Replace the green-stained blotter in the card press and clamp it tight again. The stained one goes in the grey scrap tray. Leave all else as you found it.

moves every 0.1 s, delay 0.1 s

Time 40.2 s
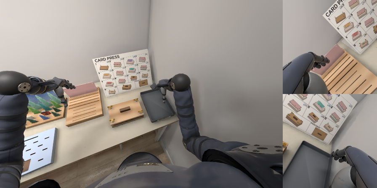C552 R526619343500600500484500599096t515488623i521606624m504606625r487607622l472604602e559631277 L401601326500600500515500401096t515512623i521394624m504394625r487393622l472396602e379606248 E491552

hold
R491500497500498500500e504499503
R476500492500495500500e508496507
R461499488500492500500e507493513
R448500484500489500500e503491518
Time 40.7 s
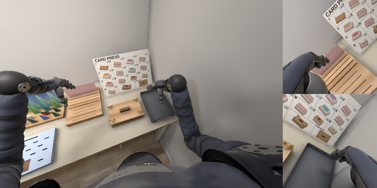C552 R519619341500600500479500598096t515488623i521606624m504606625r487607622l472604602e561630278 L401601326500600500515500401096t515512623i521394624m504394625r487393622l472396602e378607248 E491552

R442500482500487500500e498489523
R444498485500487500500e494486528
R502505502498499501500
hold
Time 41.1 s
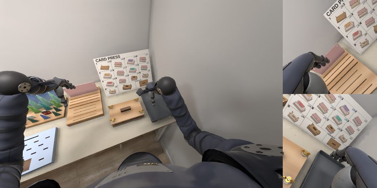C552 R509619338501600500472500596096t515488623i521606624m504606625r488607622l472604602e563628283 L401602326500600500515500401096t515512623i521394624m504394625r487393622l472396602e380607249 E491552

hold
hold
L503499502
R500498504503500501500
R489491512509498504500 L503500501
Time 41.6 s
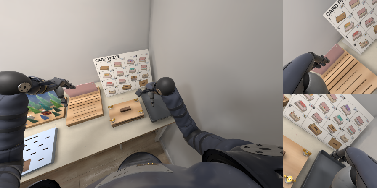C552 R508619337501600499471501596096t515488623i521606624m504606625r488607622l472604602e562628283 L401601326500600500515500401096t515512623i521394624m504394625r487393622l472396602e379607249 E491552

R477484518515495506500e499497507
R463482514516492506500e501492514
R456483507514490505500e498490518
R501504502499500501500
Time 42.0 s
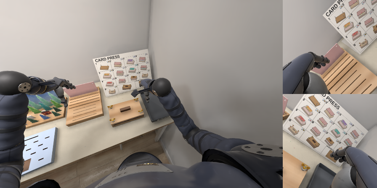C552 R501614343495599513467486593096t515488623i521606624m504606625r488607622l472604602e561627286 L401601326500600500516500401096t515512623i521394624m504394625r487393622l472396602e380607250 E491552

R501503501
hold
R503500501 L502500501
hold
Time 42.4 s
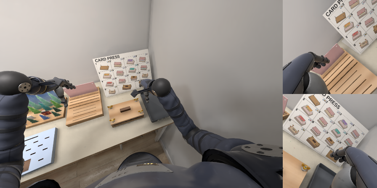C552 R500615342495599513467486593096t515488623i521606624m504606625r488607622l472604602e560627284 L401601326500600500515500401096t515512623i521394624m504394625r487393622l472396602e379607249 E491552

B498500499
B492500499
B481500498
B469500496
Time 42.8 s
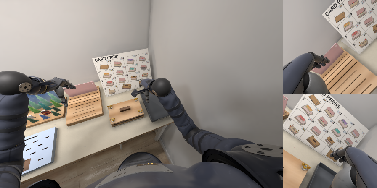C552 R500616341495599512467487593096t515488623i521606624m504606625r488607622l472604602e560627284 L401602325500600500516500401096t515512623i521394624m504394625r487393622l472396602e379606248 E491552

B458500495
R500498496 B449500495
B442500495
B438500494
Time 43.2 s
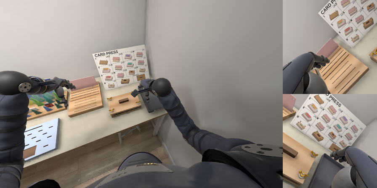C552 R500615342495599512467486593096t515488623i521606624m504606625r488607622l472604602e559627287 L401601326500600500515500401096t515512623i521394624m504394625r487393622l472396602e378607251 E491552

B436501493
B435501492
B437500494
B442500496
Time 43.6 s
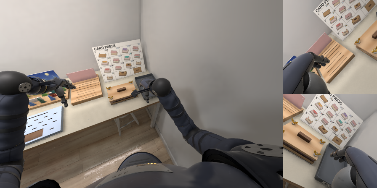C552 R500615342495599513467486593096t515488623i521606624m504606625r488607622l472604602e559627288 L401601326500600500515500401096t515512623i521394624m504394625r487393622l472396602e378607252 E491552

B449500495
B457500495
L500501502 B467500497
B479500498
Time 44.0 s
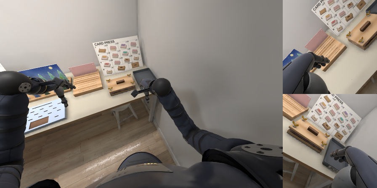C552 R500615342495599513467486593096t515488623i521606624m504606625r488607622l472604602e559627287 L401601326500600500516500401096t515512623i521394624m504394625r487393622l472396602e378607251 E491552

B491500499
hold
hold
hold
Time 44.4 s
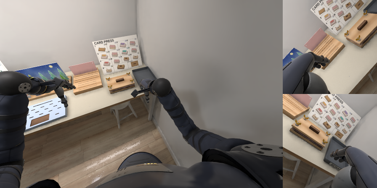C552 R500615342495599513467486593096t515488623i521606624m504606625r488607622l472604602e560627284 L401601326500600500515500401096t515512623i521394624m504394625r487393622l472396602e379607248 E491552

hold
hold
hold
hold
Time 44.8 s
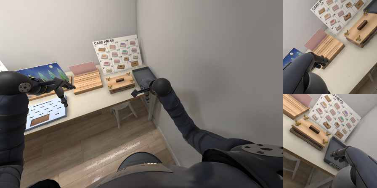C552 R500615342495599513467486593096t515488623i521606624m504606625r488607622l472604602e560627284 L401601326500600500515500401096t515512623i521394624m504394625r487393622l472396602e379607249 E491552

E505499
E522496
E549492
E581487
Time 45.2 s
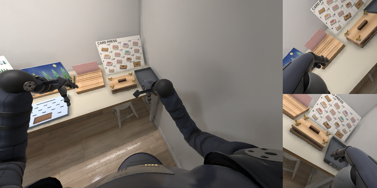C551 R505615341495599513472486595096t515488623i521606624m504606625r488607622l472604602e562627281 L406602330500600500511500401096t515512623i521394624m504394625r487393622l472396602e380607254 E494551

E611482
E635477
E651474
E658473
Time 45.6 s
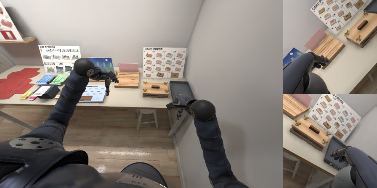C547 R555617324502599514519486597096t515488623i521606624m504606625r488607622l472604602e577629244 L461603360500600500463500407096t515512623i521394624m504394625r487393622l472396602e403608304 E522547

E656474
E646476
E627479
E600483
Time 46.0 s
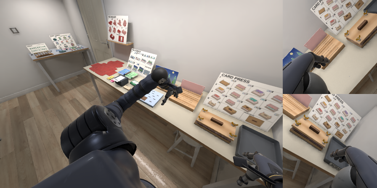C540 R599619267510599510575486565096t515488623i521606624m504606625r488607622l472604602e567631190 L548605353500600500414500449096t515512623i521394624m504394625r487393622l472396602e468610345 E560540

E568488
hold
hold
hold
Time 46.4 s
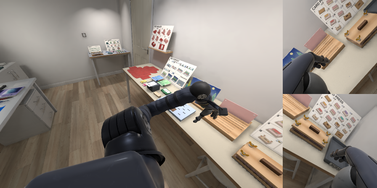C537 R605620235512599506591486540096t515488623i521606624m504606625r488607622l472604602e553632171 L582606332500600500403500477096t515512623i521394624m504394625r487393622l472396602e503611348 E577537

hold
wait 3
E495501
E477504
E450509
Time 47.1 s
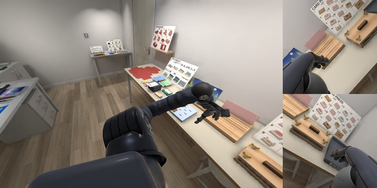C537 R605620235512599506590486540096t515488623i521606624m504606625r488607622l472604602e553632171 L582606332500600500403500477096t515512623i521394624m504394625r487393622l472396602e503611348 E577537

E418515
E389520
E365523
E350526
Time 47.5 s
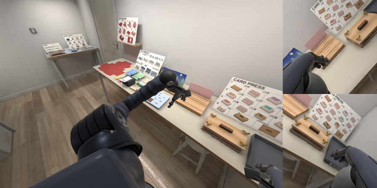C541 R597619274509599510570486570096t515488623i521606624m504606625r488607622l472604602e570631195 L540605356500600500417500444096t515512623i521394624m504394625r487393622l472396602e460610343 E556541

E344527
E347527
E359524
E380521
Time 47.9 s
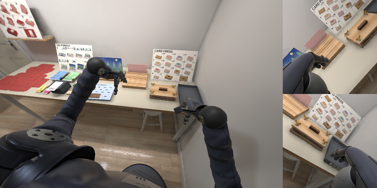C548 R548617328501599514512486598096t515488623i521606624m504606625r488607622l472604602e576629249 L453603357500600500470500405096t515512623i521394624m504394625r487393622l472396602e398608298 E518548

E408516
E442510
hold
hold
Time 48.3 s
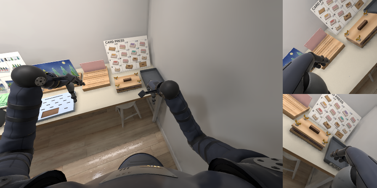C552 R508615341496599513474486596096t515488623i521606624m504606625r488607622l472604602e563627279 L408602333500600500508500400096t515512623i521394624m504394625r487393622l472396602e380607257 E496551

hold
hold
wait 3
B500500502
B500500508
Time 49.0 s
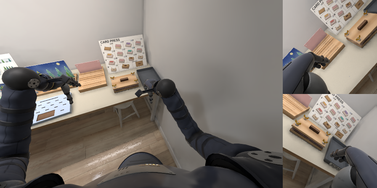C552 R506615341495599513472486595096t515488623i521606624m504606625r488607622l472604602e562627281 L406601330500600500510500401096t515512623i521394624m504394625r487393622l472396602e380607254 E494552

B500500517
B500500526
L499500499 B500500533
R499500500 L499500499 B500500540
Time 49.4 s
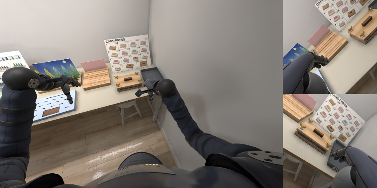C552 R505615341495599513472486595096t515488623i521606624m504606625r488607622l472604602e563627280 L406601330500600500510500401096t515512623i521394624m504394625r487393622l472396602e380607256 E494552

R499500500 B500500547
B500500554
L499500499 B500500560
B500500565
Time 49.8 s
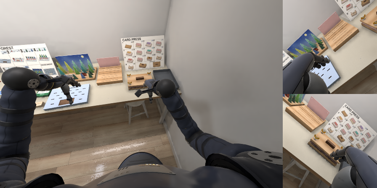C552 R505615341495599513472486595096t515488623i521606624m504606625r488607622l472604602e563627279 L406601330500600500510500401096t515512623i521394624m504394625r487393622l472396602e380607257 E494552

B500500569
B500500573
B500500577
R499500500 B500500580
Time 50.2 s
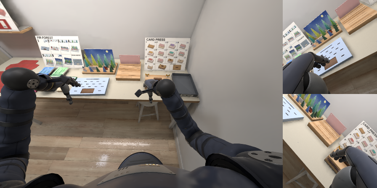C552 R505615341495599513472486595096t515488623i521606624m504606625r488607622l472604602e564627279 L406601330500600500510500401096t515512623i521394624m504394625r487393622l472396602e380607257 E494552

L499500499 B500500582
B500500583
R500499499 B500500584
B500500583
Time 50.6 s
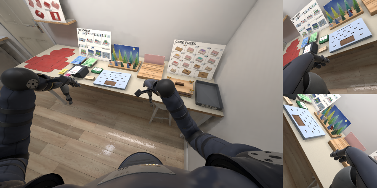C552 R505615341495599513472486595096t515488623i521606624m504606625r488607622l472604602e564627279 L406602330500600500510500401096t515512623i521394624m504394625r487393622l472396602e381607257 E494552

B500500582
B500500580
B500500577
B500500573
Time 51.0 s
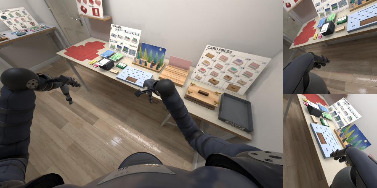C552 R505615341495599513472486595096t515488623i521606624m504606625r488607622l472604602e564627279 L406602330500600500510500401096t515512623i521394624m504394625r487393622l472396602e380607257 E494552

R501500500 L501499500 B500500569
B500500564
B500500559
B500500553
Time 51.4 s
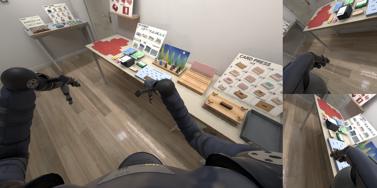C552 R505615341495599513472486595096t515488623i521606624m504606625r488607622l472604602e563627279 L406601330500600500510500401096t515512623i521394624m504394625r487393622l472396602e380607256 E494552

L501500500 B500500546
R501500500 B500500539
L501500501 B500500532
B500500524
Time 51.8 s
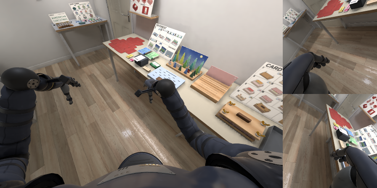C552 R505615342495599513472486595096t515488623i521606624m504606625r488607622l472604602e563627280 L406601330500600500510500401096t515512623i521394624m504394625r487393622l472396602e380607255 E494552

R501500500 B500500516
R502500499 L501500501 B500500508
B503500499
R501500500 L501499500 B509500488
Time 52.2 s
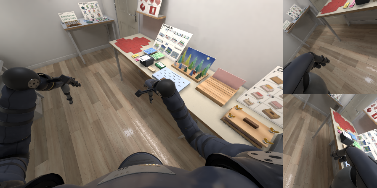C552 R506615341495599513472486595096t515488623i521606624m504606625r488607622l472604602e562627281 L406602331500600500510500401096t515512623i521394624m504394625r487393622l472396602e380607254 E494552

B518500476
L501501503 B527499465
B535499455
R502501503 L502501503 B542498447
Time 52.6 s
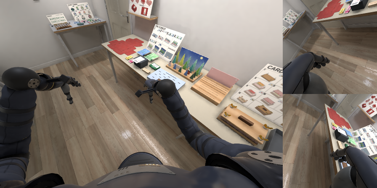C552 R506615342495599513472486595096t515488623i521606624m504606625r488607622l472604602e562627280 L406601331500600500510500401096t515512623i521394624m504394625r487393622l472396602e380607251 E494552

B549497438
L502500501 B555497431
R501501501 B558496428
R501501501 B561496424
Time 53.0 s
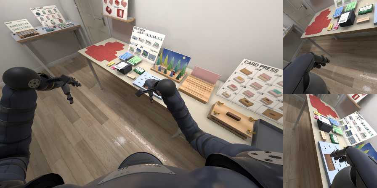C552 R506615342495599513472486595096t515488623i521606624m504606625r488607622l472604602e561627280 L406601331500600500510500401096t515512623i521394624m504394625r487393622l472396602e379607249 E494552

B562495422
L502499500 B562495423
B561496425
B559496429
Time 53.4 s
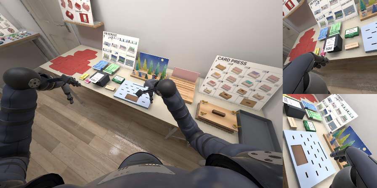C552 R506615341495599513472486595096t515488623i521606624m504606625r488607622l472604602e561627279 L407601331500600500510500401096t515512623i521394624m504394625r487393622l472396602e379607248 E494552

B554496432
B549497439
B543497449
R500499498 B535498457
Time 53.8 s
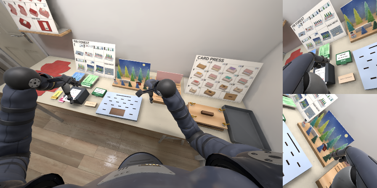C552 R506615341495599513472487595096t515488623i521606624m504606625r488607622l472604602e562627279 L407602331500600500510500401096t515512623i521394624m504394625r487393622l472396602e379606250 E494552

L499499498 B527498467
B518499478
L499499497 B509499489
R498498497 L499499496 B502499494
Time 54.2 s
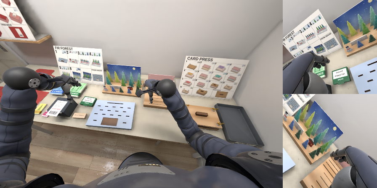C552 R506616341495599512472487595096t515488623i521606624m504606625r488607622l472604602e562627279 L406602330500600500510500401096t515512623i521394624m504394625r487393622l472396602e380606253 E494552

B500499487
B500499475
R503501502 B500499462
L502500503 B500499452
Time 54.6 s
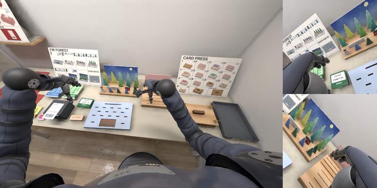C552 R506615341495599513472486595096t515488623i521606624m504606625r488607622l472604602e562627282 L406601331500600500510500401096t515512623i521394624m504394625r487393622l472396602e380607253 E494552

B500499444
B499499437
L501500499 B499499430
R501500499 L501500500 B500499425
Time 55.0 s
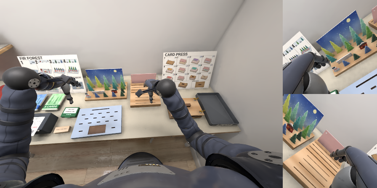C552 R506615341495599513472486595096t515488623i521606624m504606625r488607622l472604602e561627282 L406601331500600500510500401096t515512623i521394624m504394625r487393622l472396602e379607251 E494552

B500499423
L501500501 B499499423
B499499423
B500499425
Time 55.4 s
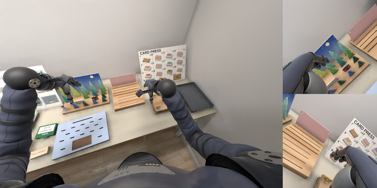C552 R506616341495599513472487595096t515488623i521606624m504606625r488607622l472604602e561627282 L406602331500600500510500401096t515512623i521394624m504394625r487393622l472396602e379607251 E494552

B500499430
B499499437
B499499444
R499499499 B499499453
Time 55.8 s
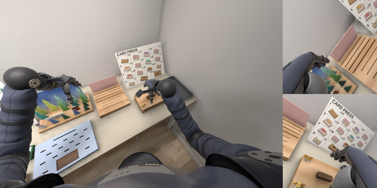C552 R506616341495599513472486595096t515488623i521606624m504606625r488607622l472604602e561627281 L406602331500600500510500401096t515512623i521394624m504394625r487393622l472396602e379607252 E494552

B499499464
R499500500 L499500499 B499499475
L498500499 B500499486
R498500500 L498500499
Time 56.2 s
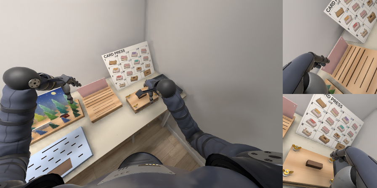C552 R506615341495599513472486595096t515488623i521606624m504606625r488607622l472604602e562627281 L406601331500600500510500401096t515512623i521394624m504394625r487393622l472396602e379607254 E494552

hold
hold
hold
hold
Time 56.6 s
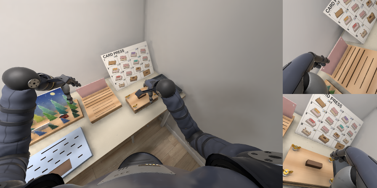C552 R506615341495599513472486595096t515488623i521606624m504606625r488607622l472604602e562627281 L406602331500600500510500401096t515512623i521394624m504394625r487393622l472396602e380607254 E494552

hold
B500500500
Lr500502500
Li501500500m501500500r500520501l501508504
Li502500500r501551487l503537506
Li502500500m502500500r502562457l507561486
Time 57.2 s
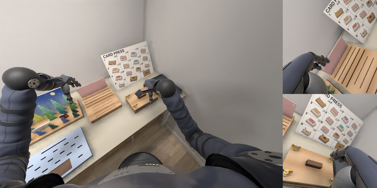C552 R505615341495599513472486595096t515488623i521606624m504606625r488607622l472604602e562627281 L406601331500600500510500401096t515512623i522395624m505394625r487407623l472401605e380607254 E494552

Lr502540448l506552460
Lr502514464l504525456
Lr501501487
hold
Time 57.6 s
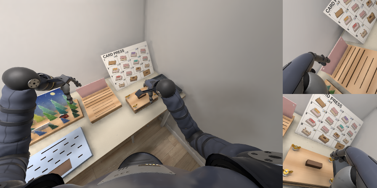C552 R506615341495599513472486595096t515488623i521606624m504606625r488607622l472604602e562627281 L406601331500600500510500401096t515512623i523394624m506394625r490460571l479462567e380607254 E494552

Lr500499496l500500495
Rr500499500 Lr500500498l501500498
Ri501500500m501500500r500480501l501492504 Lr500500498l500500498
Ri502500500r501448487l503463506
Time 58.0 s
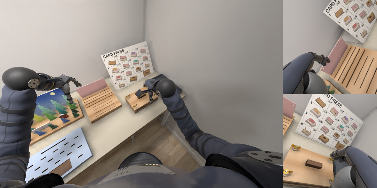C552 R506615341495599513472486595096t515488623i521606624m504606625r488605622l472604602e562627281 L406601331500600500510500401096t515512623i523394624m506394625r490460567l479462561e380607254 E494552

Ri502500500m502500500r502438457l507439486
Rr502460447l506448460
Rl504475456
Rr501499488l500497475
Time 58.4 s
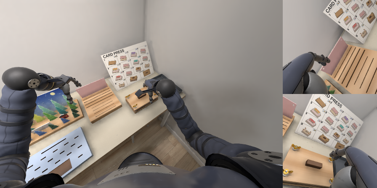C552 R506615341495599513472486595096t515488623i523606624m506606625r490540575l479539578e562627281 L406601331500600500510500401096t515512623i523394624m506394625r490460567l478462560e380607254 E494552

Rr500500498l500500492
R501501501500499500500t500504501i500493501m500496500r500500497l500500495 L501500500500501500500t500496501i500507501m500504500
R507505508499495499500t500512501i500485501m500488500 L508503503500508500500t500488501i500515501m500512500e492492496
R514510517497491499500i501486501m500488500 L516506506500517500500i501514501m500512500e490490496
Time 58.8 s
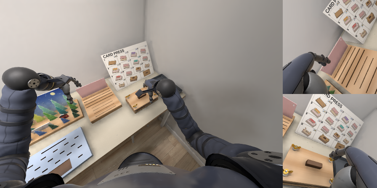C552 R506616342495599513470487595096t515490624i523600625m506604625r490540567l478539561e563627281 L407602331500600500508500400096t515510624i523400625m506396625r490460567l478462560e380607254 E494552

R521515525496487499500t500513500i501489500m500488500 L523509509500525500500t500487500i501511500m500512500e498497502
R525519530495483498500t500512500i500489500m500488500 L528512511500531500500t500488500i500511500m500512500
R527522532495482497500t500513500i500489500m500488500 L531513511500533500500t500487500i500511500m500512500
R525523530496483497500t500513500i500489500m500488500 L530512511500533499500t500487500i500511500m500512500
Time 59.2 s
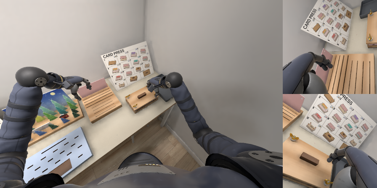C552 R515623353497600505450494587063t515507624i524583626m506587625r490540566l478539560e571624283 L417606335499600499469499405063t515493624i524417626m506413625r490460567l478462560e378604255 E494552

R518521522497486498500t500511500i500488500m500488500 L530512511500533499500t500489500i500512500m500512500
R511517513498490498500t500510500i500488500m500488500 L530512511501533499500t500490500i500512500m500512500
R506510506499494499500t500509500i500494500m500489500 L530512511501533499500t500491500i500506500m500511500
R502503501500498500500t500508500i500496500m500495500 L529512511500533500500t500492500i500504500m500505500
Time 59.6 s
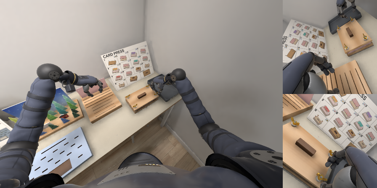C552 R522632361500600500435500576034t515521624i524569626m506572625r490540566l478539560e578620286 L430612340500600500427500431034t515479624i524431626m506429625r490460567l478462560e383605263 E494552

R500500500t500503500m500497500 L530512511500533500500t500497500m500503500
Rt500499500 L530512511500533500500t500501500
Rt500504499i500497499m500496499r500500499l501501499 L530512511501533499500t500496499i500503499m500504499r500499499l500499499
Rt500502500i500500499m500499500r500500499l501500500 L530512511501533499500t500498500i500500499m500501500
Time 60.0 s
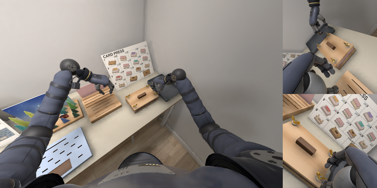C552 R522632361500600500434500575027t515525624i524566626m506567625r490540566l478539560e578620286 L443617345500600499403499475026t515475624i524434626m506433625r490460567l478461560e391604276 E494552

Rt500504499i500498499m500498499l501500500 L530512511500533500500
Rt500500501i500501500m500501500r500500501 L530512511500533500500i500499500
Rt500499500 L530513511500533500500
L530513511501533500500e531478531
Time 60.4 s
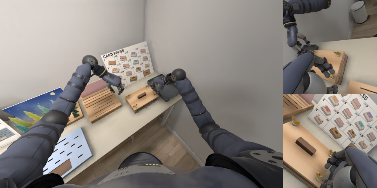C552 R522632361500600500434500575022t515528624i524565625m506565625r490540566l479539560e578620286 L456623349500600499403500525024t515473624i524434625m506434625r490459566l478461559e403600290 E494552

L529514511501533500500e530472530
L526515510501531500500e532471528
L519515507500525500500e530477520
L511513505500518500500e522483512
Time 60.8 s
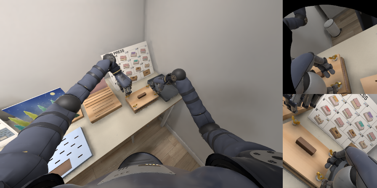C552 R522632361500600500434500576024t515527624i524566625m506566625r490540566l479539560e578620286 L468629354500600500425500567024t515473624i524434625m506434625r490459566l478461559e418589303 E494552

L504508502501510500500
hold
hold
hold
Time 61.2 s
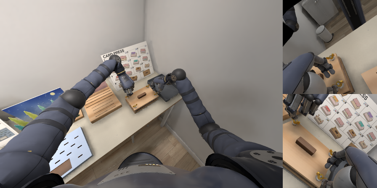C552 R522632361500600500434500576024t515527624i524566625m506566625r490540566l479539560e578620286 L470632355500600500434500576024t515473624i524434625m506434625r490459566l478461559e424585306 E494552

L500500500500480500500e478504493
L501500500500460500500
L499500499500453499500
L499500499500455499500
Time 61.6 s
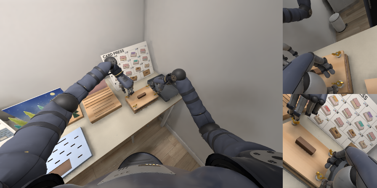C552 R522632361500600500434500575024t515527624i524566625m506566625r490540566l479539560e578620286 L470632355499600500411499546024t515473624i524434625m506434625r490459566l478461559e415588303 E494552

L500499500500471499500
L501499500500489499500
hold
hold
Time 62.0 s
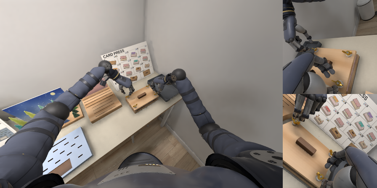C552 R522632361500600500434500575024t515527624i524566625m506566625r490540566l479539560e578620286 L470632355500600500401500513024t515473624i524434625m506434625r490459566l478461559e406593296 E494552

R500512500500494500500 L500501500500509500500
R501524500500489500500 L500502500500518500500
R502524500500492500500 L501502501500526500500
R502517500500497500500 L501502502500531500500
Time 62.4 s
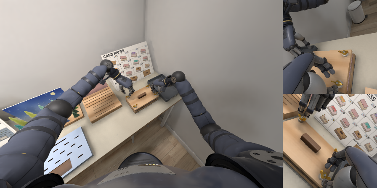C552 R523638361500600500427500569024t515527624i524566625m506566625r490540566l479539560e580620285 L470633355500600500405500531024t515473624i524434625m506434625r490459566l478461559e409592298 E494552

R500508500 L501502502500533500500
L500502501500533500500
L500502501500527500500
L501503500500519500500e518487509
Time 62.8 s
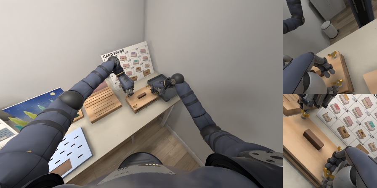C552 R523641361500600500427500568024t515527624i524566625m506566625r490540566l479539560e580621283 L470634356501600500430501571024t515473624i524434625m506434625r490459566l478461559e421586305 E494552

L500510500501510500500
R500500500 L499517501
L499518500500500501500
Rt500503500i500497500m500497500 L500514500t500495500i500503501m500504500
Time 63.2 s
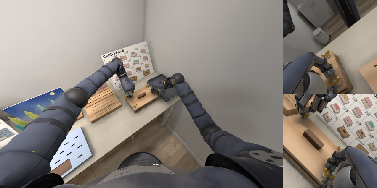C552 R523641361500600500427500568024t515527624i524566625m506566625r490540566l479539560e580621283 L470639356501600500440500580024t515473624i524434625m506434625r490459566l478461559e427583308 E494552

Rt500504500m500496500 L501508500500500500500m500505500
Ri500496500m500496500 Lt500495500i500505500m500505500
Rt500503500i500496500m500496500 Lt500495500i500507500m500505500
Rt500503500m500496500 Lt500496500i500506500m500505500
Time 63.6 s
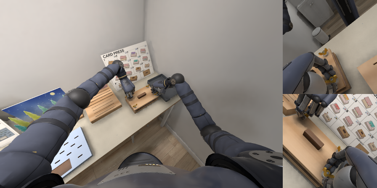C552 R523641361500600500427500568016t515531624i524562625m506562625r490540566l479539560e579621283 L470641356500600500440500580014t515468625i524438626m506439625r490459566l478461559e429584307 E494552

Rt500503500i500496500m500496500 Lt500501500i500506500m500505500
Rt500503500i500496500m500496500 Lt500498499i500503499m500501499
Rt500503500i500498500m500498500 Lt501490497i499505498m500502498r500500499
Rt500503500i500501500m500501500 Li499504498r500500498l501500499
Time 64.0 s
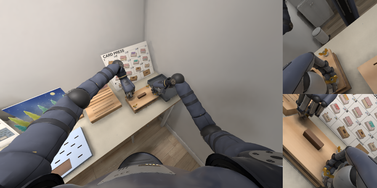C552 R523641361500600500427500568010t515534624i524559625m506558626r490540566l479539560e580621283 L470641356500600500440500580009t515467625i524442626m506443625r490459566l478461559e429585307 E494552

Rt500504499i499497499m500497499 Lt501490498m500503499l501500498
Rt501514495i498492497m500492496r500500497l500500498 Lt501490497i499506498m500504498r500500497l500500498
Rt502523490i497486495m499487494l500500497 Lt501489497i498506498m500505498l500500498
R500500500500496500500t503525489i497486495m499486493r500500497 L500500499500497500500t501488496i498507498l500499498e494499499
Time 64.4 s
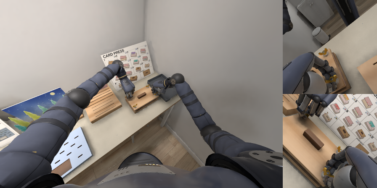C552 R523641361500600500427500568007t515536624i524558625m506558625r490540565l479539558e580621283 L470641356500600500440500580008t515465624i524443626m506442625r490459563l479460557e429584307 E494552

R500500500500478500500r500500497l501501497 L500500499500478500500t502487496m500506498r500499498e474508492
R500500500500458499500r500500497e504482523 L500500500500458500500t502485495i499508497l500500498
R499500499500448499500i498485494r500500497l501501498 L500500500500448500500t503484495m499507497l500500499
R499500498500446500500t500524489m500489494r500500497l500500498 L500500500500446499500t504483494m499508496r499500499l500500499
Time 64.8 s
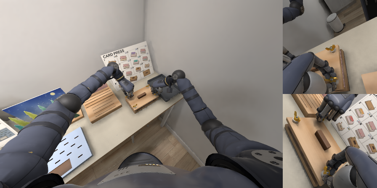C552 R523642362501600500405501532005t519537624i523559626m506555624r490540561l479540555e581617288 L470642356499600500413499549007t513465624i524445625m507442626r490459561l479460555e418588303 E494552

R500500497499446500500t496524489i498484494m500494497l500500498 L500500500501446499500t506483494m499512495
R499500497499449500500t497519492i497487495m500499500 L500500501501450499500t507486496i499503499m499511496r500500499
R500500497499466500500t500506498i499495499m500499500r500500501l500500501 L500499502501466499500t505496499i500499500m499506498r501500500e479504484
R500500497499485500500t501499500i500501500m500500499 L500498502501485499500t504502501i500497501m499502498
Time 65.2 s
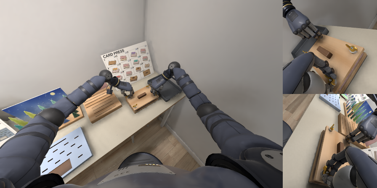C552 R523641362500600501408500460003t519537623i523559626m506550622r490540559l479540553e575606303 L471642355500600500403500477006t506463623i524447624m508436628r490459560l478460554e401597291 E494552

Rt501498500i500502500m500502500 Lt504504501i500497500m499501498
R501500497t501497500i499503499m500504500 L500498499500499500500t504505501i500496500m499500498
R501495497t500496500i500504500m500505501 L500494499t503505500i500496500m500499498
R500490497t498488500i500511499m501520503r500500502l500500502 L500489499t504512500i501485500m500492498r499500502l500501502
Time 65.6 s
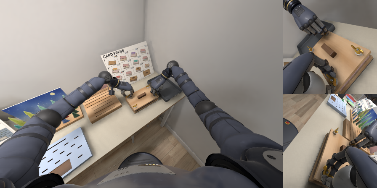C552 R523641362500600500411500454008t520534624i523563626m505550621r490540560l479540554e573603305 L471642356500600500405500470015t510468624i524443624m507434627r491459560l478460554e398596289 E494552

R500483498t497487501i500512500m501525504l501499503 L499483498t503512500i500484501m499488498r499501504l501502503
R500480499t496490501i500508500m501523503r500500502 L500480498t503509500m499489498r500501505
R500487500t497495500m500508501r500500502l501499502 L500487500m499497500r500501503l500500502
R500496500m500500501r500500502l500500502 Lm500502500r500500502
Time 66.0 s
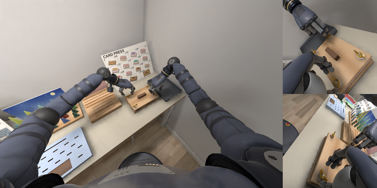C552 R523634361500600500411500454040t516521625i523574626m506577625r490540562l479539557e574602307 L470634356500600500405500470040t514480624i524427625m506422624r490460564l479462557e397594290 E494552

Rm500497500r500500502 L500500500m500503501l500500502
Rr500500502 Lr500500501
R500499500500502500500l500500501
R500500500500513500500
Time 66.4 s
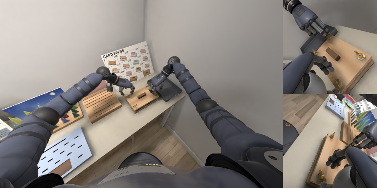C552 R523634361500600500411500454039t516520624i523574626m506575625r490540565l479539559e574602307 L470634356500600500405500470040t514481624i524426625m506425625r490460566l479462559e397594290 E494552

R500500500500525500500
R500500499500531500500
R500500499500530500500
R500500500500518500500
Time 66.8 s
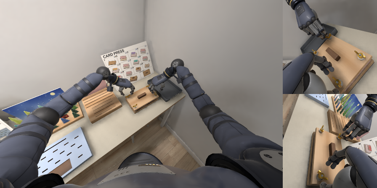C552 R523634361500600500401500489039t515520624i523574626m506575625r490540566l479539559e578606301 L470634356500600500405500470040t514481624i524426625m506425625r490460566l479462559e397594290 E494552

hold
hold
R500500500500500500500
hold
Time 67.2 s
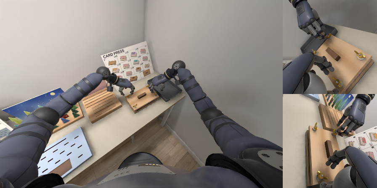C552 R523634361500600500400500499039t515520624i523574626m506575625r490540566l479539559e580608298 L470634356500600500405500470040t514481624i524426625m506425625r490460566l479462559e397594290 E494552

L500500500500501500500
L500500500500508500500
L500500500500516500500
L500501500500524500500
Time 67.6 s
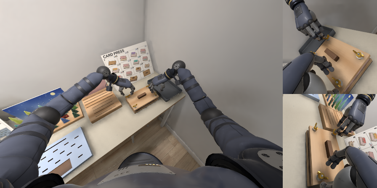C552 R523634361500600500400500499039t515520624i523574626m506575625r490540566l479539559e580609299 L470634356500600500402500478040t514481624i524426625m506425625r490460566l479462559e398594291 E494552

L500502501500530500500
L500502500500532500500
L500501500500532501500
L500501500500532501500
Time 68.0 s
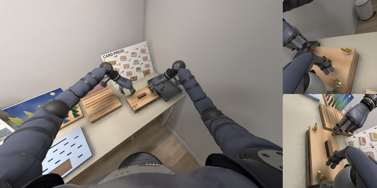C552 R523634361500600500400500499039t515520624i523574626m506575625r490540566l479539559e580609298 L470635356500600500402500522040t514481624i524426625m506425625r490460566l479462559e406591297 E494552

L500501500500532500500
L500502500500532500500
L500502500500531500500
L500501500500525501500
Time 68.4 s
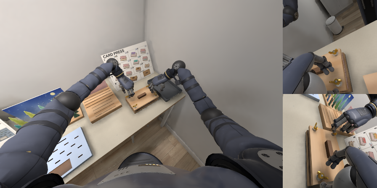C552 R523634361500600500400500499039t515520624i523574626m506575625r490540566l479539559e580609298 L470636356500600500424500565040t514481624i524426625m506425625r490460566l479462559e418586304 E494552

L500501500500518501500
L500505500500510501500
L500509500
L499512500
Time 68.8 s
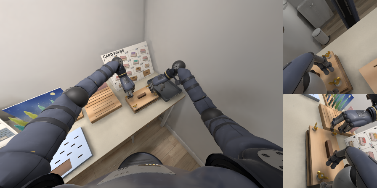C552 R523634361500600500400500499039t515520624i523574626m506575625r490540566l479539559e580609298 L470637356500600500441500581040t514481624i524426625m506425625r490460566l479462559e427583308 E494552

L500513500t501497501i499504500m500504500
L500508500t501496500i499505500m500505500
Lt500496500i500505500m500505500
Lt500495500i500505500m500505500
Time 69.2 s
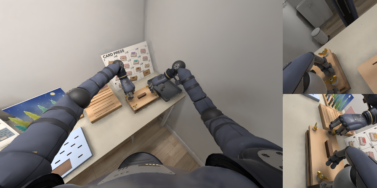C552 R523634361500600500400500499039t515520624i523574626m506575625r490540566l479539559e580609298 L470642356499600500441500580033t515478624i523430625m506429625r490460566l479462559e429584308 E494552

Li500505500m500505500
Lt500496500i500505500m500505500
L500500500t500496500i500505500m500505500
Lt500496500i500505500m500505500
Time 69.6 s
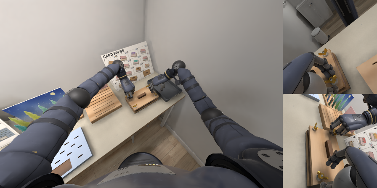C552 R523634361500600500400500499039t515520624i523574626m506575625r490540566l479539559e580609298 L470642356499600500440500580022t515473624i524436625m506435625r490460566l479462559e429584308 E494552

Lt500496500i500505500m500505500
Lt500496500i500505500m500505500
Lt500495500i500505500m500505500
Lt500495500i500506500m500506500
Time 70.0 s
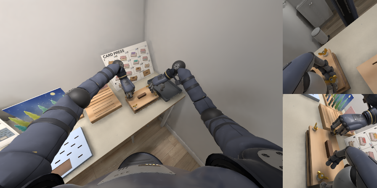C552 R523634361500600500400500499039t515520624i523574626m506575625r490540566l479539559e580609298 L470642356499600500440500580012t515468624i524442626m506441626r490460566l479462559e429584308 E494552

Lt500495500i500500499m500501499
Lt500492497i499505498m500505497l500499500
Lt502478491i497511495m499511494r500500497l500499498
Lt504467483i496519492m499519490l501500497
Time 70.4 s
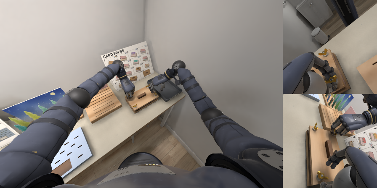C552 R523634361500600500400500499039t515520624i523574626m506575625r490540566l479539559e580609298 L470642356499600500440500580008t515465624i524443626m506442626r490460566l478461559e429584308 E494552

L500500500500497500500r500500497l501499497
L501500500501478500500t502474489i496513495m501515492r500500497l501499497e473509492
L501500500501458500500t502471486i494514494m504514492r500500497
L500500501501448499500t504467483i495514493m504517490r500500497l500500498
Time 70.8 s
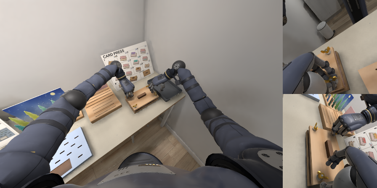C552 R522634361500600500400500499039t515520624i523574626m506575625r490540566l479539559e580609299 L470642356498600500424499566003t514464624i524448624m502443625r490460562l479460555e424586306 E494552

L501500502501446499500t507465482m502521488r500500497l500500498
L502500503500445499500t510466483i497511494m501524487l500500498e456516470
L501500503500449499500t508474488i497507496m500519490
L501500502501466499500t502491497i499503499m499506498r500500501l500500501
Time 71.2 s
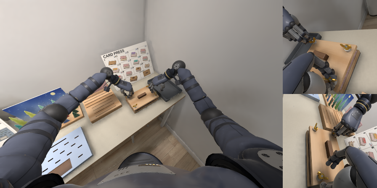C552 R523634362500600500400500499039t515520624i523574626m506575625r490540566l479539559e580609299 L470642356499600499400499493002t510462623i523451623m506440626r490460558l479460553e404594295 E494552

L501500503501485500500t500501500i501500500m498499500
L501500503500495500500t500502500i500498500m497498500
Lt501503500i501496500m499495500
L500495502t501503500i501494501m499495500
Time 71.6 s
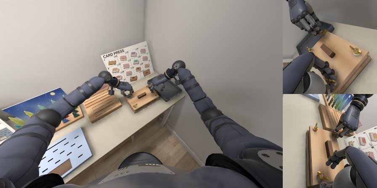C552 R523634361500600500400500499039t515520624i523574626m506575625r490540566l479539559e580609299 L470641356500600500404500471005t508465623i523452622m505439626r490460560l479460554e398596290 E494552

L500489502t504512501i502482502m500489500r500500502l500500502
L500484501t504514501i500477501m501487499r500499503
L500481500t504511501i499480501m501491499r500500504
L500486499t503505500i499491501m501498500r500499503l500500502
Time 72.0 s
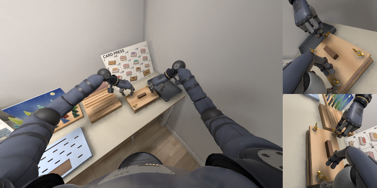C552 R523634361500600500400500499039t515520624i523574626m506575625r490540566l479539559e580608298 L470636356500600500404500471034t512477624i525430624m505426625r490460562l478460556e398595290 E494552

L500495499t502502500r500500502
Lr500500502l500500502
hold
R501500499500504500500 L501500499500497500500l500500501
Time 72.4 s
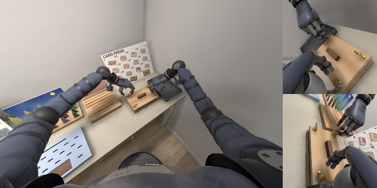C552 R523634361500600500400500499039t515520624i523574626m506575625r490540566l479539559e580608298 L470634356500600500404500471040t515481624i524426625m506426626r491460565l478460558e397593291 E494552

R506501496501521500500e509513481 L503501495500483500500l501501502
R512502493501540500500e515522466 L504502490500469501500
R514501491500548501500e515523462 L506501487500462500500
R515501491500550501500e509520465 L507500487501460500500
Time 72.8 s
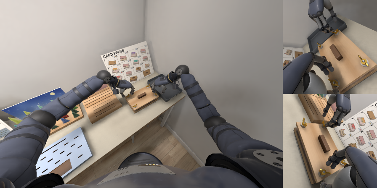C552 R526634359500600500408500539039t515520624i523574626m506575625r490540566l479539559e584613291 L471635353499600500418499443040t515481624i524426625m506426626r491460566l479461560e395595288 E494552

R514502492500550500500e500520468 L506502489500460500500
R512503493500547500500 L505503491500463500500
R507510496500529500500 L503510494500476500500
R502516500500508500500 L501515498
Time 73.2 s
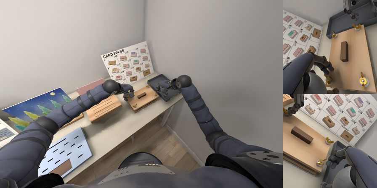C552 R532635356499600501454499589039t515520624i523574626m506575625r490540566l479539559e584622277 L474635349500600500460500408040t515481624i524426625m506426626r491460566l479461560e396601284 E494552

R500512507500487499500 L500513502
R499504514500472499500 L501505505
R497500517500466500500 L501501505
R495500515500465500500 L499500505
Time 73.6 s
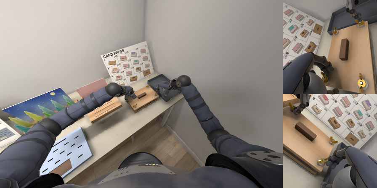C552 R532639360500600500434500575039t515520624i523574626m506575625r490540566l479539559e586621278 L474640350500600500463500407040t515481624i524426625m506426626r491460566l479461560e398603283 E494552

R492499511500465500500 L498500504
R489500507500465500500i501503500 L497499504
R488500504500465500500i501504500
R489500501500465500500 L498500501
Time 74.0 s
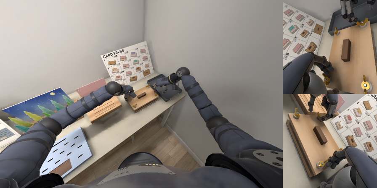C552 R528640365500600500405500532038t515520624i523571625m506575625r490540566l479539559e585613290 L473639352500600500463500407040t515481624i524426625m506426626r491460566l479461560e398603284 E494552

R491500498500465500500i501505500 L498500501
R494498497500471500500i501505500 L497500502
R500492497500504500500e501503497 L496500503
R506487498500539500500i502504501e515517474 L495499502500503500500
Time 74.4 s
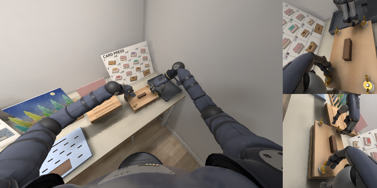C552 R525639364500600500400500491040t515520624i523575625m506575625r490540566l479539559e580606300 L473640352500600500463500407040t515481624i524426625m506426626r491460566l479461560e398603284 E494552

R510488496500552500500i500500501 L495493498500520500500
R510491495500551501500i500498500 L496488496500539500500
R507496493500549501500 L494489496500547500500
R505499490500547500500e497520473 L491492496500547499500e489477508
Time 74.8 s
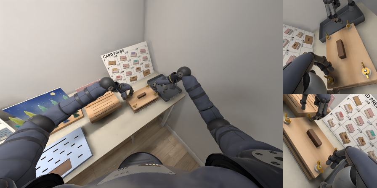C552 R529635363500600500420500560040t515520624i524576626m506575625r490540566l479539559e586614289 L471637352499600500431499428040t515481624i524426625m506426626r491460566l479461560e393598285 E494552

R504500487500546500500i500499500e486522477 L490494497500546499500
R501500485500546500500 L489496499500546499500
R497500484500547500500 L488498501499547499500
R491501484499549499500 L486499506499550500500
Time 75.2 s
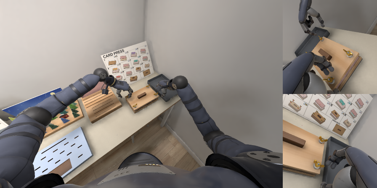C552 R530634357499600501477499597040t515520624i524574625m506575625r490540566l479539559e582623278 L466635351499600500401499489040t515481624i524426625m506426626r491460566l479461560e392590289 E494552

R485503485499553499500 L486499512499553500500
R484505488499545499500 L489500515499552499500e548477535
R490508493499524499500 L495500515500544500500e550475532
R497511498 L498500515500537501500
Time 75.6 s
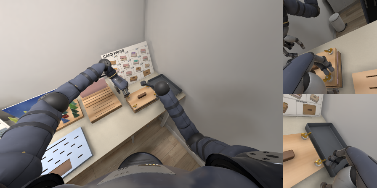C552 R525635351499600501543500590040t515520624i524574625m506575625r490540566l479539559e563629276 L461635356501600500420501560040t515481624i524426625m506426626r491460566l479461560e408584301 E494552

R502512500500497499500 L500502513500533501500
R508508505500479500500 L501508508500521501500
R513503509499462500500 L500515502500505502500
R512499511500460500500 L499512495500488502500
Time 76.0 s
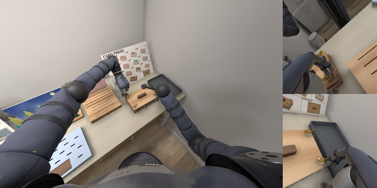C552 R527640352500600500526500597039t515520624i524574625m506574625r490540566l479539559e564630275 L461637360501600500448501585040t515481624i524426625m506426626r491460566l479461560e429577310 E494552

R507499511501465500500i500502500 L499505489500476501500
R504499512500467500500 L499502486500470500500
R501499514500462500500i500504500 L504502485500463500500m500497500
R499500516500455500500i501504501 L509501485500455500500m500496500
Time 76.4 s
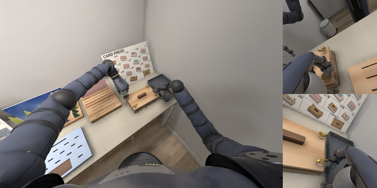C552 R530639357501600500472500596038t515520624i523572625m506574625r490540566l479539559e581624276 L461639356499600500421500561038t515481624i524426625m506429625r491460566l479461560e416583305 E494552

R497500515500452501500i501505501 L513501486500451500500m500495501
R494500512500452501500 L515501490500450499500m500494501
R492500508500452501500 L514500495501451499500m500495501e471507475
R491500505500452500500i501504500 L513500499501452499500e482510479
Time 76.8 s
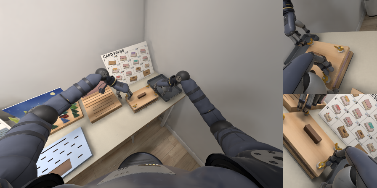C552 R529639363501600500416500555039t515520624i523573625m506574625r490540566l479539559e589614286 L466640351499600500400499494040t515481624i524426625m507425625r491460566l479461560e396592291 E494552

R491500503500453500500i501504500 L512500501500453499500e497523481
R492500500500453500500 L510499504500453499500e510533482
R496495499500480501500 L506499506500452500500e516530488
R503488499500523500500 L504500506500451500500
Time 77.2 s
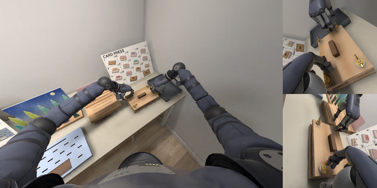C552 R525639364500600500400500491040t515520624i524576625m506574625r490540566l479539559e583606299 L471640351500600500428500431041t515481624i524426625m507424625r491460566l479461560e394600283 E494552

R507488499500536500500i500499500 L502499504501463500500m499500500
R504493499501519501500i500497500 L501499502501483501500
Lm499501500
R498501502500501500500 L498501502500499500500m499502500
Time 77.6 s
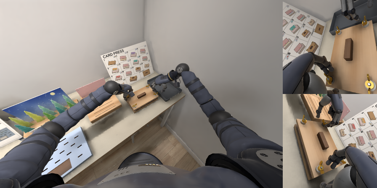C552 R526635364500600501403499525040t515520624i524575625m506574625r490540566l479539559e587608295 L471639353500600500463500407041t515481624i524426625m506423626r491460566l479461560e400607282 E494552

hold
Lm500501500
R501500499500501500500 L500500499500502501500
R503498497500518500500e504508487 L498496498500519501500
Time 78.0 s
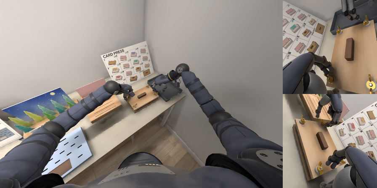C552 R527635364500600501403499526040t515520624i524575625m506574625r490540566l479539559e587608295 L472639353500600500463500407040t515481624i524426625m506425626r491460566l479461560e400607282 E494552

R507496495500539500500 L496490495499540500500
R508495491500549500500 L494487494499549499500
R507497488500550500500e499520475 L492489494500550499500
R504500486500550500500e487523479 L491493496500550499500
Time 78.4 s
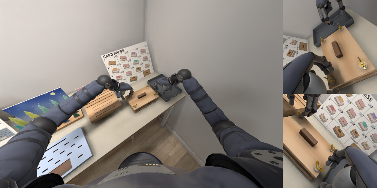C552 R530634361500600500432500574040t515520624i524575625m506574625r490540566l479539559e591613286 L470636351499600500419499441040t515481624i524426625m506425625r491460566l479461560e394600284 E494552

R499501485500550500500e476523484 L488497501500550499500
R495500483500549500500 L486498504499550499500
R489501483500552500500 L485499508499553499500
R484502484499555499500 L487499512499557499500e542474538
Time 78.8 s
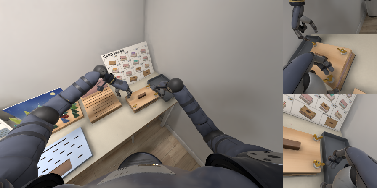C552 R529634355499600501501499600040t515520624i524575625m506574625r490540566l479539559e582623279 L464635352499600500401499512040t515481624i524426625m506426625r491460566l479461560e397593291 E494552

R486506489499539499500 L491500515500551500500e547471537
R493510496499516499500 L496500517500542500500
R499512499 L500501515500537501500
R504510502500491499500 L501503511500529501500
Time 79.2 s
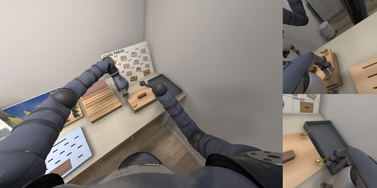C552 R525637351500600501545500589040t515520624i524575625m506574625r490540566l479539559e565628279 L461635358501600500433501574040t515481624i524426625m506426625r491460566l479461560e417583305 E494552

R511505507500471499500 L500511505500514501500
R513501510500459500500 L500514499500498501500
R510499511500461500500 L500509492500482501500
R506499511500466500500i500502500 L500502488500472500500
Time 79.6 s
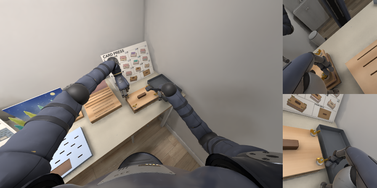C552 R529640354500600500504500600038t515520624i524572625m506574625r490540566l479539559e576626277 L461639359500600500442500582040t515481624i524426625m506426625r491460566l479461560e429579309 E494552

R503499513500465500500i500503500 L500501486500466500500e446521476
R500499515500458501500i500504500 L506501485500459500500e449525469
R498500516500453501500 L511501485500453500500m500497500e453526464
R496500514500452501500i501505501 L514501488500450500500m500496501
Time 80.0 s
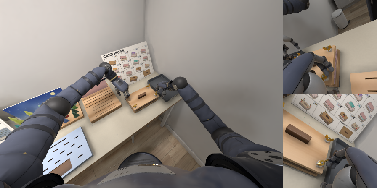C552 R530639360501600500448500586038t515520624i523572625m506574625r490540566l479539559e590618280 L462639353499600500408499539039t515481624i524426625m506428625r491460566l479461560e408589300 E494552

R493500510500452501500i501505501 L515500493501451499500
R491500507500452500500i501505501 L514500497501452499500m500496501
R490500504500452500500 L512500501500453499500m500496501e488513481
R491500501500453501500 L510500503500453499500e498515486
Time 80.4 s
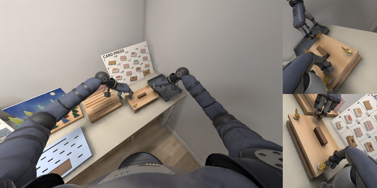C552 R528639364501600500405501530040t515520624i523574625m506574625r490540566l479539559e591608292 L468640350499600500405499468040t515481624i524426625m507426625r491460566l479461560e394596287 E494552

R494498499500463501500i502503500 L508500505500452499500m499498500e505516490
R500492499500501500500 L506500506500452500500e513518495
R506487498500539500500e520512476 L503498505501460500500
R510488496501553500500i500499500e525516467 L500492500501496500500
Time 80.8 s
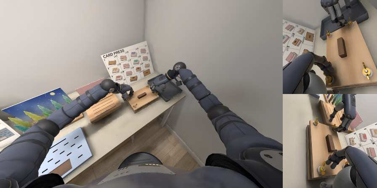C552 R526637364501600500400501509041t515520624i525577626m506574625r490540566l479539559e586603299 L472640352500600499448499415040t515481624i524426625m506425625r491460566l479461560e397603282 E494552

R510491494501553500500i499497500e519514469 L497488496500532501500
R506495492500551501500e510515473 L492489496500548501500m500501500
R504499489500550501500e500518477 L490492497500550499500m500502500
R503501486500549500500e489521482 L489495497499550499500
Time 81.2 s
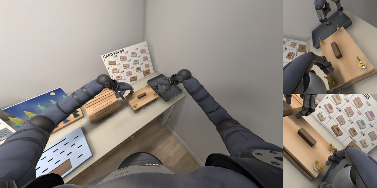C552 R530634361500600500436500577040t515520624i524575626m506574625r490540566l479539559e594610287 L470635351499600500417499444041t515481624i524426625m506424625r491460566l479461560e393598284 E494552

R500500484500549500500 L488497500499550500500
R495500483500550500500 L487498503500551499500
R488502483499554500500 L485499509499554499500
R483503485499553499500 L486500514499556499500e545474539
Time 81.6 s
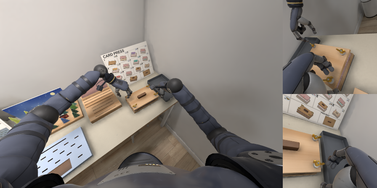C552 R529634354499600501505499600040t515520624i524574626m506574625r490540566l479539559e585620281 L464635352499600501401499516040t515481624i524426625m506425625r491460566l479461560e397592292 E494552

R487507491499534499500 L491500516499550499500e550471537
R495510497499513499500 L497500516500541500500
R501512499 L500500515500536501500
R506509502500487499500 L501504510500526501500
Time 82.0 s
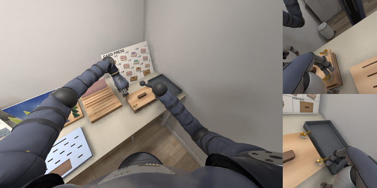C552 R525637351499600500545500589040t515520624i524574626m506574625r490540566l479539559e569625281 L461635358501600500434500575040t515481624i524426625m506425625r491460566l479461560e417582306 E494552

R512505508500467499500 L500512504500512501500
R512501511500459500500 L499514498500495501500
R509499511500462500500 L500508491500479500500
R505499511500466500500 L499502488501471500500
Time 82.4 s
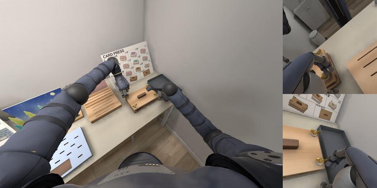C552 R529639354500600500502500600038t515520624i524572625m506574625r490540566l479539559e581622279 L460639359499600500441500581040t515481624i524426625m506427625r491460566l479461560e428579309 E494552

R502499514500464500500i500503500 L502502485500464500500
R500500516500457501500i501504500 L507501484500457500500
R498500515500452501500 L512501486500452500500m500496501
R495500513500451501500i501505500 L515501489500450499500
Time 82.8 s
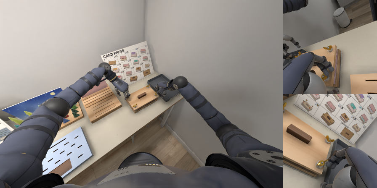C552 R530639360501600500445500584038t515520624i523572625m506574625r490540566l479539559e594614282 L462639353498600500407499536039t515481624i524426625m506428625r491460566l479461560e407589299 E494552

R492500510500452501500i501505500 L515500493500450499500m500495501e469511472
R491500506500453500500i501505501 L513500498501452499500e478507478
R492499503501461500500 L510499501501462499500e490510484
R495499501501480501500i501504501 L506499500500480498500
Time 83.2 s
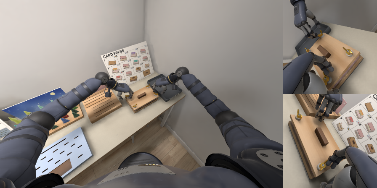C552 R527639364501600500404501529040t515520624i524575625m506574625r490540566l479539559e593605293 L468640350499600500406499466040t515481624i524426625m506425625r491460566l479461560e393595287 E494552

R498500499500494501500 L502499500
Lm500499500
hold
Ri501501500
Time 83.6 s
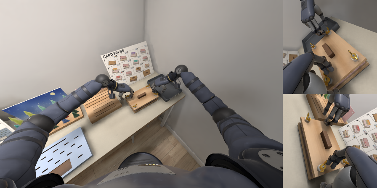C552 R526639364499600501402499518041t515520624i524576626m506574625r490540566l479539559e591604296 L469639350500600500410500456041t515481624i524426625m507424626r491460566l479461560e393597284 E494552

Lm500501500
Ri501500500 L499500500
L499500500500500501500
hold
hold
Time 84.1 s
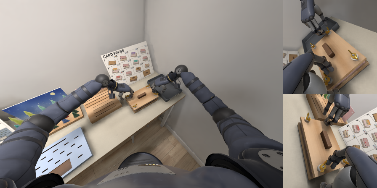C552 R526639364499600501402499518040t515520624i524576626m506574625r490540566l479539559e591604296 L469639351500600500410500456041t515481624i524426625m507424626r491460566l479461560e393597284 E494552

R497500499500481499500i500499500 L502500502500480500500m499502499
R495499499500466499500 L506501504500461500500
R499494500500493500500 L506501505500453500500
R505488499500533500500 L503499505501456500500
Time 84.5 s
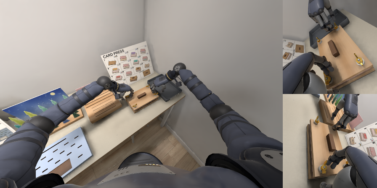C552 R525639364500600501400500493040t515520624i524575626m506574625r490540566l479539559e586601301 L470640351499600500426499433040t515481624i524426625m507425625r491460566l479461560e393599283 E494552

R510487496500551500500e524516468 L500493501501488500500
R509490494500553501500e514522467 L498488496500527500500
R506495493500551501500e507521471 L493488496500546500500e485479506
R505498491500549500500e501519476 L490492497500548499500e491480508
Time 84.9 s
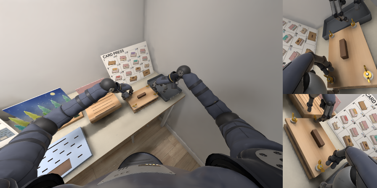C552 R528635363500600500415500552040t515520624i524575626m506574625r490540566l479539559e593607291 L470637352499600500438499422040t515481624i524426625m506426625r491460566l479461560e393600284 E494552

R504499488500548500500 L491494497500548499500e498481512
R501500484501548500500 L489495499500549500500
R497500483500549500500 L487498502499550500500
R490501484500552500500 L486499508499553499500
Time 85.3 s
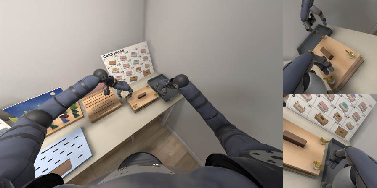C552 R530634357499600500471499596040t515520624i524575626m506574625r490540566l479539559e591616282 L466635350498600500402498482040t515481624i524426625m506426625r491460566l479461560e393592288 E494552

R483503485499556499500 L486500513499556499500
R485506489499541499500 L490500516499552499500e550474537
R493509495500518499500 L496500516499544500500e553472532
R500512498 L500499516500538500500
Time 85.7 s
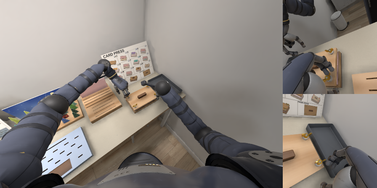C552 R526635351499600501541500591040t515520624i524575626m506574625r490540566l479539559e572624282 L461635355500600500418500557040t515481624i524426625m506426625r491460566l479461560e410585302 E494552

R504510501499491499500 L501503512500529500500
R510505507499471499500 L500511506500515501500
R513501511500459500500 L499515499501499501500
R510499511500461500500 L500509492501482501500
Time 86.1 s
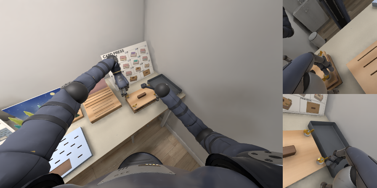C552 R527639352500600500527500596040t515520624i524575626m506574625r490540566l479539559e576624280 L460637360500600500447501585040t515481624i524426625m506426625r491460566l479461560e430577310 E494552

R506499511500465500500e535480501 L500502487500471500500
R502499513500463500500 L502501485500464499500m500498501
R500500515500457501500i500503500 L506501484500457500500
R498500515500453501500 L511501485500452500500
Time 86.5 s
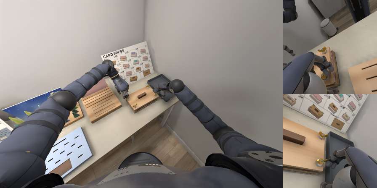C552 R531639358501600500471501596039t515520624i523572625m506574625r490540566l479539559e592616281 L461639356499600500420499560039t515481624i524426625m506428624r491460566l479461560e412586303 E494552

R495500513500451501500i501504500 L514501489500450499500m500496501
R492500511500451501500 L515500494500450499500m500496501
R491500507500451501500e485488528 L514500498500451499500m500495501
R491500503500451500500i501504500 L513501501500452499500m500496501e493521479
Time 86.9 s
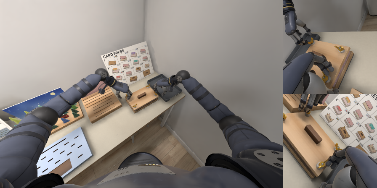C552 R529639363501600500415501553039t515520624i523573625m506574625r490540566l479539559e596606290 L466639351499600500400499491039t515481624i524426625m506427625r491460566l479461560e395594289 E494552

R491500500501452500500 L511500503500452499500e504526483
R494497500501468501500i501504501 L508500505500452500500m500498501e510522489
R500491499500508500500 L504499506501453500500
R507487498500542500500 L502497504501465500500
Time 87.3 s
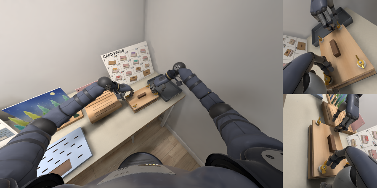C552 R526639364500600501400500492040t515520624i523575625m506574625r490540566l479539559e587601301 L471639351500600499431499428041t515481624i524426625m507424626r491460566l479461560e395602282 E494552

R510489495500553501500i500499500e521521465 L500492499501502501500m499499500
R509492493500553501500i500497499e502532464 L496488496500537501500
R507496491500552500500e495530468 L491490496499550500500m499502499
R505499488500551499500e493524475 L489492497500551499500m500502499
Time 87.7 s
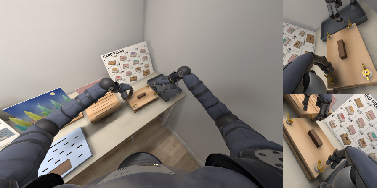C552 R528634363500600500418500557040t515520624i524576626m506574625r490540566l479539559e592609289 L470636351499600500433499426041t515481624i524426625m506423626r491460566l479461560e394601283 E494552

R503500485500550500500e485523482 L489494498500550499500e505487514
R499500484500550500500 L488497500500550499500
R495501483500551499500 L487499504499551500500
R487502484500554499500 L485500511499555500500
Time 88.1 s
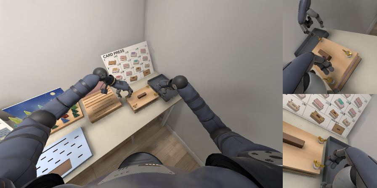C552 R530634357499600500480500598040t515520624i524574625m506574625r490540566l479539559e586619281 L466634351499600501400499491040t515481624i524426625m506425625r491460566l479461560e395594289 E494552

R483504486500550499500 L487500515499556499500e545472539
R488507492500530499500 L492500516499548499500
R497511497499510499500 L497499516500540500500
R502512499499499499500 L501501514500535501500
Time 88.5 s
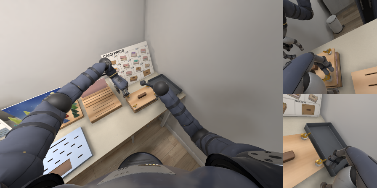C552 R525635351499600501544499590040t515520624i524574625m506574625r490540566l479539559e568626280 L461635356500600500422500563040t515481624i524426625m506425625r491460566l479461560e413584303 E494552

R508508504499481499500 L501507509500523501500
R513503510500463500500 L500514503500507501500
R512500512500459500500e549483496 L499512496500489501500
R507499511500463500500i500502501 L499505489500475500500
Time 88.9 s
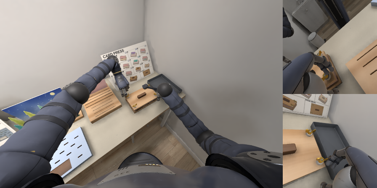C552 R528639353500600500519500598039t515520624i524573625m506574625r490540566l479539559e576625278 L460638360500600500447500585040t515481624i524426625m506425625r491460566l479461560e430579310 E494552

R505499511500467500500 L499501487501470500500
R502499508501479501500i500503501 L500501490500479500500m500498501
R501499504501492501500i500503500 Lm500497501
Ri501504500
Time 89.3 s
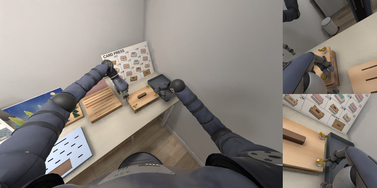C552 R531639357500600500474500597039t515520624i523572625m506574625r490540566l479539559e590618279 L460639356499600500422499562039t515481624i524426625m506428624r491460566l479461560e414587303 E494552

Lm500496501
hold
Ri500503501 Lm500496501
R499501503500493500500 L502500498500492500500m500496501e490502495
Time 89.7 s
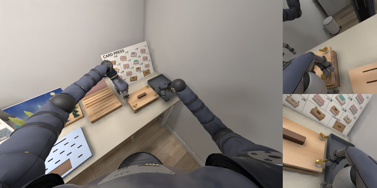C552 R531639357500600501473499596039t515520624i524574625m506574625r490540566l479539559e590618279 L460639355500600500421500561039t515481624i524426625m506427625r491460566l479461560e413587302 E494552

R499501509499473500500 L506501492500473500500
R497501513499457499500i501503500 L509501487501458500500m499496501
R495500513500452500500 L512501488501452500500
R492500510500452500500 L514500493500451500500e468511472
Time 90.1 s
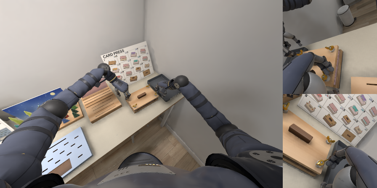C552 R530639361501600500441500581040t515520624i523574626m506574625r490540566l479539559e594613284 L463639352499600500405499530040t515481624i524426625m507425625r491460566l479461560e402592295 E494552

R492500507500452500500 L514500498500452499500
R491500505500452501500 L513500501500453499500e489515480
R492500502500453501500i501502500 L510500503500453499500m500499500e500521483
R494498499500463501500 L507500504500452499500e507520488
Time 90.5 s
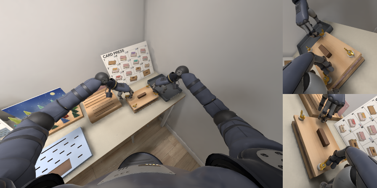C552 R527639364500600500402500522040t515520624i523575625m506574625r490540566l479539559e590604296 L469639350499600500408499460041t515481624i524426625m506424626r491460566l479461560e393597285 E494552

R500492498500501500500e500501499 L505500506501451500500m500500499e513519493
R506487498500539499500 L503497505501460500500
R511488496501554500500i500499500 L500492500500497500500m499500500
R510491494501554501500e513522466 L496488496500534501500m499501500
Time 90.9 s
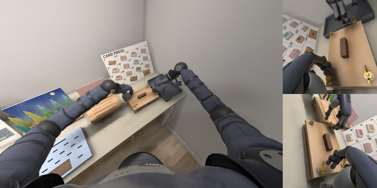C552 R527636364501600500402501519041t515520624i524576625m506574625r490540566l479539559e590604296 L472639352500600500453500412041t515481624i524426625m507424625r491460566l479461560e398605281 E494552

R506495491500552501500i499498500e500526469 L491489496500549501500
R504499488500551500500e494523475 L489492496500551499500
R502500486500550500500i500499500e486522482 L489495498500550499500m501501500
R500500484500549500500e475523489 L488497500500550499500
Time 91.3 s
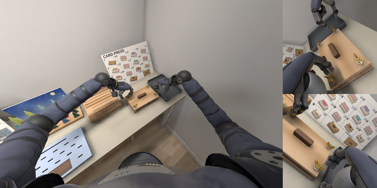C552 R530634360500600500444500583040t515520624i523575625m506574625r490540566l479539559e593613283 L469635350499600500411499454040t515481624i524426625m506425625r491460566l479461560e393596285 E494552

R495501483500550500500 L487498504499551500500
R487502484499554499500 L485500510499555500500
R483503486499552499500 L486500515499556499500
R488507491500532499500 L492500516499549499500
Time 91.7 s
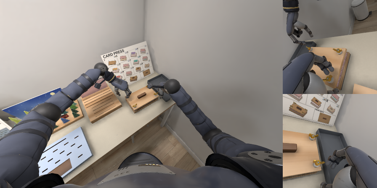C552 R528634353499600500517500598040t515520624i524574625m506574625r490540566l479539559e577623281 L463634352499600501404499529040t515481624i524426625m507426625r491460566l479461560e401590296 E494552

R496511496500511499500 L498500516500541500500
R501513499499502499500 L501501515500536501500
R501509501 L501506509500524501500
R501503503 L499514503
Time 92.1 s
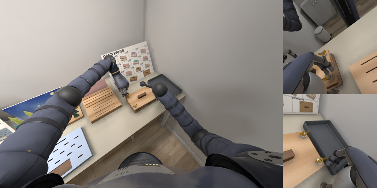C552 R525638351500600501545499589040t515520624i524574625m506574625r490540566l479539559e568626280 L460635359501600500441500581040t515481624i524426625m507426625r491460566l479461560e424580308 E494552

R501500504 L497513496500491501500
R501500504 L499506490500477501500e459518485
R501500503 L500500486500469500500e446519478
R501499504 L505501483500463499500e448524472
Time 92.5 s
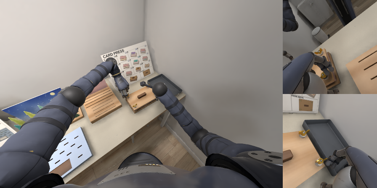C552 R526639352500600500545500589040t515520624i524574625m506574625r490540566l479539559e568626280 L460639358499600500435499576039t515481624i524426625m507427625r491460566l479461560e422583307 E494552

R501499505 L510501484500458499500m499497501e454527468
R500500505 L512500488500456500500e462524468
R499500505i500503500 L513500492500456500500m499496501e469518471
R499500506 L513500496500456499500
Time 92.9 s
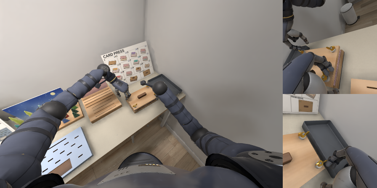C552 R526639354500600500545500589038t515520624i523572625m506574625r490540566l479539559e568626282 L463639352499600500403499526039t515481624i524426625m506428625r491460566l479461560e402593295 E494552

R498500506i500504500 L513501499500457499500m500496500
R497501504 L511500502500457499500
R497499503i501500500 L509500503500456500500m500497501
R500492501i500499500 L506500504500456500500
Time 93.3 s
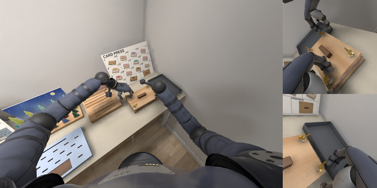C552 R525639356500600500545500589040t515520624i523575625m506574625r490540566l479539559e567625283 L468639351500600500408499462040t515481624i524426625m506425625r491460566l479461560e394597285 E494552

R501486499500495500500t500504500i500496500m500495500 L504498505501461500500
R501489501500476500500i500490500 L504491502500476500500m500501499
R499495504500458500500i500496500m500495500e540489498 L503486499500486500500t500495500i500505500m500506499
R499498505500451500500t499503500i500496500m500495500 L501489501500474500500
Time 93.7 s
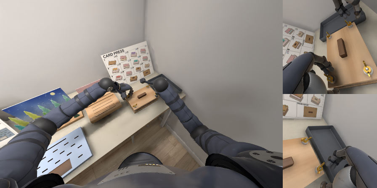C552 R525635357500600500531500595033t516523624i524571625m506571625r490540566l479539559e570624284 L471637352500600500439500420041t515481624i524426625m506424626r491460566l479461560e395601283 E494552

R498498505500450500500t499503500i500497500 L500496503500456500500i500505500m500505500
R497498505500449501500t500503500i500497500 L499499505500446501500t500497500i500505500m500505500
R498498505500448501500t500499500i500501500 L499499506500442501500t500497500m500505500
R499498506500448501500t501506499i499497499m500496499r500501500l500500499 L499498506500441501500t500497500
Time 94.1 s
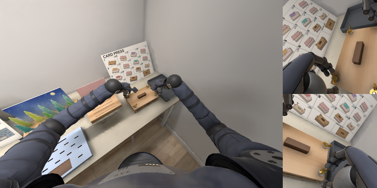C552 R524634359501600500458501591025t515526624i524566625m506566625r490540566l479539559e587616285 L471634353500600500492500400029t515476624i524432625m506431625r491460566l479461560e403606285 E494552

R498498506500452501500t500502500i500499500m500499500l500500501 L500499504500444501500i499501500m500501500e553506516
R498497504501470502500t501506499i500497500m500498499l501500500 L500499502500458501500t501489498i499506499m500505499r499500498l500500498
Rt500499501i500501501m500502501l500500501 L500499502499472501500t500498500i500501500m500501500r499500500l500500499e521490515
R500500499500498500500 L501500501499479500500t501492498i500504499m500505499r500500499l500500498e497462530
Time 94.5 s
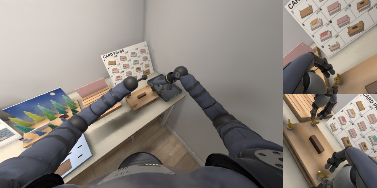C552 R523633361500600501412500547020t515529624i524564625m506564625r491541566l479539560e591608291 L470634355500600501564500423020t515471624i523436625m506435625r490460565l479461559e423610290 E494552

Ri500501500 L499499501499480500500t499504501i500497501m500498501r500500501l500500501e487445536
L496499502499479501500r500500501e494449530
L497500501499482501500e502464520
L499499500m500499500
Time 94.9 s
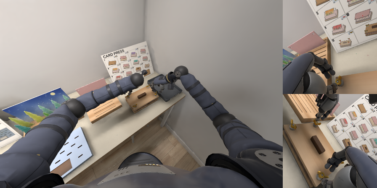C552 R523633361500600501411500546022t515528625i523565625m506565626r491541566l478539560e591608292 L470634356500600501585500447019t515470624i523436625m506436625r490460565l479461559e422592303 E494552

Lt500501500
L500500500500500499500
hold
L500500500
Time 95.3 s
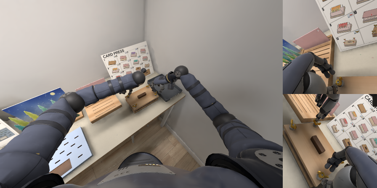C552 R523633361500600501411500546022t515528625i524565625m506565626r491541566l478539560e591608292 L470633356500600500589500454022t515472624i523435626m506435625r490460566l479461560e423588305 E494552

R500503500500497500500 L500503500499496500500e503496502
R498511500499490500500 L501511500499486500500e511493505
R498518500499487500500 L501517500500482500500e515493506
R499518500499492500500 L501517500500489500500e510497503
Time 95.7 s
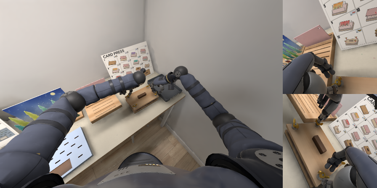C552 R523635361500600500408500540022t515528625i524565625m506565626r491541566l478539560e591608293 L470636357500600500593500463022t515472624i523435626m506435625r490460566l479461560e425586306 E494552

R500512500t500506500i500496500m500494500 L500512500t500495500i500506500m500505500e503499501
R499505499
Rt500506500i500495500m500494500 L500501499500500500500i500507500m500505500
R500500500t500505500i500495500m500494500 Lt500496500i500507500m500505500
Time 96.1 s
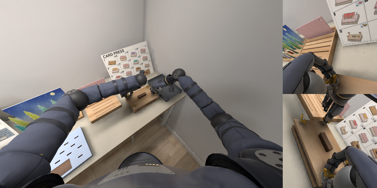C552 R522641361500600499406500533015t515532625i524562625m506561626r491541566l478539560e589609292 L470641356500600500596500472015t515468624i523439626m506438625r490460566l479461560e427585307 E494552

Rt500501500i500495500m500494500 L500500500t500496500i500507500m500505500
Ri500495500m500499499 Lt500501500i500501499m500505500
Ri500495500 Lm500506500
Rt500504499i500499500m500496499 Lt501494499i499506499m500501499
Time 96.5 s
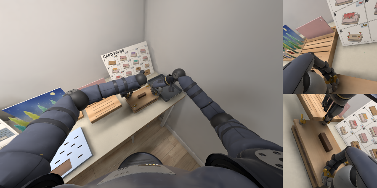C552 R522641361500600499406500533009t516533625i524557626m507557626r491541566l478539560e589609292 L470641356500600500596500472009t514468625i524444627m506444626r490460566l479461560e427585307 E494552

Rt500509498i499499499m500494499l501500499 Lt501489497i499509498m500502498r500500498l500500498
Rt500512497i499498498m499493498r499500497l501500497 Li499508498m500501498r500500497l501500497
R500500500500495500500t500511497i499497498 L500500500500497500500t501490497m500502498r500500497
R500500500500484500500r500500497l501500497 L500500500500489500500m500503499r500500497l501499497e508492504
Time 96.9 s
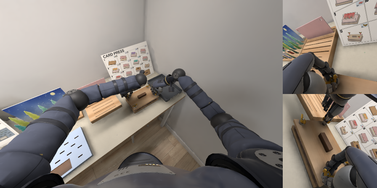C552 R522641361500600499406500533007t516534625i524557625m507557626r490541565l479539559e589609292 L470641356500600500596500472006t514466624i525445626m506444625r490460564l479461558e427585307 E494552

R500499500500478500500t500509497i499496499m500494497r500500497l501500497 L500499500500484500500m500503499r500500497e512487507
R500497500500480501500 L500497500500484500500i498507498r500500497l500500498e511486507
R500494500500484501500r500500497l500500498 L500494500500486500500r500500497l500500498e508488505
R500490500500487500500r500501497l500500498 L500490500500487500500e509488505
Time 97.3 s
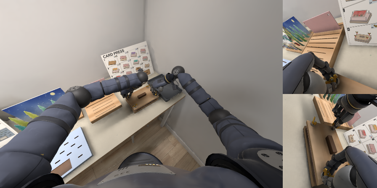C552 R522640361500600499400500508007t516535625i523557625m506557626r490540561l479539555e587606296 L470640356500600500600500491006t514466624i525445626m507444625r490460560l479460555e431581309 E494552

R499490500500489500500 L500490500500489500500t502491498i498507497r500499498l500499498e508488505
L500494500500494500500
Rr500501498l500501499
Lr500499499l500499499
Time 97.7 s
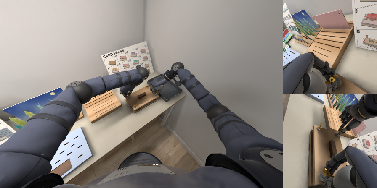C552 R522637361499600500400499492007t516534625i523556625m506557626r490541558l479539553e585604300 L470637356500600500600500507006t514466624i525445626m507444625r490459558l478459552e433577311 E494552

R500499499
Rr499501499l500501499
Lr499499499
hold
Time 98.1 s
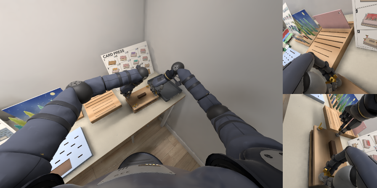C552 R522637361499600500400499492007t516534625i523556625m506557626r490542556l478541552e585604300 L470637356500600500600500507006t514466625i525445626m507444625r490458557l478458552e433577311 E494552

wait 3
R497498498500507500500 L503499501500507500500e499492502
R493497497500515500500 L506497503500516500500e497485504
R489497494500521500500 L509496504500523500500e494484503
R486498492500526500500 L511498505500528500500
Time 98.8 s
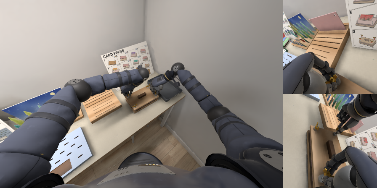C552 R521636360500600499400500503007t516534625i523556625m506557626r490543556l478541551e586605298 L472636357500600500600500495006t514466625i525445626m507444625r490458556l478458551e433574311 E494552

R484501492500528500500 L512499507500530500500t503491497r500499500
R485504492500529500500t499511496i499495498l500501500 L512501507500530500500
R489509494500529500500t500512496m500493497e496517484 L511504506500530500500
R494513497500527500500t500513496e493518483 L509507505500530499500
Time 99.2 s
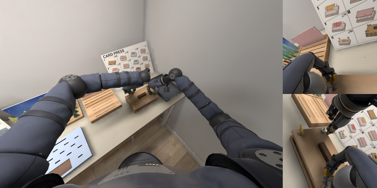C552 R515637357500600499410500543007t516535625i523556625m506557626r490543556l478541551e588610292 L477636360500600499588500453006t515466624i525445626m507445625r490457557l478458551e430570312 E494552

R497513499500522500500e494514486 L506509503500530499500t502489497i498508497m499504498
R499510499500516500500 L503511501501529499500t502488497i497509497r500500499
R499508499500509500500t500511497i500496499l501500499 L500511500501523500500t502487496
R500507500t500509497i500497499m499494497 L499509500500517500500
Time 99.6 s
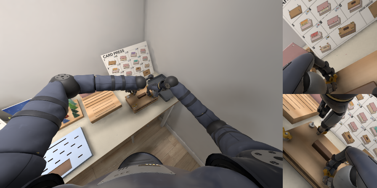C552 R513642356499600499429500570007t515535624i523556625m507557626r490543556l478542551e585616286 L480640361500600500559500419006t515466624i525445626m506445625r490457556l478458551e423569311 E494552

R500505500500500499500 L500507500500509500500t502490497i498509497m500503499
R501503499t500507498i499498499m499496498 L501506500t502494498i499506498m500501499
Rt500502500i500499500m500499500 L501505500t500498500i500502500m500501500
Rt500499500i500501500m501501500 L501505500499500499500t500501500i500499500m500499500
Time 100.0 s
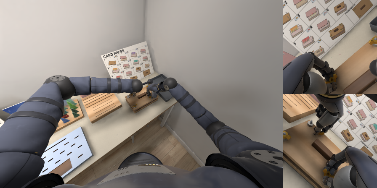C552 R513643356500600500431500572007t515534624i524556625m506557626r490543556l478542551e585617286 L479643362499600500546501411006t515466624i524445626m506445625r490457556l478458551e420569310 E494552

Rt500498500i500502500m501502500 Lt500501500i500497500m500498500
Rt500497500i500503500m500503500 Lt501502500i500495500m500496500
Rt500495500i500504500m500505500 Lt501503499i500494500m500495500
Rt500487500i500512500m500515500r500500503l501498502 Lt501512500i500483500m500488501r500500503l501502502
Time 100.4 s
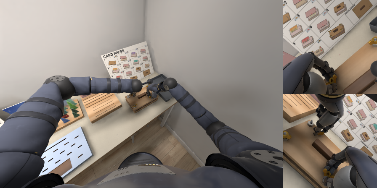C552 R513643356500600500431500572010t515533624i524558625m507559625r490543556l478542551e585617286 L480643362500600500545500411010t514468625i524444626m506443625r490457556l478458551e420570310 E494552

Rt500485500m500515500r500499504l501498505 Lt501514500i501481499m500489500r500501504l500501503
Rt500486500i500510500m499513499r500498507l500499504 Lt501514500i500481499m501491500r500502507l501502506
Rt500495500i500506500m499507500l500499506 Lt500510500i500488499m501494500r500501504
R500501501t500503500r500501503l500499504 L500502499t500508500i499496500r500499503l500500503
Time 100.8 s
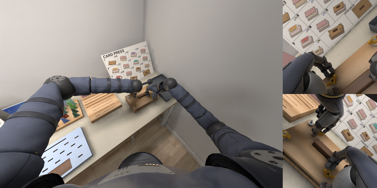C552 R513643356500600500431500572036t515519624i524568625m506573625r490541561l479540555e585617286 L480643362500600500545500411034t515478624i524426625m506432625r490459561l478460555e419570310 E494552

R500496501t500505500i500505501m500499501r500500502 L500497499t500499501i500502501m500498501r500501504l500500503
R500490501i500505501m500498501r500500502l501500502 L500491500t500495501m500500501r500501503
R500483501m500496500 L499484501i500504500
R500481500i500501500m500496500r500499501 L499481500t500496500i500504500
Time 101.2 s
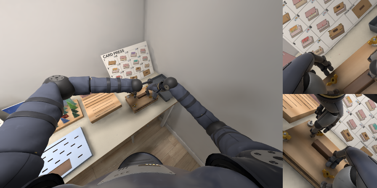C552 R513642356500600500431500572036t515522624i524572625m506575625r490541565l478539559e585616286 L480642361500600499545499411039t515481624i523424625m506429625r490460566l478461559e419569310 E494552

R500487500i500498500 L500488499i500504500
Ri500497500 L500496500t499500500i500500501
Lt500495499i500500501m500502499l500500499
Lt500499500i500502500m500500499l501500500
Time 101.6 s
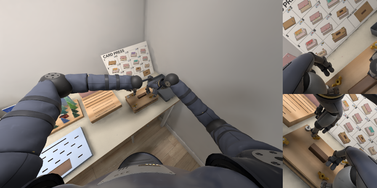C552 R513636356500600500431500572034t515523624i524572625m506571625r490540566l479539560e585615289 L480637361500600499545499411033t515477625i523428625m506430625r490460566l478461560e418566310 E494552

R501499501t500503500i500496500m501496500 L500499499500502500500t500497500i500505500m500504500
R507495508500501500500t500504500i500496500 L498498496500511500500t500499500i500503499m500501500
R514492518500502500500m500496500 L495497494500521500500t500493499i500503499m500503500r500500498l500500498
R513490530500502500500i500498500 L491496491500531500500t500499500i500501500m499500500r500501500l499500500e465489489
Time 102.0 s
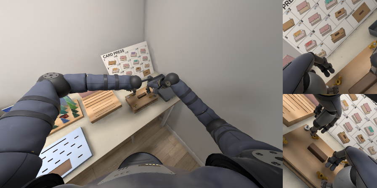C552 R514636358500600499431500572028t516525624i524568626m507568625r490540566l479539560e585614289 L479636361500600499539499408027t515474624i523431625m506432625r490460566l479461560e416566310 E494552

R507490538500503500500t500506499i500496499m500497499r500500498l500500498 L490496489500539500500t500496499i500503500m500502500r500500499l500500499e459485485
R492493540500503500500t499500500i500499500m500499500r500500501l500500499 L490495488500542499500t500501500i500499500m500500501r500500501l500500501e461485483
R479497538501503500500t499500500i500501500m500501500r500500501l500500501 L490495486500543499500t500496500i500501500m500502500r500499500l501500500e465486482
R476499529501502500500l500500501 L492494485500543499500t500503501i500499500m500499500r500500501l500500501e470482483
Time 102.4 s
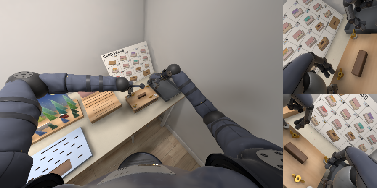C552 R517632373500600499434501575021t515529624i523565625m506565625r490540565l479539559e580609298 L476634356499600499486499401022t515470624i523433625m506434625r490460565l478461559e400560304 E494552

R480500518501502500500m500501500 L495495485499542499500t500498500i500502500m500502499l501500500
R489500508e489499505 L499496487499536499500t500503500i500501500m500499500e493476495
R497500503 L502497489500530499500e502476500
L503498490500528500500e503485501
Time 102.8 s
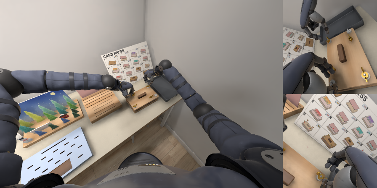C552 R509632382500600499436500577024t515528624i524566625m506566625r490540566l478539560e572607304 L474633350500600499432499426021t515470624i523434625m506434625r490460566l479461559e392552299 E494552

L503498491500527500500e498505499
L504499491500527499500e492526496
L505500490500528499500e495535497
L506500489500533500500e504531502
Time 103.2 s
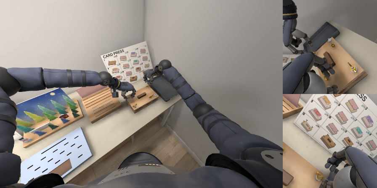C552 R508632382500600500436500577024t515528624i524566625m506566625r490540566l478539560e571607304 L475632346500600500409500459024t515473624i523434625m506433625r490460566l479461559e391553298 E494552

L509500488500539500500e511524506
L511500487500543500500e521519512
L512500487500543500500e526515514
L512500488500543500500e533510517
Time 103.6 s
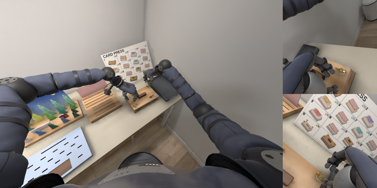C552 R509632382500600500436500577024t515528624i524566625m506566625r490540566l478539560e571607304 L478632341500600500401500514024t515473624i523434625m506433625r490460566l479461559e395563300 E494552

L511500488500542500500e534507516
L510499491500535500500e532503514
L508500494500527500500e526501510
L505500496500515500500
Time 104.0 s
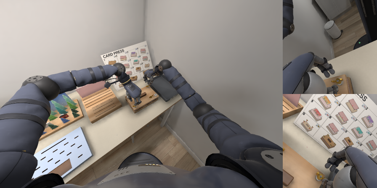C552 R509632382500600500436500577024t515528624i524566625m506566625r490540566l478539560e571607304 L483631336500600500426500567024t515473624i523434625m506433625r490460566l479461559e409567307 E494552

L501501498500505500500
hold
L500500500
hold
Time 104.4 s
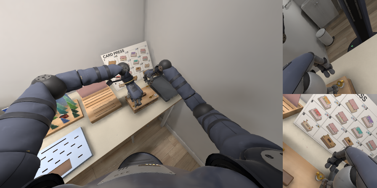C552 R509632382500600500436500577024t515528624i524566625m506566625r490540566l478539560e571607304 L484632335500600500436500577024t515473624i523434625m506433625r490460566l479461559e413567308 E494552

hold
hold
L500499500
hold
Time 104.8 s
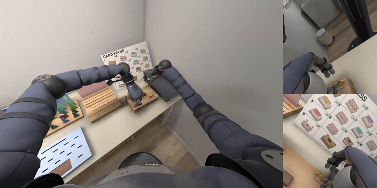C552 R509632382500600500436500577024t515528624i524566625m506566625r490540566l478539560e571607304 L485632335500600500436500577024t515473624i523434625m506433625r490460566l479461559e413567308 E494552

hold
hold
R500513499500494500500 L499513501500505500500
R500525499500489500500 L498526502500509501500
R501525499500491500500 L499525501500507501500
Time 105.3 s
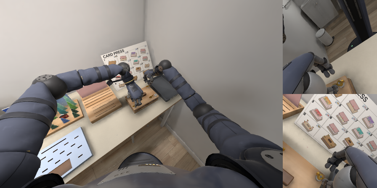C552 R508634382500600500433500575024t515528624i524566625m506566625r490540566l478539560e571607304 L484633336500600500438500578024t515473624i523434625m506433625r490460566l479461559e414568309 E494552

R501516500 L500516501
L500508500
R499502499
hold
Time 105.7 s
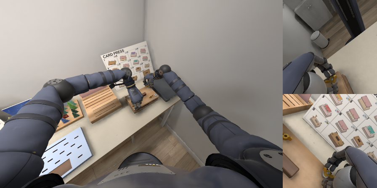C552 R509641381500600500428500569024t515528624i524566625m506566625r490540566l478539560e571609302 L484641336499600500443500582024t515473624i523434625m506433625r490460566l479461559e417573309 E494552

Rt500503500i500496500m500496500 Lt500497500i500503500m500504500
Rt500504500i500495500m500495500 Lt500496500i500504500
Ri500495500m500495500 Li500504500m500505500
Rt500503500i500495500m500495500 Lt500497500i500504500m500505500
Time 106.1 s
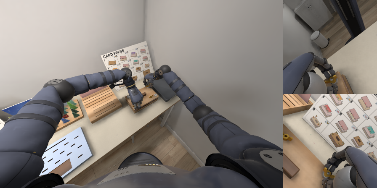C552 R509642381500600500428500569018t515530624i524563625m506563625r490540566l478539560e571609302 L484642336499600500443500582019t515471624i523436625m506436625r490460566l479461559e417573309 E494552

Rt500503500i500495500m500495500 Lt500497500i500504500m500505500
Rt500503500i500495500m500495500 Lt500497500i500504500m500505500
Rt500503501m500500499 Lt499497500i500504500m500505500
Rt500503500i500500499m500501499 Lt499496500i500504500m501500500
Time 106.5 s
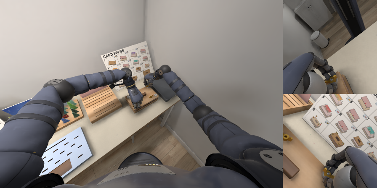C552 R509641382500600500428500569010t515533624i524558626m506559626r490540566l478539560e571609302 L484641336500600500443500582011t516467624i523441625m506441625r490460566l479461559e417573309 E494552

Rt501505498i499496498m500495498r500500499 Lt500501500m500499499
Rt502517493i498489496m499488496r500500497l501500498 Lt501488496i499505498m500507497r500500499l500500499
Rt503527487i497483493m499482492 Lt503477491i498510495m499513494r500500497l500500498
Rt504529486i497483493m499483491r500500497l501501497 Lt502477491i498510495l500500497
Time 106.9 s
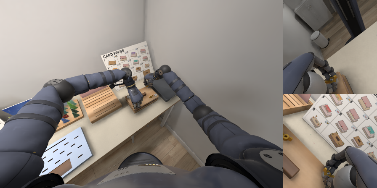C552 R509642382500600500428500569007t515536624i524557625m506558625r490540565l479539559e571609302 L484641336500600500443500582008t515466624i524443626m506442625r490460566l479461559e417573309 E494552

R500499499499496500500t504529486i496483493r500500497 L500500500500496500500i498510496m499513494r500500497
R499499498499478499500m497482491r500500497l501500497 L500500500500478500500t502477490i498511496m499514493r500500497l501499497e480497494
R499500498499458499500r500500497l500500498 L500500500500458500500t502474488i497512495m499515492r500500497
R499500497499448500500m496482490r500500497l500500498 L499500499500449500500t503471486i497514494m498516491r500500497l501499498e457493484
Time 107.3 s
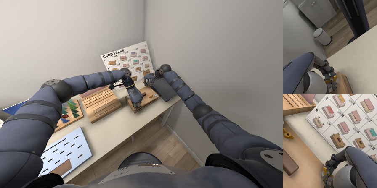C552 R509642382500600500419500559006t517537623i524557626m509558626r490540561l479540556e571607304 L484642336500600500432500573006t516464624i524444625m507443625r490460562l479461556e413572307 E494552

R499500496499447501500 L499500499501449500500t504470486m497518491r500499497l500500498
R499499495499457501500t496529486i497480492m497486492r500501497l500501498 L500499500501458500500t508471486m498520489l500500498e473483489
R500500495499468500500t492530485i497480491m497490494l500501498 L501499501501469500500r500499498l500500498e485479495
R500500496499473500500i496482492m498496498l500501498 L501500501501474500500
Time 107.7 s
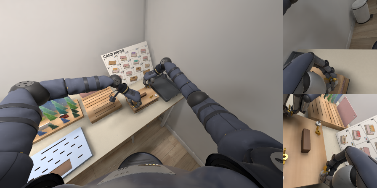C552 R509642382500600501400500493003t522535624i524557626m508550622r490540558l479540553e562594314 L484642335500600499401500512004t512463623i525447624m509441626r490459558l479460553e398568301 E494552

R500500497499475500500t498529487i496484493r500501499 L500500501500475500500t507472487i496510496m498519490l500499499e499476502
R499500498499480500500t499514495i499491497m500498499 L500499501500481500500t503486495i498505498m500509496
R499500498500488500500t502499500i501500500m501500500r500500501l500500501 L501499500500490500500t499500500i500501500m499500500r500500501l500500501
R499500497500495499500t503498500i500501500m501501500 L501500500500496500500t499501500i501499500m498498500
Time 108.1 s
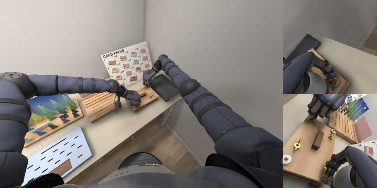C552 R509641382499600500409499459003t516536623i524557626m506551623r490541557l478541551e547580321 L484641336500600499403500477006t514464624i524445624m509442626r490459557l479459551e396558301 E494552

Rt502497500i501503500m501503500 Lt500502500i501498500m499496500
R501497498t501498500i500504500m501504500 L500497500t500503499i500496499m500496499
R502492498t499493500i500509500m501514502r500500502l501499502 L500492499t501508500i500490500m500492500r500500502l500500502
R501485498t498485500i499515500m501522502l501498503 L500485499t501514500i499481500m500487499r500501504l500501504
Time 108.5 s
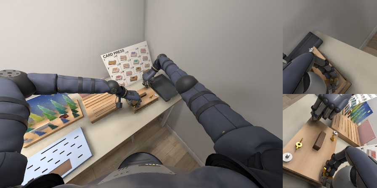C552 R509641381500600500411500455010t519531624i525560626m507553622r490541558l478541552e545578321 L484641335500600499404500474012t513468624i525443624m506438626r490459558l478459553e396557301 E494552

R500480499t497489501m500520502r500501504l500499502 L500480499t501511501i499485501m500489500r500501504
R500484501500508500500t498494500m499510501r500500504l500500502 L500484500t501506501i499492501r500500504l500500503
R500493501500520500500t498499500m499502501l500500502 L500493500r499499503l500500502
R501499500500528501500 Lr500500502
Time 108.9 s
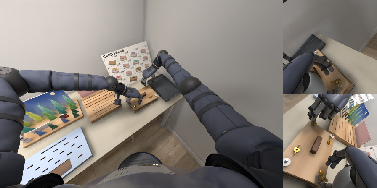C552 R509634382501600500409500459041t516519625i524574626m507575625r490541562l478540555e551582321 L484634336500600500404500474039t514480624i524426625m507426625r491460563l478460557e395553301 E494552

R501499499500531501500t499500500r500500502l500500502 Lr500500502l500500501
R500499499500525501500 Ll501500501
R499500499500512500500r500500502l501500502
R499500500
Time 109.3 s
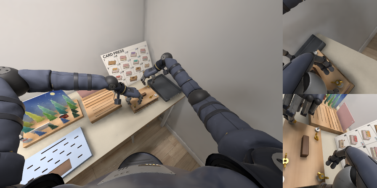C552 R509634381500600500400500499041t515519624i524575626m507575625r490541564l478539558e564594314 L484634336500600500404500474040t515480625i524426625m507425625r490460566l478460558e394553301 E494552

Ll500501501
Rl500500501
R502500499500504500500 L501500499500495501500
R505500498500512500500 L502500497500486501500e502491501
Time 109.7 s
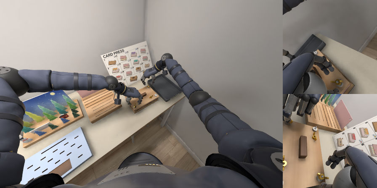C552 R509634381500600500400500501041t515519624i524575626m507575625r490541566l479539559e564595314 L484634336500600499404500474040t515480625i524426625m507425625r490460566l479461559e395553301 E494552

R507500498501517501500 L504500495501479500500e496506498
R508501498501519501500 L505501493501477500500
R508501497500521500500 L505501494501474500500e492538493
R510502496499529500500 L506502493500465500500e496558491
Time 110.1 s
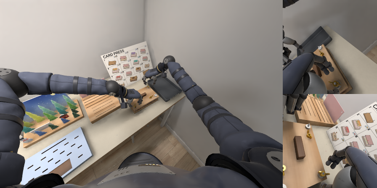C552 R511634381500600501403499524041t515519624i524575626m507575625r490541566l479539560e570600309 L485635334499600500414499449040t515480625i524426625m507425625r490460566l479461560e394555300 E494552

R514502496500537500500 L506502491500454500500e510555497
R516502495500540500500 L508500490501449500500
R515503496500537500500 L509501491502454500500
R509510498500523500500 L505510495501472500500
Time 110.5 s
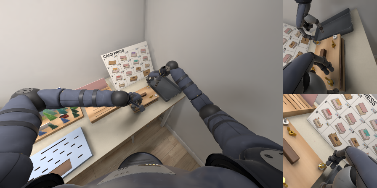C552 R517635379500600500427500568041t515519624i524575626m507575625r490541566l479539560e579607301 L488635330500600499460499408040t515480625i524426625m507425625r490460566l479461560e398576299 E494552

R502516501500505500500 L501516499
R497511507500487500500 L499512502
R495504513500475500500 L499504504500500501500
R495500514500471500500 L499501504
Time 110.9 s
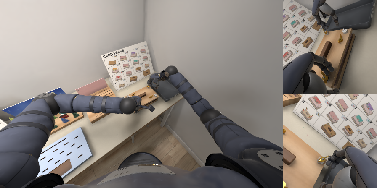C552 R519640380500600500435500576041t515519624i524575626m507575625r490541566l479539560e579609299 L489639329500600500484500401040t515480625i524426625m507425625r490460566l479461560e404583300 E494552

R493499511500471500500 L499500504
R490499508500470500500i500501500 L497500504
R488499505500470500500 L495500504
R488500502500470500500 L495500503e496495500
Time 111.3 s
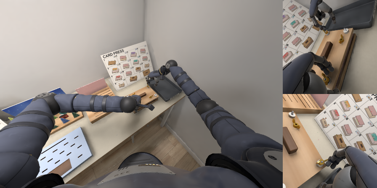C552 R516640385500600500409500541039t515519624i523572625m507575625r490541566l479539560e572601308 L488639331499600500484500401040t515480625i524426625m507425625r490460566l479461560e403583300 E494552

R490500499500470500500i501504500 L496500502
R493500497501471500500 L496500502
R496499496501477500500i501505500 L495499501500504500500
R500494498500502500500 L495494498500518500500m499500500
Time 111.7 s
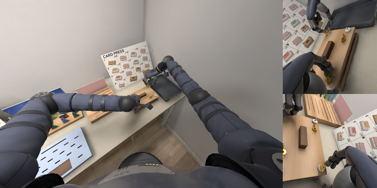C552 R512640385500600500400500498040t515519624i523573625m507575625r490541566l479539560e562592315 L487640332500600500484500401040t515480625i524426625m507426625r490460566l479461560e402582300 E494552

R503490499500527500500 L496490496500532500500
R507490498500538500500i501500500 L497489494500538500500e473472492
R508492496500539500500i500498500e526525477 L496491494500540500500e477469493
R508494496500539500500 L494494494499540500500e482467495
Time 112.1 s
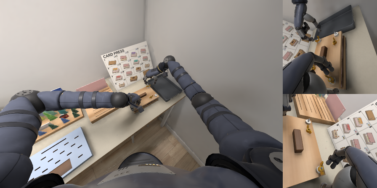C552 R513636385500600500403500523042t515519624i524577625m507575625r490541566l479539560e570598311 L486637331499600500447500415040t515480625i524426625m506426625r490460566l479461560e394574297 E494552

R506496495500539500500 L492495495499539499500
R504497494500535501500 L492497498500535499500
R503499492500531501500 L492498500500531499500
R503500492499529500500 L491499500500529500500
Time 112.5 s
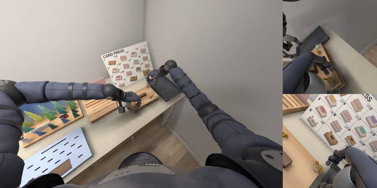C552 R516634382500600501430499572041t515519624i524575625m507575625r490541566l479539560e577606302 L483635329499600500410499457040t515480625i524426625m506426625r490460566l479461560e389561296 E494552

R503501492499529500500 L491499502500529500500e499512498
R499500490500532500500 L490500504499533500500e500533496
R496500487500536499500 L489500506499537499500e508541499
R494501486499539499500 L489500508500539499500e517530506
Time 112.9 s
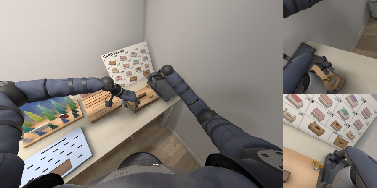C552 R517634379499600500469499595041t515519624i524575625m507575625r490541566l479539560e575611298 L478635330499600500400499501040t515480625i524426625m506426625r490460566l479461560e388565296 E494552

R489502486499546500500 L490501514500546500500
R484504486499551500500 L493503520500552501500
R487510490500536499500 L497509515500537500500
R494515497500512499500 L499515505500512501500
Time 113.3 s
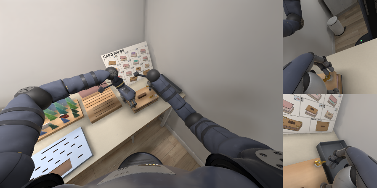C552 R513635373499600500535500594041t515519624i524575625m507575625r490541566l479539560e559617297 L474635336500600500423500563040t515480625i524426625m506426625r490460566l479461560e401574302 E494552

R505512503499484499500 L501512493501484502500e486503492
R513504508499462499500e537501493 L504505484501463501500e464499481
R514500512500454500500 L508501482501454500500e460497477
R511500515500454501500 L512501485500454500500m500497501e468494480
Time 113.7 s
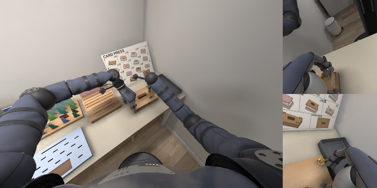C552 R514640374500600500521500598039t515519624i524572625m507575625r490541566l479539560e563618295 L475639334499600500414499551038t515480625i524426625m506428624r490460566l479461560e398576300 E494552

R506500517500457501500i500504501 L513501491500458500500m500496501e479491487
R502500515500462501500 L513501496500463500500m500495501
R499500513500465501500i501505501 L512501497500465499500e493504493
R497500511501464500500i501505501 L511500499500464499500m500495501e497525489
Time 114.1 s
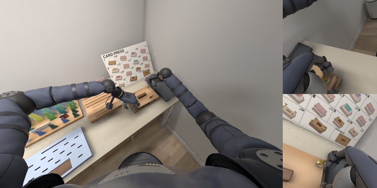C552 R517639379500600500459501591039t515519624i523572625m507575625r490541566l479539560e575612298 L479640329498600500400499491039t515480625i524426625m506427625r490460566l479461560e388572294 E494552

R495500510501462500500 L510500501500462500500e503544485
R493500509500459500500 L509500505501459500500e511550485
R491500507500455501500i501504500 L507500508501454500500e519543491
R491500504500454501500 L505500509501453500500m500499501e526533499
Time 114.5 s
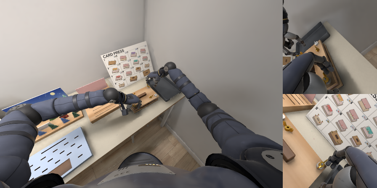C552 R515639384501600500416501555040t515519624i523574626m507575625r490541566l479539560e575603305 L484640329499600499421499439040t515480625i524426625m507424625r490460566l479461560e389588288 E494552

R492500501500456500500 L503500508501456500500e529526504
R493500500500461500500 L502499506501461500500m499500500e530521506
R497496499500486500500 L500496502501486501500e512505504
R502491499500517500500i501502500 L498492498501517501500m499500500e487487500
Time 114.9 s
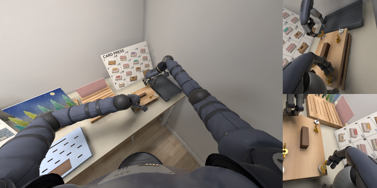C552 R512639385500600500400500493041t515519624i523576626m507575625r490541566l479539560e561591316 L486639332500600500474500404040t515480625i524426625m507424626r490460566l479461560e401600288 E494552

R507490498500534500500e527530478 L497490495500534501500e474477498
R505492498501527500500i500498500e515526482 L499491495500527500500m500501500e480482499
R502497500501512500500i499497500 L500496498500512499500m500501499
Lm500501499
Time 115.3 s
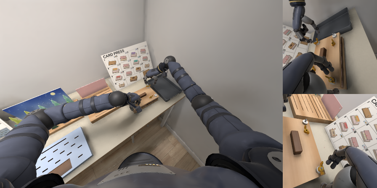C552 R513636385500600500403500525042t515519624i524577626m507575625r490541566l479539560e568599311 L485636331499600501446500416040t515480625i524426625m506424626r490460566l479461560e394594289 E494552

hold
hold
L500499499
R500499499
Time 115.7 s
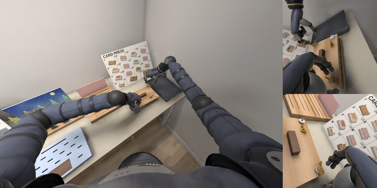C552 R513636385500600500404500528041t515519624i523575626m507575625r490541566l479539560e569600310 L486636331500600500443500418040t515480625i524426625m506425625r490460566l479461560e394593288 E494552

L499500499
R501500500
L500500499
hold
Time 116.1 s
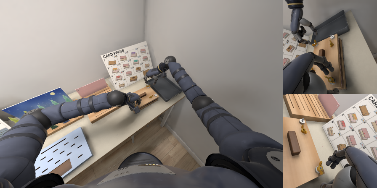C552 R513636384500600501404500527041t515519624i523575626m507575625r490541566l479539560e569599310 L485636331500600500443500418040t515480625i524426625m506425625r490460566l479461560e394593288 E494552

hold
R503498497499519500500e506514488 L497498497500520501500
R507496495499538500500 L493496495500539501500e479469501
R508495492500544500500 L490495495500544500500e481465503
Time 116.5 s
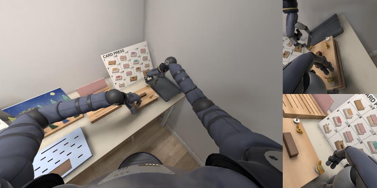C552 R515636383500600499411500545041t515519624i523575626m507575625r490541566l479539560e570602308 L484636330499600500428499431040t515480625i524426625m506425625r490460566l479461560e392591288 E494552

R505496490501542500500 L489496497499541499500e489475503
R503499489500540500500 L488498500499540499500
R502501489500540500500 L487499503499541499500
R498501487500541500500 L487500507499542500500
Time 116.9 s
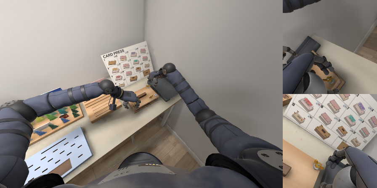C552 R517634380500600500454500589041t515519624i523575626m507575625r490541566l479539560e574611299 L479634329499600500401499485040t515480625i524426625m506425625r490460566l479461560e386580289 E494552

R495501485499543500500 L488499509500543500500
R490501484499548500500 L490500514500549500500
R483502484499554499500 L491502520499554500500
R484508489499541499500 L495507516499541500500
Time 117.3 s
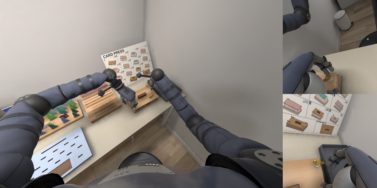C552 R514634373499600501521500598041t515519624i523575626m507575625r490541566l479539560e563618295 L475635334499600501415499552040t515480625i524426625m506425625r490460566l479461560e395580296 E494552

R492515496 L498514507
R504514502500489499500e518500498 L501514495500489501500e491505494
R513506507500466499500e547494501 L504506485501466501500e467504480
R515501511499454500500e553489503 L507501482501455500500e459503474
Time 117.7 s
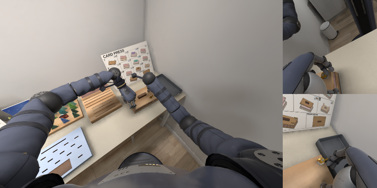C552 R513639372500600501532499595041t515519624i523574626m507575625r490541566l479539560e556619294 L474639335499600500421499561039t515480625i524426625m506426625r490460566l479461560e404581300 E494552

R511499515500452500500e544485504 L512501483500452500500e465501475
R506500517500454501500i501503500 L514501489500454499500m500497501e475499481
R502500517500457501500 L514500494500458499500e484500487
R499500515500459501500i501504500 L513501497500460499500m500496502e494516487
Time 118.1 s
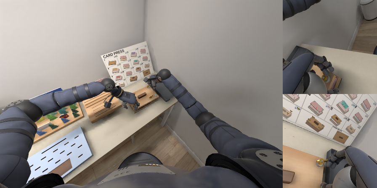C552 R517639379501600500465500594039t515519624i523571625m507575625r490541566l479539560e574613297 L479639329499600501400499497039t515480625i524426625m506428624r490460566l479461560e389581291 E494552

R495500512500458501500i501505500 L513501500500459499500e505539482
R493500511500456501500i501505500 L511500504500456500500m500496501e515550481
R491500508500454500500i501505501 L508500507500452500500e522542488
R491500506500452500500 L506500508501451500500e527533495
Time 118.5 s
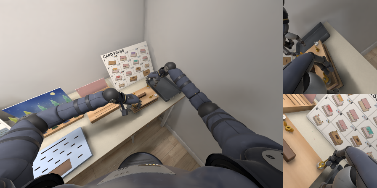C552 R515639384500600500416501554040t515519624i523573625m507575625r490541566l479539560e576604304 L484639329500600499421499438040t515480625i524426625m507425626r490460566l479461560e390595284 E494552

R491500502500454501500i501504501 L504500508501454501500m499499500e531527500
R492499500501458501500 L502500507501458501500m499500500e533522503
R495497499501474500500 L500497504501474500500
R501493499500505500500 L498493499501505500500
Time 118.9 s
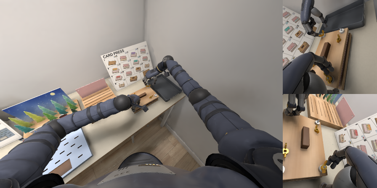C552 R512639385499600500400499493041t515519624i524576626m507575625r490541566l479539560e563592315 L486639331500600500474500403040t515480625i524426625m506425626r490460566l479461560e402607283 E494552

R505490499500529500500i501501500 L497490496500529501500
R507490498500539500500i500499500 L497490494500540501500m500501499
R508492496500545500500i499497500 L495491494500545500500m500502499
R509494494500548500500 L492494494499548500500
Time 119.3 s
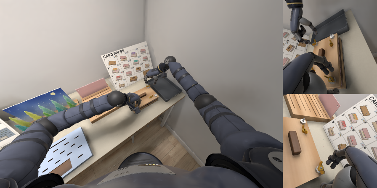C552 R514636384500600500406500535042t515519624i524577626m507575625r490541566l479539560e571597311 L485636330499600500437499422040t515480625i524426625m506425625r490460566l479461560e397602284 E494552

R507496491500548500500 L489496496499549499500
R504498488500546501500 L487497499500547499500
R502500487500546501500 L486498502500546499500
R499501485499547500500 L486499506499547499500
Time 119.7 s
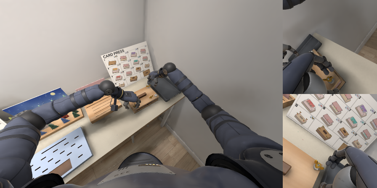C552 R517634380500600500451500587041t515519624i523574626m507575625r490541566l479539560e580605301 L480635329498600501402498482040t515480625i524426625m506425625r490460566l479461560e389591286 E494552

R495501484499547500500 L486499510499548499500
R489502484499551500500 L488500516499552499500
R483503485499555499500e446510507 L492501521499555499500
R486509489499539499500 L496507516499539500500
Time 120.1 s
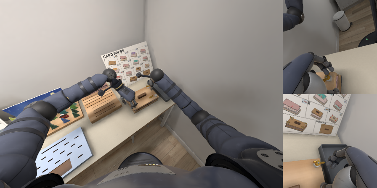C552 R514635373498600500523500597041t515519624i523574626m507575625r490541566l479539560e569613298 L474635334499600501416499553040t515480625i524426625m506426625r490460566l479461560e397587294 E494552

R494515496 L499514506
R505513502499487499500e511504493 L502513493500487500500
R512505508500464499500e535499492 L505505484501464500500
R514500512500453499500 L507500482501453500500
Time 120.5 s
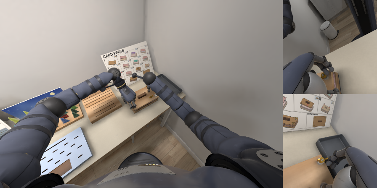C552 R513639372500600500531500595041t515519624i523574626m507575625r490541566l479539560e561615298 L474639335499600500420499560039t515480625i524426625m506427625r490460566l479461560e404588298 E494552

R511499515500450500500 L512500484500451500500m500498501
R506500518500450501500i501503500 L516501490500451499500m500497501
R501500519500452501500 L517501494500453499500m500496501e489519478
R497500516500453501500i501505500 L515501498500453499500m500496501e503533478
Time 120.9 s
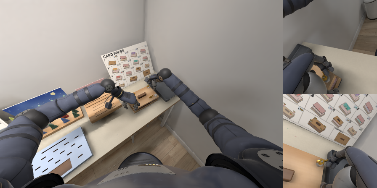C552 R517639379501600500460501591039t515519624i523571625m507575625r490541566l479539560e578610299 L479639329499600500400499491038t515480625i524426625m506428625r490460566l479461560e390591287 E494552

R494500513500453501500i501505500 L512500503500453500500m500496501e511533483
R494499509501465501500i501505500 L508499505501464499500e511520491
R496499504501484501500i501505500 L503499504501483499500e505508497
hold
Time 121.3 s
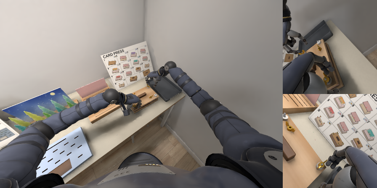C552 R515639384500600500417500555040t515519624i523573625m507575625r490541566l479539560e578601306 L484639329500600500421500439040t515480625i524426625m507425626r490460566l479461560e393603280 E494552

Ri501504500 L499500500
hold
R499500500500499500500i501503501 Lm499500500
R497500501500485500500 L502500502500485501500
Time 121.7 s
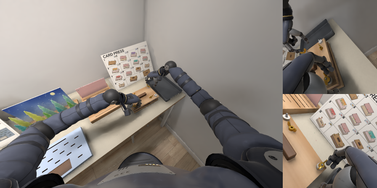C552 R515639384500600500416500554041t515519624i524575625m507575625r490541566l479539560e578601306 L484639329500600500422500438040t515480625i524426625m507424626r490460566l479461560e393603280 E494552

R493500502500466499500i501502501 L504501505500465501500m499501500
R492501502500457499500 L504501506500457500500
R493501501500458500500 L502500506500458500500
R495499500500469500500i501500500 L501498504501469500500
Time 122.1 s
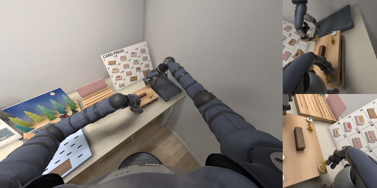C552 R513639385500600500400500509041t515519624i524576626m507575625r490541566l479539560e570595312 L486639331500600500459500409040t515480625i524426625m506425626r490460566l479461560e401610279 E494552

R499494499500499500500 L499495500501499500500
R504490499500526500500 L497491496500526501500m500500499
R507490498500538500500i500499500e531527477 L497488494500538501500m500501499
R508491496500544500500i499499500e523532473 L496490493500545500500
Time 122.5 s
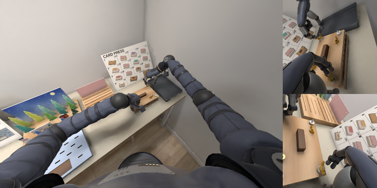C552 R513636384500600500401500517041t515519624i525576626m507575625r490541566l479539560e568593314 L485637331499600500453500412040t515480625i524426625m506425625r490460566l479461560e403611280 E494552

R509493495500549500500e521529472 L492493494499550499500
R507496492500550500500i499499500e516523476 L489496496499551499500
R505498489500548500500e507520480 L487497498500549499500
R503500486500548500500e496520484 L486498501500548499500
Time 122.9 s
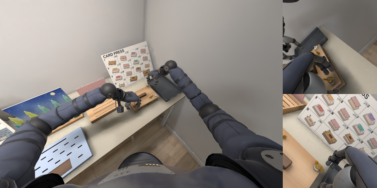C552 R516634381500600500436500577041t515519624i524575626m507575625r490541566l479539560e577605303 L482635329498600500407498464040t515480625i524426625m506426625r490460566l479461560e392599282 E494552

R499500484500548500500e483520488 L486498507499549499500
R494501483500549500500e470518493 L486499511499551499500
R488502484499553500500e455514499 L488500517499554499500
R483504485499555499500e444509504 L492502520499555499500
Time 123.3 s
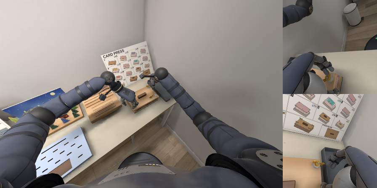C552 R516634375499600501505499600041t515519624i523574626m507575625r490541566l479539560e571614297 L475634332498600501407498537040t515480625i524426625m506426625r490460566l479461560e395592290 E494552

R486510490499537499500 L496508515499537499500
R495515496499512499500 L499514505499512500500
R506513503499484499500e514504493 L502512492500484500500
R513505508500462499500 L506504483501462500500
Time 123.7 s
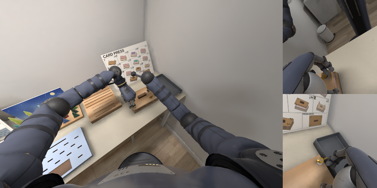C552 R512638371499600500542500591041t515519624i523574626m507575625r490541566l479539560e556617296 L474639336499600500428500569040t515480625i524426625m506426625r490460566l479461560e408589299 E494552

R514500512500452499500 L509500482501453500500
R510499516500450500500 L513500485500451500500m500498501
R505500518500451501500i501502500 L515500490500451499500
R501500518500452501500i501503500 L516501494500453499500m500496502e490517478
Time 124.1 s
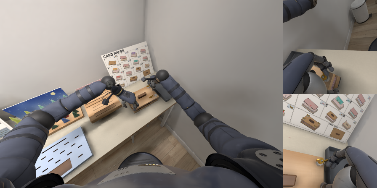C552 R517639378501600500475500597039t515519624i523572625m507575625r490541566l479539560e573614296 L478639330499600500400499507038t515480625i524426625m506428625r490460566l479461560e394594288 E494552

R496500515500451501500i501504500 L515501498500453499500m500496501e504529479
R493500513500451501500i501505500 L513500503500451500500e514531484
R491500510500451501500i501505500 L510500506500450500500m500497500e521528490
R490500506500451500500 L507500508501450500500
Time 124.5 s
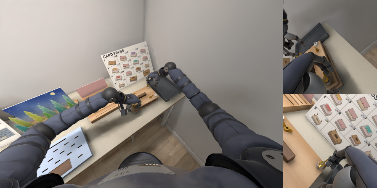C552 R515639384500600500417501556040t515519624i523572625m507575625r490541566l479539560e577604304 L484639329499600499420499440040t515480625i524426625m507425626r490460566l479461560e394604279 E494552

R491500503501453500500i502505501 L504500508501452500500
R492499501501455501500 L502500508501455500500
R495497499e474484514 L500497504
R500492498500509500500 L498492499501509501500
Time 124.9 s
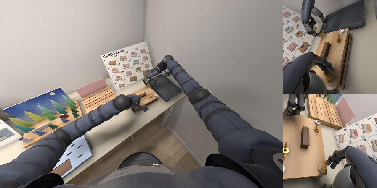C552 R512639385499600500400499493041t515519624i524576626m507575625r490541566l479539560e563592315 L486639331501600500474500403040t515480625i524426625m507425625r490460566l479461560e407615277 E494552

R506490498500533499500 L497489496500533501500m499500500
R509489497500543499500i499499500 L496489494500543501500
R509492495500548500500i499497500 L493492493500548500500m500502500
R508495493500550501500 L490495494499551500500
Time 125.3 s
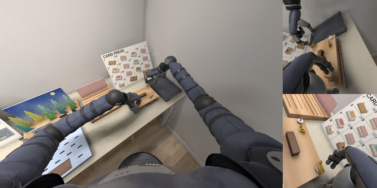C552 R514635384501600500409501541042t515519624i524577626m507575625r490541566l479539560e571599310 L485635330499600500433499426040t515480625i524426625m506424626r490460566l479461560e400610279 E494552

R506498489500550501500 L487497497499551499500
R504499487500550500500 L485498500499551499500
R500500484500550500500e485522485 L485498505499551499500
R496500483500551500500 L485498510499552499500
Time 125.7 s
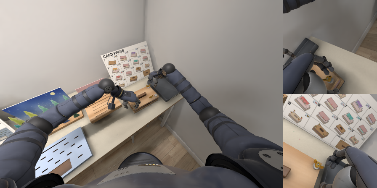C552 R517634379500600500461500592041t515519624i524575626m507575625r490541566l479539560e578608300 L479634329498600500400498492040t515480625i524426625m506425626r490460566l479461560e392598283 E494552

R490501483499553500500 L486500515499554499500
R484502484499556500500 L490501521499557499500
R485508488499544499500 L495505518499544499500
R492515495499521499500 L498513508499521499500
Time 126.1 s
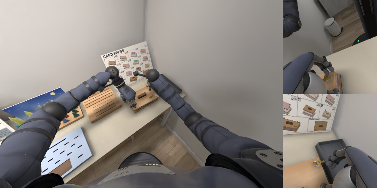C552 R512634372498600501537500593041t515519624i524575626m507575625r490541566l479539560e562616297 L474635336499600500424499566040t515480625i524426625m506425626r490460566l479461560e404592295 E494552

R502514501499492499500 L501513496500492500500
R511507506500467499500e538498496 L504507485501468500500
R512501507500467499500e539495498 L504500485501468500500
R507499503500483500500i500501500 L503500492500483499500
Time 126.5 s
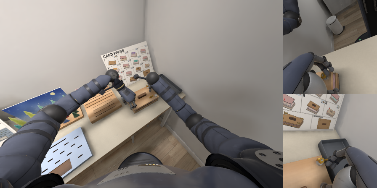C552 R515639374500600501520499598040t515519624i524573626m507575625r490541566l479539560e563617296 L474639333499600500413499550039t515480625i524426625m506427625r490460566l479461560e403594294 E494552

hold
Lm500498500
Lm499498500
R500501501500498500500 L501500500500498500500m499498500
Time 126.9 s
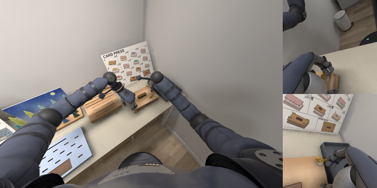C552 R515639374500600500511500599040t515519624i524573626m507575625r490541566l479539560e568616296 L475639332500600500410500543039t515480625i524426625m507426625r490460566l479461560e399596291 E494552

R503501507500481500500i500502500 L506501496500482501500
R506501514499462500500 L511501492500462501500
R505501517499454500500 L514501492500453500500
R501501518500453500500i501504500 L515501495501452500500m499498501
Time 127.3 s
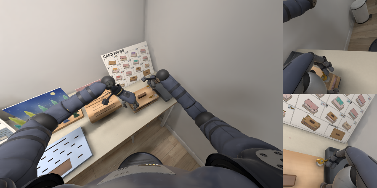C552 R517639378500600500475501597039t515519624i523572625m507575625r490541566l479539560e574613297 L478639330499600500400499507039t515480625i524426625m506426625r490460566l479461560e395598287 E494552

R497501516500452501500i501505500 L514501499501452500500
R494501513500451501500 L513501502500452499500
R492500509501451501500i501505501 L511500506500451499500
R490499506500451501500i501505501 L508500508501450500500
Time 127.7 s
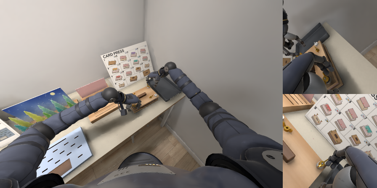C552 R515639384500600500417501556040t515519624i523573625m507575625r490541566l479539560e577604304 L484639329499600500420499440040t515480625i524426625m506425625r490460566l479461560e393604279 E494552

R490499503500453500500 L504500508501452500500
R491499500501455500500 L502500507501455500500
R495497499 L500497504
R501493499500509500500e507509494 L498492499500509501500
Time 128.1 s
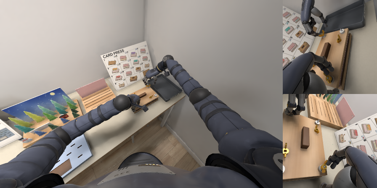C552 R512638385499600500400499493041t515519624i523576626m507575625r490541566l479539560e564592315 L486639331500600500474500403040t515480625i524426625m506425626r490460566l479461560e407614278 E494552

R506490498500533500500i501501500 L497489496500532501500
R508489497500543500500i500498500 L496490493500543500500
R509492495500547500500i500497500 L493492493500549500500m501501500
R508495493500550500500 L489494495500551500500
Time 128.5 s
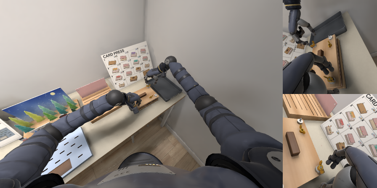C552 R514635384500600500409500541042t515519624i524577626m507575625r490541566l479539560e572598310 L485635330499600500433499426040t515480625i524426625m506424626r490460566l479461560e400609279 E494552

R506497490500550501500 L487496497499551499500
R504499487500550501500 L485498500499551499500m500501500
R501500484500550500500 L485499505499551499500
R496500482499551500500 L485499509499552499500
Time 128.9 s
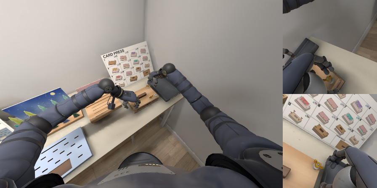C552 R517634379500600500461500592041t515519624i524575626m507575625r490541566l479539560e579607300 L479634329498600501400498492040t515480625i524426625m507425626r490460566l479461560e392597283 E494552

R490502483499554500500 L486499515499554499500
R483503484499557499500 L489500521499557499500
R484507488499543499500 L495506518499544499500
R492514495500520499500 L499513508499520499500
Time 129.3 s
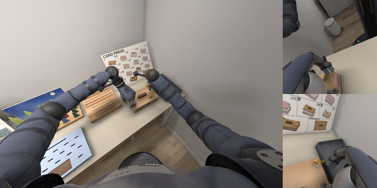C552 R512634372499600501538500593041t515519624i524575626m507575625r490541566l479539560e563615298 L474634336499600500424499566040t515480625i524426625m506426626r490460566l479461560e403591296 E494552

R501515500499500499500 L501513497500495500500
R506506503499488499500 L503506488501476500500
R508501506500483499500e516501496 L505501485501465500500
R507500507500481500500e516501496 L508500485500462500500m500499500
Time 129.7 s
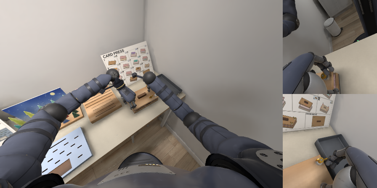C552 R513639373500600500536500593041t515519624i524575626m507575625r490541566l479539560e560616297 L474639334499600500416499554039t515480625i524426625m506428625r490460566l479461560e404593295 E494552

R505500508500481501500 L512500489500461500500m500497500
R503500510500481500500i500501500 L514500493500461499500e481505481
R501500510500481500500i500502500 L513500497500462499500m499496500e487505485
R499501509500481500500 L512501499500462500500
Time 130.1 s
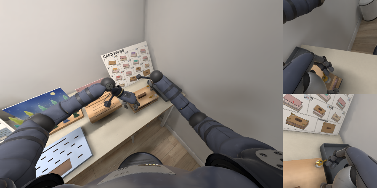C552 R515639376500600500508500600040t515519624i524574626m507575625r490541566l479539560e567615297 L479639329499600500400499499039t515480625i524426625m507427625r490460566l479461560e393597285 E494552

R499500507500481500500 L510500502500462500500m499496501
R498500506500481501500 L508500503500462500500
R497500505500482501500 L506500505500461500500m500497501
R496500503500482500500 L504500506501461500500
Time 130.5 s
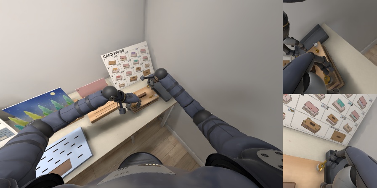C552 R514639379500600500479500598041t515519624i524575626m507575625r490541566l479539560e571613298 L483639330499600500416499445040t515480625i524426625m506425625r490460566l479461560e393601281 E494552

R499495502500486500500 L503495504501471500500
R501487501t500501500i500499500m500499500 L503488500500487500500t500498500i500501500m500501500
R501486500500511501500t500505500i500494500m500495500 L502487500500509500500t500494500i500505500m500510500
R498493500500531500500m500495500 L500493502500531501500m500511500
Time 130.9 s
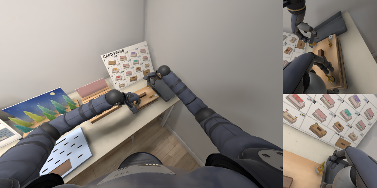C552 R514635380500600500466500594040t515519624i524574626m507574625r490541566l479539560e574610300 L485635331500600500438500422039t515479625i524426625m506424626r490460566l479461560e397607280 E494552

R494498501500543500500t500505500i500494500m500495500 L497498504500543501500t500495500i500505500m500506500
R493499502500547500500t500504500i500495500m500495500 L497498506499547500500t500498500
R495499502500548499500t500504500 L498498506499547499500t501491498i499505499m500504498r500500499l500499499e507484518
R495498502500548499500t500503499m500498499 L499497506499547499500t500498500i500503500m500502500r499500500l500499500e516490519
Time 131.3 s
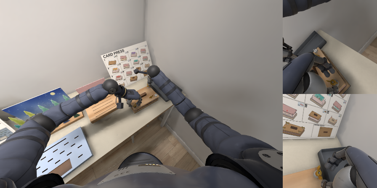C552 R512634381499600500527500596026t515525624i524566626m507567626r490541566l479539560e562612301 L484634333498600500404498473026t515474625i524432625m506432626r490460566l479461560e395598286 E494552

R495497502500548500500t501511497i499494498m499494498r500500498l500500498 L500497505500547499500t500493498i499503499m500504498r500500499l500500499
R494498501500547500500t500502499i500498499m500498499r500499500l500500499e457477516 L500498505500547499500t500502500i500499500m500499500r500500501l500500501
R496499500500535499500t500506499i500497499m500496499r500500499l500500499e473477515 L499499504500535500500i500500501
R499498500500516498500t499496502i501504501m500503501r500500501l500500501e488487508 L500498502500516500500t500504501i500499501
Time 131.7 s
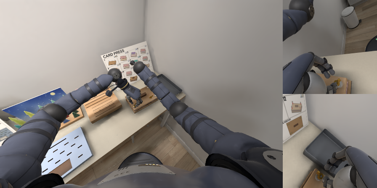C552 R510633381499600500582501558015t516532623i523562624m506563624r490540565l479539559e542607306 L484633335500600500408500540019t515469623i523435625m506435624r490460566l478461559e404594295 E494552

R500499499500504499500 Lm500500501
Ri500503501
hold
Rt500499500
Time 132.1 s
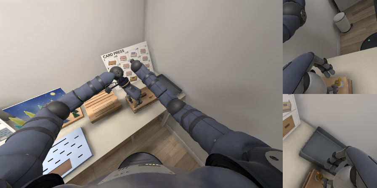C552 R510633381500600500586500551021t515529624i524565625m506565625r490540566l478539559e539604308 L484633335500600501412500547022t515472624i523434626m506435625r490460566l478461560e407592297 E494552

L500501501
R500501501 L500502501
hold
hold
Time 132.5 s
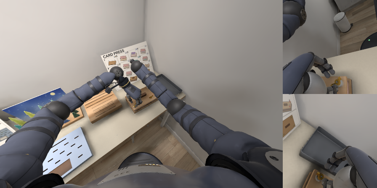C552 R509634382500600500586500551022t515529624i524565626m506566625r490540566l478539559e539604308 L484634335500600500412500547022t515472624i523434626m506435625r490460566l478461560e407592297 E494552

R500501500 L500501501500499500500
R498508501500497500500 L500508501500492500500
R497516501499494500500 L501516501499485500500
R498517500 L500517500499489500500
R499514500500498500500t500504500i500495500m500496500 L500514500500496500500t500496500i500505500m500505500
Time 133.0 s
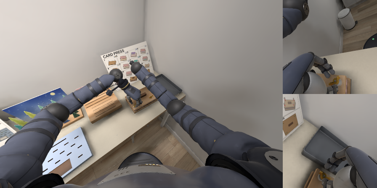C552 R509637382500600500584500555022t515529624i524565626m506566625r490540566l478539559e539605307 L484637336500600500407500536022t515472624i523434626m506435625r490460566l478461560e405594295 E494552

R500508500t500505500 L500508500t500495500i500506500
Rt500505500i500494500m500495500 Lt500495500i500506500m500505500
Rt500505500i500494500m500495500 Lt500496500i500506500m500506500
Rt500504500i500494500m500496500 Lt500496500i500506500m500505500
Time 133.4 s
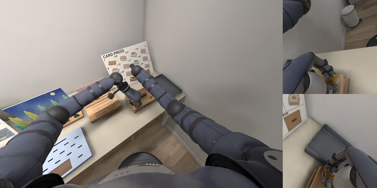C552 R509641382500600500583500556013t515533624i524560626m506561625r490540566l478539559e539606306 L484641336500600500406500533013t515468624i523440626m506440626r490460566l478461560e405596294 E494552

Rt500499500i500494500m500495500 Lt500496500i500503500m500506500
Rt500503499i500498499m500499499 Lt500497499i500503499m500502499r500500499l501500499
Rt501508497i499498498m500498498r500500499l501500499 Lt501493497i499504498m500504497r500500498l501500498
Rt502514496i499497498m500497498r500500497l501500497 Lt501488496i499506497m500505496r500500497l501500497
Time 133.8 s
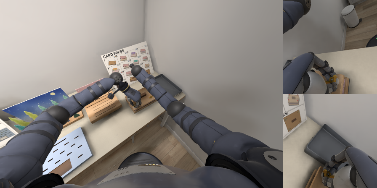C552 R509641382500600500583500556009t515533625i524555626m506558626r490540566l478539559e539606306 L484641336500600500406500533009t515467625i524443626m506443627r490460566l478461560e405596294 E494552

Ri499495498m500496498 Lr500500497
R500500499500499500500m500495498r500500497l501500497 L500500500500499500500t501490497m500506497r500500497l501500497
R500500500500492500500t500507498i499497499m500496499r500500497l500500498 L500500500500492500500t501491497m499507497r500500497
R500499500500485500500i499497499l500500498 L499499500500484500500r500500497l500500498
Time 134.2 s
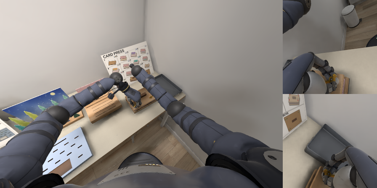C552 R508641382500600500582500557006t516536624i524556625m506559625r491540562l479539556e539606306 L484641336500600500405500533007t515465624i524443625m507442625r490460563l479461556e405596294 E494552

R501497500500483500500r499500497l500500498 L499497499500483500500i498506498r500500497l500500498
R501495500501485500500l500501498 L500495499500486500500
R500492500501487501500 L501492500500487500500m500505498r500499497l500499498
R500490500500488501500t501509497r500501498l500501498 L500490500500487500500
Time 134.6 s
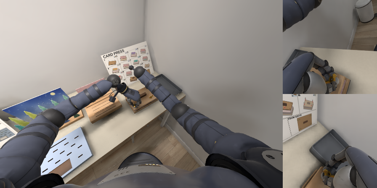C552 R509640382500600500568500574007t515535624i524556625m506558625r490540559l479540554e545609305 L484640336500600500401500511006t516465624i524443625m506444625r490460559l479461554e401597290 E494552

R500493500500492500500t501508498 L500492500501492500500t500494499i499505499m500502499l500499498
Rl500501499 Lr499499499l500499499
R500499500r500501499l500501499 Lt500494498i499505498
Rr500502499 Lr500498499
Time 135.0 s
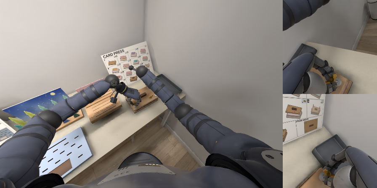C552 R508637382500600500558500581007t515535624i524556625m506559626r490541557l478541552e549609305 L484637336500600500400500499007t516465624i524443626m506444625r490459557l478459552e399597289 E494552

hold
hold
R500499499
L500499499t500492498
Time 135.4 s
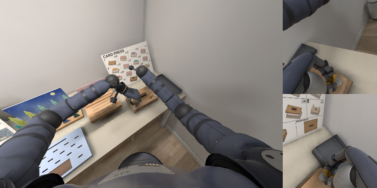C552 R509637382500600500558500581007t515535624i524556625m506559626r490543556l478542551e549609305 L484637336500600500400500499007t515466624i523443625m506444625r490457556l478459551e399597289 E494552

hold
Lm500503499l500499499
hold
Li499505498
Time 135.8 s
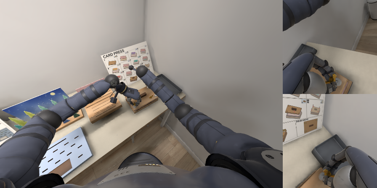C552 R509637382500600500558500581007t515535624i524556625m506559626r490543556l478542551e549609305 L484637336500600500400500499007t515465624i524443625m506444625r490457556l478458551e399597289 E494552

R499499499500496500500 L502499501500504500500t500491497i499506498m500504498
R497497497500488500500e512501500 L504498502500512500500
R494497494500480500500 L504497502499513500500
R491498492500473500500
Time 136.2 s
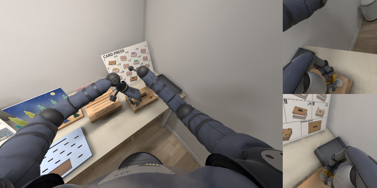C552 R508636381500600500548500588007t515535624i524556625m506559626r490543556l478542551e551609305 L485636336500600500400500510006t515465624i524443625m506444625r490457556l478458551e401596291 E494552

R488499490500470500500i499498499m499495497
R487499490500469500500 Lt500494498i499505499m500502499
R488501490500469501500
R490504491500469501500t500509497i500496499 Ll500501501
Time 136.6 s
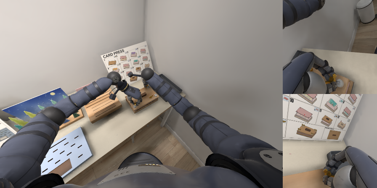C552 R503636377500600500505500600007t515535624i523556625m506558625r490543556l478542551e560611303 L485636336500600499401500513007t515465624i524443626m506444625r490457556l478458551e402596292 E494552

R492508493500468500500t500510497m500495498e522497498
R495512496500468500500t500511497i499495499
R498512499500472501500
R500510500499479501500m500494497 L500500500
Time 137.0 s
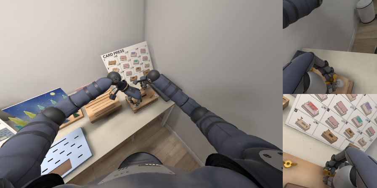C552 R499640374501600500459500591006t515536624i524556625m506559625r490543556l478542551e568610301 L485636336500600499401500512007t515465624i524443626m506443625r490457556l478459551e402596292 E494552

R501508501500487501500
R500507500500494501500t500509497i500497499 Lt501492498i499505498m500503499l501499499
R500505499t500504499i500499500m500497499
R500502500t500501500i499500500m500500501
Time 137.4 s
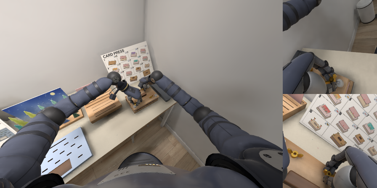C552 R499643374499600500444500583006t515536624i524555626m506559625r490543556l478542551e572609301 L485636336500600499401500512007t515465624i524443626m506444625r490457556l478458551e402596292 E494552

Rt500499500i500502500m500501500
Rt500497500i500503500m500502500 Lt501491497m500503498
Rt500496500i500504500m500504499 Li499506498
Rt500491500i500510500m500508500r500499502l500499501
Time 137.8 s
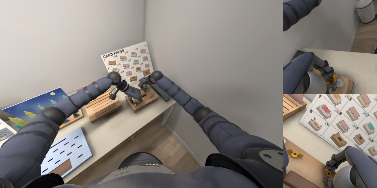C552 R499643374499600500444500583010t515535624i524558626m506561625r490543556l478542551e572610301 L485636336500600499401500512006t515465624i524443626m506444625r490457556l478458551e402596292 E494552

Rt500486500i500515499m500511500r500498504l500500503
Rt501486500i500515499m500506500r500499503l500499503
Rt501488500i500508500r500499506l501497504
Ri500500501r500499505l501498505
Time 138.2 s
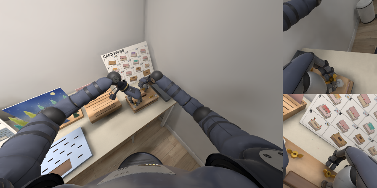C552 R499643374499600500444500583035t515523624i523573625m506571625r490541560l478541554e572610301 L485636336500600499401500512006t515465624i524443626m506443625r490457556l478458551e402596292 E494552

R501498499t500499500i500501500r500499505l501499505 L503500502500508500500
R501492499t500509500i500499500m500498500r500500502l500500502 L507499505500520500500
R500486501t500515498i500498499m500496499r500501498l500501498 L510499507500528500500
R500481501t500514498i500496500m500495499r500500497l501500497 L511500508500531500500
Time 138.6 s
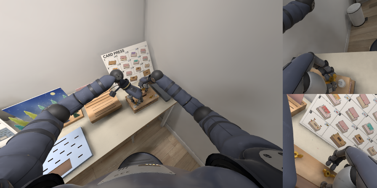C552 R500641374500600500445500583033t516524624i524574625m506569625r490540565l479539559e572609301 L487636338500600499405500531006t515465624i524443626m506443625r490457556l478458551e406595295 E494552

R500484500t500498500i500500501m500501500r500500502l500500501 L510503507500531500500t501490497i498507497
Rt499492502i500499501m500503501r500500502l500500502 L509506506500531500500
Ri500499500m500504501r500500502l500500502 L506508504501531500500
Rt500496501r500500501l500500501 L503511502501531500500m500504499e533488512
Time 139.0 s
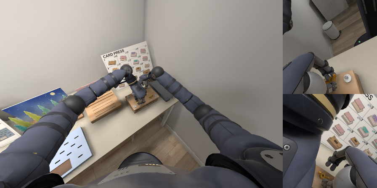C552 R500636374499600500445500583030t515526624i524572626m506569625r490540565l478539559e572607303 L491638341500600499430500571006t515465624i524443625m506443625r490457556l478458551e422591303 E494552

L501511501500528500500
L500508500500522500500
L500507499500514500500
L500507500
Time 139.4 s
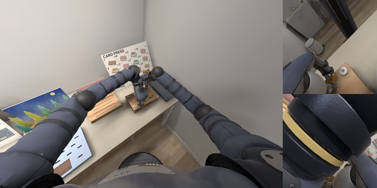C552 R499636374499600500445500583032t515523625i523570625m506570625r490540566l478539559e572607303 L491642341500600500461501592006t515465624i524443625m506444625r490457556l478458551e434587307 E494552

L500505500t501495499i499503499m500502499
Lt500499500i500499500m500500501
R500500500 L500503500t500502500i500498500m500498500
Lt500503500i500497500m500497500
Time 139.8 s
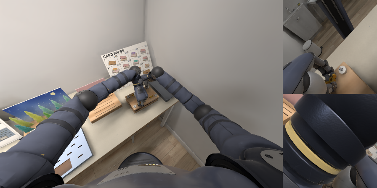C552 R500636374499600500445500583032t515523625i523570625m506570625r490540566l478539559e572607303 L492643341500600500463500593007t515466624i524442625m506444625r490457556l478458551e436587307 E494552

Lt500504500i500496500m500495500
Lt500509500i500490500m500489500r500501502l500501501
Lt500514501i500486500m500485500r500500504l501503503
Lt500516501i500486500m500486500r500501504l500501504
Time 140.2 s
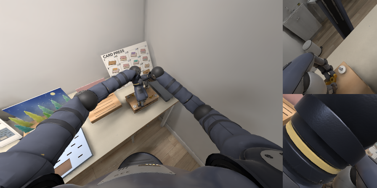C552 R500636374499600500445500583032t515523625i523570625m506570625r490540566l478539559e572608303 L491643341500600500463500593018t515469623i523437625m506436625r490458557l478459551e436587307 E494552

Lt499514501i500489500m501490500r500503504l500501503
Lt499511501m501499501r500502504l500501506
L499499501t499509501i500502501m500504501r500502504
L499494501i500505501m500505500r500500502
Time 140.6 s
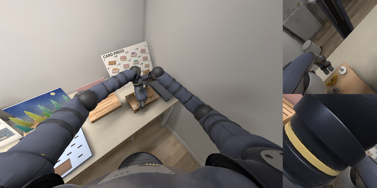C552 R500636374499600500445500583032t515523625i523570625m506570625r490540566l478539559e572608303 L492643341500600500463500593041t515480624i523424625m507425625r490460563l478461557e436587307 E494552

L500487500500500500500t500501500i500505500r500500502
L500481499t500493500
L500484499t500492500r500500502
L500492500t500493500
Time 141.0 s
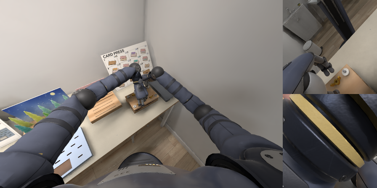C552 R500636374499600500445500583032t515523625i523570625m506570625r490540566l478539559e572607303 L491637341500600500463500593037t515482624i523429625m507429625r491460565l479461559e435585308 E494552

hold
hold
hold
R512493506500495500500 L500500501500491500500t500502500i500498500m500498500
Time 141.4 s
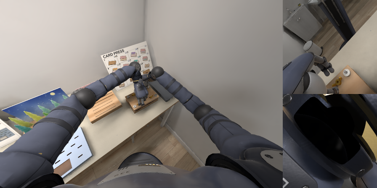C552 R500636374499600500445500583032t515523625i523570625m506570625r490540566l478539559e572607303 L491636341500600500463500593032t515477624i523429625m507429625r491460566l479461559e435585308 E494552

R525487513500489500500 L500499503500482500500
R539486520500484500500 L501499505500474500500
R548488524500480500500 L502499505500469500500e474507493
R552491526500479500500 L501499506500467500500
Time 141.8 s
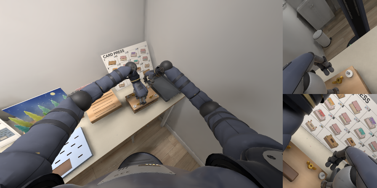C552 R512632380500600500430500572032t515523625i524570625m506570625r490540566l478539559e578603305 L492636343499600500437500578036t515479624i523427625m507427625r491460566l479461559e430587307 E494552

R551495526500480500500 L501498506500466500500
R542498521501483500500 L501498505500466499500
R529500515501488500500 L501499505500467499500
R515500507500494500500 L501498506501467500500
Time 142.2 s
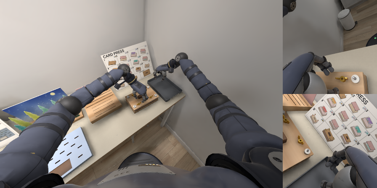C552 R532630391499600500413500550032t515523625i524570625m506570625r490540566l478539559e582594308 L492635345500600499407500537036t515479624i523427625m507427625r491460566l479461559e418591302 E494552

R504500502500498500500 L502498506501466500500
R500500500 L502498505500466500500e481503491
L501499505500466500500
L501499506500466500500
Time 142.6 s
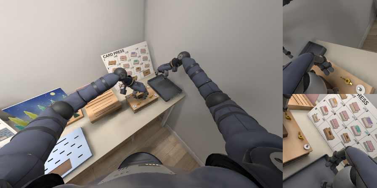C552 R534630392499600500412499547032t515523625i524570625m506570625r490540566l478539559e582592310 L493634348499600500401499487036t515479624i523427625m507427625r491460566l479461559e410593298 E494552

L502499506500466499500
L502499506500466500500
L502499505500466500500
L502499505500466500500
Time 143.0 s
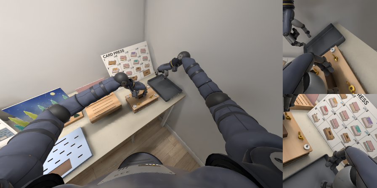C552 R534630392500600500412500547032t515523625i524570625m506570625r490540566l478539559e582592310 L494634351499600499420499440036t515479624i523427625m507427625r491460566l479461559e407595295 E494552

L502499506500466500500
L502500506500466500500
L502499506501466501500
L502500506500466501500
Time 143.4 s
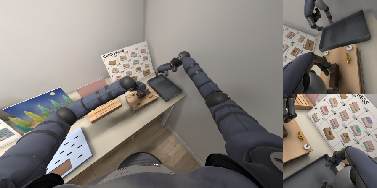C552 R534630392500600500412500547032t515523625i524570625m506570625r490540566l478539559e582592310 L494634353500600500459500409036t515479624i523427625m507427625r491460566l479461559e412600295 E494552

L502500506500466501500
L502501506500466501500
L502502506500466501500e532502505
L501503505500466501500
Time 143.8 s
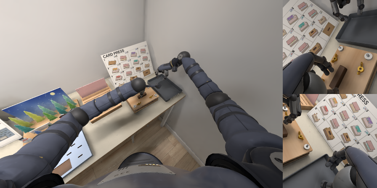C552 R534630392500600500412500547032t515523625i524570625m506570625r490540566l478539559e582592310 L495634356500600500509500400036t515479624i523427625m507427625r491460566l479461559e424604296 E494552

L501503504500467501500
L501504502500473500500
L501503501500481500500e518496504
L500502500499490501500
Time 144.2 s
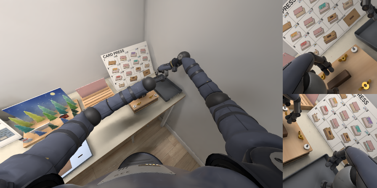C552 R534630392500600500412500547032t515523625i524570625m506570625r490540566l478539559e582592310 L496635357500600500550500414036t515479624i523427625m507427625r491460566l479461559e437604297 E494552

hold
L500500500500500500500
hold
L500501500
L502504502e500497502
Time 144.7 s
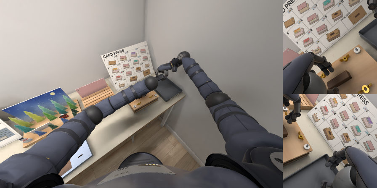C552 R534630392500600500412500547032t515523625i524570625m506570625r490540566l478539559e582592310 L496635358500600500555500417036t515479624i523427625m507427625r491460566l479461559e440603298 E494552

L504508504e500495503
L503509503e499496502
L501510501e497499500
L499512501e497501499
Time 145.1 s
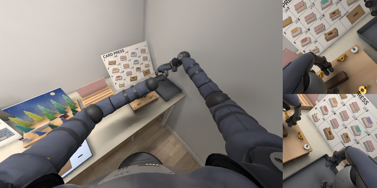C552 R534630392500600500412500547032t515523625i524570625m506570625r490540566l478539559e582592310 L497638359500600500555500416036t515479624i523427625m507427625r491460566l479461559e440602299 E494552

L499512500
L500508499
hold
hold
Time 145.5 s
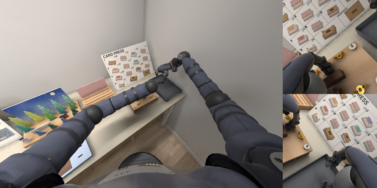C552 R534630392500600500412500547032t515523625i524570625m506570625r490540566l478539559e582592310 L497643359500600500555500416036t515479624i523427625m507427625r491460566l479461559e440602299 E494552

L500500500t500495500i500504500m500505500
hold
Lt500494500m500505500
Lt500495500i500504500m500505500
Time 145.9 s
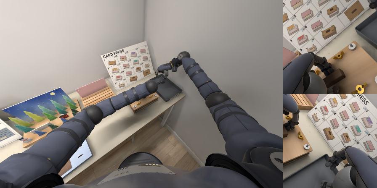C552 R534630392500600500412500547032t515523625i524570625m506570625r490540566l478539559e582592310 L497643359500600500555500416029t515475624i523431625m507432625r491460566l479461559e440602299 E494552

Lt500495500m500505500
Lt500495500i500504500m500505500
Lt500495500i500504500m500505500
Lt500495500m500499500
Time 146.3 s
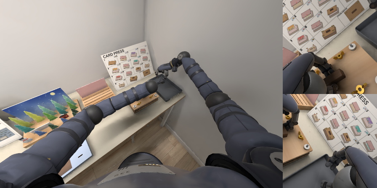C552 R534630392500600500412500547032t515523625i524570625m506570625r490540566l478539559e582592310 L497643359500600500555500416019t515470625i523435625m507437626r491460566l479461559e440602299 E494552

Lt500499499i500504500
Lt500497499i500499500m500503499
Lt501486495i499505498m499509497r500499498l500500499
Lt503474491i498511496m499514495r500500497l501500497
Lt504467486i498515495m499517493
Lr500500497l501499497
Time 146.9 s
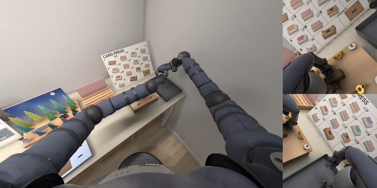C552 R534630392500600500412500547032t515523625i524570625m506570625r490540566l478539559e582592310 L497643359500600500555500416015t515467624i523437625m506438625r491460565l479461558e440602299 E494552

L500499500t504469486m499516492r500500497
L500497500l500500498
L500495500r499500497l500500498
L500493500
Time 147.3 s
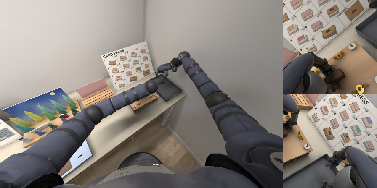C552 R534630392500600500412500547032t515523625i524570625m506570625r490540566l478539559e582592310 L497643359500600500555500416014t515467624i523438625m507438625r491460561l479460555e440602298 E494552

L500493500r500499497l500499498
hold
L500497500
Lr499499498l500499499
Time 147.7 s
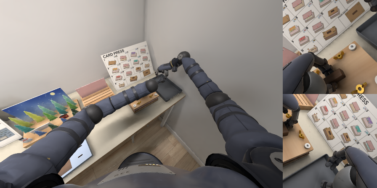C552 R534630392500600500412500547032t515523625i524570625m506570625r490540566l478539559e582592310 L497641359500600500555500416014t515467624i523437625m507438626r490459558l479460553e440602299 E494552

hold
hold
Lt503470487m498517492r500498499l500499499
L500496500
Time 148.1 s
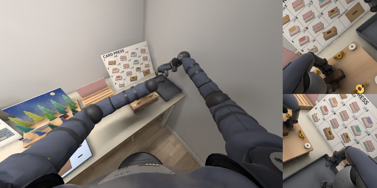C552 R534630392500600500412500547032t515523625i524570625m506570625r490540566l478539559e582592310 L497641359500600500555500416014t515467624i523438625m507438626r490458556l478458552e440602299 E494552

L501493500501500500500
L501491500
L500489500
L500486500
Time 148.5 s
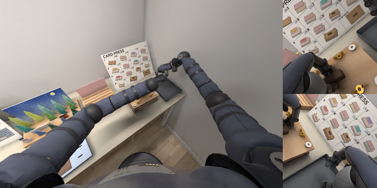C552 R534630392500600500412500547032t515523625i524570625m506570625r490540566l478539559e582592310 L497638359500600501555501416014t514467624i523438625m505438626r490457556l478458551e440601299 E494552

L500484500e496489507
L500482500e494484510
L499482500500500500500e496486508
L500488499
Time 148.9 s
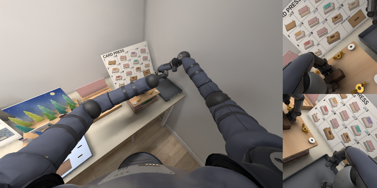C552 R534630392500600500412500547032t515523625i524570625m506570625r490540566l478539559e582592310 L497631359500600501555501416014t515467624i523437625m505438626r490457556l478458551e439597302 E494552

hold
hold
hold
L486497497
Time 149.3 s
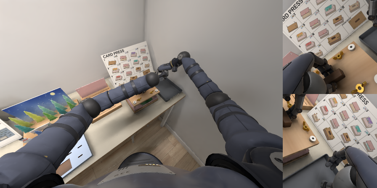C552 R534630392500600500412500547032t515523625i524570625m506570625r490540566l478539559e582592310 L497630359500600501555501416014t514467624i523437625m505438626r490457556l478458551e438595303 E494552

L471494494
L457491492
L450490490e450495494
L446490489e444487493
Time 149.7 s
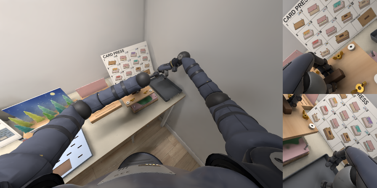C552 R534630392499600500412500547032t515523625i524570625m506570625r490540566l478539559e582592310 L483628356500600501555501416014t515467624i523437625m505438626r490457556l478458551e428597301 E494552

L446490489t503470487i498515494e447489488
L447490489e451493483
L447491489500499500500e453494479
L446495490e455493475
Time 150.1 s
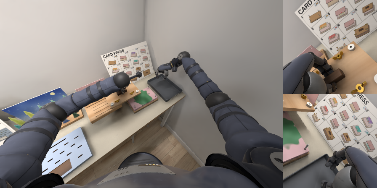C552 R534630392499600500412500547032t515523625i524570625m506570625r490540566l478539559e582592310 L460624352500600501555501416014t514467624i523438625m505438625r490457556l478458551e405593296 E494552

L447501490e457494470
L450512490e461497467
L454523490e466500465
L459533491
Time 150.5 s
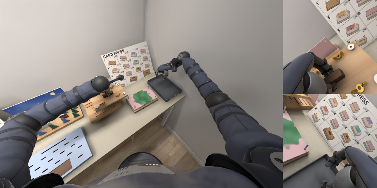C552 R534630392500600500412500547032t515523625i524570625m506570625r490540566l478539559e582592310 L438627347500600501555501417014t514467624i523438625m505438625r490457556l478458551e386591283 E494552

L464537493
L474533495
L485526497
L494516498t502470487m501517491
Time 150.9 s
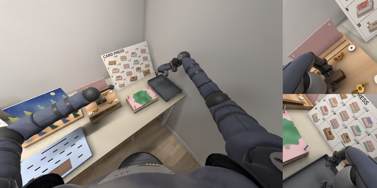C552 R534630392500600500412500547032t515523625i524570625m506570625r490540566l478539559e582592310 L424642345500600501555501417014t514467624i523438625m504438625r490457556l478458551e377592270 E494552

L499509499t501477491i499511496m501513494
Lt500492498i500504499m500504499
L501505500t500501500i500499500m499499501
Lt500502500i500497500m499498500
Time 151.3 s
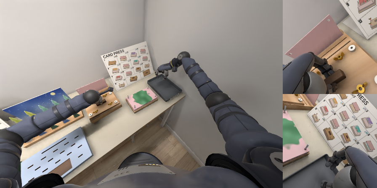C552 R534630392499600500412500547032t515523625i524570625m506570625r490540566l478539559e582592310 L423645345500600502555502417015t514468624i523438625m505438625r490457556l478458551e376594268 E494552

Lt500502500i500496500m499496500
Lt500503500i500496501m499496500
Lt501510500i500493501m500493500r500502504l501502503
R500500500 Lt501511500i500496500m501494500l501503504
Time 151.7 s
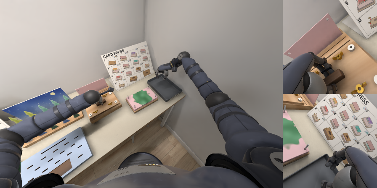C552 R534630392500600500412500547032t515523625i524570625m506570625r490540566l478539559e582592310 L423646345500600501555501417022t514470624i523433625m504433626r490457556l478458551e377594268 E494552

Lt501510500m502496500r500502507l500501504
L500501499t501507500i501499500r500500504l500501502
L500500499t501505500r500500504l500500502
L500495499
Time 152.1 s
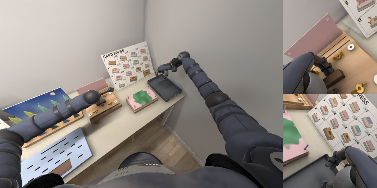C552 R534630392500600500412500547032t515523625i524570625m506570625r490540566l478539559e582592310 L423646345500600501555501417037t515481624i524429625m506429625r490459563l478460555e377594268 E494552

L500489500t500501500m500501500r500501503l501501504
L500483500t500492500i499503500m500503499r500500501l501501502
L500481500t500485498i499506499m500506498r500500498l501500499
L500487500t499499500i500500499m500499500r500500501l500500501
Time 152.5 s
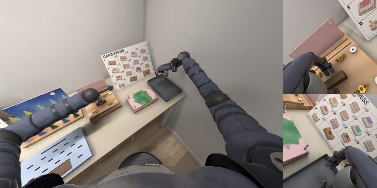C552 R534630392500600500412500547032t515523625i524570625m506570625r490540566l478539559e582592310 L423641344500600501555501417033t516478624i523430625m506430625r490460565l479461558e376593268 E494552

Lt499502501i501497500
hold
hold
Rt500498500i500503500
Rt500485501i500514500m500510500r499501504l501500501
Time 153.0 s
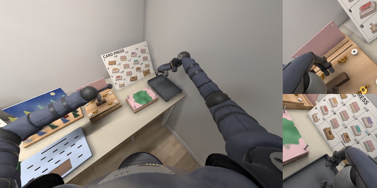C552 R534630392500600500412500547032t515523625i524570625m506570625r490540566l478539559e582592310 L423639344500600501555501417033t515477625i524429625m506429625r490460566l479461559e376592269 E494552

Rt500464497i499534495m500528498r498507526l501500517
Rt500451487i498549486m499545491r495543547l497519540
Rt500460484i498543482m498546484r498580535l492561538
Rt498477486r499579509l490580509
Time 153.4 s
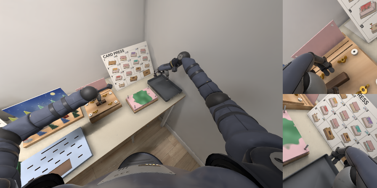C552 R534630392500600500412500547096t515489622i523605621m506599623r489550596l479540581e582592310 L423639344500600501555501417033t515477625i524429625m506429625r490460566l479461559e376592269 E494552

Rt500490492m499514492l493564483
Rt500495496m500505496l499526484
Rt501497497r500506497l501508491
R494501495500502500500t500501500i500499500m500499500r500499502l502500500
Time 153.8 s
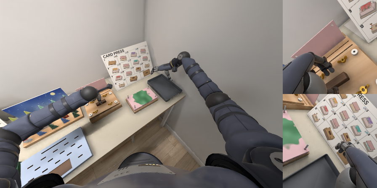C552 R534630392500600500412500547096t515465608i522630607m504629609r488628606l469622587e582592310 L423639344500600501555501417033t515477625i524429625m506429625r490460566l479461559e376592269 E494552

R484502486500506500500t500505504i499498502m500498502
R473504475500510500500t500501501i499500500m500501500
R464505467501513501500t500502501i500498501m499500500
R458506463501515501500t500500501i500497502m500498502
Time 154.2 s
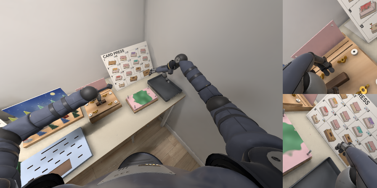C552 R528631386500600500416500554096t515467609i521628608m504629610r488627608l470622588e584597306 L423639344500600501555501417033t515477625i524429625m506429625r490460566l479461559e376592269 E494552

R456507462500516501500t500501501i500499501m500499501
R456507463500516501500t500504502i500499501m500499500
R456508463501516501500t501500500i500499501m500499501
R463509468501514501500t500502501i501500500m500499501
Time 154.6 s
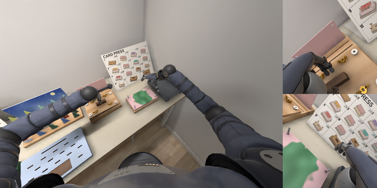C552 R509634370499600501431498572096t515468610i521627609m504628610r488627608l470622588e583606299 L423639344500600501555501417033t515477625i524429625m506429625r490460566l479461559e376592269 E494552

R473511476500511501500t500504503i500499501m500498501
R484509486500507500500t500507504i500497501m500498501
R493505494m500498501
R499501499t500495497i500501500m500501500
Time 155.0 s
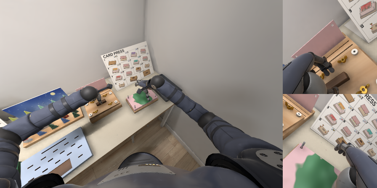C552 R497638359498600503444496583096t515473613i521625610m504626611r488627608l470622588e576613296 L423639344500600501555501417033t515477625i524429625m506429625r490460566l479461559e376592269 E494552

hold
Rm500501500
R500502499
R499506497
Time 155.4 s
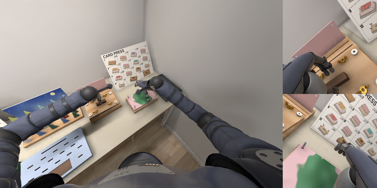C552 R496638359498600503444497583096t515468611i521626610m504626612r488627608l470622588e576613296 L423639344500600501555501417033t515477625i524429625m506429625r490460566l479461559e376592269 E494552

R498512496499499500500
R499518498
R500522500
R500521500
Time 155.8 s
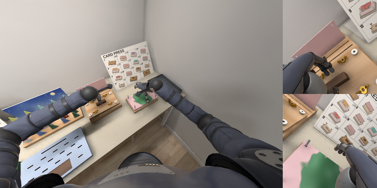C552 R496643358498600502444497583096t515468610i521626610m504626612r488627608l470622588e576615294 L423639344500600501555501417033t515477625i524429625m506429625r490460566l479461559e376592269 E494552

R500517500
R500512499
R500507499
hold
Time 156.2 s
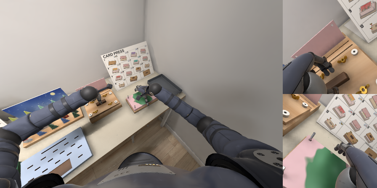C552 R496651358498600502444497583096t515468610i521626610m504626612r488627608l470622588e575617291 L423639344500600501555501417033t515477625i524429625m506429625r490460566l479461559e376592269 E494552

hold
Rt500503502i500496503m500496503r500496503l501496504
Rt500505504i500495504m500495504r500495504l501495505
Rt500504503m500495504r500495504
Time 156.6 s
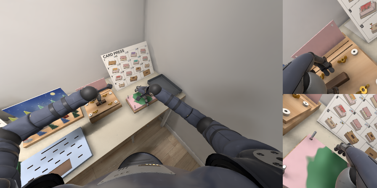C552 R496651358498600502444497583096t515469611i521624612m504624613r488625610l471619590e575617291 L423639344500600501555501417033t515477625i524429625m506429625r490460566l479461559e376592269 E494552

Ri500496504m500495504r500496504l501497503
Rt500501501i500496504m500495504r500495504l500496503
Rt500501501i500494504m500495504r500495504l500496504
Rt500496498i500492505m500495504r500494504l500496504
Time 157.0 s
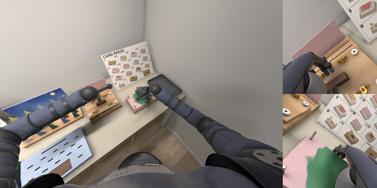C552 R496651358498600502444497583096t515473614i521619617m504618619r488619615l472614595e575617291 L423639344500600501555501417033t515477625i524429625m506429625r490460566l479461559e376592269 E494552

Ri500492504m500494503r500494504l500496504
Rt500501500i500497501m500499500r500493504l500494504
Rt500507503i500496501m500499499
Rr500497501
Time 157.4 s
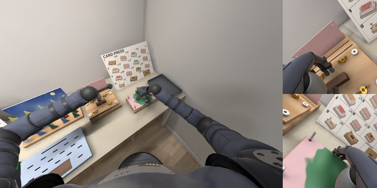C552 R496651358498600502444497583096t515471614i521614619m504615621r488613619l472608600e575617291 L423639344500600501555501417033t515477625i524429625m506429625r490460566l479461559e376592269 E494552

Rt500505502m500498500r500496501l500499501
Rt499502501i500495502m500498501
hold
hold
R500500500
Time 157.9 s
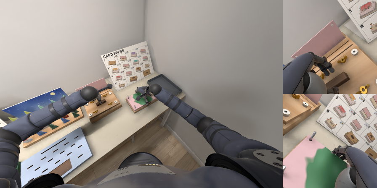C552 R496651358498600502444497583096t515476616i521615619m504615621r488613619l472606601e575617291 L423639344500600501555501417033t515477625i524429625m506429625r490460566l479461559e376592269 E494552

hold
R500498500
R500496500
R500493500
R500490500t499500500
R500488500
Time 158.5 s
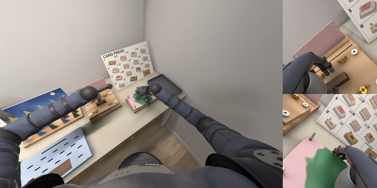C552 R496650358498600502444497583096t516476616i521615619m504614621r488613619l472606601e575617292 L423639344500600501555501417033t515477625i524429625m506429625r490460566l479461559e376592269 E494552

R500487500
R500486500
R500485500
R500483500
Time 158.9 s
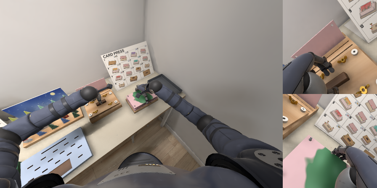C552 R496644358498600502444497583096t515475615i521614619m504614621r488613619l472606601e575615293 L423639344500600501555501417033t515477625i524429625m506429625r490460566l479461559e376592269 E494552

R500483499
R500489500
hold
R500500500
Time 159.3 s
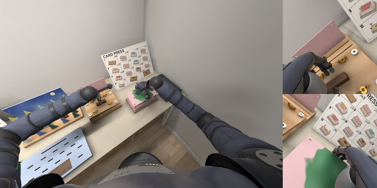C552 R496638358498600502444497583096t515475615i521614619m504614621r488612619l472606601e575614295 L423639344500600501555501417033t515477625i524429625m506429625r490460566l479461559e376592269 E494552

hold
hold
hold
R507499505500506500500
R515499511501514500500
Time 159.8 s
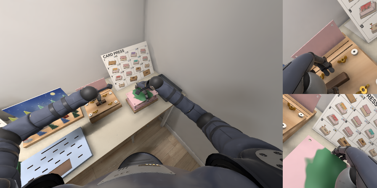C552 R496638358498600502445497583096t515475615i521614619m504614621r488612619l472606601e575614295 L423639344500600501555501417033t515477625i524429625m506429625r490460566l479461559e376592269 E494552

R522498515501520499500
R526498518500523499500
R528498520500525499500
R529498521500525498500e497498504
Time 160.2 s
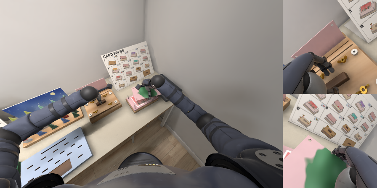C552 R506637366500600503473497596096t515475615i521614619m504614621r488612619l472606601e575614295 L423638344500600501555501417033t515477625i524429625m506429625r490460566l479461559e376592269 E494552

R529498521500525498500e496496506
R528498521500525498500e493497507
R528498520500525498500e491497507
R528499520500525498500e490496508
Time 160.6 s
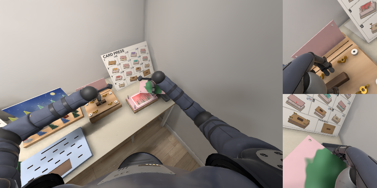C552 R518637375503600502510498599096t515475615i521614619m504614621r488612619l472606601e572613297 L423638344500600501555501417033t515477625i524429625m506429625r490460566l479461559e376591269 E494552

R528501520500525498500e489494509
R527504520500525499500e488494510
R528506520500525499500
R527509520499525498500
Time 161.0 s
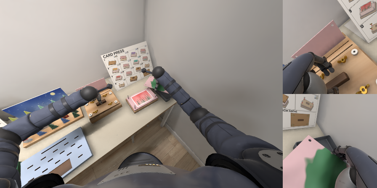C552 R531638384505600500547498588096t515475615i521614619m504614621r488612619l472606601e568611301 L423638344500600501555501417033t515477625i524429625m506429625r490460566l479461559e376591269 E494552

R526512520499525498500
R524514518499524499500
R520512514500520499500
R514509510500514499500
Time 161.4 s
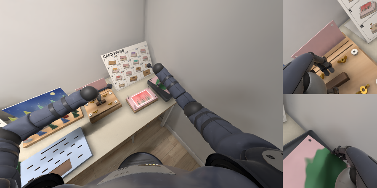C552 R542643392506600496576498566096t515475615i521614619m504614621r488612619l472606601e560607306 L423638344500600501555501417033t515477625i524429625m506429625r490460566l479461559e376592269 E494552

R507505505500507499500
hold
hold
hold
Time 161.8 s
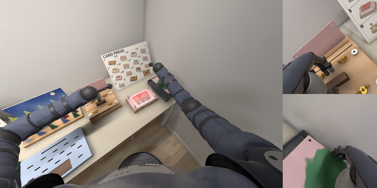C552 R545645394506600495581497558096t515475615i521614619m504614621r488612619l472606601e557604309 L423638344500600501555501417033t515477625i524429625m506429625r490460566l479461559e376592269 E494552

R500512501500500500500
R501524502
R500526501
R500522500
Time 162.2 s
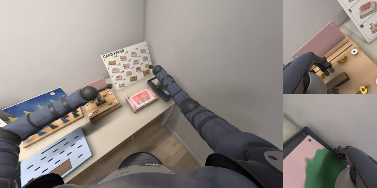C552 R545651394507600495581498558096t515475615i521614619m504614621r488612619l472606601e556605308 L423638344500600501555501417033t515477625i524429625m506429625r490460566l479461559e376592269 E494552

R500515500
R500509500
R500504500
Rr500497501
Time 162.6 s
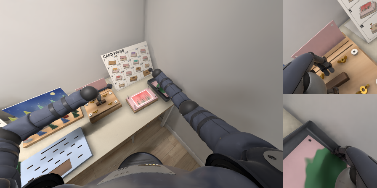C552 R545657394506600495581498558096t515475615i521614619m504614621r488612619l472606601e554606308 L423638344500600501555501417033t515477625i524429625m506429625r490460566l479461559e376592269 E494552

Rt500501500i500499501m500499500r500499500
R500500500t500499499i500501499m500501499r500501500l500501499
Rt499497498i500502498m500502498r500502499l500502498
Rt499496498i500503498m500504498r500503498l500504497
Rt500496498i500503498m500504498r500503498
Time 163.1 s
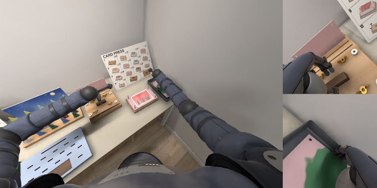C552 R545658394507600495581497558096t515473614i521616618m504615620r488614618l472607600e554606307 L423638344500600501555501417033t515477625i524429625m506429625r490460566l479461559e376592269 E494552

Rt501500500i500504497m500505497r500508494l500510492
Rt500502501m500504497
Rm500504497
R500496500m500503498
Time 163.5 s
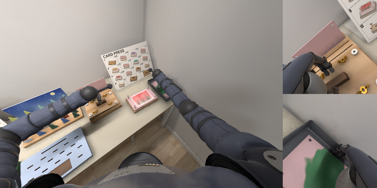C552 R545658394506600495581497558096t516473614i521620615m504620617r488622612l472617592e554606308 L423638344500600501555501417033t515477625i524429625m506429625r490460566l479461559e376592269 E494552

R500491499
R501484500
R501478500
R500471500i500501500m500499501r500499500
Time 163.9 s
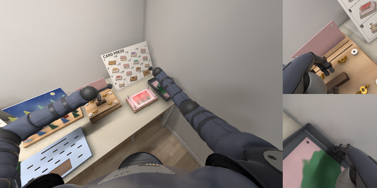C552 R545653394507600495581497558096t515473614i521620615m504622615r488623612l472618591e555606308 L423638344500600501555501417033t515477625i524429625m506429625r490460566l479461559e376592269 E494552

R500470499e507492506
R500480499
R500493500
R500500500
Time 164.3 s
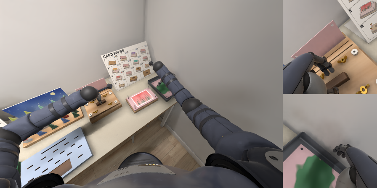C552 R545643394507600496581497558096t515473614i521621615m504621616r488622612l472618591e558603309 L423638344500600501555501417033t515477625i524429625m506429625r490460566l479461559e376592269 E494552

hold
L499498501t500498500
L492491505500499500500t501493499i499502500m500502500r500500499l500500499
L482482510t500499500i500502500l501500500
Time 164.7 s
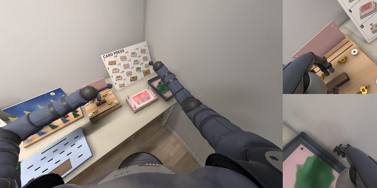C552 R545643394506600495581497558096t515473614i521621615m504621616r488622612l472618591e558603309 L423638345500600501555501417032t515476625i524429625m506429625r490460566l479461559e376591269 E494552

L473474516500499500500
L467470520499499500500l500500501
L464470522t500501500
L462474523500498500500
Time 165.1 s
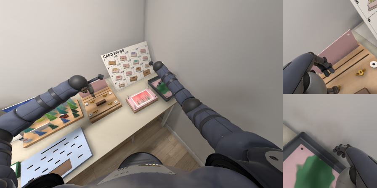C552 R545643394507600495581497558096t515473614i521621615m504621616r488622612l472618591e558603309 L410627352500600500557500418030t515476625i524431625m506431625r490460566l479461560e373586269 E494552

L459482525
L458490525500499500500r500500501
L466499520500499500500
L478505513
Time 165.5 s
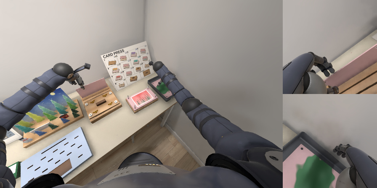C552 R545643394506600495581497558096t515473614i521621615m504621616r488622612l472618591e557603309 L393620362501600500559499419030t515476625i524431625m506431625r490460566l478461560e371581270 E494552

L490505507
L497502502
hold
L500500499
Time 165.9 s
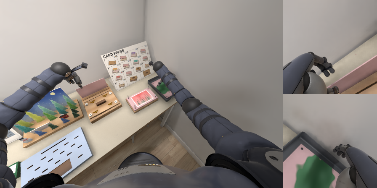C552 R545643394506600495581497558096t515473614i521621615m504621616r488622612l472618591e557603309 L389622365500600500559500419030t515476625i524431625m506431625r490460566l478461560e372581270 E494552

L500502499500499500500
L501511499
L503520499500499501500e501504499
L502525499
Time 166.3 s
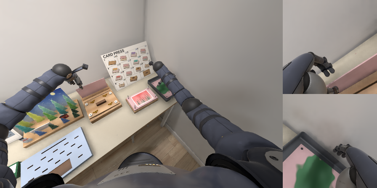C552 R545643394507600495581497558096t515473614i521621615m504621616r488622612l472618591e557603309 L389625365500600500560500420030t515476625i524431625m506431625r490460566l478461560e372582270 E494552

L500523500
L500515500
hold
hold
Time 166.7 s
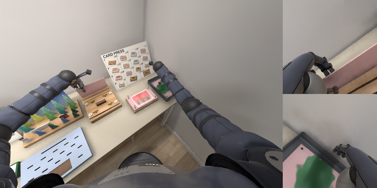C552 R545643394507600495581497558096t515473614i521621615m504621616r488622612l472618591e558603309 L389633365500600500560500420030t515476625i524431625m506431625r490460566l478461560e373584270 E494552

Lt500495500i500503500m500504500
Li500504500m500505500
Lt500495500i500504500m500505500
Lt500495500i500504500m500505500
Lt500496500i500504500m500505500
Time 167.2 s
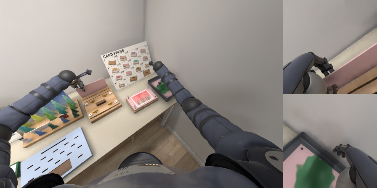C552 R545643394507600495581497558096t515473614i521621615m504621616r488622612l472618591e558603309 L389633365500600500560500420021t515471625i524435625m506435625r490460566l478461560e373584270 E494552

Lt500495500i500504500m500505500
Lt500495500i500505500m500505500
Lt500495500i500505500m500505500
Lt500495500i500505500m500505500
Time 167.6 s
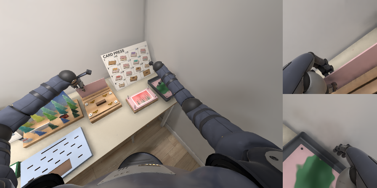C552 R545643394507600495581497558096t515473614i521621615m504621616r488622612l472618591e557603309 L389633365499600500560500420010t515465625i524440625m506442625r490460566l478461560e373584270 E494552

Lt500495500i500505500m500505500
Lt500495500i499505500m500505500
Lt500500499i499505500m500500499
Lt500493497i499502499m500503498r500500499l501500499
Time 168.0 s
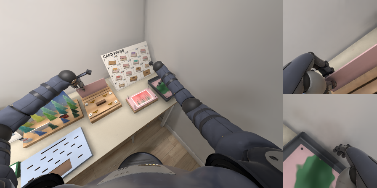C552 R545643394506600495581497558096t515473614i521621615m504621616r488622612l472618591e557603309 L389633365499600500560500420001t515461625i524446626m506446626r490460566l478461560e373584270 E494552

Lt501486495i499503498m500506497r500500497l501500497
Lt502481493i499505497m499508496
L501496500t502483494r500500497l501500497
L501491500i498507497r500500497l501500497
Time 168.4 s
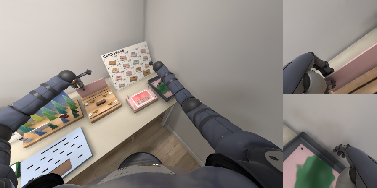C552 R545643394507600495581497558096t515473614i521621615m504621616r488622612l472618591e558603309 L389633365499600500560500420000t515460624i524446625m507446626r490460564l479461558e373584270 E494552

L500485500r500500497
L500481499r500500497l500500498
L500476499m500508496r500500497l500500498
L500473500
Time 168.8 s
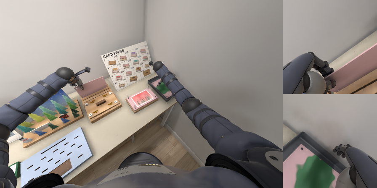C552 R545643394507600495581497558096t515473614i521621615m504621616r488622612l472618591e558603309 L389627365499600500560500420000t515459624i523446625m506446625r490460560l479461555e372582270 E494552

L500470500r500499498l500499498
L500470500
L500481500
Lt501485494r499499499l500499499
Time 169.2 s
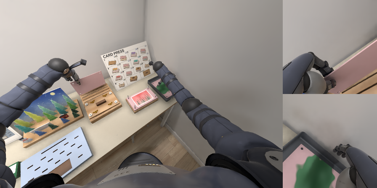C552 R545643394507600495581497558096t515473614i521621615m504621616r488622612l472618591e557603309 L389615365499600500560500420000t515459624i523446625m507447625r491459558l479460552e371578271 E494552

hold
L500500500
L501499498r500499499l500499499
L508492493
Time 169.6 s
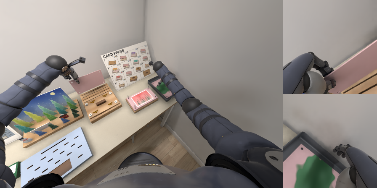C552 R545643394507600495581497558096t515473614i521621615m504621616r488622612l472618591e558603309 L389613365499600500560500420000t515459624i523446625m507447625r490459557l478459551e371578271 E494552

L516485487502500500500
L525478480507501503500e492494490
L531475474514502506500
L535475473519503509500
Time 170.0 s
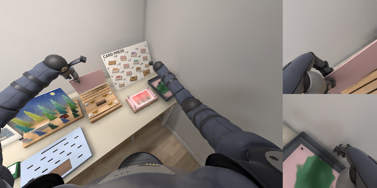C552 R545643394507600495581497558096t515473614i521621615m504621616r488622612l472618591e558603309 L396607359498600505559505420000t515459624i523446625m507447625r490458556l478458551e370576269 E494552

R498498498 L538479475522504510500
R490493493 L543487482524505511500
R483486487t500496498i500503497m500504497r500504497l499503497 L547495489524505511500
R484478485500495500500t500492493i500508493m500508493r500508493l498506493 L549503496524504511500e521526519
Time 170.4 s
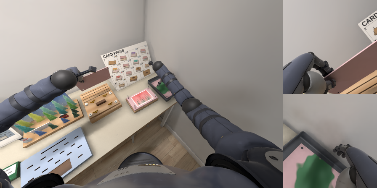C552 R543641393506600495581497558096t515473614i521621615m504621616r488622612l472618591e557604309 L411598351484592537551540424000t515459624i523446625m507447625r490458556l478458551e368579266 E494552

R490471485500488500500 L549509501525504511500e526530521
R493462482500482501500 L550513503525505511500e531532520
R492455478500479502500t500499499 L550514504525505511500e534532519
R490450477500477502500 L549515505525504511500e536529518
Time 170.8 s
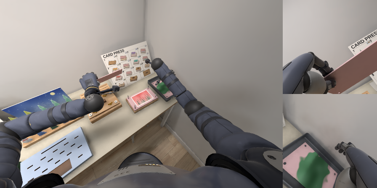C552 R538629386507600497571497570096t515465607i521629608m504629609r488629605l470622587e562606307 L432600351474569568538572442000t515459624i523446625m507447625r490458556l478458551e379591274 E494552

R488450477500477501500 L548515505524504511500e538526517
R482452479500477501500 L547515506525505511500
R473457481500476502500 L547515506525505511500e541528508
R462468487499476502500 L547515506525505511500
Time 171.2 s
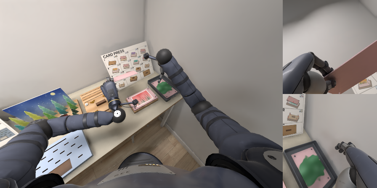C552 R532608376505600500543497590096t515465607i521629608m504629609r488630605l470622587e569603307 L453605355470534589521593471000t515459624i523446625m507447625r490458556l478458551e395603281 E494552

R452480493499477502500 L545514506524505511500e544521507
R446490498499477502500 L536511506519504509500e537517503
R444496500500477502500e482489511 L526508504513503506500e528511502
R443498501500477502500e491481513 L513504502507502503500
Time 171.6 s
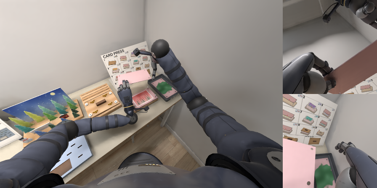C552 R512598372503600501509499600096t515465607i521629608m504629609r488630605l470622587e561599311 L472610358474498596504600503000t515459624i523446625m507446625r490458556l478458551e413613284 E494552

R447500501500478502500e495476514 L504501500
R458503501499482502500e497480511
R470506501499487502500e496491505 Lt501485495i499506498m499509496r500499499
R485505501500493502500
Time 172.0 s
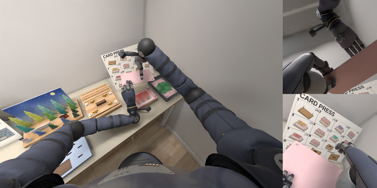C552 R490598372501600500477500597096t515465607i521629608m504629609r488630605l470622587e558590317 L476610358476491597502600510000t515459624i523446625m507446625r490458556l478458551e417614284 E494552

R496502500
hold
hold
R501512500498503496500e501497501
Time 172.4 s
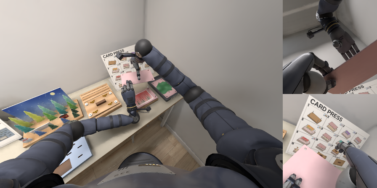C552 R486600372499600500471500596096t515465607i521629608m504629609r488630605l470622587e557590317 L475610358476491597502600509000t515459624i523446625m507446626r490457555l478458550e417614284 E494552

R501523500497505493500e501493503
R502525500498504495500
R502521499
R501514499
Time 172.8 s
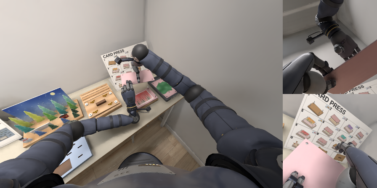C552 R487607372506600497476504597096t515465607i521629608m504629609r488630605l470622587e558589318 L475610358476491597502600509000t515459624i523446625m507446626r490457555l478458550e417614284 E494552

R500507500
R500503500
hold
hold
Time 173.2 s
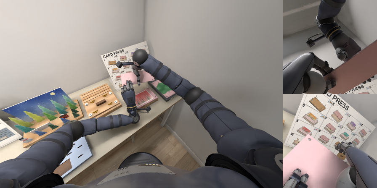C552 R487611372506600497476504597096t515465607i521629608m504629609r488630605l470622587e558591317 L475610358476491597502600509000t515459624i523446625m507446626r490457555l478458550e417614284 E494552

Rt500504504i500495504m500496504r500497503l501495505
Rt500505505m500495504r500496504l501495506
Rt500505504i500495504m500495504r500496504l501494505
Rt500504503i500495504m500495504r500496504l500495505 Lm499510495
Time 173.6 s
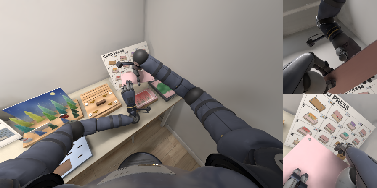C552 R487611372506600497476504597096t515468611i521625611m504625613r488627608l471617593e558591317 L475610358476491597502600509000t515459624i523446625m507446626r490457555l478458550e417614284 E494552

Ri500496504m500495504r500495504
Ri500495504m500495504r500495504l500496504
Rt500502502i500494504m500495504r500494504l500495504
Rt500503502i500493504m500495503r500495504
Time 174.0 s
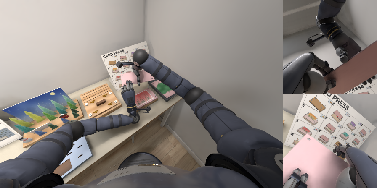C552 R487611372506600497476504597096t515472614i521619616m504619617r488621613l471611598e558591317 L475610358476491597502600509000t515459624i523446625m507446626r490457555l478458550e417614284 E494552

Rt500504502i500494503m500495503r500495504l501493505
Rt500503502i500495503m500495503r500495503l501493504
Rt500499499i500501499m500495503r500494504
Rt500502501i500499500m500500499r500495503l500504498
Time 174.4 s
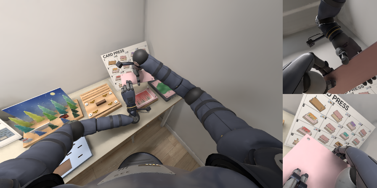C552 R487611372506600497476504597096t515475616i521615619m504614621r488615618l472602603e558591317 L475610358476491597502600509000t515459624i523446625m507446626r490457555l478458550e417614284 E494552

Rt500506502i500497501m500500499r500498501
Rt499508503r500497501
Rt499505502m500498500
R500500500m500497501
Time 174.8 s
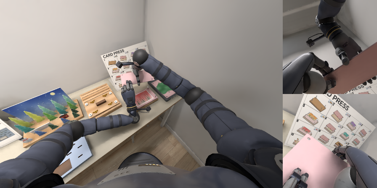C552 R487611372506600497476504597096t515478617i521616618m504615620r488615618l472607600e558591317 L475610358476491597502600509000t515459624i523446625m507446626r490457555l478458550e417614284 E494552

hold
Rt499502500
hold
Lt501489496i500504498m499508496
Lt500496499i500501500m500503499
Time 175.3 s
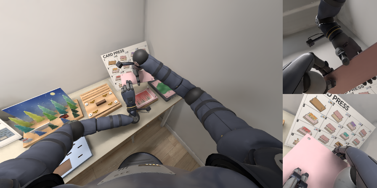C552 R487611372506600497476504597096t515478617i521616618m504615621r488615618l472607600e558591316 L475610358476491597502600509000t515459624i523446625m507446626r490457555l478458550e417614284 E494552

Lt500501500i500499500m500499500
Lt500502500i499498500m500498500
Lt500503500i500497500m500497500
Lt500503500i500495500m500496500
Rt498501500i500495502r501496501 Lt500511499i500488500m500489499r500502504l501502502
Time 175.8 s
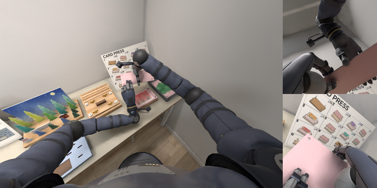C552 R487611372506600497476504597096t516478617i521616618m504615621r487615618l472607600e558591316 L475610358476491597502600509004t515463625i523443625m507443626r490457555l478458550e417614284 E494552

Li500491500r500501503l500502505
Lr500502507l500501504
Lr500501504l500501505
L500500498
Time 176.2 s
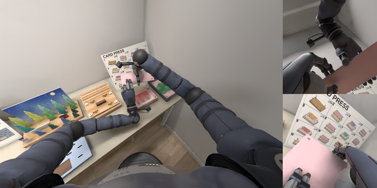C552 R487611372506600497476504597096t516478617i521615618m504615621r488615618l472607600e558591316 L475610358476491597502600509024t514473624i523433625m507433625r490459561l478460555e417614284 E494552

L503501487r500500502l501500504
L506502475r500500502l501500502e500513484
L507502470r500500502e500516481
L506503471r500500502l500500501e500515481
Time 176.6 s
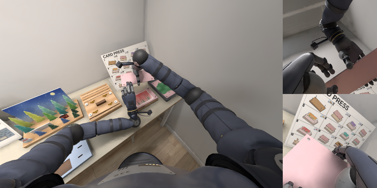C552 R487611372506600497476504597096t516478617i521615618m504615621r488615618l472607600e558591316 L477611351476492597502600509025t515473624i523433625m507433625r490460564l479461559e417616281 E494552

L501504481e499511484
L494506492500500500500e495507487
Rt497501500i500495502m501496501r501497501 L488507496496500499500
L485508496489501498500
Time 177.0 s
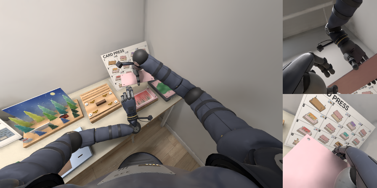C552 R487611372506600497476504597096t516478617i521615618m504615621r488615618l472607600e558591316 L476613344475493597502600508025t515473624i523433625m507433625r490460566l479461560e416621274 E494552

L483507496480502497500
L483506496473502496500
L484505496469503496500e472492487
L484506496468503496500e474490491
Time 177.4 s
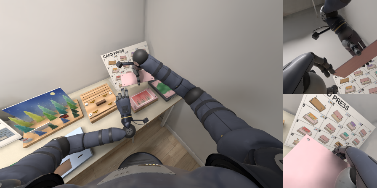C552 R487611372506600497476504597096t515477616i521615618m504615621r488615618l472607600e558591317 L470617343479526594507597475025t515473624i523433625m507433625r490460566l479461560e406621268 E494552

L483506497469503495500e476489494
R501502499500499500500 L484507498469503495500e479488497
R504509494500496500500 L484507499469503496500e481485501
R508520488501493501500 L484507498468503496500e482483505
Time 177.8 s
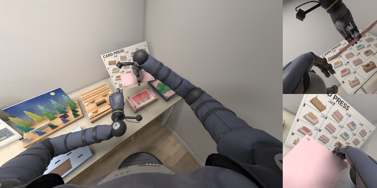C552 R487612372506600497475504597096t515477616i521615618m504615621r488615618l472607600e558592316 L463622341486567573511574434025t515473624i523433625m507433625r490460566l479461560e396616265 E494552

R512530482502489501500 L484508498468503495500e483482508
R514537479502487502500 L484508499468503495500e485481509
R514540478501486502500t500501501i499495502r499497501 L484509500468503495500e488480511
R513539478501486502500 L485509500469503495500
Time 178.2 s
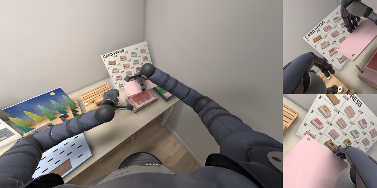C552 R492626364504600501459501591096t515477616i521615618m504615621r488615618l472607600e569600310 L455627339494594534511535407025t515473624i523433625m507433625r490460566l479461560e388608268 E494552

R510533483501488502500 L487508499474503496500
R507524490500492501500 L491505499482502497500
R503512495500496501500 L496502499490501499500
R501504498t497502500r501498500
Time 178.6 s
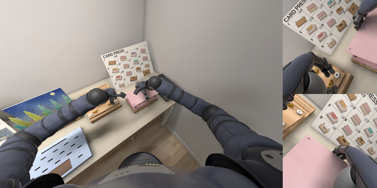C552 R496639358502600502445499584096t516477617i521615619m504614621r487614618l472607600e579606301 L451630337500600502509502400025t515473624i523433625m507433625r490460566l479461560e385602271 E494552

R500500500 L500501500
hold
Ri500495502r500499500
hold
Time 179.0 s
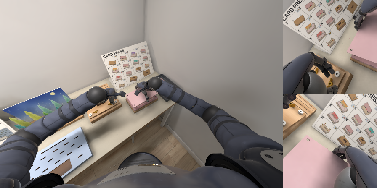C552 R496639358501600502445499584096t515477617i521615619m504614621r488615617l472607600e580606301 L451630337500600500509500400025t515473624i523433625m507433625r490460566l479461560e385602272 E494552

R500501501499500501500
R500503503497500504500
R501505503497500505500
R501505502
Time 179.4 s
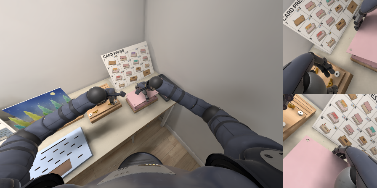C552 R496640358498600500445499584096t515477617i521615619m504614621r488615617l472607600e580606301 L451630337500600500509500400025t515473624i523433625m507433625r490460566l479461560e385602272 E494552

R500504500500500501500
R500504499t500502501i500496502m500497501r500499500
R500504499
R500504500
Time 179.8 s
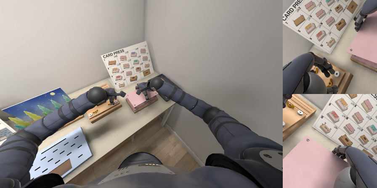C552 R496642359496600499445498584096t516477617i521615619m504615621r488616616l472607600e581607299 L451630337500600500509500400025t515473624i523433625m507433625r490460566l479461560e385602272 E494552

R500505500
R500506500
R500505500
hold
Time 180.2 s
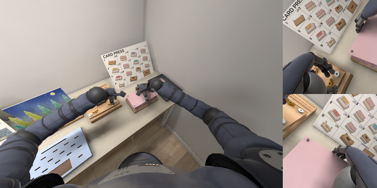C552 R496644359496600499445498584096t516477617i521615619m504615621r488616616l472607600e581608299 L451630337500600500509500400025t515473624i523433625m507433625r490460566l479461560e385602272 E494552

hold
hold
R500504499
R500508499
R500510500
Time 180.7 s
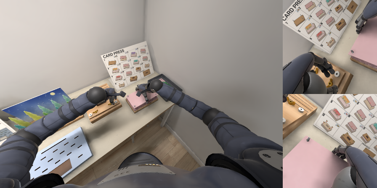C552 R496646358496600499445498584096t516477617i521615619m504615621r488616616l472607600e581608298 L451630337500600500509500400025t515473624i523433625m507433625r490460566l479461560e385602272 E494552

R500510500
R500509500
R500507500
R500504500
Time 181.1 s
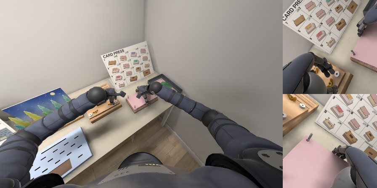C552 R496650359496600499445498584096t516477617i521615619m504615621r488616616l472607600e580610297 L451630337500600500509500400025t515473624i523433625m507433625r490460566l479461560e385602272 E494552

R500503500t500501500i500497501m500498500
Ri500499500m500499500r500499500
Rt500499500i500501500m500501500r500501499l500501499 L500500500
Rt500498499i500502499m500502499r500503498l500502498
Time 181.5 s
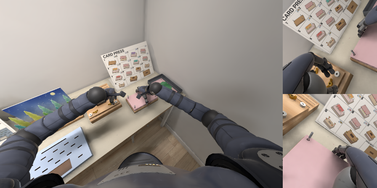C552 R496651359496600499445499584096t517477617i521616618m504615620r488616616l472607600e580610297 L451630337500600500509500400025t515473624i523433625m507433625r490460566l479461560e385602272 E494552

Rt499496498i500503498m500503498r500504498l500504497
Rt499496497i500504497m500504497r500505497l500505497
Rt498493494i500508493m500509492r500508494l499511491
Rt499495496i500506495
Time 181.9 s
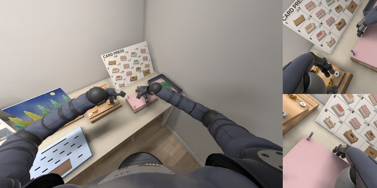C552 R496651359496600499445498584096t516472615i522620615m504619618r488621613l472613596e580610297 L451630337500600500509500400025t515473624i523433625m507433625r490460566l479461560e385602272 E494552

Rt500497497m500505496
Rl499503496
R500499500
R500494500
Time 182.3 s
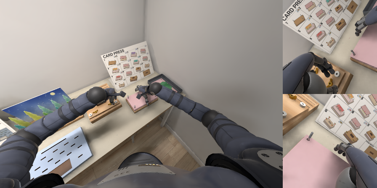C552 R496651359496600499445498584096t516468611i522625611m504626612r488626608l471620589e580610297 L451630337500600500509500400025t515473624i523433625m507433625r490460566l479461560e385602272 E494552

R500488500e503494505
R500482500
R501478500
R500474500
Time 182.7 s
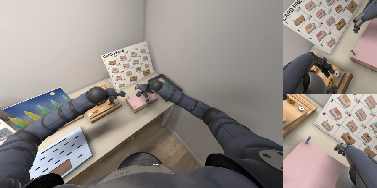C552 R496645359496600499445498584096t516468611i522625611m504626612r488626608l470621587e581608299 L451630337500600500509500400025t515473624i523433625m507433625r490460566l479461560e385602272 E494552

R500474500
R500484499
hold
hold
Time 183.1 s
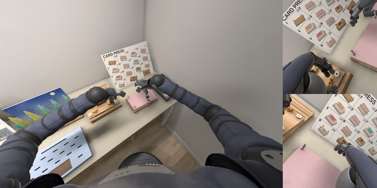C552 R496636359496600499445498584096t516468611i522625611m504626612r488626608l470621587e581605301 L451630337500600500509500400025t515473624i523433625m507433625r490460566l479461560e385602272 E494552

R500500500
R501499501 L498500500500499500500t500505501i500495500m500495500
R510494509500496500500 L489501503500494500500
R521490518500492499500 L478504506500488500500
R532488528500488499500 L467506508500483499500i500498500
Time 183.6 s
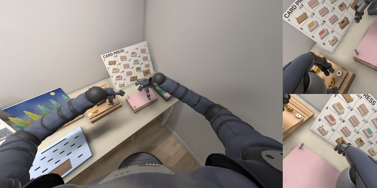C552 R499635361496600499442499581096t516468611i522625611m504626612r488626608l470621587e583604302 L448630338500600500515500401033t514477625i523429625m507429625r490460566l479461560e385602272 E494552

R539488534500485499500 L460507510500479500500
R543490538501484499500 L457509511500478500500e492496492
R544493538501484499500 L459511511500478500500
R544496538501484499500 L469512508500482500500
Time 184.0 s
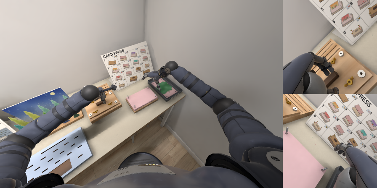C552 R516631376498600499425499566096t516468611i522625611m504626612r488626608l470621587e589595304 L430634342501600500544500410035t514478625i523428625m507428625r490460566l479461560e381601267 E494552

R542498536501484499500 L481513505500487501500
R534500529501487499500 L491509502500493501500
R524501521501491499500
R512500510501495499500
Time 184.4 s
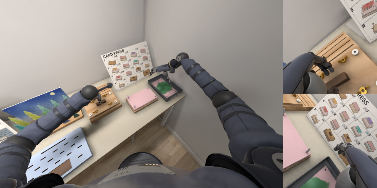C552 R532630390499600500413500549096t516468611i522625611m504626612r488626608l470621587e587589309 L423638344500600500558500419035t514478625i523428625m507428625r490460566l479461560e381602266 E494552

R504499503
hold
hold
hold
hold
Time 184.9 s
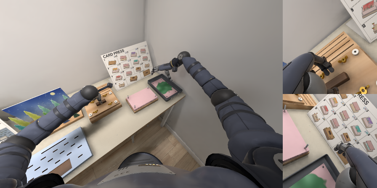C552 R534630392500600500412500547096t516468611i522625611m504626612r488626608l470621587e586588310 L423638344500600500558500419035t514478625i523428625m507428625r490460566l479461560e381602266 E494552

R500501500
hold
hold
hold
L500508500
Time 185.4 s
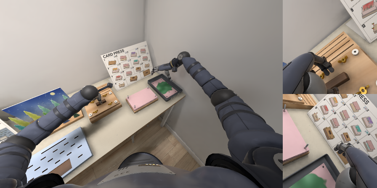C552 R534630392500600500412500547096t516468611i522625611m504626612r488626608l470621587e586588310 L423638344500600500558500419035t514478625i523428625m507428625r490460566l479461560e381602266 E494552

L499516500
L499518500
L500514500
L500508500
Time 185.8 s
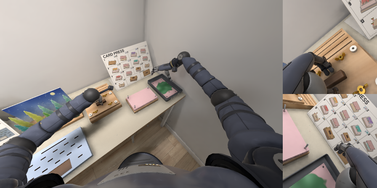C552 R534630392500600500412500547096t516468611i522625611m504626612r488626608l470621587e586588310 L423644344500600500558500419035t514478625i523428625m507428625r490460566l479461560e382604265 E494552

L500502500
hold
Lt501494500i500504500m500504500
Lt501493500i500505500m500505500
Lt500493500i500505500m500505500
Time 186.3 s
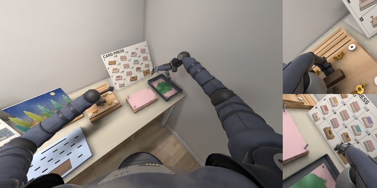C552 R534630392500600500412500547096t516468611i522625611m504626612r488626608l470621587e586588310 L423645344500600500558500419030t515475625i523430625m507430625r490460566l479461560e382604264 E494552

Lt500494500i500505500m500505500
Lt500495500i500505500m500505500
Lt500495500i500505500m500505500
Lt500499499i500505500m499500500
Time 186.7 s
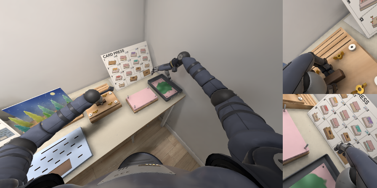C552 R534630392500600500412500547096t516468611i522625611m504626612r488626608l470621587e586588310 L423645344500600500558500419018t515469625i524436626m507436625r490460566l479461560e382604264 E494552

Lt500492498i500503499m499503499
Lt502480493i499508497m499509496r500500498l500500498
Lt503469487i498514494m500514493r500500497l501500497
Lt504468485i498515494m500515493
L500497500i497516494r500500497l501499497
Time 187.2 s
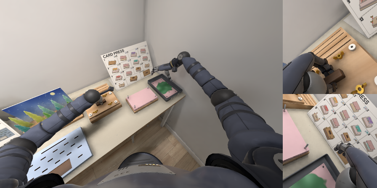C552 R534630392500600500412500547096t516468611i522625611m504626612r488626608l470621587e586588310 L423645344500600500558500419014t515467624i524437625m507437625r490460563l479461558e382604264 E494552

L500493500r500500497
L500487501t503469486l500500498
L500482500m498515493r500500497l500500498
L500478500
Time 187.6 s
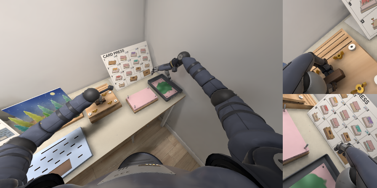C552 R534630392500600500412500547096t516468611i522625611m504626612r488626608l470621587e586588310 L423642344500600500558500419014t515466624i523437625m507437625r490460560l479460555e382604264 E494552

L500477499r500499497l500499498
L500478500e497491506
L501481500e497491506
L500489500r499499499l500499498
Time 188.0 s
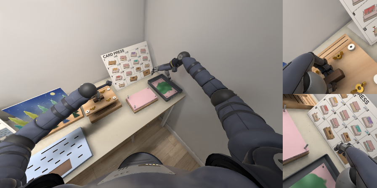C552 R534630392500600500412500547096t516468611i522625611m504626612r488626608l470621587e586588310 L423633344500600500558500419014t515466624i523437625m505437625r491459557l479459553e381601267 E494552

hold
hold
L514499502500501500500r500498499
L530499505
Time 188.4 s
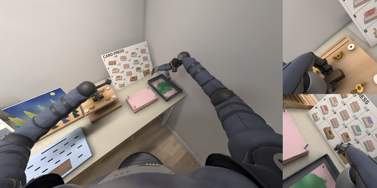C552 R534630392500600500412500547096t516468611i522625611m504626612r488626608l470621587e586588310 L423632344500600500558500419014t515466624i523437625m505437625r490458556l478458551e381600268 E494552

L545499507
L553499509500501501500
L556499510
L556499510501501500500e542505529
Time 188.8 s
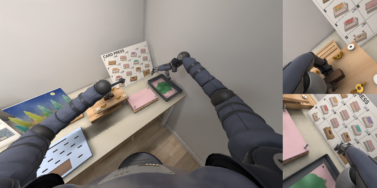C552 R534630392500600500412500547096t516468611i522625611m504626612r488626608l470621587e586588310 L443632348500600500557500418014t515466624i523437625m505437625r490457556l478458551e393605277 E494552

L556499509501502500500e542503526
L556499509e544501524
L556499509500501500500e546500521
L556499509501501500500e547498518
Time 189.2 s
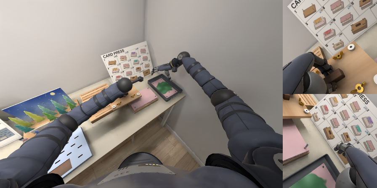C552 R534630392500600500412500547096t516468611i522625611m504626612r488626608l470621587e586588310 L467632353500600501555501417014t515466624i523437625m505437625r490457556l478458551e412606289 E494552

L555499509501502500500e548495516
L553499509t503470487e547493513
L544499507e538492510
L532499504501501500500e525490508
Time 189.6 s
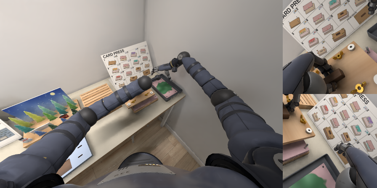C552 R534630392500600500412500547096t516468611i522625611m504626612r488626608l470621587e586588310 L491633357499600501554501416014t515466624i523437625m505437625r490457556l478458551e433604297 E494552

L516499502e511493505
hold
hold
L499498500
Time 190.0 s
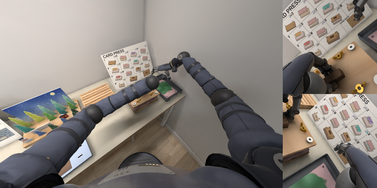C552 R534630392500600500412500547096t516468611i522625611m504626612r488626608l470621587e586588310 L497633358499600502553502415014t515466624i523437625m505437625r490457556l478458551e440602299 E494552

hold
L500498501
L500499502499499499500e499494504
L500500502e497492505
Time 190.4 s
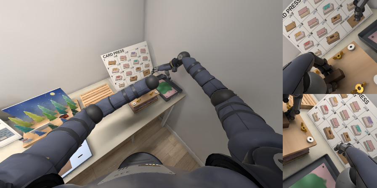C552 R534630392500600500412500547096t516468611i522625611m504626612r488626608l470621587e586588310 L497633358499600501553502415014t515466624i523437625m505437625r490457556l478458551e440602299 E494552

L499502501e497494504
L499503500e498498502
L500502499
L500502499
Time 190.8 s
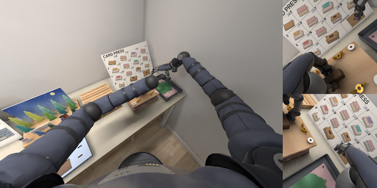C552 R534630392500600500412500547096t516468611i522625611m504626612r488626608l470621587e586588310 L497634359500600501554501416014t515466624i523437625m505437625r490457556l478458551e439599300 E494552

L500503499
L500504500t502470487
L500505500
L500505500
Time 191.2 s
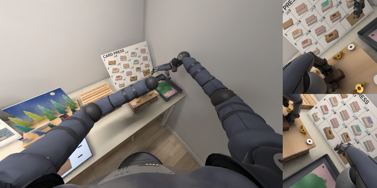C552 R534630392500600500412500547096t516468611i522625611m504626612r488626608l470621587e586588310 L497636359500600501554501416014t514466624i523437625m505437625r490457556l478458551e439600300 E494552

L500504499
L500502499
hold
hold
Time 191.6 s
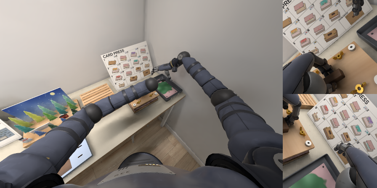C552 R534630392500600500412500547096t516468611i522625611m504626612r488626608l470621587e586588310 L497638359500600501554501416014t514466624i523437625m505437625r490457556l478458551e439601299 E494552

hold
L500503500
L500507500
L500508499
L500507499
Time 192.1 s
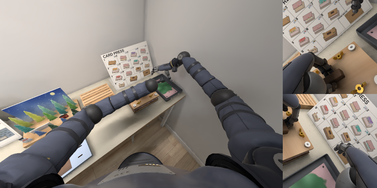C552 R534630392500600500412500547096t516468611i522625611m504626612r488626608l470621587e586588310 L497640359500600501554500416014t514466624i523437625m505437625r490457556l478458551e439602299 E494552

L500505500
L499505500t501477491i499513496m500512495
Lt500492498i500504499m500504499
Lt500501500i500499500m500499500
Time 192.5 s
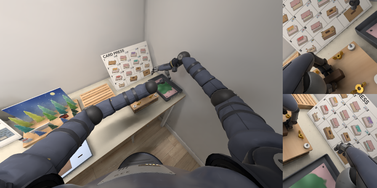C552 R534630392500600500412500547096t516468611i522625611m504626612r488626608l470621587e586588310 L497643359500600501554501416014t514466624i523437625m505437625r490457556l478458551e439603298 E494552

Lt500502500i499498500m500498500
Lt500503500i499497500m500497500
Lt500504500i500496500m500496500
Lt500512500i501492500m500491500r500502504l500501504
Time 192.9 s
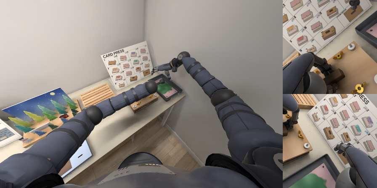C552 R534630392500600500412500547096t516468611i522625611m504626612r488626608l470621587e586588310 L497643359500600501554501416020t515469624i522434625m505434625r490457556l478458551e439603298 E494552

Lt500514500i501495500m501495500r500501503l500501503
Lt500513500m501497500r500502506l501502505
Lt501509500r500501504l500500503
L501500500r500500504l500500503
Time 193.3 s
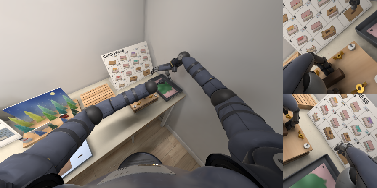C552 R534630392500600500412500547096t516468611i522625611m504626612r488626608l470621587e586588310 L497643359500600501554501416038t515482624i523428625m506428625r490459561l479460555e439603298 E494552

L500495500t501502500r500500502l500500503
L500489500t500495500i500502500m500502500r500501503l501501503
L500483500t500487499i500505499m500505499r500501500l501501500
L500481500t501481497i499508498m500508498r500500497l501500497
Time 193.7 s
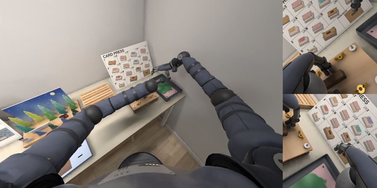C552 R534630392500600500412500547096t516468611i522625611m504626612r488626608l470621587e586588310 L497640359500600501554501416038t515482624i523429625m506429625r490460565l479461559e439602298 E494552

L500487500t500499500i500499500m500499500r500500501l500500501
Li501495501m500495501l500500502
Li501494501r500500502l500500502
Lr500500501l500500501
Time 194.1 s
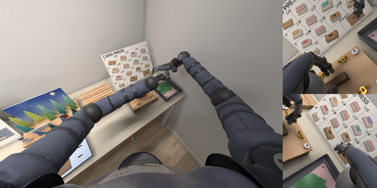C552 R534630392500600500412500547096t516468611i522625611m504626612r488626608l470621587e586588310 L497636359500600501554501416032t515476624i524429625m506429625r490460565l479461559e439601300 E494552

Rl501498502
Rt500502502i500498503m500499501r500498501
Rt500507506i501492507m501494504r499480507l501492507
Rt501513509i502486510m501487509r500435498l503458517
Rt498517510i502486509m502484511r502423472l506428499
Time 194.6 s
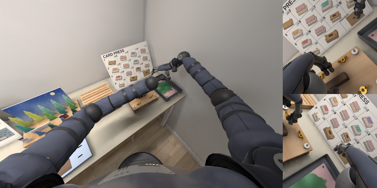C552 R534630392500600500412500547096t516470613i522623614m504624614r487620611l471618590e586588310 L497636359500600501554501416035t515478624i524428625m506428625r490460566l478461560e439601300 E494552

Rt500513506i501488506m501487508r503443455l507432467
Rt501507503m501492504l506464458
Rt500502501r501495485l502492472
hold
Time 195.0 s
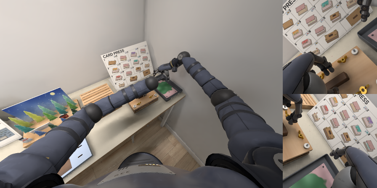C552 R534630392500600500412500547096t515487623i524607624m506607625r490541574l479539570e586588310 L497636359500600501554501416035t515478624i524428625m506428625r490460566l478461560e439601300 E494552

Rr500500498l500500496
R499500498t500509501i500492501m500495500r500500495 L497499500500501500500t500497500i500504500m500504500
R494500489500502500500t500512501i500483501m500487500 L483494502500504500500t500496500m500505500e480496502
R487500478500505500500t500513501i500485501m500487500 L468491504500507500500i500504500m500505500e464495500
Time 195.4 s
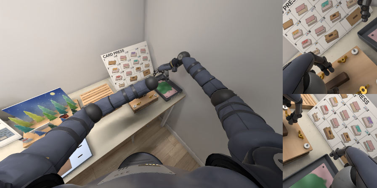C552 R534630392500600500412500547096t515489623i524604624m506605625r490540569l479539560e586588310 L496636359500600501553501415034t515478624i524429625m506429625r490460566l478461560e439601300 E494552

R480500468500508500500t500510501i500487500m500488500 L460494504500508500500t500500501i500501500m500500501e458498496
R476500461500509500500i500487500m500488500 L462499503499508500500t500494499i499503499m500503499l500500499e461500493
R476500458500510500500i500488500m500488500 L477501502499505500500t500498500i500501500m500501500l501500500
R476501458500510501500t500502498i500488500m500488500 Lt500494499i500503500m500504499l501500499
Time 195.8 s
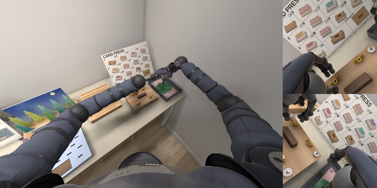C552 R527630379501600501417500556067t515504626i524583625m506588625r490540566l478539560e594592304 L482633360500600500543500410026t515474624i524433625m506433625r490460566l478461560e423600298 E494552

R476503458499510501500t500508499i500488500m500488500 Lt501488497i499506499m500507498r500500497l500500498
R477504460499509500500t500510500i500493500m500488500 L501500500t500499500i500501500m500501500r499500500l499500500
R481507470499507500500t500511500i500495500m500490500 Lt499505502i500498501m500497501r500500501l500500501
R487510481500505500500t500512500m500495500 Lt499508502
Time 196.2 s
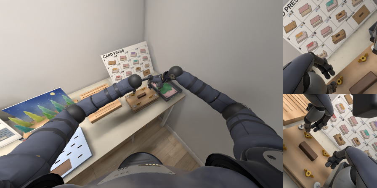C552 R516631361500600501426500568045t515511624i524569625m506572625r490540566l478539560e597596298 L480634361500600500542500409011t516465622i523437624m506439624r490460564l478461558e421600298 E494552

R494508490500503500500t500511500i500498500m500497500
Rt500501500m500499500 Lm500499500
Rt501503499i500497499m500497499r500501498l501501499
Rt500504500i500499500m501500500r500501500l501500500
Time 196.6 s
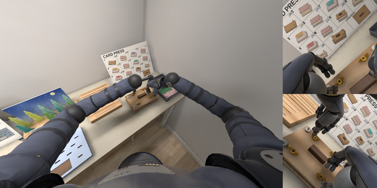C552 R513634356500600501430500571029t515522625i524567625m506566625r490540566l478539560e597599296 L480634361500600500542500409023t515472624i523434626m506434625r490460566l479461560e421600298 E494552

Rt500504500m500499500
Rt500505499i500499500m500498500r500500498l500500498
R500507501t500501500i500501500m499500500r500499500l500501500 L500501500500496500500
R501520501499500500500t500501500m500502500l500500501 L500503501500489500500
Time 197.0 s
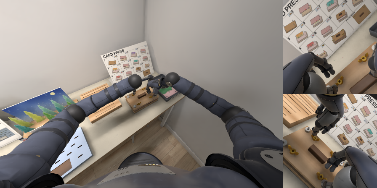C552 R513634356500600501430500571024t515526624i524565625m506565625r490541565l479539559e597599296 L480634361500600500542500409023t515472624i523434626m506434625r490460566l479461560e421600298 E494552

R501525501r500500502 L501504502500485500500
R501520500 L501505502500483500500
R500512499 L501509501500486500500
L500516500
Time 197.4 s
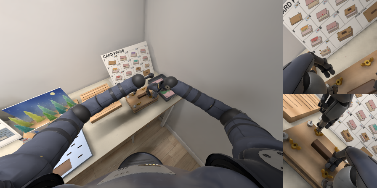C552 R513643356500600499430501571025t515527624i524566625m506567625r490540566l479539560e596602294 L480635361500600500560500420023t515472624i523434626m506434625r490460566l479461560e427601298 E494552

Rt500501500 L499519500
R499503500t500505499i500498499m500498499r500500499l500500499 L500517500
Rt501510498i500496499m500496499r500500497l500500497 L501512500t500495500i500506500m500505500
Rt502516496i499493499m500493498l501500497
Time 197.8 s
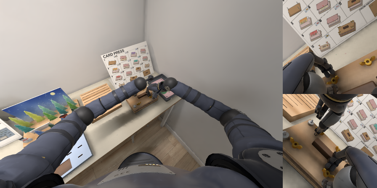C552 R513643356500600500430500571024t515527624i524566625m506566625r490540566l479539560e596602294 L480642361500600500564500423023t515472624i523434626m506434625r490460566l479461560e429604297 E494552

Rt502515496i499494499r500500497 Lt500495500i500506500m500505500
Rt501510497i499495499m499495499r500500497l501501497 Lt500496500i500508499m500505500
Ri499494499m499496499r500500497 Lt500496500i500508499m500505500
Rr500500497l500500498 Lt500496500i500508499m500505500
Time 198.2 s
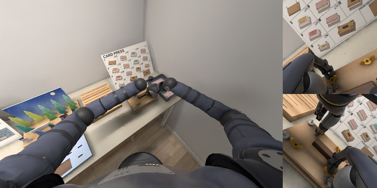C552 R513643356500600500430500571008t516538622i523562624m506560623r490540562l479539556e596602294 L480643362500600501564501423012t515467624i524439626m506440625r490460566l479461560e429604297 E494552

Rt500508498i499493498m500496499r500500497l500500498 Lt500499499i500502499m500501499
Rt500509497l500500498 Lt501493497i499504498m500503498r500500499l500500499
Ri499493498r500501497l500501498 Lt501486495i498506497m499506497r500500497l500500497
Rt501510497m500496499 Lt502483494i498509497m499507497l501500497
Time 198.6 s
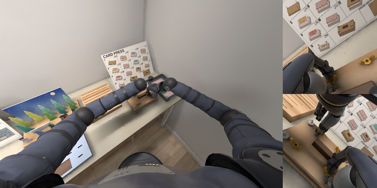C552 R513643356500600500430500571007t516538622i523561624m506559624r490540559l479540553e596602294 L480643362500600501564500423008t515466624i524443626m506442625r490460566l479461559e429604297 E494552

R501500500l500501499 L500500499r500500497
R501496500i499492498r499501499l500501499 L500497499m500507497r500500497l501499498
R501493500 L499491500t501486495i498510496l500500498e496494503
R500492500t500511496m500495498r499502499 L497484499t501491497i498507497m500504498r500500497l500500498
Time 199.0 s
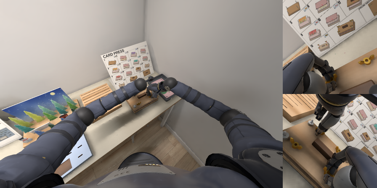C552 R513643356500600500430500571006t516538623i523561625m506559624r490541557l478541551e596602294 L480643361500600500564500423005t515464623i524443626m506443625r490460562l479461556e429604297 E494552

R500491500500490500500 L491483495500501500500l500500498
R501490500500471500500 L482486490i498506498r500499497l500499498
R504490502500458500500 L478491489500501500500l500499498
R505491504500454501500 L480496490t501489497i499507498l500499498
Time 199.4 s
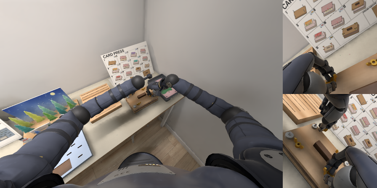C552 R514639356501600500417501556000t515543621i523557624m506557623r490543556l478541551e597598296 L476636359500600500563500423006t515464624i524443625m506443625r491460559l479460553e424602297 E494552

R506492504500454501500t501504499i500497499m500498499 L487499494t501490497r499499498
R507494504499454500500t500491504i501502502m501502503r501497510l501498509 Ll500499499
R508496504499453500500t500493504i501501502m501500503 L500500499r499499499
R509498504500453501500t500496503i501499501m500499502r500499508
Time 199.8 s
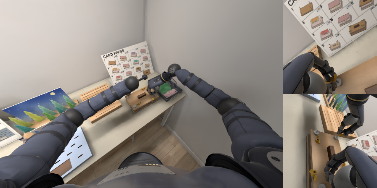C552 R516636358501600500400500491000t515544621i523556624m506555623r490541558l479540553e591593304 L470635356500600500563500422006t515464624i524443626m506443625r490458556l478459551e418603295 E494552

R508499504500460500500t500501501i500496500m500496500
R504499502500479499500t500504500i500495500m500495500
Ri500496500 L500500500
Rt500506498i499497499m500497499r500500499l500500499
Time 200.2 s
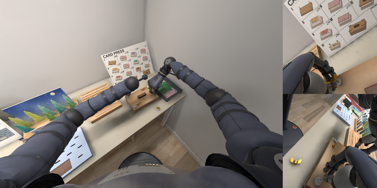C552 R520635359500600500419500441000t515541624i524553625m506552625r490540566l479539560e581589312 L470635356500600500563500422006t515464624i524443626m506443625r490458556l478458551e419603294 E494552

R501500500500500500500t501513496i499494498m499494497r500500498l500500498
R499499500500505500500t501509496i499497498m499497497r500500498
R497498499500512500500t500498499i500505500m500505499r500500499
R497498498500520500500t500487501i501512501m500513501r500500501l500500501
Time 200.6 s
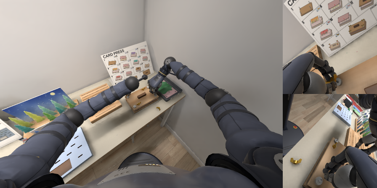C552 R519635359500600500418500443000t515544624i524551625m506551625r490540564l479540558e581589312 L470635356500600500563500422006t515464624i524443626m506443625r490458556l478458551e418603295 E494552

R497497497500527500500t500484501i501513501m500514501r500500502
R496496497500531500500i500510500
R495496497500531500500
R495497497500531501500
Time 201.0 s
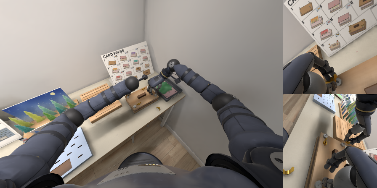C552 R518634358500600500403500478020t515529624i524565626m506565625r490540566l479539559e589592306 L470635356500600500563500422006t515464624i524443626m506443625r490458556l478458551e418603295 E494552

R495497497501531501500
R495498497500531500500
R494498496500530500500
R494500497500530500500e509501492
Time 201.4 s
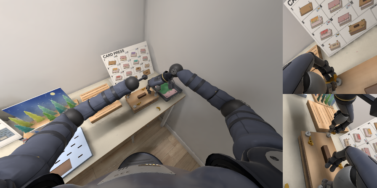C552 R516633357500600500403500524024t515528624i524566625m506566625r490540566l479540559e596594300 L470635356500600500563500422006t515464624i524443626m506443625r490458556l478458551e418603295 E494552

R495502497500531500500
R497503498500527500500
R498503499500521501500
R499502500500513501500
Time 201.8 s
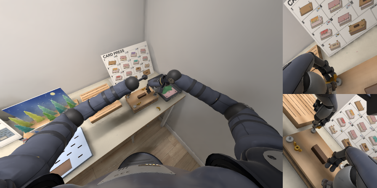C552 R514634356500600500422500563024t515527624i524566625m506566625r490540566l479540559e599595297 L470635356500600500563500422006t515464624i524443626m506443625r490458556l478458551e418603295 E494552

R500501500500505500500
hold
hold
hold
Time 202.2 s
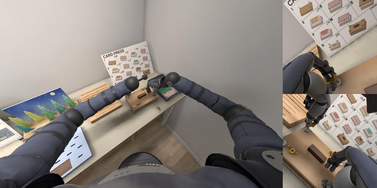C552 R513634356500600500430500571024t515527624i524566625m506566625r490540566l479540559e598597296 L470635356500600500563500422006t515464624i524443626m506443625r490458556l478458551e418603295 E494552

Rt506502501i501506501m500502500
Rt530517496i502528500m501517504r500499508l500500501
Rt547535483i503550491m500539504r498512538l499501519
Rt543551467i502558479m499567489r493557553l492525542
Rt516556457i501547473m498562478r493600523l482569533
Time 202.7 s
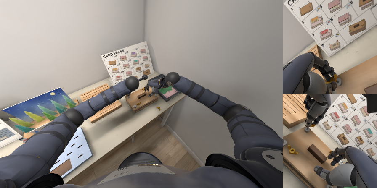C552 R513634356500600500430500571035t556551616i526606622m506596630r489543594l478538572e598597296 L470635356500600500563500422006t515464624i524443626m506443625r490458556l478458551e418603295 E494552

Rt494543465i500525481r495589492l482580503
Rt491521482i499508493m499515489r500538485l489548490
Ri498496504m499506495r500506494l499513492
Rt499491507i493473521m499479512r500492506l500500499
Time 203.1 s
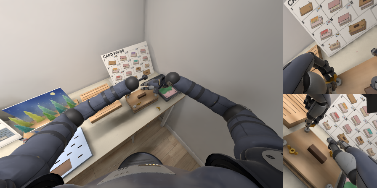C552 R513634356500600500430500571029t561600575i526640600m505648608r483637606l460616592e598597297 L470635356500600500563500422006t515464624i524443626m506443625r490458556l478458551e418603295 E494552

Rt492477513i491442528m499425513r502448514l502481509
Rt480464512i493422518m502401478r506411490l510441505 Li498508497r500499499
Rt468458499i497440505m503428455r507420457l516427476
Rt472467495m503472461r501460451l512449460
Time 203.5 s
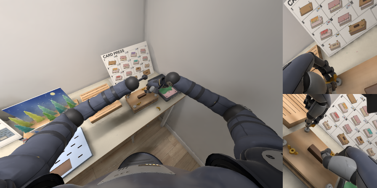C552 R513634356500600500430500571000t545572589i516571629m504556605r490561609l468572602e598597296 L470635356500600500563500422006t515464624i524443625m506443625r490458556l478458551e418603295 E494552

Rt482479493r501491471l508484465
Ri500496499m500498493r501499493l503499486
Rt496498498i501494498m500499495r501500496l501500495
R501497498500505500500t498499498r500500497
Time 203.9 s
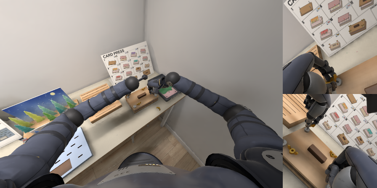C552 R513634356500600500430500571000t522545582i517552626m506544577r490540569l477539561e598597296 L470635356500600500563500422006t515464624i524443625m506443625r490457556l478458551e418603295 E494552

R504492495500513500500t499499499
R509490490500520500500i500499500
R514491484500526500500i500498500
R517495481500529499500i500499500
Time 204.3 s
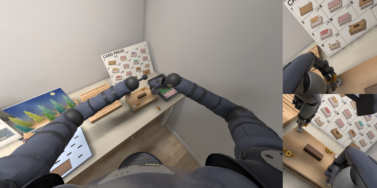C552 R516631353500600500447500585000t521544580i517548625m506543575r490540566l478539560e599597295 L470635356500600500563500422006t515464624i524443625m506443625r490457556l478458551e418603295 E494552

R518498480500530499500i500501500
R517503481500531500500
R517508482500531500500i500501500
R514514484499530499500
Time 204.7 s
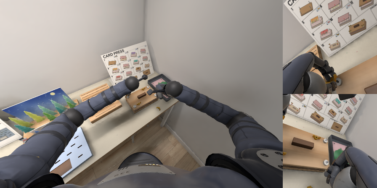C552 R524631345499600501491499600000t521544580i518546624m506543575r490540566l478539560e600601290 L470635356500600500563500422006t515464624i524443625m506443625r490457556l478458551e418603295 E494552

R511520487499530499500i500502501e485517495
R507525491499531499500e481519497
R505527495500531499500
R502524497500526499500i499501500
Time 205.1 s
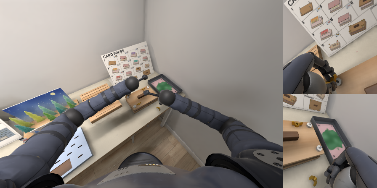C552 R529640340500600500536500593000t521544580i518547624m506543575r490540566l478539560e595609288 L470635356500600500563500422006t515464624i524443625m506443625r490457556l478458551e418603295 E494552

R500518498500520499500
R500511499500512500500
hold
hold
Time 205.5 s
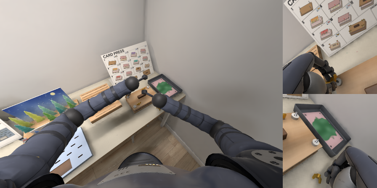C552 R529646339500600500558500581000t521544580i518546624m506543575r490540566l478539560e587616286 L470635356500600500563500422006t515464624i524443625m506443625r490457556l478458551e419603295 E494552

R499501500i500502501
R498507500 Lm500503499
R497513500
R498513499
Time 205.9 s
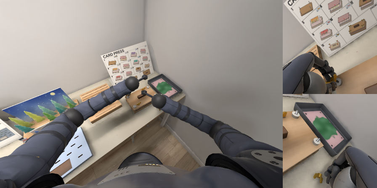C552 R529649339500600500558500581000t521544580i518547624m506543575r490540566l478539560e586616286 L470635356500600500563500422006t515464624i524443625m506443625r490457556l478458551e418603295 E494552

R499511500500501500500
R500508500
R500506500
R500504500
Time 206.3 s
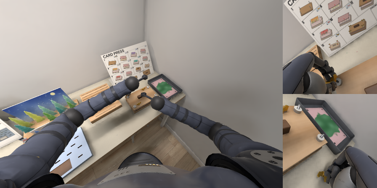C552 R528653339500600500559500581000t521544580i518548624m506543575r490540566l478539560e585617284 L470635356500600500563500422006t515464624i524443625m506443625r490457556l478458551e418603295 E494552

R500502500
R500501500
R501501501
R502501502
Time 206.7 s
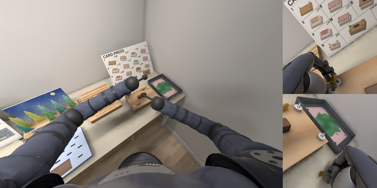C552 R528654340500600500559500581000t521544580i518547624m506543575r490540566l478539560e585618284 L470635356500600500563500422006t515464624i524443625m506443625r490457556l478458551e418603295 E494552

R502501503i499501500
R502501503
R502501503i499503501
R502500502i499503501
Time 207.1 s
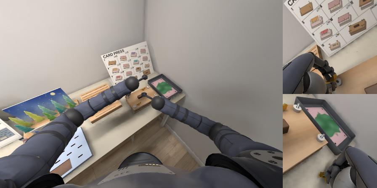C552 R529654341500600500559500581000t521544580i518545624m506543575r490540566l478539560e586617284 L470635356500600500563500422006t515464624i524443625m506443625r490457556l478458551e418603295 E494552

R502500502
R501500502i499502501
R501500503i500501500
R502500503i500499500
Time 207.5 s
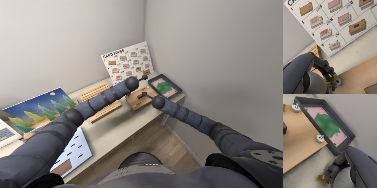C552 R530654342500600500559500581000t521544580i517548625m506543575r490540566l478539560e586617284 L470635356500600500563500422006t515464624i524443625m506443625r490457556l478458551e418603295 E494552

R502500502i500501500
R502501502i500501500
R502501502
R502500502i500499500
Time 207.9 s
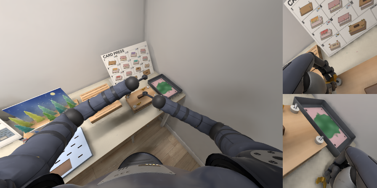C552 R531654343500600500559500581000t521544580i517548624m506543575r490540566l478539560e587617284 L470635356500600500563500422006t515464624i524443625m506443625r490457556l478458551e418603295 E494552

R501500502i500498500
R501500502i500499500
R501500502i500501500
R502500503e503496503
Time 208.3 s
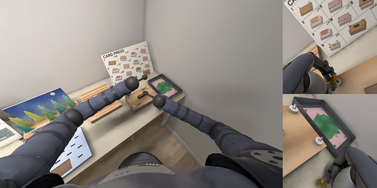C552 R531654344500600500559500581000t521544580i517547624m506543575r490540566l478539560e587617284 L470635356500600500563500422006t515464624i524443625m506443625r490457556l478458551e418603295 E494552

R502500503
R502500502i500502501
R501500502i500502501
hold
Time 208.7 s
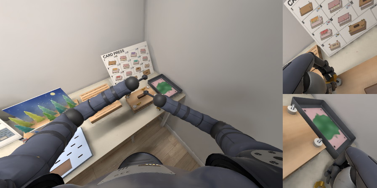C552 R532655345500600500559500581000t521544580i518546624m506543575r490540566l478539560e588615285 L470636356500600500563500422006t515464624i524443625m506443625r490457556l478458551e418603295 E494552

R500499501
R501496501
R501491502
R501484501
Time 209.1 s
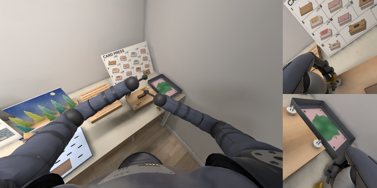C552 R532653345500600500559500581000t521544580i518548624m506543575r490540566l478539560e588615285 L470636356500600500563500422006t515464624i524443625m506443625r490457556l478458551e418603295 E494552

R500478500
R500480500
R500485500
R500492500
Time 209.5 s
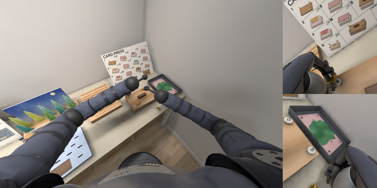C552 R533645346500600500559500581000t521544580i518548624m506543575r490540566l478539560e588614288 L470636356500600500563500422006t515464624i524443625m506443625r490457556l478458551e418603295 E494552

hold
hold
R497504495
R495509491
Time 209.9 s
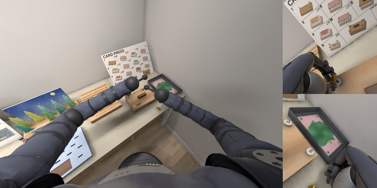C552 R533644346500600500559500581000t521544580i518548624m506543575r490540566l478539560e588613288 L470636356500600500563500422006t515464624i524443625m506443625r490457556l478458551e418603295 E494552

R494511490
R494510490
R494511490
R495511490
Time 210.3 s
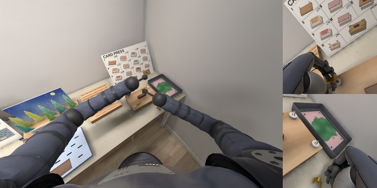C552 R530649341500600500559500581000t521544580i518548624m506543575r490540566l478539560e587616286 L470636356500600500563500422006t515464624i524443625m506443625r490457556l478458551e418603295 E494552

R497509494
R499508498
R500507500
R500505500e502499501
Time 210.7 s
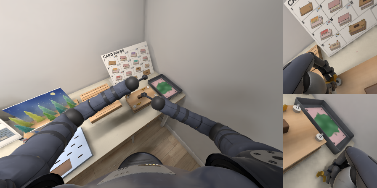C552 R529653339500600500559500581000t521544580i518548624m506543575r490540566l478539560e586617284 L470636356500600500563500422006t515464624i524443625m506443625r490457556l478458551e418603295 E494552

R500503500
R500502500
R501503501i499501500 Lt502491498m500504498
R502503502
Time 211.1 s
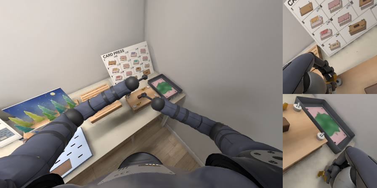C552 R529654339500600501559500581000t521544580i518547624m506543575r490540566l478539560e586617284 L470635356500600500563500422006t515464624i524443625m506443625r490457556l478458551e418603295 E494552

R502503502
R502502502i499502501
R502502502i499505502
R502502503i499504501
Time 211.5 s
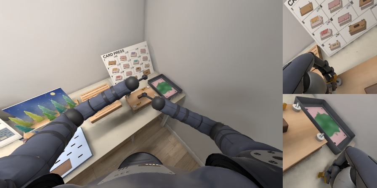C552 R530654340500600501559500581000t521544580i518544623m506543575r490540566l478539560e587617284 L470635356500600500563500422007t515465624i524444625m506443625r490457556l478458551e418603295 E494552

R502502503i499506502
R502502502 Lt501489497
R502502502
R502501502i499503501
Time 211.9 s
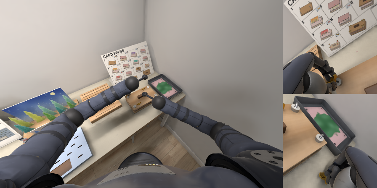C552 R530654341500600500559500581000t521544580i517549625m506543575r490540566l478539560e587616284 L470635356500600500563500422006t515465624i524444625m506443625r490457556l478458551e418603295 E494552

R502501502
R502501502
R501501502i500499500
R501501502i500498499
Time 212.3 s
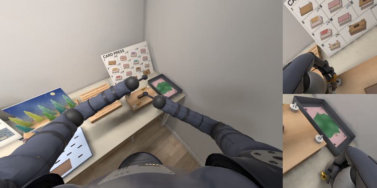C552 R531655342500600500559500581000t521544580i517551626m506543575r490540566l478539560e587616284 L470635356500600500563500422006t515465624i524444625m506443625r490457556l478458551e418603295 E494552

R501501503
R502500503
R502500502i500498499
R502500502i501496499
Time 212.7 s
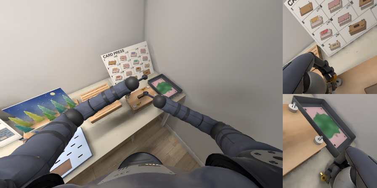C552 R532655343500600500559500581000t521544580i517549625m506543575r490540566l478539560e588616284 L470635356500600500563500422006t515465624i524444625m506443625r490457556l478458551e418603295 E494552

R501500502
R501499502
R501499503i499502501
R502500503
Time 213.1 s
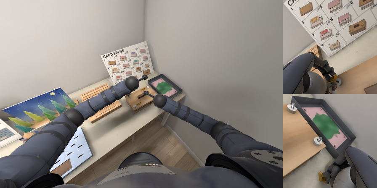C552 R532655344500600500559500581000t521544580i518546624m506543575r490540566l478539560e588616285 L470635356500600500563500422006t515465624i524444625m506443625r490457556l478458551e418603295 E494552

hold
R501499500
R501496501
R501491502
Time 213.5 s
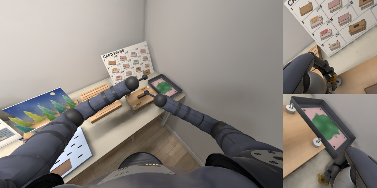C552 R533655345500600500559500581000t521544580i517547624m506543575r490540566l478539560e588615285 L470635356500600500563500422006t515465624i524444625m506443625r490457556l478458551e418603295 E494552

R501484501
R500479500
R500480500
R500485500
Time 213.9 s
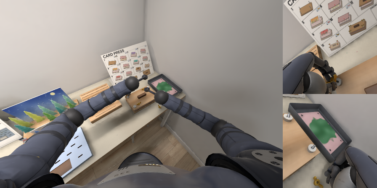C552 R533647346500600500559500581000t521544580i517547624m506543575r490540566l478539560e588614286 L470635356500600500563500422006t515465624i524444625m506443625r490457556l478458551e418603295 E494552

R499492500
hold
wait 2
Rt500500502i500504501
Rt499498518i499518504m499501511
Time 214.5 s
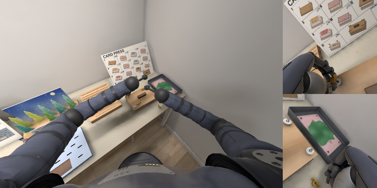C552 R533645346500600500559500581000t521544580i517547624m506543575r490540566l478539560e588613288 L470635356500600500563500422006t515465624i524444625m506443625r490457556l478458551e418603295 E494552

Rt497481538i501538504m499510531
Rt495458540i505550500m499538546l501500500
Rt496449523i506541496m501559536
Ri504522496m501544517
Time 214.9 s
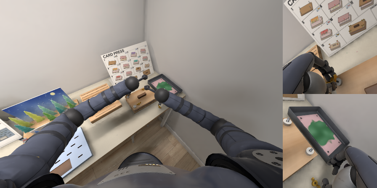C552 R533645346500600500559500581046t517516623i520588629m505566618r490540566l478539560e588613288 L470635356500600500563500422006t515465624i524444625m506443625r490457556l478458551e418603295 E494552

Rt499483498i503513497m501526502
Rt500493498m500511499
Rm500507500
R500500499
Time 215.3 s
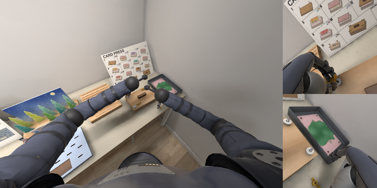C552 R533645346500600500559500581096t515489623i523603625m506605625r490540566l478539560e588613288 L470635356500600500563500422006t515465624i524444625m506443625r490457556l478458551e418603295 E494552

R498502497500505500500e494501503 Lt502489496m500503499
R495505495500511500500e487505504
R490505494500513500500e493488520
R490506493500514500500e503464537
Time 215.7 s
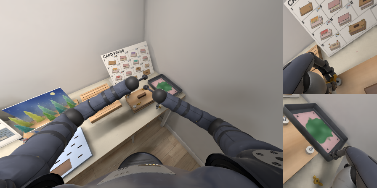C552 R531646344500600500567500574096t516488623i524604625m506607626r490540566l478539560e585614289 L470635356500600500563500422006t515465624i524443625m506443625r490457556l478458551e418603295 E494552

R496505496500513500500t499512502i500493501m500493500e505460536
R501503498t499518502i500488501m500488500e503477519
R501500499499502500500m500489500
Rt500511500m500489500
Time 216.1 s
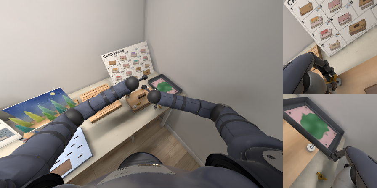C552 R530648342500600500577500564079t515501625i523593627m506598626r490540566l478539560e586602301 L470635356500600500563500422006t515465624i524443625m506443625r490457556l478458551e418603294 E494552

Rt500511500i500494499m500489500 Lt502488496i498508497m500504498
Rt500513500i500491500m500488500
Rt500511500i500490500m500488500 Lt502487496i498509497
Rt500509500i500490500m500488500
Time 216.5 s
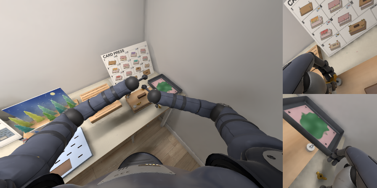C552 R530648342500600500577500564054t515515625i524585626m506584626r490540566l478539560e586602301 L470635356500600500563500422006t515465624i524443625m506443625r490457556l478458551e418603295 E494552

Rt500509500i500490500m500488500
Rt500508500i500488500m500489500
Rt500503500i500493500m500494500
Rt500503499i500493499m500496499
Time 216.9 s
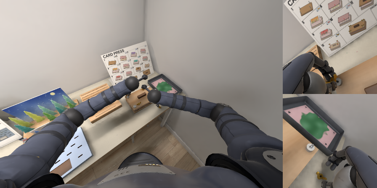C552 R530648342500600500577500564029t515526625i524571626m506569626r490540566l478539560e586602301 L470635356500600500563500422006t515464624i524443626m506443625r490457556l478458551e418603295 E494552

Rt501505499m500497499
Rt500501500m500499500
Rt500503500i500498500m500499500
Rt500498500i500500501m500501500
Rt500499500
hold
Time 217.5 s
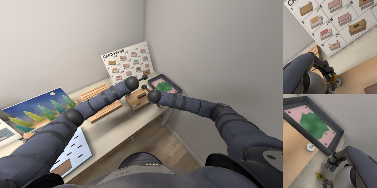C552 R530648342500600500577500564023t515528624i524566626m506566625r490540566l478539560e586602301 L470635356500600500563500422006t515464624i524443626m506443625r490457556l478458551e418603295 E494552

Ri500500499
R501505500
R501517500
R501525500500499500500
R500522500
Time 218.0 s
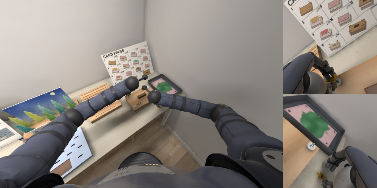C552 R530651342500600500577500564024t515528624i524566625m506567625r490540566l478539560e586603300 L470635356500600500563500422006t515464624i524443626m506443625r490457556l478458551e418603295 E494552

R500514500t500505500i500496500m500496500
hold
Ri500496500m500496500
Rt500505500i500496500m500496500
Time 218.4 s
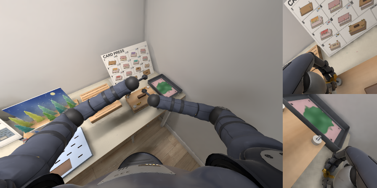C552 R530657343500600500576500565019t515530624i524564625m506564625r490540566l478539560e586605299 L470635356500600500563500422006t515464624i524443626m506443625r490457556l478458551e419603295 E494552

Rt500505500i500496500m500496500
Rt501506499i500496500m500496500
Rt501507499i500496500m500495500
Rt501507499i500496500m500496500
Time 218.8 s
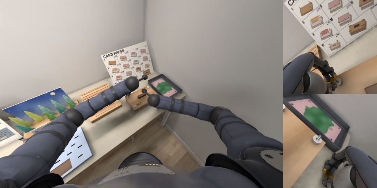C552 R530657343500600500576500565013t514531625i524559625m506559625r490540566l478539560e586605299 L470635356500600500563500422006t515464624i524443626m506443625r490457556l478458551e419603295 E494552

Rt500502500i500495500m500495500
Rt501504499i500499500m500499500
Rt501511497i499497499m500497498r500500498l501501499
Rt502518494i498495497m500495496r500500497l501500497
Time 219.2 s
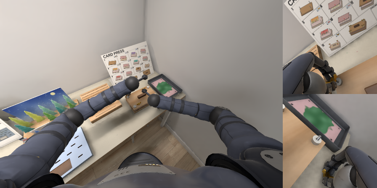C552 R530657343500600500576500565008t515532625i524556626m506556626r490540566l478539560e586605299 L470635356500600500563500422006t515464624i524443626m506443625r490457556l478458551e419603295 E494552

R501502500t502520493i498493497m500493496r500500497l501501497
R501498500i498492497m500493497r500500497
R501493500r500500497l501501498
R500489500t501513496i499493497m499494497r500500497l500500498
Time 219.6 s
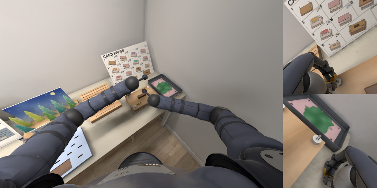C552 R530657342500600500576500565006t515535624i523557625m506556625r490540563l479540557e586605299 L470635356500600500563500422006t515464624i524443626m506443625r490457556l478458551e418603295 E494552

R500487500t501511497m499494498r500500497l500500498
R500484500500498500500r500501497l500500498e504492505
R500481500500491500500t501512496i499494498r500501497l500501498e510487504
R500481500500476500500e522480500
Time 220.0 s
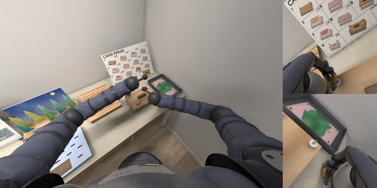C552 R530651342500600500575500566006t515535624i524556625m506555625r490540559l479540554e587603300 L470635356500600500563500422006t515464624i524443626m506443625r490457556l478458551e418603295 E494552

R500481500500463500500t501513496r500501498l500501498e533475495
R501481499500458500500t501514496i498493498m500494497e538472491
R500481499500457500500t501515495i498492497m500493496r500501499l500501499e538471487
R500480500500457500500t501517494i498490497m500492496r500502499e536469485
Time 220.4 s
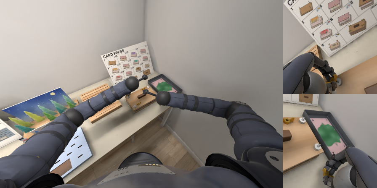C552 R530643342500600500537500593006t515535624i524557625m506556625r490541557l478541552e599593298 L470635356500600500563500422006t515464624i524443626m506443625r490457556l478458551e418603295 E494552

R499481502500457500500e532469484
R498483505500457501500e526471485
R496486509500458501500
R495492514499459501500
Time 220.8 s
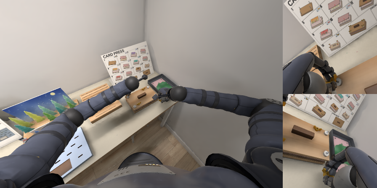C552 R529635343501600500474500596005t515535624i524556626m506555625r490543556l478542551e612580293 L470635356500600500563500422006t515464624i524443626m506443625r490457556l478458551e418603295 E494552

R494496517499460501500e502482505
R494498517500462501500e496484511
R494499516501464501500e492488514
R494499516500465501500e487497516
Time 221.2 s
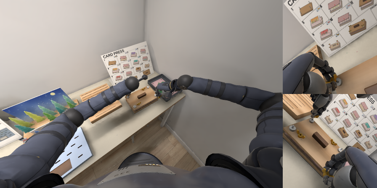C552 R527633349501600499424501565005t515535624i524556626m506555625r490543556l478542551e614572294 L470636356500600500563500422006t515464624i524443626m506443625r490457556l478458551e418603295 E494552

R494499516500465500500
R494500516500463500500
R493502516500460501500
R493504514500466501500
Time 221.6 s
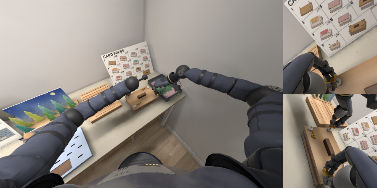C552 R525633356501600500401501517005t515535624i524556626m506555625r490543556l478542551e606573302 L470635356500600500563500422006t515464624i524443626m506443625r490457556l478458551e418603295 E494552

R495506509501482501500
R498505504501495500500
Rt502514496i498492497m499494497
Rt502512496i498493497m500495497
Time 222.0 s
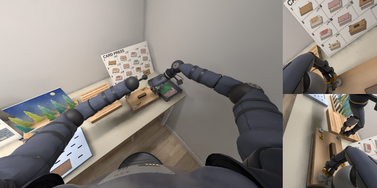C552 R523635360500600500401500486005t515535624i524556626m506555625r490543556l478542551e597576308 L470636356500600500563500422006t515464624i524443626m506443625r490457556l478458551e419603294 E494552

R500500500
Rm500495498
R500501500 L499501500
R500504500 L500503501
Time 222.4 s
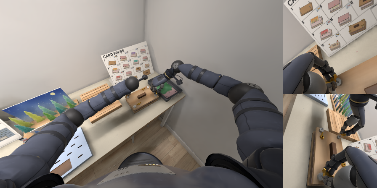C552 R523635361500600500401500486006t515535624i524556625m507556625r490543556l478542551e597576308 L470636356500600500563500422006t515464624i524443626m506443625r490457556l478458551e418603295 E494552

R500506500 L500505501
R499506501 L500505500
R499505500 L499505500
R500504500 L499505500
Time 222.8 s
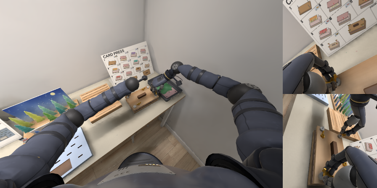C552 R522637361500600500401500486006t515535624i524556625m506556625r490543556l478542551e596577308 L470637356500600500563500422006t515464624i524443626m506443625r490457556l478458551e418604294 E494552

R500504500 L500504500
R500504500 L500505500t502486495i498510496
R500504500 L500506500t502485494i498511495m500505498
hold
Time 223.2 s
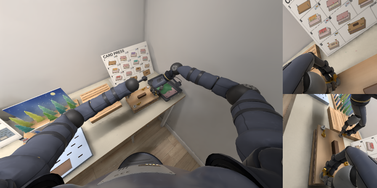C552 R522639361500600500401500486006t515535624i524556625m506556625r490543556l478542551e596578309 L470639357500600500563500422006t515464624i524443626m506443625r490457556l478458551e418604294 E494552

hold
hold
hold
hold
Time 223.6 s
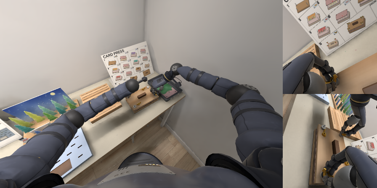C552 R522640361500600500401500486006t515535624i524556625m506556625r490543556l478542551e596579308 L470640357500600500563500422006t514465623i524444625m507443625r490457556l478458551e419605294 E494552

L499500500
hold
Lt504484495
hold
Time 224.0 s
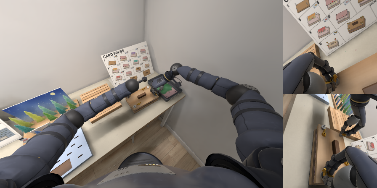C552 R522640361500600500401500486006t515535624i524556625m506556625r490543556l478542551e596578308 L470640357500600500563500422006t514465623i524444625m507443625r490457556l478458551e418605294 E494552

hold
R499502500 L499502500
R499504500500503500500 L499504500500503500500
R500503500500518500500e511497494 L499504500500518500500
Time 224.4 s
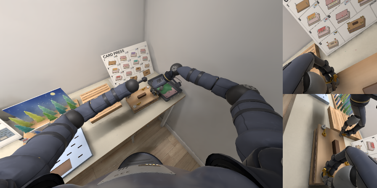C552 R522640361500600500401500486006t515535624i524556625m506555625r490543556l478542551e596579308 L470640357500600500562500422006t515465624i524444625m507444625r490457556l478458551e418605294 E494552

R500502501500533500500t501513496 L499502501500533500500i497509497m499503499
R500502501500538500500t501515495i498492497m499494497 L499502500500538500500
R500502501500537500500t502517495m499493497 L499502500500537500500e466488492
R500502500500536500500t503517494 L499502501500536500500t500484494m500502499
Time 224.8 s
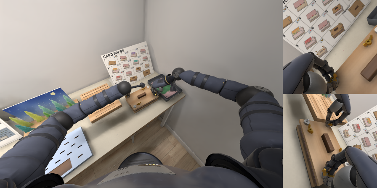C552 R523641361501600500405500532005t514535624i524555625m506555625r490543556l478542551e602576305 L470640357500600500522500402006t517465624i523443626m506445624r490457556l478458551e408603291 E494552

R499502500500535500500i498492497m500493497e507512489 L499502501500536500500
R499502500500536501500e501529487 L499502501499537499500
R499502501500540501500e496530490 L499502500499540499500
R499501501500539500500t503512497i498494498m500495498 L499502500500538499500t499489496i499508497m500501499
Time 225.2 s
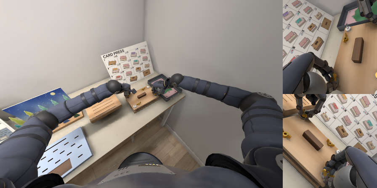C552 R522641361500600500435500576005t514535624i524555625m506555625r490543556l478542551e605580300 L470640357500600500468500405006t517464624i523443626m506445624r490457556l478458551e396596288 E494552

R499501501500523500500t501503499i499498499m500499499 L499502501500522499500t500497499i500503499m500501500
R499501501500506500500t500499500i500501500m500501500 L499502501500506500500t500501500i500499500m500499500
Rt500499500i500503500m500502500 Lt500502500i499498500m500498500
R500500501t501498500i500504500m500503500 L500500500t500503500i499497500m500496500
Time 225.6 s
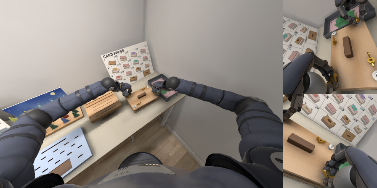C552 R522641361500600500457500590008t513533625i524556625m506556625r490543556l478542551e603586299 L470640357500600500444500417008t517466624i523441626m506444624r490457556l478458551e392592288 E494552

R500496501t501497500i500505500m500505500 L500496500t500504500i500495500m500494500r500500501
R500490500t502488499i500513500m500514500r500499502l500500503 L500489500t499513500i500486499m500486500r500501502l500501501
R500483499t502484499i500515500m500515500r500498506l501498505 L500482499i501487500m500486501r500502506l501502505
R500480499t501490499r500498504l501497504 L500481499t498509500r500501504l500501504
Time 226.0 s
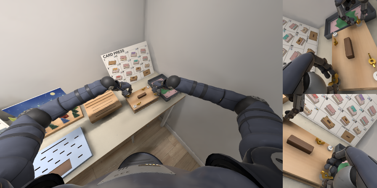C552 R523638361500600500457500590026t514525624i524566625m506566625r490542557l478542553e604585299 L470638357500600500444500417027t517475624i523431625m506433624r490458557l478459552e392591288 E494552

R500487500t500497500r500499506l501498504 L500488500r500501506l500501503
Rm501502500r500499505l500499504 Lm500498500r500501505l501502503
Rl500500503 Ll501501503
Lr500500502
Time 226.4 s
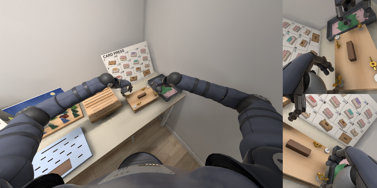C552 R522633361500600500457500590041t515519624i524574625m506574625r490540564l479539559e604583300 L470633357500600500444500417040t515481624i524426626m506426625r490460564l479462557e392589289 E494552

Rr500500501 Ll500500501
Ll500500501
L501500499
hold
hold
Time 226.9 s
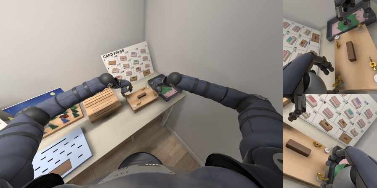C552 R522633361500600500457500590041t515519624i524574625m507574625r490540566l478539559e604583300 L470633356500600500444500417040t515481624i524426626m506425625r490460566l478461559e392589289 E494552

R501500499500497500500 L500500501500502500500e498495501
R504500496500485500500 L498501503500516500500e496487504
R508501493500472500500 L496501507500531500500
R510501492500466500500e515482493 L495500509500538499500
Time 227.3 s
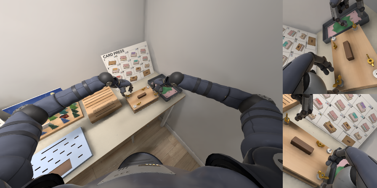C552 R523634360500600500444500583041t515519624i524574625m507574625r490540566l478539559e606582299 L470634357499600500431499427040t515481624i524426626m506425625r490460566l478461559e391587290 E494552

R510500493500465500500 L496500509500539499500
R509500493500465500500 L495501509500539500500
R509501491500464501500 L495501510500542500500
R510501491500461501500 L495501510500545499500
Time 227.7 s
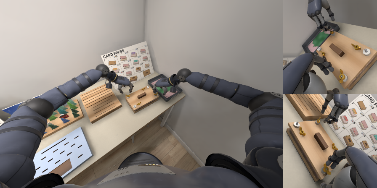C552 R528634356501600500410501543041t515519624i524574625m507574625r490540566l479539559e610576297 L467634361500600500403499478040t515481624i524425626m506425625r490460566l478461559e395584295 E494552

R509504492500465500500 L497504508500539499500
R505512495500480500500 L499511505501521500500
R499515497500500500500 L499515501
R492509495499519499500 L500510498
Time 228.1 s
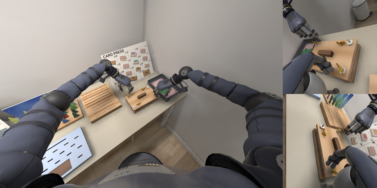C552 R530638353500600500400500507041t515519624i524574625m507574625r490540566l479539559e608578297 L466638364501600500402501522040t515481624i524425626m506425625r490460566l478461559e409583302 E494552

R487502494500531499500 L502503497500500500500
R485500495500536500500e505505492 L503500497
R485500498500537501500e498520492 L503500498
R485500502500538501500e491528495 L502500498
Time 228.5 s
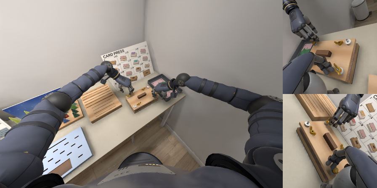C552 R525639352501600500413501550040t515519624i524574625m507573625r490540566l479539559e610580295 L467639363501600500402501522040t515481624i524425626m506425625r490460566l478461559e410585303 E494552

R485500506501541500500m499503501e484528501 L502500498
R487500510501543500500e477526507 L501500497
R491500512500545500500m499504501e472523512 L501500497
R495500512500546500500 L501500497
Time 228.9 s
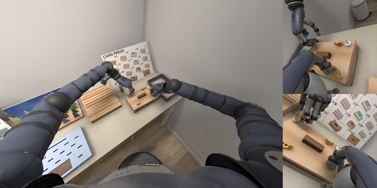C552 R519639354500600500458500591040t515519624i524574625m506573625r490540566l479539559e604591295 L468639362500600500402500522040t515481624i524425626m506425625r490460566l478461559e409585302 E494552

R499500511500546499500m500504501 L501500496
R501501509500545499500 L501500496
R502501508500545499500 L500500496
R502498504500530499500m500503501 L499498496500492500500
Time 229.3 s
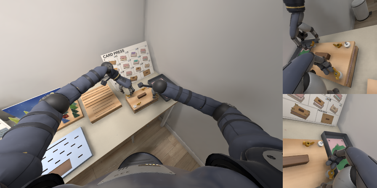C552 R519639358499600500524500597041t515519624i524574625m506574625r490540566l479539559e589600300 L469639360501600500402501521040t515481624i523426626m506425625r490460566l478461559e408585301 E494552

R501493498500493499500e507493502 L496493498500473501500i501500499
R501488494500463499500e536480494 L494488498500457501500e460497478
R501489491500454500500m500499499e542478488 L494488496500453500500e461494477
R501493489500455500500m500498499e539479486 L494492495500456499500e469497479
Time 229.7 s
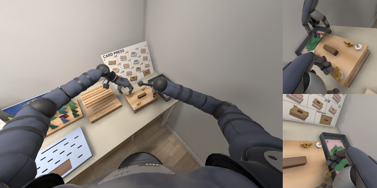C552 R519636358501600500507500600042t515519624i524574625m506577626r490540566l479539559e589599302 L466636360499600500403499477040t515481624i524426625m506425625r490460566l478461559e398585295 E494552

R502495490500455500500 L493496494500458499500e481512478
R505497491499454501500m500499500 L494498492500457499500e493531476
R509499491499454501500m500499500 L495500489500455500500e507545475
R512499492500456501500 L497500487500455500500e519547479
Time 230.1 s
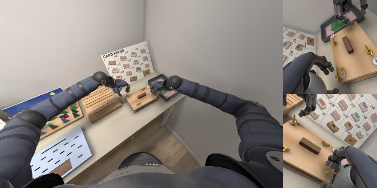C552 R521634353501600499444501583041t515519624i524574625m506575625r490540566l479539559e604589296 L464634356500600500436500423040t515481624i524426625m506425625r490460566l478461559e389590286 E494552

R514498496500458501500 L500500487500457500500e523536488
R515499499500459501500 L502501486499459501500
R514500503500459502500 L506501487499459501500
R514501507500458501500 L511502488499459501500
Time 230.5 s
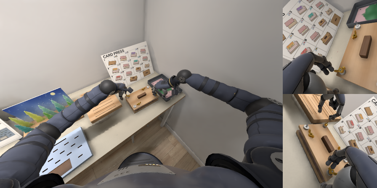C552 R527634352502600500406501535041t515519624i524574625m506574625r490540566l479539559e610582295 L464634351501600500494500400040t515481624i524426625m506425625r490460566l478461559e397606280 E494552

R514501510500459501500 L514503488499459501500
R509507507499472501500 L510509491499472501500
R503514502 L504516497
R495513496500512500500 L495514503499512501500
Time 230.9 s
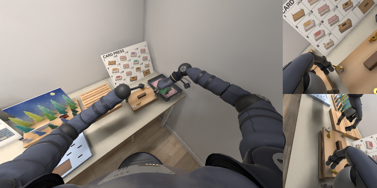C552 R531637355500600500401500487041t515519624i524574625m506574625r490540566l479539559e603583300 L468636347501600501541500409040t515481624i524426625m506425625r490460566l478461559e412613282 E494552

R488505492501532500500 L488506507499531500500
R485500491501540500500 L486501510500540500500i500499501
R483500494500541500500e510504487 L490501513500541500500i500496501
R483501499500540500500m500504501e499519489 L493501516500541500500i500495501
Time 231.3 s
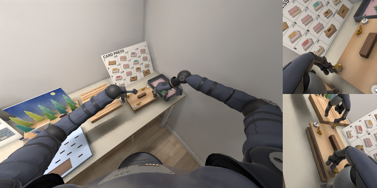C552 R527639353501600500405500532039t515519624i524574625m506572625r490540566l479539559e608584296 L464639351500600500497500400038t515481624i524430625m506425625r490460566l478461559e402611280 E494552

R484501504500542501500e487537489 L497501518500543500500i500494501
R485501507500546501500m500505501e478540494 L501501517499546499500i501493501
R489501509500548500500 L505500515499547499500i501493501e499482516
R492501511500548500500m499505501 L507500513500547499500i501494501
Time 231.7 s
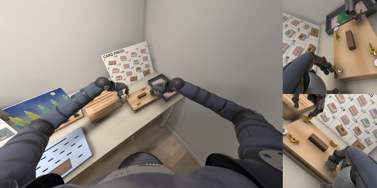C552 R520639353500600500444500583040t515519624i524574625m507573625r490540566l479539559e604596291 L463639357500600499437499423039t515481624i523427625m506425625r490460566l478461559e393601281 E494552

R496501512500548500500 L509500509501548499500
R499500511500548499500 L510500505501547499500i501496500
R501500507500533499500 L508499502500533499500
R501500503500514499500 Li501498500
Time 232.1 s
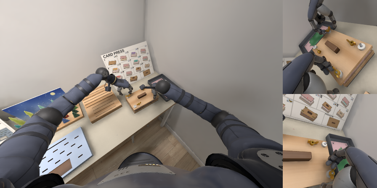C552 R518639357499600500509500600041t515519624i524574625m506575625r490540566l479539559e589607295 L467639360501600500402500479041t515481624i523423626m506425625r490460566l478461559e399595290 E494552

R502500500
Li501501500
hold
R501500500500503500500 L501500499500504500500i501502499
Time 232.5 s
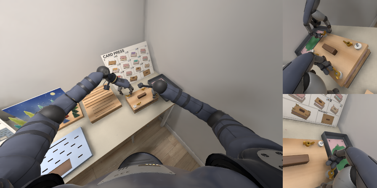C552 R518639358500600501514499599042t515519624i524574625m506576626r490540566l479539559e585608296 L467639360501600500401500484042t515481624i524422626m506425625r490460566l478461559e402595293 E494552

R502500502500520500500m500500501 L503500499500521500500i501503499
R502499504499532500500m500499500 L504498499500532500500
R500495500499505500500e495498505 L500493500500505500500i500503500
R499490495500468499500e532485497 L495489500500468501500i500503500
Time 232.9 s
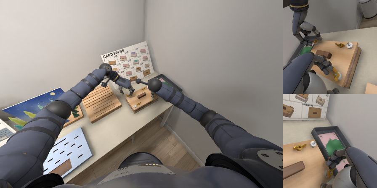C552 R519638359499600500540501592041t515519624i524574625m506576626r490540566l479539559e578611297 L468639360501600499401501512041t515481624i525424625m506425625r490460566l478461559e407593297 E494552

R501487490501450499500e547479491 L492488496500450501500e464511471
R501489487501447500500m500499499e547476488 L493490493501448500500i499500500e478526467
R504494488500448501500 L493495492501450499500e498541465
R508498490499449501500m500499500 L492499491500450499500e507539469
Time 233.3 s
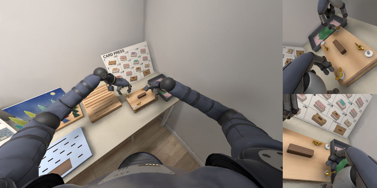C552 R519634355501600500471500596041t515519624i524574625m506575625r490540566l479539559e594603295 L465634359500600500417500445040t515481624i524426625m506425625r490460566l478461559e397598288 E494552

R511499492500450501500e532469493 L494500488500450500500e509529477
R513499494500453501500 L498499485500453501500
R515498497500456501500 L502499485500456501500
R516499501500457502500 L506501486500457501500
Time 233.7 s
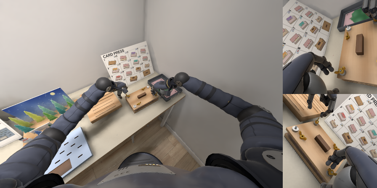C552 R524634352502600500416502554040t515519624i524574625m506574625r490540566l479539559e607591292 L463634353501600500474500404040t515481624i523426625m506425625r490460566l478461559e401612277 E494552

R516500506500456501500 L510502487499457501500
R515501510500456501500 L514503487499457501500
R510505508500467501500 L512507491500468501500
R504513503500485501500 L506515495499485501500
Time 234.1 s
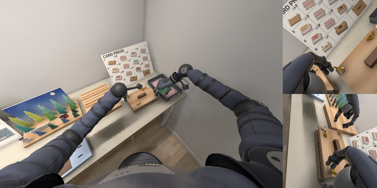C552 R531635355500600501400500494040t515519624i524574625m506574625r490540566l479539559e604588297 L468634347501600501535500406040t515481624i523426625m506425625r490460566l478461559e416619277 E494552

R496514497500508500500 L496514501499508501500
R489507492500530499500 L489507507500530500500e470496490
R485501491500541500500 L487502511500541500500
R482500493500543501500m500502500e508511482 L489501513500544500500
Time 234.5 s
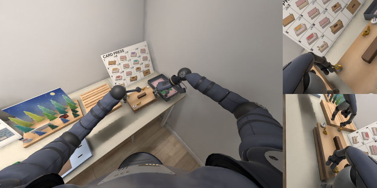C552 R529639353501600500401501515039t515519624i524574625m506572625r490540566l479539559e605590295 L465639349500600500515500401039t515481624i523429625m506425625r490460566l478461559e414620275 E494552

R482500498500543501500e493530483 L493501517500544500500i501496501
R483501504500545500500m500504501e483536488 L498501518500546499500
R486501508500547500500e476532496 L501501517500547499500i501494501
R489501511500548500500m500505501 L505500515500548499500
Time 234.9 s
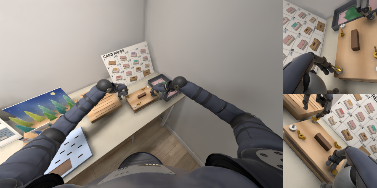C552 R522639353500600500431500573039t515519624i524574625m506572625r490540566l479539559e604600289 L463639355500600499450499414039t515481624i523428625m506425625r490460566l478461559e400612276 E494552

R492501512500550500500m500505501 L508499512500549499500i502495500
R496501512500550500500 L510499508500549499500i502495500
R500500511500550499500 L510499505500549499500
R502500508500550499500 L509499502501550499500
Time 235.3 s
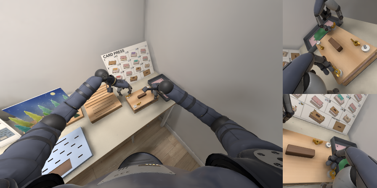C552 R518639357499600500497500600041t515519624i524574625m507575625r490540566l479539559e589611290 L466639360500600499405499469040t515481624i524425625m506425625r490460566l478461559e401602287 E494552

R503499506500543499500m499503501e459509512 L507498500501543499500
R502494500500506499500e495497506 L502493499500505500500
R500488495500466499500e532487498 L496488498500466501500i500499501
R500488489500446499500m500499499e550481491 L492488494500448501500i499502500e476529465
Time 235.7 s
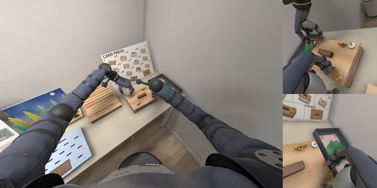C552 R519638358500600500528500596042t515519624i524574625m506577626r490540566l479539559e576615293 L468638359500600499400500498042t515481624i525422625m506425625r490460566l478461559e409597295 E494552

R502491486500443499500m500497499e551476489 L490490493501444500500i499503500e491539461
R506495487499443500500 L490496492501443500500e496534464
R510498489499444501500 L492499489500445500500e500526471
R513499492500448501500 L496500486500448500500i500501500
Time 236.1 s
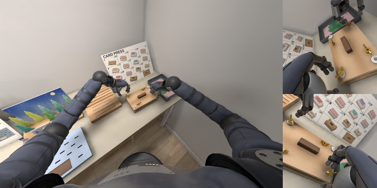C552 R521634354502600500447501585041t515519624i524574625m506575625r490540566l479539559e596605290 L464634357500600499434500425040t515481624i524425626m506425625r490460566l478461559e403610281 E494552

R516499496500451501500 L501499484500452500500
R517499499500453502500 L504500483500454501500
R517500505499453502500 L509502485500453501500
R517501510499453501500 L514502487500452501500e544512507
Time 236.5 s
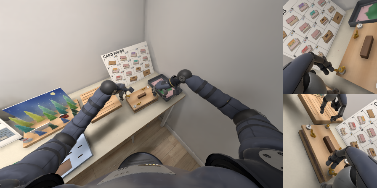C552 R527635352501600500404501529041t515519624i524574625m506575625r490540566l479539559e605595291 L464634350501600500500500400040t515481624i524426626m506425625r490460566l478461559e410619274 E494552

R512504509500463501500 L513506490500463501500e536506507
R505512504500482501500 L506513495499482502500
R497514497500506500500 L497515501499507501500
R489508491500530499500 L489508507500531500500
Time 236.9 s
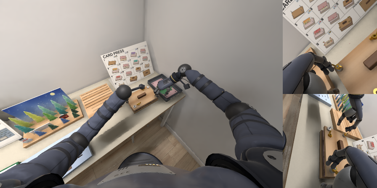C552 R531638355500600500401500489041t515519624i524574625m506575625r490540566l479539559e599594297 L468638346501600500540500408040t515481624i524426626m506425625r490460566l478461559e423623274 E494552

R483501490500544500500e516510476 L485501512500544500500
R480500494500547501500e502524476 L488500516500548500500i500497500
R484500499500538501500e490530481 L492500516501539500500i500495500
R492500502500520501500m501504501e491519490 L496500510501520499500
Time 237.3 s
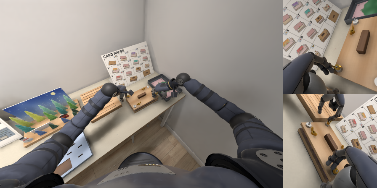C552 R525639352500600500412500548039t515519624i524574625m506572624r490540566l479539559e604600289 L463639352500600500480500402038t515481624i523430625m506425625r490460566l478461559e407618274 E494552

R498501502501506500500 Li501494501
Rm500505501 Li501494501
Rm500504501
hold
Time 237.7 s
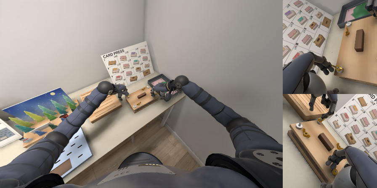C552 R524639352500600501418499557040t515519624i524574625m507574625r490540566l479539559e601605286 L462639353501600500470500405040t515481624i523426626m506425625r490460566l478461559e403616274 E494552

R497501502499509500500 L501500504500510500500i501496500
R492501505499529500500m500504501 L503501510500529501500
R488501507499544500500 L504501514500544501500
R489501510500549500500m499503501 L505501514500549500500
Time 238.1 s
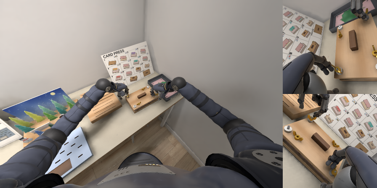C552 R521639353500600500437500577041t515519624i524574625m507575625r490540566l479539559e599607286 L463639356499600500444500417040t515481624i524425625m506425625r490460566l478461559e401613276 E494552

R493501512500549499500 L507500511500549499500i501498500
R497501512500550499500m499502501 L510500506500549499500
R501500510500550499500 L510499503500549499500
R503500507500550499500m499501500 L509499501500550500500
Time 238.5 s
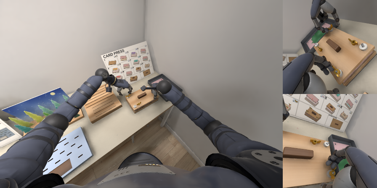C552 R518639357499600500505500600041t515519624i524574625m506576626r490540566l479539559e583617287 L466640360500600500403500476040t515481624i524425625m506425625r490460566l478461559e403603287 E494552

R502497503500530499500 L506496499500530500500i501499500
R500491498500488499500 L500490499500488500500
R501487493500456499500m500500499 L493487497500456500500
R501488488501446500500m500498499 L490489494500446500500i500501500e472523466
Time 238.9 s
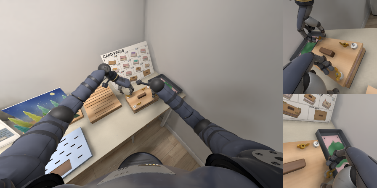C552 R519637358500600499520501598042t515519624i524574625m506577626r490540566l479539559e572619289 L467637360500600499401500490041t515481624i525424625m506425625r490460566l478461559e409598293 E494552

R502492487500445501500 L490493493500446500500i499502500e482523467
R506497489500446501500 L492497491500447500500e489521471
R511499491500447501500m501499500 L494499488501448500500e498520476
R514499492500448501500 L498500485500449500500
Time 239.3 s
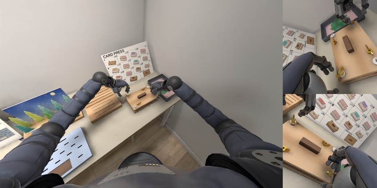C552 R521635353501600500444501583041t515519624i524574625m506575625r490540566l479539559e593611287 L463635356500600499438500422040t515481624i524425625m506425625r490460566l478461559e400607280 E494552

R516498495500449501500 L502500483500450500500
R518499501500450501500 L507501483500451501500
R519500508499450501500 L512502485499451501500
R517502510499453502500 L514504487499454501500
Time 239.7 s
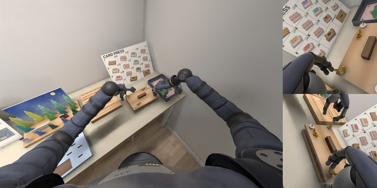C552 R528635353502600500403502522040t515519624i524574625m507574625r490540566l479539559e602601290 L465635350501600500508500400040t515481624i524426625m506425625r490460566l478461559e408617275 E494552

R509509507500470502500 L510510492499471501500
R501515501500493501500 L503516497499493501500
R492511494500519500500 L493512504500519501500
R485503490500539499500 L486505510500539501500
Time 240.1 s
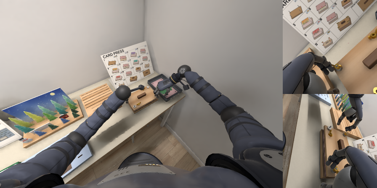C552 R531639354500600500400500492040t515519624i524574625m507574625r490540566l479539559e597599295 L468639347501600500536499407040t515481624i524426625m506425625r490460566l478461559e420622275 E494552

R482499491500547500500 L486501514500547500500e451480499
R481500497501547501500 L491500517500548500500i501496501
R482501503500548501500m499503501 L496500519500548500500i501495501
R484501507500549501500m499504501 L501501519500549499500i501494501
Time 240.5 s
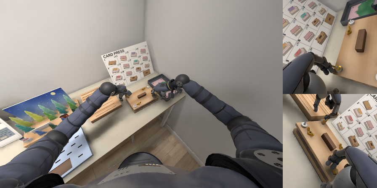C552 R524639352501600500418500557039t515519624i524574625m507572624r490540566l479539559e602603287 L463639353499600500469499405038t515481624i523429625m506425625r490460566l478461559e403615275 E494552

R488501510500549500500 L505500516500550499500
R492501511500550500500m499505501 L507500513500550499500i501494500
R496501512500550500500 L509499509500549499500
R499501511500550500500 L510499505500549499500
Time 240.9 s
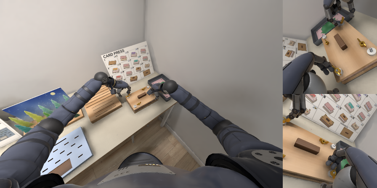C552 R519639355499600500477499597040t515519624i524574625m506574625r490540566l479539559e591613286 L465640359499600500413499450040t515481624i524426625m506425625r490460566l478461559e399604283 E494552

R502501509499550499500m500504501 L510499502500549499500
R503500506499545499500 L509498500500545499500
R502495501500510499500m500503501 L503494499500510500500
R500489495500469499500 L496488498500469501500
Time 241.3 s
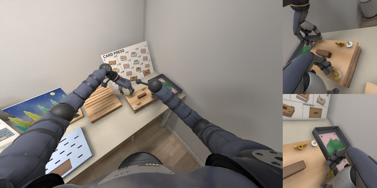C552 R519639358499600500540500592042t515519624i524574625m506577626r490540566l479539559e571620289 L469639360501600499401501512041t515481624i524424625m506425625r490460566l478461559e410596296 E494552

R501487490500449499500m500499500e549484494 L491488495501450501500i500501500
R501490488500447500500m500497499e551479493 L490490494501448500500i499503500e471516468
R504494489500448500500 L491495493500449499500e481517471
R508498490500449500500 L493498491500449499500i500502500
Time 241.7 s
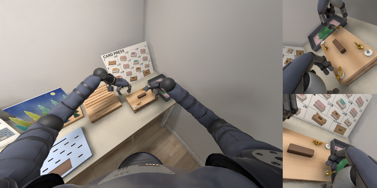C552 R519635355501600500472500596041t515519624i524574625m506576625r490540566l479539559e586614289 L464635359499600500417499445041t515481624i524425625m506425625r490460566l478461559e399601287 E494552

R512499491500449501500 L496500487500450500500
R515499494499450501500 L500500484500451500500
R517499497499450501500 L503500483500451500500
R518500503500450501500e501486514 L508501484500450501500
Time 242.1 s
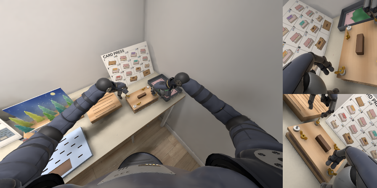C552 R525635352502600500414502551041t515519624i524574625m506575625r490540566l479539559e601603288 L463634353501600500476500403040t515481624i524426625m506425625r490460566l478461559e398609278 E494552

R518501509500450502500e488491521 L513502486499450501500
R515500510499457502500 L514502488499458501500
R508499506500477501500 L509501493499477501500
R501499501500493500500
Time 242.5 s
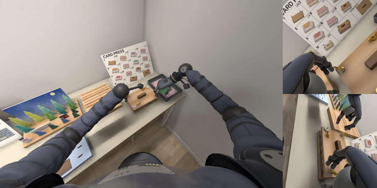C552 R531635355500600500401500488041t515519624i524574625m506575625r490540566l479539559e598598295 L468635347501600501540500408040t515481624i524426625m506425625r490460566l478461559e415618279 E494552

hold
hold
hold
hold
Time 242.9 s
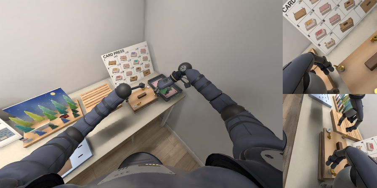C552 R532635355500600500401500486041t515519624i524574625m506575625r490540566l479539559e597598297 L468635347501600500542500409040t515481624i524426625m506425625r490460566l478461559e418618280 E494552

R501500500 L500501500
L500501500
R500500500
hold
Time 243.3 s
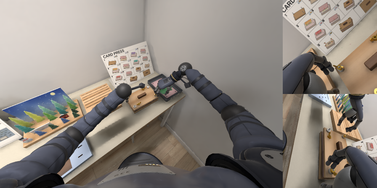C552 R532635355500600500401500486041t515519624i524574625m506575625r490540566l479539559e597598297 L468635347500600500542500409040t515481624i524426625m506425625r490460566l478461559e418618280 E494552

hold
R500509500 L500508500
R499516499500502500500 L499516501500503500500
R494512496500514500500 L492513505500520500500
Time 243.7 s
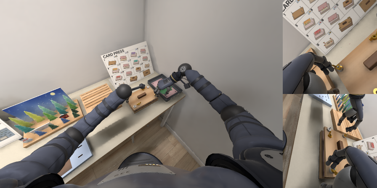C552 R532638355500600500401500487041t515519624i524574625m506575625r490540566l479539559e597598296 L468638347500600500541500409040t515481624i524426625m506425625r490460566l478461559e418618279 E494552

R489504493500526500500 L486504511500539500500
R487500493500531500500 L485500514500548500500
R485500496500532500500 L489501517500549499500i500495501
R486501501500533501500 L496501520500549499500i500494501
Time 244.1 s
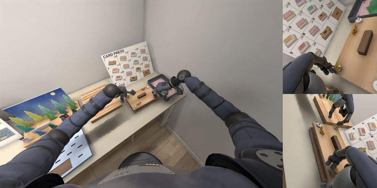C552 R527639353501600500403501524039t515519624i524574625m506572625r490540566l479539559e600601291 L464640352499600499485499401038t515481624i523430625m506425625r490460566l478461559e404614277 E494552

R487501504500533501500m500503501 L501500519500550499500i501493501
R490501506500533500500m500504501 L505499516500550499500
R492501507500532500500 L508499512500549499500i501495500
R495500507500532500500m500504501 L509499508501549499500i501496500
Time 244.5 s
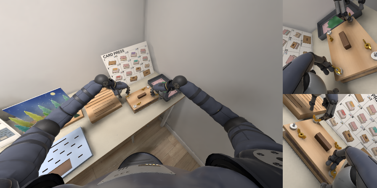C552 R522640354500600500426500567040t515519624i524574625m506573625r490540566l479539559e600605287 L464640358499600499422499437040t515481624i523426626m506425625r490460566l478461559e396604282 E494552

R497500507500533500500m500504501 L510499505501549499500
R499500507500533500500m500504501 L509499502500549499500
R500499506500531500500 L508498499500543499500
R500493503500519500500 L502493499500506500500i501499500
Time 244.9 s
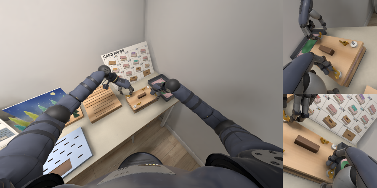C552 R521639356499600500466500594041t515519624i524574625m507575625r490540566l479539559e593612286 L468640360500600500400500504041t515481624i524424625m506425625r490460566l478461559e406596294 E494552

R499487500500505499500t500503500i499498500m500498500 L495488499500466501500
R499488500501484499500t500505500i499491500m499494499 L490489496500448500500i500502500e469522467
R500494501500465499500i500496500 L490491493501446499500i499503500e489538462
R504498503500457500500t500504500i500496500m500494499 L492495492500446500500e501540463
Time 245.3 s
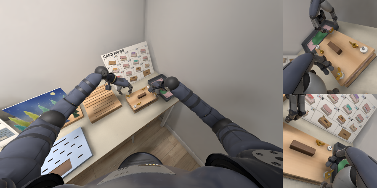C552 R521635357501600500460500592034t515522624i523569625m506572625r490540566l479539559e591612288 L466636359500600499409500459041t515481624i524424626m506425625r490460566l478461559e402599290 E494552

R505499504500455501500t500503500i500497500m500495500 L493498489500446500500e504531470
R504498504500453501500t500503500m500496500 L496500485500445501500e510526477
R503497505500452500500t500504500m500497500e496486518 L500500481500442501500
R502497505500451501500 L507500480500441501500
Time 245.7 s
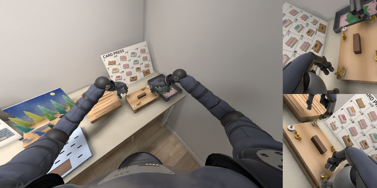C552 R522635359501600500411501546025t515526624i524566625m506567625r490540566l479539559e597603292 L463635353500600499468499405040t515481624i524426625m506425625r490460566l478461559e403614276 E494552

R503498504499450501500 L515502482500441501500e553519504
R503498504500461501500t500504499i500498500m500498500 L516506487500454501500e544511507
R501499502500481501500t500499500i500501500m500501500 L509513494500477501500e522505502
Rt500504499i500499500m500498500r500500499 L499514501500500501500
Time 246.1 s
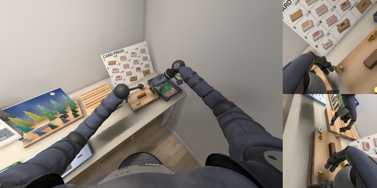C552 R523634360500600500401500486020t515530624i524564625m506565625r490540566l479539559e589598302 L468637347501600500540500408040t515481624i524426625m506425625r490460566l478461559e420622275 E494552

Rt500498500i500501500m500501500r499500500 L491508506500518501500
L490502510500527501500
R500500501t500498501r500500501 L493501514500529500500
L497501516500530500500i501496500
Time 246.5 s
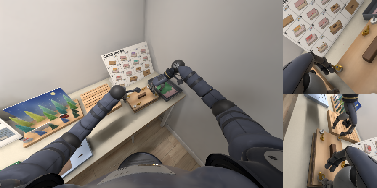C552 R523634360500600500401500485022t515529624i524565625m506565625r490540566l478539559e589597303 L465640350500600500515500401038t515481624i523429625m506425625r490460566l478461559e415621274 E494552

L501500513500530500500i501495500
L505499509500529500500i501494500
L506499506500529499500i501495501
L505496504500523499500
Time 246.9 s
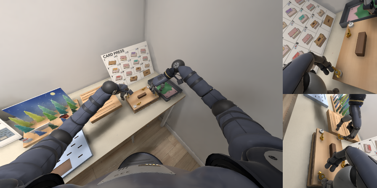C552 R523634360500600500401500485022t515528624i524565625m506566625r490540566l478539559e589597303 L466640355500600500471500404040t515481624i523426625m506425625r490460566l478461559e406616276 E494552

L501488502
L501486501500491500500t500495500i500505500m500505500
L504491500500469500500i500507499
L506497501500455500500i500507499m500505500
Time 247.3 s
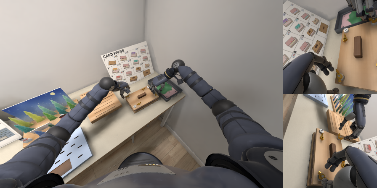C552 R523634360500600500401500485022t515529624i524565625m506566625r490540566l478539559e589597303 L467636356500600500468500405036t515478624i524426626m506428625r490460566l478461559e404613278 E494552

L507498502500450500500t500497500i500505500m500505500e542510510
L507498502500449501500t500497500i500504500m500504500
L506497502500448501500t500497500i500503500
L505497501500460501500t500499500i500501500
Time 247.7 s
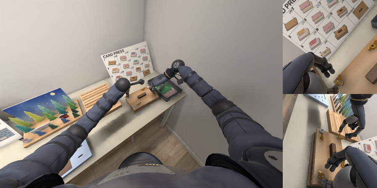C552 R523634360500600500401500485022t515529624i524565625m506566625r490540566l478539559e589597303 L469635356501600500540499408026t515474624i524433625m506434625r490460566l478461559e421617282 E494552

L503498500500480501500t500494499i499503499m500503499r500500499l501499500
Lt500499500i500501500m500501500r500500501
Lt500493499i500503500m500504499r500500499l500499499
Lt500499500i500499500m500501500r500500501l500500501
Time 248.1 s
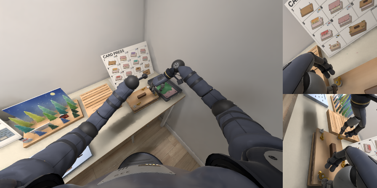C552 R523634360500600500401500485022t515529624i524565625m506566625r490540566l478539559e589597303 L470634357500600500563500423020t515471624i523435625m506436625r490460566l479461559e433617285 E494552

Lt500502501m500498501
R501501500500501500500 L501501499500499500500
R500509501500504500500 L499509499500495500500i500500501
R500517501500507500500 L498516499500491500500
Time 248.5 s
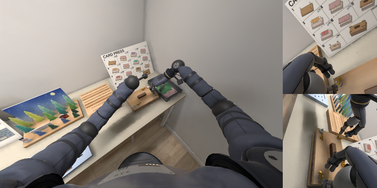C552 R523635360500600500401500487022t515529624i524565625m506566625r490540566l478539559e589597303 L470635357500600500564500423022t515471625i523435625m506435626r490460566l479461560e433617285 E494552

R500518500 L499517500500493501500
R501514501 L500514500
R500508500 L500508500
hold
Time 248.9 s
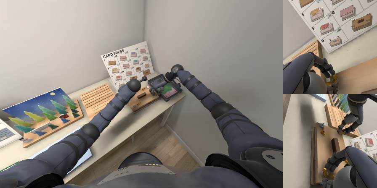C552 R523642361500600500400500492022t515529624i524565625m506566625r490540566l478539559e589600300 L470642356500600500570500429022t515472625i523435626m506434626r490460566l479461560e435619283 E494552

L500500499
Rt500505500i500497500m500497500 Lt500495500i500505500m500505500
R500500500m500496500 Lt500494500i500506500m500506500
Rt500505500i500496501m500496501 Lt500494500i500506500m500506500
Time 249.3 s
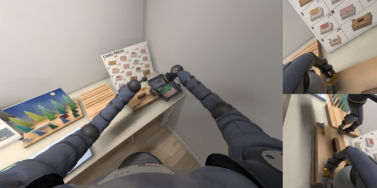C552 R523642361500600500400500492018t515531625i524564625m506564625r490540566l478539559e589600300 L470642356500600500570500429017t515470625i523438626m506437626r490460566l479461560e435619283 E494552

Rt500505500i500496500m500496500 Lt500494500i500506500m500506500
Rt500505500i500495500m500495500 Lt500500499i500507499m500506499
Rt500503500i500494500m500495500 Li500501499m500504499
Rt500500499i500495500m500500499 Lt500491497i499504498r500500499l500500499
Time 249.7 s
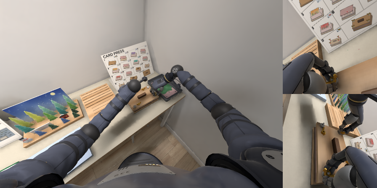C552 R523642361500600500400500492010t515535625i524559626m506560626r490540566l478539559e589600300 L470642356500600500570500429009t515468625i524443626m506443626r490460566l479461560e435619283 E494552

Rt500506498i500499499m500498499r500500499 Lt501487497i499505498m500502498r500500497l500500497
Rt501512496i499498498m500496498r500500497l501500498 Lt501487497
Rt501513496i499497498 Lt501488497i499506498m500504498r500500497l501500497
Rt501511497m500495498r500500497l501500497 Lt502488497i498507498m500505498r500500497l501499498
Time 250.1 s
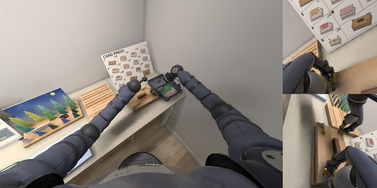C552 R523642361500600500400500492008t515536624i524558625m507559625r490540564l479539558e589600301 L470642356500600500570500429007t515465624i524443626m506443625r490460564l478461557e435619283 E494552

Ri499496499r500500497e505493502 Lt502487496i498508497m500506497r500500497l501499498
Rt501511497m499494498r500500497l501500498e510485505 Lt502485495r500500497l500500498
Rm499494497r500500497l500500498e511481506 Li498509497m499506497r500500497l500500498
Rt501512496i499496498r500500497l500500498e510481506
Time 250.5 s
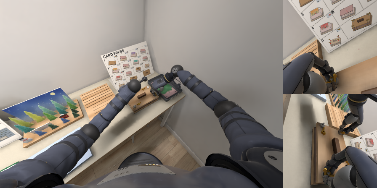C552 R523642361500600500400500492007t515536624i524558625m506559625r490540561l479539555e591597302 L470642356499600500570500429007t515465624i524443625m506443625r490460560l479460554e435619283 E494552

Rl500500498e509481506 Lr500499498l500499498
R499499500500501500500t502512496i499495498r500501498l500501498e508482505
R499500501500514500500l500501498e514487497 L499501501500515500500e482500498
R499500501500533500500t502513496m500493497r499501498 L499501501500535499500t503485495r500499498l500499499
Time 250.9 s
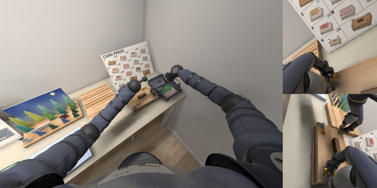C552 R523642360500600500400500495007t515536624i524558625m506559625r491540558l479540553e595589304 L470642356499600500568500427006t514465624i524443626m505443625r490459558l478459552e435619283 E494552

R500499500501542500500r499501499l500501499 L499500500500546499500
R500500500501542500500 L499501500500547500500
R500500501500541500500t503512496r500501499l500501499 L500501500500545500500r499498499e458490494
R500500501500541501500t503510497i499497499m500494497r500501499 L500501500500545499500t500485495m501503499
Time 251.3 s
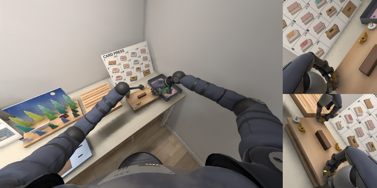C552 R523642360501600500414501552007t514537624i524557625m506559625r490541557l478541551e604587298 L470642357499600500510500401006t517465624i524442626m505445624r490458556l478458551e418618280 E494552

R500500501500542501500r500502499 L500501500500546499500
R500500501500544500500 L500501500500548499500
R500500502500546500500t504510497m499493497 L501501499499550500500
R500500502500548500500t504512496m499492497 L501501499499551500500
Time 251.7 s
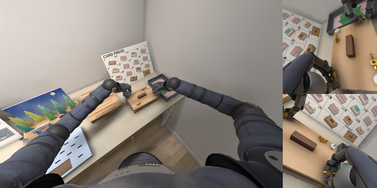C552 R523642360500600500462500592007t514536624i523557625m507560625r490543556l478542551e603592296 L470642357499600500444500417005t517464624i524441626m506446624r490457556l478458551e404611280 E494552

R501500501500548500500t505514496i499496499 L501501499500551499500t498487495
R501500501500548499500t505516495 L501501498500551499500
R501500501500548499500m499492496e458517514 L501501498499552499500
R501500501500547499500 L501501498499552500500
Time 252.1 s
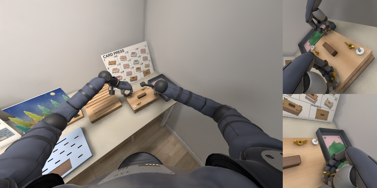C552 R523642360499600500531500595007t514536625i523557625m507559625r490543556l478542551e590602299 L470642357499600501403499478005t518463624i524440627m506446624r490457556l478458551e402602287 E494552

R502500501499545499500 L501501497499550500500t496487496m500501500
R501500500499538499500e469495517 L500501497499542500500
R500500500499530499500e488465530 L500501497499534500500
R501500499499527499500e494451535 L499501496500530501500
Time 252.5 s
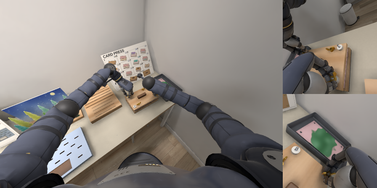C552 R522642360499600501579500561007t513536625i523556625m506560625r490543556l478542551e573605304 L470642357501600500409500543004t517463624i524440627m506447624r490457556l478458551e415594299 E494552

R502500499499532500500e488450532 L499501497500534501500m501498500
R502500499499540500500e479454527 L499501497499543501500
R502500500498545500500e473463521 L498501497499550501500
R502499499498547500500t507516495m499491496e473474514 L498501496499552502500e560470512
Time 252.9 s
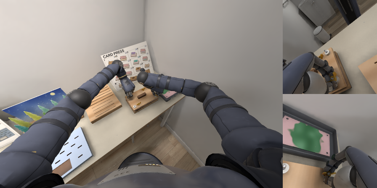C552 R522642361500600502599500514007t513536625i523556625m506560625r490543556l478542551e568585318 L471642357501600501446500584005t517464625i524441626m506447624r490457556l478458551e430585307 E494552

R502499499499538500500e480484508 L498500498500540502500t496486495i498513495m500498501e547478505
R501499499499519500500 L497500499500520501500
R501499499499496500500e501489503 L497500499500497501500i498511496
R501499499499476499500e510479504 L497500500500476501500e468501501
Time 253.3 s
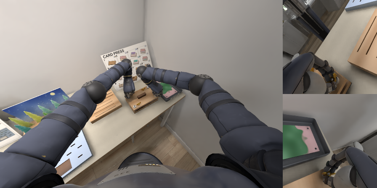C552 R522642361500600501596500473007t515536625i523556625m506559625r490543556l478542551e559577322 L470642357501600500488500599005t514464625i524443626m506446623r490457556l478458551e448577310 E494552

R501499499499473499500t502508497i500499499m500496498 L497500499500472501500t500493498i499505499m500500501
R501499500499483500500t498500500i500499500m500501500 L498501499499482500500t502501500i500499500m500502499
R502500501499493500500t497498500i500500499m500503500 Lt503502500i500498500m500500499
Rt497497500i500501500m500504501 L499501499500498501500t502503500i500496500m500498500
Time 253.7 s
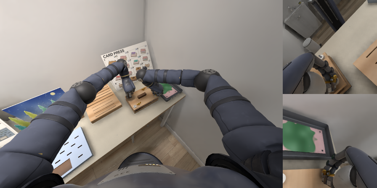C552 R523642361500600501600500503009t517534625i524558625m505559625r490543556l478542551e564572323 L471641357501600500459500591007t512466625i524442626m506445624r490457556l478458551e437578311 E494552

R500497499t499497499i500504500m500505500 L498498499t502503500i500496500m500497500
R499492499t499493499i500508500m500508500r500499502l500499501 L498493500t502507500i500492500m500491501r500501502l500501501
R499486499t499488499i500511500m501510500r500497504l501498505e502487502 L499486500t501511500i500489500m501483501r501503503l500500503
R500481499t500491500i500509501m501506501r500499505l501498505e502479503 L500480500t500508500m501485501r500501505l500501504
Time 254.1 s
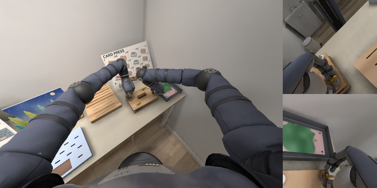C552 R523639361500600500600500504022t515528625i523563625m505567625r490542557l478541551e564571323 L470640356500600500458500591019t515471625i524436626m505438624r490458557l478459552e435577310 E494552

R501483500t500496500i500506501m501503500r500499503l501498504e500481503 L500483499m501493501r500501503
R500492500r500500502l500500504 L500492499t500501500r500500502l501503504
Rt500501500r500500502 Lm500502500r500500502l501502503
Rr500500502l500500503 Lr500500502l501501503
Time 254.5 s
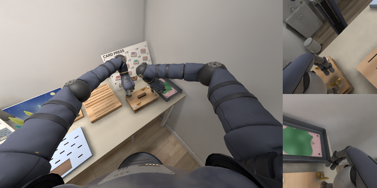C552 R523634361500600500600500504035t515521624i523571626m506571625r490541562l479539557e564564324 L470634356500600500458500591034t514478625i524429626m507428625r490459561l478461557e432575311 E494552

R500500500r500500502 Lr500500502
Rr500500502 Lr500500502l500500502
Rr500500502 Lr500500502
R499499499 L500499499r500500502
R499499499r500499501
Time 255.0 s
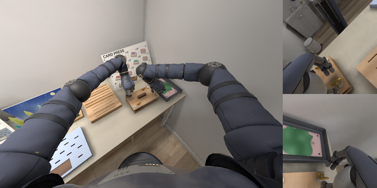C552 R523634361500600500600500504034t515522624i523571626m506571625r490541565l478539560e564564324 L470634356500600500458500591034t514478625i524429626m506429625r490459565l478461560e432575311 E494552

Rr500499501
hold
hold
R510499508500489500500t500505500i500495500m500496500 L493500494500488500500t501495499i500505499m500505500
R520500517500478500500 L485500487500475500500t501495499e444510487
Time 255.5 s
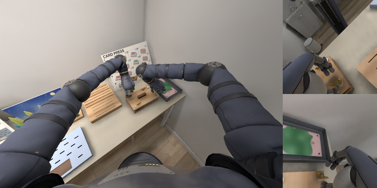C552 R523634361500600500600500506034t515522624i523571626m506571625r490540566l478539560e564564324 L470634356500600500456500590034t514478625i524429626m506429625r490459565l478461560e432575311 E494552

R528499525500470500500t500502500i500499500m500499500 L477500481500464499500t500498500i500502500m499500500e426513476
R531499529500464500500t501505499i500497499m500498499r500500499l500500499 L473500477500457499500t500500501i500501500m500501500e422514465
R530499534501460500500t500502500i500498500m500499500r500501500l501500500 L472499475500454499500t500499500m500502500l501500499e424512455
R523499539501458501500t501506498i500496499m500497499r500500499l501501499 L473499474500453499500t501492498i499505499m500506499r500500498l501499498e431507449
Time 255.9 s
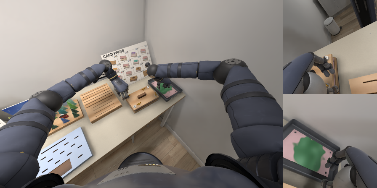C552 R535634372500600500586500551024t515528624i523566625m506568625r490540566l478539559e577559321 L460634348499600500415499553027t515475625i524433625m506432625r490459565l478461560e404580301 E494552

R503500540501458501500t501510498i499495499m500495499r500500497l501500497 L479500470499452499500t500497500i500501500m500501500r500500501l501500500e439501446
R482499537501459500500t500498500i500502500m500500501r500500501l500500501 L487500467499452499500t500501500
R468499521501462500500 L500500470500456499500l500500501
R464499503501466500500m500502501r500500502l500500502e498496501 L511500474500461499500
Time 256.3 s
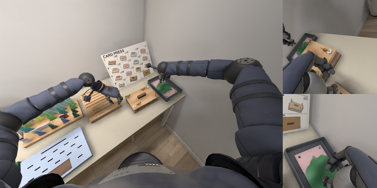C552 R534634388500600500540500592018t516532623i523564625m506565625r490540565l479539559e584557319 L452634335499600500401499485022t515472624i524434625m506434625r490459566l479461560e377581279 E494552

R463500492501467501500 L520500478499463499500e495517480
R463500487501466501500t500499501 L526499488499462500500e510537489
R462501483500466501500 L529500498500460500500e523540503
R458500481500463501500 L531500508500456500500
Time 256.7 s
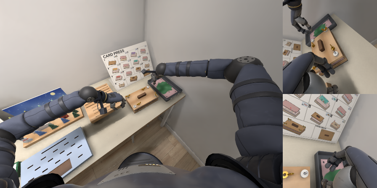C552 R518634385500600500491500600024t515527624i523567625m506566625r490540566l479539560e584556319 L462634328500600499425500434024t515473624i524434625m506434625r490459566l479461560e374588270 E494552

R457500480500461500500 L533500514500453500500
R464500483500467500500e490496505 L535500517500452500500
R473500487500476501500 L535500518500451501500
R485500493500486501500 L535500517500451502500
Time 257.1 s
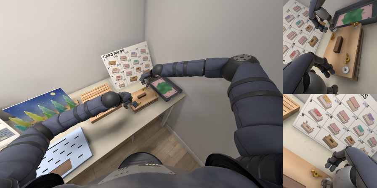C552 R501634376500600500443500582024t515527625i523567625m506566625r490540566l479539560e581555320 L476635333502600500484500401024t515473624i524434625m506434625r490459566l479461560e394604279 E494552

L534500516500453502500
L528500512500462501500e566507519
L522500508499472501500e540485525
R499499499 L511500505499483501500e516474526
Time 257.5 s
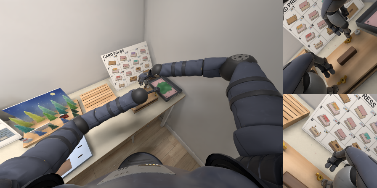C552 R499634375500600500436500577024t515527625i523567625m506566625r490540566l479539560e579554321 L488634340502600500544500410024t515473624i524434625m506434625r490459566l479461560e424611289 E494552

L502499503500493501500e503483515
L499500500
hold
hold
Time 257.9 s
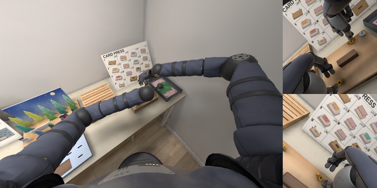C552 R499634375500600500436500577024t515527625i523567625m506566625r490540566l479539560e580554320 L491634341501600500554500416024t515473624i524434625m506434625r490459566l479461560e429604296 E494552

R501510499 L501509500500501500500
R502523499e496510501 L500522500499502501500e499503497
R502525499 L499525499e498507494
R501518500t500503500i500499500m500498500 L500519499500501500500i500501500m500501500
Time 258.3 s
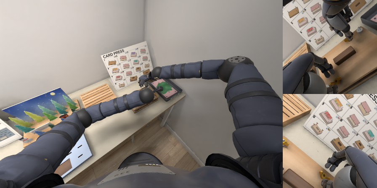C552 R499640375500600500436500577024t515527625i523567625m506566625r490540566l479539560e579556321 L491640341499600499552500415024t515473624i524434625m506434625r490459566l479461560e428605296 E494552

R500510499500501500500t500506500i500496500m500495500 L500511499t500496500i500505500m500505500
Rt500506500m500495500
Rt500506499i500496500m500495500 Li500505500m500505500
Rt500506499i500496500m500495500 Lt500497500i500506500m500505500
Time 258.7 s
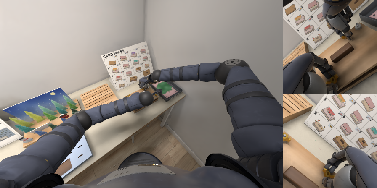C552 R499643375500600500437500578015t515532625i523563625m506562625r490540566l479539560e578559321 L490643341500600500552500414017t515470624i524437626m506439625r490459566l479461560e428607294 E494552

Rt500505500i500496500m500495500 Lm500505500
Rt500499500i500496500m500497500 Lt500497501i499506500m500505500
Ri500496500m500500499 L501503499t500497500i499507499m500505500
Ri500495500 Lt500496500i499508499m500505500
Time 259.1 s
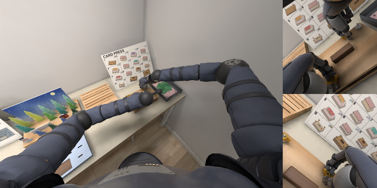C552 R499643375500600500437500578010t515534625i524558625m507558626r490540566l479539560e578559321 L490643341500600501552501414009t515467625i524441626m506444625r490459566l479461560e428607294 E494552

Ri500497500 Lt500498499i500506499m500501499
Rt500507498i500499499m500496499l500500499 Lt500491497i499505498m500502498r500500499l500500499
Rt501514496i499497498m499493498r500500497l500500498 Lt501484495i498507497m500505497r500500497l500500497
Rl501500497 Lt502481494i497509496m499507497l501500497
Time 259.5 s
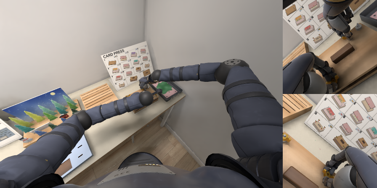C552 R499643375500600500437500578008t515534624i524556625m507558625r490540566l479539559e578559321 L490643341500600501552501415006t515466624i525443626m506446625r490459566l479461559e428607294 E494552

R500498501i499495499r500500497 L501500499i497510496r500500497
R500494501t501511497i499495498r500500497l501501497 L501496499i498511496r500500497l501499497
R500490501500503500500i499494498r500500497 L500492499499504500500i498512496
R501487501500508500500m500494497r500500497l500500498 L499489499500509500500r500500497l500500498
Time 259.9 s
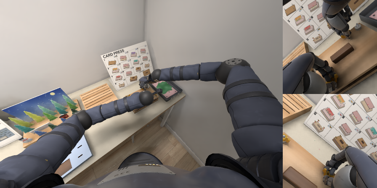C552 R499642375500600500437500578007t515535624i524557625m506558625r490540562l479539556e578559321 L491642340500600500551500414004t515464624i524443626m505447625r490459562l479460555e428607294 E494552

R505485503500519500500r500500497l500500498 L496487497500521500500r500500497l500500498
R509485506500531500500e498496501 L494486495500535500500
R513489510500538500500r500501498l500501498 L490488492500542499500r500499497l500499498e448481496
R515494512500539499500t501513496i498494498m500493497l500501498 L486492490500544499500
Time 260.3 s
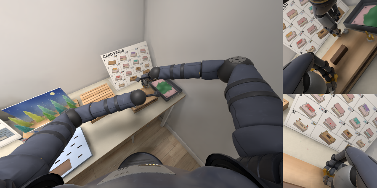C552 R502635377499600500468500595007t515535624i524557625m506557625r491540559l479540553e579556321 L489636339499600500515500401004t515464624i525443626m505447625r490459559l479460553e418603295 E494552

R515498511500534499500t501515495i498493497m500492497r499501498 L487496490500538499500
R512501508500526500500t502516494i498492497m500492496r499501499l500501499 L490499492499529499500r499499499l500499499
R508500505500515500500t501515495i499493497r499501499 L495499496500517500500
R503501502500506499500t501510496i499495498m499494497r500501499l500501499 L499499499500507500500
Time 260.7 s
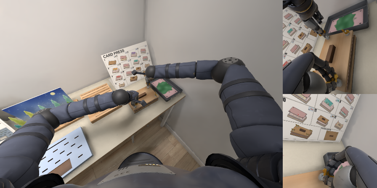C552 R509635381499600500513500599006t515536624i523557625m507557625r490541557l478541551e575558322 L484635335500600500465500406004t515464624i525443626m505447625r490458557l478459551e399596290 E494552

Rt501510497m499495498r500502499
hold
hold
hold
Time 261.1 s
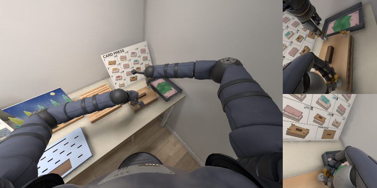C552 R509635382500600500515500599007t515535624i523557625m506557625r490543556l478542551e573559322 L484635335500600500462500407004t515464624i525443626m505447625r490458556l478458551e397595289 E494552

R501502499 L500502500501499503500t503484495i497512495r500499499
R501505498 L500503500502500507500
R501506499 L501503500502500508500
R500505500 L501503501502500508500
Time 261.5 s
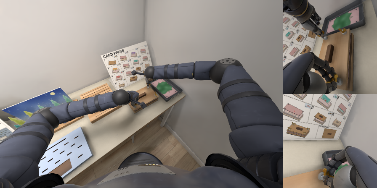C552 R509636381500600500515500599007t515535624i523557625m506557625r490543556l478542551e573559322 L484636335493600501462499407004t515464624i525444626m505448625r490457556l478458551e399595291 E494552

R500505500 L501504501502500505500
R500505499 L500505500
R500504499 L500505499
R500503500 L500505499
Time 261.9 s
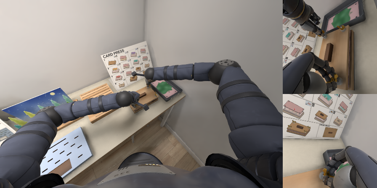C552 R509639381500600500515500599007t515535624i523557625m506557625r490543556l478542551e573561322 L484637336488599504463499407004t515465624i525444626m505448625r490457556l478458551e402595292 E494552

R500503500 L500506499
L500507499
hold
R500500500
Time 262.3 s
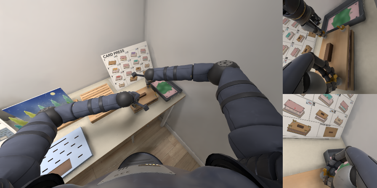C552 R509639381500600500515500599007t515535624i523557625m506557625r490543556l478542551e573561323 L484638336488599504463499407003t515465624i525444626m505448624r490457556l478458551e402596292 E494552

L500506499
Lt503483494m501504499
hold
L500502499
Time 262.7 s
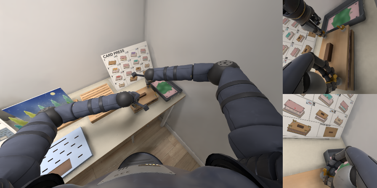C552 R509639381500600500515500599007t515535624i523557625m506557625r490543556l478542551e573561323 L484638336488599504463499407003t515465624i525444625m506448625r490457556l478458551e402596292 E494552

L500498498
L500495498
L500492500e499493504
L500492500
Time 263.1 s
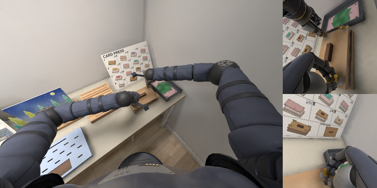C552 R509639381500600500515500599007t515535624i523557625m506557625r490543556l478542551e573561322 L484637335487599503463498407004t516464624i525444626m507448625r490457556l478458551e402596292 E494552

Rt500510497m500494497
hold
hold
L501502500
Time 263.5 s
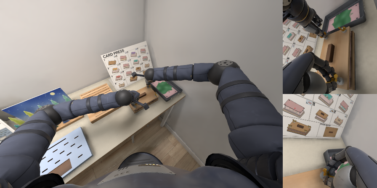C552 R509639381500600500515500599007t515535624i523557625m506557625r490543556l478542551e573561322 L484635336488599503463498407004t516464624i525444626m507448625r490457556l478458551e401594293 E494552

L501504500
L500505500
L500505500
L500504501
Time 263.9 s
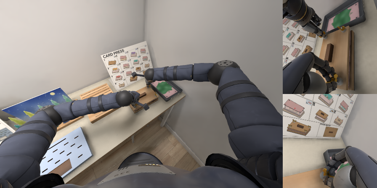C552 R509639381500600500515500599007t515535624i523557625m506557625r490543556l478542551e573561322 L484637336488599503463498407004t516464624i525444626m507448625r490457556l478458551e402594293 E494552

L500503501
L499502500
L499501499
L499500498
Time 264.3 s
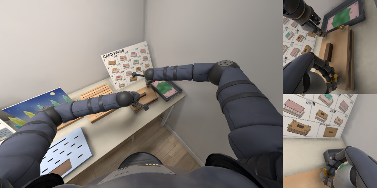C552 R509639381500600500515500599007t515535624i523557625m506557625r490543556l478542551e573561322 L484638336488599503463499407003t516464624i525444626m507448625r490457556l478458551e402595292 E494552

L500501498t503483494i496513495
hold
L501500499
L501500500
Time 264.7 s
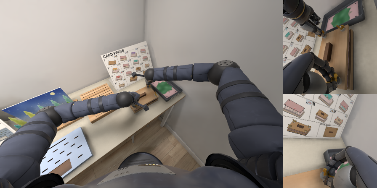C552 R509639381500600500515500599007t515535624i523557625m506557625r490543556l478542551e573561322 L484638336488599503463498407003t517464624i524443626m506448625r490457556l478458551e402595292 E494552

L501500501
hold
L500499501
hold
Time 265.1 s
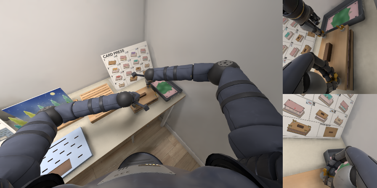C552 R509639381500600500515500599007t515535624i523557625m506557625r490543556l478542551e573561322 L484638336487599503463498407003t517464624i524443626m506449625r490457556l478458551e402595292 E494552

L499500501
L499500500t500483494m500502499
L499500499
hold
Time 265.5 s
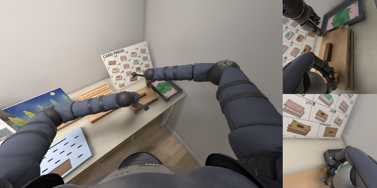C552 R509639381500600500515500599007t515535624i523557625m506557625r490543556l478542551e573561322 L484638336488599503463498407003t517464624i524443626m506449625r490457556l478458551e402595292 E494552

L500501499
L501502500
L501503500
hold
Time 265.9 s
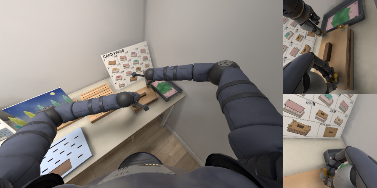C552 R509639381500600500515500599007t515535624i523557625m506557625r490543556l478542551e573561322 L484639336488599503463498407003t516464624i524443626m506449625r490457556l478458551e402596292 E494552

hold
L500500500
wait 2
R500502500 L500502500
R500504500500503500500 L500504500500503500500
R500503500500518500500e485504503 L500504500498518501500
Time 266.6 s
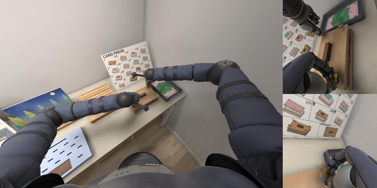C552 R509640381500600500515500599007t515535624i523557625m506557625r490543556l478542551e573562322 L484640336488599503463498407003t516464624i524443626m506449625r490457556l478458551e402596292 E494552

R500501500500534501500 L500502500495534501500
R500501500500542500500e465508505 L500501499494542501500
R500501499499543500500t501512496m500492496 L500501499494543501500
R500501499499543500500t501514495i499494498m500491496 L500502499494543501500t499483493i497513495m500501499
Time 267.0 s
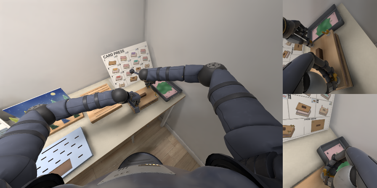C552 R509641381500600500554500584007t514535624i523556625m506557625r490543556l478542551e563565324 L484641336487599503428493431003t517465624i524443626m506449625r490457556l478458551e396589292 E494552

R500501499500543500500t502515495i499493498 L500501499494543502500
R500501499500543499500e454511497 L500501499495543502500
R500501499499540499500t501511496i499495498m499493496 L499501499495540501500t500487496i498510497m500501500
R500501499500523500500t500504499i499499499m500498499 L499501498497524500500t500496499i499503499
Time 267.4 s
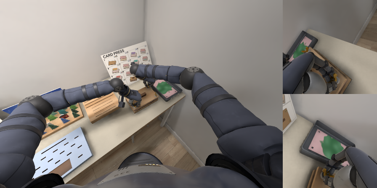C552 R509641381500600500594500534006t514536624i524556625m507557625r490543556l478542551e545570324 L484641336487599504401488489003t516464624i524443626m506449624r490457556l478458551e397582297 E494552

R500501498500505500500t500499500i500501500m500501500 L499501498499506501500t500501500i500499500m500499500
Rt500498500i500502500m500502500 Lt500502500i500498500m500498500
R500500499t500497500i500503500m500504500 L499500498t500503500i500497500m500496500
R499495500t500496500i500504500m500505500 L499496498t500504500i499496500m500495501
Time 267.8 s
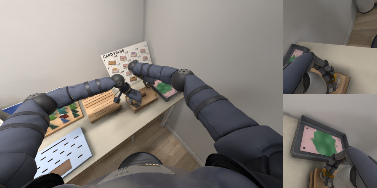C552 R509641381500600500599500514010t514534624i524559625m507558625r490543556l478542551e538571323 L484640336488599504401488508007t516466624i525440627m506448624r490457556l478458551e399581298 E494552

R499489500t501489500i500513500m500512501r500498504l500498504 L499491498t500511500i499488499m500482501r500502504l501502502
R500482500t501488500i500514500m500513501r500499503l500499503 L500483498t499514500i499486499m500475500r500501504l501502505
R501480500r500498506l501498506 L500479499t499510500i500490499r500502507l500501504
R501486500r500500504l501500503 L500486500m500493500l500501503
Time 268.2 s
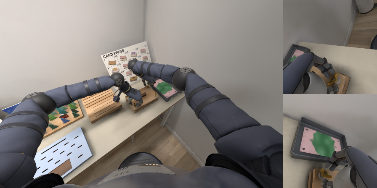C552 R509637381500600500599500515031t515524624i524570625m507570625r490542559l478540553e540569323 L484637336488599503401487508031t516476624i524429626m506431625r490459559l479460553e399579299 E494552

Rt500498500m499501500r500500504l500500503 Lm500502501r500501505l500500502
Rr500500502l500500502 Lr500500502
Rr500500502 Lr500500502l500500502
R499500500500498500500l500500501 L500500499500497498500i500501500
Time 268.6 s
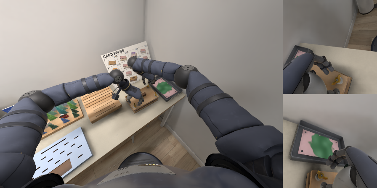C552 R509633381500600500599500515040t515520624i524575625m506574626r490541564l478540557e541567324 L484633336487599503401487508041t515481624i524425625m506425625r490460565l478460557e399578299 E494552

R496500498500487500500r500500502l500500501 L496500497499480492500l500500502
R492501497500475500500r500499501e519492503 L491501495499463488500l501500501
R489501496500470500500r500499501 L489502492500456491500l501500501e472526466
R489500495500470500500 L490501491500455496500e485534470
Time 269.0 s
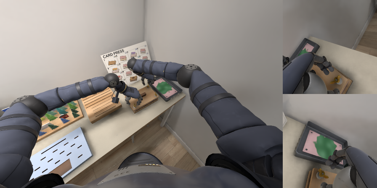C552 R507634380500600500594500534040t515519624i524575625m506574626r490541566l478540559e545566324 L482634335496600500402497480040t515481624i524426625m506425625r490460566l478461559e391580293 E494552

R490501495500470500500l501499501 L491502493500454499500e495529479
R491502497500470501500 L492501494500453500500
R490502497500469501500 L492501494500452501500
R490502496500470500500 L492502493500454501500
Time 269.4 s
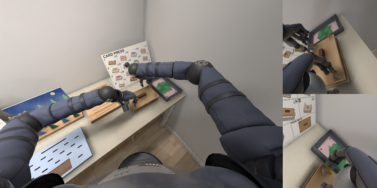C552 R502634379500600500569500572040t515519624i524575625m506574626r490540566l479539560e554563325 L478634331501600499437500423040t515481624i524426625m506425625r490460566l479461559e388593283 E494552

R493508497500481500500e510498499 L495509495501470501500
R498515499 L498515499501491501500
R500513503500501501500 L497513508500516501500
R500506506500504500500 L496507516499536501500
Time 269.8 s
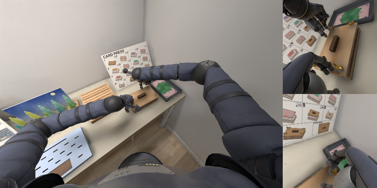C552 R499638378500600500546500589040t515519624i524575625m506574626r490540566l479539560e558564325 L476638330501600501475501403040t515481624i524426625m506425625r490460566l479461559e392601281 E494552

R501500507501505500500 L498501519500544500500
R503499506500505500500 L502499517500545499500i500499500
R505499505500505500500 L507498515500543499500
R505500504500504500500 L510499513500541499500i501496501
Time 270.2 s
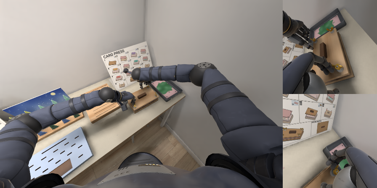C552 R500639380500600500551500586040t515519624i524575625m506574626r490540566l479539560e557565325 L476640336500600499425499433039t515481624i523429625m506425625r490460566l479461559e387591283 E494552

R505501503500504500500 L512499510501542500500
R505500503500505500500m500501500 L512499506501544500500i501495501
R506500502500505500500 L512500502500545500500
R507500500500505500500 L512500499500546499500
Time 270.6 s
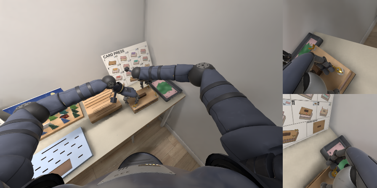C552 R502639382500600500557500582039t515519624i524575625m506573625r490540566l479539560e556565325 L480639341499600500400500490040t515481624i524427626m506425625r490460566l479461559e394586292 E494552

R508500499500505500500 L511499497500548500500i500496500
R507500499500505500500m500503500 L508499495500548500500
R504497497500495500500 L504497496500531500500
R500491495500471500500e531486498 L498492499500490501500i501498500
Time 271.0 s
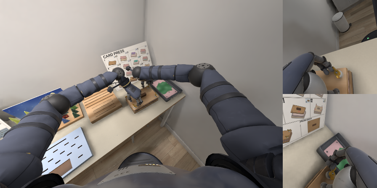C552 R504640382500600500563500578039t515519624i524575625m506573625r490540566l479539560e556566324 L484639340501600500418501557041t515481624i523425626m506425625r490460566l479461559e411585302 E494552

R498486492500451500500e546480495 L492488502500457501500e458498483
R498487489500446500500m500500501e549482492 L489489501500447500500i500501500e451497476
R499492488500447500500m500499500e544486489 L489492499500448499500i500502500e456496475
R503496489500452501500e538489488 L490496497500452499500i500502500
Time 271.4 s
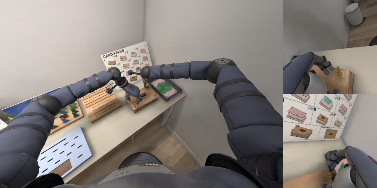C552 R504635379501600499509500600041t515519624i524575625m506576625r490540566l479539560e572559323 L482635341499600500402499519042t515481624i524423626m506425625r490460566l479461559e400584298 E494552

R507499490500457501500e530487489 L490498495500458499500e474508476
R508499491500460501500e521484492 L491500493500462500500e485526474
R507499493500466501500e514487494 L493501492500467500500e495534476
R507497497500472501500 L495498493501472500500e502531480
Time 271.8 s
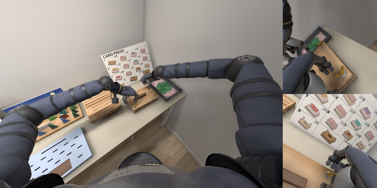C552 R506635374501600499446501584040t515519624i524575625m506575625r490540566l479539560e584554319 L477634339500600499410500456041t515481624i524425626m506425625r490460566l479461559e388588287 E494552

R509500498500475501500 L496500492500474500500e506531482
R509500499500476501500e512515494 L497500491500475500500e510531483
R510500499500475500500e513530493 L499501490500475501500e512526487
R511500501500472500500e509538493 L501501489500472501500
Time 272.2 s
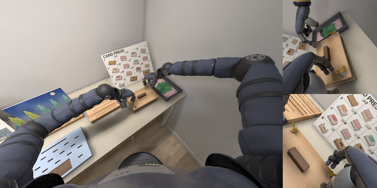C552 R510634373500600500418500557040t515519624i524575625m506575625r490540566l479539560e589554317 L475634335501600500435501424041t515481624i524425626m506425625r490460566l479461559e390601278 E494552

R512501504501469500500e500541495 L503501488500470501500
R512501505501468500500e491538498 L504502487499469500500
R510505504500474500500e486527501 L504505490499475500500
R505513502500487500500 L502513494500487501500
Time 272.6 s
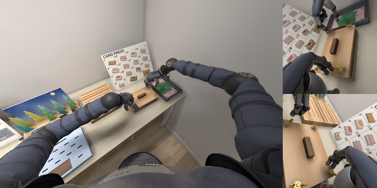C552 R515634375500600500401500517040t515519624i524575625m506575625r490540566l479539560e589571315 L476634330501600500474501403041t515481624i524425626m506425625r490460566l479461559e397610276 E494552

R498515499500503500500 L500515501500503501500
R492509496500519499500 L497510507499520501500
R489503494500530499500 L495503512500531500500
R487503496500534500500 L497501514500533500500
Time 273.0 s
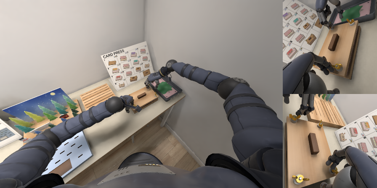C552 R515639375500600500402500518039t515519624i524575625m507572624r490540566l479539560e588575314 L476639331500600500472500404040t515481624i523428625m506425625r490460566l479461559e397611275 E494552

R486503499500533500500m500504502 L500501515500532500500
R486502501500532500500m500505502e498502501 L502501515500532500500i501496500
R486501503500534500500m500505502e493523498 L504501514499535500500i501495500
R486501507500539500500m500505501e485538496 L507501512499539500500i501494500
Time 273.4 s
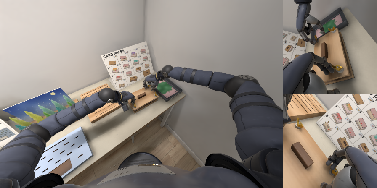C552 R510639373501600500422501562039t515519624i524575625m506572625r490540566l479539560e591572313 L476639336500600500430500429039t515481624i523429625m506425625r490460566l479461559e391602278 E494552

R489500511501544500500e476532501 L510500511500543499500
R492499512501548500500 L513500508500547499500i500495501
R495499513501549500500m499502500 L513500504500549500500i500495501
R499500512501549500500m499501500 L513500500500550500500
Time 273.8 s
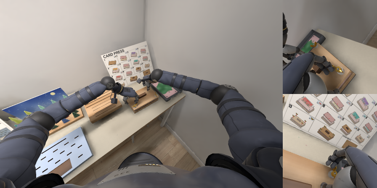C552 R505639376500600499474501597041t515519624i524575625m507576626r490540566l479539560e582585314 L479639341500600500401500484040t515481624i524426625m506425625r490460566l479461559e396595288 E494552

R501500509500543500500e462505509 L510499498500544499500i501497500
R501499504500525499500m499500500 L506499497500525499500i501498500
Rm499498500
R500499498501501500500
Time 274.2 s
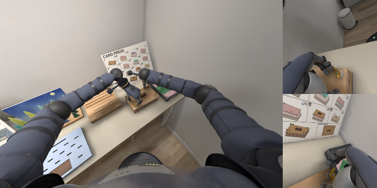C552 R504639380500600500531500595042t515519624i524575625m506578626r490540566l479539560e567587316 L483639340501600500409501541042t515481624i523423626m506425625r490460566l479461559e408592297 E494552

Rm500497499 Li501500500
Rm500495499
L500500500500501500500i501501500
R501499500499515500500m500494498 L501500498500515500500
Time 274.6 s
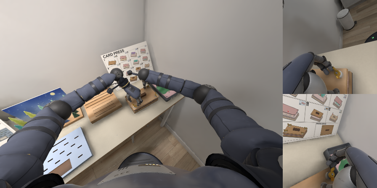C552 R504639380500600501532500595042t515519624i524575625m506578626r490540566l479539560e567588317 L483639340501600500409501542041t515481624i524424625m506425625r490460566l479461559e408592297 E494552

R502499502499533500500 L503499496501533500500
R500495500500514500500m499493498 L501495499501514501500i501502500
R497489495500474500500e526492499 L496489502500473501500
R497486491500449500500m500495499e549487495 L491487502500448500500i500501500
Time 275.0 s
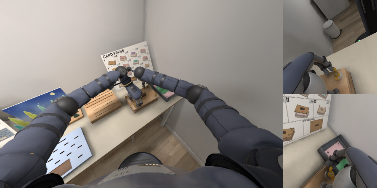C552 R505639381500600500553501585040t515519624i524575625m506575625r490540566l479539560e561588317 L484638340500600500422500562041t515481624i524425626m506425625r490460566l479461559e414590300 E494552

R498488487501443500500e551487491 L489489500500443499500i499500500
R502494487501446500500m501499500e547489488 L488494497500446499500e462511469
R507498489500450500500m501503501e540485489 L489498494500450499500e477527464
R510500490499453501500m500504501e532482491 L491499493500453499500e495541461
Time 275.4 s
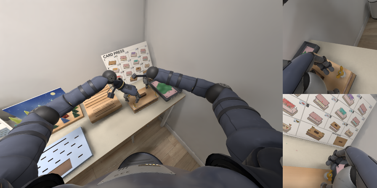C552 R504634377501600500478500598038t515519624i524575625m506570624r490540566l479539560e581583315 L479634341499600500401499489041t515481624i524426625m506425625r490460566l479461559e396594290 E494552

R512500493499458501500 L492499491500457500500e506542465
R513499496500462501500 L493500488500461500500e508531473
R514500498500464501500 L495500487500464500500e508522481
R514500501500465501500 L499500487500464501500
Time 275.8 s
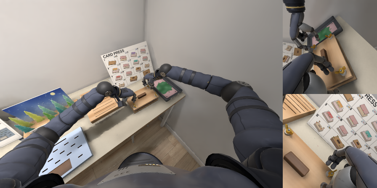C552 R509634373501600500424501565040t515519624i524575625m506574625r490540566l479539560e591577312 L476634336501600500428500431041t515481624i524426625m506425625r490460566l479461559e396609275 E494552

R515501504500465500500 L503502486500464501500
R514502506500464500500 L505502485500465501500
R510506505500471501500 L504506488500473501500
R504513502500486500500 L502514495500486501500
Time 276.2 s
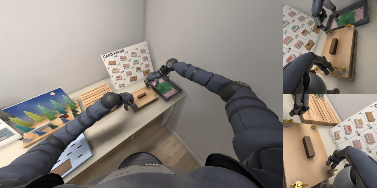C552 R515635375500600500402500518040t515519624i524575625m506574625r490540566l479539560e589578313 L476634330501600500473500404041t515481624i524426625m506425625r490460566l479461559e404618270 E494552

R498515499500505499500 L499515502499504501500
R492511495499522499500 L497508509499523500500
R489510494499533499500m500504503 L495502515500534500500
R487509495499536499500m501507504 L497500517500536500500
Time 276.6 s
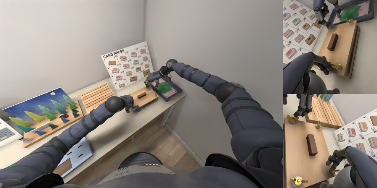C552 R514637375499600501402499520037t515519624i524575625m506569622r490540566l479539560e589580313 L476639331500600500470500405040t515481624i524426625m506425625r490460566l479461559e403619270 E494552

R486509497498536500500m501510505e503504497 L500500516500536500500
R485509499498536500500m501513506e493521496 L503501515500537499500i500496500
R485508503499540500500m501516507e482537494 L507501515500540499500i501495500
R486508507499545500500m502518507e472535498 L510501514500544499500i501494501
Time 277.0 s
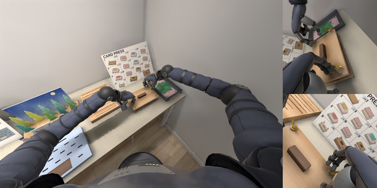C552 R509637374500600501426499567036t515519624i524575625m506565621r490540566l479539560e591582311 L476639337500600500425500434039t515481624i523429625m506425625r490460566l479461559e395609276 E494552

R489509511498548500500m502520507 L512501511500547500500
R493509513498550500500m502521507 L513501507500549500500i501494501
R498510513499550500500m501522506 L513501504500549500500
R501510512499550500500m501523506 L511500501500549500500
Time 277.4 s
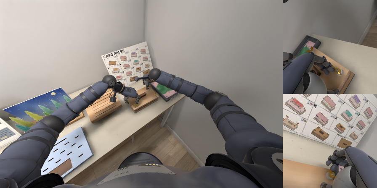C552 R504637378499600501486499599037t515519624i524575625m507568623r490540566l479539560e578593312 L480639341500600500400500497040t515481624i523426626m506425625r490460566l479461559e402602288 E494552

R503511509499550500500m501523506e452506508 L509500498499550500500
R504510507499545500500m501523505e456501507 L506500498499545500500i501497500
R503505502498510500500m500522505e492499502 L501495501500508500500
R502500498498468500500e533498496 L496489505500466500500i501499500
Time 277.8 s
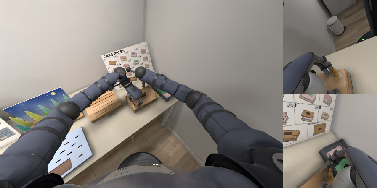C552 R504636382500600502554499584039t515519624i524575625m507573625r490540566l479539560e558595316 L484639340500600500423500563042t515481624i524424626m506425625r490460566l479461559e417595300 E494552

R502496494499446500500 L490489505500445500500i500502500
R502495491500441501500 L488492502500441500500i499503500
R504495488501442501500m500489497e551487489 L487495497500443499500i499503500e467520463
R507496487501446501500m500483496 L488497493501447499500e484531460
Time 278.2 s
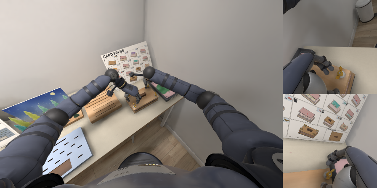C552 R504635378501600499493501600049t515519624i524575625m507593629r490540566l479539560e575593312 L480635341499600500400499503041t515481624i524424626m506425625r490460566l479461559e402599290 E494552

R511497489500451502500m500485497 L490499489501451500500e497534462
R514498494500455502500 L492500488500455500500e501527470
R515499497501458502500 L494501487500458500500e505521477
R515500501500459501500 L497501486500460500500e513521483
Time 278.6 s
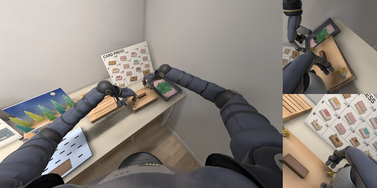C552 R509635373501600499427501569041t515519624i524575625m507575626r490540566l479539560e589586309 L476634337500600500424500435041t515481624i523426626m506425626r490460566l479461559e398611275 E494552

R515500504500460501500 L502501484500460500500e523522488
R515500506500461501500 L504502484500461501500
R511507505500472501500 L504507489500472501500
R504515502 L502515495
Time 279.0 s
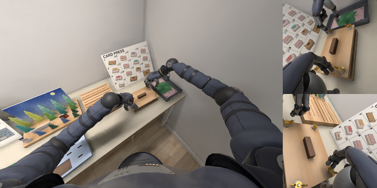C552 R515635375500600500401500516041t515519624i524575625m507575626r490540566l479539560e587584311 L476635330501600500474500403041t515481624i523426626m506425625r490460566l479461559e406620269 E494552

R496514498501509499500 L498514504500509501500
R488507494501527499500 L496507511500528501500
R485506494500537499500e515508488 L495502516500538500500
R483506497499540500500m499506502e504519488 L498500518500541500500
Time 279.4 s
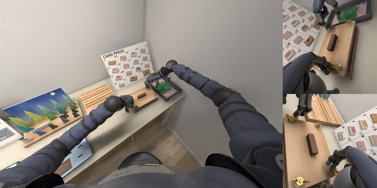C552 R514638375500600501403500524038t515519624i524575625m507570624r490540566l479539560e588586311 L476639331500600500466500406040t515481624i523426626m506425625r490460566l479461559e404620268 E494552

R482506500499542500500m500508502e490532488 L501500518500541500500i501497500
R484505505499544500500m500509502e480532492 L506501517500543499500i501496500
R487503509500546500500m500509502e474523498 L509501515500545499500i501495500
R491500508501534500500m499506502 L508499510500532499500i501494500
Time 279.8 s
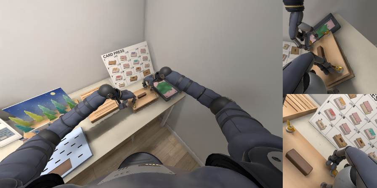C552 R507639374500600499434501575040t515519624i524575625m506573625r490540566l479539560e586597306 L476639338499600500417499443039t515481624i523429625m506425625r490460566l479461559e397609276 E494552

R496498504501515500500 L504499504500514499500i501494501
L502500499
Rm500499500 Li501496501
Rm500497499 Li501497500
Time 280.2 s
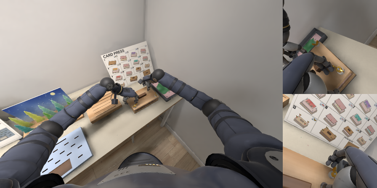C552 R505639375500600500460500592043t515519624i524575625m506580627r490540566l479539560e580600306 L478639340501600500405500470041t515481624i524425626m506425625r490460566l479461559e399606281 E494552

R500500501501502500500m500496499 L501500500500502500500
R499500505500519500500m500495499 L505500501500518501500
R497500508500538500500m500495499 L510500502500537501500i500498500
R498500511500547500500m499494498 L512500501500547500500
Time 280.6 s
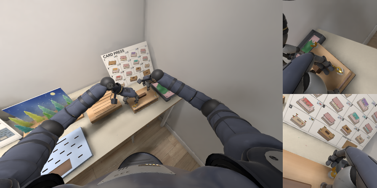C552 R505639376500600500471500596042t515519624i524575625m507579626r490540566l479539560e577601306 L479639340500600500402500480041t515481624i524424625m506425625r490460566l479461559e400605284 E494552

R501500511500549499500m499494498e455503509 L511500500500550499500i500499500
R503500507500550499500e454498510 L509500497500550500500i501499500
R502498504501544499500m500498500 L507498496501544500500i501499500
R499493500501508499500m500501500 L501493498501508500500
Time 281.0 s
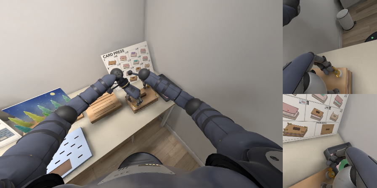C552 R504640380499600500541501591039t515519624i524575625m506573624r490540566l479539560e559603309 L483640340500600500414500550041t515481624i523425625m506425625r490460566l479461559e414598296 E494552

R496487495500466500500m500502500 L495488502500467500500
R498488489500445500500m500502500 L489488502500445500500i500501500
R500490486500441500500e555492492 L488491500500441500500
R504495486500442500500e552487492 L487495497500442500500
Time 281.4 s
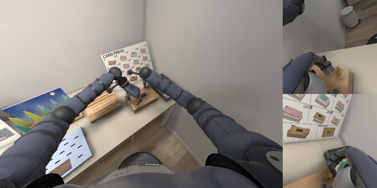C552 R504636379500600500515500599040t515519624i524575625m506574625r490540566l479539560e566602309 L482636341500600500403500525041t515481624i524424625m506425625r490460566l479461559e408600293 E494552

R508498487500443501500 L487499493500445499500e479525462
R511499490500447501500 L489500489500449499500e493530463
R514498494500452501500 L492500486500453500500i500501500e500525471
R516498496500455502500 L495499485500456501500e506520479
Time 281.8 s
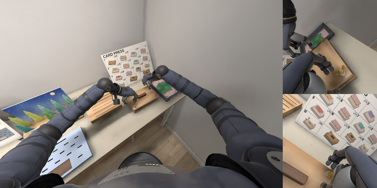C552 R507635374502600500438501578040t515519624i524575625m506574625r490540566l479539560e584596306 L476635338500600499416500446041t515481624i524425625m506425625r490460566l479461559e398609277 E494552

R516500501500456502500 L499501484500457501500
R516500506500457501500 L504502484500457500500
R514503506500462501500 L505505485500463500500
R508510504500479501500 L503511491500479501500
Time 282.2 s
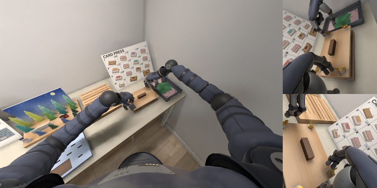C552 R514635374501600500403501524040t515519624i524575625m506574625r490540566l479539560e585591309 L476635331501600500466500406040t515481624i524426625m506425625r490460566l479461559e404618269 E494552

R500515500500499500500 L501516499500498501500
R491510496500520500500 L497511508499520501500
R485504493500536500500 L494504514499537501500
R482500495500543500500e505523482 L497501518500544500500
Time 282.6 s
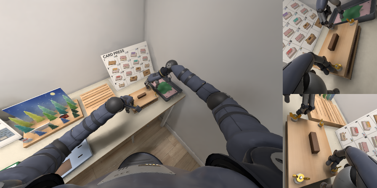C552 R515640374500600500402500519040t515519624i524575625m506575625r490540566l479539560e584593309 L476639330500600500472500404039t515481624i524428625m506425625r490460566l479461559e405620267 E494552

R482499499500546501500e489532484 L501501519500546500500i500496501
R484500505500548501500e480527490 L506500518500548500500i500495501
R486500509500549500500 L510500515500549499500i500494501
R489500511500550500500 L513499510500549499500
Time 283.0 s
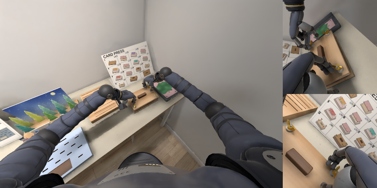C552 R508640374500600499435500576040t515519624i524575625m506575625r490540566l479539560e582603303 L476640338499600500417499443039t515481624i523428625m506425625r490460566l479461559e396609276 E494552

R493500512501550499500 L513499506500549499500i501495500e525487532
R497500511500550499500 L512499502500549499500i501495500
R500500510500550499500m500500501e457499511 L512500499500550499500
R503500509500550499500m500501501e457493512 L510499497500550500500
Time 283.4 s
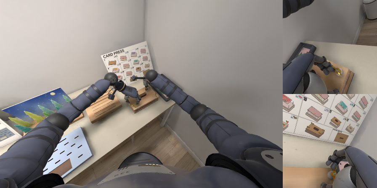C552 R504640378499600499503501600040t515519624i524575625m506574624r490540566l479539560e566608304 L481640341500600500401500513041t515481624i523425625m506425625r490460566l479461559e406602290 E494552

R504499507501546499500e455493508 L507499496500546500500
R501494500500513500500e485500500 L501494498500512500500i501498500
R498488494500470500500e527503496 L496488501501470501500
R499487490500446499500e551502494 L490488502501447501500i500502500
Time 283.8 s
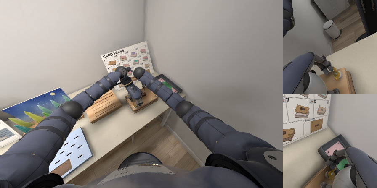C552 R504639381499600500553501585040t515519624i524575625m507574625r490540566l479539560e551606306 L484639340500600499421501561042t515481624i524423625m506425625r490460566l479461559e417596298 E494552

R500490487500440500500e554497493 L488490500500441500500i500503500
R503495486500440500500e552492492 L487495497500441499500e463518462
R508498487500442501500 L487498494501443499500e478527459
R512499489500445501500 L489500489500446499500e489528462
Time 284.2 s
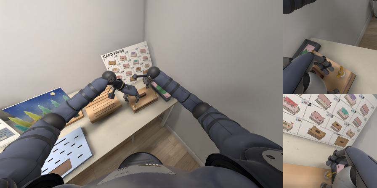C552 R505635376501600499474501596040t515519624i524575625m506575625r490540566l479539560e573605305 L479635340499600500401499483041t515481624i524425625m506425625r490460566l479461559e400602286 E494552

R515499492500449502500 L492500485500449500500e498524470
R517499496500452502500 L495500483500452500500e507523477
R518500502500453501500 L500501483500454500500
R517500506500453501500 L504502483500454501500
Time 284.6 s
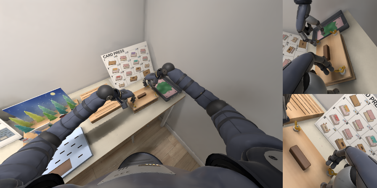C552 R511635373501600500414501551040t515519624i524575625m506575625r490540566l479539560e584598305 L475635334501600500441500419041t515481624i524425625m506425625r490460566l479461559e398613272 E494552

R512505506500465502500 L504506487500466501500
R505513503 L502514493500485501500
R496514498500509500500 L499515503500509501500
R487507493500531499500e510519483 L495508512500531501500
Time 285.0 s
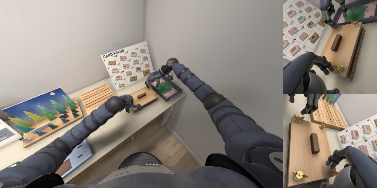C552 R516638375499600500400499505040t515519624i524575625m506575625r490540566l479539560e580595309 L476638329501600500485500401041t515481624i524425625m506425625r490460566l479461559e407621267 E494552

R487503493500533500500e506523481 L494501514500533500500
R492502498500518501500 L497500509500517500500
Rm500504501
Li500496501
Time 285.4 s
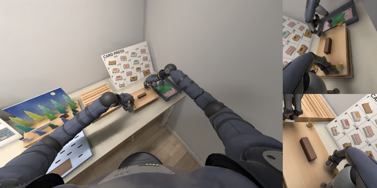C552 R512639373500600500408500540039t515519624i524575625m506572625r490540566l479539560e583602303 L475640333500600500451500413039t515481624i524428625m506425625r490460566l479461559e399616270 E494552

hold
Rm499504501 Li500496500
R495501501499513499500 L501501506500513500500i500496500
R488502502499532499500 L503501513500532500500
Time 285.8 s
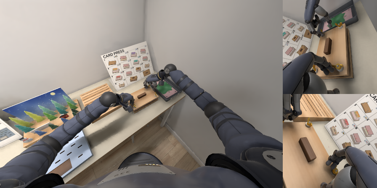C552 R512639373500600500409499540040t515519624i524575625m506573625r490540566l479539560e583602303 L475639333500600500450500413040t515481624i523427626m506425625r490460566l479461559e399616270 E494552

R483502504500543500500 L505501516499544500500i501496500
R484501508500548500500 L508501515499548500500i501495500
R488500511500549500500 L511500512500549499500
R492500512501550500500 L513500508500549499500i501496501
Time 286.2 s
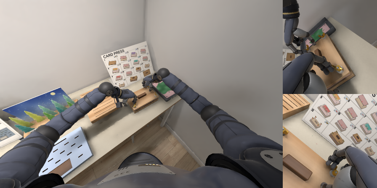C552 R506640374500600499445501584041t515519624i524575625m506576626r490540566l479539560e578607302 L477640339499600500411499455040t515481624i523426625m506425625r490460566l479461559e397606279 E494552

R497499512501550500500m500501500 L513499503500549499500
R500499511501550500500 L512499499500549500500
R502500509500549499500 L510500497501549500500i501498500
R503500507500549499500 L508500496501550500500
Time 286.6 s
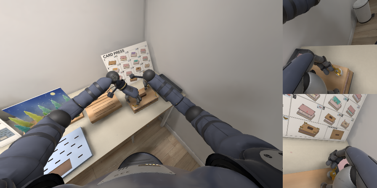C552 R504640379499600500517500599041t515519624i524575625m506576626r490540566l479539560e560611303 L482640341500600500403500526041t515481624i523424626m506425625r490460566l479461559e408600293 E494552

R502495502501525499500m499500500 L503496497500525500500i501499500
R499489497501482499500 L498489500500482500500
R499487492500451499500e547502496 L492487501500451500500
R499489487500441500500m501499499e556499494 L489489501500441500500i500502500
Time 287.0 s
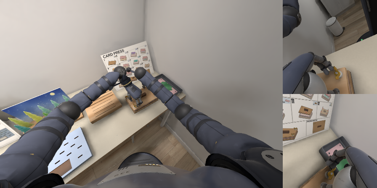C552 R504638380500600500544500590041t515519624i524575625m506576626r490540566l479539560e551609304 L483638340500600500415500552042t515481624i524423626m506425625r490460566l479461559e414597297 E494552

R502493486500440500500e555495493 L487494499500441500500i499502500e460515465
R507497486500441501500m501499500 L487498495500443499500i499502500e474525460
R511499488500443501500 L488499490500445499500e485529461
R515498491500447502500 L490499485501447500500e494525468
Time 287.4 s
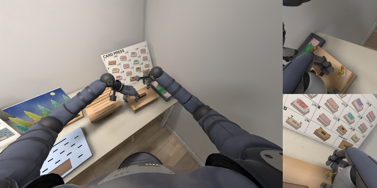C552 R506635375502600499460501592040t515519624i524575625m507575625r490540566l479539560e574607302 L478635340500600499405500469041t515481624i524425626m506425625r490460566l479461559e398604283 E494552

R517498495500449502500 L494500483501450500500e504523475
R518499501500450501500 L499501482500452500500e518525482
R518501506500451501500 L504502482500452501500
R514505506500462502500 L505506485500463501500
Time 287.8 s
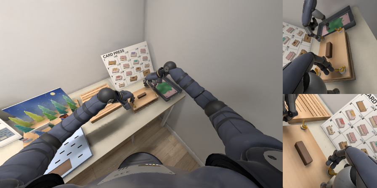C552 R513635373502600500408502538040t515519624i524575625m507575625r490540566l479539560e582599305 L475635333501600500452500412041t515481624i523426626m506425625r490460566l479461559e400615271 E494552

R506512503500482502500 L503513493500482501500
R497514498500505500500 L500514500500498501500
R489508494500526500500 L498508504500507500500
R485503494500539500500 L497502507500511500500
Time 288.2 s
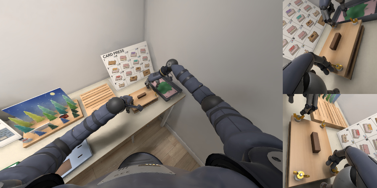C552 R515639375500600500400500510039t515519624i524575625m507573625r490540566l479539560e579597308 L476639329501600500483500401041t515481624i523426626m506425625r490460566l479461559e407621268 E494552

R482502497500543500500m499503501 L499500509500511500500
R482502502500543500500m499504501 L500500509500511500500
R484501506500543500500m499505501 L501501509500512500500
R487501509500542501500 L502501508500512500500i501496500
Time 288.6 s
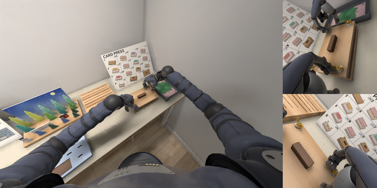C552 R509639373501600500423500564039t515519624i524575625m506572624r490540566l479539560e582603302 L476639333500600500468500405039t515481624i523429625m506425625r490460566l479461559e403618269 E494552

R490501510500542501500m500505501 L504500506500512500500
R494500511500543500500 L505500505500511500500i501495500
R498499510501543499500 L505500504500511500500
R500499509501542499500 L505500503500512500500i501496500
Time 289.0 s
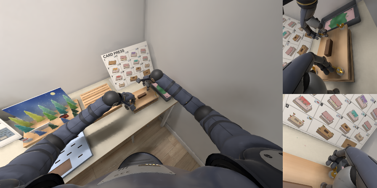C552 R505640377499600499477501597041t515519624i524575625m506576625r490540566l479539560e571609302 L477639335500600500451500413040t515481624i523427625m506425625r490460566l479461559e401616272 E494552

R502500507500542500500e467496510 L506500502500512500500i501496501
R503499506500542500500m500500501e467491511 L506500500500511500500
R504499504500542499500e462492509 L505500499500511500500
R502495502500533499500m499499500e467492507 L503496500500509500500
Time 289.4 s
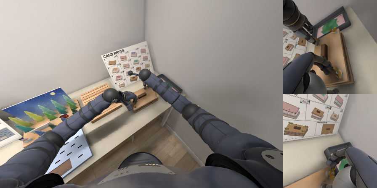C552 R505640380499600500539501592041t515519624i524575625m507576626r490540566l479539560e556608305 L479640336500600500437500422041t515481624i524424626m506425625r490460566l479461559e400613274 E494552

R500489501500516499500 L500488500i501499500
R500486501500491500500t500504500i500492500m499493499 L501486500500490500500t500495500i500506500m500505500
R504491501500465500500i500491500 L504491500500470500500i500509500
R507496500500449500500t500504500i500496500m500494499e552503494 L507496499500457500500t500495500m500505500
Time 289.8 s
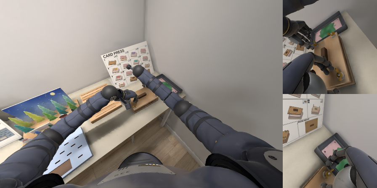C552 R505636381500600500559500581039t515520624i524573625m506574626r490540566l479539560e549606307 L480636336500600500436500423040t515480624i524424626m506427626r490460566l479461559e401612275 E494552

R507498500500444500500t500504500i500497500m501494499e555498494 L508497500500452500500t500496500i500506500m500505500
R505498500500443501500m501496500e549492495 L508498500500451500500t500496500m500504500
R504498500500444501500t500504500m500497500 L507498500500452501500t499500500m500501500
R504496501501455501500t500502500 L505498499500462501500t500494499i499504499m500503499r500500499
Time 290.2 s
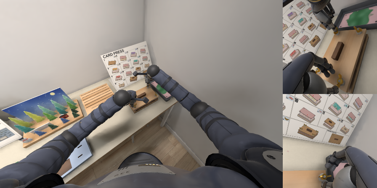C552 R507635381501600499484501599026t515525624i524566625m507566625r490540566l479539560e570605306 L482635336501600500498500400026t515474624i524434626m506433626r490460566l479461559e416620276 E494552

R502497501501477502500t501507499i499496500m500497499r500500499l500501498 L503499499500480501500t500498500i500501500m500501500r500500501e521501505
Rt500501500i499500500m500499500r500500501l500501500
Rt500506499i499497499m500497499r500500499l500500499 Li500499500
Rt499498500i500502500m500502500r500500501l500500501 L499499500500500500500
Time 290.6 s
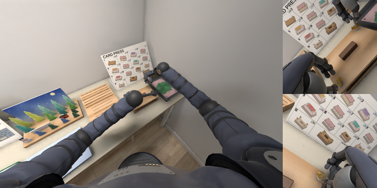C552 R508634382500600500446500584019t516530624i523564625m506564625r490540566l479539559e576602306 L484634336500600500532500405021t515471624i524435626m506435625r490460566l479461559e427622278 E494552

Rt500498501m500502501
Rt500497501m500502501 Lr500500499
R501501500 L501500500
hold
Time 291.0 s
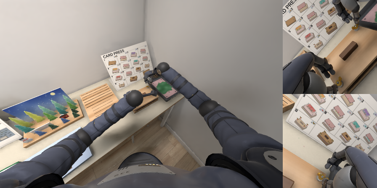C552 R508634382500600500446500584022t515528624i523565625m506565625r490540566l479539560e577602305 L484634336500600500532500405022t515472624i524435626m506435625r490460566l479461559e427621278 E494552

hold
hold
R501508499500494499500 L500508499500494500500
R501516498500489499500 L500517499500490500500
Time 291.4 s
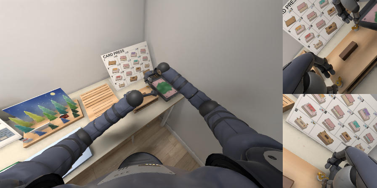C552 R509635382500600500445500584022t515528625i523565625m506565625r490540567l479539560e577602305 L484634336500600500533500406022t515472624i524435626m506435625r490460566l479461559e428622278 E494552

R501518498500492500500 L500519499500493500500
R501514499 L500515499
R500508500 L499508500
hold
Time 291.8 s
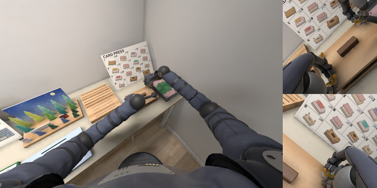C552 R509642381500600500438500578022t515528625i523565625m506565625r490540567l479539560e577603304 L484642336500600500541500409022t515472624i524435626m506435625r490460566l479461559e429624275 E494552

L500500500
Rt500505500i500497500m500496500 Lt500495500i500505500m500505500
Rt500506500i500496500m500495500
Rt500506500i500496500m500495500 Lt500495500i500506500m500506500
Rt500505500i500496500m500495500 Lt500495500i500506500m500506500
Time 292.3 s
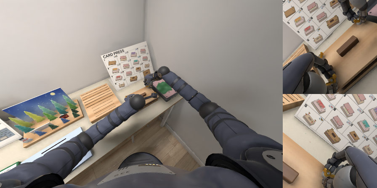C552 R509642381500600500438500578016t515532625i523563625m506562625r490540567l479539560e577604304 L484642336500600500541500409015t515468625i524439626m506438626r490460566l479461559e429624275 E494552

Rt500505500i500496500m500495500 Lt500500499i500506500m500506500
Rt500500499i500496500m500497500 Lt500501500i500506500m500501500
Rm500500499 Lt500493498i499503498m500502498
Rt501508498i500498499m500496498r500500499l500500499 Lt501486496i499504497m500504497r500499498l500500498
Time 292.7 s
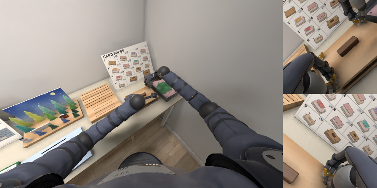C552 R509642381500600500438500578009t515535625i523559626m506559626r490540567l479539560e577604304 L484642336500600500541500409010t515468625i524444627m506443626r490460566l479461559e429624275 E494552

Rt501514496i499497498m500494497r500500497l500500497 Lt501482495i498506497m500506497r500500497
Rt501513497l501500497 Lt501484495r500500497l501500497
R500500500500503500500i499496499r500500497 L500500500500503500500r500500497
R500500500500521500500m499493497r500500497l501501498 L500500500500517500500i499508497r500500497l501499498
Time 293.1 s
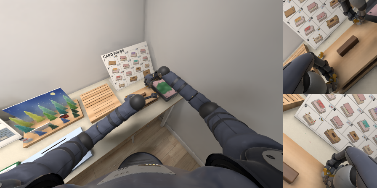C552 R509642381500600500438500578008t515536624i523559625m507559626r490540564l479539557e577604304 L484642336500600500541500409007t515465624i524443626m506443625r490460563l479461557e429624275 E494552

R500500500500540500500r500500497l501500498 L500500501500533500500m499507497r500500497l500500498
R499500500500550500500t502512496i499494498m499493497r500500497l500500498 L500500500500542500500e457488501
R499500501500554499500t502513496m500492497r500500497l500500498 L500500500500544499500r500499497l500500498
R500500501500555499500t503514495i499494498m500491496l500500498 L500500500500544499500
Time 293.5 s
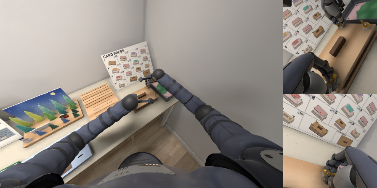C552 R509642381500600500482500598007t514537624i523558625m506559626r490540561l479540555e571608303 L484642336499600500501500400006t515465624i524443626m506444625r490460560l479460555e417621275 E494552

R501500501500555500500t503515495r500501497l500501498e452500508 L500500500500544499500m500504498r500499498l500499498
R501500500500555500500l500501498 L501500500500544500500
R501500500500554499500 L501500500500544500500i497510497m501503499r500499498l500499498
R501500500500554499500t504515495i499496498r499501499l500501499e450474516 L501500500500544499500
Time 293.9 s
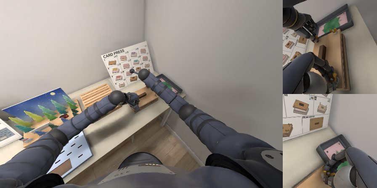C552 R509642381499600500560501580007t514536624i524557625m507559626r490541557l479541552e551609305 L484642336499600500439500421006t517465624i525442626m505446624r490459558l479460552e403613277 E494552

R501500500500552499500e460461522 L501500499500543499500t498487496i498512496m501501500r499499499l500499499
R502500499500534499500t504513496i499497499m499492497r500501499 L502500498500528499500
R502499499500511499500t504512496i499498499m499493497r500502499e493488506 L501500499499509500500t495487496i499511496m500499500r499499500
R502499499500487500500t504513496i499497499m499493497 L501500498499488501500
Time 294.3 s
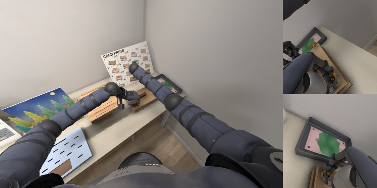C552 R509642381500600500597499524007t514536625i524557624m507558626r490542556l478542551e534597311 L484641336501600501406501465005t519465624i524441626m506448623r490458556l478458551e398604282 E494552

R502500500500471500500t502511496m500494497e534514497 L501500498500472501500t495489496i498509497
R502500499500475500500t500504499i500498500m500498499r500499500 L501500498500475500500t499496499i499503499
R502500500500487500500t499500500i501500500m500502500 L501500499500487500500t503501500i500498500m500501500r500501500
Rt498499500i500501500m500504501 Lt503502500i500497501m500500499
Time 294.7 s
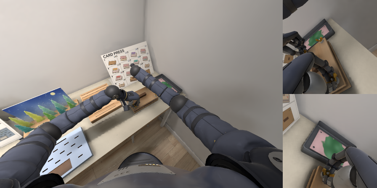C552 R509642381501600501587499548008t516535625i524559625m506556625r490543556l478542551e543600311 L484641336500600500419500441006t516465624i524442626m506446624r489457556l478458551e398607280 E494552

R501500500499498500500t499498500i500503500m500505501 L500500499500499500500t502503500i500495501m500498500
R501496499t499497499i500504499m500505500 L501496499t501504500i500495500m500497500
R501490500500499501500t500489499i500511500m500511500r500498503l500500502 L501490499t499510500i500490499m501485501r500501502l500501501
R500483500m500510500r500499506l500499503 L500483500t498509500i500491499m500482501r500501506l501502505
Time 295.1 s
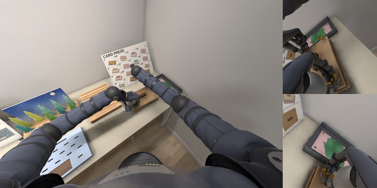C552 R509641381501600500585499552014t515532625i524561625m506562626r490542556l478542551e544601311 L484641336500600500421500438013t519469625i524437627m506444624r490458556l478458551e398608279 E494552

R499480500r500499505l501497504 L499480501t497506500m500487501l500501504
R499486500l501498505 L500486500m500496501l501502504
Rr500500502l500500503 Lr500500502l501502503
Rr500500502l500500503 Lm500501500r500500502l501501503
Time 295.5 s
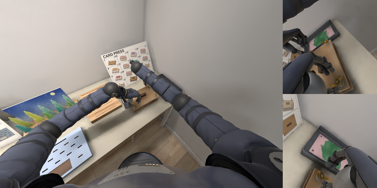C552 R509634381500600500585500553034t515522624i524571625m506571626r490540562l479539556e545599312 L484634336500600500421500438034t516477625i524428626m506427625r490460562l478460556e398605282 E494552

Rr500500502 Li500501500r500500502
Rr500500502 Lr500500502
Rr500500502l500500501 Lr500500502l500499501
Rr500500502 L499500500
R499500500 L499501500
hold
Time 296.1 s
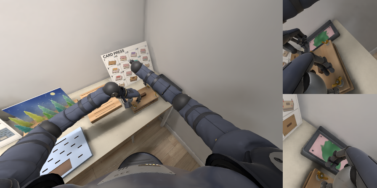C552 R509634381500600500585500553034t515522624i524571625m506572626r490540565l478539559e545599312 L484634336500600500421500438034t516478625i524429626m506428625r490460566l479461559e398605282 E494552

hold
hold
R500499500500477500500t500504500i500496500m500494499
R500499500500454500500e547509494
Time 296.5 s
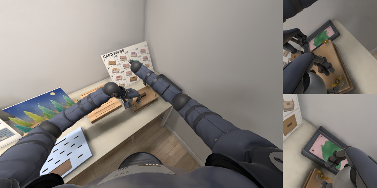C552 R509634381500600500583500556034t515522624i524571625m506571626r490540566l478539559e545599312 L484634336500600500421500438034t516478625i524429626m506428625r490460566l478461559e398605281 E494552

R502500499500446500500t500504500i500496500m500495500
R501501499500445500500t500501500i500499500m500501500
R500501500500445500500t500503500i500498500m500499500r500500499e550496492
R499500500500445500500t500502500m500499500r499500500
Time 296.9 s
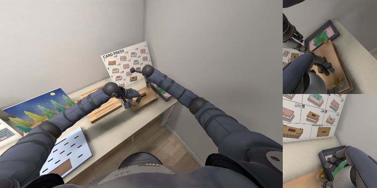C552 R508635381501600500517500598026t515526624i524567625m506567625r490540566l478539559e565602309 L484635336500600500421500438034t516478625i524429626m506428625r490460566l478461559e398605281 E494552

R500499500500447501500t500503500m500498500r500500499
R500499500500449501500t500501500r500500501
R501499500500451501500e517482504
R500499501500454501500
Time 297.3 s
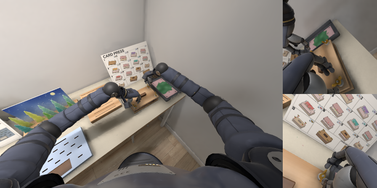C552 R508634381502600500443501582021t515529624i524565625m506565625r490540566l478539559e580597308 L484634336500600500421500438034t516478625i524429626m506428625r490460566l478461559e398605281 E494552

R500499501500456501500m500501500
R500500501499455501500
R500499501499455501500
R499499500500455501500
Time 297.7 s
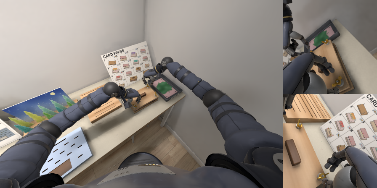C552 R509634381501600500404501528022t515529624i524565625m506566625r490540566l478539559e578591312 L484634336500600500421500438034t516478625i524429626m506428625r490460566l478461559e398605281 E494552

R499500500500455500500
R500500500500464500500
R500499500500482500500
hold
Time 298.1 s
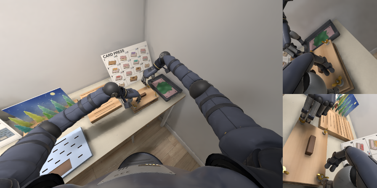C552 R509634381500600500404500473022t515529624i524565625m506566625r490540566l478539559e562583319 L484634336500600500421500438034t516478625i524429626m506428625r490460566l478461559e398605281 E494552

hold
hold
R499500500
R499501500
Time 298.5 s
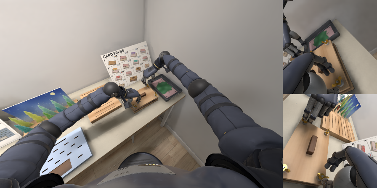C552 R509634382500600500404500472022t515529624i524565625m506566625r490540566l478539559e560582320 L484634336500600500421500438034t516478625i524429626m506428625r490460566l478461559e398605281 E494552

R501508500501499500500
R503516500
R502518500
R500515501
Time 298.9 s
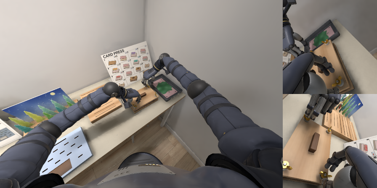C552 R509639382500600501404500471022t515529624i524565625m506566625r490540566l478539559e560583320 L484634336500600500421500438034t516478625i524429626m506428625r490460566l478461559e398605281 E494552

R500508500
hold
R500500500
Rt500503500i500497500m500497500
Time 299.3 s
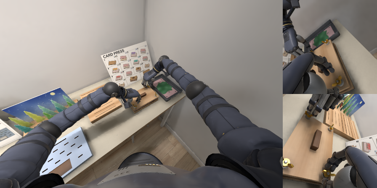C552 R509642382500600501404500471022t515529624i524565625m506566625r490540566l478539559e558585319 L484634336500600500421500438034t516478625i524429626m506428625r490460566l478461559e398605281 E494552

R500500500t500504500i500496500m500495500
Rt500504500i500496500
Rt500504500i500496500m500495500
Rt500503500i500496500m500495500
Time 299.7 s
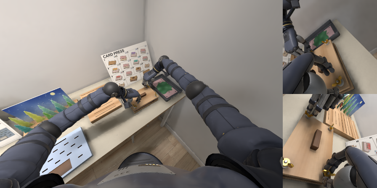C552 R509642382500600501404500471014t516533624i524561625m506561625r490540566l478539559e558585319 L484634336500600500421500438034t516478625i524429626m506428625r490460566l478461559e398605281 E494552

Rt499503500i500495500m500495500
Rt499499500i500495500m500499500
Rt500505498i499498499m500498498r500500499
Rt501511496i499497498m500496497r500500497l501500498
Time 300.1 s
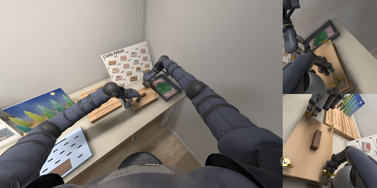C552 R509642382500600501404500471009t515533624i524557626m506558626r490540566l478539559e558585320 L484634336500600500421500438034t516478625i524429626m506428625r490460566l478461559e398605281 E494552

Rm500495498
R500500500500502500500i499496498r500500497l501501497
R500500501500516500500r500500497
R501500501500531500500i499496499r500500497l501500498e541517485
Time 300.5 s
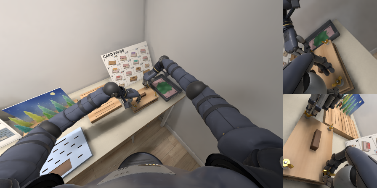C552 R509642382501600501403501475007t516535623i524557625m507558625r490540563l479540557e559585319 L484634336500600500421500438034t516478625i524429626m506428625r490460566l478461559e398605281 E494552

R501499500500540501500t501510497m499494497r500500497l500500498
R501500500500544501500t501511497i499495499m499493497r500500497l500500498
R500500500500546501500t501512496i499494498m499492496l500500498e528521479
R499500500500547501500t501513496i498493498r500501497l500501498e511531476
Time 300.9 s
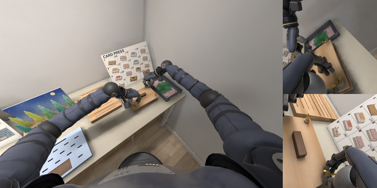C552 R509642382501600500406501534007t515536623i524558625m506558625r490540559l479540554e575592312 L484634336500600500421500438034t516478625i524429626m506428625r490460566l478461559e398605281 E494552

R500500501501548500500l500501498e498533478
R500500501500550500500t502513496i499495498m500491496
R501500501500551500500t503512496i499496498m500492496r500501499l500501499
R501500501500552500500t503509497i500498499m500493497l500501499
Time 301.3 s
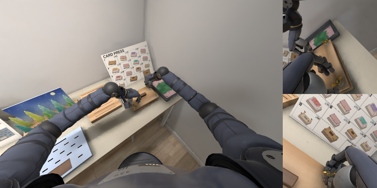C552 R509642381500600500452500588007t514536624i524556625m507559625r490541557l478541552e577604304 L484634336500600500421500438034t516478625i524429626m506428625r490460566l478461559e398605282 E494552

R501500501501553500500m499493497r499501499
R501500501501538499500r499501499
R501500501500516499500t504511497r500502499
R501500501500492499500t504510497
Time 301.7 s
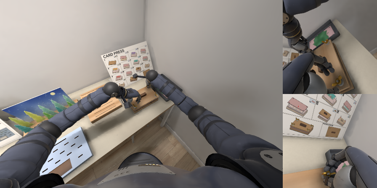C552 R509642382500600501512500599008t514535624i524556625m507559625r490542556l478542551e566610303 L484634336500600500421500438034t516478625i524429626m506428625r490460566l478461559e398605281 E494552

R502500501500473499500r500501500
R502499501500473500500t501505499i500499500m500497499r500499500
R501499501500484500500t498500500i500500499m500501500
Rt497498500i500501500m500503501
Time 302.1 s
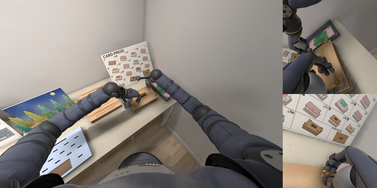C552 R509642382500600500484500599008t516534624i524557625m506557625r490543556l478542551e570608303 L484634336500600500421500438034t516478625i524429626m506428625r490460566l478461559e398605282 E494552

Rt497497500i500502500m500505501
R500496500t498497499i500504500m500506500
R500492500t500491499i500510500m500510499r500499503l500499501
R500485500t501491500i500511500m500509499r500499504l501498505
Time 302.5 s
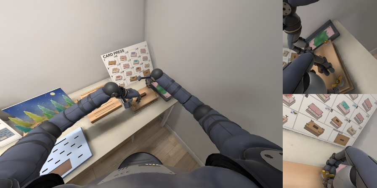C552 R509641382500600500481500598017t514530624i524560625m506563625r490542556l478542551e571608303 L484634336500600500421500438034t516478625i524429626m506428625r490460566l478461559e398605281 E494552

R500481499m500506500r500499507l500499504
R499485499i500504501l501498504
R499493500r500499504l501498503
Rr500499503l501499503
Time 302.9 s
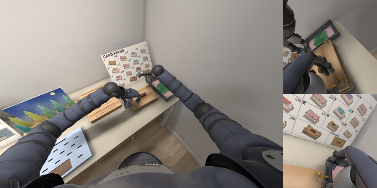C552 R509634382500600500481500598034t514522624i524571625m506571625r490541563l479539556e572606304 L484634336500600500421500438034t516478625i524429626m506428625r490460566l478461559e398605281 E494552

Rr500500502
Rt501502500i499497499m500499500r500500502l500501502
R500500499500494501500t501505500i499494499m500495500
R500500499500487501500i500495500l500500501
R500500499500483500500t500504500m500496500
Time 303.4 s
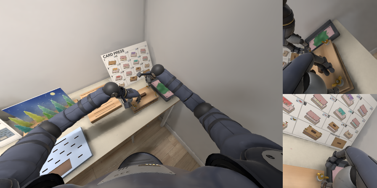C552 R509634382500600500477500597030t515524624i523568625m506569625r490540566l479539559e572606304 L484634336500600500421500438034t516478625i524429626m506428625r490460566l478461559e398605281 E494552

R500500500500482500500
R500500500500487500500t500499500
Rt500502500i500498500m500499500
Rt500499500i499500500m499500500
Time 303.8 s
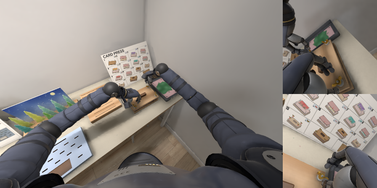C552 R509634382500600500455500590023t515527624i524565626m506565625r490540566l479539560e575604305 L484634336500600500421500438034t516478625i524429626m506428625r490460566l478461559e398605281 E494552

Rt500501500i500501500m499500500
R500501500i500501500m500501500
R500507500m501500500
R500515499
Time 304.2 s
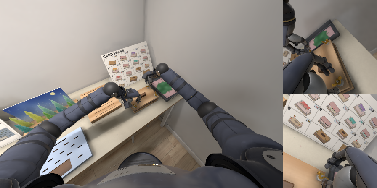C552 R509635382500600500455500589023t515528624i524565626m506566625r490540566l479539560e576604305 L484634336500600500421500438034t516478625i524429626m506428625r490460566l478461559e398605281 E494552

R500518499
R499516499
R499510500
R500504500
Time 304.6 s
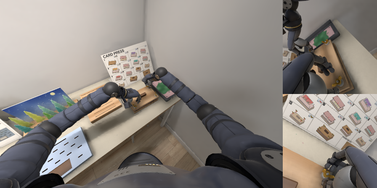C552 R509642381500600500455500589022t515528624i524565626m507565625r490540566l479539560e575606303 L484634336500600500421500438034t516478625i524429626m506428625r490460566l478461559e398605281 E494552

hold
Rt500501500i500498500m500498500
Rt500504500i500494500m500495500
hold
Rt500504500i500494500m500495500
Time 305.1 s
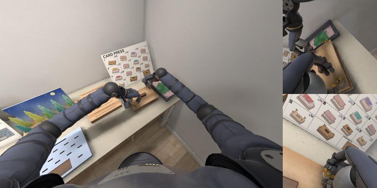C552 R509642381500600500455500589017t515530624i524562626m507562625r490540566l479539560e575607303 L484634336500600500421500438034t516478625i524429626m506428625r490460566l478461559e398605281 E494552

Rt500504500i500494500m500495500
Ri500494500m500495500
Rt500499500i500499499m500497500
Rt500505498i499496498m499498498r500500499
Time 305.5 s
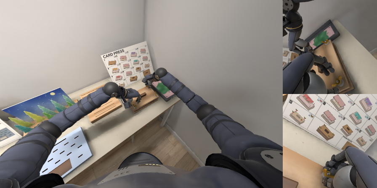C552 R509642382500600500455500589010t515533625i524557626m507558626r490540566l479539560e575606303 L484634336500600500421500438034t516478625i524429626m506428625r490460566l478461559e398605281 E494552

R500501499499501500500t500508498i499496498m499497498r500500497l500500498
R500501499499516500500t501510498i499495499m500496498
R500500500499537500500t501509498i499495499m500495498r500500497l501500497
R500501500500550500500t502510497i498494498m500494497r500500497e469509501
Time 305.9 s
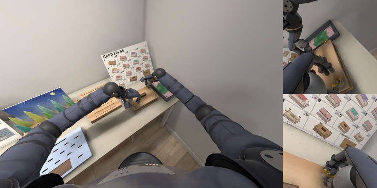C552 R509642381500600499471500596008t514534624i524556626m506558625r490540564l479539558e573607302 L484634336500600500421500438034t516478625i524429626m506428625r490460566l478461559e398605281 E494552

R500501500500554499500t502510497m499493497r500500497l501501498
R501501500500554499500t503512496i499494498m499491497r500500497l500500498
R501501499500554499500t505513496m499490496l500500498
R502501499499554499500t506514495m499488495r500501498l500500498
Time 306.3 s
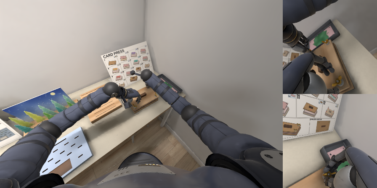C552 R509642382499600500547501588006t512535624i524553625m506559626r491540560l479539555e557610303 L484635336500600500421500438034t516478625i524429626m506428625r490460566l478461559e398605281 E494552

R501501499499554499500t507515495r499501498l500501498e451476516
R500501498499550499500m499489495l500501498e461465521
R500501498499545499500r500501498e467459521
R500501498499539500500e469458517
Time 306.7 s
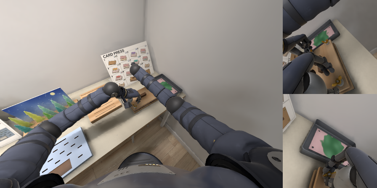C552 R509642382500600500595500532007t511535624i524552625m507561626r490541558l479540552e537601310 L484634336500600500421500438034t516478625i524429626m506428625r490460566l478461559e398605281 E494552

R501500497499524500500t509515495l500501499
R501500496499505500500i499499499r499501499
R501499497500484500500e526509502
R501500497500471500500t504511497i499499500m499490496e543513503
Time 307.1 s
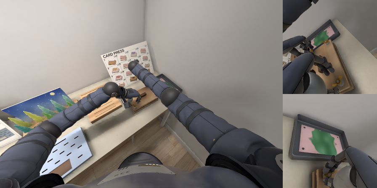C552 R509642382500600500600500509007t515535624i523552624m507561626r490542557l478541551e530590314 L484634336500600500421500438034t516478625i524429626m506428625r490460566l478461559e398605281 E494552

R501500497499477500500t500503499i500499500m500498499r501500500
R501500497499489501500t497499500i500499500m501503501
R500501498t496498499i500500499m500505500
R500500498t497497500i500502499m500506500
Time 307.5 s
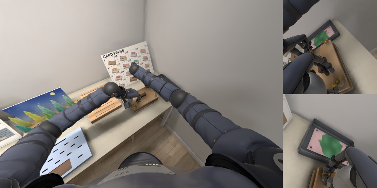C552 R509642382500600501594500535009t516533624i524554625m507561626r491542556l478541551e541594315 L484634336500600500421500438034t516478625i524429626m506428625r490460566l478461559e398605281 E494552

R500495498t499496500i500504499m500505500r500499501l500499501
R501489499t500489501i501516500m500509500r499499502l500498504
R500483500t501491500i500518499m500506499r499499506l500499503
R500481500t501494500i499513500r500499504l501498503
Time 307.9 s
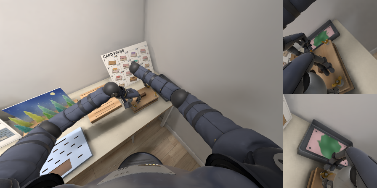C552 R509639381500600500594500535027t514526624i525565625m507570626r490541558l478540554e542594315 L484634336500600500421500438034t516478625i524429626m506428625r490460566l478461559e398605281 E494552

R500487500i499503501l501499504
Rr500500502
Rl500501503
Ri500499500r500500502l500500502
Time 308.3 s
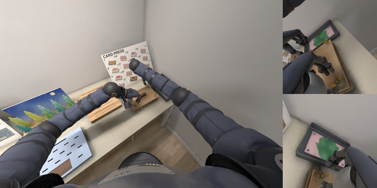C552 R509634381500600500594500535035t515522624i524572625m507572625r490540563l479539558e543592316 L484634336500600500421500438034t516478625i524429626m506428625r490460566l478461559e398605281 E494552

R500500500500497500500t500504500i500495500m499495500r500500503
R502498498500488500500i500494500
R506497496500477500500t500504500m500496500
R508496494500466500500
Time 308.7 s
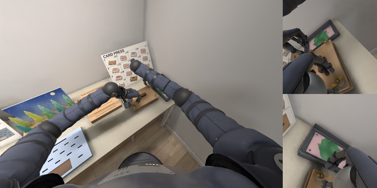C552 R510634381500600500588500547027t515525624i524567626m506567625r490540566l479539559e546593316 L484634336500600500421500438034t516478625i524429626m506428625r490460566l478461559e398605281 E494552

R509496492499459500500t501508499i499496499m500497499r500500498l500501498e553504494 L500499501500497500500t499495500i500505500m500505500
R509496491500457500500t500501500i500499500m500499500r499500500l500501500e556499492 L494497504500488500500
R509497490500456500500i500501500r500500501l500500501 L489495508500478500500t500498500i499502500m500501500
R508498489499456501500m500501501 L485495514500468500500t501493498i499504499m500502499r500500499
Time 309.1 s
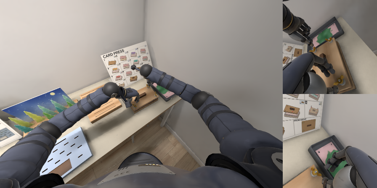C552 R513632377500600500546500589020t516530624i523564625m506565625r490540565l478539559e567595313 L482633337500600500430500429025t515473625i524433626m506433625r490460566l479461559e398606281 E494552

R508498489499456501500 L483496519500462500500t500499500i500501500m500501500r500500501
R508499490500456501500 L484498522500459501500
R508500490500456501500e539487485 L486499524500458501500i500499500r500500501
R508499490500456501500e534484487 L487500525500458501500t500501500i500499500
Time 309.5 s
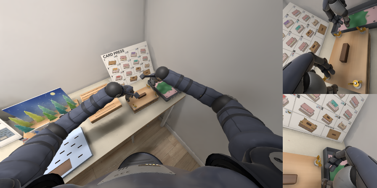C552 R517632373501600499481501598024t515528624i523566625m506566626r490540566l478539560e587593307 L475632345500600500479500402023t515472625i524434626m506433625r490460566l479461559e403609281 E494552

R507499490500456501500 L489500525500460501500
R507500490499456501500 L494500521500468501500
R507499490499456501500 L497500515500477501500
R506498490500456501500 L499500507500488500500
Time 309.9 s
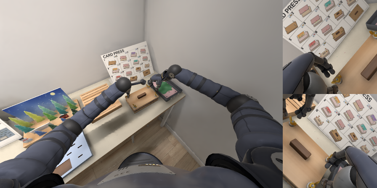C552 R520632368502600499424502565024t515528624i523566625m506566626r490540566l478539560e599587302 L471632355500600500531499405024t515473624i524434626m506433625r490460567l479461559e416612286 E494552

R505499490500456501500
R504499489499456501500 L499500500
R504499489499458501500
R503499492499466501500
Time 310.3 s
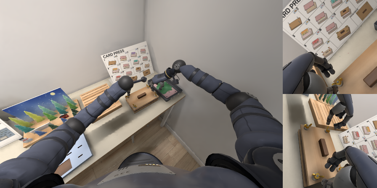C552 R522632363501600500400501505024t515528624i523566625m506566626r490540566l478539560e598585304 L471632356501600500537499407024t515473624i524434626m506433625r490460567l479461559e419611288 E494552

R502499494499476501500
R500499497500488500500
hold
R500500500
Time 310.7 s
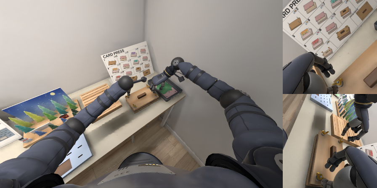C552 R523632360500600500403500476024t515528624i523566625m506566626r490540566l478539560e593585307 L471632356500600500537499407024t515473624i524434626m506433625r490460567l479461559e419611287 E494552

R501500500499500500500
hold
hold
R500513500 L498513500
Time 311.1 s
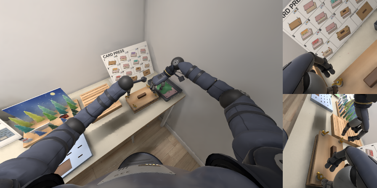C552 R523632360500600499403500476024t515528624i523566625m506566626r490540566l478539560e593585307 L471632356500600500537499407024t515473624i524434626m506433625r490460567l479461559e419611287 E494552

R500525501501500500500 L497525501501501501500
R500525501 L498525501
R500516500 L499517500500501500500
R500508499 L500508499
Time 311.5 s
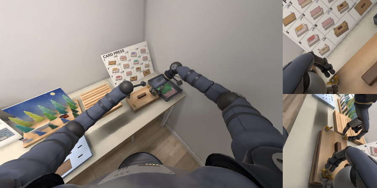C552 R523640361500600500403500476024t515528624i523566625m506566626r490540566l478539560e591588307 L470641356500600500536500407024t515473624i524434626m506433625r490460567l479461559e418614285 E494552

L500502499
hold
Rt500504500i500496500m500495500 Lt500496500i500505500m500504500
Ri500495500m500494500 Lt500495500m500505500
Rt500504500i500495500m500494499 Lt500495500i500506500m500505500
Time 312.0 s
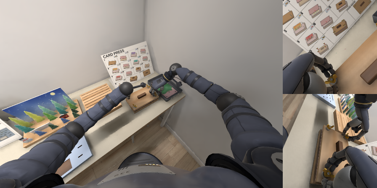C552 R523642361500600500403500476022t515528624i523565625m506565626r490540566l478539560e591589306 L470642356500600500536500407022t515472624i524435626m506434625r490460567l479461559e418615284 E494552

Rt500504500i500495500m500494499 Lt500495500i500506500m500505500
Ri500495500m500495500 Lt500495500i500506500m500505500
Rt500503500i500495500m500499500 Lt500501500i500506500m500505500
Rt500504500m500501499 Lt500496499i499503499m500501499r500500499
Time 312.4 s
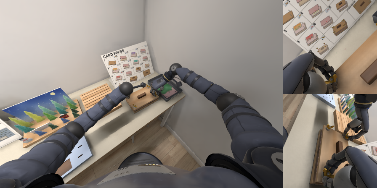C552 R523641361500600500403500476011t515533624i524559626m506559626r490540566l478539560e591589306 L470642356500600500536500407011t515467625i524441626m506440626r490460567l479461559e418615284 E494552

Rt500503499i500498499m500497498r500500499l501500499 Lt500491497i499504498m500502498r500500498l500500499
Rt500507498i499496498m500493498r500500497l501501498 Lr500500497l500500498
Rt501508497i499495498l501500497 Lt501490497i499505498m500503499r500500497l501500497
R501500500500503500500t501509497m499492497r500500497l501500497 L500500500500503500500t501492498r500500497
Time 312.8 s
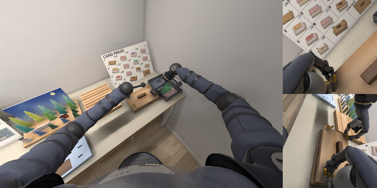C552 R523641361500600500403500476009t515535624i524557625m507559626r490540565l479539559e591589306 L470642356500600500536500407009t515466624i524442626m507441625r490460565l478461558e418614284 E494552

R501501501500517499500i499495498r500500497e514498492 L500500500500517500500r500500497l501499498e482494499
R501501501500533499500t501510497m499492496r500500497l500500498 L500500500500532500500t501492498l500499498
R501500501500541500500t501511496i498494498m500491496r500500497l500500498 L500501500500540500500r500499498
R501500500500542501500m500491496r500500497l500500498 L500501500500541500500t499492498i499506498
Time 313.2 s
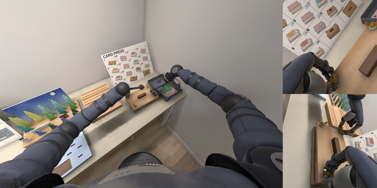C552 R523642361501600500400501500007t515536624i524557625m506559626r490540561l479539556e596589303 L470642357499600500512500401008t516466624i524442626m507442625r490460561l479460555e411612283 E494552

R501500501501542500500l500501498 L500501500500541499500t498491497i499507498r500499499l500500499
R501500501501542500500i499495498r500501497l500501498 L501501499499542499500t496490497i499509497r500499499
R502500502501542500500t506511497i499497499l500501498 L502501499499542500500t495489497m499503499r500499498l500500499
R503499502501540501500m499488495 L503501498500539499500l500499499
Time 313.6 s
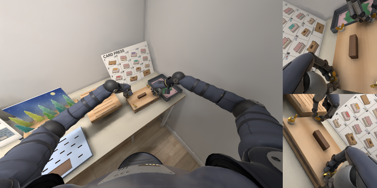C552 R523642360501600500419501558007t511535623i523554624m507560626r491540558l479540553e604589297 L470642357499600500453500412008t518465624i524439627m507444624r490459560l478460554e400606283 E494552

R503499502501526501500t508512496m499489495r499501499l500501499 L503501498500525499500t496489496i498513496m500503499r500499498l500499498
R503499502501508500500 L503501497499508499500t494487496r500499498
R503500501500486499500t509513496i500499499m498489495r499502499l500501499 L503501496499487500500
R503500502500472499500t507510498i500499500m498492497 L503502496499472500500t494490497i499510497
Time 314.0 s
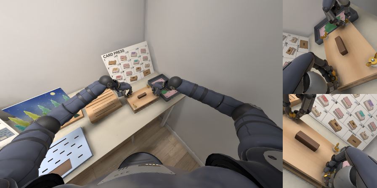C552 R523641360500600500444500583007t511535623i523554624m508561626r490542556l478541551e604592295 L470642357500600501426500433007t521465625i523438627m506447623r490457557l478459552e397601284 E494552

R503499502500477500500t502503499i500499500m500497499r501500500 L503501497500477500500t499497499i500503499
R503499502500489500500t498499500i499500500m501502501r500499500l500499501 L503501499500489500500t504502500i500499500m500499500r500500501
R502500502t497497500i499500499m501503500 Lt505503500i500497500m500497500
R502499501t498496500i499502499m500504500r500499500 L503500499t504504500i500495500m500496500
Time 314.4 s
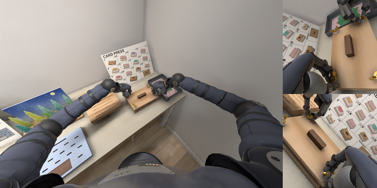C552 R523641360500600500422500563009t513535624i524556625m508560626r490542556l478541551e604589297 L470642357500600501449500414008t517466625i523438627m506447623r490457557l478459552e398605283 E494552

R502495501t499495500i500503500m500505500 L502496499t502504500i500495500m500495501
R501489501t501489500i500514500m500510499r500499502l501499502 L501490499t498511500i500490499m500483502r500500502l500501504
R500483500t503492501i500515500m499508499r500499506l501499505 L501483500t496509500i500493499m500481502r500503504l500501503
R500480499i500510500m499505499l501499505 L500480500t495506500i500497499m500487501r500503504l501503504
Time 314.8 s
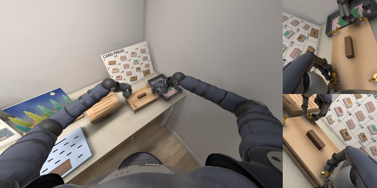C552 R523639361500600500422500562022t511528624i523563625m508567626r490541557l478540552e604588296 L470640356500600500449500414021t520472625i523431626m506439624r490457558l478459553e398604283 E494552

R500487500t502498500i500502500m499501500 L500487500m500497501r500501502l501501503
R499496500r500500502l500500502 L499496500i501501500m500502500r500500502l501501504
Rr500500502l500500502 Lm500502500r500500502
Rt501500500r500500502 Lr500500502
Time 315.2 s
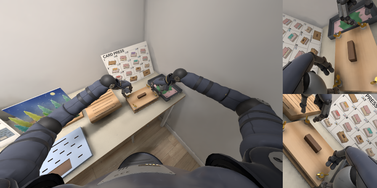C552 R523634361500600500422500562034t514523624i523572625m507572625r490540563l479539557e605586297 L470634356500600500449500414035t516478625i523428625m506428625r490460562l479461557e398602284 E494552

R502498502500499500500r500500502l500500502 L499499499500499500500r500500502
R514494511500495500500r500500502 L496497495500493500500r500500502
R527491522500490500500 L491495489500487500500
R533491528500488501500 L486494482500480500500e491503489
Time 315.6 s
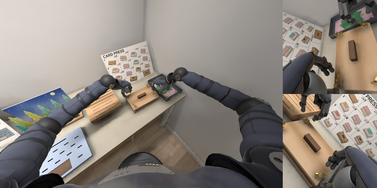C552 R525633363501600500420501560034t515523624i523571625m507572626r490540565l478539560e605585297 L469634356500600500453500412034t516478625i524428626m506428625r490460565l479461559e398603284 E494552

R531493527500488501500 L482494478500476500500
R519495517501492500500 L480494477500474500500
L481495477499474500500
L484496481499479500500
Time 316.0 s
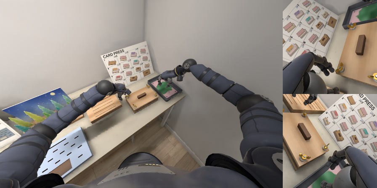C552 R537630373499600500412500547034t515523624i523571625m507572626r490540566l478539560e605583299 L462631347500600501485501401034t516478625i524428626m506428625r490460566l479461559e394605278 E494552

R500500500 L489498486500485500500
L495499493500492500500
hold
L500500500
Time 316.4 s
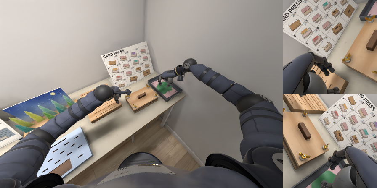C552 R538630373500600500411500546034t515523624i523571625m507572626r490540566l478539560e605583299 L457630341501600501508501400034t516478625i524428626m506428625r490460566l479461559e393607275 E494552

hold
hold
hold
hold
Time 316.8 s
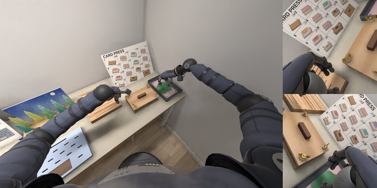C552 R537630373500600500411500546034t515523624i523571625m507572626r490540566l478539560e605583299 L457630341501600500508500400034t516478625i524428626m506428625r490460566l479461559e394607275 E494552

hold
hold
hold
hold
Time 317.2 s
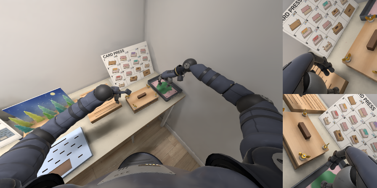C552 R537630373500600500411500546034t515523624i523571625m507572626r490540566l478539560e605583299 L457630341501600500508500400034t516478625i524428626m506428625r490460566l479461559e393607275 E494552

done
